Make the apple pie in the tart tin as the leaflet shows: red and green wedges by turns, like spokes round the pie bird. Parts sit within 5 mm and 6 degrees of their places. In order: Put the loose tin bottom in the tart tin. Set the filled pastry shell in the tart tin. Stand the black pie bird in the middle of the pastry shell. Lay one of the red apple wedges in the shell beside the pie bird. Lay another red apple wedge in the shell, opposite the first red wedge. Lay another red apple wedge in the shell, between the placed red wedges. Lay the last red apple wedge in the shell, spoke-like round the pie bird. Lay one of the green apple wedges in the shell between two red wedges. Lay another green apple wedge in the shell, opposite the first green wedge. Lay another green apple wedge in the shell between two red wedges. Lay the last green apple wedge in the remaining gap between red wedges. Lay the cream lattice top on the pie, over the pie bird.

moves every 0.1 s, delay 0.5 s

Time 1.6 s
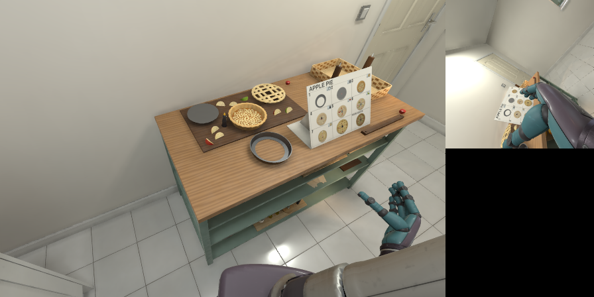C549 R600620314476487596597503525096t515488623i521606624m504606625r487607622l472604602e577542260

hold
B501498501
B505493505
B510487510
B515480516
B519473520
B524467525
B528463529
R501500501 B532458533
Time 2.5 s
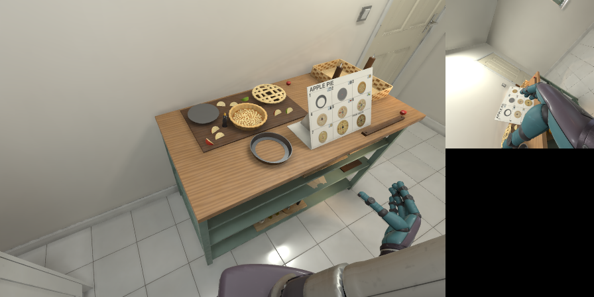C549 R601619314476487596597503525096t515488623i521606624m504606625r487607622l472604602e578542261

B535454536
B538450538
B540448541
B541446543
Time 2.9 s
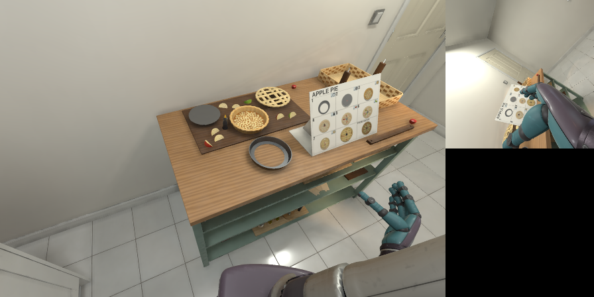C549 R600620314476487596597503525096t515488623i521606624m504606625r487607622l472604602e577542261

B543445544
B543444544
B543444544
B542444543
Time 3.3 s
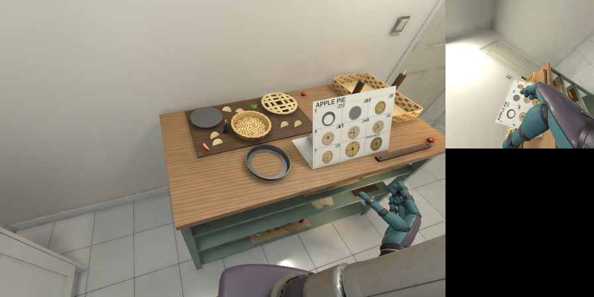C549 R600620314476487596597503525096t515488623i521606624m504606625r487607622l472604602e577542260

B541446541
B539449539
B536453537
B533457535
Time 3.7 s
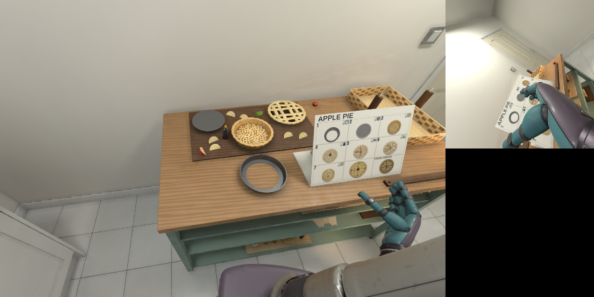C549 R600620314476487596597504525096t515488623i521606624m504606625r487607622l472604602e577542260

B529461531
B525466526
B521471522
B517477517
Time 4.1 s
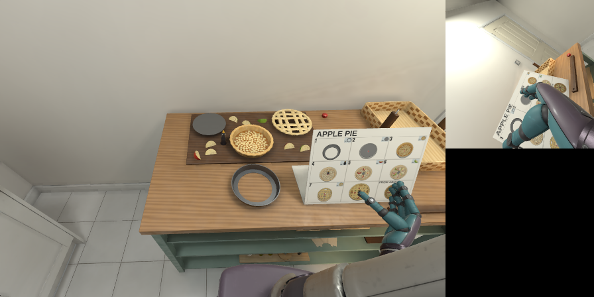C549 R600620314476488596597504525096t515488623i521606624m504606625r487607622l472604602e576542260

B512484512
B507491507
hold
hold
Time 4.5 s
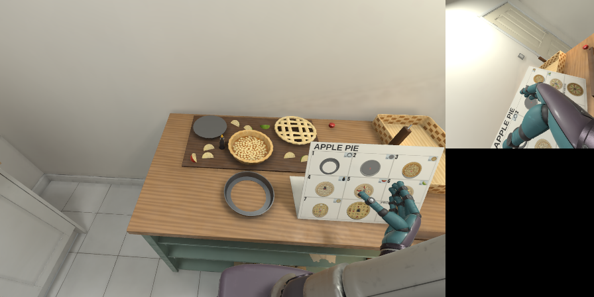C549 R600620314476488596597504525096t515488623i521606624m504606625r487607622l472604602e576542260

hold
hold
hold
hold
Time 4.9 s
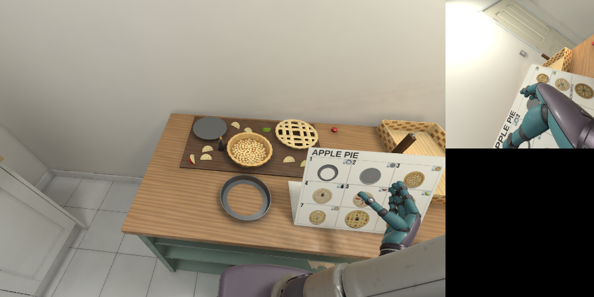C549 R600620314476488596597504525096t515488623i521606624m504606625r487607622l472604602e576542260

Rr500497501
Ri501500500m501500500r500476499l501488505
Ri502500500m502500500r501442481l504457504
Rr502439455l507437481
Ri502500500r503460449l506449456
Rl503476456
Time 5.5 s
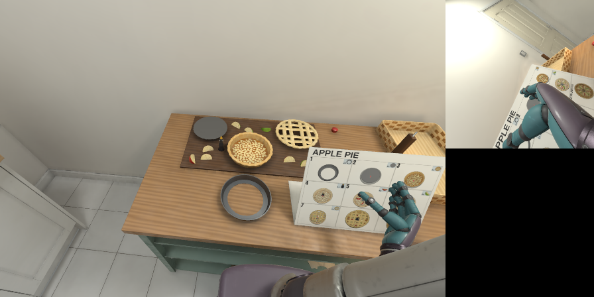C549 R600620314476488596597503525096t515488623i521606624m504606625r487607622l472604602e577542260

Rl500498474
Rr500499496l500500494
R500499500t500508501i500489501m500492500r500501496l501501497
R500495503t500512501i500485501m500488500
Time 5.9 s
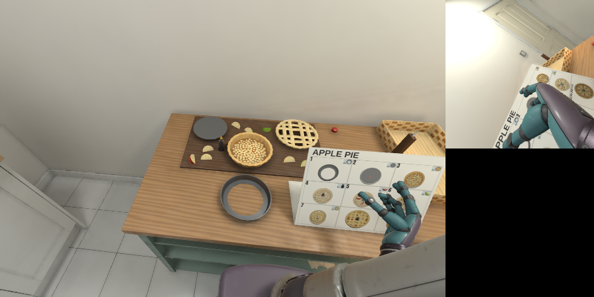C549 R600620314476488596597503525096t515488623i523605624m506606625r489544592l477549598e577542260

R501489507499500499500t500512501i500487500m500488500
R503480514498501498500t500512500i500489500m500488500l500500499
R504471520496501495500t500513500i500488500m500488500
R505462527493502491500t500513500i500487500m501488500
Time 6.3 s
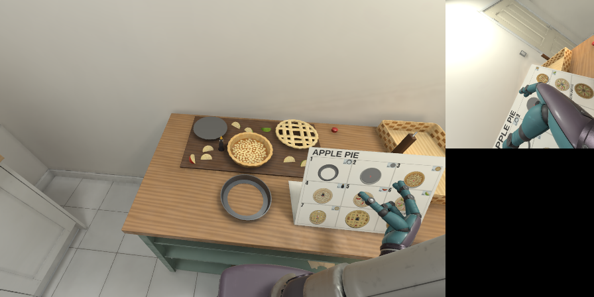C549 R600620314476488596597503525096t515488623i524605624m506606625r490539569l478538562e577542260

R505457530489503487500t500512500i500488500m501488500
R505457530487504485500t500511500i500488500m500488500
R504459528485504483500t500510500i500489500m500488500
R503462526484503482500t500509500i500495500m500489500
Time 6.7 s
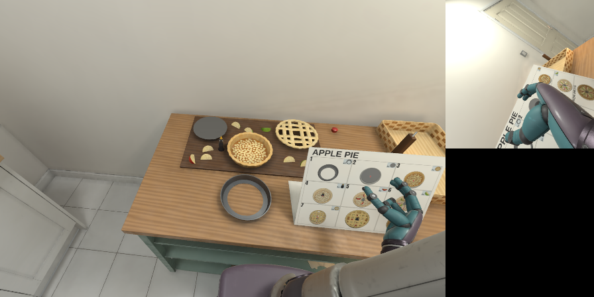C549 R601616317476489596597503525071t515503624i524587625m506591625r490540566l479539560e567537260

R502463526484503481500t500508500i500497500m500495500
R502465526484502481500t500503500m500496500
R501466526483502482500t500499500m500499500
R500467526483501482500t501506499i499495499m500495499r500500499l500500499
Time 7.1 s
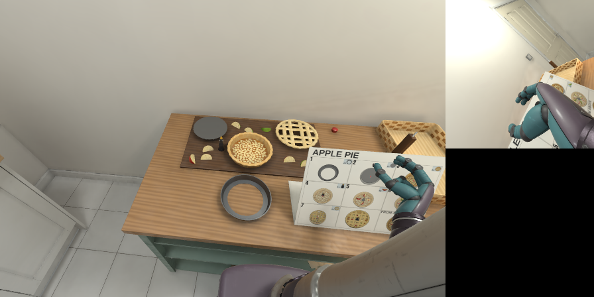C549 R604602328478505597597491522041t515518624i524571626m506575625r490540566l479539560e541532255

R499467527483500482500t500502500i500499500m500499500r499500500l501500500
R498467528483499483500r500500501l500500501
R497467529483499483500m500502500r500500501l500500501
R496468530482498483500i500501500m500501500
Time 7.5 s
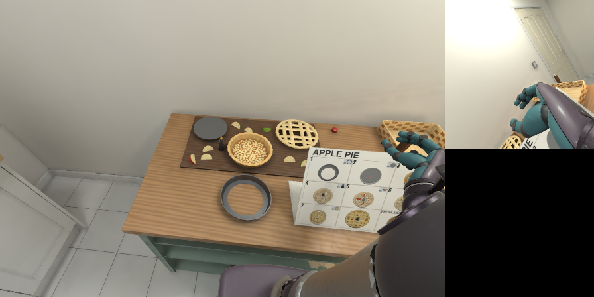C549 R605591337484528595594474523027t515526624i524567626m506567625r490540566l479539560e526533248

R495468531483497483500e501500500
R494468531483497484500e502499506
R493470531484497485500e502498511
R490471532484496486500
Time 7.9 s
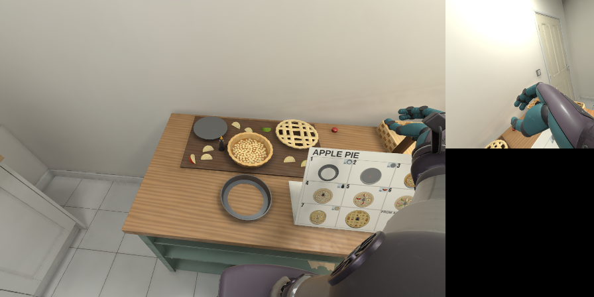C549 R604581346491549586587461531023t515528624i524565625m506566625r490540566l479539560e521534244

R488472534484495486500
R485471537484493487500
R482471540483492487500
R480474541484491488500
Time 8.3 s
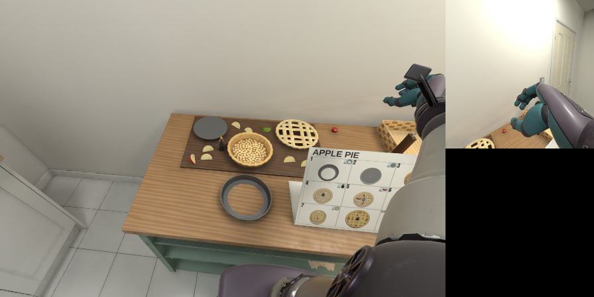C549 R603571357500567574577453543024t515527624i524566625m506566625r490540566l479539560e521534246

R478475539486491489500
R475477538488490491500
R470477541489489491500
R465481545489488492500
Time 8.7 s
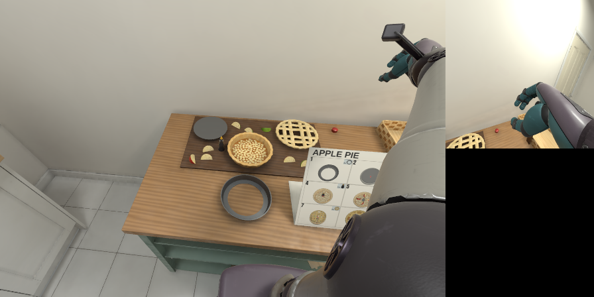C549 R598562368507580560566451557024t515527624i524566625m506566625r490540566l479539560e526533251

R460486547491487494500
R455492546492488496500
R451497543495490499500
R448502540497492501500
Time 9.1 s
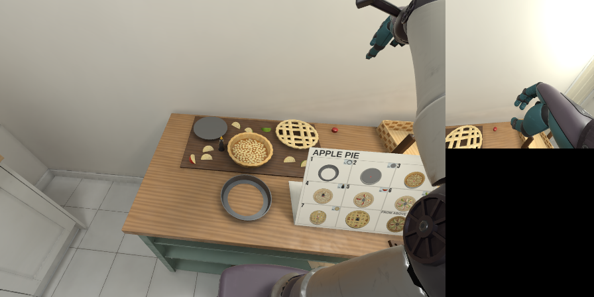C549 R590554382510588546553456573024t515527624i524566625m506566625r490540566l479539560e546532255

R447507536499495503500
R445511533500497503500
R445516530500498504500
R445520527501499504500e488511532
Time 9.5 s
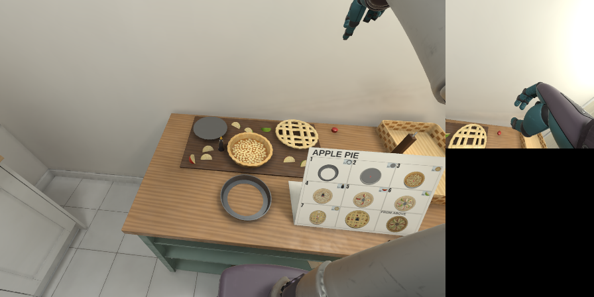C549 R576549398510592537538462584024t515527624i524566625m506566625r490540566l479539560e561537271

R446524524e487510527
R446527521503500502500e485508523
R446531518503499502500
R447535515504499502500
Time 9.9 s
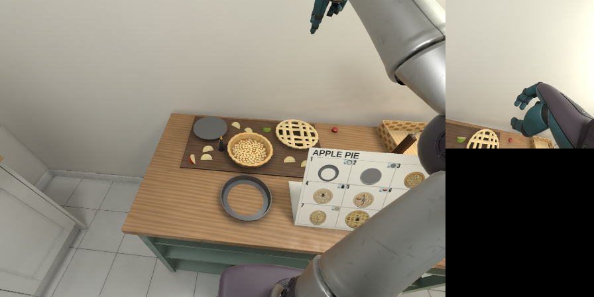C549 R558552411505593536535465587024t515527624i524566625m506566625r490540566l479539560e560541285

R448537512504500501500
R450540510504500500500
R451543508505500499500
R453545506505500498500e479507516
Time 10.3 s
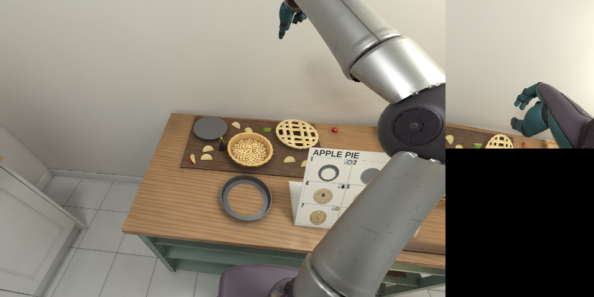C549 R539560420502593537535465587024t515527624i524566625m506566625r490540566l479539560e555544293

R455547504505501497500e478508516
R457549502506501496500e477510517
R459551501506501496500
R461552499506501496500
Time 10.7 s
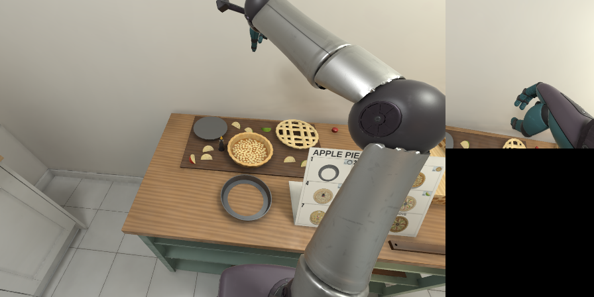C549 R521574425501591541535461585024t515527624i524566625m506566625r490540566l479539560e548545298

R463554498506501495500
R465555497506501495500
R467557496506501494500
R470558495506501494500e472526524
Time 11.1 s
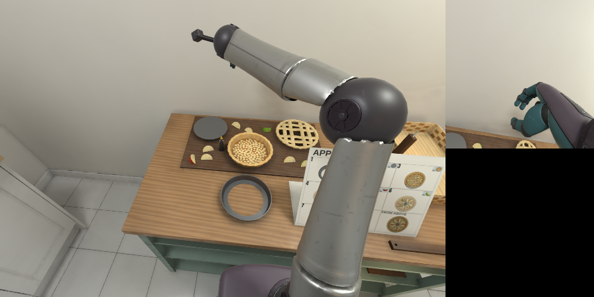C549 R506590427505588547534455582024t515527624i524566625m506566625r490540566l479539560e541548304

R473560495506501494500
R475561495506501495500
R478562494505501495500
R479562494505501495500
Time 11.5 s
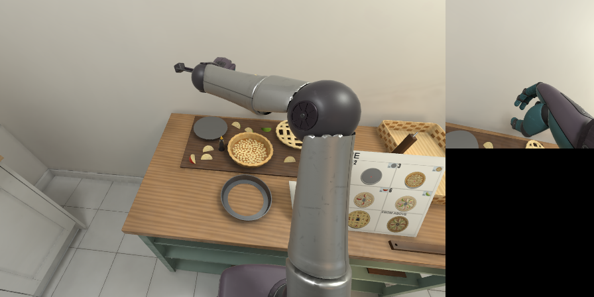C549 R493609427510585552532447579024t515527624i524566625m506566625r490540566l479539560e531554310

R483563494504501496500
R486563495504501496500e474543521
R489563495503501497500e477545519
R492561496503501497500e478546517
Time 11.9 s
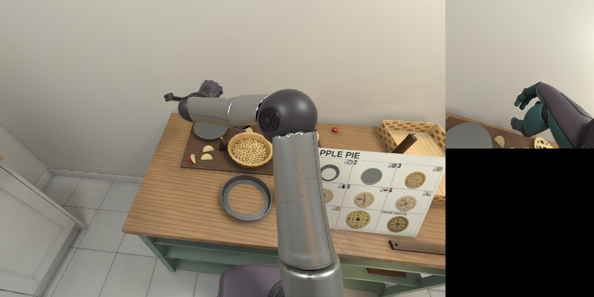C549 R484630426517580558530440574024t515527624i524566625m506566625r490540566l479539560e521564318

R495554496e483540513
R497544497
R499532498
R500521498
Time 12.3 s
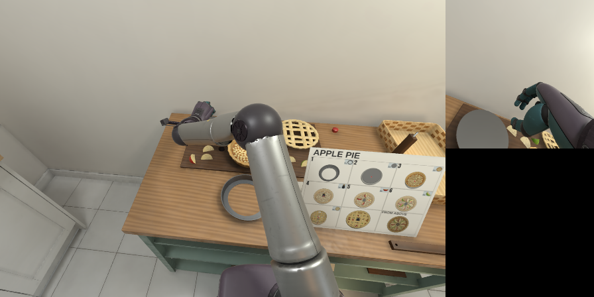C549 R478651425522576561527435571024t515527624i524566625m506566625r490540566l479539560e512578325

R500511498
R501504499
hold
hold
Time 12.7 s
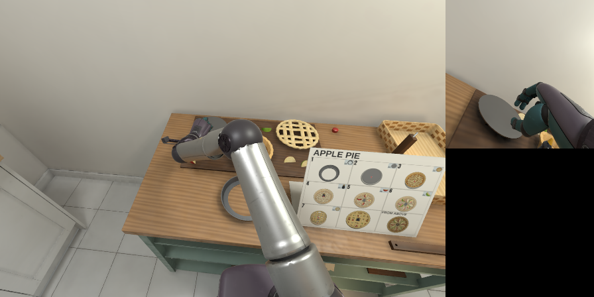C549 R476670424524574562526433570024t515527624i524566625m506566625r490540566l479539560e507590329

hold
hold
hold
R501498498
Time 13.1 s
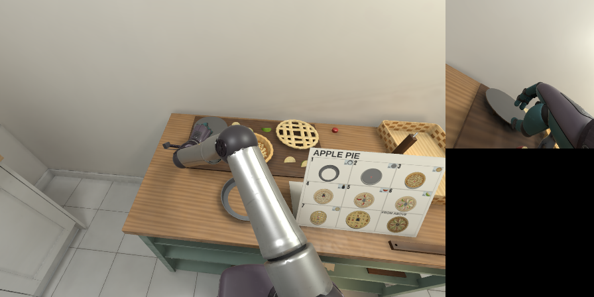C549 R476674424524574562526433570024t515527624i524566625m506566625r490540566l479539560e506592330

hold
R502498498
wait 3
R500498498
R499497496
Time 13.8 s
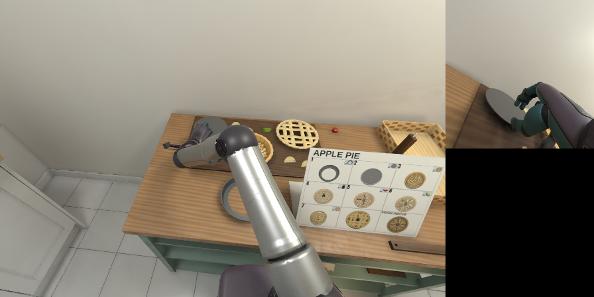C549 R476674424524574562526433570024t515527624i524566625m506566625r490540566l479539560e506592330

R498496494
R497495489
R495494486
R495495486
R497496490
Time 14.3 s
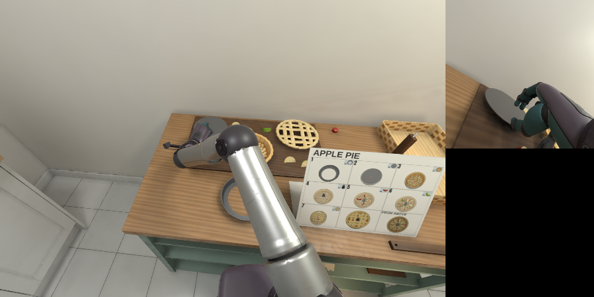C549 R476674424524574562526433570024t515527624i524566625m506566625r490540566l479539560e506592329

R499498494
hold
hold
hold
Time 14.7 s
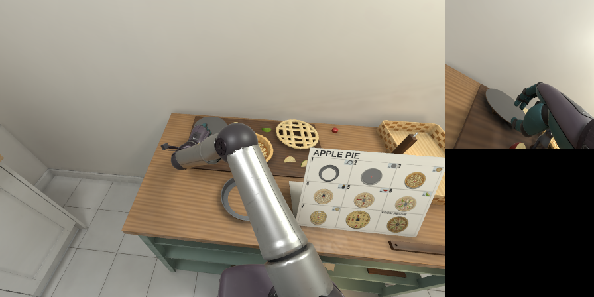C549 R474672420524574562526433570024t515527624i524566625m506566625r490540566l479539560e506589328

R501500499
R501502499
R501505499
R500506500
R500506500
R500506500
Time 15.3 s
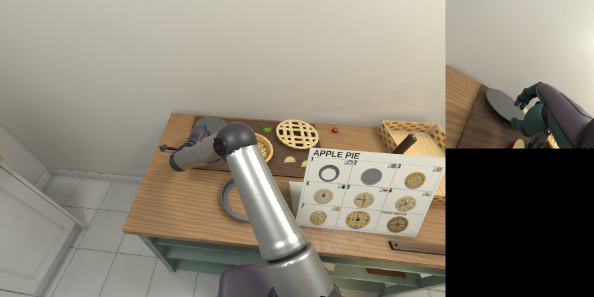C549 R474672419524574562526433570024t515527624i524566625m506566625r490540566l479539560e505589328

R501506500
R501506500
R501506500
R501506499
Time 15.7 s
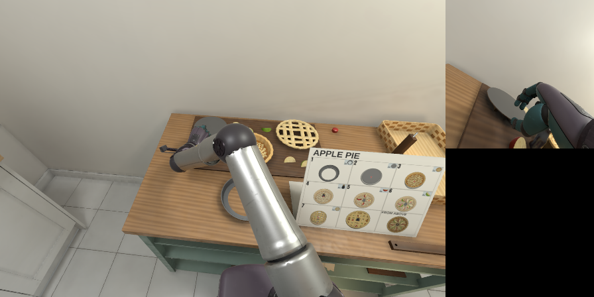C549 R474674419524574562526433570024t515527624i524566625m506566625r490540566l479539560e505590328

R501506499
R501506499
R501506499
R501506499
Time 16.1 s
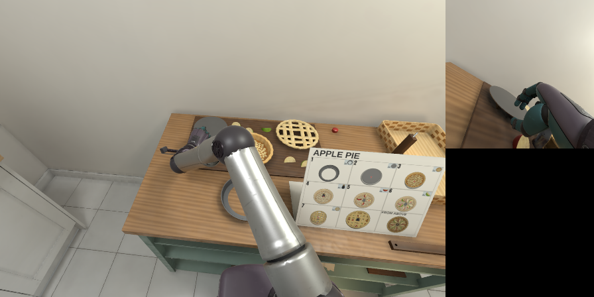C549 R474676420524574562526433570024t515527624i524566625m506566625r490540566l479539560e504592329

R501506499
R501506499
R501506499
R501506499
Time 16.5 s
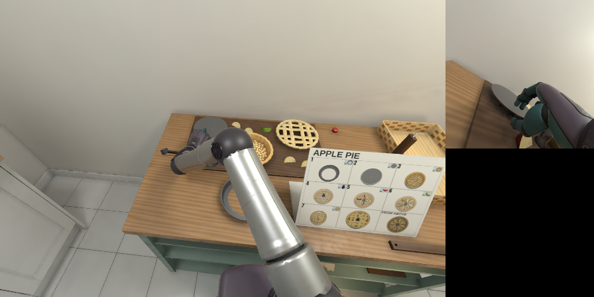C549 R474679420524574562526433570024t515527624i524566625m506566625r490540566l479539560e504594329

R501499499
Rt500497501
Rt500495501
hold
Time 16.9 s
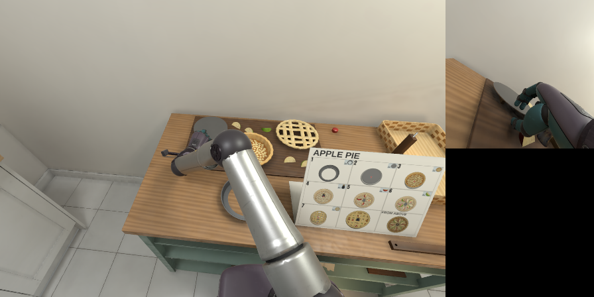C549 R473681420524574562526433570023t515528624i524566625m506566625r490540566l479539560e503596330

Rt500496500
hold
Rt500496501
R501499501
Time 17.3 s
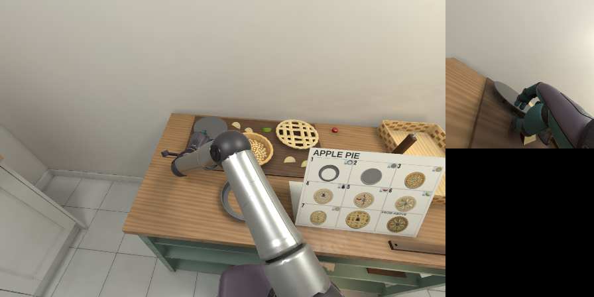C549 R473681420524574562526433570022t515529624i524566625m506566625r490540566l479539560e503596329

R503497505t499496501
R505497511
R508498516
R508498516501499500500t500498500
R507499514
R505499510t500499500
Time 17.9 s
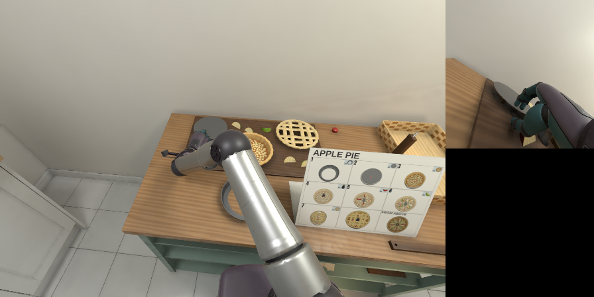C549 R474681420524574562526433570024t515527625i524566625m506566625r490540566l479539560e503596330

hold
Rt501500500
Ri500499500m500499500
Rt500505500i500495500m500495500
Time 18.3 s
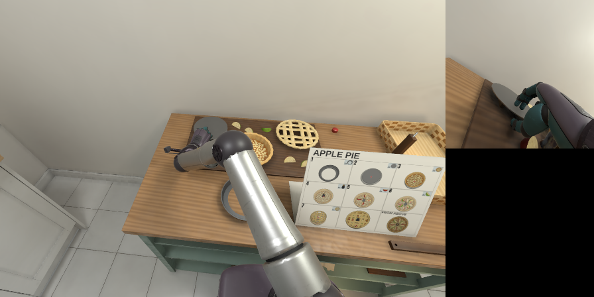C549 R476681426523574563526433570026t515525625i524566625m506566625r490540566l479539560e504597331

hold
Rt500505500i500495500m500495500
Rt500501500i500495500m500495500
Rt500499500i500495500m500495500
Ri500495500m500495500
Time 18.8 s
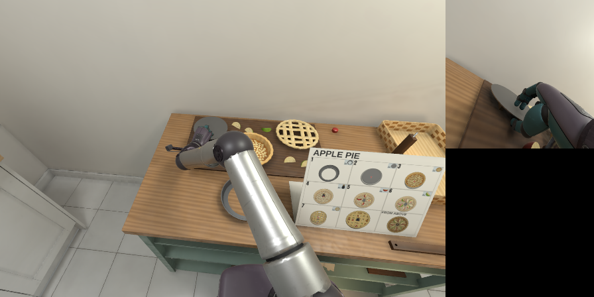C549 R476681427523574563526433569025t515526624i524566625m506566625r490540566l479539560e505598331

Ri500495500m500495500
Ri500495500m500499500
Rt500503499i500498499m500499499
Rt501510498i499497499m499496498r500500499l500500499
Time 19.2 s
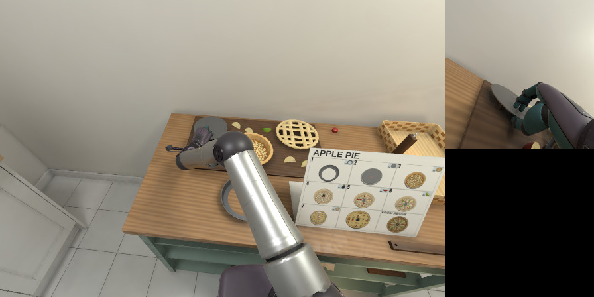C549 R476681427523574563526433569015t515530625i524559626m506559625r490540566l479539560e505598331

Rt501511498i499497498m499495498r500501498l500500498
Ri499496499r500500497
Rt501511497i499496498m500494497l501501498
Rt501512497m500493497r500500498l501501498
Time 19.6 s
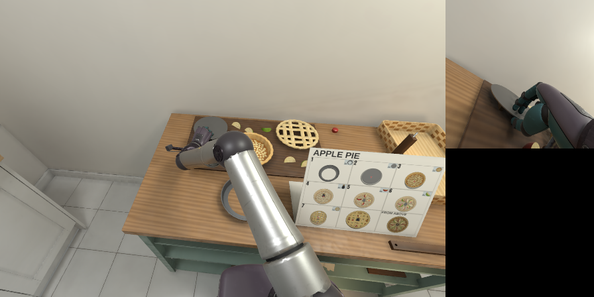C549 R476680427523574563526433569012t515528625i524554626m507556626r490540566l479539560e505598331

Rt501513496i499496498r500501498
hold
R501498499t501515496i499495499m499492497l500500499
R501493500t501516495i499495498r500500499
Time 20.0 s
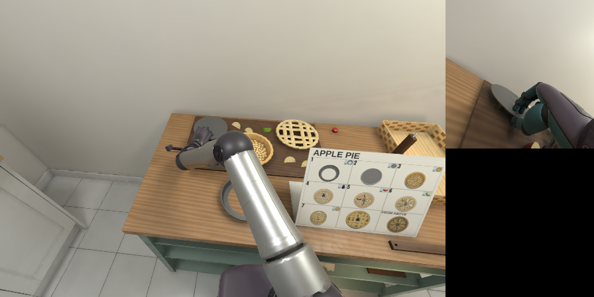C549 R476681427523574563526432569009t515530625i523553625m506556625r490540564l479540558e505598331

R501486500
R502474503t502518494i499494497m500491495l500500499
R504463507
R506454513t502518494i499494498m499489495r500501499
R508449517i498493497l500500499e515475497
R509446520t501515495i498492497m499490495r500501499
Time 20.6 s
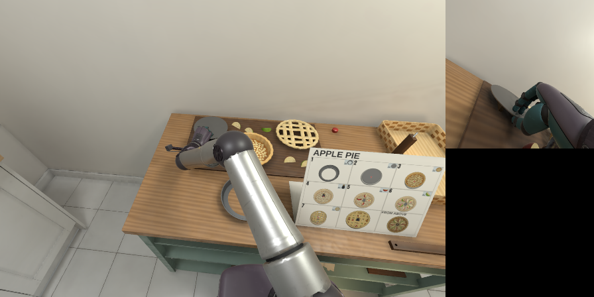C549 R476679427524574564525432569007t514531624i523552624m506555625r490541562l479540556e505597331

R508446519t502516494i498491496m500489494
R507447515t502517493r500500499
R503450508t502518493i497490496m499488494
R498457498
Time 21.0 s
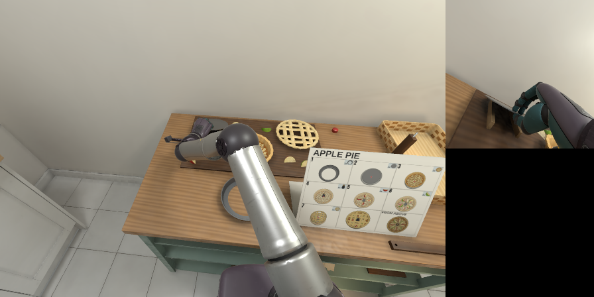C549 R478665431524574563526432569000t515538623i523550624m505552624r490541561l478540555e508589329

R492465487t503520492i496489495m498487493r499500499l500501499
R483472471t503521491i496487494m497487492
R477476457t503522491i496485493m498486492e496476482
R474478445e495474479
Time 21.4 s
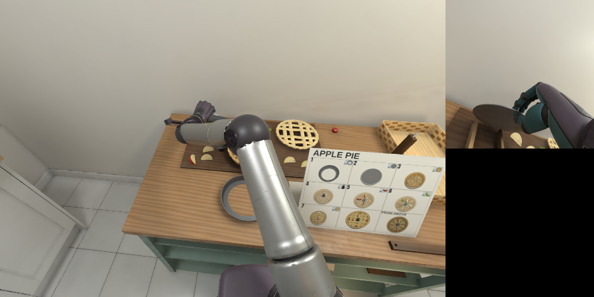C549 R480648437523574563526433569000t515539622i524550624m507551624r490542560l478540554e512581327

R475481439500501500500t504523489i498482491r500501499l501500499
R479483436499502500500t503525489i494486493m500485491
R484486436498504501500t503527488m499484490
R490489442497510503500t504528487i494486493m499484489r500500499
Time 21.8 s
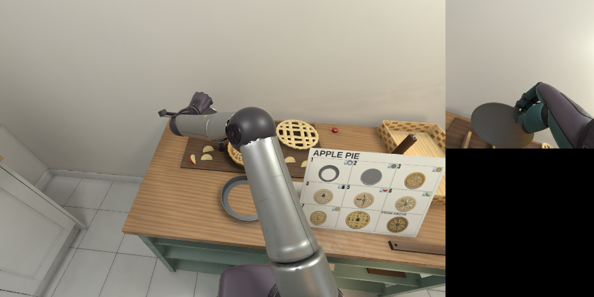C549 R475637430523574563526433569000t514539622i520552625m503549624r490542559l478541554e512572322

R495491450496515504500
R498493460495518504500t504529485i494484491m498483488l500500499
R501494466494520504500t504529485i496481490
R503495469494521504500t504530484i496480489m498483488r500501499e489506500
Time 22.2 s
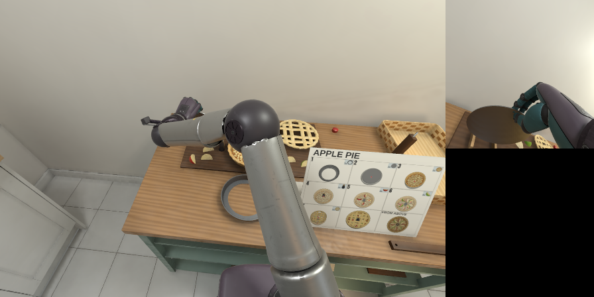C549 R467631409524575562527433569000t515539623i526548624m506551625r490542558l478541553e510562313

R505496470495521503500e489507502
R507497470496521502500t504531483i495480489m497482488r500501499
R509497471496521501500t505532482m497481487l500501499
R510497471497521501500e486506496
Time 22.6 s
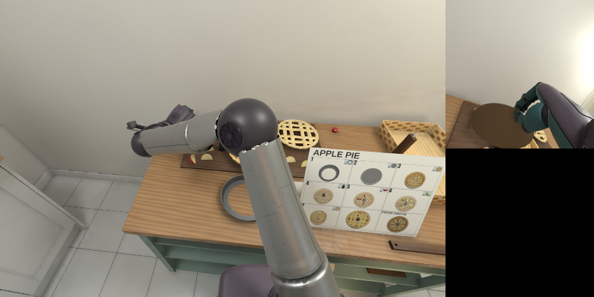C549 R466629394531579553543438566000t515540623i522550625m507550625r490542558l478541552e507560309

R512497472497522501500e484504493
R514497474498522500500e482503491
R516497475498522499500e482503491
R517498476499521498500e484504491
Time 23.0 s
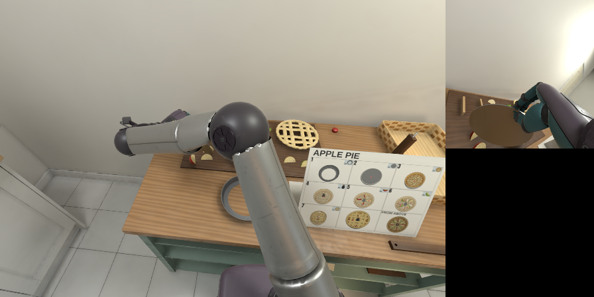C549 R468628384539582541560443557000t515540622i523550625m507550625r490543557l478541552e504562309

R519499477499521497500e485505492
R521499478499521496500e486505493
R522499480500521496500e481504487
R523500481500521495500t504532483i494479489r500500499e474504480
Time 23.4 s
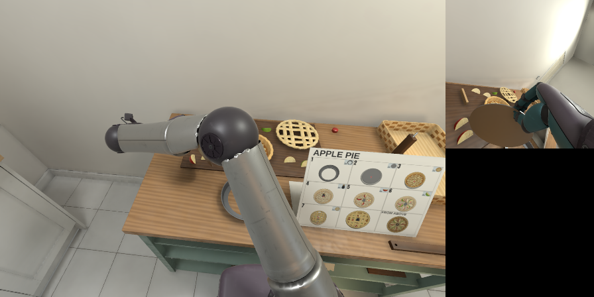C549 R472628374548584527573445541000t515540622i523550625m507550625r490543556l478542551e499562306

R525500482501521495500e468506475
R526500483501520494500e466510474
R529500485502519493500e468513475
R537501484502517493500e473511477
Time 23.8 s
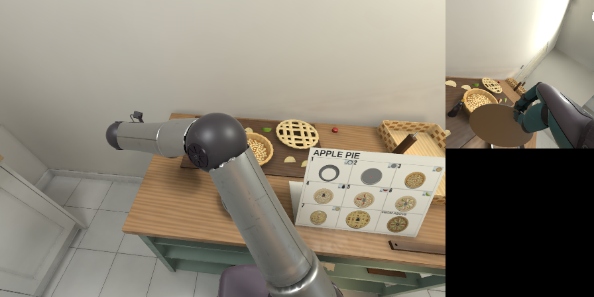C549 R479627366556582513579443523000t515540622i523550625m507550625r490543556l478542551e494563303

R547502483502515494500e482505479
R558503484e497492483
R565505486501505498500
R569507491
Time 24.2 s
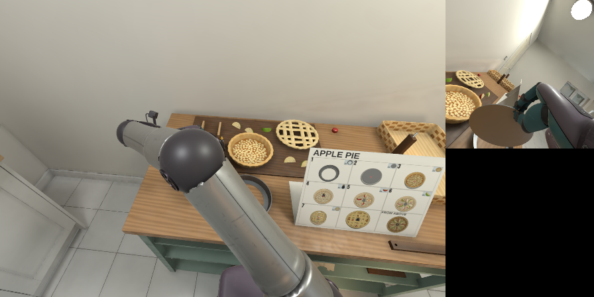C549 R488628360563578500578437503000t515540623i524550625m507550625r490543556l478542551e483565295

R568511496
R560513501
R549515503
R534515503
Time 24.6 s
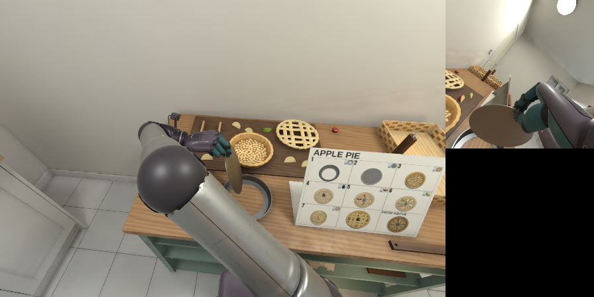C549 R506629355566575493574433492000t515540623i524550625m507550625r490543556l478542551e480564288

R520513501
R509508500
hold
hold
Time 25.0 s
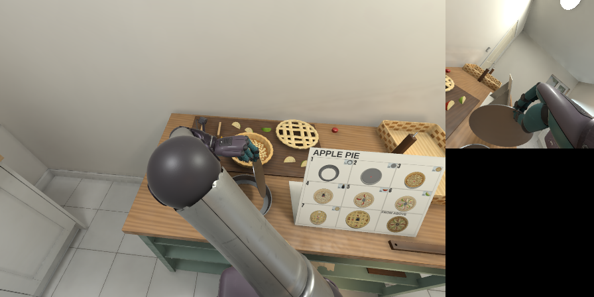C549 R526634354566574493574433491000t515540623i524550625m507550625r490543556l478542551e485560289

hold
R499503496
R497506493501501500500t505532483i493479488m497480486
R492511485501502500500
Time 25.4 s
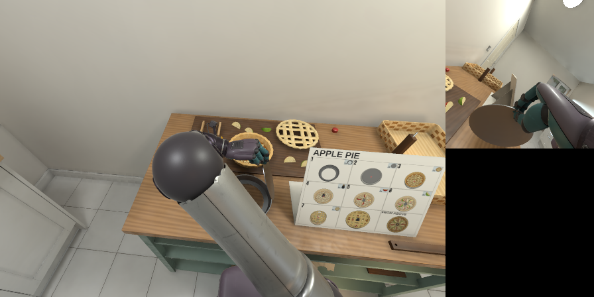C549 R531638355567574493574433491000t515540623i524550625m507550625r490543556l478542551e485561291

R488514479502502500500
R488517479502502500500
R492519483
R495521491501501500500
R495522496
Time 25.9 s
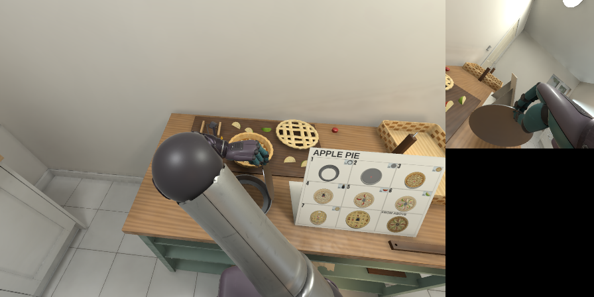C549 R530639354567574493574433491000t515540623i524550625m507550625r490543556l478542551e484562291

R488519500
R480517501
R474517502499500500500
R471521502
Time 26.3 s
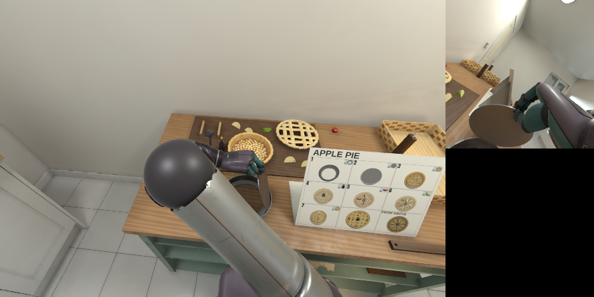C549 R527645348567574493573433488000t515540623i524549625m506550625r490543556l478542551e481564290

R472524502499499500500e488523509
R474527501
R477530501499499501500
R480532501
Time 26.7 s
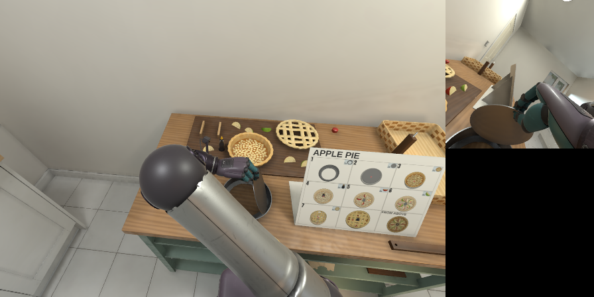C549 R522652348567574493573433487000t515539623i524549625m506550625r490543556l478542551e477570292

R483534501499499501500
R487533500t505535481i494482489m498482488
R492528500
R496521500t506538480i495484491m498483489
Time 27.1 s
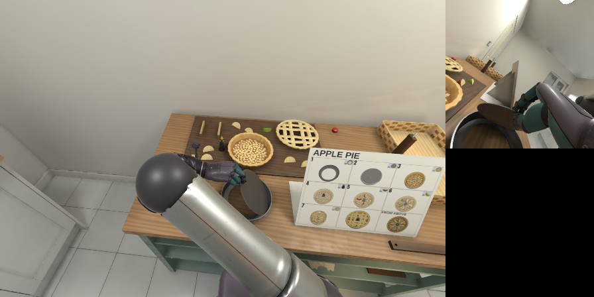C549 R512661349567574493573433489000t514538623i523548624m506550624r490543556l478542551e473579295

R499513499500499502500
hold
hold
hold
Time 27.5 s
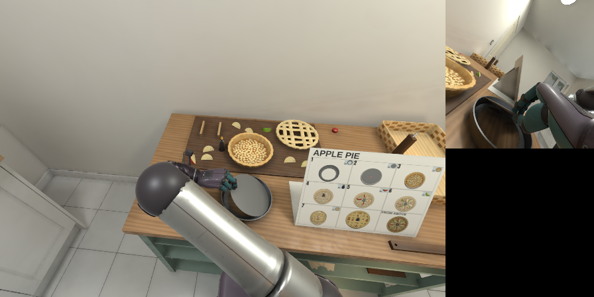C549 R506672350567573492573432490000t514535624i523547624m506549623r490543556l478542551e469588298

hold
R501499499500500500500
hold
hold
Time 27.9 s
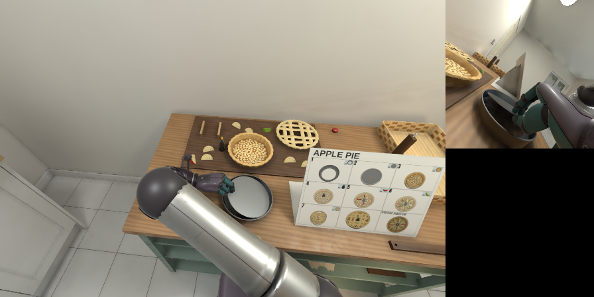C549 R505676350568573492573432491000t514534624i523547624m506549623r490543556l478542551e469591298

Rt506540478m498484490
Rt503526489i497490495m499490494
Rt500505499i500498499m500498499
Rt500498500i501502500m500502500
Rt500496500i501504500m500504500
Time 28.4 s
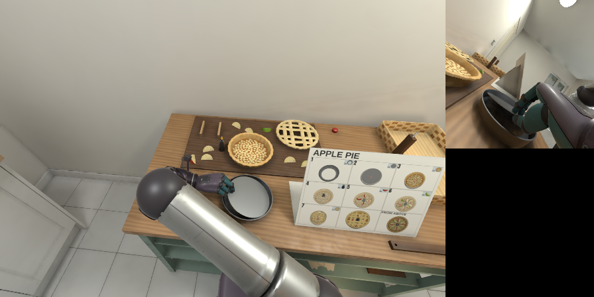C549 R505676350569572492572431491000t514534624i523547624m506549623r490543556l478542551e468592298

Rt500494500i501513502m500511501r500499501l500499501
Rt501493499i501516501m500513501r500499502
Rm500510502r500498506l501498505
Ri500506500m500506501r500499504l501499503
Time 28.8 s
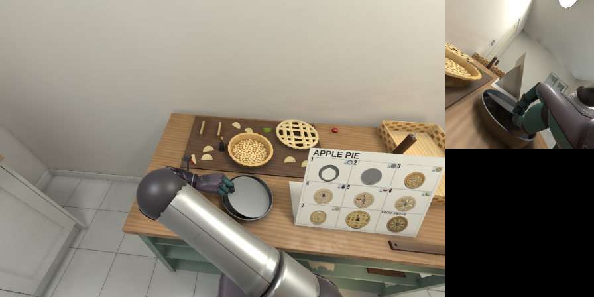C549 R505676350568573492572431491002t514532625i523548624m506550623r490543556l478542551e468592298

R501499499500500501500r500497505l501499506
R502500499501500504500t500501500r500498503
R503500499501500508500t500502500r500499503l501499504
R504499499502500512500r500500502l500500502
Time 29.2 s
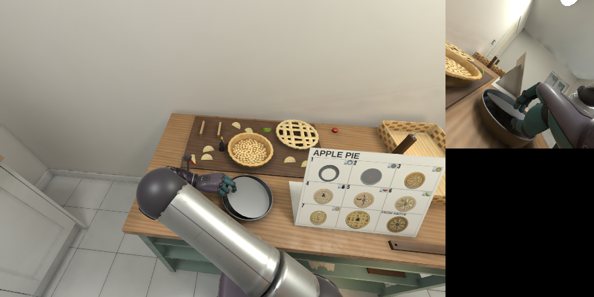C549 R505676350568573492573432491023t515524624i524563625m506562624r490542558l478541552e468591298

R503498499502500516500t500503500l500500501
R502497499502500519500t500503500r500501501l500500501
R501498499502500521500t500504500r500501501
R499498499502500520500r500501501
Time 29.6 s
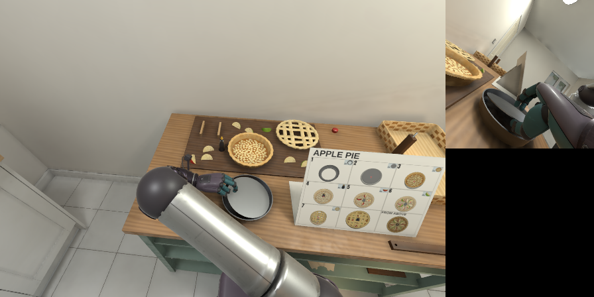C549 R505677350565576493575435491026t515523624i523565625m506565625r490539563l479539558e469589298

R499498499502500518500t500503500
R498498499501500513500t500502500
R499498499501500509500t500501500
Rt500501500
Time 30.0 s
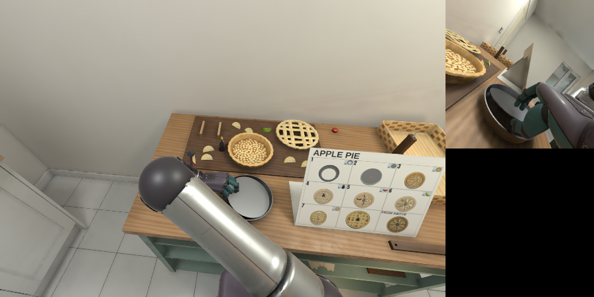C549 R505677350548588495587452489024t515526624i523564625m506565625r490540565l479539560e474579297

hold
hold
R500495499
R499489500
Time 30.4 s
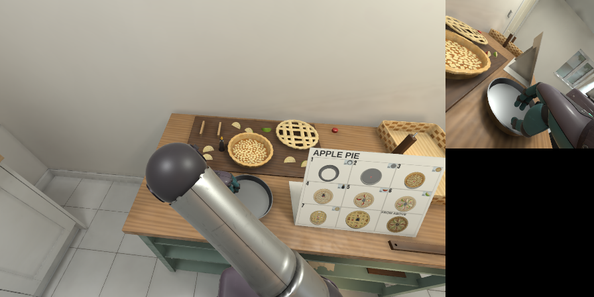C549 R503677350532595497594468489021t515528624i523564625m506565625r490540566l479539560e479571296

R499479503500500501500
R503472508501499503500
R514471516503498509500
R526475524505497514500t500497500i500503500m500503500
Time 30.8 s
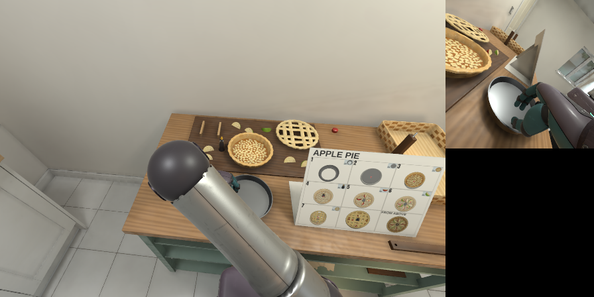C549 R503676350530595497594469488021t515529624i523564625m506565625r490540566l479539560e480570296

R534481529507496518500
R538486532509495519500
R542490534511494518500
R545492537513493516500
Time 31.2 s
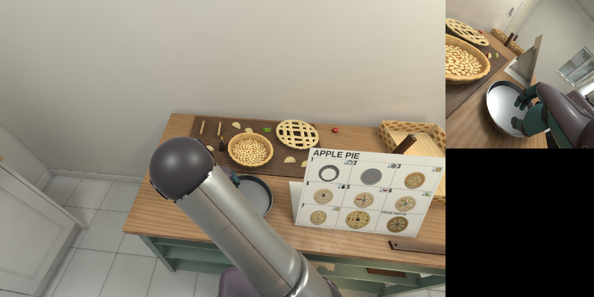C549 R504668353527596498596473489021t515529624i523564625m506565625r490540566l479539560e484564294

R548494541512493511500
R550496543511493508500e527496516
R551498545505492507500e531501525
R551500545500492508500e539505531
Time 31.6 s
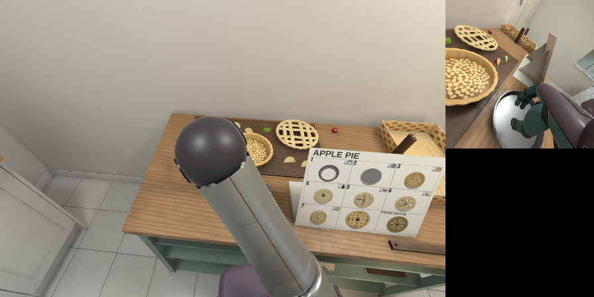C549 R515663364506599509600495493027t515526624i523567625m506568625r490540566l479539560e496554294

R548501543495492511500
R543503538492493515500
R537503532490493518500
R533503527491494520500
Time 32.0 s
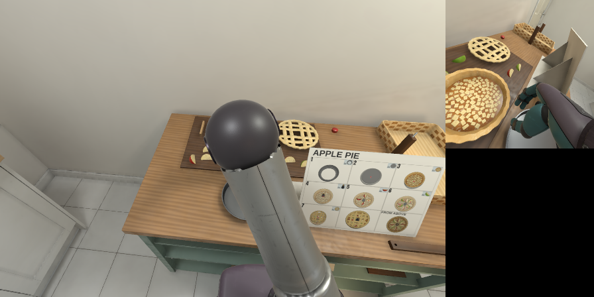C549 R531662379492598520600507502027t515526624i523567625m506568625r490540566l479539560e506552299

R529504524491494522500
R528505523492494522500
R527507523493495523500
R527509524493495522500
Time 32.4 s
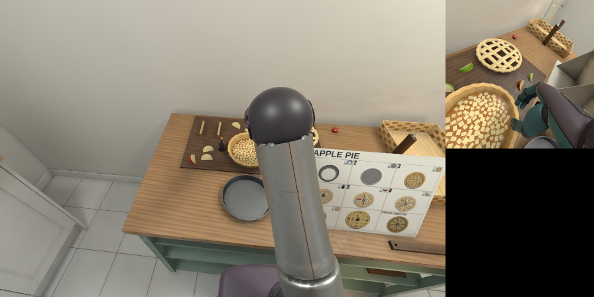C549 R546663392476596510597523509027t515526624i523567625m506568625r490540566l479539560e524555310

R525514524494496520500
R522518522495497516500
R513518515497498511500
R503515508
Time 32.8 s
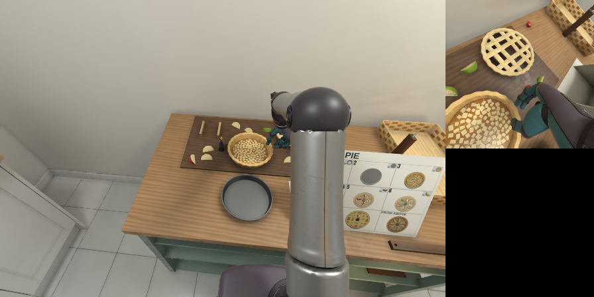C549 R554665400452588498587548511027t515526624i523567625m506568625r490540566l479539560e543562319

hold
R498504500
hold
R500500499
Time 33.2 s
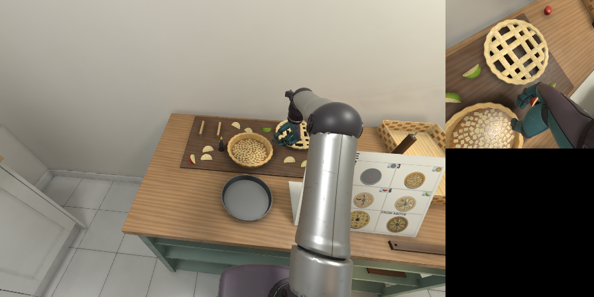C549 R561670407435576491575565511027t515526624i523567625m506568625r490540566l479539560e556577327

hold
hold
hold
R497503499
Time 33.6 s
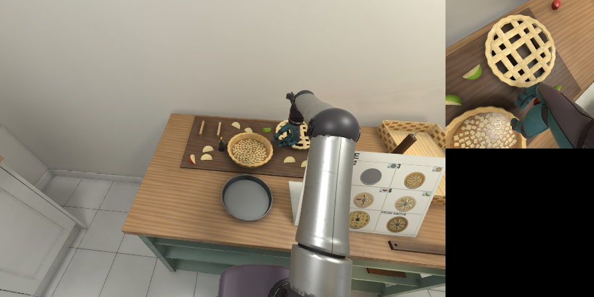C549 R560672409434575490574567511027t515526624i523567625m506568625r490540566l479539560e557579328

R493507498
R486514498
R482519497
R482519497
R486515497
R492508498
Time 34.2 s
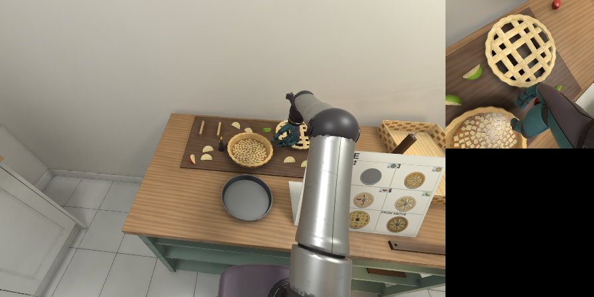C549 R559673408434575490574567511027t515526624i523567625m506568625r490540566l479539560e557579328

hold
hold
Rt500505500i500496500m500496500
hold
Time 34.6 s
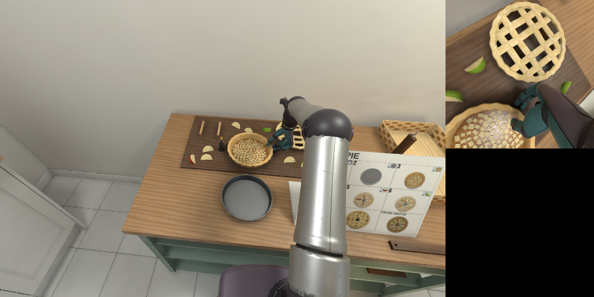C549 R554680408434575490574567511027t515526624i523567625m506568625r490540566l479539560e554581329

Ri500496500m500496500
Rt500504500i500496500m500496500
Ri500496500m500496500
Rt500503500i500496500m500496500
Rt500503500i500496500m500496500
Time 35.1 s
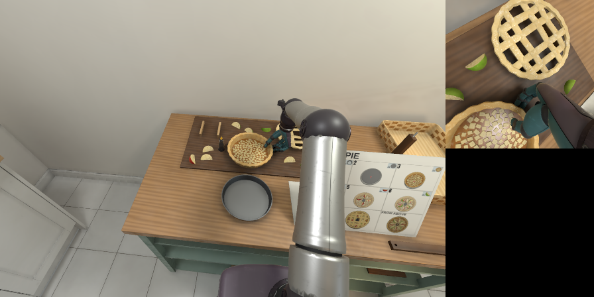C549 R553681408434575490574567511023t515528624i523566625m506566625r490540566l479539560e554581330

Rt500503500i500496500m500496500
Rt500503500i500495500m500495500
Rt500504500i500501500m500501500
Rm500501500
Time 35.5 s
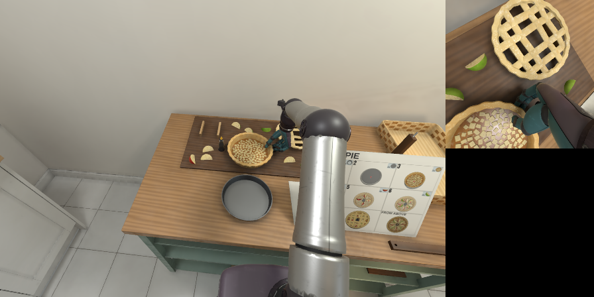C549 R553681408434575490574567511013t515533624i523561625m506561625r490540566l479539560e554581330

Rt500501499i500497499m500498499
Rt500505498i499494499m500495499r500500499l500500498
Rt500508497i499492498m500493498r500500497l501500497
Ri499494498
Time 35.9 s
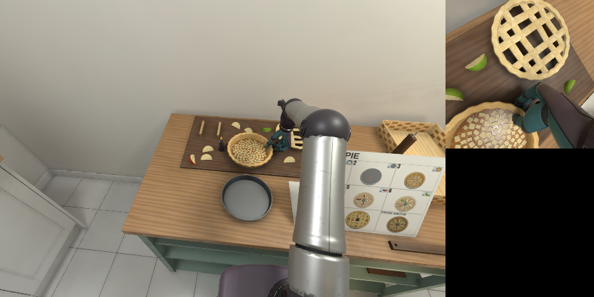C549 R553681408434575490574567511006t516536624i524557626m506557626r490540566l479539560e554581330

Rt501509497r500500497l501501497
R500498499500500501500i499496499r500500497
Rl500500498
Rr500500497l500500498
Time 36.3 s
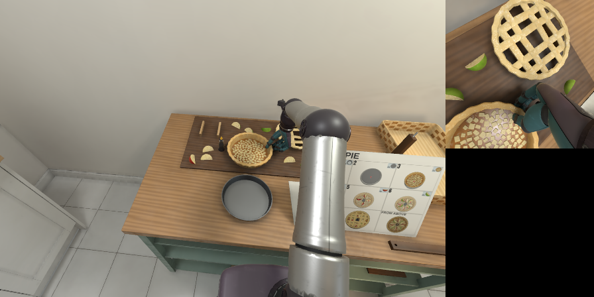C549 R553681408434575490574566511005t515537624i523556626m506557626r490540565l479539558e554581330

hold
Rr500501497l500501498
R500497499500500499500
R499495499501500498500
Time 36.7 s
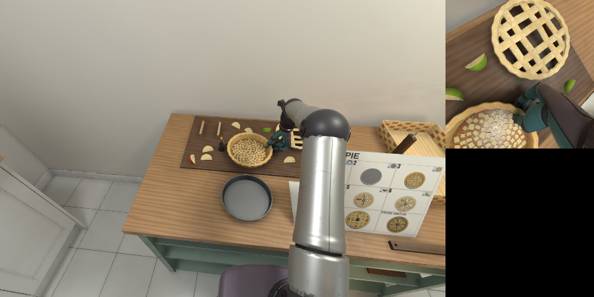C549 R553681408434574490574567511004t516537624i524556626m507557626r490540561l479540555e554581330

R498489498501500494500r499501498l500501498
R496483498502500491500
R494475498503500486500
R491470497503500482500m499494497r500502499
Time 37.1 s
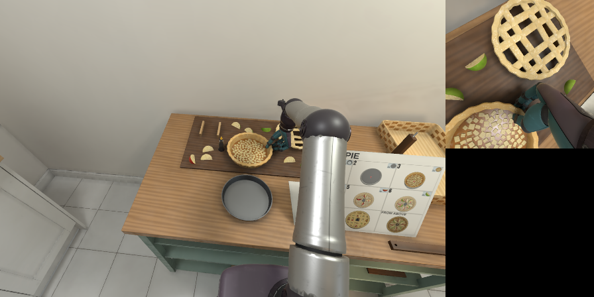C549 R553681408434575490574567511004t516537624i524556626m507557626r490541558l479541553e554581329

R488465497503500478500
R486464497504500477500
R484464497504500476500
R483466496504500476500
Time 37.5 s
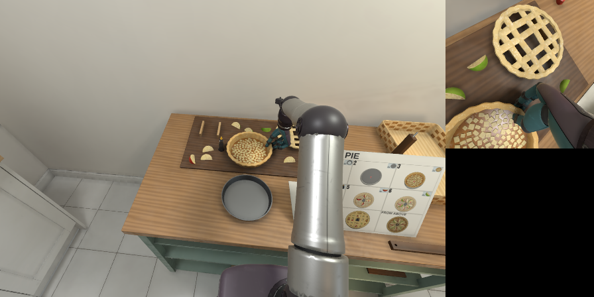C549 R552676408442581492580559512004t516537624i524556626m507557626r490542556l478542551e548576328

R482469496504501477500
R481472496503501478500
R483475497503500481500
R487477497502500485500
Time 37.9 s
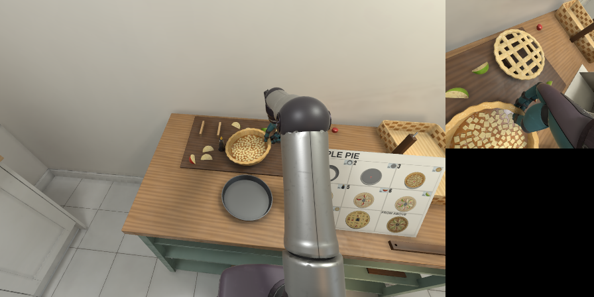C549 R548665407465594495593535514004t516537624i523556626m506556625r490543556l478542551e533568323

R493475497502500490500
R497469498e498492493
R500463496500499499500t500508498m500496498
R499459492500497501500
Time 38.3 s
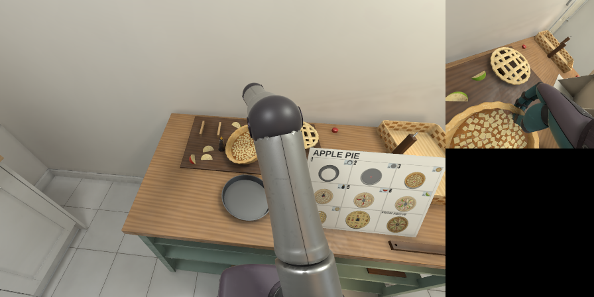C549 R543656406491600499599509514003t516537624i523556626m506555625r490543556l478542551e518566319

R498460483500493501500
R495465472500486501500
R494472463500481501500
R494478457500478501500
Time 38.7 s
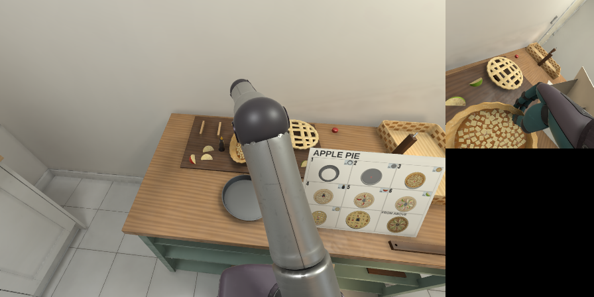C549 R541647406501600500599499514007t516534625i523555626m506556625r490543556l478542551e515563316

R493483454499476501500
R492487453499476501500
R492489452499476501500
R493491452500476501500
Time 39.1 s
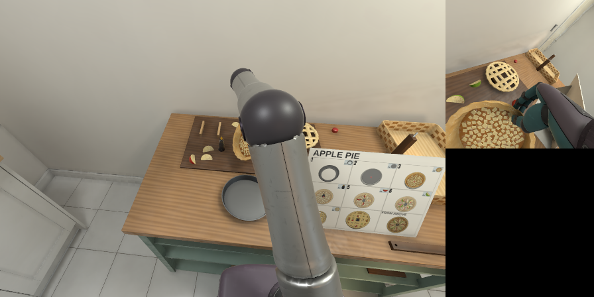C549 R540635398500600501596500528008t516533625i523555626m506556625r490543556l478542551e517552304

R493493452500476501500
R492495452500476501500
R493499455500479500500
R494504461500484500500
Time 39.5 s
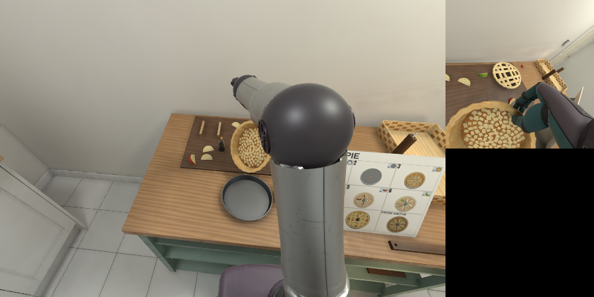C549 R536631383500600500585500553008t516533625i523555626m506556625r490543556l478542551e522540286

R496508471499490500500
R498510483i500497499m500497499
R499508492
R500504497499500501500
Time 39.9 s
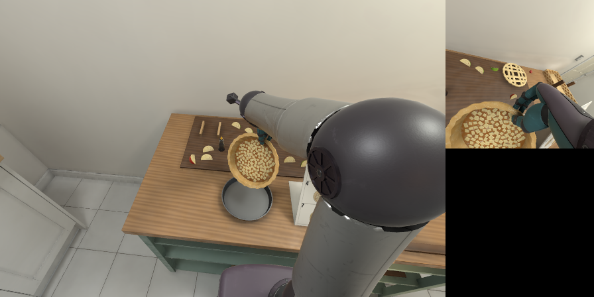C549 R533629368500600501566499575007t516533625i523555625m506556625r490543556l478542551e530533268

hold
hold
hold
R499501495
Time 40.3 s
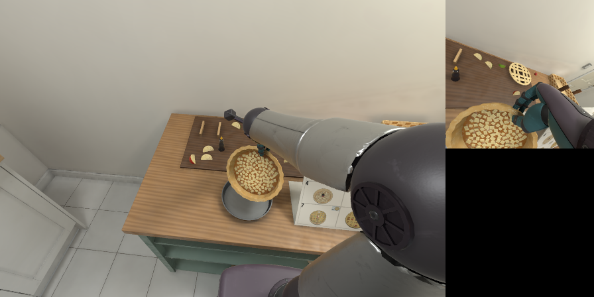C549 R532633360500600500559499580007t515533625i524555625m506556625r490543556l478542551e532533263

R496503491
R489506484
R484507477
R480507472
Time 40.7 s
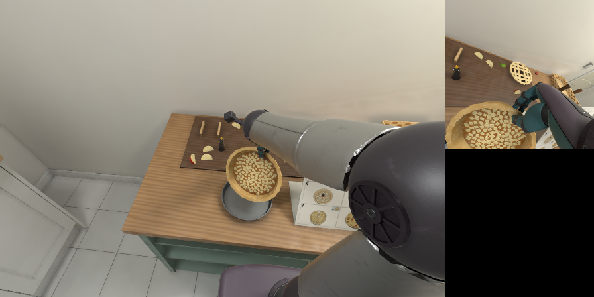C549 R532633360500600500559500580008t515533625i524555625m507557625r490543556l478542551e532533264

R479507470
R482508474
R487511481t501512496
R494516489
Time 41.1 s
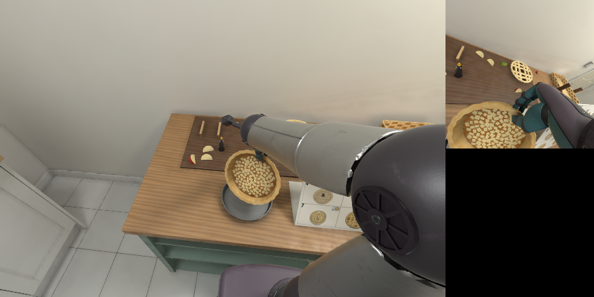C549 R529635356500600500560500580008t515533625i524555625m507557625r490543556l478542551e532532262

R498520496498500501500
R504520504494500504500
R510518513490500507500
R516519520487500510500
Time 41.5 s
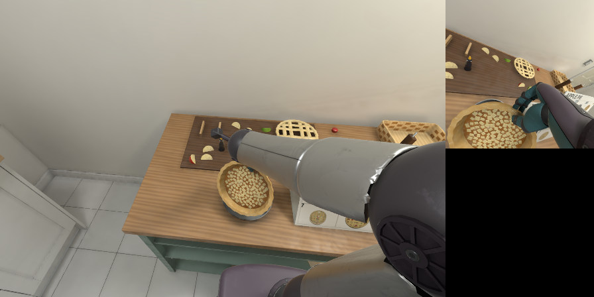C549 R522639348500600500560500580007t515534625i524555625m507557625r490543556l478542551e534532259

R519522524485500512500
R519525524484500513500
R518527523483500514500
R517529522483500514500
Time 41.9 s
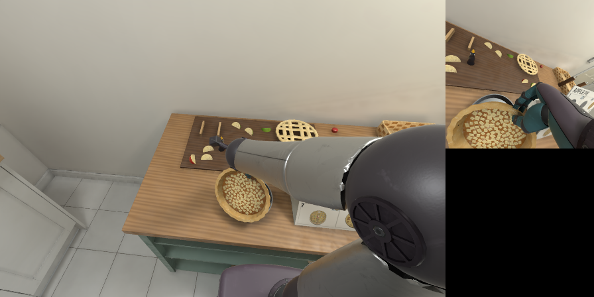C549 R522646348497600495559506580007t515534625i524555626m507557625r490543556l478542551e530533265

R516530520482500514500
R515532518482499513500
R513533516483499513500
R511534514484500513500
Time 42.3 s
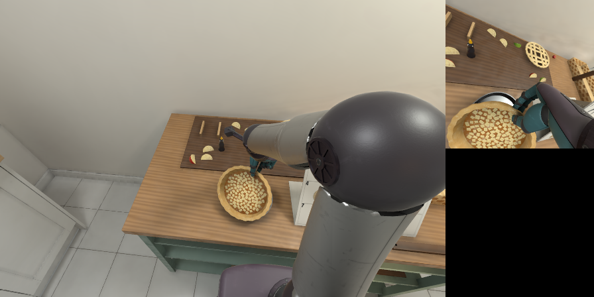C549 R528655356483596477557529577007t515534625i524555626m507557625r490543556l478542551e530537280

R509532511485500512500
R507526507488500510500
R505518504491500507500
R503510502
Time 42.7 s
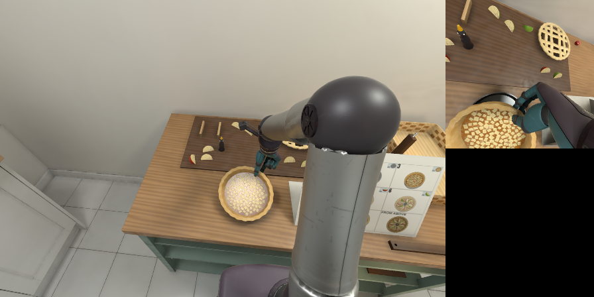C549 R532666362469585457551553568007t516534625i524556626m507557626r490543556l478542551e537545299

hold
hold
hold
hold
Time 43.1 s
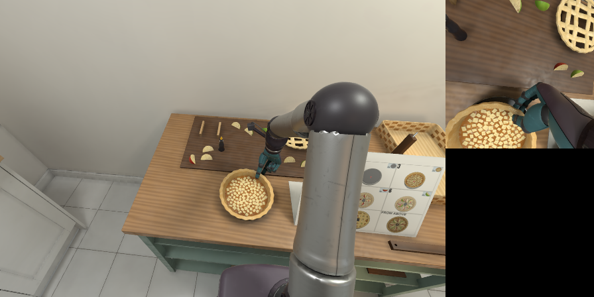C549 R534675364460573445543568559007t516535624i524556626m507557626r490543556l478542551e544555312

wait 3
R500499499
hold
hold
R501499499500500500500t501505498i499498499m500497499
Rt500499500i500500501m500499500
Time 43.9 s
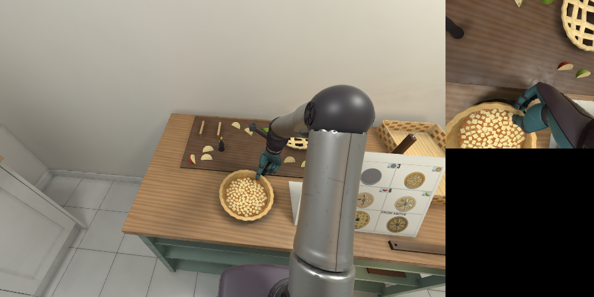C549 R534677365459572444543569558007t516535624i524556626m507557626r490543556l478542551e545557313

Rt500498500i500502500m500502500
R500499499t500496500i500504500m500504500
Rt500490500i501512499m500511499r500499502l500499501
Rt500492500i500512498m500511499r500496503l501497503
R501499499t499495500i499509498m499509499r500499505l501498505
Rm499504499r500499504
R503497501i499502499r500501505l500500502
R504494503i499501500m500498500r500499505l500500502
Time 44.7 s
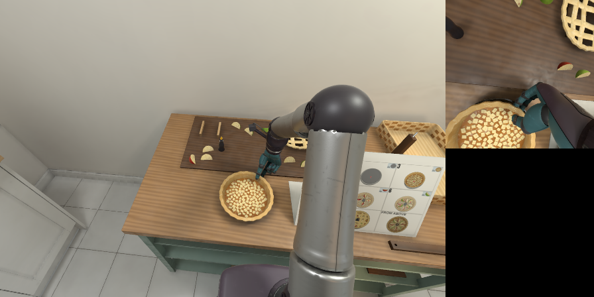C549 R534677365459572444543569558014t516532624i524561627m507561626r490543556l478542551e545557313

R507489507i499499500m500496500
R509484511i500497500m500495500r500500502l500500502
R510482512i500496500m500495500r500500501
R509484510i501497501m500498500l500500502
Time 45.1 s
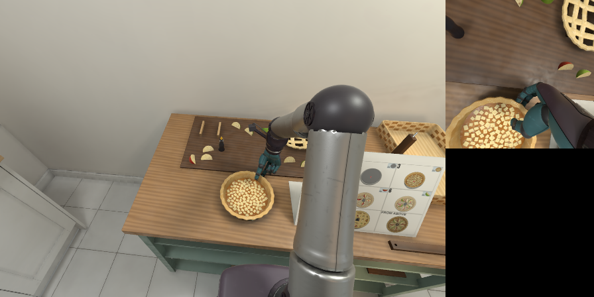C549 R534677365459572444543569558031t515526624i524571624m506572625r490541561l479539556e545557313

R507488507
Ri500498501
Ri500499500m500501500l501500501
hold
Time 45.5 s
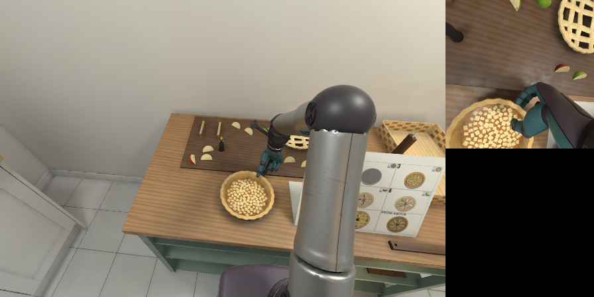C549 R536673368459572444543569558029t515526624i523571624m506568625r490540565l478539558e546556313

hold
R502496502
R504491506
R505483511503500499500
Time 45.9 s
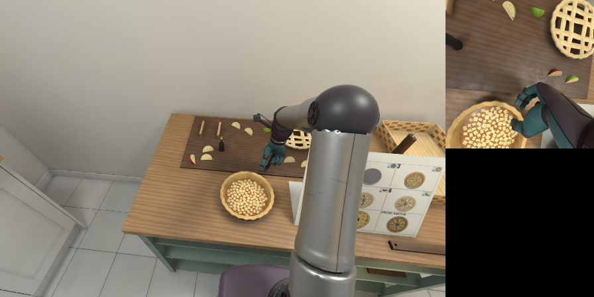C549 R538669370459572444543569558027t515526624i524568626m506567625r490540566l478539559e546556313

R503476515507499498500
R496473515513497497500
R490475513519496495500
R485480510522495494500
R484484508523494494500t500494500i500506500m500506500
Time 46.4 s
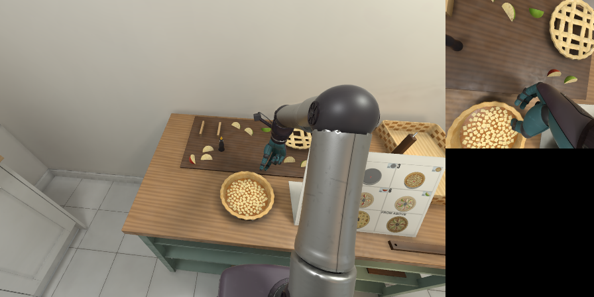C549 R539668372459572444543569558028t515526624i524568625m506568625r490540566l479539560e546556312

R482487508523493494500t500492500i500508500m500508500
R482489508523493494500
R480490508523492494500t500496500
R479491509523492494500
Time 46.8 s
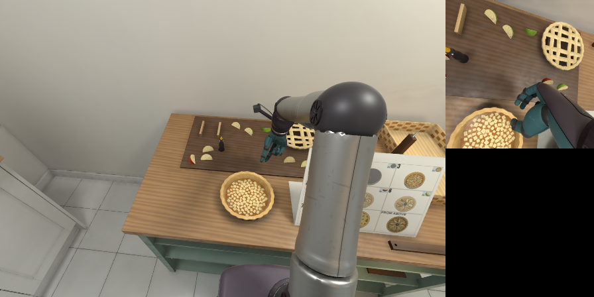C549 R538660377464582456544557570028t515526624i524568625m506568625r490540566l479539560e543550305

R477492511522490493500
R474492513521489493500
R468493516519486494500
R463494520517483495500
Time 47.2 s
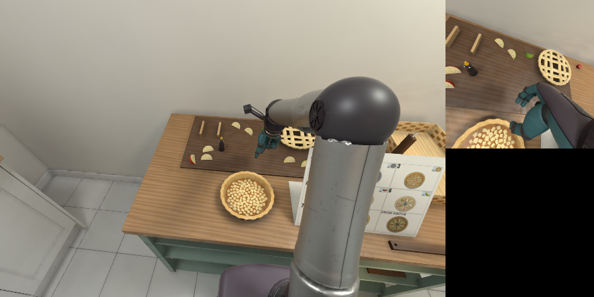C549 R532656382473594477541533585042t515518624i524575625m506576625r490540566l479539560e537544298

R459497524513481495500
R457500527511479494500
R458504528510479493500
R460509527510480492500
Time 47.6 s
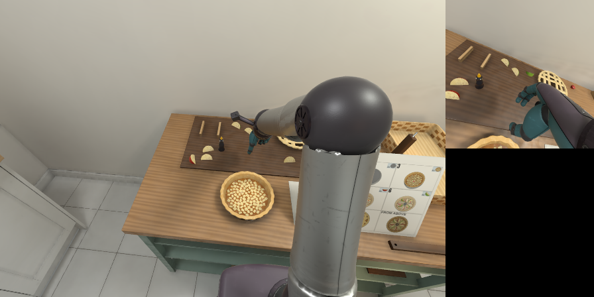C549 R524654387483599499531506595044t515518624i524576625m506576625r490540566l479539560e529543294

R464515524510484491500
R470520521509488492500
R480520514507492495500
R490516508504496497500
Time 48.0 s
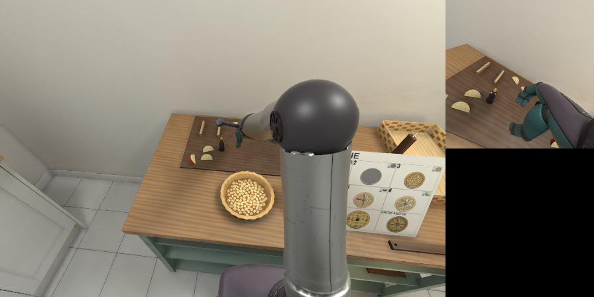C549 R510653396489599511509490599044t515518624i524576625m506576625r490540566l479539560e524546299

R498509503
R500504501
hold
hold
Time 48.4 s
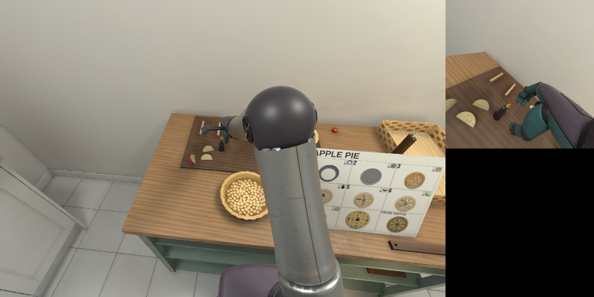C549 R498659405496598520488480597044t515518624i524576625m506576625r490540566l479539560e513554305

hold
R501504500
R501510501
R501520504
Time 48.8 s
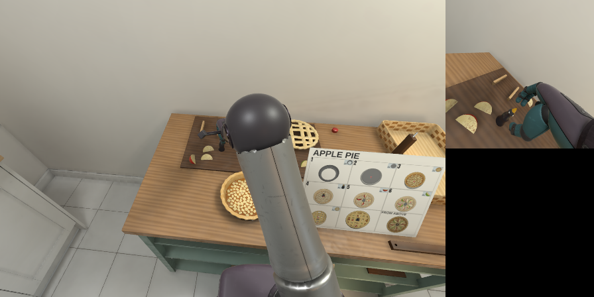C549 R497662407497597522486478596044t515518624i524576625m506576625r490540566l479539560e510556307

R501527507
R501532508
R501533508e485527518
R501528506
R500520504
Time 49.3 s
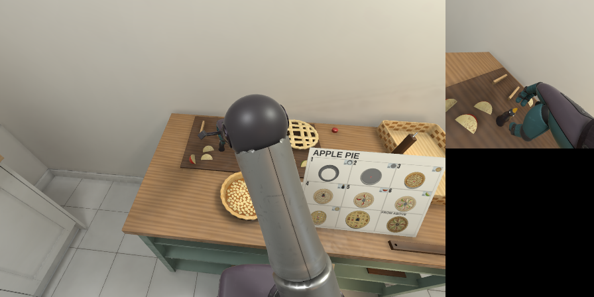C549 R497664408497597522486478596044t515518624i524576625m506576625r490540566l479539560e509558308

R501511501
hold
R501500499
Rt500506500i500495500m500495500
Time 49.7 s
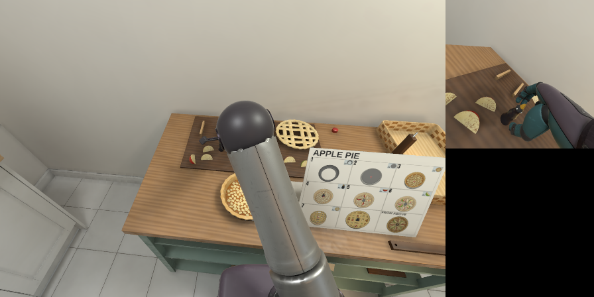C549 R497675411497598522486478596044t515518624i524576625m506576625r490540566l479539560e505566314

hold
Rt500506500i500495500m500495500
Rt500505500i500495500m500495500
Rt500504500i500495500m500495500
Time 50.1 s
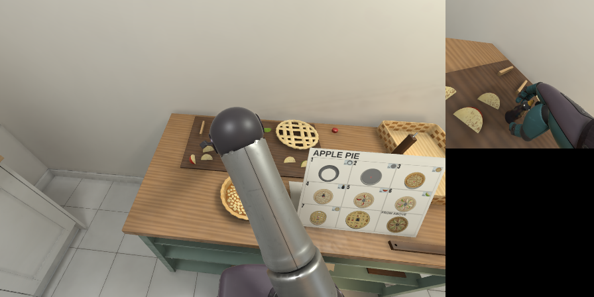C549 R497680411497597522486478596044t515518624i524576625m506576625r490540566l479539560e504569316

Rt500504500i500495500m500495500
Rt500504500i500495500m500495500
Rt500505500i500495500m500495500
Rt500500499i500497500m500495500
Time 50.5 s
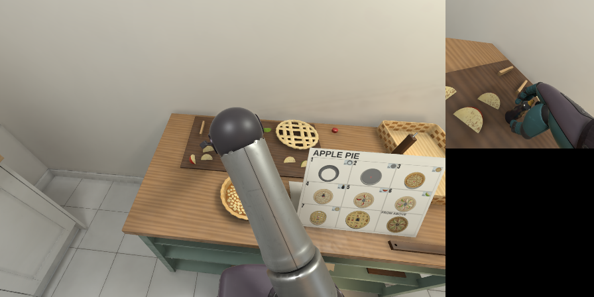C549 R497680411497597522486478596032t515524624i524571625m506571625r490540566l479539560e503569316

Rt500502499i500499499m500499499
Rt501507498i499497499m500498499r500500499l500500499
Rt501510498r500500497l500500497
Rm500498499
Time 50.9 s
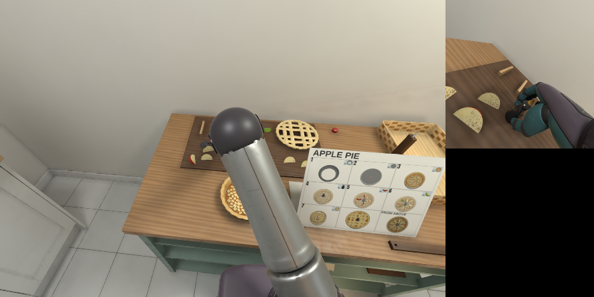C549 R497680411497597522486478596023t515527625i524565626m506565625r490540566l479539560e503569316

Rt501507499i500496499m500497499r500500497
Rr500500497l501501498
Rl501501498
Ri499496499r500500497l501501498
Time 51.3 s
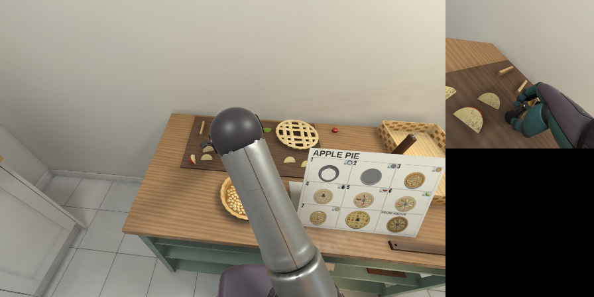C549 R497680411497597522486478596021t515528624i524564625m506564625r490540565l479539559e503569316

Rt500507498r500500497l500500498
hold
R501496499r500501498l500501498
R501491499
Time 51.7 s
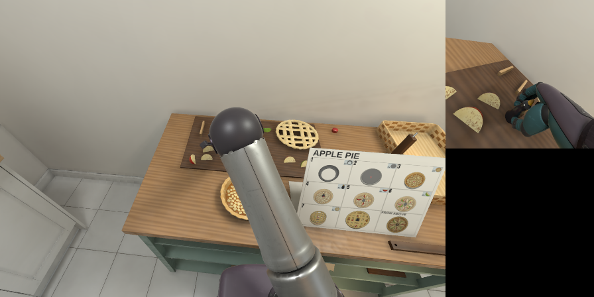C549 R497680411497597522486478596021t515529624i524564625m506564625r490540562l479540556e504569316

R501482499
R501471498r499501499
R504466491501498501500
R508467479501495501500
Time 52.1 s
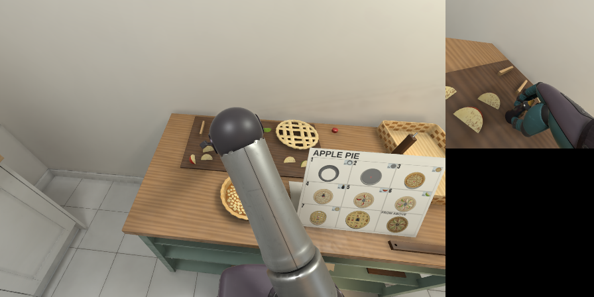C549 R497679411497597522486478596021t515529624i524564625m506564625r490540559l479540553e504569316

R515474464502491500500
R520481452503485500500
R523488443504480499500
R524492439504477498500e536474479
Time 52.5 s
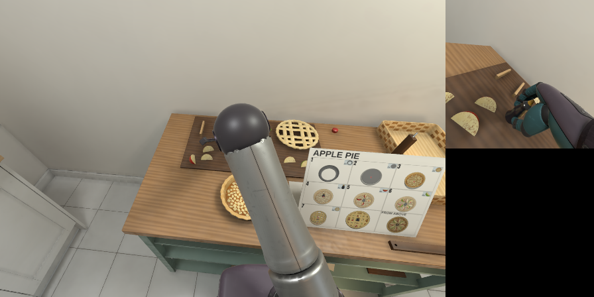C549 R497672411497597523486477596021t515529624i524564625m506564625r490542557l479541552e507563312

R524495437503476496500
R523496437501476496500
R524497438499477496500
R525497440497477498500
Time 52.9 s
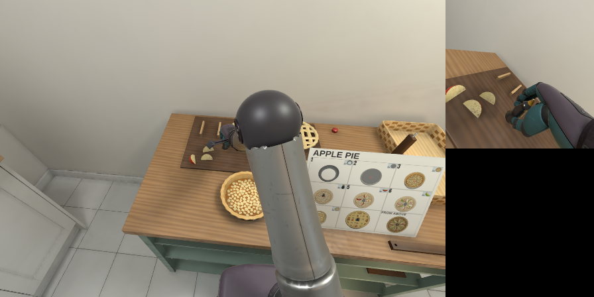C549 R503664397494597525471474592021t515529624i524564625m506564625r490542557l479541552e518552305

R524498441495477499500
R524500442494477501500
R523503446494480502500
R521508452495484503500
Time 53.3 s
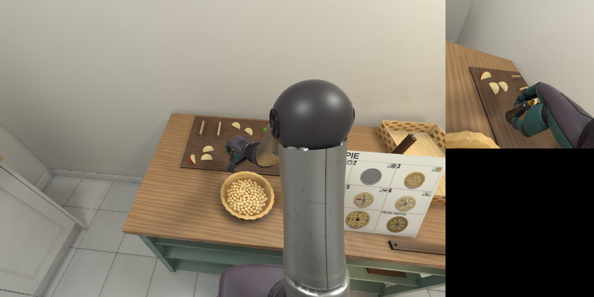C549 R510662376491596526446474580021t515529624i524564625m506564625r490542557l479541552e528544297

R515512464496489503500
R509515478
R505513489
Rt502507499r500501500
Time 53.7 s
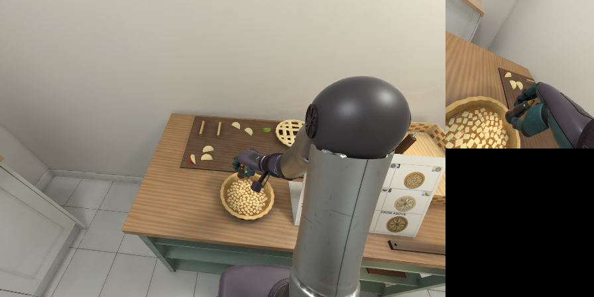C549 R518662357486597519427477564021t515529624i524564625m506564625r490542557l479541552e536541292

hold
hold
hold
R500504499
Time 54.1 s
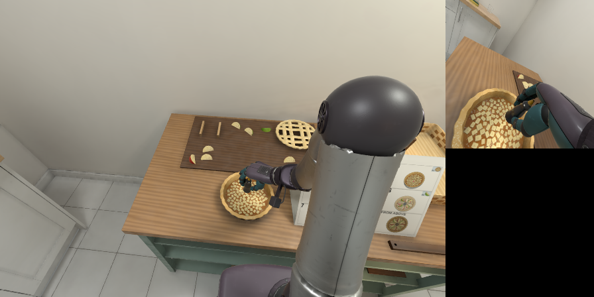C549 R521667347482597514422477558021t515529624i524564625m506564625r490542557l479541552e539543295

R500510499
R500518499
R501523499
R501522499
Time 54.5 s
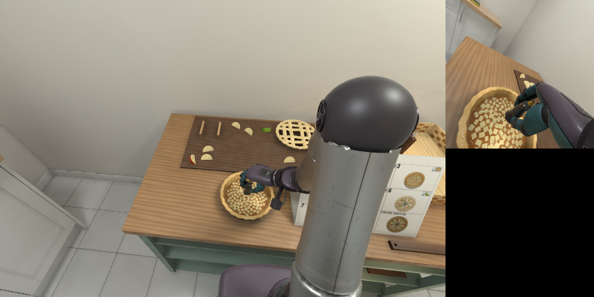C549 R521667347482597514422477558021t516528625i524564625m506563625r490542558l479541552e540543296

R501517499t500505499i500497499m500498499
R500510499t500502500i500499500m500499500
Rt500499500i500501500m500501500
Rt500497500i500504500m500504500
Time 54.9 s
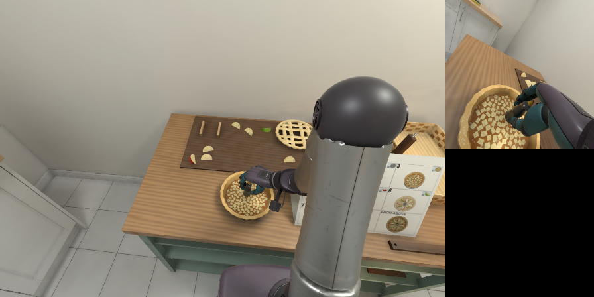C549 R521673347482597513422477558021t516528625i524564625m506563625r490542558l479541552e540546301

Rt500495500i500505500m500505500
Rt500492500i500508500m500509500r500498503l500498502
Rt500494500i500506500m500507500r500497504l501498503
Rt500497500m500504500r500499506l500498506
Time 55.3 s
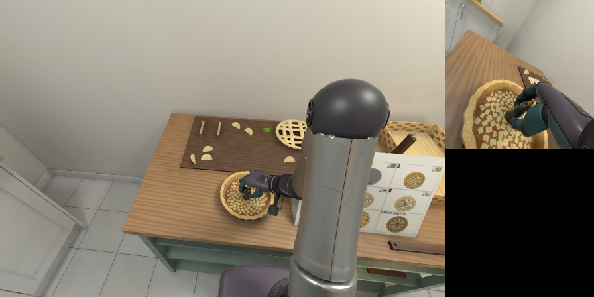C549 R521677347482597514422477558022t515528625i524565626m506564626r490542558l479541552e541549306

Rr500500505
R501499499l500500503
Rr500500502l500500502
Rr500500502
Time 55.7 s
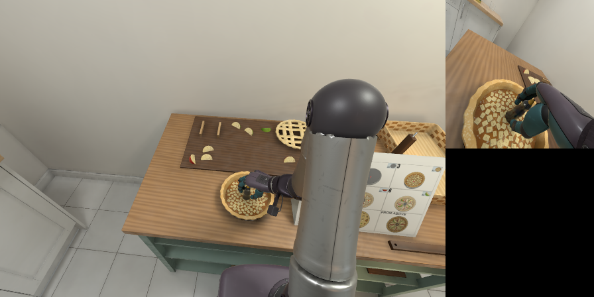C549 R521678347482597514422477558037t515521625i524572626m506572625r490540560l479540554e541550306

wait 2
R501495498
R503488497
R505476496
R507466495
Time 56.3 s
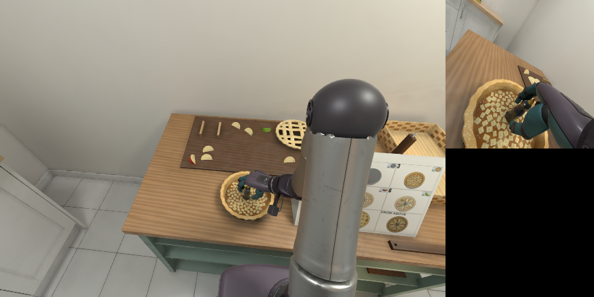C549 R521677347482597514422477558038t515520625i524573625m506573625r490540566l478539560e541550306

R508458493
R508454493
R503455496500499499500
R494459502501497498500
R478468511502493495500
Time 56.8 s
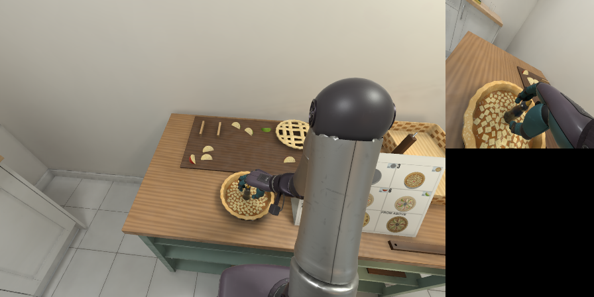C549 R522673346482597514422477558038t515520625i524573625m506573625r490540566l478539560e541545299

R463476519503488492500
R452486525505484490500
R446494528506481490500
R444503529506479491500
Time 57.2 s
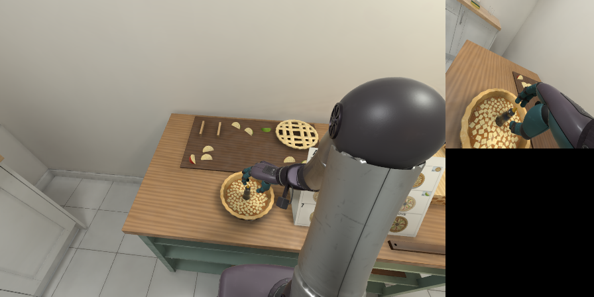C549 R524657345482597514421478557038t515520625i524573625m506573625r490540566l478539560e539537283

R444509530505477492500
R446516529502477492500
R449522528499478492500e469525544
R454529525496480490500
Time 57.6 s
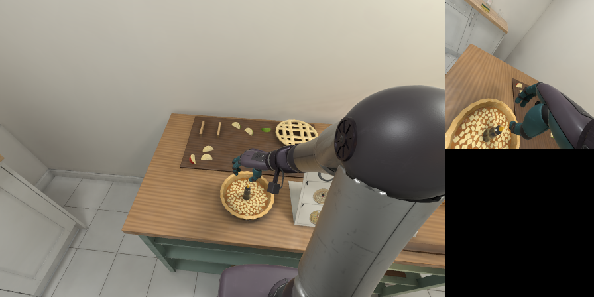C549 R512650352490598516412484545038t515520625i524573625m506573625r490540566l478539560e535536280

R460533522494481488500
R467537518492482486500
R472539515491484486500
R478541512492487488500
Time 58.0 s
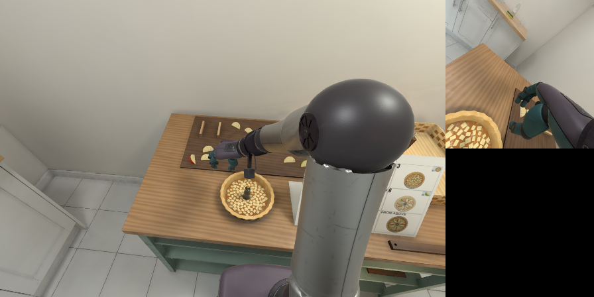C549 R493654362496598517402492519038t515520625i524573625m506573625r490540566l478539560e527542293

R483540509494491491500
R489532506496494494500
R493522503
R497511501
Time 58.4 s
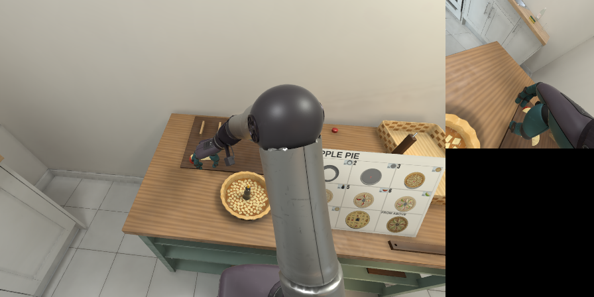C549 R480666370507599509400507496038t515520625i524573625m506573625r490540566l478539560e514555307

hold
hold
hold
hold
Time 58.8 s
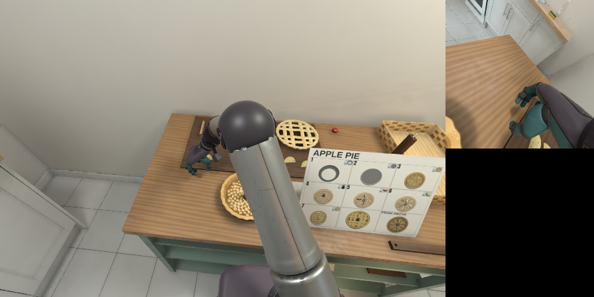C549 R475679373517599503403517484038t515520625i524573625m506573625r490540566l478539560e506566314

R500496499e501497501
R500489499e501490501
R501481499e501482501
R501473499e500476500
R501467499e500472498
R501467499e500471498
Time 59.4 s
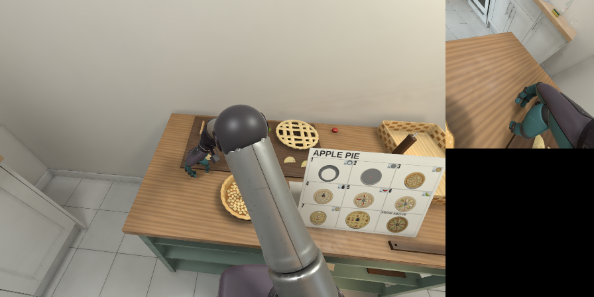C549 R474681373517598503403517484038t515520625i524573625m506573625r490540566l478539560e506567315

R501469499e500472499
R501472498e500474500
R501474499e499475500
R501474499e499475501
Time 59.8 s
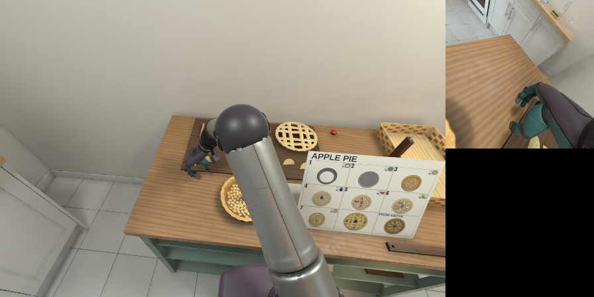C549 R474680373517599503403517484038t515520625i524573625m506573625r490540566l478539560e506565315

R500472499e499474500
R500473499e500474501
R501472499e500474500
R501474499e500475501
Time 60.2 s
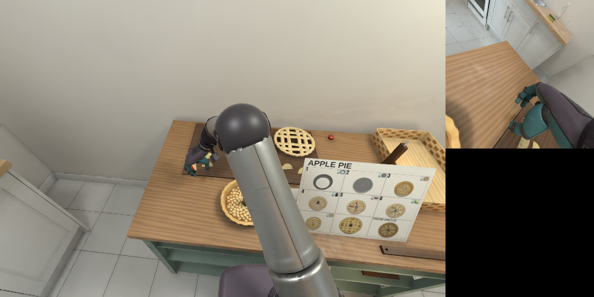C549 R474679373517599503403517484038t515520625i524573625m506573625r490540566l478539560e506565314

R501476499e499476502
R501482498e499481503
Re499489503
hold
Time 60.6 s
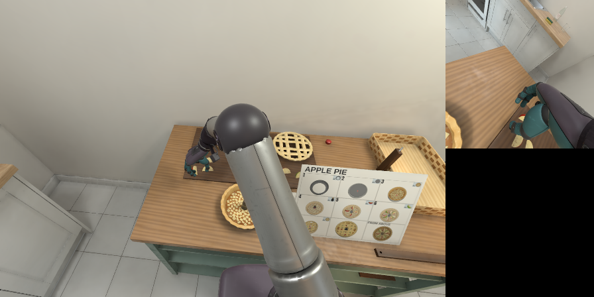C549 R474679373517599503403517484038t515520625i524573625m506573625r490540566l478539560e506565315

hold
hold
R501498499
Rt500497500i499504501m500496498
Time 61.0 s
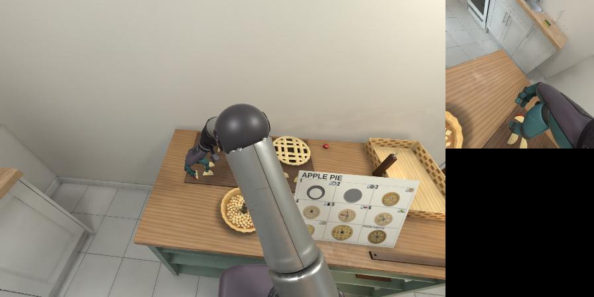C549 R474680373517599503403517484038t515520625i524573625m506573625r490540566l478539560e506566315

Rt500487501i497515502m499483487
Rt500476500i496524500m499471467
Rt500472498i495527497m500476458
Rt500479497i494518496m501488464
hold
Rm501500492
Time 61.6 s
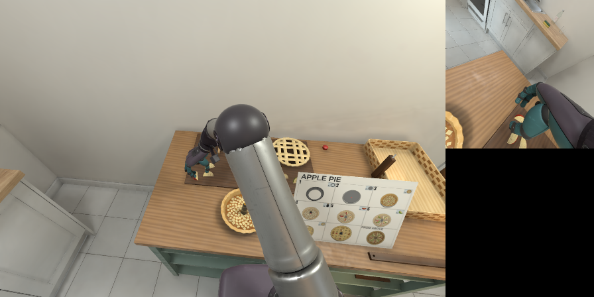C549 R474681373517599503403517484040t515519625i524576626m506571624r490540566l478539560e506567315

hold
Rm500500499
hold
R500500500t500515502i499484502
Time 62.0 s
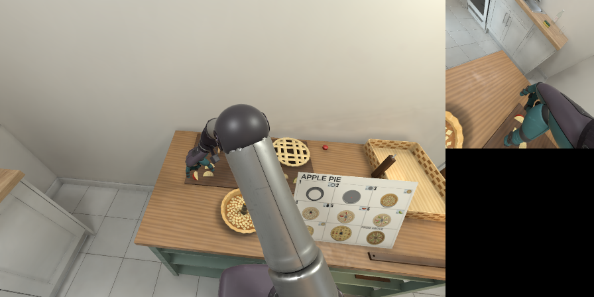C549 R474681373517599503403517484069t515490624i517604624m506543579r490540566l478539560e506567315

R499503501t500517502i499481502
R497508505502500500500t500515501i500483501
R494515511504500501500t500510500i500488500
R489521518508499502500t500511499i500488500
R485528525512498502500t500513500i500487500
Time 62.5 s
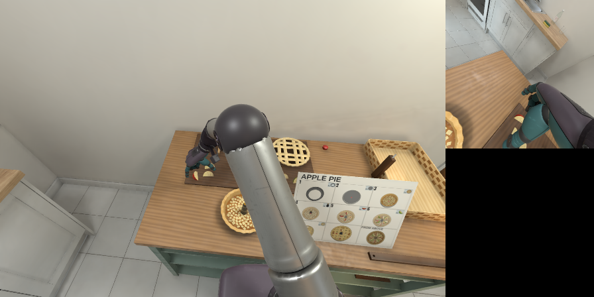C549 R474681373517599503403517484068t515490624i515602624m506543575r490540566l478539560e506567315

R481531531516497503500t500511500i500488500
R479533534518497503500t500510500i500490500
R479532533517497503500t500509500i500495500
R483530528515498502500t500499500
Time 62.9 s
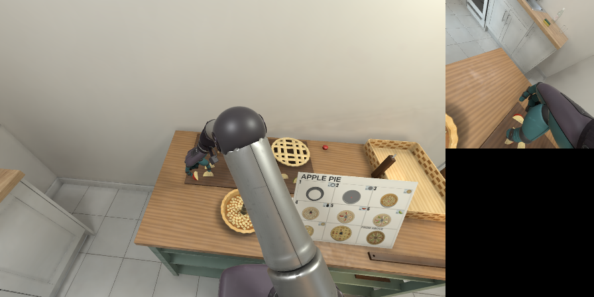C549 R472685377516598507403517484039t515508625i515581625m506543575r490540566l478539560e505571318

R487526520511499502500t500503499i500493499m500500498r500500498l501501499
R493520512507499501500t500501500i500499500m500501500r500500499l501500500e503520511
R497513505t500506499i500496499m500500499l501500499e504513508
Rt500501500i500502500m500500501r500500501l500500501e504507505
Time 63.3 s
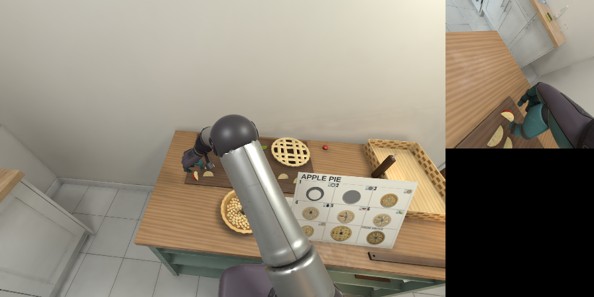C549 R465697389513596525403517484020t515522625i515569625m506543574r490540566l478539560e503581323

R500501499501500501500t500501500i500498500
R501500499t500504499i500495499m500500498r500500499l500500499
Rt501506499i501493499m500500497r500500497l501500497
Rt500500501i500501500m500500501r500500501l501500500
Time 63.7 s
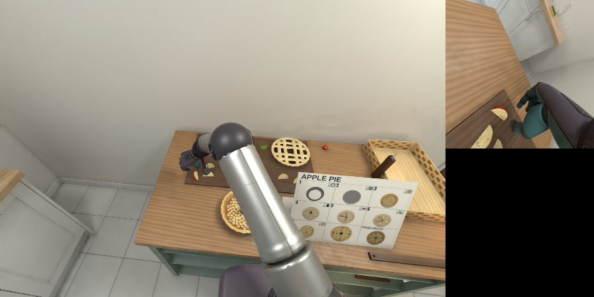C549 R461705395512593534403518484016t515524624i515566625m506544574r490540565l479539559e503588326

R501499499t500499501i500505501m500500502r500500502l500500501
R501501499i499506501r500500502
R501505499
R502512498500501500500
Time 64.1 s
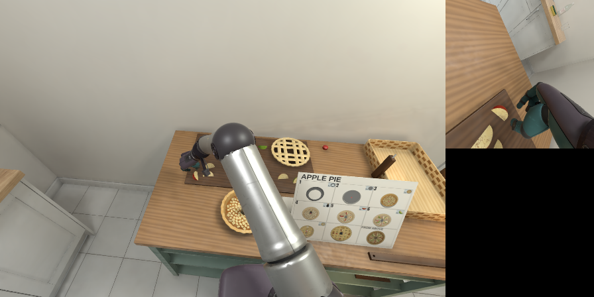C549 R461705395511593535403518485010t515528623i516562624m506543572r490540565l479539558e504588327

R502519498
R502523498
R501525498
R501521498
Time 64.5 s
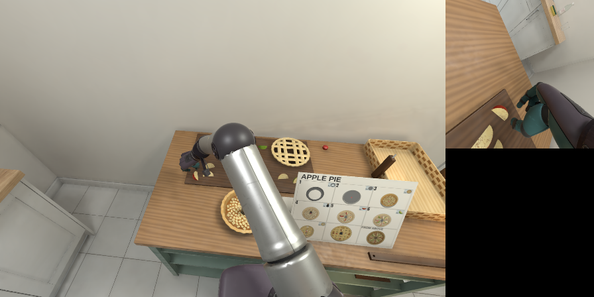C549 R461706395511593535403517485013t515527624i515566625m506544574r490540566l479539559e504589327

R501516498
R501508499
hold
hold
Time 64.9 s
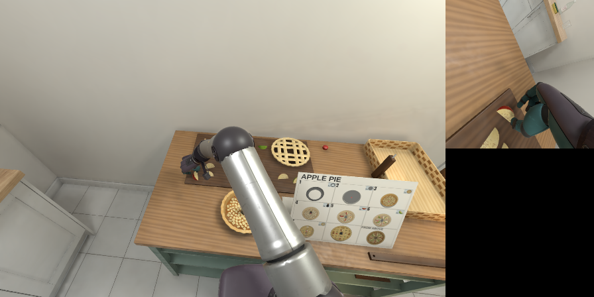C549 R461713395512593535403518485013t515527624i515566625m506544574r490540566l479539559e504594329

Rt500504500i500498500
Rt500505500i500497500
Rt500505500
R502501499t499504500i500496500
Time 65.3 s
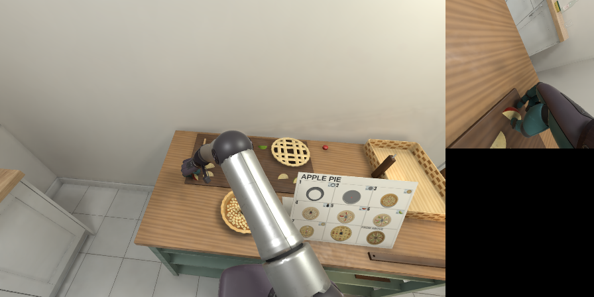C549 R461717395511593535403517485013t515527624i515566625m506544574r490540566l479539559e504597330

Rt499504500
Rt500504500i501496500
Rt500504500i500496500
Rt500501500i500499500
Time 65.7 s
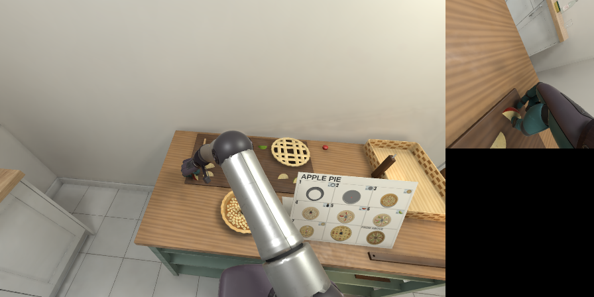C549 R461717395511593535403517485008t515531624i515564625m506543574r490540566l479539559e504597330

Rt501505498i501496498r500500499
Rt501507498i501494498m500500497r500500497l500500498
Rt501507498
Rt501507498i501493498m500500497r500500497l501500497
Rm500500497r500500497
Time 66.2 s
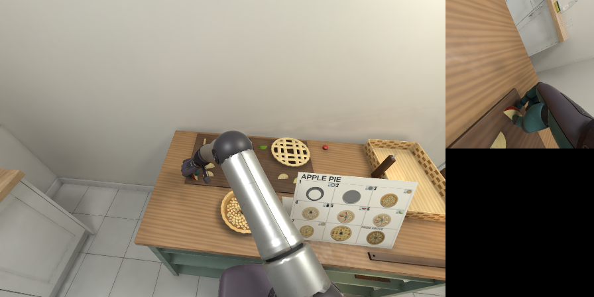C549 R461717395511593535403517485004t515534625i515562626m506543574r490540566l479539559e504597330

Rm500500497l501501498
hold
Rm500500498r500501498l500501499
hold
R502499499
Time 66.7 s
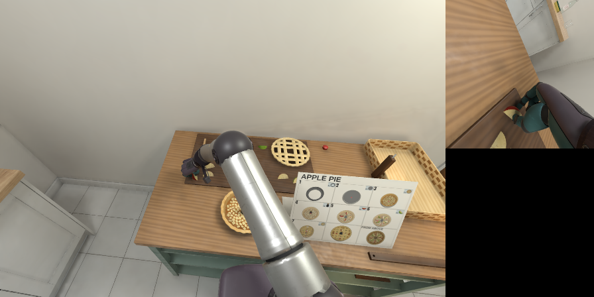C549 R461717395511593535403517485002t515536624i515561625m507544570r490540562l479539556e504597330

R502494499
R502486498
R503474496m500500499l500500499
R508468491499497501500t500504499i500496499r500501499
R517469484498491503500
R525477477497485504500
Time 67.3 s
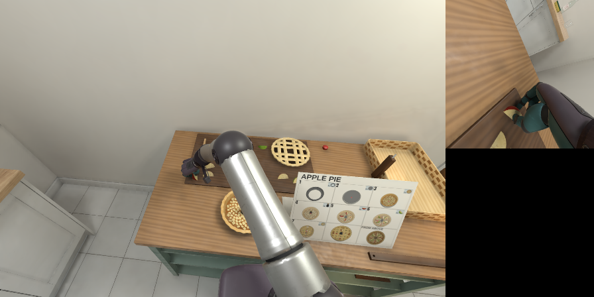C549 R461717395512593535403517485002t515536624i516561625m507544568r490541560l479540555e504597330

R529485474497481504500t501506499i501494499
R528490473497479503500t501507498i501493498m500500499l500500499
R528494473497478502500r499500499e525492504
R527495473498477501500i501493498
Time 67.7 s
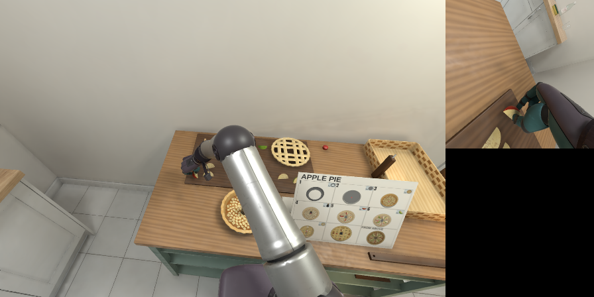C549 R463708393509593534403516482002t515535624i515561625m507544567r490542559l479540554e506589328

R529496474499476500500
R529496473499476499500t500507498m500500501r500500501
R529497472500476497500l501500501
R529497472500477496500
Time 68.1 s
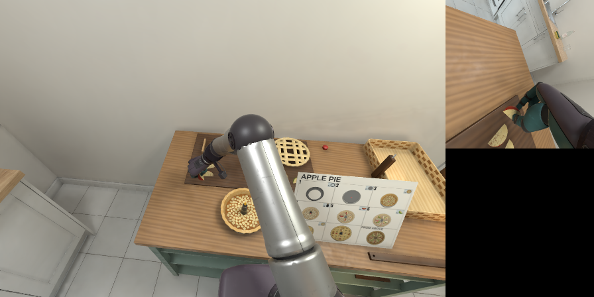C549 R472704384498595532409512459002t515536624i516561625m507544566r490542559l478540553e515583329

R528497472501477496500
R529497473501477496500
R529498472501477497500
R528498472500476498500e495492494
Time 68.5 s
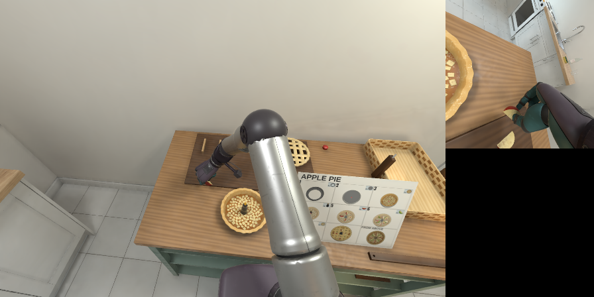C549 R481703375490595530425512435002t515536624i515561625m507544566r490542559l478540553e521580329

R528498473500477499500e490493493
R528498474501477500500t501507498e489493493
R528499474501477502500e491494494
R529502473501478503500e494496496
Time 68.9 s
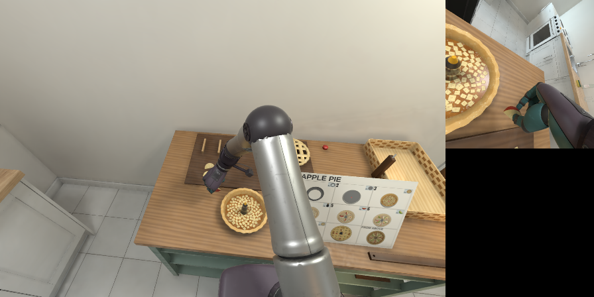C549 R491702365486595528446516417002t515536624i515561625m507544567r490542559l479540554e522576327

R529507472501481504500t501506498e501499500
R526511475501486504500t501505499i501495499
R518514483
R510512491500496501500t500505499
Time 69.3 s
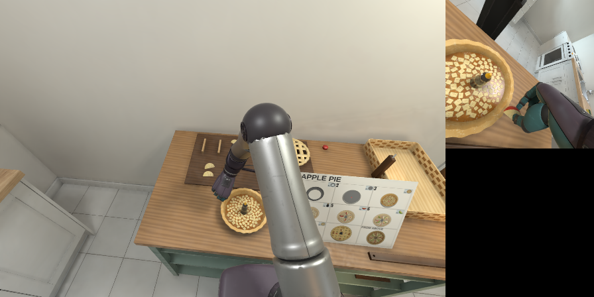C549 R500702356478595524471517406002t515536624i515561625m507544567r490542559l479540554e519573324

R504508496
hold
hold
hold
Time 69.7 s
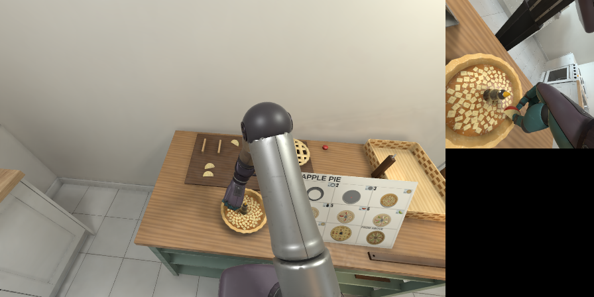C549 R508705348470593521488518402002t515535624i516561625m507544567r490542559l479540554e520573325

R501502499
R502506499
R502512499
R502515498
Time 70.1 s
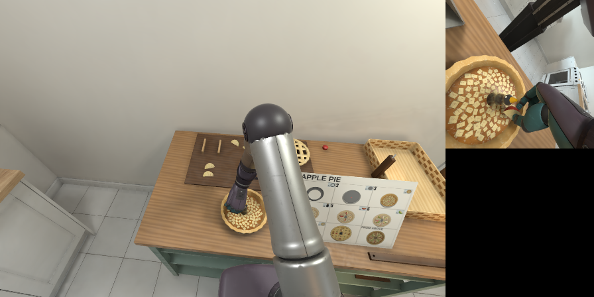C549 R508708347470593520489518402002t515535625i516561625m507544567r490542559l479540554e520574326

R502515498
R501511499
R500508499
R499506499t500504499i500496499
R499503499t500501500i500499500
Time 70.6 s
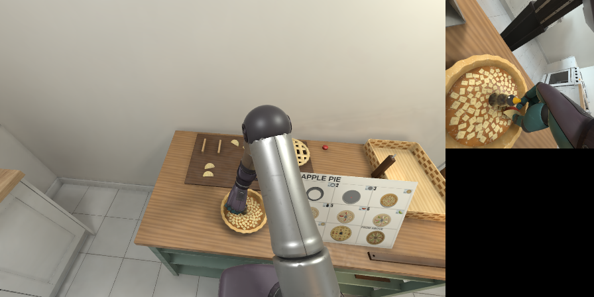C549 R509711347470593520489517402002t515535625i516561625m507544567r490542559l479540554e520577328

Rt500499500i500501500
Rt500497500i500503500
Rt500497500i500503500
hold
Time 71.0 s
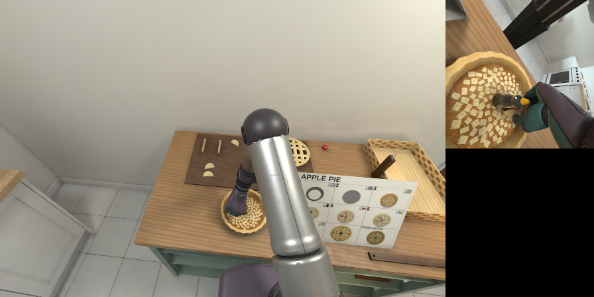C549 R509715347470593520489517402002t515535625i516561625m507544567r490542559l479540554e520580329

Rt500497500i499500500m500500502r500499502l500500501
Ri500499500
Rr500500501
hold
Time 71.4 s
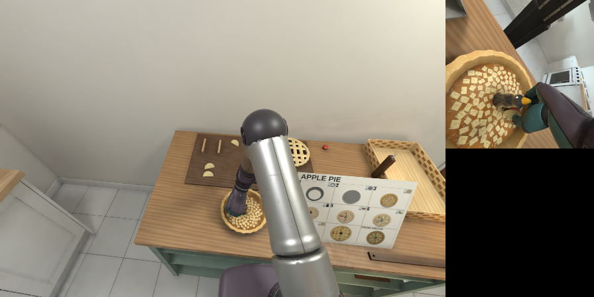C549 R508715347470593520489518402006t515533625i516564626m507544567r490542559l479540554e520580329

hold
R501495499
R501488499
R501476499m500500502r500500502l500500502
R501465500500502500500t500497500i499503500m500499503l501499503
R504455502498507499500m499499504
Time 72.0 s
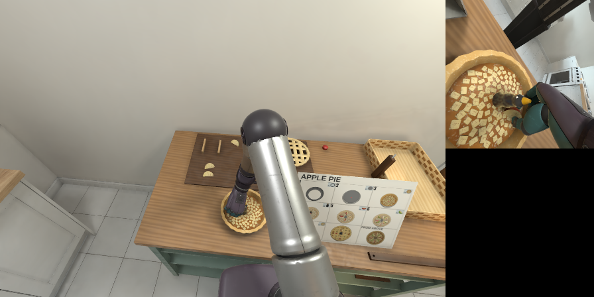C549 R508715347470593520489517402009t514530625i516563626m507544569r490541561l478540555e520580329

R508451505495512498500r500500502l501499503
R512456508494517498500m499500502r500500502l500500502
R514464510494521498500i500501500m500501502
R515472510494523498500r500499501
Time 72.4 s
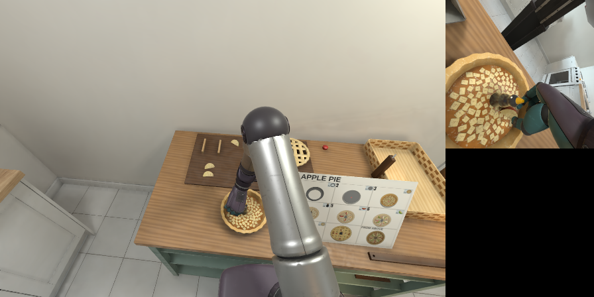C549 R509708347470593520489518402009t514530625i516564626m507544570r490541562l478540557e520575326

R514478510494523498500r500499501e512491495
R514481510495523498500e512493496
R516483511496523498500
R517484511497523498500
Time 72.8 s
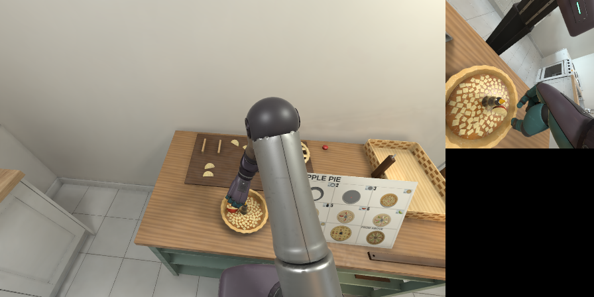C549 R512694350476595520472512405013t514527625i515566626m506543573r490541565l479539559e522566320

R517486511497523499500
R518488511498524499500
R518489512499524500500
R519490513500524500500
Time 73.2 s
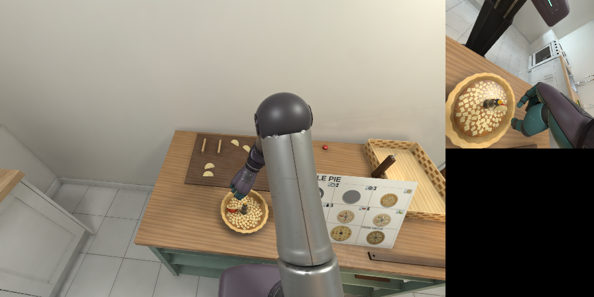C549 R517686353484597519447508416013t514527625i515567626m506544574r490540566l479539559e525563318

R520490513500524501500
R520491513500524501500
R520492513500524502500
R520494513501523502500
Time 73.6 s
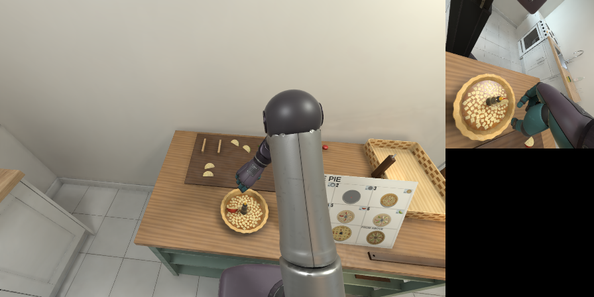C549 R523682358490598520425506434013t514527625i515567626m506544574r490540566l479539559e529561317

R521495513501523502500
R521496514501523502500
R521496514501524503500
R521497514501524503500
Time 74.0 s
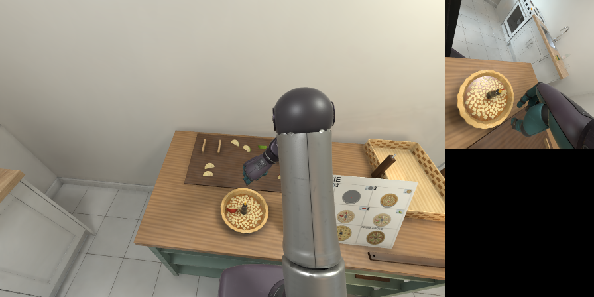C549 R530679363495598522410505457013t514527625i515567626m506544574r490540566l479539559e532559316

R521498514501524503500
R521499514500524503500
R521500514500524503500
R521500514499524503500
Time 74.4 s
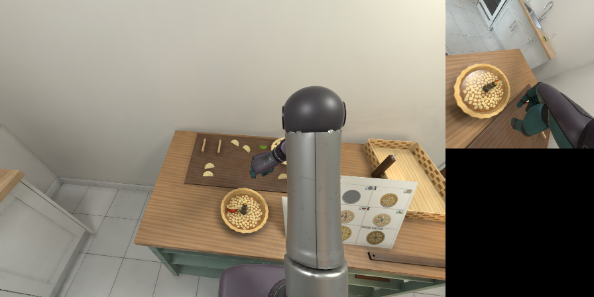C549 R537678368499597523401503484013t514527625i515567626m506544574r490540566l479539559e536558315

R521501514499524502500
R521502514499524502500
R520503514498523501500
R519503514498523501500
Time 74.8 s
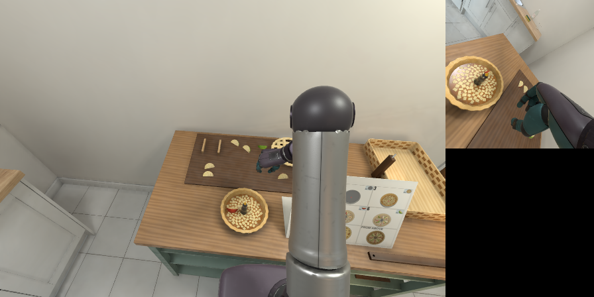C549 R544677373502597523401499513013t514527625i515567626m506544574r490540566l479539559e540558316

R519504514497523500500
R519505514497524500500
R519506514497524499500
R518507514497523498500
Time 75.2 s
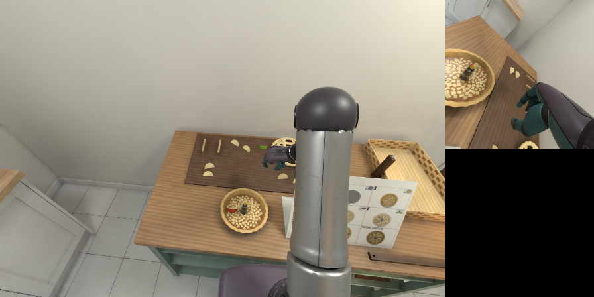C549 R551678378506598520409497540013t514527625i515567626m506544574r490540566l479539559e541559316

R517508514497523497500
R517509513497523496500
R517510512497523495500
R516511512497522495500
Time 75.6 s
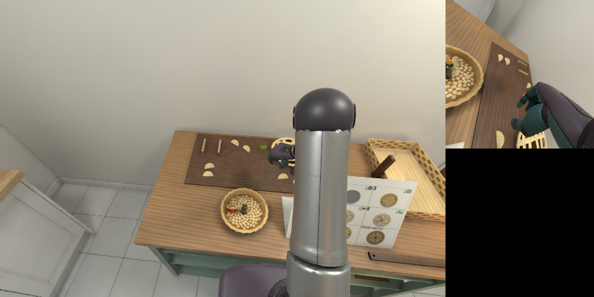C549 R558680383510599513423499564013t514527625i515567626m506544574r490540566l479539559e541561318

R515512512497522494500
R514514512497522493500
R514516512497523492500
R514521512498522492500
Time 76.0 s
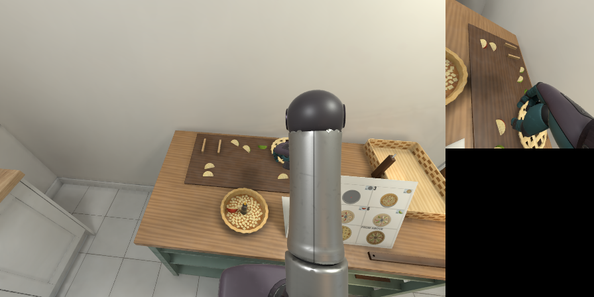C549 R564684387517598505444505583013t514527625i515567626m506544574r490540566l479539559e538563320

R514525511498521491500
R512532509498518491500
R510535508499515492500
R506531505499510494500
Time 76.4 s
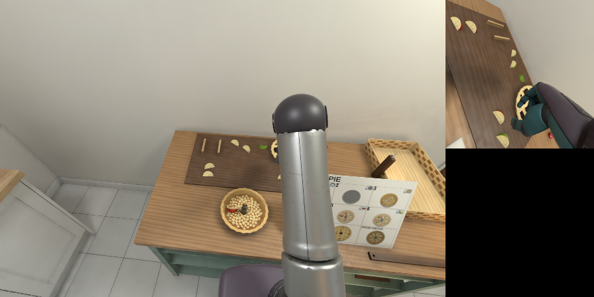C549 R569689392524597496468512594013t514527625i515567626m506544574r490540566l479539559e532568324

R504523502
R502513500500502499500
hold
hold
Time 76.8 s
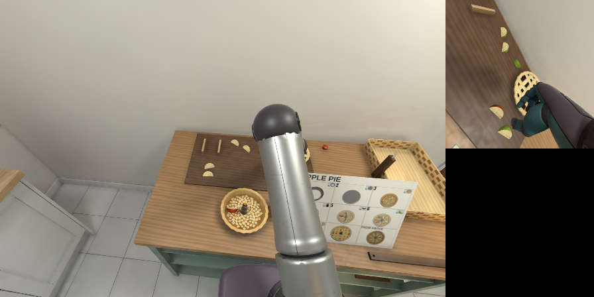C549 R574699395531594486492517598013t514527625i515567626m506544574r490540566l479539559e524580330

hold
hold
R500502499
R500506499e506502502
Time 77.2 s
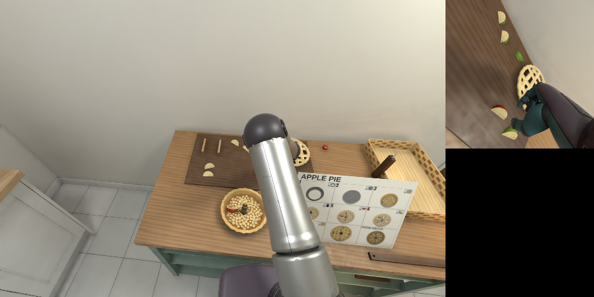C549 R575705396533593484497517598013t514527625i515567626m506544574r490540566l479539559e522586332

R498514498e510505504
R498520498500499500500e513509506
R498525498e513513507
R498526499e506519508
R499521498e498518506
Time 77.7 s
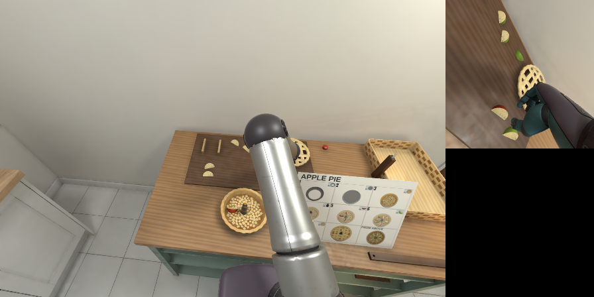C549 R575706396533593484497517598013t514527625i515567626m506544574r490540566l479539559e523586332

R500515499e493516504
R500507499
hold
hold
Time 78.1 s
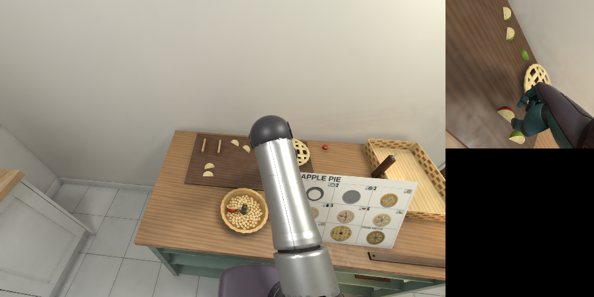C549 R574714395533593484496518598013t514527625i515567626m506544574r490540566l479539559e527590334

R501502498500500500500t501506500i501495500
hold
Rt500506500i500495500
Rt500506500i500494500
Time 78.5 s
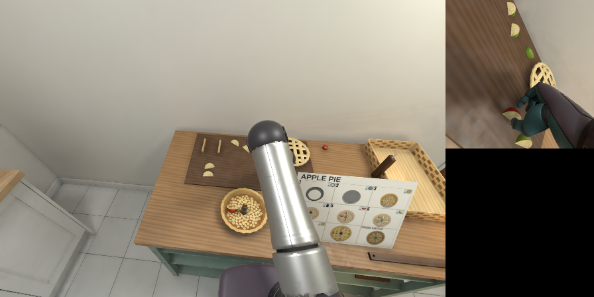C549 R574717396533593485496517598013t514527625i515566625m506544574r490540566l479539559e525594336

Rt500500499i500495500
hold
Rt501505498i501495498m500500499
Rt501510497i501493497m500500497r500500498l500500498
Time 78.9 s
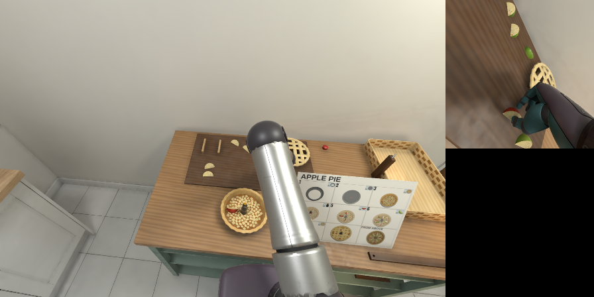C549 R574717396533593485496517598006t515532625i515562626m506544574r490540566l479539559e525594336

Rr500500497
Rt501509498m500500497l501500497
Rm500500497r500500497
Rm500500497l501501498
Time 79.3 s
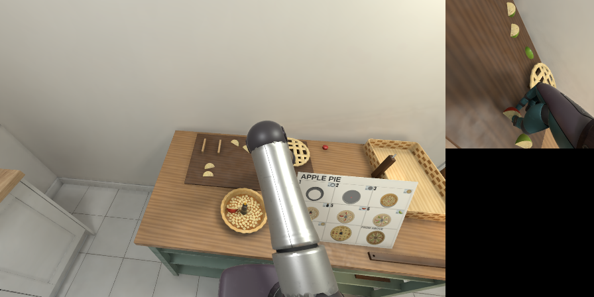C549 R574717396533593485496517598004t515532624i516559626m506544574r490540566l479539559e525594336

Rm500500497r500501498l500501498
hold
hold
R501496498
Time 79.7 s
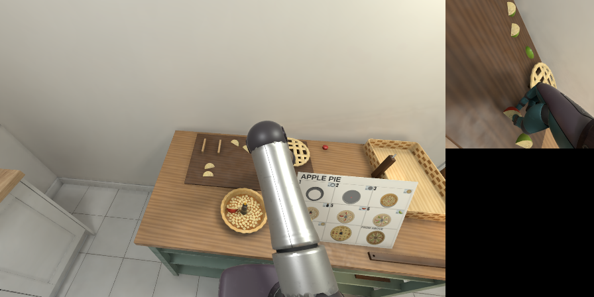C549 R574717396533593485496517598003t515535624i516560625m506544571r490540562l479539557e525594336

R500490498
R500479497t501507498m500500499r500501499l500500499
R499468496t501506498m500500498r500501498
R495457490500501500500t501505499i501495499
R488452482500502500500m500500499
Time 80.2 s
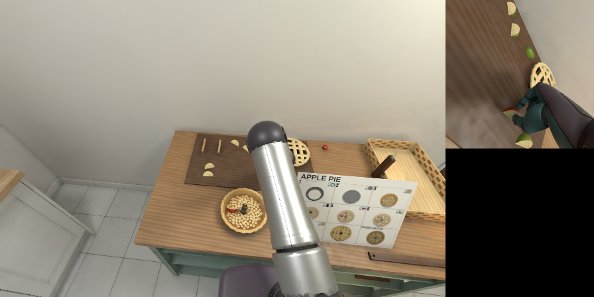C549 R574717396533593485496517598002t515535624i516560625m506544568r490541561l479540555e525594335

R479456471500503500500t500505499
R471464462500503500500t500506498i501493498
R466477454500504500500t500507498l500500499e477464470
R463488450499504500500i501492498m500500499
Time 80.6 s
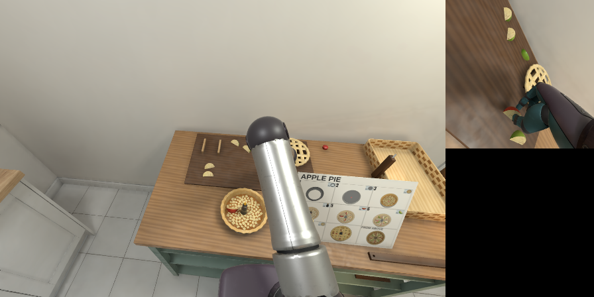C549 R573708395533593485496517598003t515535624i516560625m506544567r490542559l478540554e523587332

R461499447499504500500t501507498
R461505447499503500500
R461509447500503500500m500500501l501500501
R462511449500504500500r500500501
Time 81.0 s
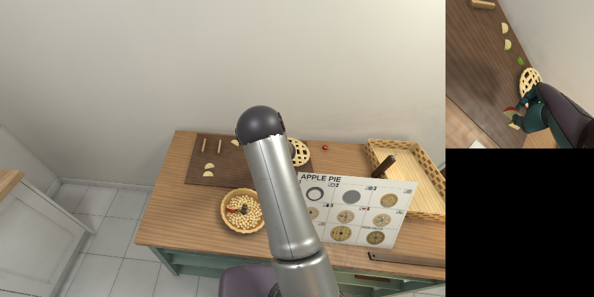C549 R564695384533593484500517599002t515535624i516560626m507544566r490542559l478540554e515572323

R464515450500504500500e442521464
R466518453500504500500i501494498e448524464
R471521461t501505499i501495498e455528469
R478522470e465528476
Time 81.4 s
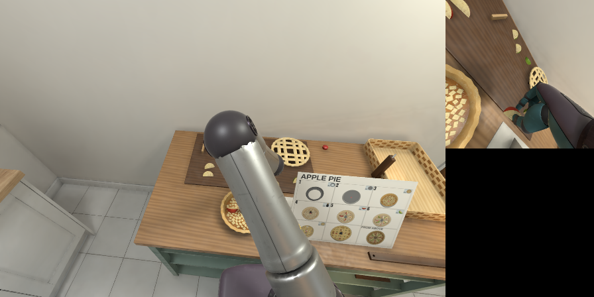C549 R550695367532593483504517598002t515535624i516559626m507544566r490542559l478540553e495572313

R487521481e476525487
R494517490e485520494
Re493512498
R500504498
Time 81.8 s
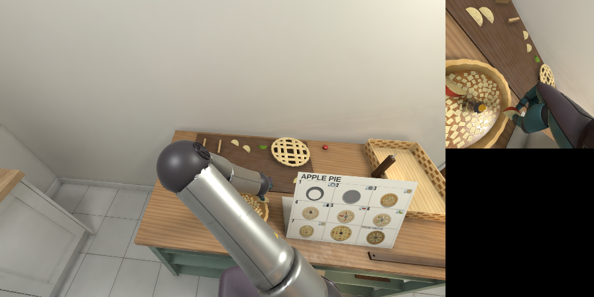C549 R537701351531593482508517598002t515535624i516560626m507544567r490542560l479540554e476580301

hold
hold
hold
R501503499500501500500
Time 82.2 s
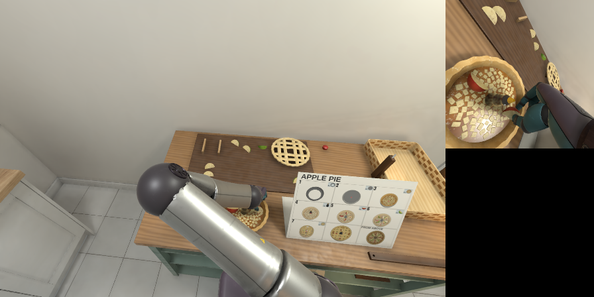C549 R534707347531593481509517598003t515534625i516559625m507545567r490542560l479540554e469588297

R500507499
R500512499
R499515500
R500514499
R501512499
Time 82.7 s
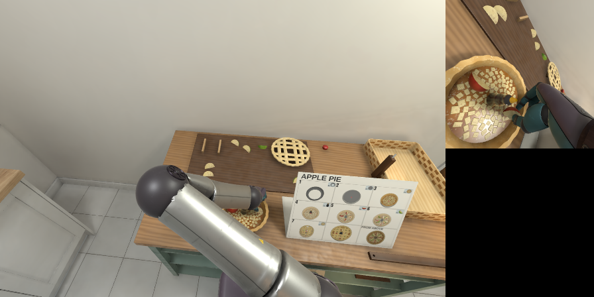C549 R534708347531593481509517598003t515534625i516559625m507545567r490542560l479540554e469589297

R502508499
R502506499t500504499i500496499
Rt500501500i500499500
R502502499t500499500i500501500
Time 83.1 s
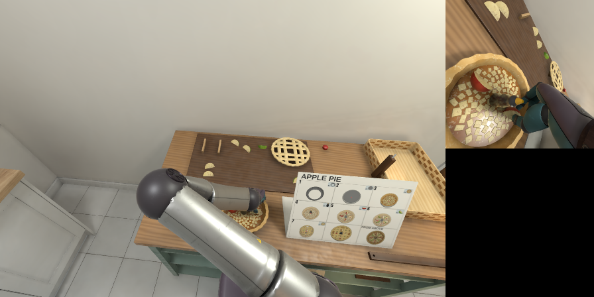C549 R533712347531593481510517598003t515534625i516559625m507545567r490542560l479540554e468594298

Rt500497500i500503500
hold
hold
hold
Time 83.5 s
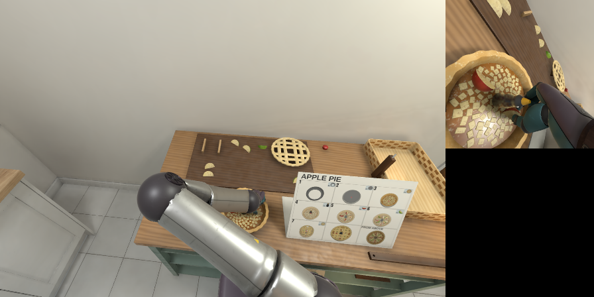C549 R534715347531593481510517598003t515534625i516560626m507545567r490542560l479540554e467597299

Ri500502500
hold
hold
Ri499502500
hold
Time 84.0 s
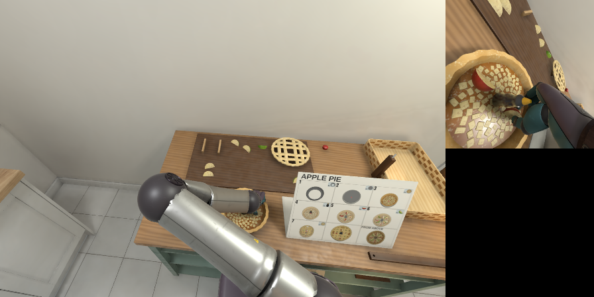C549 R534715347531593481509517598007t515531625i516563625m507545567r490542560l479540554e467597299

hold
R501494498
R501487498
R501475499t500499500i500499500m500500502r500500502l500500502
R500464500501500501500t500495500i500503500m500498504l500499502e514457494
R498451503504500504500m500499505l500498503e517446487
R494443507507500508500m500500505r500500502l500499503e519443480
R487443513511499512500t500499500m500500502e516450476
R480449520514498514500m500500502r499500502e511464477
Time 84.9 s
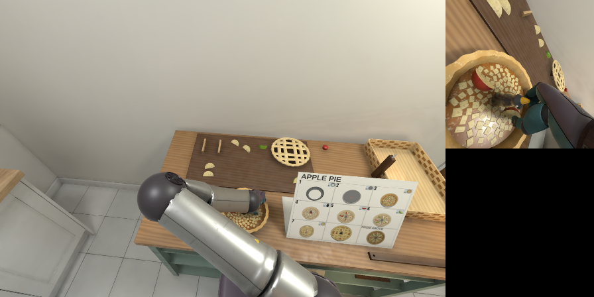C549 R534713346531593481509517598008t515531625i515564625m507545567r490542560l479540554e468593298

R472461529517498515500r499500502l500500502e501484481
R465473536518497515500e493501488
R460486542515497513500m499500501r500499501e489513496
R457496547511498511500
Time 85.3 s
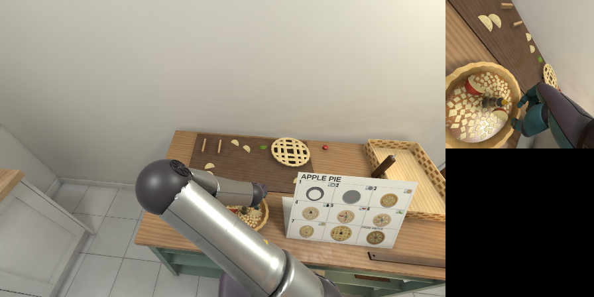C549 R532696349526596486508512599014t515527625i515567625m507543572r490542562l479539557e474575293

R455507549504498507500r500499501l501500500
R456514549498499504500
R463516542493499502500r500499501
R470514534491499501500
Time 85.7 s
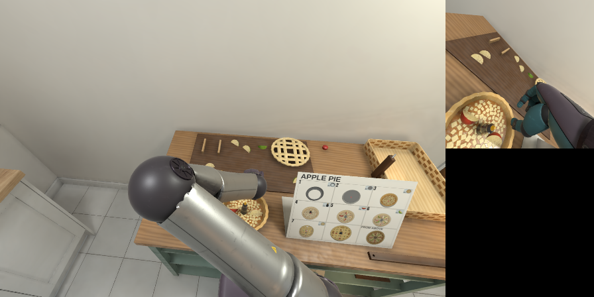C549 R522684360509599505505494600014t515527625i515567625m507543573r489542565l478539560e473572288

R475513528490499500500
R477513527491499499500
R477512527492499500500
R478512527492499500500
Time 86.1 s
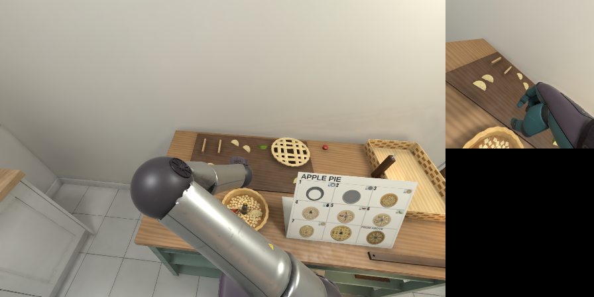C549 R506687377501600509504491600014t515527625i515567625m506543574r490541565l479539560e477573296

R478513526491499501500
R478517524491499502500
R477522523492500502500
R479524518494500502500
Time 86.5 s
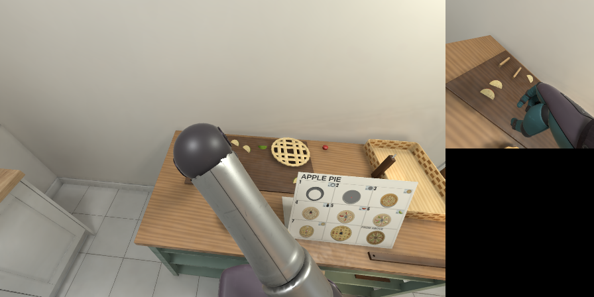C549 R497692387501600497503503600014t515527625i516567625m506543574r490540566l479539560e498568311

R484522511
R492515504
hold
hold
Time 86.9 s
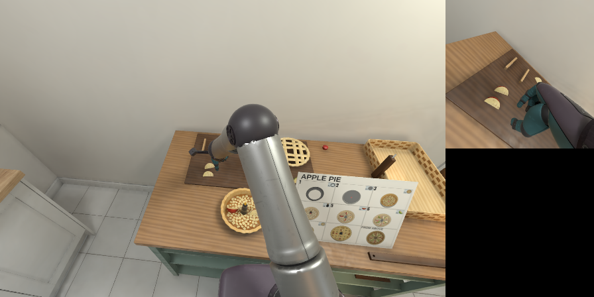C549 R489698396501599487502513599014t515527625i515567625m506543574r490540566l479539560e516576326

R500500499
hold
hold
R500502499
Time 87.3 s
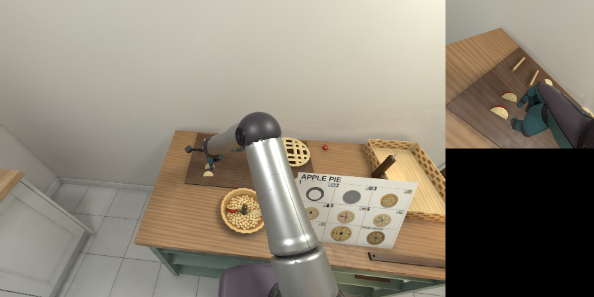C549 R484705400500598482502518598014t515527625i516567625m506543574r490540566l479539560e517584330

R498506499
R496513500500499500500
R493519501
R492524501
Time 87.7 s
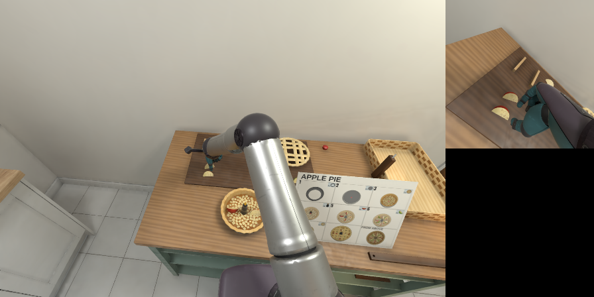C549 R484705400500598483502517598014t515527625i516567625m506543574r490540566l479539560e517584330

R491525500
R493520499
R495514499
hold
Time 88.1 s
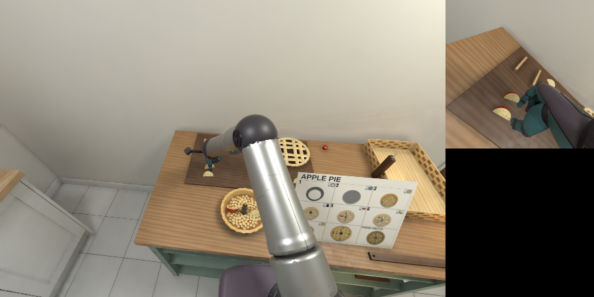C549 R483708400500598483501517598014t515527625i516567625m506543574r490540566l479539560e515587331

hold
R500501498
Rt500506500i499497501
hold
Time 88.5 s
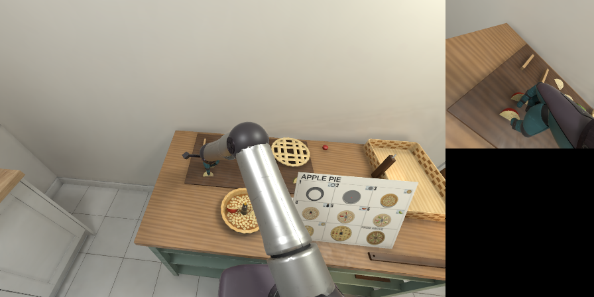C549 R480716400500598482501518598014t515527625i516567625m506543574r490540566l479539560e512594332

Ri500496501
Rt500505500i501493500
Rt500505500i501492500
Rt500505500i501492500
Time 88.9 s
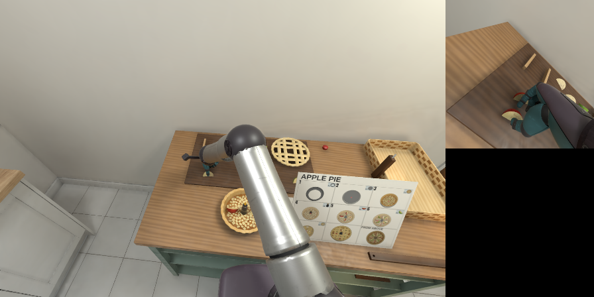C549 R479717401500599483501517599012t515528625i515566625m506543574r490540566l479539560e511594332

Rt501503498i501495498
Rt501508497i502491496m500500498r500500498l500501498
Ri501492496m501500497r500500497l500500497
Rt501510498i501491498
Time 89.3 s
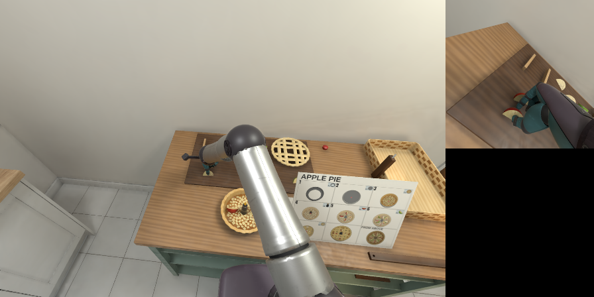C549 R479717401500599483501517599004t515534625i515561626m506543574r490540566l479539560e511594332

Rm500500497r500500497l501500497
hold
Rm500500497r500501498
hold
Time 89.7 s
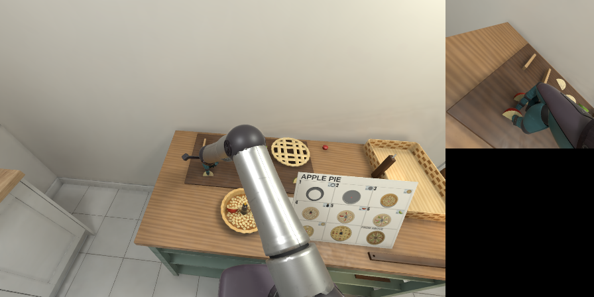C549 R479717401500599483501517599003t515534624i516559625m506543573r490540564l479539558e511594332

Rm500501498r500501499l500501499
R501498498
R501493498
R502483497
R503469495501501500500
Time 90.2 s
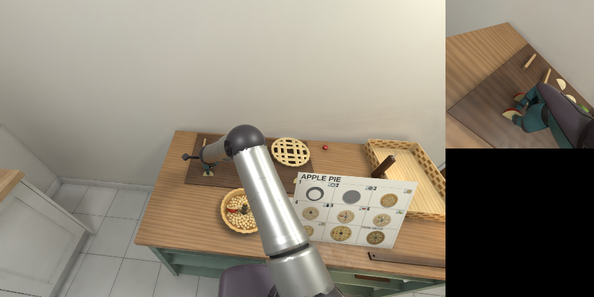C549 R479717401500599483501517599002t515534625i516559626m507543568r490541561l479539555e511594332

R507458488503504500500
R513453478506509501500
R518455470509514501500e465450457
R520461468510519502500
R520468468511521502500
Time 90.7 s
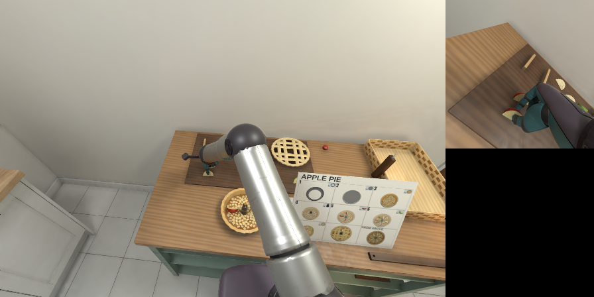C549 R480714400500598483501517598003t515534625i516559626m506544568r490541560l479540555e512590331

R520472469511522503500
R520474469511522503500
R521474469510522504500
R521476468509522504500
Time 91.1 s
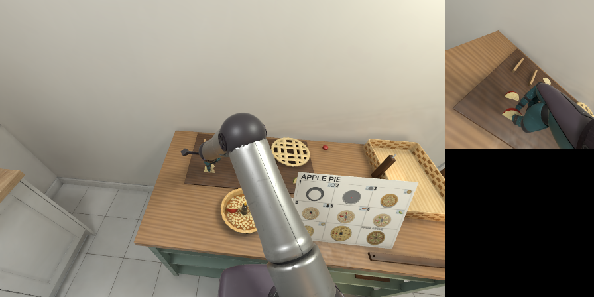C549 R483699393497600490512510599003t515534625i516559626m506544568r490541560l479540554e502573318

R522477467508523504500
R523479465506523504500
R523480463504524504500
R524482462502524504500
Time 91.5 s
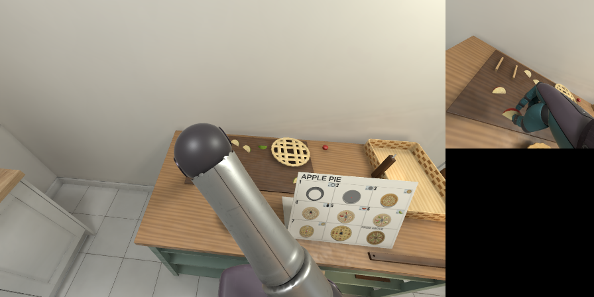C549 R490690384493600504537498593003t515534625i516559626m506544568r490541560l479540554e483569298

R524485461499524503500
R525488461497524503500
R525491461495523504500
R526495461494523504500e528476500
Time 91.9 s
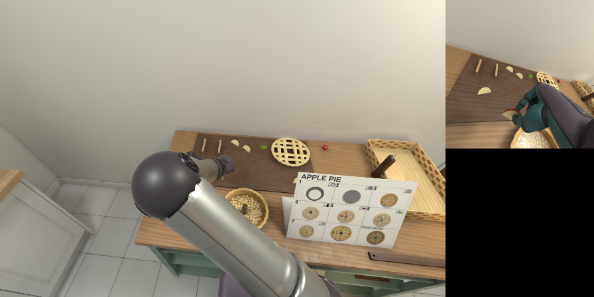C549 R497682373490598516560493579003t515534625i516559626m506544568r490541560l479540554e476565284

R526500461492523504500e527480505
R525506462491523504500e522486510
R524513464491523504500e516494515
R521521468491523504500e511501522
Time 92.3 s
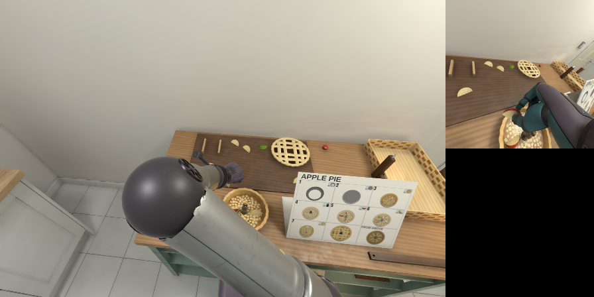C549 R505677360491598518581496559003t515534625i516559626m506544568r490541560l479540554e482557278

R519529472491523505500e507509528
R516536477491523505500
R514544481491522506500
R511548485493519505500
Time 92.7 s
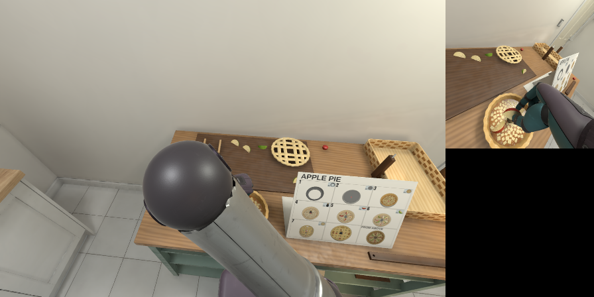C549 R513678347490599513594505535003t515534625i516559626m506544568r490541560l479540554e489552281

R508549489495515504500
R505542493497509503500
R503530496498505502500
R502518498
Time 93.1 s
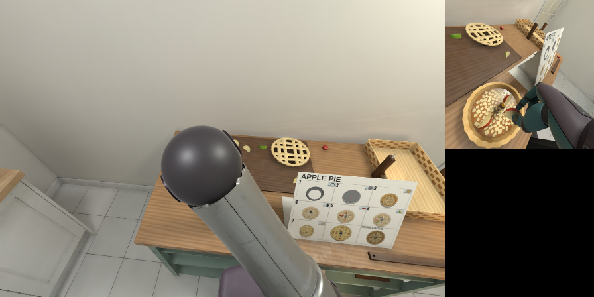C549 R519688338487599506599513507003t515534625i516559626m506544568r490541560l479540554e490556292

hold
R501503499
hold
hold
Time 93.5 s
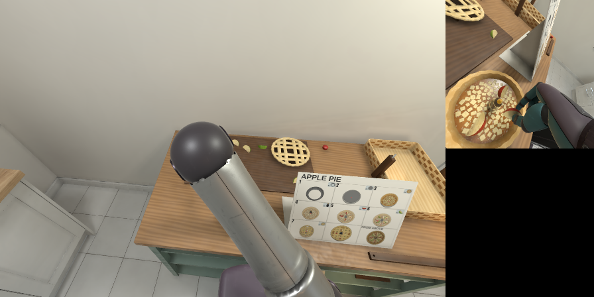C549 R521704334483599503598517490003t515534625i516559626m506544568r490541560l479540554e489567303

hold
R501502500
R501506500
R501511501
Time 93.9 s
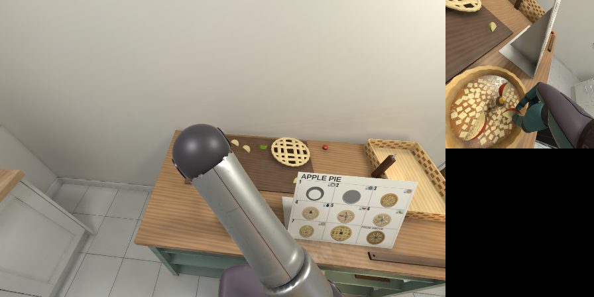C549 R521707334483598502598517488003t515534625i516559626m506544568r490541560l479540554e488569305

R501515501
R501514500
R501512499
R500508498
R500506497t501507498i501493498
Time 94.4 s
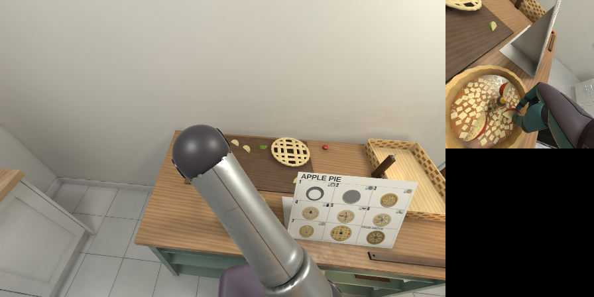C549 R521709334483598502598517488003t515534625i516559626m506544568r490541560l479540554e488571306

Rt500502499i500498499
Rt500499500i500501500
Rt500497500i500503500
Rt500495500i499505500
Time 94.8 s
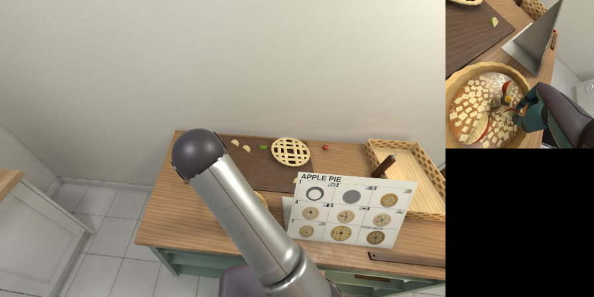C549 R521714334483598502598517488003t515534625i516559626m506544568r490541560l479540554e486575308

Ri499505499m500500502r500500502l500500502
Rt500499499i500502499r500499503
Rm500500502l500500503
Ri500499500m500500502r500499503
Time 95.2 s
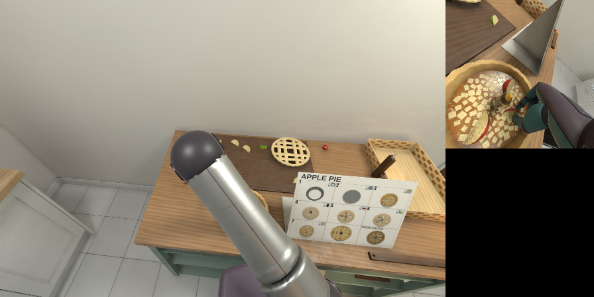C549 R521715334483598502598517488005t515533625i515561626m506544568r490541560l479540554e486576308

Rt500501500m500500502r500500502l500500502
Rm500500502r500500502
Ri500499500m500500502
Rm500500502r500500501l500499501
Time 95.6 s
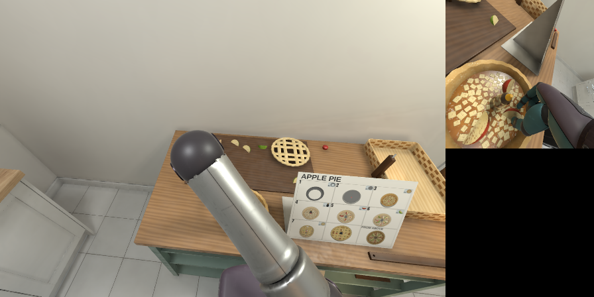C549 R521715334483598502598517488009t515530624i515564625m506544570r490540563l478540557e486576308

hold
Rm500500501l501499501
R501497499m500499501
R501492499
R501482499
R501471499
R500458501501497499500t500496500i500504500e513464478
R499447503503493498500
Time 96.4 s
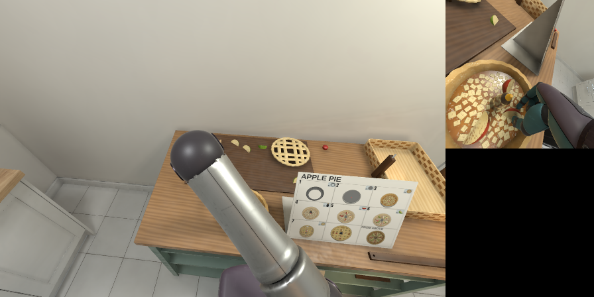C549 R521714334483598502598517488008t515531624i515563626m506544573r490540566l479539560e486576308

R497443507504487497500
R494446510506483496500
R492453514507479495500
R490460518508478494500
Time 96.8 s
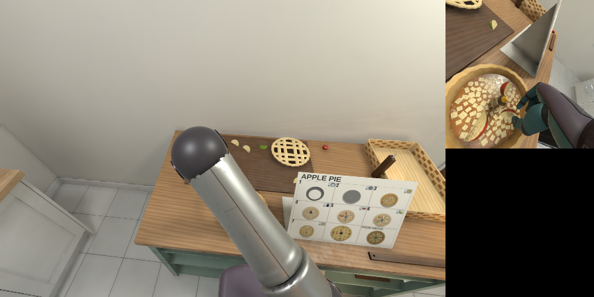C549 R521706334483599502598517489008t515530624i515563626m507543574r490540566l479539560e488568304

R489466522508477494500
R487471526509477494500
R486477529509477495500
R484483532509478495500
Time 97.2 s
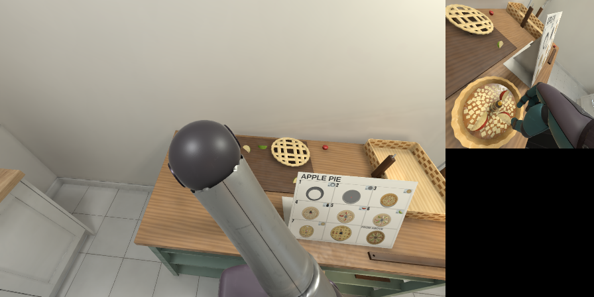C549 R519688338486599506599513508013t515527624i515567626m507543574r490540566l479539560e491555290

R484488534509478496500
R483493535509477495500
R483498536508477495500
R483501537507477495500
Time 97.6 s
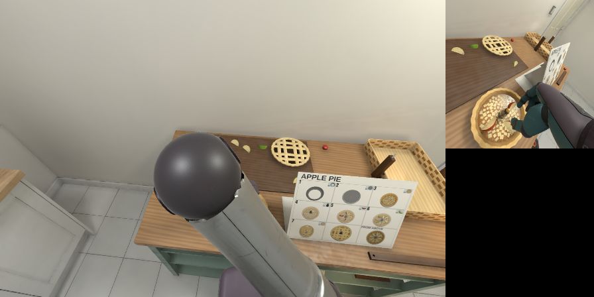C549 R515677347491599512593504536013t515527624i515567626m507543574r490540566l479539560e489552280

R484505537505477496500
R484507537504476496500
R484510537502476495500
R484511537500476495500
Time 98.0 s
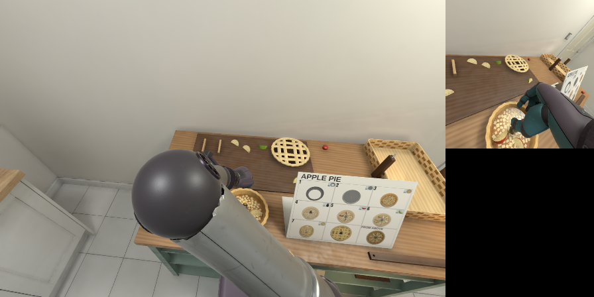C549 R510674359493598519580495559013t515527624i515567626m507543574r490540566l479539560e482557277

R485513537498477495500
R486514536496477495500e503517532
R486516534494477495500e515508539
R486516533492478495500e531497547
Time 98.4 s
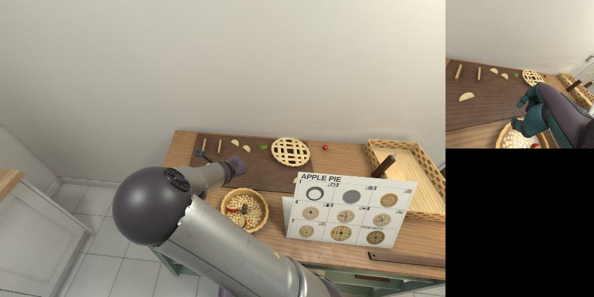C549 R504676373492597521560488579013t515527624i515567626m507543574r490540566l479539560e473567280

R488515529492480496500e546488551
R491512524493484497500e559483549
R493509519495487498500
R493506517496488498500
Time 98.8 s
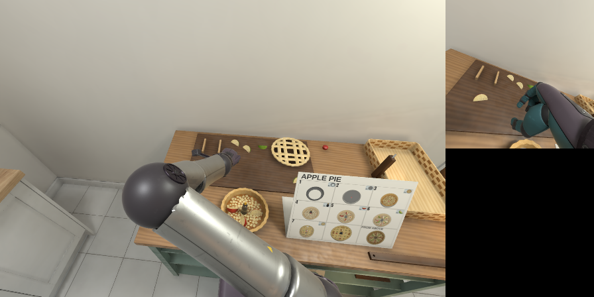C549 R498682385494599515536489593013t515527624i515567626m507543574r490540566l479539560e474574290

R492506519495487498500e580497547
R490510523493485498500e583512549
R487516528490482498500e581531550
R484521533489480498500e575551549
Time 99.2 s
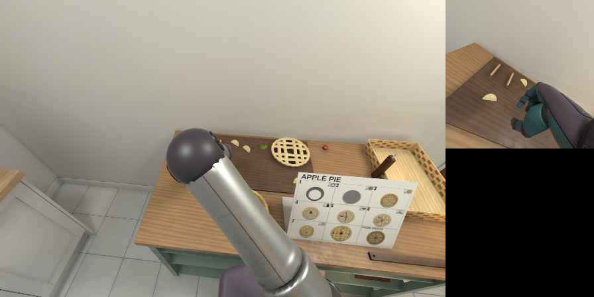C549 R495687393497600504515496599013t515527624i515567626m507543574r490540566l479539560e492569307

R484525534489481498500
R484528531491485499500
R486528524493490500500
R489524513
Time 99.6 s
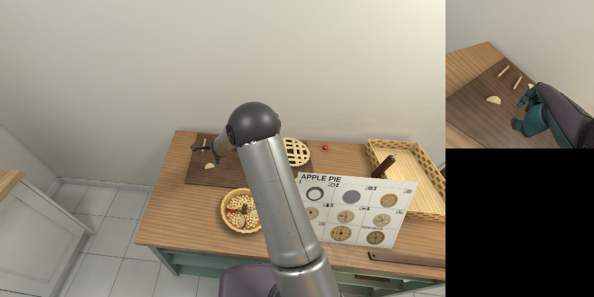C549 R491692401500600496498504600013t515527624i515567626m507543574r490540566l479539560e519571324

R494517505
R497508500500499500500
hold
hold
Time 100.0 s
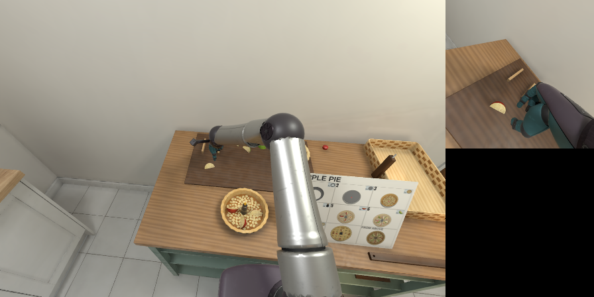C549 R486701412504599484480516597013t515527624i515567626m507543574r490540566l479539560e534592335

hold
R500502499
R499507499
R496514499500499500500
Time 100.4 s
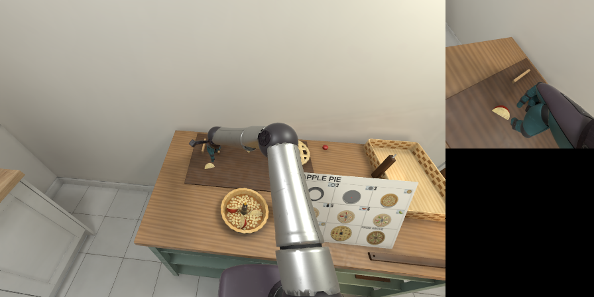C549 R484705413504598483478518596013t515527624i515567626m507543574r490540566l479539560e533598337

R493520499500498500500
R491524498
R491524498
R493520498
R496514498
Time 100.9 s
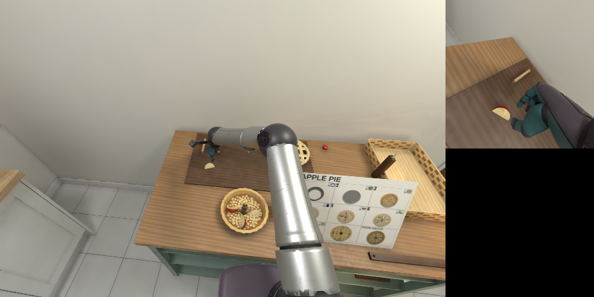C549 R484707414504598483478518596013t515527624i515567626m507543574r490540566l479539560e532600338

R498507498
hold
hold
R501502497500500500500t500505500i500495500
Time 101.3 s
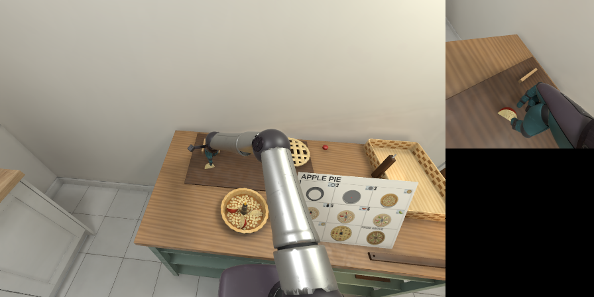C549 R481715413505598482476518595013t515527624i515567626m507543574r490540566l479539560e529606339

hold
hold
R501501497t500504500i501495500
Rt500499500i501495500
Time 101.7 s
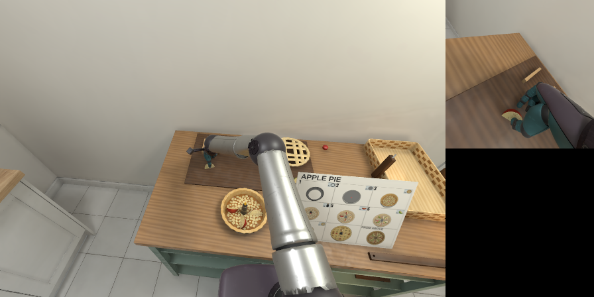C549 R480717414504598483476517596013t515527624i515566625m507543574r490540566l479539560e528608339

Ri500495500
Rt500502499i500498499
Rt501509498i501495498m500500499r500501499l500500499
Rt501510498m500500497r500500497l500500497
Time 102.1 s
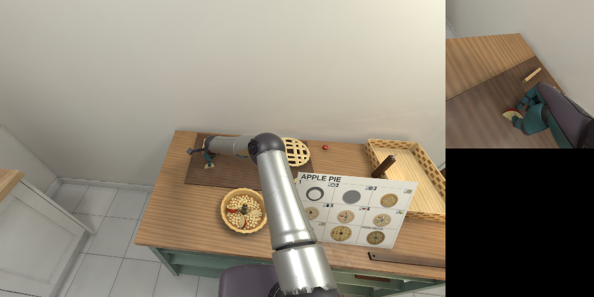C549 R480717414504599484476517596006t515532624i516561625m507543574r490540566l479539560e528608339

hold
Rt501507498m500500497r500500497
Rm500500497r500500497l500501498
Rm500500497
hold
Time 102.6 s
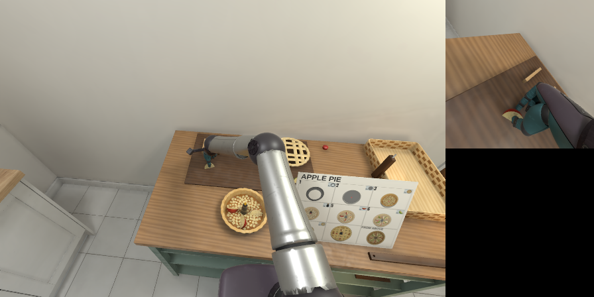C549 R480717413504598483476517596004t515532624i516558625m507543574r490540565l479539559e528608339

Rm500500498r500501499l500500499
R501498499
R501493499
R502484498
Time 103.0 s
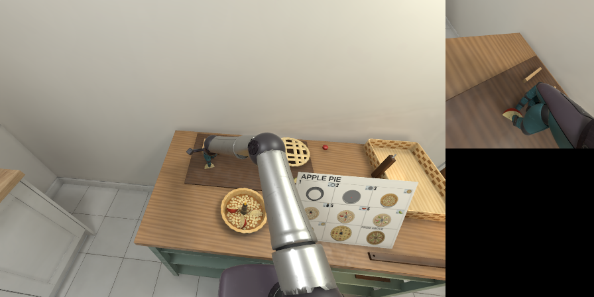C549 R480717413504598483476517596003t515533624i516559625m507544569r490540561l478540555e528608339

R503473496501499501500e510480498
R509468490503496501500
R516470480507491502500
R521478472510487503500
R523486468512484504500
R521493467511482503500
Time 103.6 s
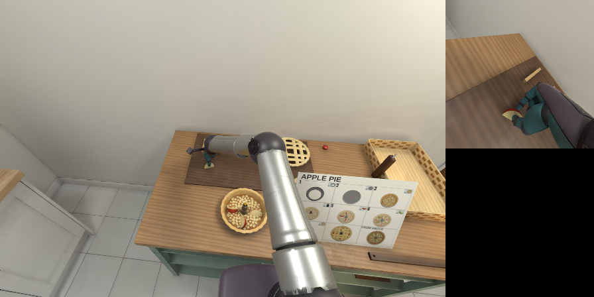C549 R480715413504598483476517596003t515533624i516559625m507544567r490541560l478540555e529604338

R519496470509483503500e446469477
R518496474509484502500e447481479
R521495475509484502500e463489484
R524495474510482501500e481493490
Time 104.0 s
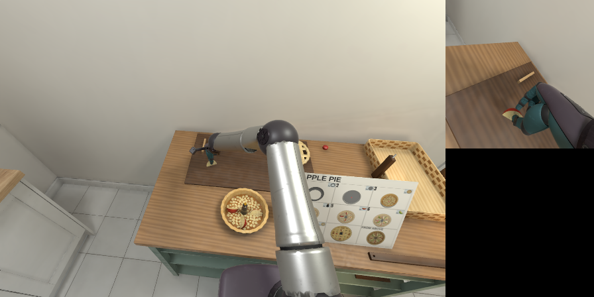C549 R484706407503600492466508594003t515533624i516559625m507544567r490541560l478540555e531588334

R526495471509480500500
R526496468507478498500
R526497467504478496500
R526497467500477495500
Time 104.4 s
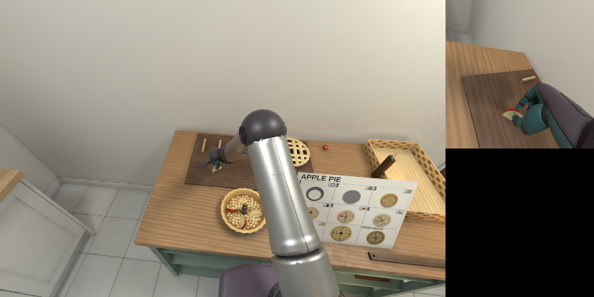C549 R491705398501600505447496585003t515533624i516559625m507544567r490541560l478540555e515579327

R525498467497477494500
R525498468494478492500
R524498470492479491500
R523498471490480491500
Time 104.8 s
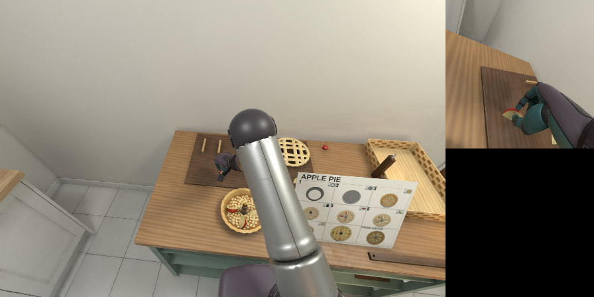C549 R499703389499599515429489569003t515533624i516559625m507544567r490541560l478540555e514576325

R524499471489480491500
R524500470489479491500
R525504469491481492500
R524509470492485493500
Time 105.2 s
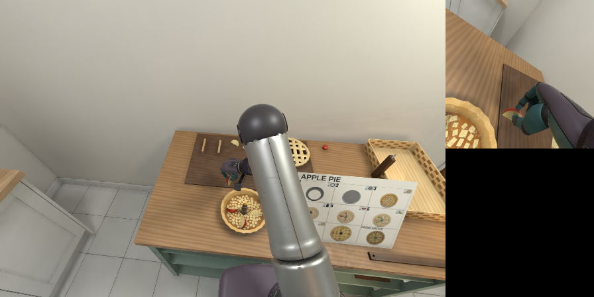C549 R507703378503599512412497548003t515533624i516559625m507544567r490541560l478540555e518573324

R519513476494490495500
R512514485i500494498r500501499
R506510493
hold
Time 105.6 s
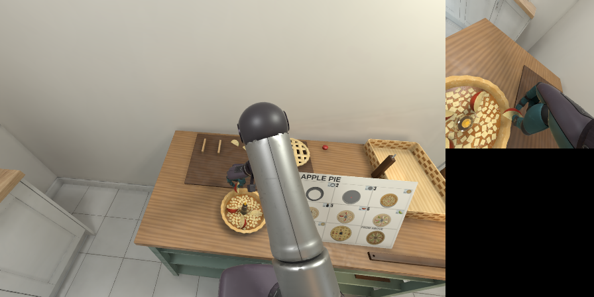C549 R515702367512599502404511525003t515533624i516559625m507544567r490541560l478540555e517572323

R501501499
hold
hold
R501503499500499500500
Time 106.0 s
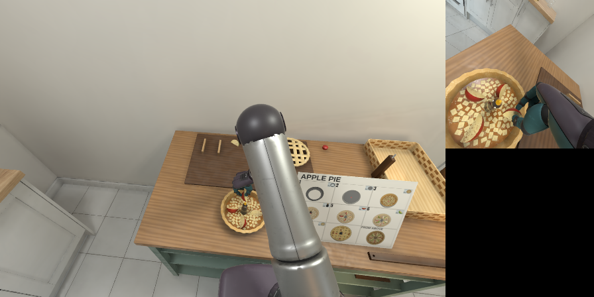C549 R521707360517599498402517513003t515533624i516559625m507544567r490541560l478540555e517575325

R501506499
R501512498
R501516498
R501515498
R501511499
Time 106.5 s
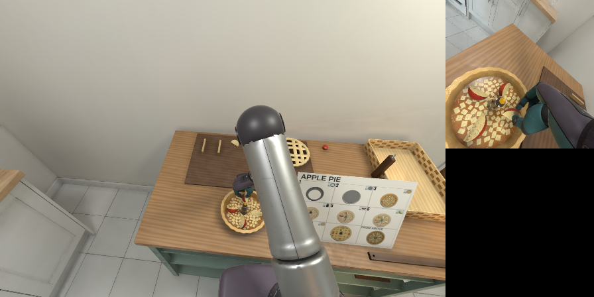C549 R521708360517598498402517513003t515533624i516559625m507544567r490542559l478540555e517575325

R500508500
R500505501t501505499i501495499
R501503501t500502500i500498500
R501501500t500499500i500501500
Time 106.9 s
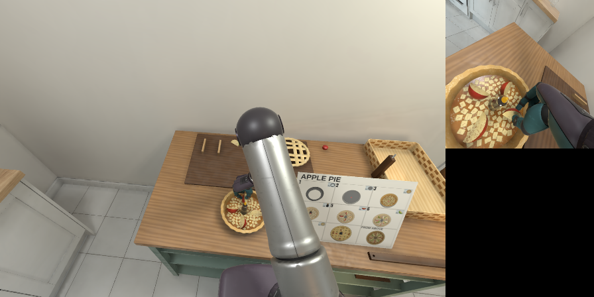C549 R521712359517598498402518512003t515533624i516559625m507544567r490542559l478540555e517579328

Rt500498500i500502500
hold
hold
hold
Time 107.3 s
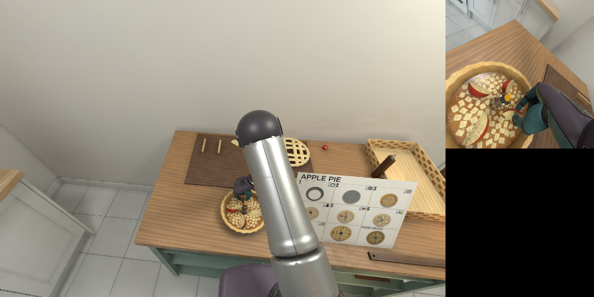C549 R521715360517598498402517512003t515533624i516559625m507544567r490542559l478540555e517581329

hold
R501495499
R501488499
R501477499i499502500m500500502r500500502l500500501
R501469501501501501500m500501503l501499502
R504465510503505502500m500501504r500500503l501499503
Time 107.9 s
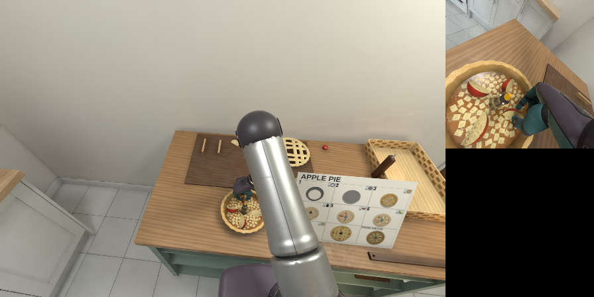C549 R521715360517598498402517512006t515531624i516561626m507544567r490542559l478540555e517581329

R507467520505510504500t500496501i500505500
R509474526507515505500r500500502l500500502
R509481527508518507500t500496500m499500502r499500502l500500502
R508487524508520507500
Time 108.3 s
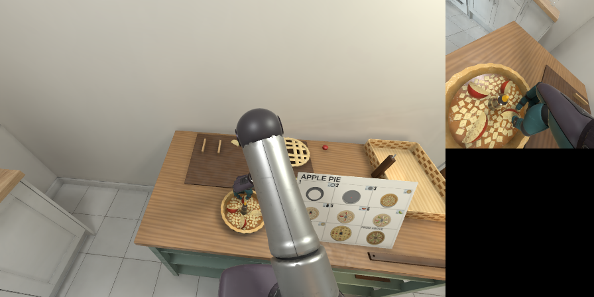C549 R521709360517599498402517512007t515531624i515562626m507544569r490542561l478540556e517576326

R508490522508521507500
R508491520508522507500m500499501r500499501
R507492520508522507500e511498500
R508493520508522507500m500499501e509499501
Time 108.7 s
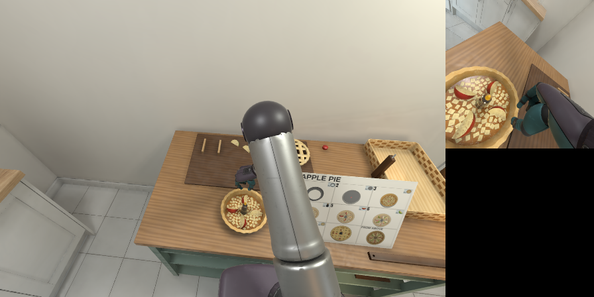C549 R523700368512599503404511528013t515528625i515566626m507544572r490542564l479539558e521570323

R507494520508522507500m500500501r500499501e507501501
R507494520507522507500e506501502
R508494520507522507500e503502502
R508494521506522507500
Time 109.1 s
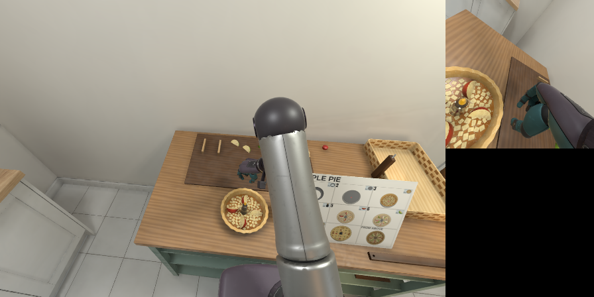C549 R525697376505599510414499552014t515527624i515567626m506544573r490541565l479539559e526569323

R508495522505522507500
R507495522504523507500
R507495522504523506500
R507495522503523506500
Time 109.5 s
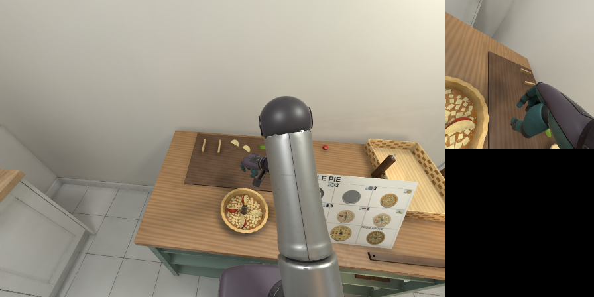C549 R527695384500598517431488572014t515527624i515567626m506544574r490540566l479539559e528569323

R507495523503523506500
R508496523501523507500
R508497523500523507500
R508497523499522507500
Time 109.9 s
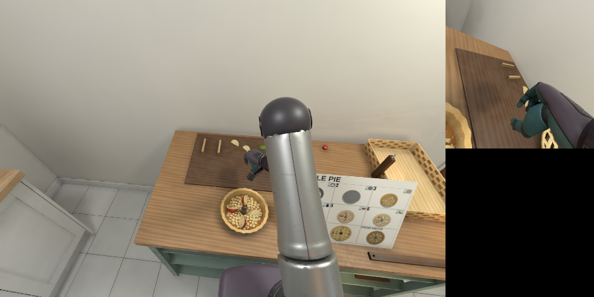C549 R530693392498597523454479586014t515527624i515567626m506544574r490540566l479539559e527570324

R508497523499522507500
R508497523498522508500
R508498523497523508500
R508499523496522508500
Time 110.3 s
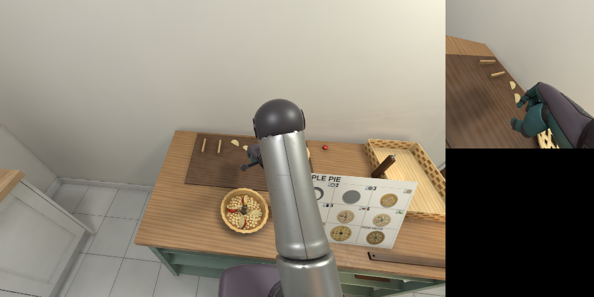C549 R532692400497597525481475595014t515527624i515567626m506544574r490540566l479539559e525571325

R508500523495522508500
R508501523495522509500
R508501523494522510500
R508503522494521510500
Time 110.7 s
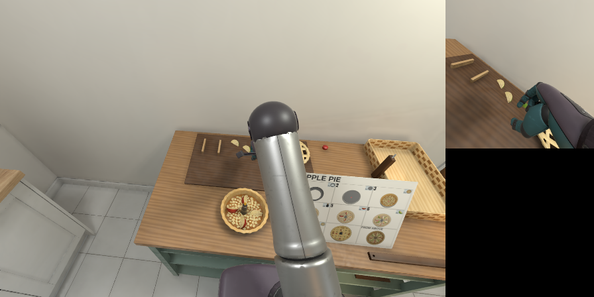C549 R535691409494597524509477597014t515527624i515567626m506544574r490540566l479539559e522573326

R508503523493521510500
R508505522493521510500
R507507522492521510500
R507511522492520510500
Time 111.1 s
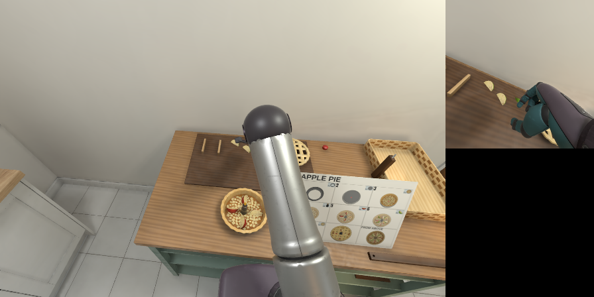C549 R537692417489597519536486592014t515527624i515567626m506544574r490540566l479539559e520577327

R507514523492520510500
R505520524492518509500
R502525523493515508500
R500523517495509506500
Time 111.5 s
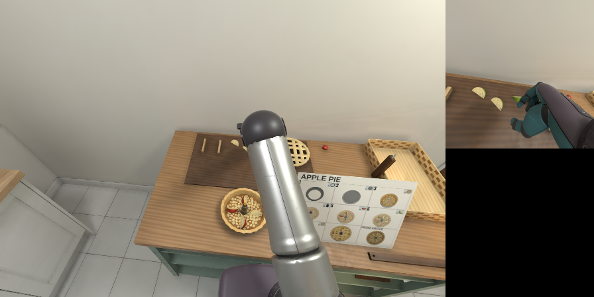C549 R539694425481597515559499581014t515527624i515567626m506544574r490540566l479539559e520584331

R498517511498505503500
R499509505
hold
R500500499
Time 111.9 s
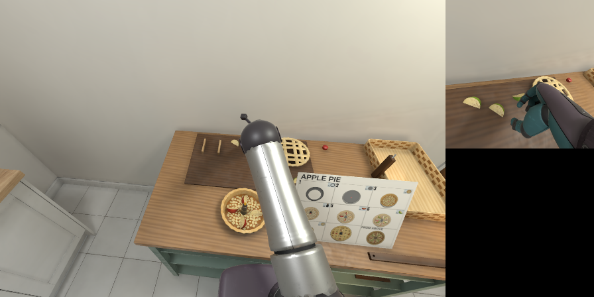C549 R541701433473596510574514565014t515527624i515567626m506544574r490540566l479539559e521597336

hold
hold
hold
hold
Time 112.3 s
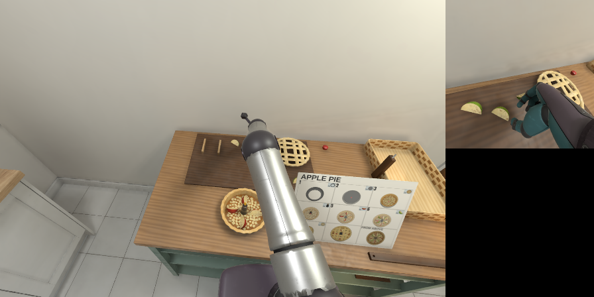C549 R540705436471595509577517562014t515527624i515567626m506544574r490540566l479539559e522604337

R502499499
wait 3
R500502500
R498506502
R496514506
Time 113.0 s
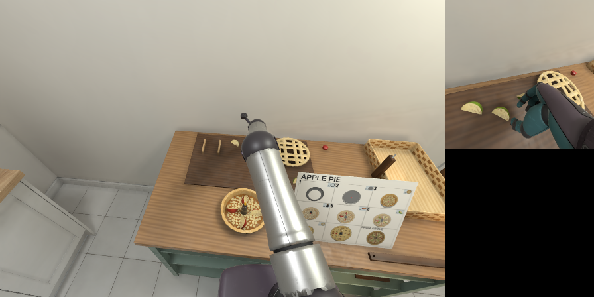C549 R540705436471595510577517562014t515527624i515567626m506544574r490540566l479539559e522604337

R494520510500501500500
R493525512
R491525512
R492520508
R494514505
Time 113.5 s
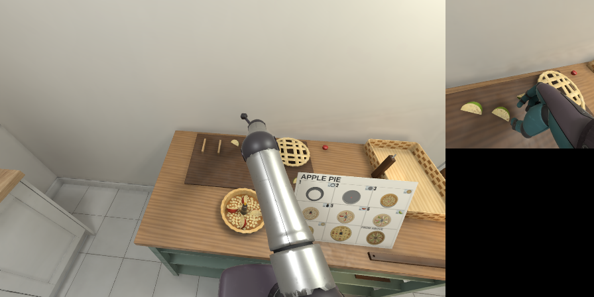C549 R539707437471595510577517562014t515527624i515567626m506544574r490540566l479539559e523607338

hold
hold
R500501499
Rt500504500i500495500
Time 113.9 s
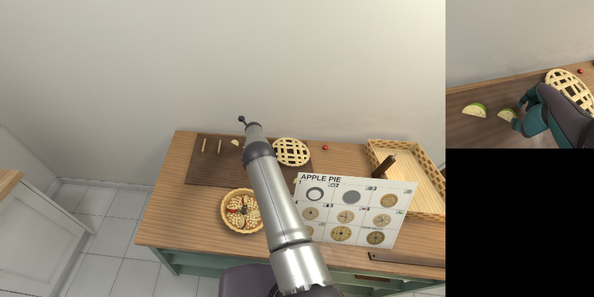C549 R537715441471595509577517561014t515527624i515567626m506544574r490540566l479539559e524621339

R500501499500500501500
Rt500504500i500495500
Rt500504500i500495500
Ri500495500
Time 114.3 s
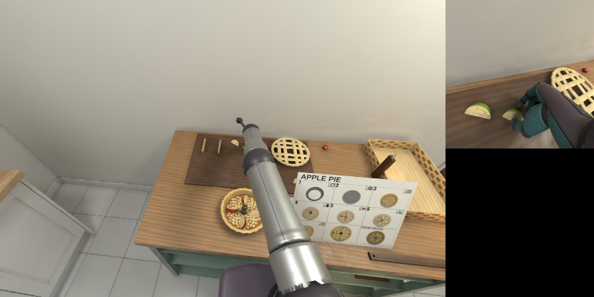C549 R536717442471595510577517561013t515527624i515566625m506544574r490540566l479539559e524624339

R501500497t500503500i501495500
Ri501497499
Rt500506498i501494497m500500498r500500498l500500499
Rm500500497r500500497l501500497
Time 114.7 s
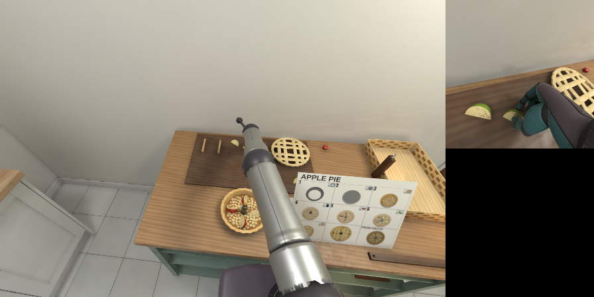C549 R535718443471595510577517561007t515531624i516561625m506544574r490540566l479539559e525624339

Rt501508498i501492498
Rt500508498m500500497r500500497
Rm500500497l500501498
Rm500500497r500501498
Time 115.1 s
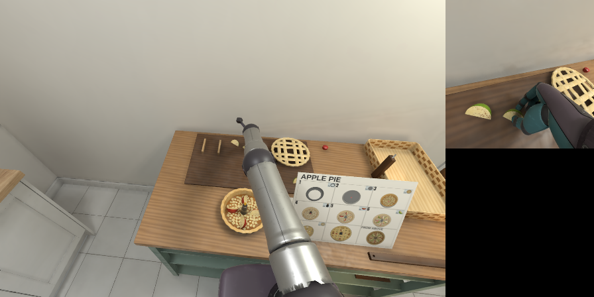C549 R535718442471595510577517561005t515532625i516559626m506544574r490540566l479539559e525624339

hold
hold
R501494499m500500498r500501499l500500499
R501488498
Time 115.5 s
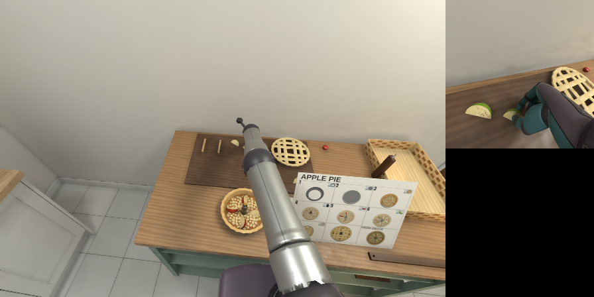C549 R535718442471595510577518561004t515533624i516558626m506544571r490540562l479539556e525624339

R501475496
R500463491501500499500
R499456479503500498500
R498455465504501496500
R498457452506501493500
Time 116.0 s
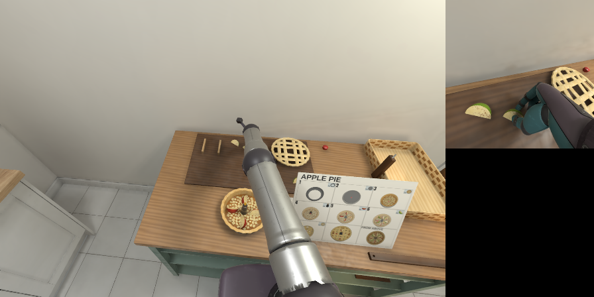C549 R536717442471595510577518561004t515532624i516558626m506544568r490541561l478540555e524622339

R497460443508502491500
R497463438509502490500t502508498
R498466435510503489500
R498468434509503489500
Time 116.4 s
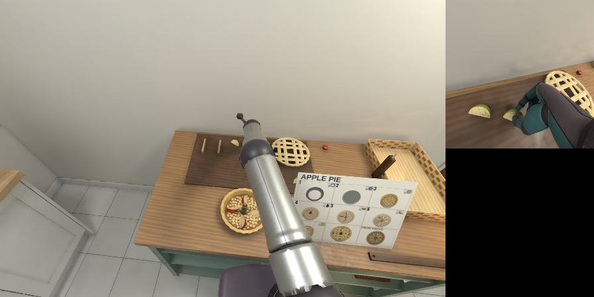C549 R535706438472595512578515561004t515533624i516558626m506544567r490541560l478540554e518604336

R498471433508503489500
R498472433507502491500
R499475432505502493500
R499479432502501496500
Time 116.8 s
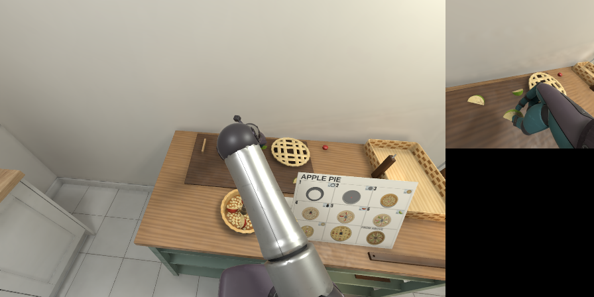C549 R534692420482596521580501561004t515533624i516558626m506544567r490541560l478540554e498585323

R499483431498501499500
R499488431495500503500
R500493431493499506500
R500501431492499508500
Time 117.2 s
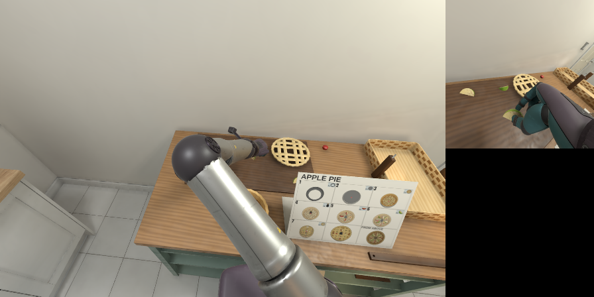C549 R533682398494595530581486558004t516533624i516558626m506544567r490541560l478540554e479580304

R500508432491499510500
R500520435491499511500e531470500
R501531440491498511500e531482516
R501543450492498511500e523502535
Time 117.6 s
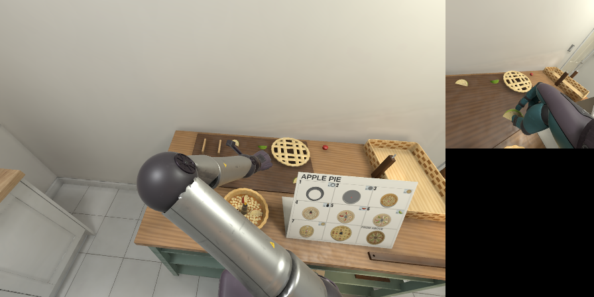C549 R533677375495596529581487557004t516533624i516558626m506544567r490541560l478540554e477569290

R501552461493498510500
R501554473494499508500
R501551483
R501539491498500503500
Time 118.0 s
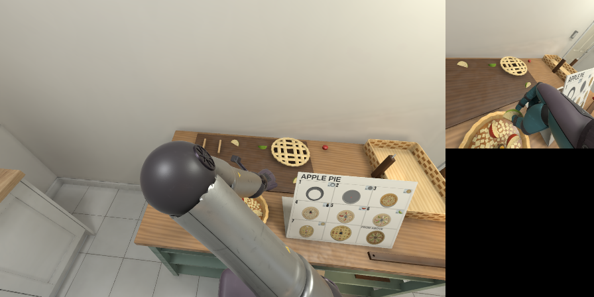C549 R532681352483597519581502559004t516533624i516558626m506544567r490541560l478540554e486558289

R501528495
R501515497
hold
hold
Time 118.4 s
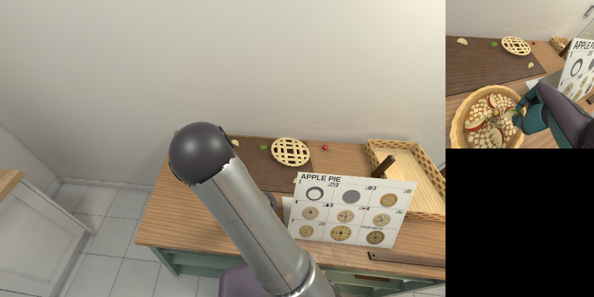C549 R531698339473596512579515560004t516533624i516558626m506544567r490541560l478540554e489568305

hold
R501503500
R500506501
R500512501
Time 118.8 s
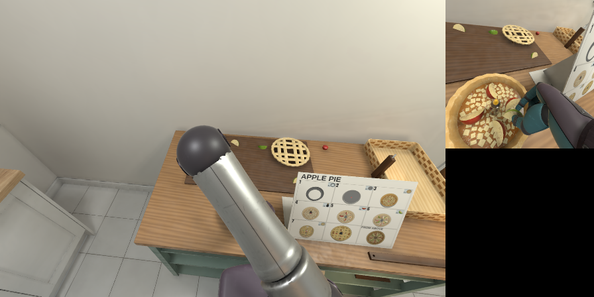C549 R531707337471595511578517560004t516533624i516558626m506544567r490541560l478540554e488575310

R499515501
R500515500
R501512499e495515505
R502508498e496511503
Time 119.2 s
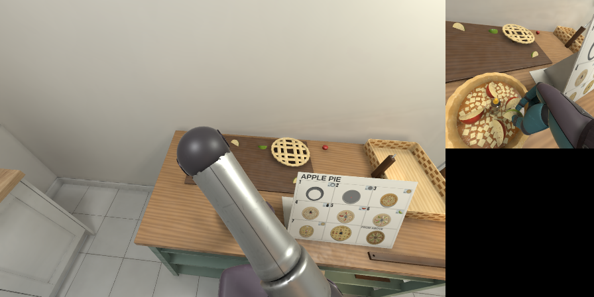C549 R531709337471595511578517560004t516533624i516558626m506544567r490541560l478540554e488577311

R502505498t501506499i501495499e497508502
R502503498t500502500i500498500e498505502
Rt500499500i500501500e499503501
Rt500497500i500503500
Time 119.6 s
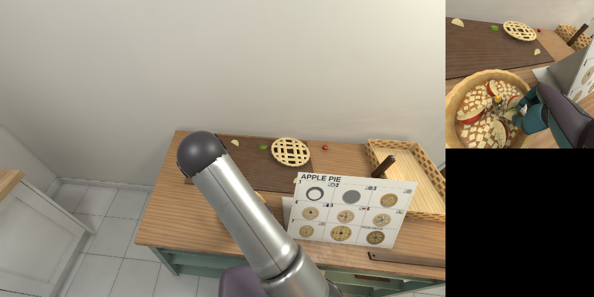C549 R531714338471595511579517560004t516533624i516558626m506544567r490541560l478540554e487582313

Ri500503499
Rt500498500
Rt500500499i499503500m500500502r500500501l500500501
Rt500501500i499502500m500499503r500499503l501499502
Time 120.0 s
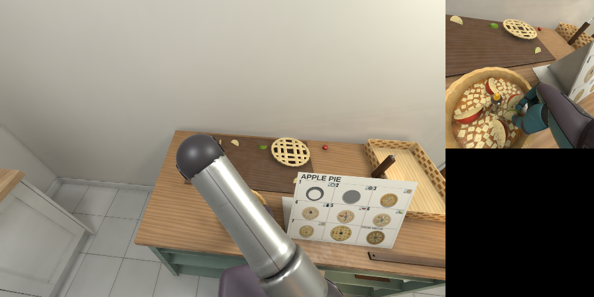C549 R531715337471595511578517560005t516532625i516559626m506544567r490541560l478540554e486584314

Rm500500505r500498503l500499504
Rm500500505r500499503
Rm500500503r500500502l500500502
Rm500500502r500500502l501500502
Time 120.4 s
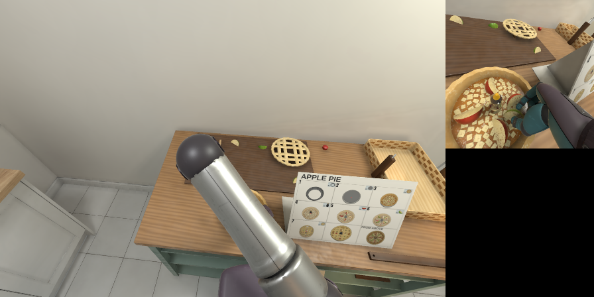C549 R531715337471595511578517560008t515530624i516562625m506544567r490541560l478540554e486584314

Rr500500502
Rm500500501
hold
R500497499
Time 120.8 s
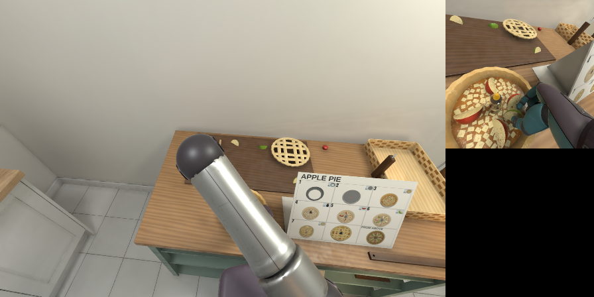C549 R531715337471595511578517560008t516531624i515563625m506543573r490540565l478539558e486584314

R500492499
R501483499
R501472499
R502460502501499499500t500498500i500502500
R502450507502498496500
R504446517505496492500e495458454
R506447529507493488500e484473453
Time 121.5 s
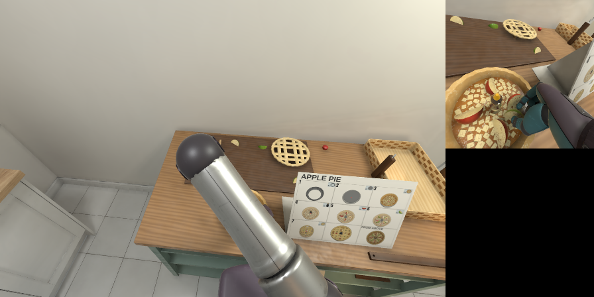C549 R531714337471595511578517560008t516531624i515563625m506543574r490540566l479539560e486582313

R508455541509491485500
R510465551510489483500t500499500
R512475557511488483500
R514484561511487485500
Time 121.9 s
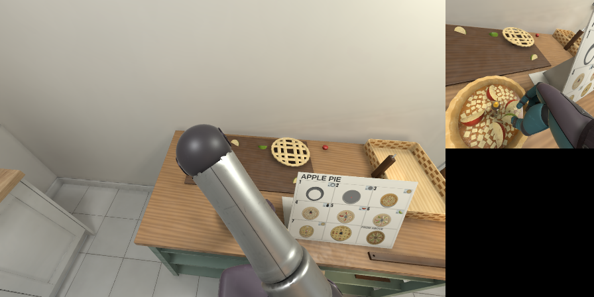C549 R531700339474596512578514561010t515529624i516565625m506543574r490540566l479539560e488566302

R515491563511486487500
R516497564509486489500e498535532
R516502564507486491500e507533538
R516505564505485493500e517529541
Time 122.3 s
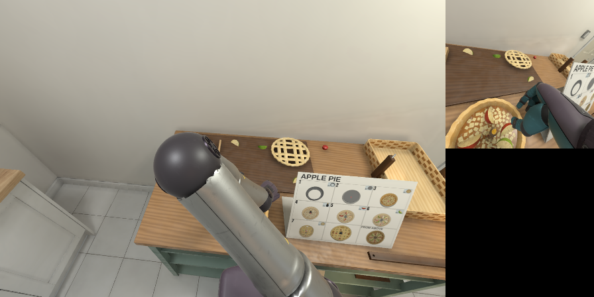C549 R535685354489598519571494570011t515528624i516565625m506543574r490540566l479539560e481567294

R516508564503485493500e524525542
R516511564500486493500e529523541
R516513564498486491500
R516514564496487489500
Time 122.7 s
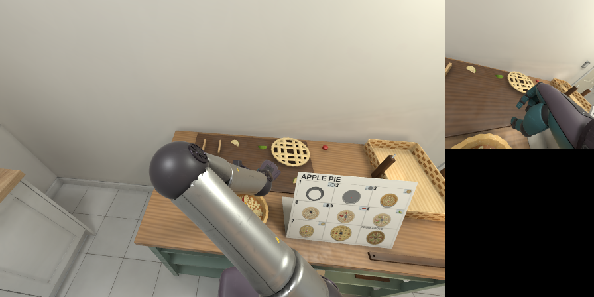C549 R540682376500596529557476579011t515528624i516565625m506543574r490540566l479539560e480577303

R515516563494487486500
R514518563493487483500
R513521562493488482500
R513523561493490482500
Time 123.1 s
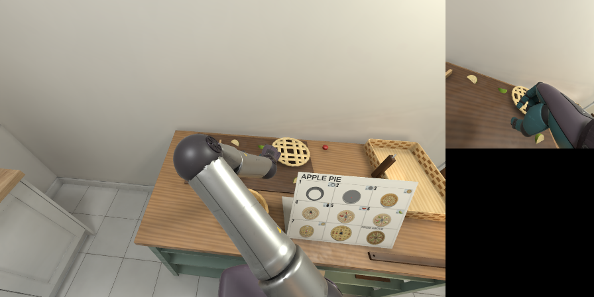C549 R546685399503595531540470587011t515528624i516565625m506543574r490540566l479539560e489585317

R512525555495493485500
R510525546496495489500
R507524532
R505519518
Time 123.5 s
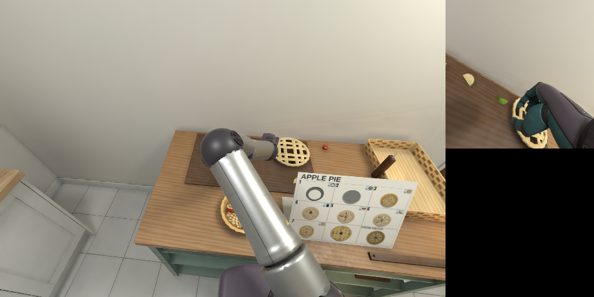C549 R551691420515596525521472594011t515528624i516565625m506543574r490540566l479539560e502594328

R503514508
hold
hold
hold
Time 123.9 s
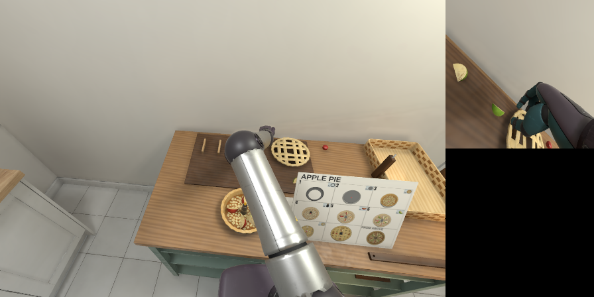C549 R555700438530593520508477597011t515528624i516565625m506543574r490540566l479539560e516605336

hold
R500502499
R500506499500500499500
R500514499500499499500
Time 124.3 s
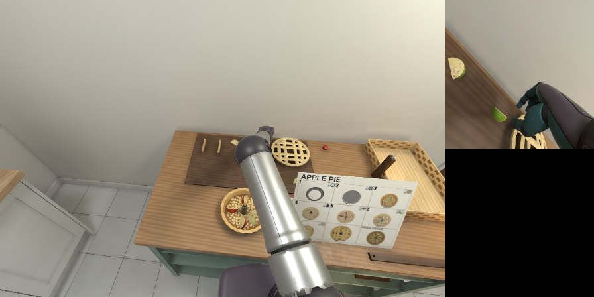C549 R556705442530593520507477597011t515528624i516565625m506543574r490540566l479539560e518609337

R500521499
R500525499
R499525500
R499520499
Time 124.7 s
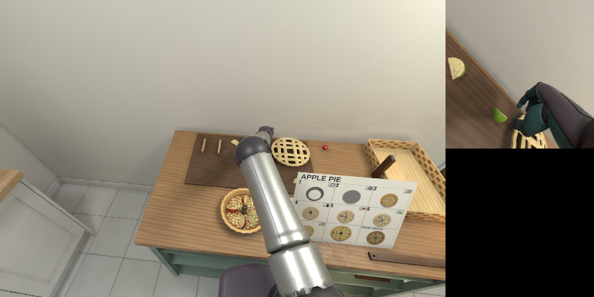C549 R556705442530593520507477597011t515528624i516565625m506543574r490540566l479539560e518610337

R500514499
hold
hold
hold
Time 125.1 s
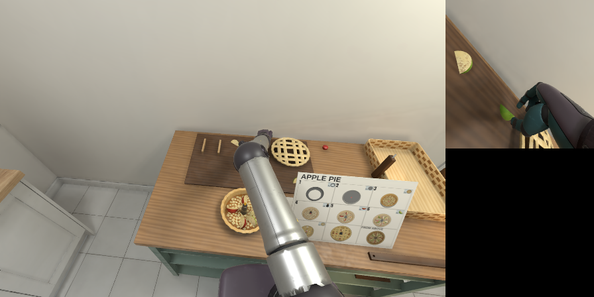C549 R556713442531593520506477597011t515528624i516565625m506543574r490540566l479539560e518618338

Rt500505500i500495500
hold
Rt500505500i500495500
Rt500504500i500495500
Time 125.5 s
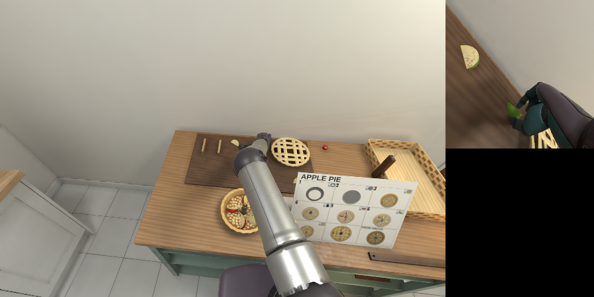C549 R555717443531593520506477597011t515528624i516565625m506543574r490540566l479539560e517622338

Rt500504500i500495500
Rt500501499i500498499
Rt501505498i501494498m500500499r500500499l500500499
Rt501507497i501493497m500500497r500500497l500500497
Rt501508498
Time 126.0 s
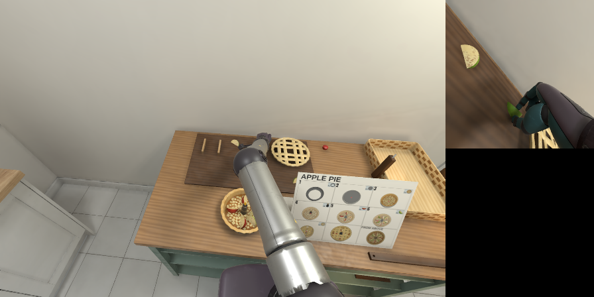C549 R555717443531593520506477597004t515533624i516560626m506543574r490540566l479539560e518622338

Rm500500497r500500497
Rm500500497r500500497l501501498
Rm500500497
Rm500500497r500501498l500501498
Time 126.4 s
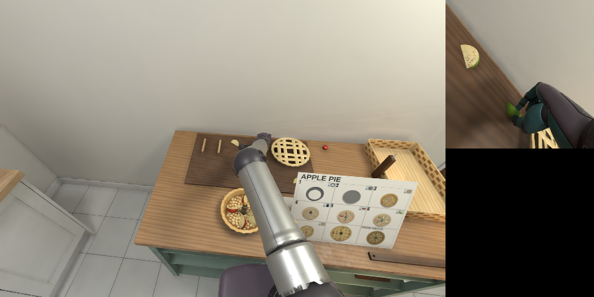C549 R555717443531593520506477597002t515534624i516558625m506544573r490540565l479539559e517622338

hold
Rr500501499
R500495499
R500489498
R500479497
R498472493
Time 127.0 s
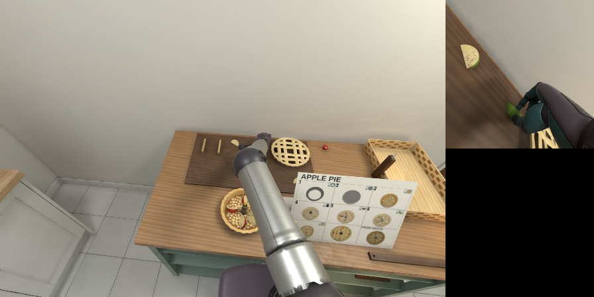C549 R555717443531593520506477597002t515534624i516558625m507544568r490541560l479540555e517622338

R492471482500502501500
R486475468500505501500
R478482455499510501500
R475486447499514501500
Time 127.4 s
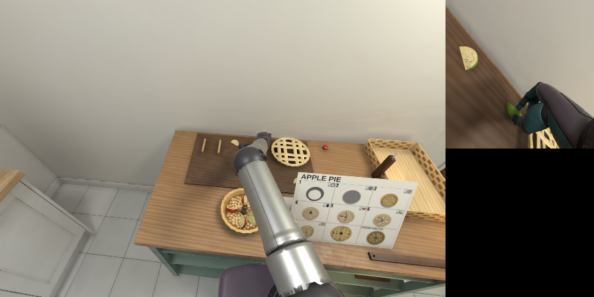C549 R555714442531593520506477597002t515534624i516558625m507544567r490541560l478540554e517619337

R473490442499517501500
R473493440499519501500
R472495439499519501500
R472496439499519501500e454491459
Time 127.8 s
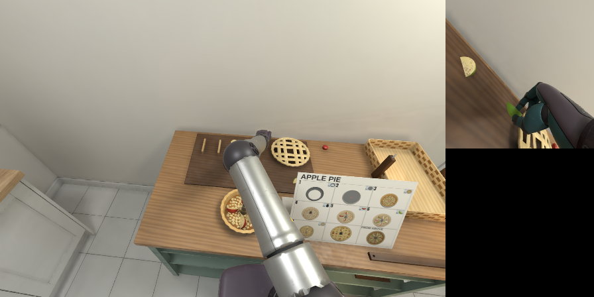C549 R551706434531593519511477597002t515534624i516558625m507544567r490541560l478540554e505609333

R471497439499520500500e459490458
R472497439500520500500e464489458
R471498439499520499500e468492459
R471498439499520499500e471491458
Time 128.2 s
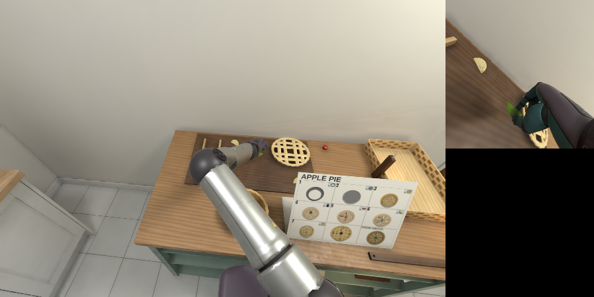C549 R541703414532594512531478592002t515534624i516558625m507544567r490541560l478540554e484606320

R471498439499520499500e475491459
R471499439499519498500
R472500439499518498500
R472502441499516498500
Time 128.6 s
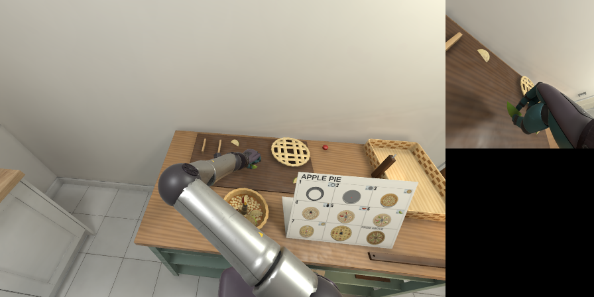C549 R531702393534594504551478583002t515534624i516558625m507544567r490541560l478540554e471603306

R476506448499513498500
R480511458499509499500
R488514472
R493513485
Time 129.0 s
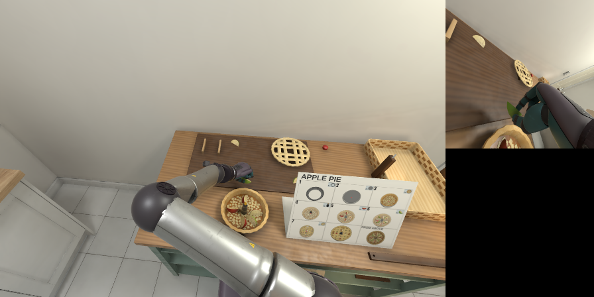C549 R521702373535594496568477570002t515534624i516558625m507544567r490541560l478540554e462600292

R498509493
hold
hold
hold
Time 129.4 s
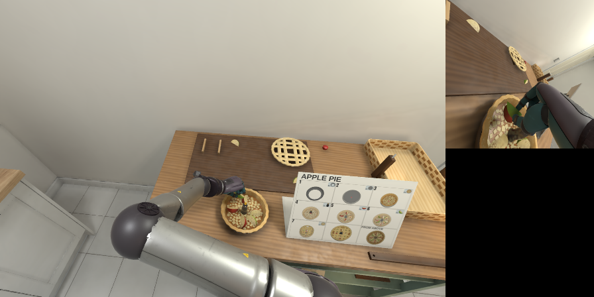C549 R513704358536593492576477561002t515534624i516558625m507544567r490541560l478540554e458601282

hold
R501503499
R501506499
R501512498
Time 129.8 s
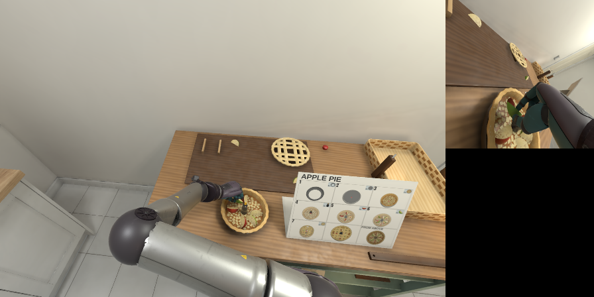C549 R513707356536593491576477561002t515534624i516558625m507544567r490541560l478540554e457602282

R501515498
R501515498
R501512499
R500508500501500500500
R500506501t501505499i501495499
Rt500502500i500498500
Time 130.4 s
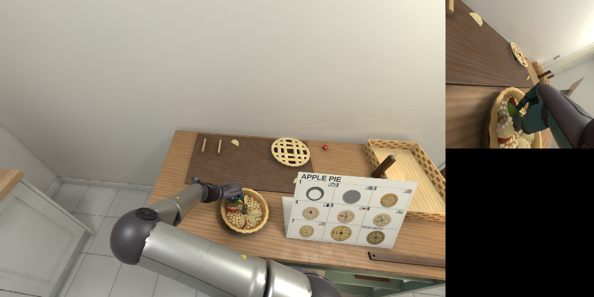C549 R512710356536593491576477561002t515534624i516558625m507544567r490541560l478540554e457605282

R500501500t500499500i500501500
Rt500497500i500503500
hold
hold
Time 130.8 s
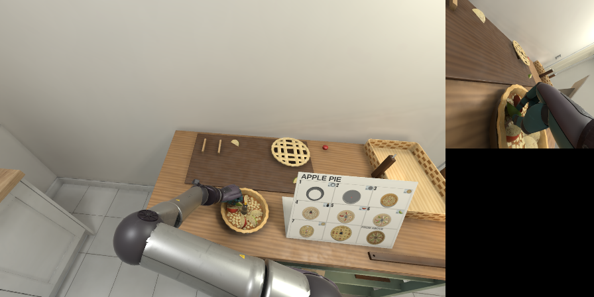C549 R512714356536593491576477561002t515534624i516558625m507544567r490541560l478540554e457608283

Rm500500502r500500502l500500502
Ri499501500m500500504r500499504l500499502
Rm500500505r500499505l500499504
Rm500500505r500499503l501499503
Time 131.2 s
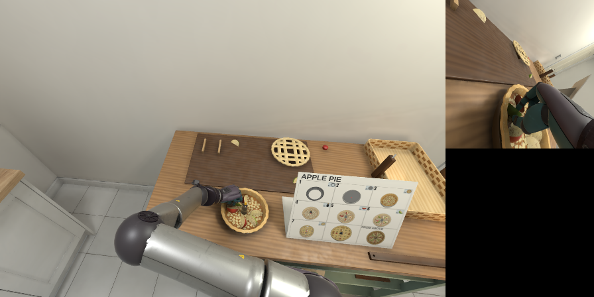C549 R512715357536593491576476561006t515532624i516561626m507544567r490541560l478540554e457609283

Rm500500502r500500502
Rm500500502
Rl500500501
Rr500500501
hold
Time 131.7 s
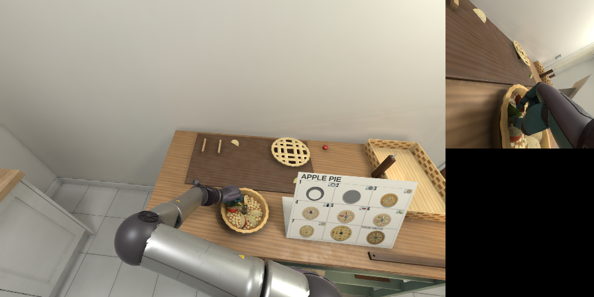C549 R512715357536593492576476561007t515531624i515562626m507543572r490540565l478539558e457609283

R501497499
R501492499
R501484499
R501475499
R502471504
R503473513500500501500
R506481527502499503500t500495500i500505500
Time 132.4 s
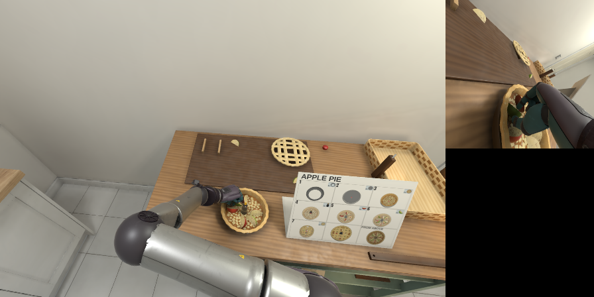C549 R512714357536593492576476561007t515531624i515562626m507543574r490540566l479539560e457608283

R509489542504497507500
R512495553506495511500
R514498559508494514500
R515499561509493515500
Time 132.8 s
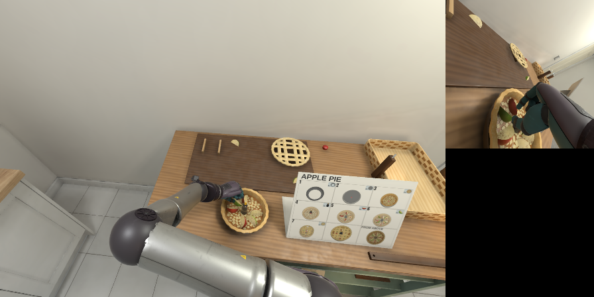C549 R512705359535593492576477561007t515531624i515562626m507543574r490540566l479539560e458601282

R516500562511492516500
R516500562511492517500
R516500562512492517500
R516499562512492516500
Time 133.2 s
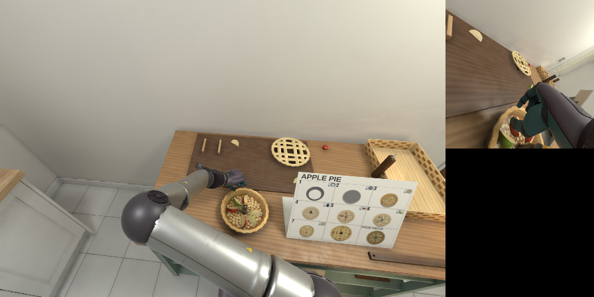C549 R515703375526597498575481563014t515527624i515567626m507544574r490540566l479539560e463599293

R516498562513492516500
R516498562513492516500
R517497562513492516500
R517497562513492515500
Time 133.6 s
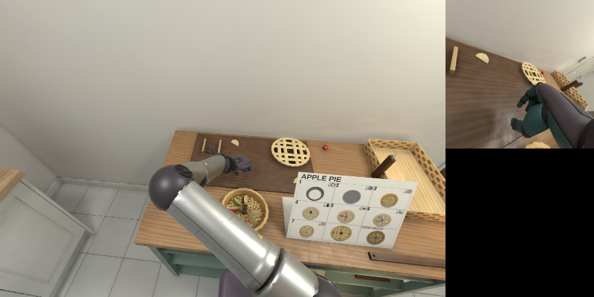C549 R520704397507599511572487568014t515526624i515567626m507544574r490540566l479539560e474597309

R516497562512493514500
R513499557511494512500
R508501550508496508500
R503504537505498505500
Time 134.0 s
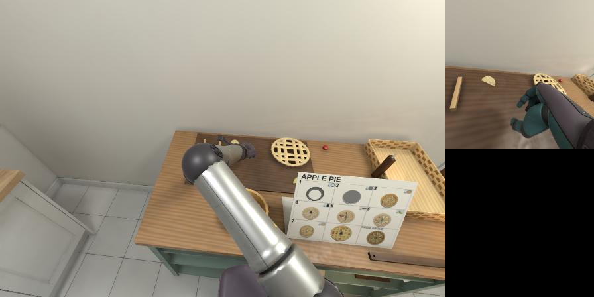C549 R525703419487596525568490573014t515526624i515567626m507544574r490540566l479539560e491597323

R497507524503499503500
R496507512
hold
hold
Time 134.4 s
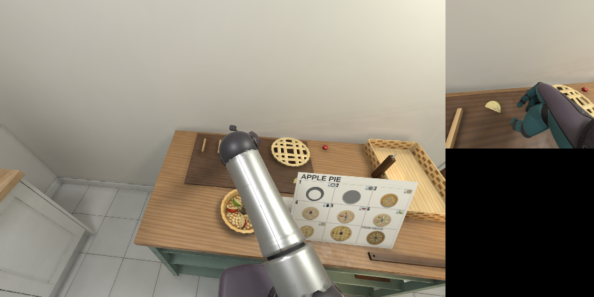C549 R528703440472589535564490576014t515526624i515567626m507544574r490540566l479539560e511602334

hold
hold
R498503501
R495507503
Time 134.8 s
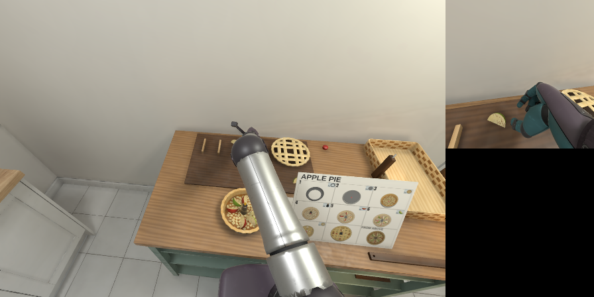C549 R528705446470588537563489577014t515526624i515567626m507544574r490540566l479539560e516608336

R490514507
R486519510
R483523512
R483524512
R486520510
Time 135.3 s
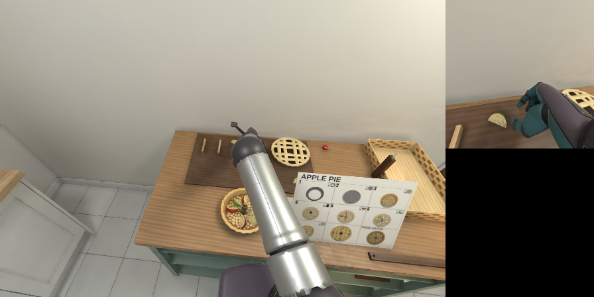C549 R527706447470588537564489576014t515526624i515567626m507544574r490540566l479539560e515610337

R490514507
R495507503
hold
R500500499
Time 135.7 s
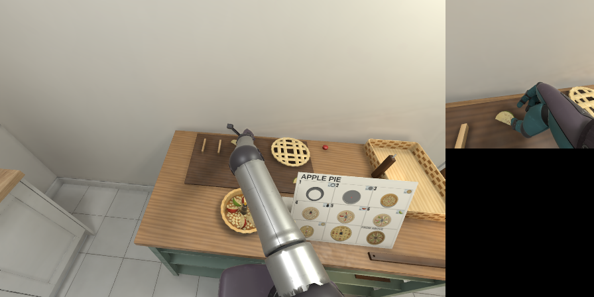C549 R521714451470588537563490577014t515526624i515567626m507544574r490540566l479539560e515622337

Rt500505500i500494500
hold
Ri500494500
Rt499500500i500497499
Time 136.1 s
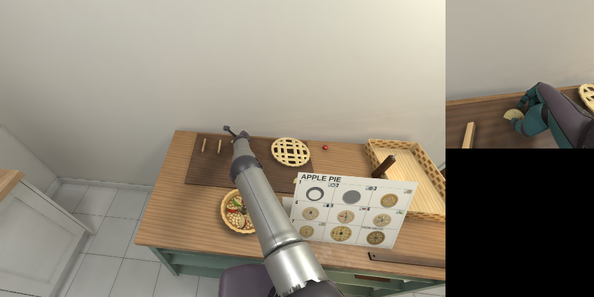C549 R519717453470588537564489576014t515527624i515567626m507544574r490540566l479539560e515629336

Rt500505499i501493498m500500499r500500499l500500499
Rt500509498i502490497m500500497r500500497l501500497
Rt500510497i501490497
Rt500509498i501492498m500500497r500500497
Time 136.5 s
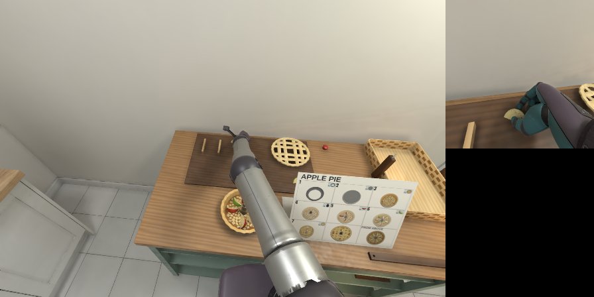C549 R519718453470588537564489577007t516531624i515562626m507544574r490540566l479539560e515629337

Rt500507498i501494498m500500497r500500497l501500497
Rt500504499i501496499m500500497
Rt500505499m500500497r500500497
Rt499504499i500497499m500500497r499501498l500501499
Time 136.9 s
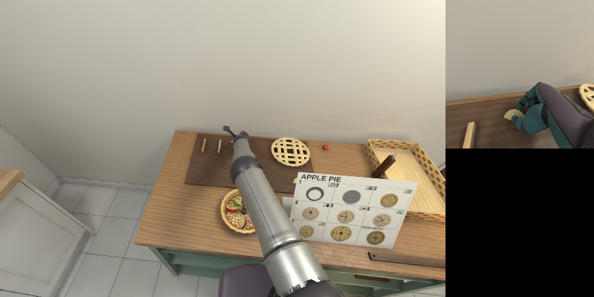C549 R519718453470588537564489577005t516532624i516559625m507544572r491540564l479539557e515629336

hold
R501499497500498500500t499503499m499500500r499502500l499501500
R501498493500497500500
R502498486500493500500
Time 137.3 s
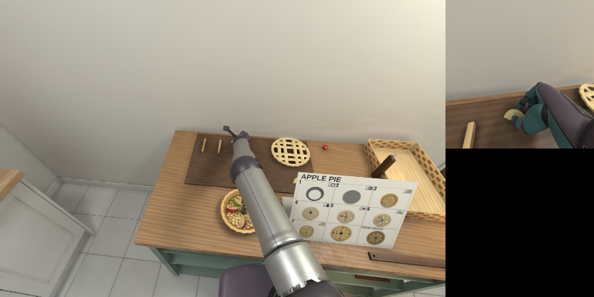C549 R519718453470588537564489576005t516532624i516560625m507544569r491540561l480539555e515629336

R501498476500489500500
R500498468500485500500t500504499i501495499
R499498462500482500500e526459505
R498499460500480500500t501506499i501494499m500500499r500500499
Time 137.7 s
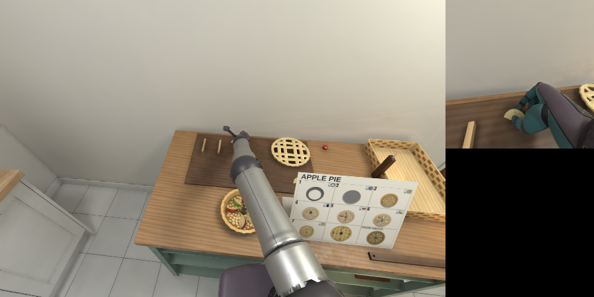C549 R519718453469588537562490577005t516532624i516560625m506544567r490541560l478540554e516628337

R498499458500479501500t501507498i501493498m500500498l501501499
R498499459500479501500r500501498l501501498
R498499461500480501500t500507498i501492498m500501498r500501498
R498498467500483501500t500506499i501493498
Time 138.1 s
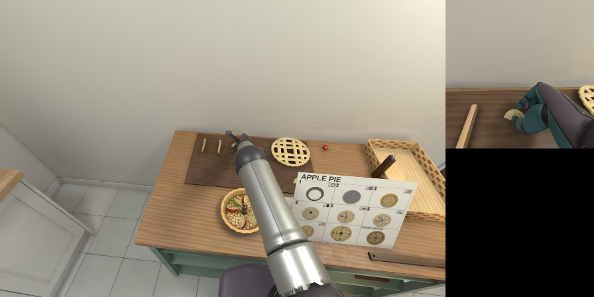C549 R519717443465588532550489586005t516532624i516560625m506544568r490542560l478540554e520615338

R499499475500488501500
R500499484499492501500t500503499i500497499
Rt500500499i500501500m500499501
Rt500498500i500502500
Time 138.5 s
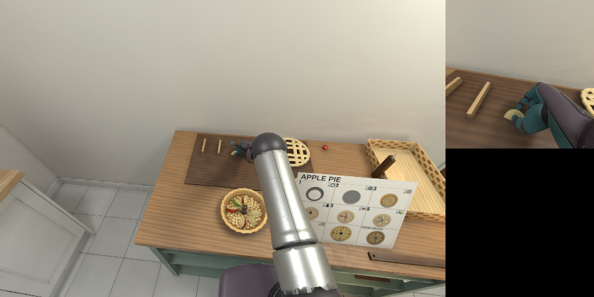C549 R517718430458588523528489595004t516533624i516559625m506544566r490542558l479541553e531606339

Rt500496500i500504500
Rt500494500i499508499m500500502r500500502l500499502
Rt499494500i499507500m500501503r500498503
Rt499498500m500501504r500499503l500499505
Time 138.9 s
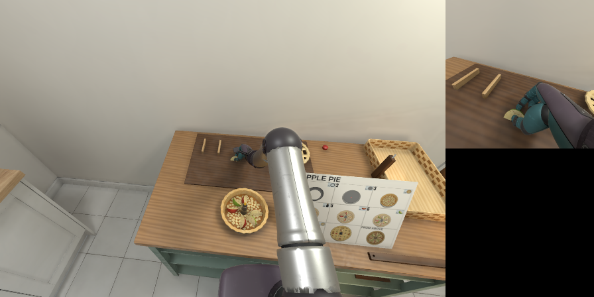C549 R517717423455588517517489598005t516532624i516559626m506545565r490542558l479541552e538603339

Rm500501504l500499504
Rm500500502r500500502l500499504
Ri500499500m500500502r500500502
Rm500500502r500500502
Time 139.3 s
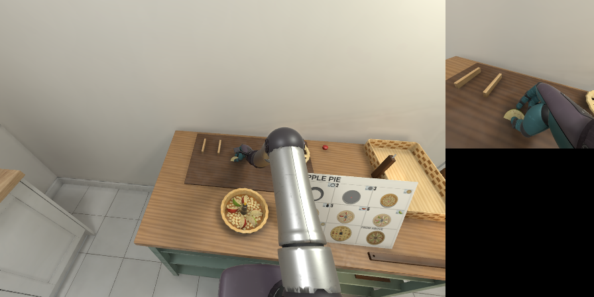C549 R517717423455588517517490598014t516527624i515566625m506544567r490542559l478540554e538603338

Rr500500502l501500501
Rm500500502r500500502
Rr500500502
R501498498i500499499m500499502r500499502
R501494498i500499500
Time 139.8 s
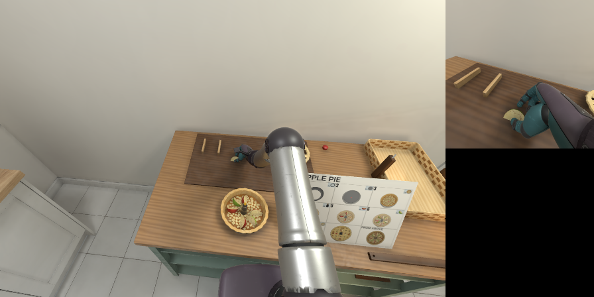C549 R517717423455588517517490598015t515527624i515568626m506545572r490541563l478539559e538603338

R501489499
R501482499
R501478499
R500480499499500498500
R500486499498499496500
R500491500495498492500
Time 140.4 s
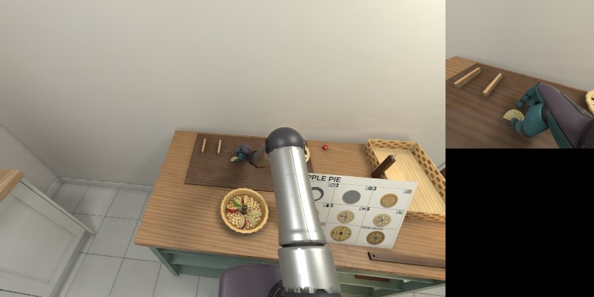C549 R517717423455588517517490598014t515527624i515567625m506544574r490540566l479539559e539601338

R501494500492497488500
R502494501490496485500
R503493503489496484500
R505490504489496483500
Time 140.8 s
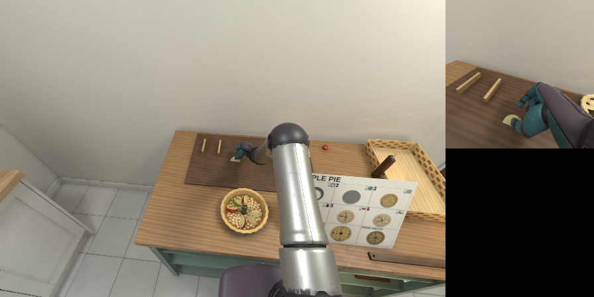C549 R517710423456588516517490598014t515527624i515567626m506543574r490540566l479539559e539596337

R505489504489496482500
R503491502488495483500
R500494501488496484500
R501496500490497488500
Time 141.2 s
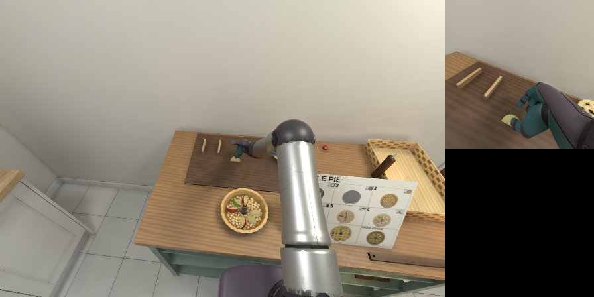C549 R517709423469595506512498599014t515527624i515567626m506543574r490540566l479539559e549595336

R501496500493498492500
R501497499496498495500
hold
hold
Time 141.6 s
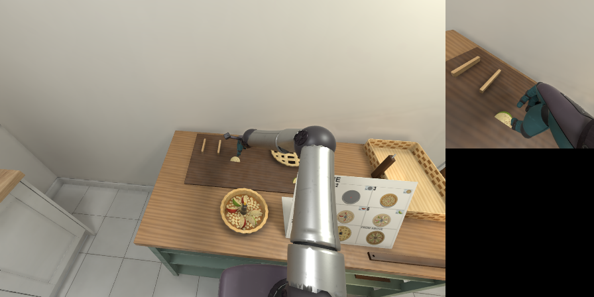C549 R519706424489599491508509599014t515527624i515567626m506543574r490540566l479539559e556601336

R501499499500500500500
hold
hold
R500503499500501500500
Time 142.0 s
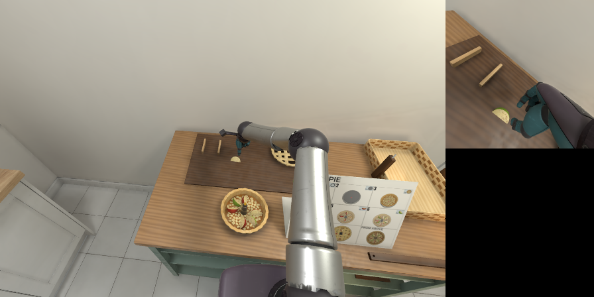C549 R520705424499599483507517598014t515527624i515567626m506543574r490540566l479539559e553602337

R498507498500503500500
R497513497500506500500
R497517497500509500500
R496522498500509500500
R493524498501507500500
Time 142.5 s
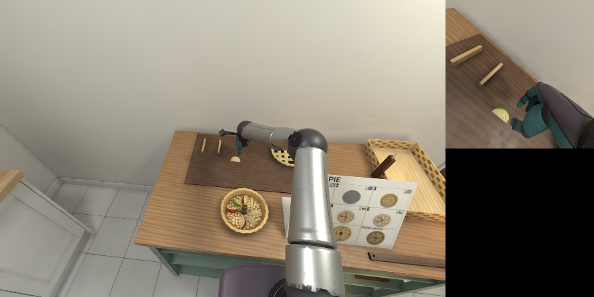C549 R520705424499598483507517598014t515527624i515567626m506543574r490540566l479539559e553603337

R493521499
R495515499
R498508500
R500503499500500500500
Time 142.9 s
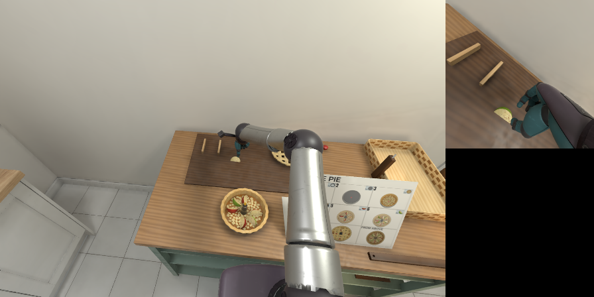C549 R519710424498598482514518597014t515527624i515567626m506543574r490540566l479539559e549605338

hold
Rt500504500i500495500
hold
Ri500495500
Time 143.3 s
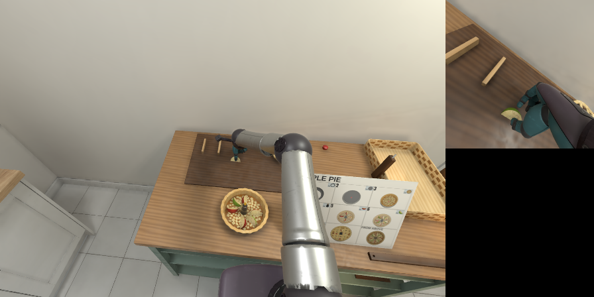C549 R517717424497599483518517597014t515527624i515567626m506543574r490540566l479539559e545610339

Rt500503500i501494500
Rt500503500
Rt500503500i501494500
Rt500501500i500497499
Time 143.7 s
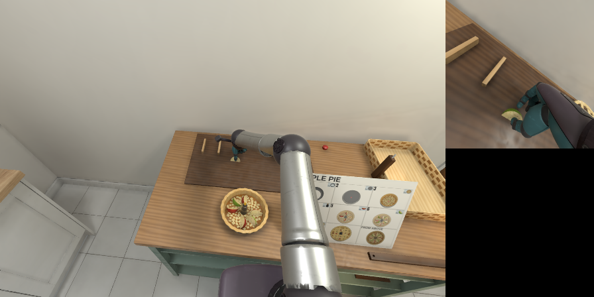C549 R516717424497599484518517597009t515529624i515563626m506543574r490540566l479539559e545610339

Rt500505499i501493498m500500499r500500499l500500499
Rt501506498i501493497m500500497r500500497l500500498
Rt500508498i501492498l501500497
Rm500500497r500500497
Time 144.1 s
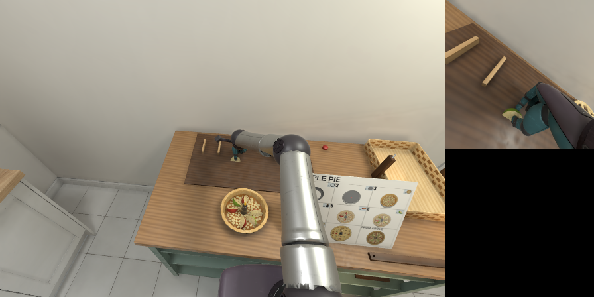C549 R516717424497599483518517597005t515531624i516559626m506544574r490540566l479539559e545610339

Rm500500497r500500497l501501498
Rt501508498m500500497r500501498l500501498
hold
hold
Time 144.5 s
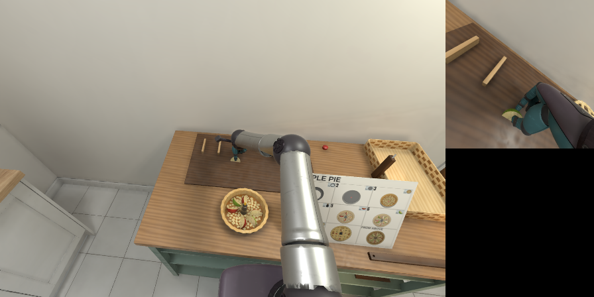C549 R516718424497599483518517597004t515532624i516557625m506544572r490540564l479539557e545610339

R501495498m500500498r500501499
R501489498
R501478497
R502469493500499500500
R505468480501495500500e517464491
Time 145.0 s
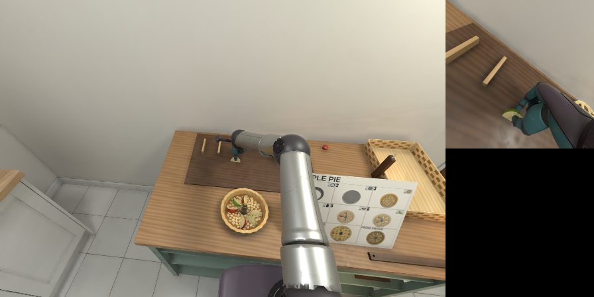C549 R516718424497599483518517597004t515532624i516557626m506544569r490541561l479540555e545610339

R508473465501490500500
R511481451501484500500
R512487444500480501500
R513492440500478500500
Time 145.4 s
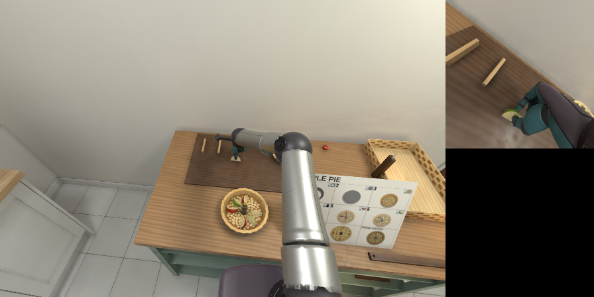C549 R516712423497599483518517597004t515532624i516557626m506544567r490541560l479540555e546605338

R513494439500477500500e523466480
R513496439500476500500e522470480
R513496438499476500500
R513497438499476500500
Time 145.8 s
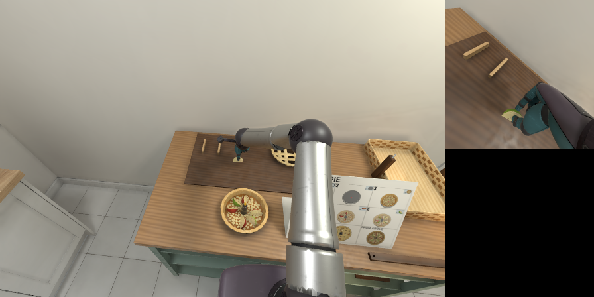C549 R519705409500599484502516599004t515532624i516557626m506544567r490541560l479540555e553589333

R512498438499476500500e527482479
R512499438499476500500e536490479
R512502439498478500500e545498479
R512506444498482500500e548508481
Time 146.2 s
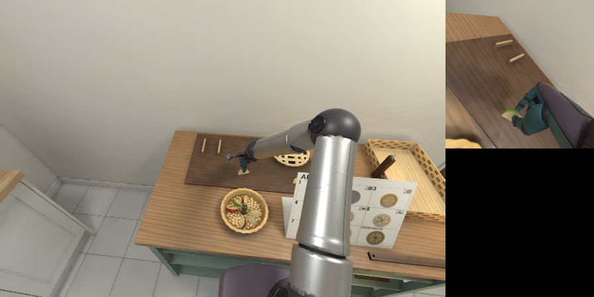C549 R524703389505599485475515596004t515532624i516557626m506544567r490541560l479540555e559577326

R509512453498487500500e547518485
R506514469e538522491
R502514483500496501500e524521497
R500509493e512514500
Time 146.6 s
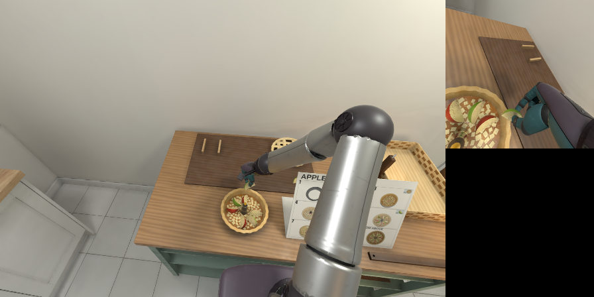C549 R528702369509599486450516585004t515532624i516557626m506544567r490541560l479540555e570572318

hold
R500501499
hold
hold
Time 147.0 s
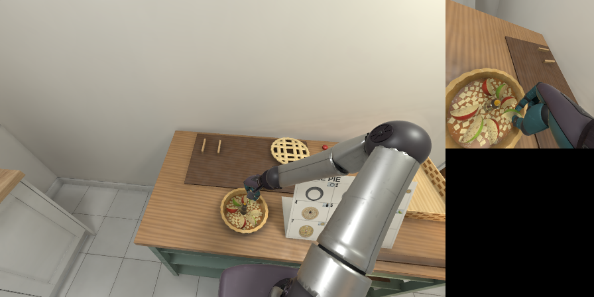C549 R530706357511598486440518578004t515532624i516557626m506544567r490541560l479540555e584578314

hold
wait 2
R499500499
hold
hold
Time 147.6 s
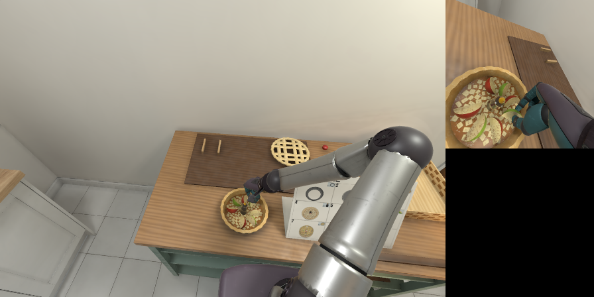C549 R530708356510599486440517578004t515532624i516557626m506544567r490541560l479540555e586580314

hold
R500502499
R500506499
R500511499
R500515498
R500514499
R500511499
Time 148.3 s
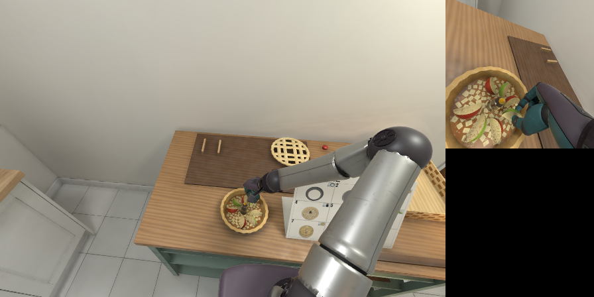C549 R530708356510599486439517578004t515532624i516557626m506544567r490541560l479540555e586581314

R501508500
R501506500t501506498i501495498
Rt500502500i500498500
Rt500499500i500501500
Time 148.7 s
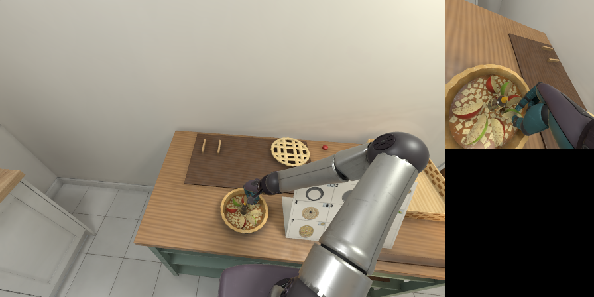C549 R530713356510599486440517578004t515532624i516557626m506544567r490541560l479540555e589587315

Rt500497500i500503500
Rt500496500i500504500
hold
Rt500499500i499505500m500500502r500500502l500500501
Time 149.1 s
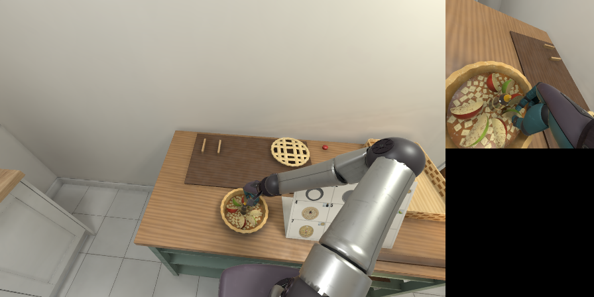C549 R530715356510599486440517578004t515532624i516558626m506544567r490541560l479540555e590590316

Rt500502500i499503499m500499503l500500502
Rm500499503
Rt500502500m500500502r500500502l500500502
Rm500500502l500500502
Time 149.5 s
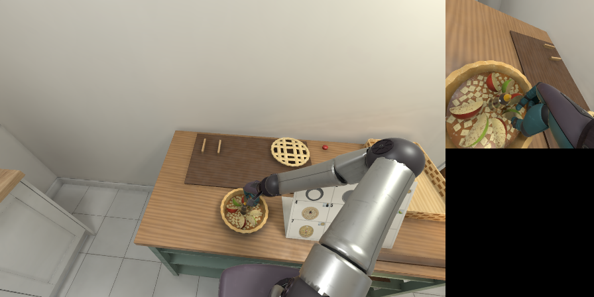C549 R530715357510599486440517578010t515528624i516561626m506544567r490541560l479540555e590590316

Rm500500502r500500502l500499502
Rm500500502l500500501
Rm500500502r500499501l500500501
Rr500499501
R500497499
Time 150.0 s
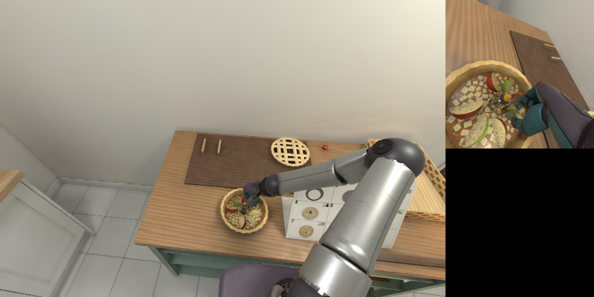C549 R530715357510599486440517578009t515530624i515564625m507543571r490541563l478540558e590590316

R500492499
R500482499m500501501r500500501
R500471499
R503460500500501499500t500497500i500503500
R508453502500502499500l501499501
R515448507500505500500e403418487
R525445514501508501500
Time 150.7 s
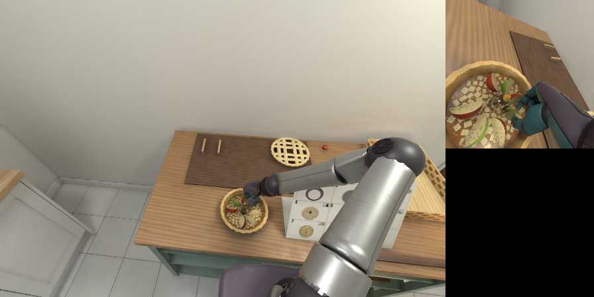C549 R530714357510599486440517578009t515530624i515564625m507543573r490540565l478540559e589587315

R535446519501510501500
R546454522500511500500
R554465525499512500500
R560476527499512500500
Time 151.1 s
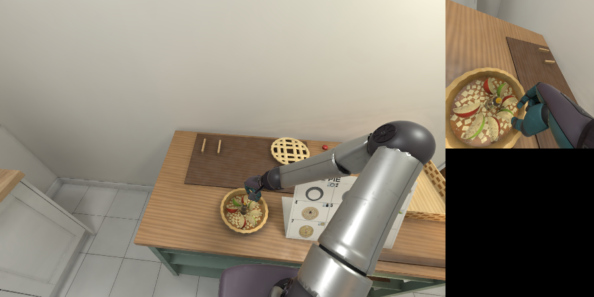C549 R532701357511598486441518578013t515527624i515566625m507544574r490540566l479539560e571565312

R562484528500512500500
R563492528500512500500e510513513
R563498528500512499500e515518518
R563506529500512499500e518524522
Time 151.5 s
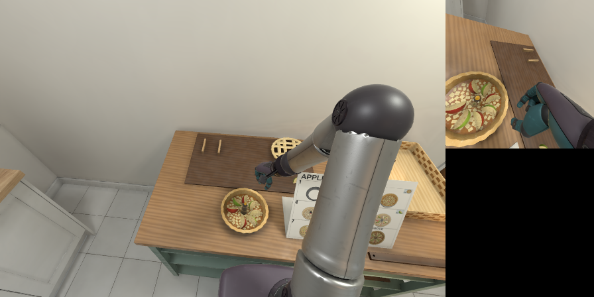C549 R544683364508599486450516585014t515527624i515567625m507544574r490540566l479539560e550551306

R562513528500512499500e521529525
R559521527500512500500
R555528526500511500500
R549538523500511500500
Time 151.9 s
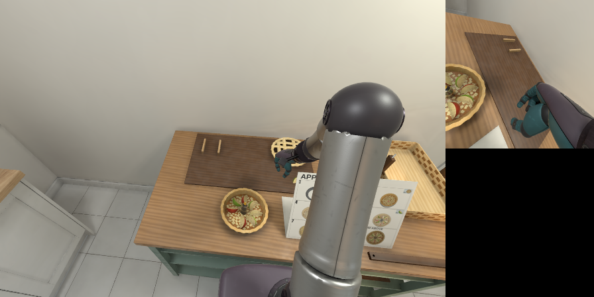C549 R565678374506599485463517591014t515527624i515567625m507544574r490540566l479539560e551554310

R538545519501509499500
R524548512501507499500
R510542506e516533513
R501532502e510522507
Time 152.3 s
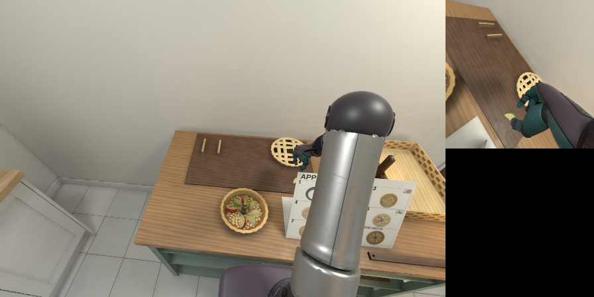C549 R585683383504598483476517595014t515527624i515567625m507544574r491540566l479539560e558566319

R497520500501501500500e507514504
Re503507502
R498503499
hold
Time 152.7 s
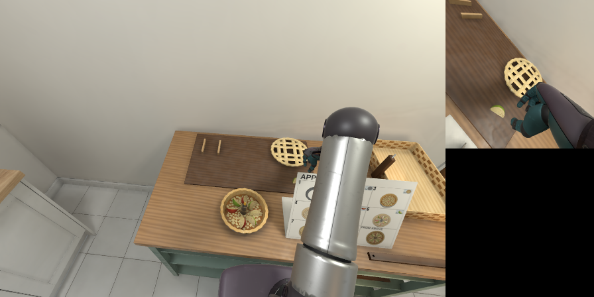C549 R598698389502598482486518597014t515527624i515567625m507544574r491540566l479539560e565580326

hold
hold
R498503499
R496507499
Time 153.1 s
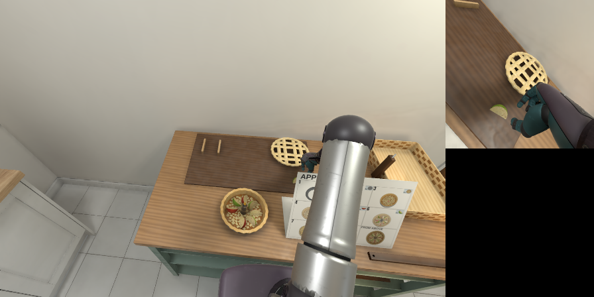C549 R597705390502599483487517598014t515527624i515567625m507544574r491540566l479539560e567583327

R492514499
R489519499
R488523498
R489524498
R491520498500501500500
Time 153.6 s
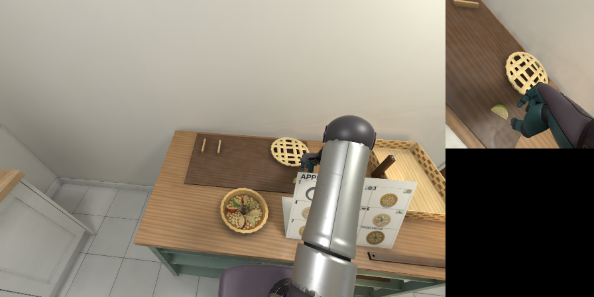C549 R597706390502599483487517598014t515527624i515567625m507544574r491540566l479539560e567584327

R494514498e504509502
R497508498
hold
hold
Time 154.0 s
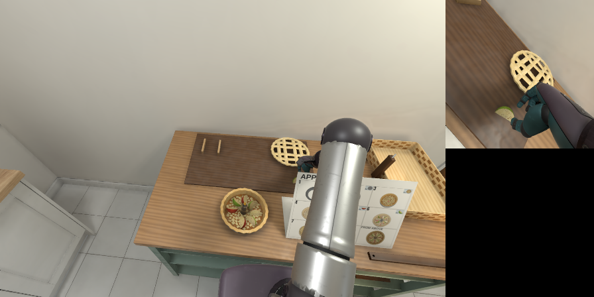C549 R594713390502599483487517598014t515527624i515567625m507544574r491540566l479539560e567588329

Rt500506500i500496500
hold
hold
Rt500505500i500496500
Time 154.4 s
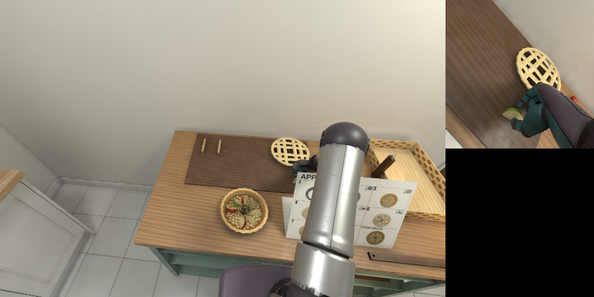C549 R592717390502599483488517598013t515527624i515566625m507544574r491540566l479539560e569590329

Rt500504500i500496500
Rt500499500
Rt500502499i500498499
Rt501507498i501494498m500500498r500500498l500501498
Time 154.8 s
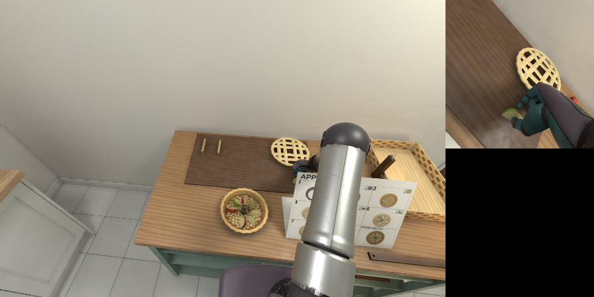C549 R592718390502599483488517598007t515532624i515563625m507544574r491540566l479539560e569590329

Rm500500497r500500497l500500497
Rt501508498
Rm500500497r500500497l500500497
Rm500500497r499500497
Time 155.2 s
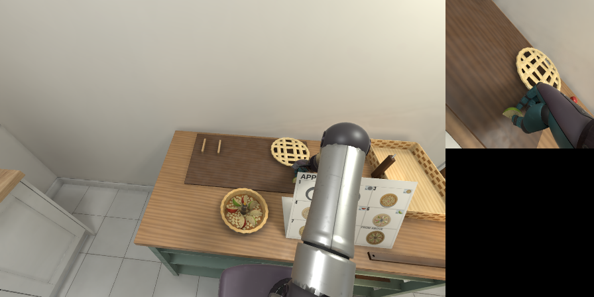C549 R592718390502599483488517598005t515533625i515561625m507544574r490540566l479539560e569590329

Rm500500497
Rm500500497r500501498l500501499
hold
R499497499
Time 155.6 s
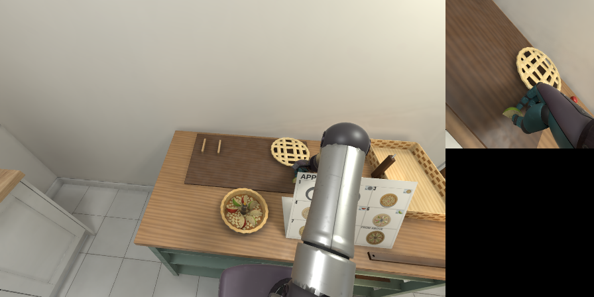C549 R592718390502599483488517598003t515534624i516561625m507544571r491540563l479539557e569590329

R499492499
R499482499
R500468499
R498454500501500499500
R496442500502500499500e483459485
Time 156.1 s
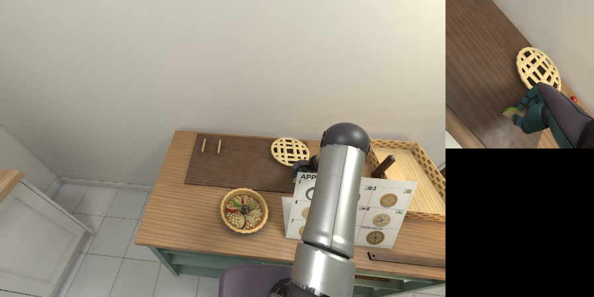C549 R592718390502599483488517598003t515535624i516561625m507544567r490541560l478540555e569590329

R492435501504499499500
R489431501506500499500
R484431501508499499500
R480432501510500499500
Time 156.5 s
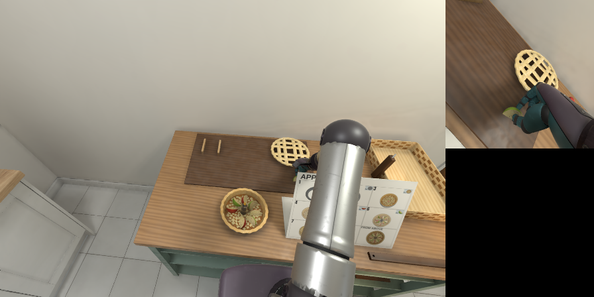C549 R592711389502599483488517598003t515535624i516561625m507544567r490541560l478540555e565584327

R477434500511500499500e487456463
R473435500512500499500
R469437499513499499500
R464439497513499499500
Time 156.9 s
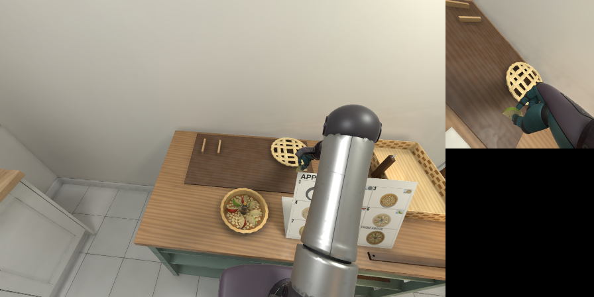C549 R589689391504599489488512599003t515535624i516561625m507544567r490541560l478540555e559567319

R460442494512499500500
R456446491512500501500
R452451488510500502500
R448456484509500502500
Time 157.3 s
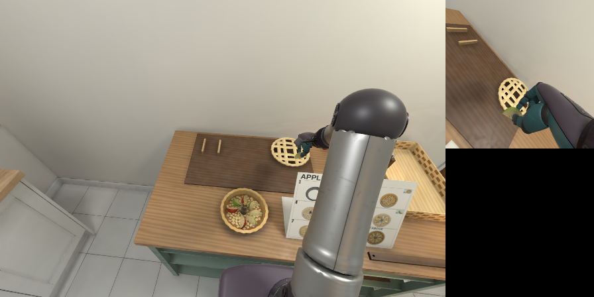C549 R581666392505600502488499599003t515535624i516561625m507544567r490541560l478540555e554552306

R445463480507501503500e485481457
R443472475505504504500e486484458
R450481474503506505500e486488465
R464490479501507504500e484493476
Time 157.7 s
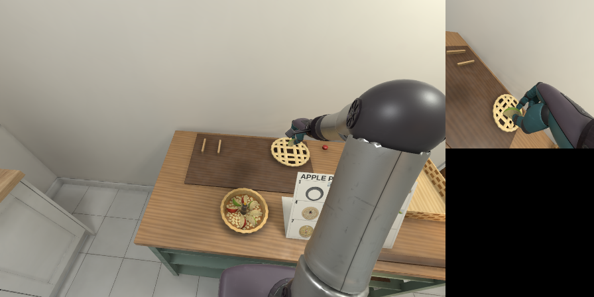C549 R567646391506598517487484598003t515535624i516561625m507544567r490541560l478540555e549541290

R478497484500508504500e481496486
R485501488499509503500e478498491
R486502489499509503500e474498492
R486501489499509503500
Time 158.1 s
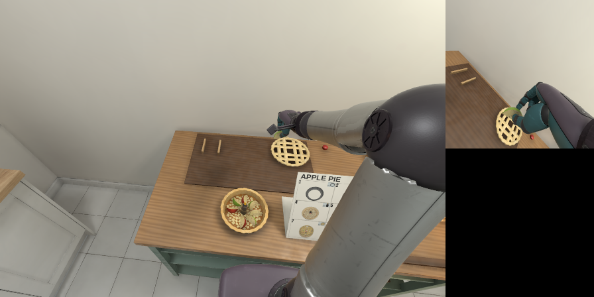C549 R548634385503597525490475596003t515535624i516561625m507544567r490541560l478540555e543535276

R487501489499509504500
R489501490499510504500
R490501490500510503500
R490502490500510503500
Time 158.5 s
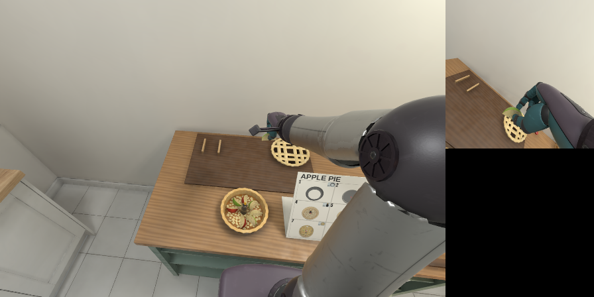C549 R539633380501597525501475597003t515535624i516561625m507544567r490541560l478540555e536534272

R488502489499512503500
R486504486498516505500
R484507483498519506500
R483509481498521506500
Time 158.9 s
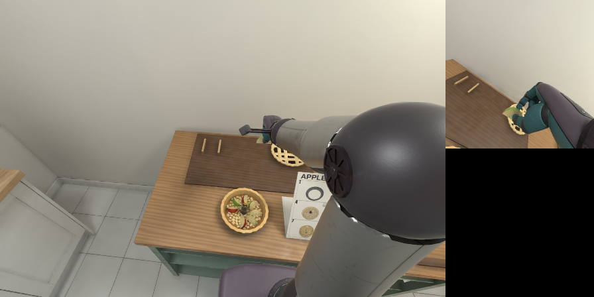C549 R535633377499597524513477596003t515535624i516561625m507544567r490541560l478540555e526534269

R483511480498523506500e453515486
R484513480497523506500
R485515480496524506500
R486517481496524505500
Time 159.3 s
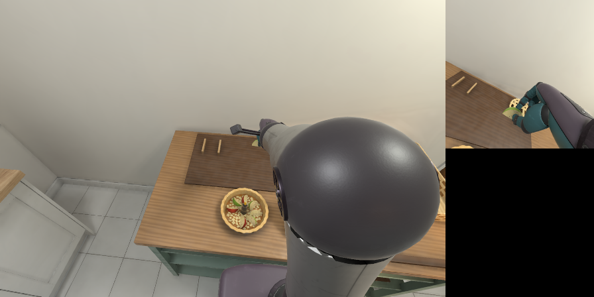C549 R530635373499597522529479593003t515535624i516561625m507544567r490541560l478540555e514536266

R487518481496524505500
R488520481496523505500
R489521481496523505500
R491522482496524505500
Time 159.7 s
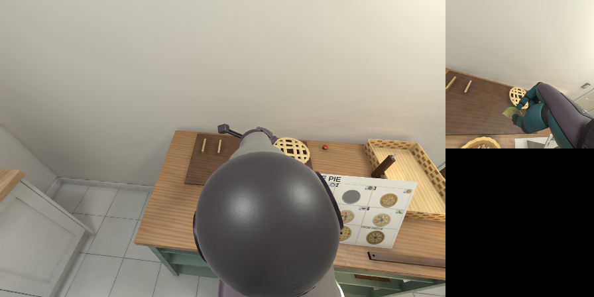C549 R524639367497598520554484583003t515535624i516561625m507544567r490541560l478540555e500541262

R491522482496524504500
R492523483496524504500
R493523483496524504500
R495524484496524504500
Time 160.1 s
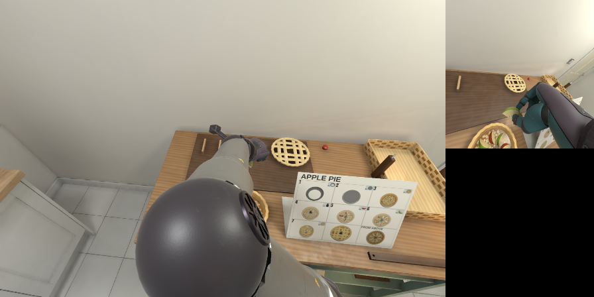C549 R520646360496598517576492564003t515535624i516561625m507544567r490541560l478540555e490546261

R495525485496524504500
R496525485497524504500
R496526486497524504500
R497526486497524504500
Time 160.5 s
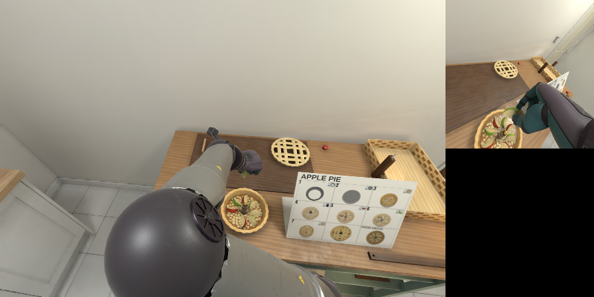C549 R516654355496599514592498540003t515535624i516561625m507544567r490541560l478540555e482552263

R497526487497524504500
R498527487497524504500
R498527488498524504500
R499528488498524504500
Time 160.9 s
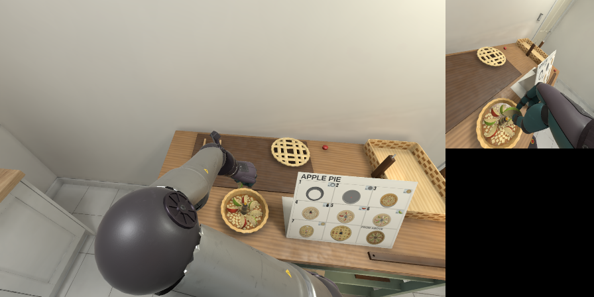C549 R514662349495599512599504512003t515535624i516561625m507544567r490541560l478540555e477559268

R499528489498524504500t500506498i501493498l500500499
R500528490499524504500
R500528491499524504500
R500529491499524504500
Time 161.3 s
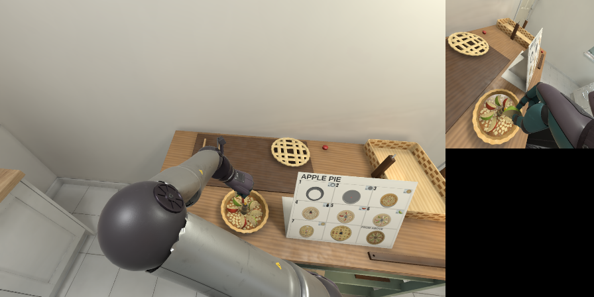C549 R513672345494599510598508483003t515535624i516561625m507544567r490541560l478540555e473565274

R500531492499524505500
R501535492499524505500
R501539493499522504500
R501542493500519504500
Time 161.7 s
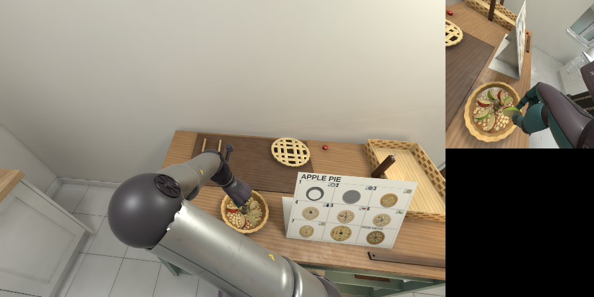C549 R512682342492599511589512456003t515535624i516561625m507544567r490541560l478540554e471571282

R501539495500514503500
R501531496
R501521497
R501510498500501501500
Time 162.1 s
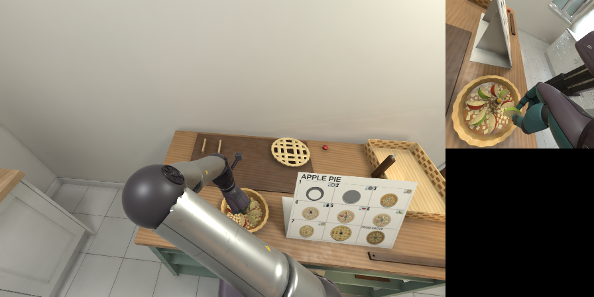C549 R511693339491599512572515432003t515535624i516561625m507544567r490541560l478540554e471578292

hold
hold
hold
hold
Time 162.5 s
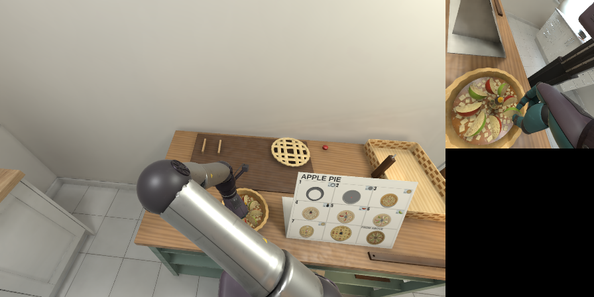C549 R512706338490599514560517422003t515535624i516561625m507544567r490541560l478540554e471585298

hold
R502499499
hold
hold
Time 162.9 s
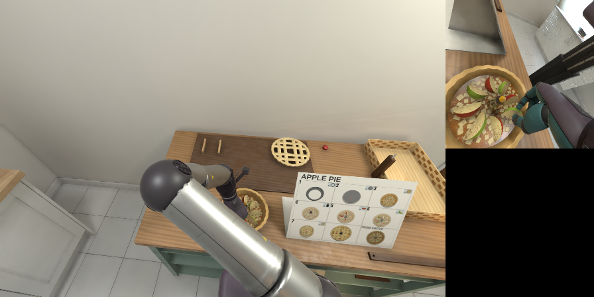C549 R511708338490599514560517422003t515535624i516561625m507544567r490541560l478540554e471586299

hold
R502502500
R502506500
R503512501
R502515501
R502514500
R501511499
R500508498
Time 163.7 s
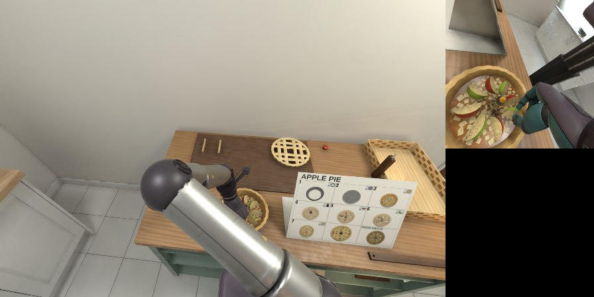C549 R512709338490599514560517422003t515535624i516561625m507544567r490541560l478540554e472587300

R499506498t501505499i501495499
Rt500502500i500498500
Rt500499500i500501500
Rt500498500i500502500
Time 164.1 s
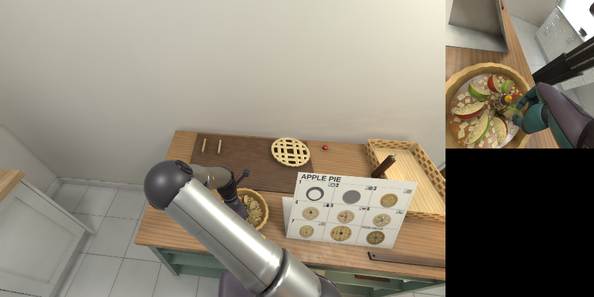C549 R512713338490599513560517422003t515535624i516561625m507544567r490541560l478540554e471590302

hold
hold
Rt500499500i499500500m500500502r500500501l500500501
Rt500498500r500499503l501499502
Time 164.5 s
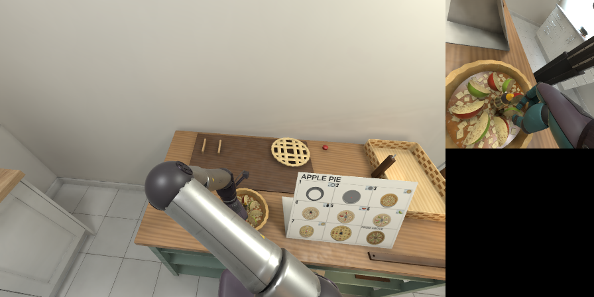C549 R512715338490599514560517422004t515534624i516561625m507544567r490541560l478540554e471591302

Rm499501503r500498503l501498503
Ri500501500m499501503r500498503l501499503
Rm500500502r500500502
Rm500500502r500500502l500500502
Rm500500502
R501497499r499500502
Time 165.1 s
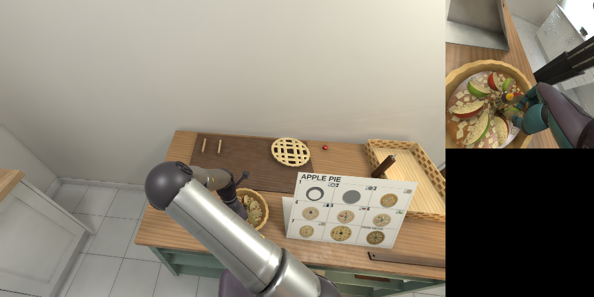C549 R512715338490599514560517422007t515531624i515563625m507544569r491541562l479540555e471591302

R501493499m500500502l500501501
R501484499
R501474499m500499501
R501463499501498500500m500499501
R501454500501493500500
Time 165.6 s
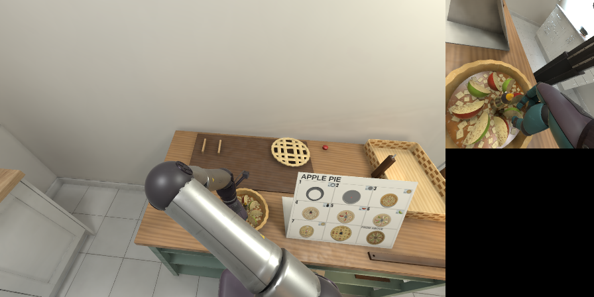C549 R512715338490599514560517422009t515531624i515564625m506545572r491539565l479538559e471591302

R502450501501488499500
R504449502501483499500e502467469
R506450505502479499500
R508452507502478499500
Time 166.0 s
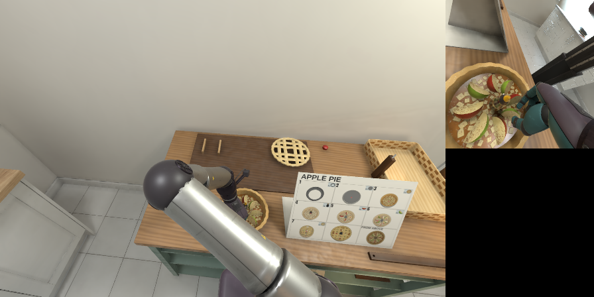C549 R512709338489599514560517422009t515531624i515564625m506544574r490540566l479539559e472585299

R510454510502478499500
R514456515502478499500
R518464520503478499500
R521476524503479499500
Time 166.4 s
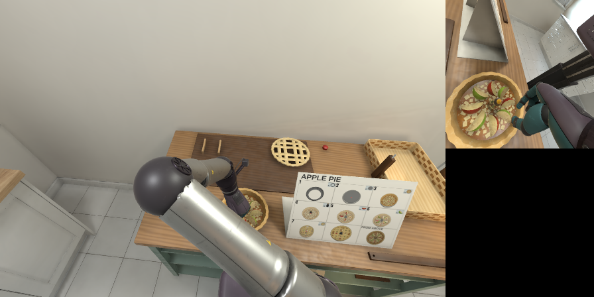C549 R513692339488598513571518432008t515531624i515564625m506543574r490540566l479539559e473573289

R522494525503480499500
R522513525503480499500
R518528520503482499500
R514536514502485499500
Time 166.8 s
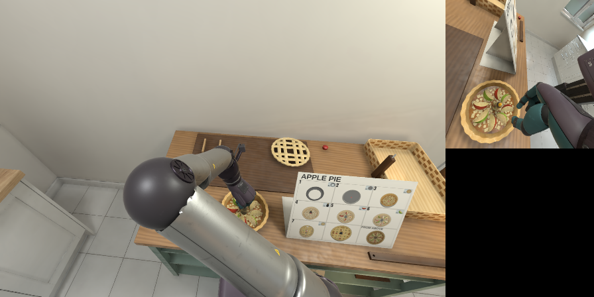C549 R516677343485598512586519453008t515531624i515564625m506543574r490540566l479539559e478563283

R509534509502489499500
R506526505
R503515502
R502507500
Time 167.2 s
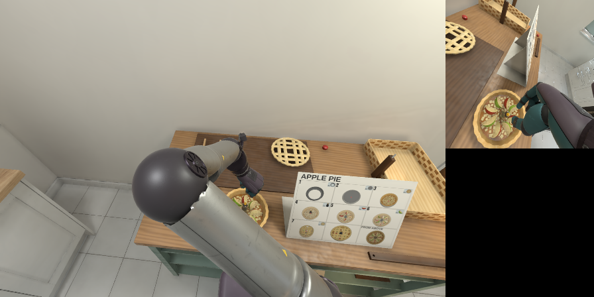C549 R523676352483598511595519476008t515531624i515564625m506543574r490540566l479539559e480564288

hold
hold
hold
R504498502t500493500i500506500
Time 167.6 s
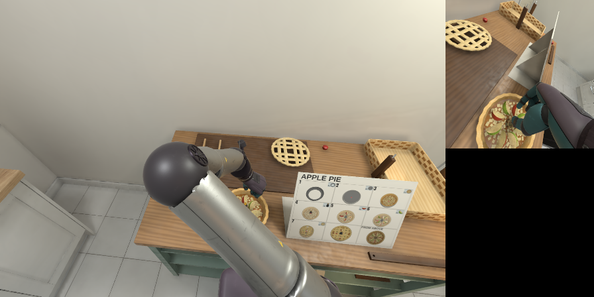C549 R526686355483598511598518489008t515531624i515564625m506543574r490540566l479539559e479569294

R508497508500499500500t500482500i500518500
R517495517501497500500t500475500i500524500
R524495526501494500500
R532495535502489500500
R536495541503484499500
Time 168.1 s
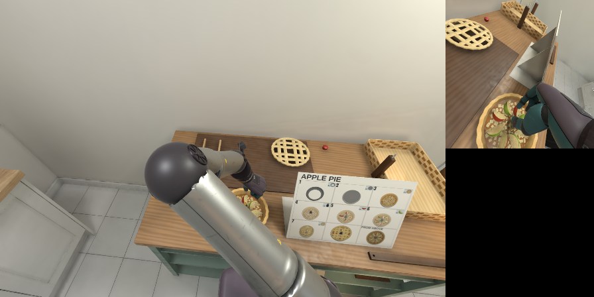C549 R526688356483598511598518489008t515530624i515564625m506543574r490540566l479539559e479569295

R538496542504480499500
R538497542504477499500
R537498541505476499500
R537500540505476499500
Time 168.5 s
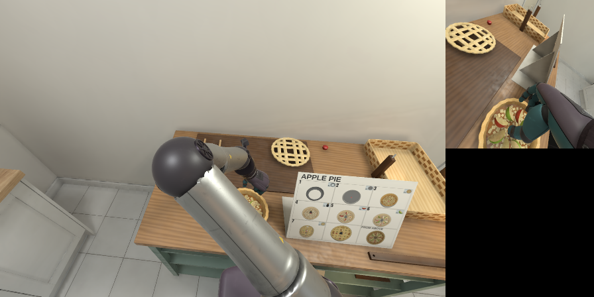C549 R532686362483598511598518493044t515507624i515587626m506543574r490540566l479539559e484570301

R536501540505476499500
R535501540505476499500
R535502540505476499500
R536503540505476499500
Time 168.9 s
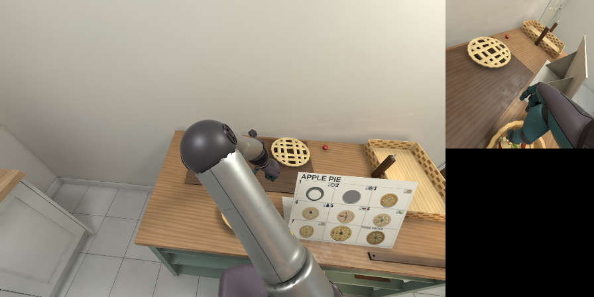C549 R544685377481598510597517517047t515504624i515588625m506543574r490540566l479539559e497568311

R536504540506477499500
R536505540506477499500
R535506540506476500500
R535507540506476500500
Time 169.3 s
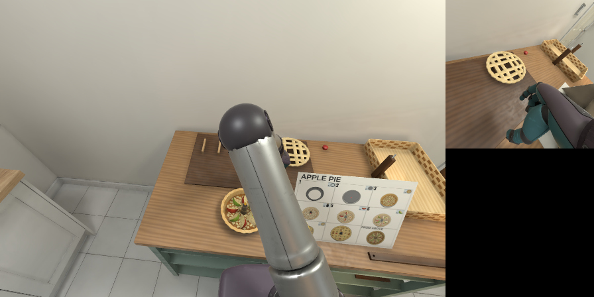C549 R556686391479597509588514545047t515504624i515588625m506543574r490540566l479539559e516568320

R535508540506476500500
R535511540506477500500
R535515541506477500500
R536519541506479500500
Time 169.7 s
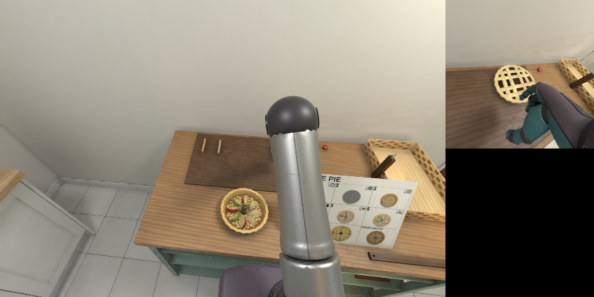C549 R568688405479597508572510568047t515504624i515588625m506543574r490540566l479539559e541571325

R533524535505483500500
R527527527504489500500
R516526516503494500500
R507521508
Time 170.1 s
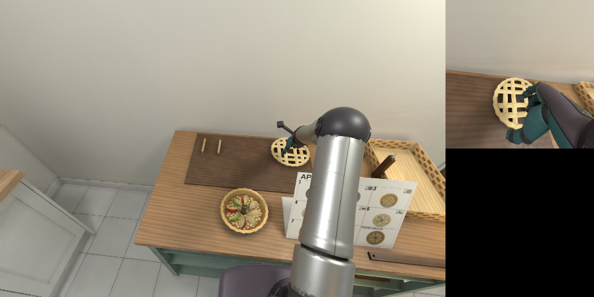C549 R580692419477597507550505586047t515504624i515588625m506543574r490540566l479539559e570583325

R502512502
hold
hold
hold
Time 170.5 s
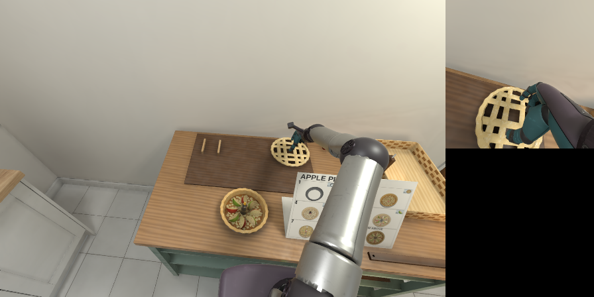C549 R590700430476597507533501594047t515504624i515588625m506543574r490540566l479539559e584606325

hold
R499500499
R499503499
R499507499
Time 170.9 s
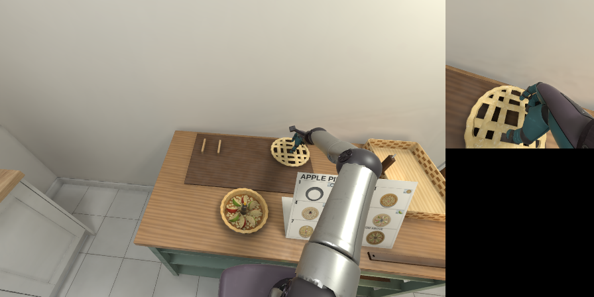C549 R592704432476597508532500595047t515504624i515588625m506543574r490540566l479539559e585610325

R499514499
R499520499
R499522499500501500500
R499520499
R499514499
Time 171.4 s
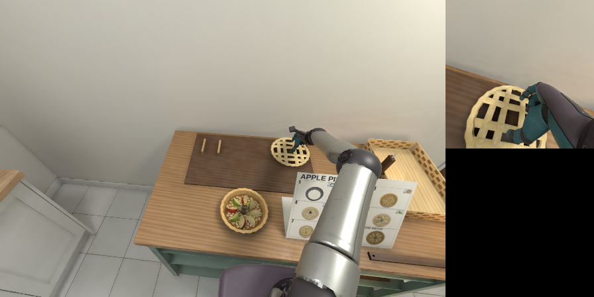C549 R592705432476597508532500595047t515504624i515588625m506543574r490540566l479539559e585611325

hold
hold
Rt500502500
Rt500505500i500495500m500500499
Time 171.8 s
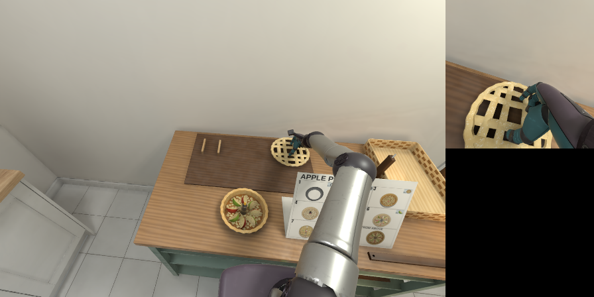C549 R591712432476597508532500595047t515504624i515588625m506543574r490540566l479539559e584616326

Rt500508500i500492500m500500497r500500497l500500498
hold
R500500499t501508500i500492500m500500497l501500497
Rm500500497r500500497
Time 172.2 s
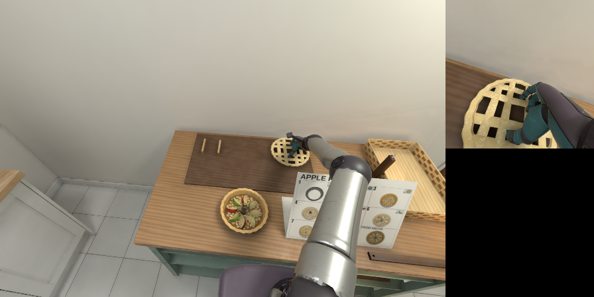C549 R591714432476597508533500595047t515504624i515589625m506544574r490540566l479539559e584618327

Rm500500497l501501498
Rm500500497r500500497l500500498
hold
R500499499m500500497r500501498l500500498
R500495499
R499489499
R499478499m500501499r500501499l500501499
R498468498
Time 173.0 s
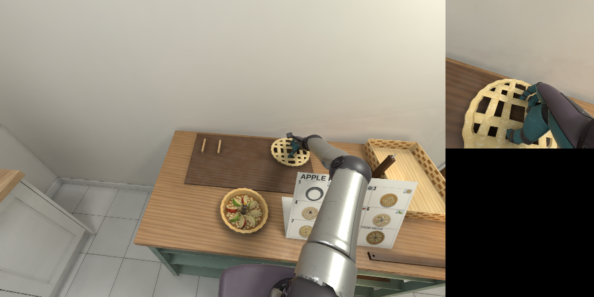C549 R591715432476597508532500595046t515505624i515588625m506544568r490539561l479540555e584618327

R492460491
R484458482
R473460472
R465467463
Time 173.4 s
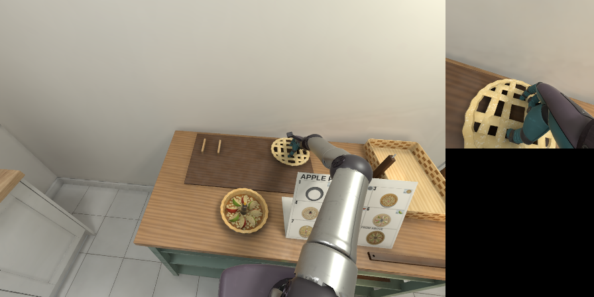C549 R591712432476597508533500595045t515506624i515587625m506544565r490541559l478540553e584615326

R459474457t499506500r500501499
R456479454
R455483453
R454486453
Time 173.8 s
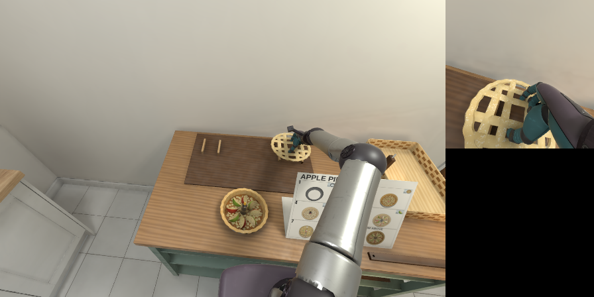C549 R587699427476597509533500594045t515506624i515587625m506545565r490541559l478541553e583598323

R455488453
R455489453
R455490453500499501500
R454492453
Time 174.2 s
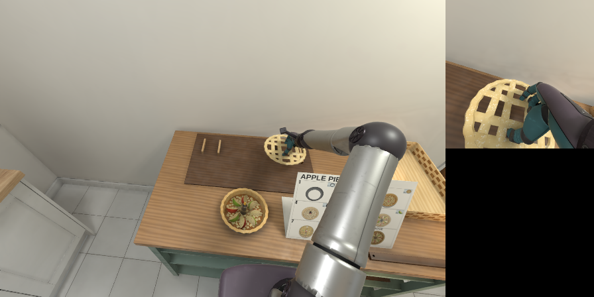C549 R572691413476597509533499594044t514506624i515587625m506545565r490542558l478541553e576578319

R455493453
R454494453
R455496453
R456499455
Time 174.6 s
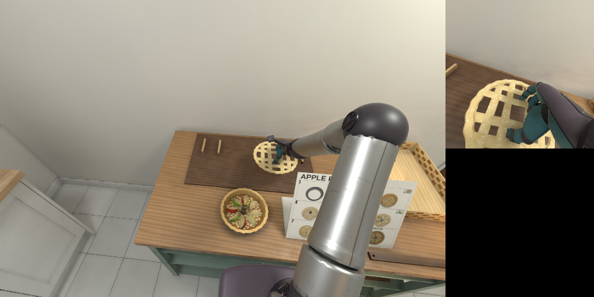C549 R556687397476597509533499595044t514507624i515586625m506545565r490542558l478541553e565565316

R463505461
R471510468e470499503
R482513479e479505507
R490512488e488507508
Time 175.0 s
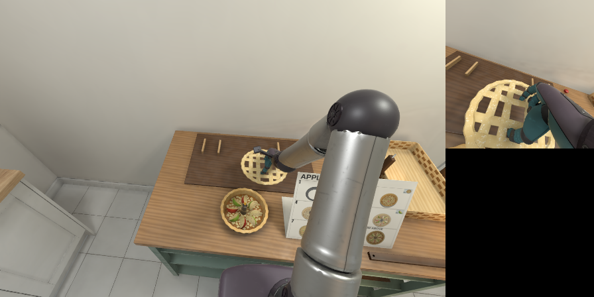C549 R540685382475596509532499595044t514507624i515586625m506545565r490542558l478541553e552557312

R497508495e497506506
Re500503503
hold
hold
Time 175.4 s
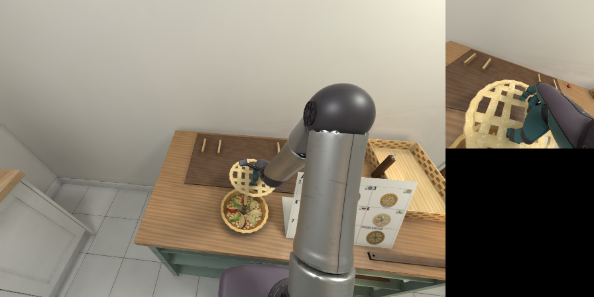C549 R529688370475596509532500595043t514507624i515586625m506545565r490542558l478541553e542555313

R499499494
R497499488
R495499481
R494500475
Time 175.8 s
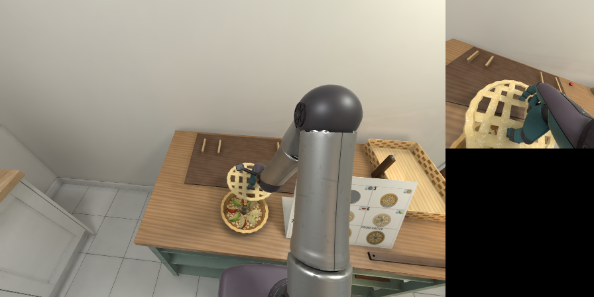C549 R528690369475596509532500595043t514507624i515585625m506545565r490542558l478541553e541557314

R493500471t501505500
R492501469
R492502469
R492504469
R492507471
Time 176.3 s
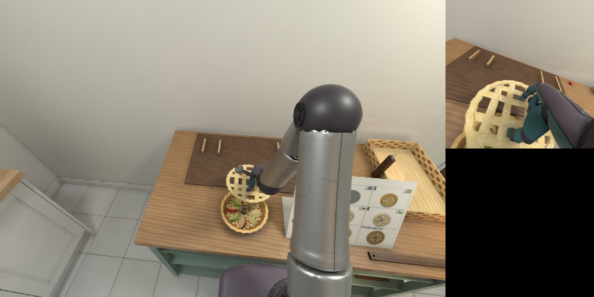C549 R527690365475596509532500595042t514508624i515585625m506545565r490542558l478541553e540556313

R493511473500499500500
R495518481
R498525489
R499529496
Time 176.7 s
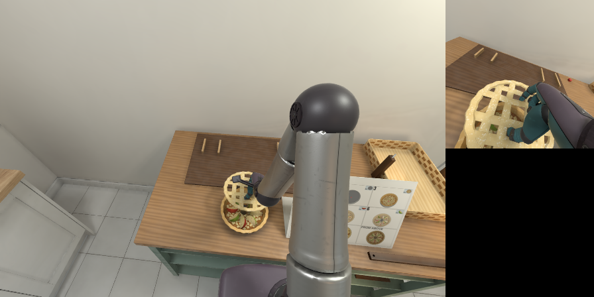C549 R524691355475596509532500595042t515508624i515585625m506545565r490542558l478541553e537555313

R500530498
R501529498
R501526499
R501521499t499504500
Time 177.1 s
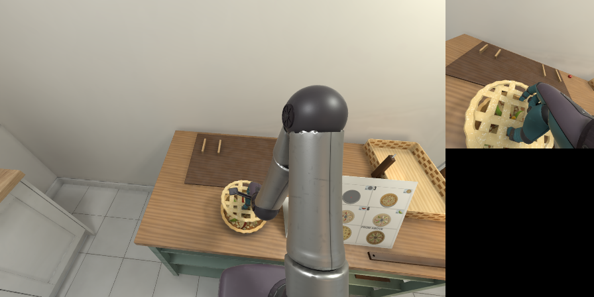C549 R521696347475597509531500595041t515509624i515585625m506545565r490542558l478541553e535561318

R501515499t499503500i500497500
R501508498t500501500i500499500
R501503499t501499500i500501500
Rt501496500i500504500
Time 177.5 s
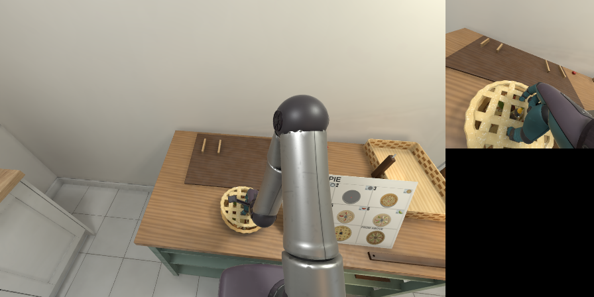C549 R521706347475597508531500595041t515509624i515585625m506545565r490542558l478541553e535572326

R501500499t500495500i500505500
Rt500496500
Rt500497500
Rt500497500
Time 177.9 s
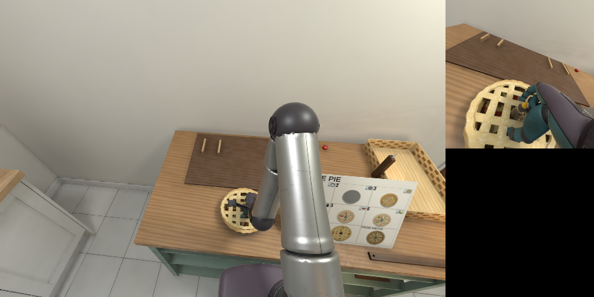C549 R521711347475597508531500595041t515509624i515585625m506545565r490542558l478541553e535576329

hold
hold
Rt500498500
Ri500501500
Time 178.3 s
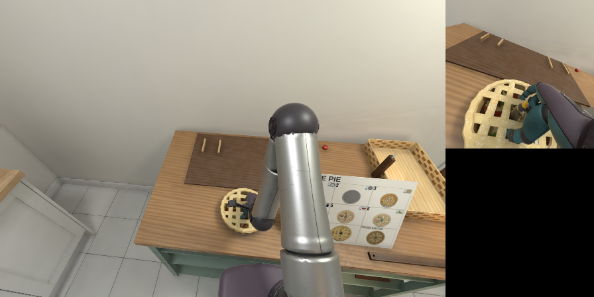C549 R521711347475597508531500595048t515505624i515590625m506545565r490542558l478541553e535576329

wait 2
R501498499
R501495499
R500492499
R500489499
R500482499t500500499
R501473499
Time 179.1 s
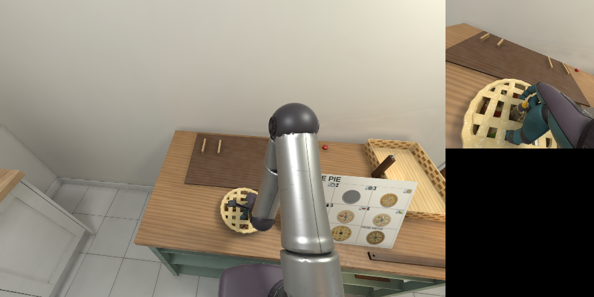C549 R521711347475597508531500595050t515503624i515590625m506545565r490542558l478541553e535576329

R501465498
R503460497t500501500m500499503r500500502l500500502
R510460492t500501501m500499505l500499504
R518462486m500499507r500497504
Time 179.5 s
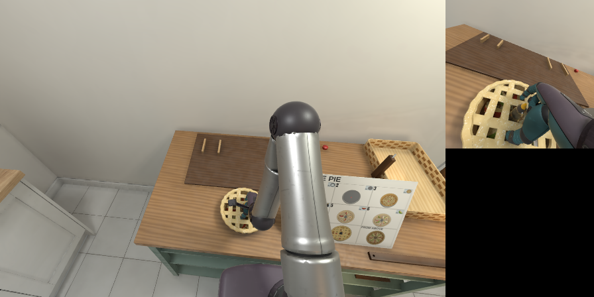C549 R521709347475597509531500595051t515502624i515591625m506545565r490542558l478541553e535573327

R525465481m500500506r500497504l500500502
R526467480r500498504l501500502
R521473483i500499500m500500502
R514480489
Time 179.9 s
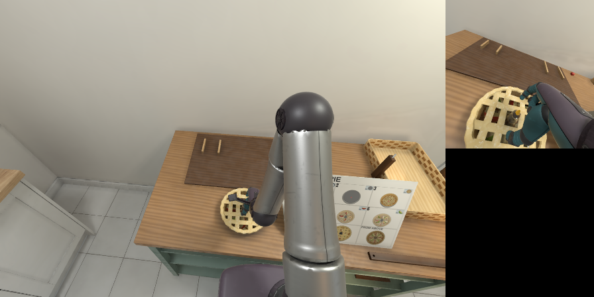C549 R521697347475597509531499595050t515503624i515591625m506544566r490542559l478541554e536559317

R507489494r500501501l500500501
Rr500501501
Rr500501501l500499501
R501499499r500500501
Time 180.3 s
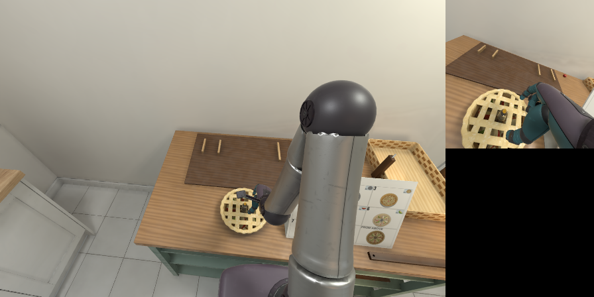C549 R529685341475597509531499595049t515503624i515591625m506544573r490539564l478540557e542548303

Rr500500501
Rl501500501
hold
hold
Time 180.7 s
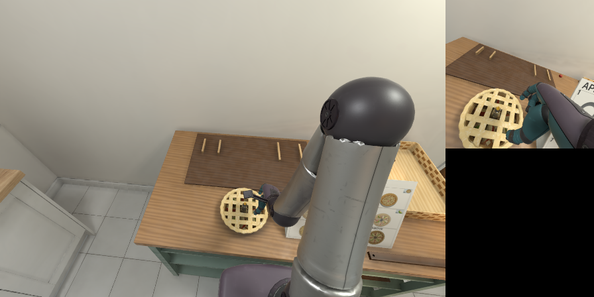C549 R531681339475597508531500595048t515503624i515590625m506543574r490540565l478540558e543545300

hold
hold
hold
hold
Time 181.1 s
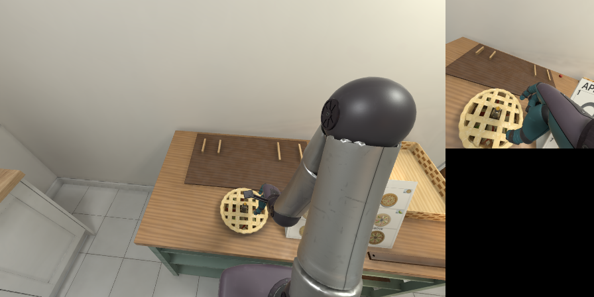C549 R531681339475597508531500595048t515503624i515590625m506543574r490540566l479539559e544545299

hold
hold
hold
hold
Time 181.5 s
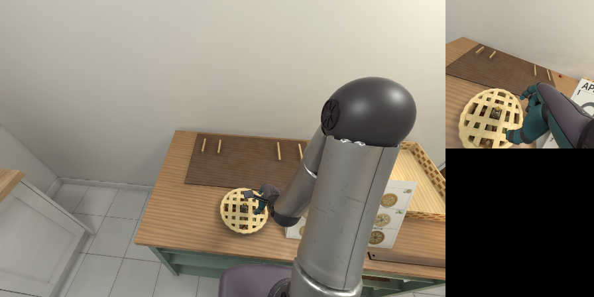C549 R531681339475597508531500595048t515503624i515590625m506543574r490540566l479539560e544545299

done
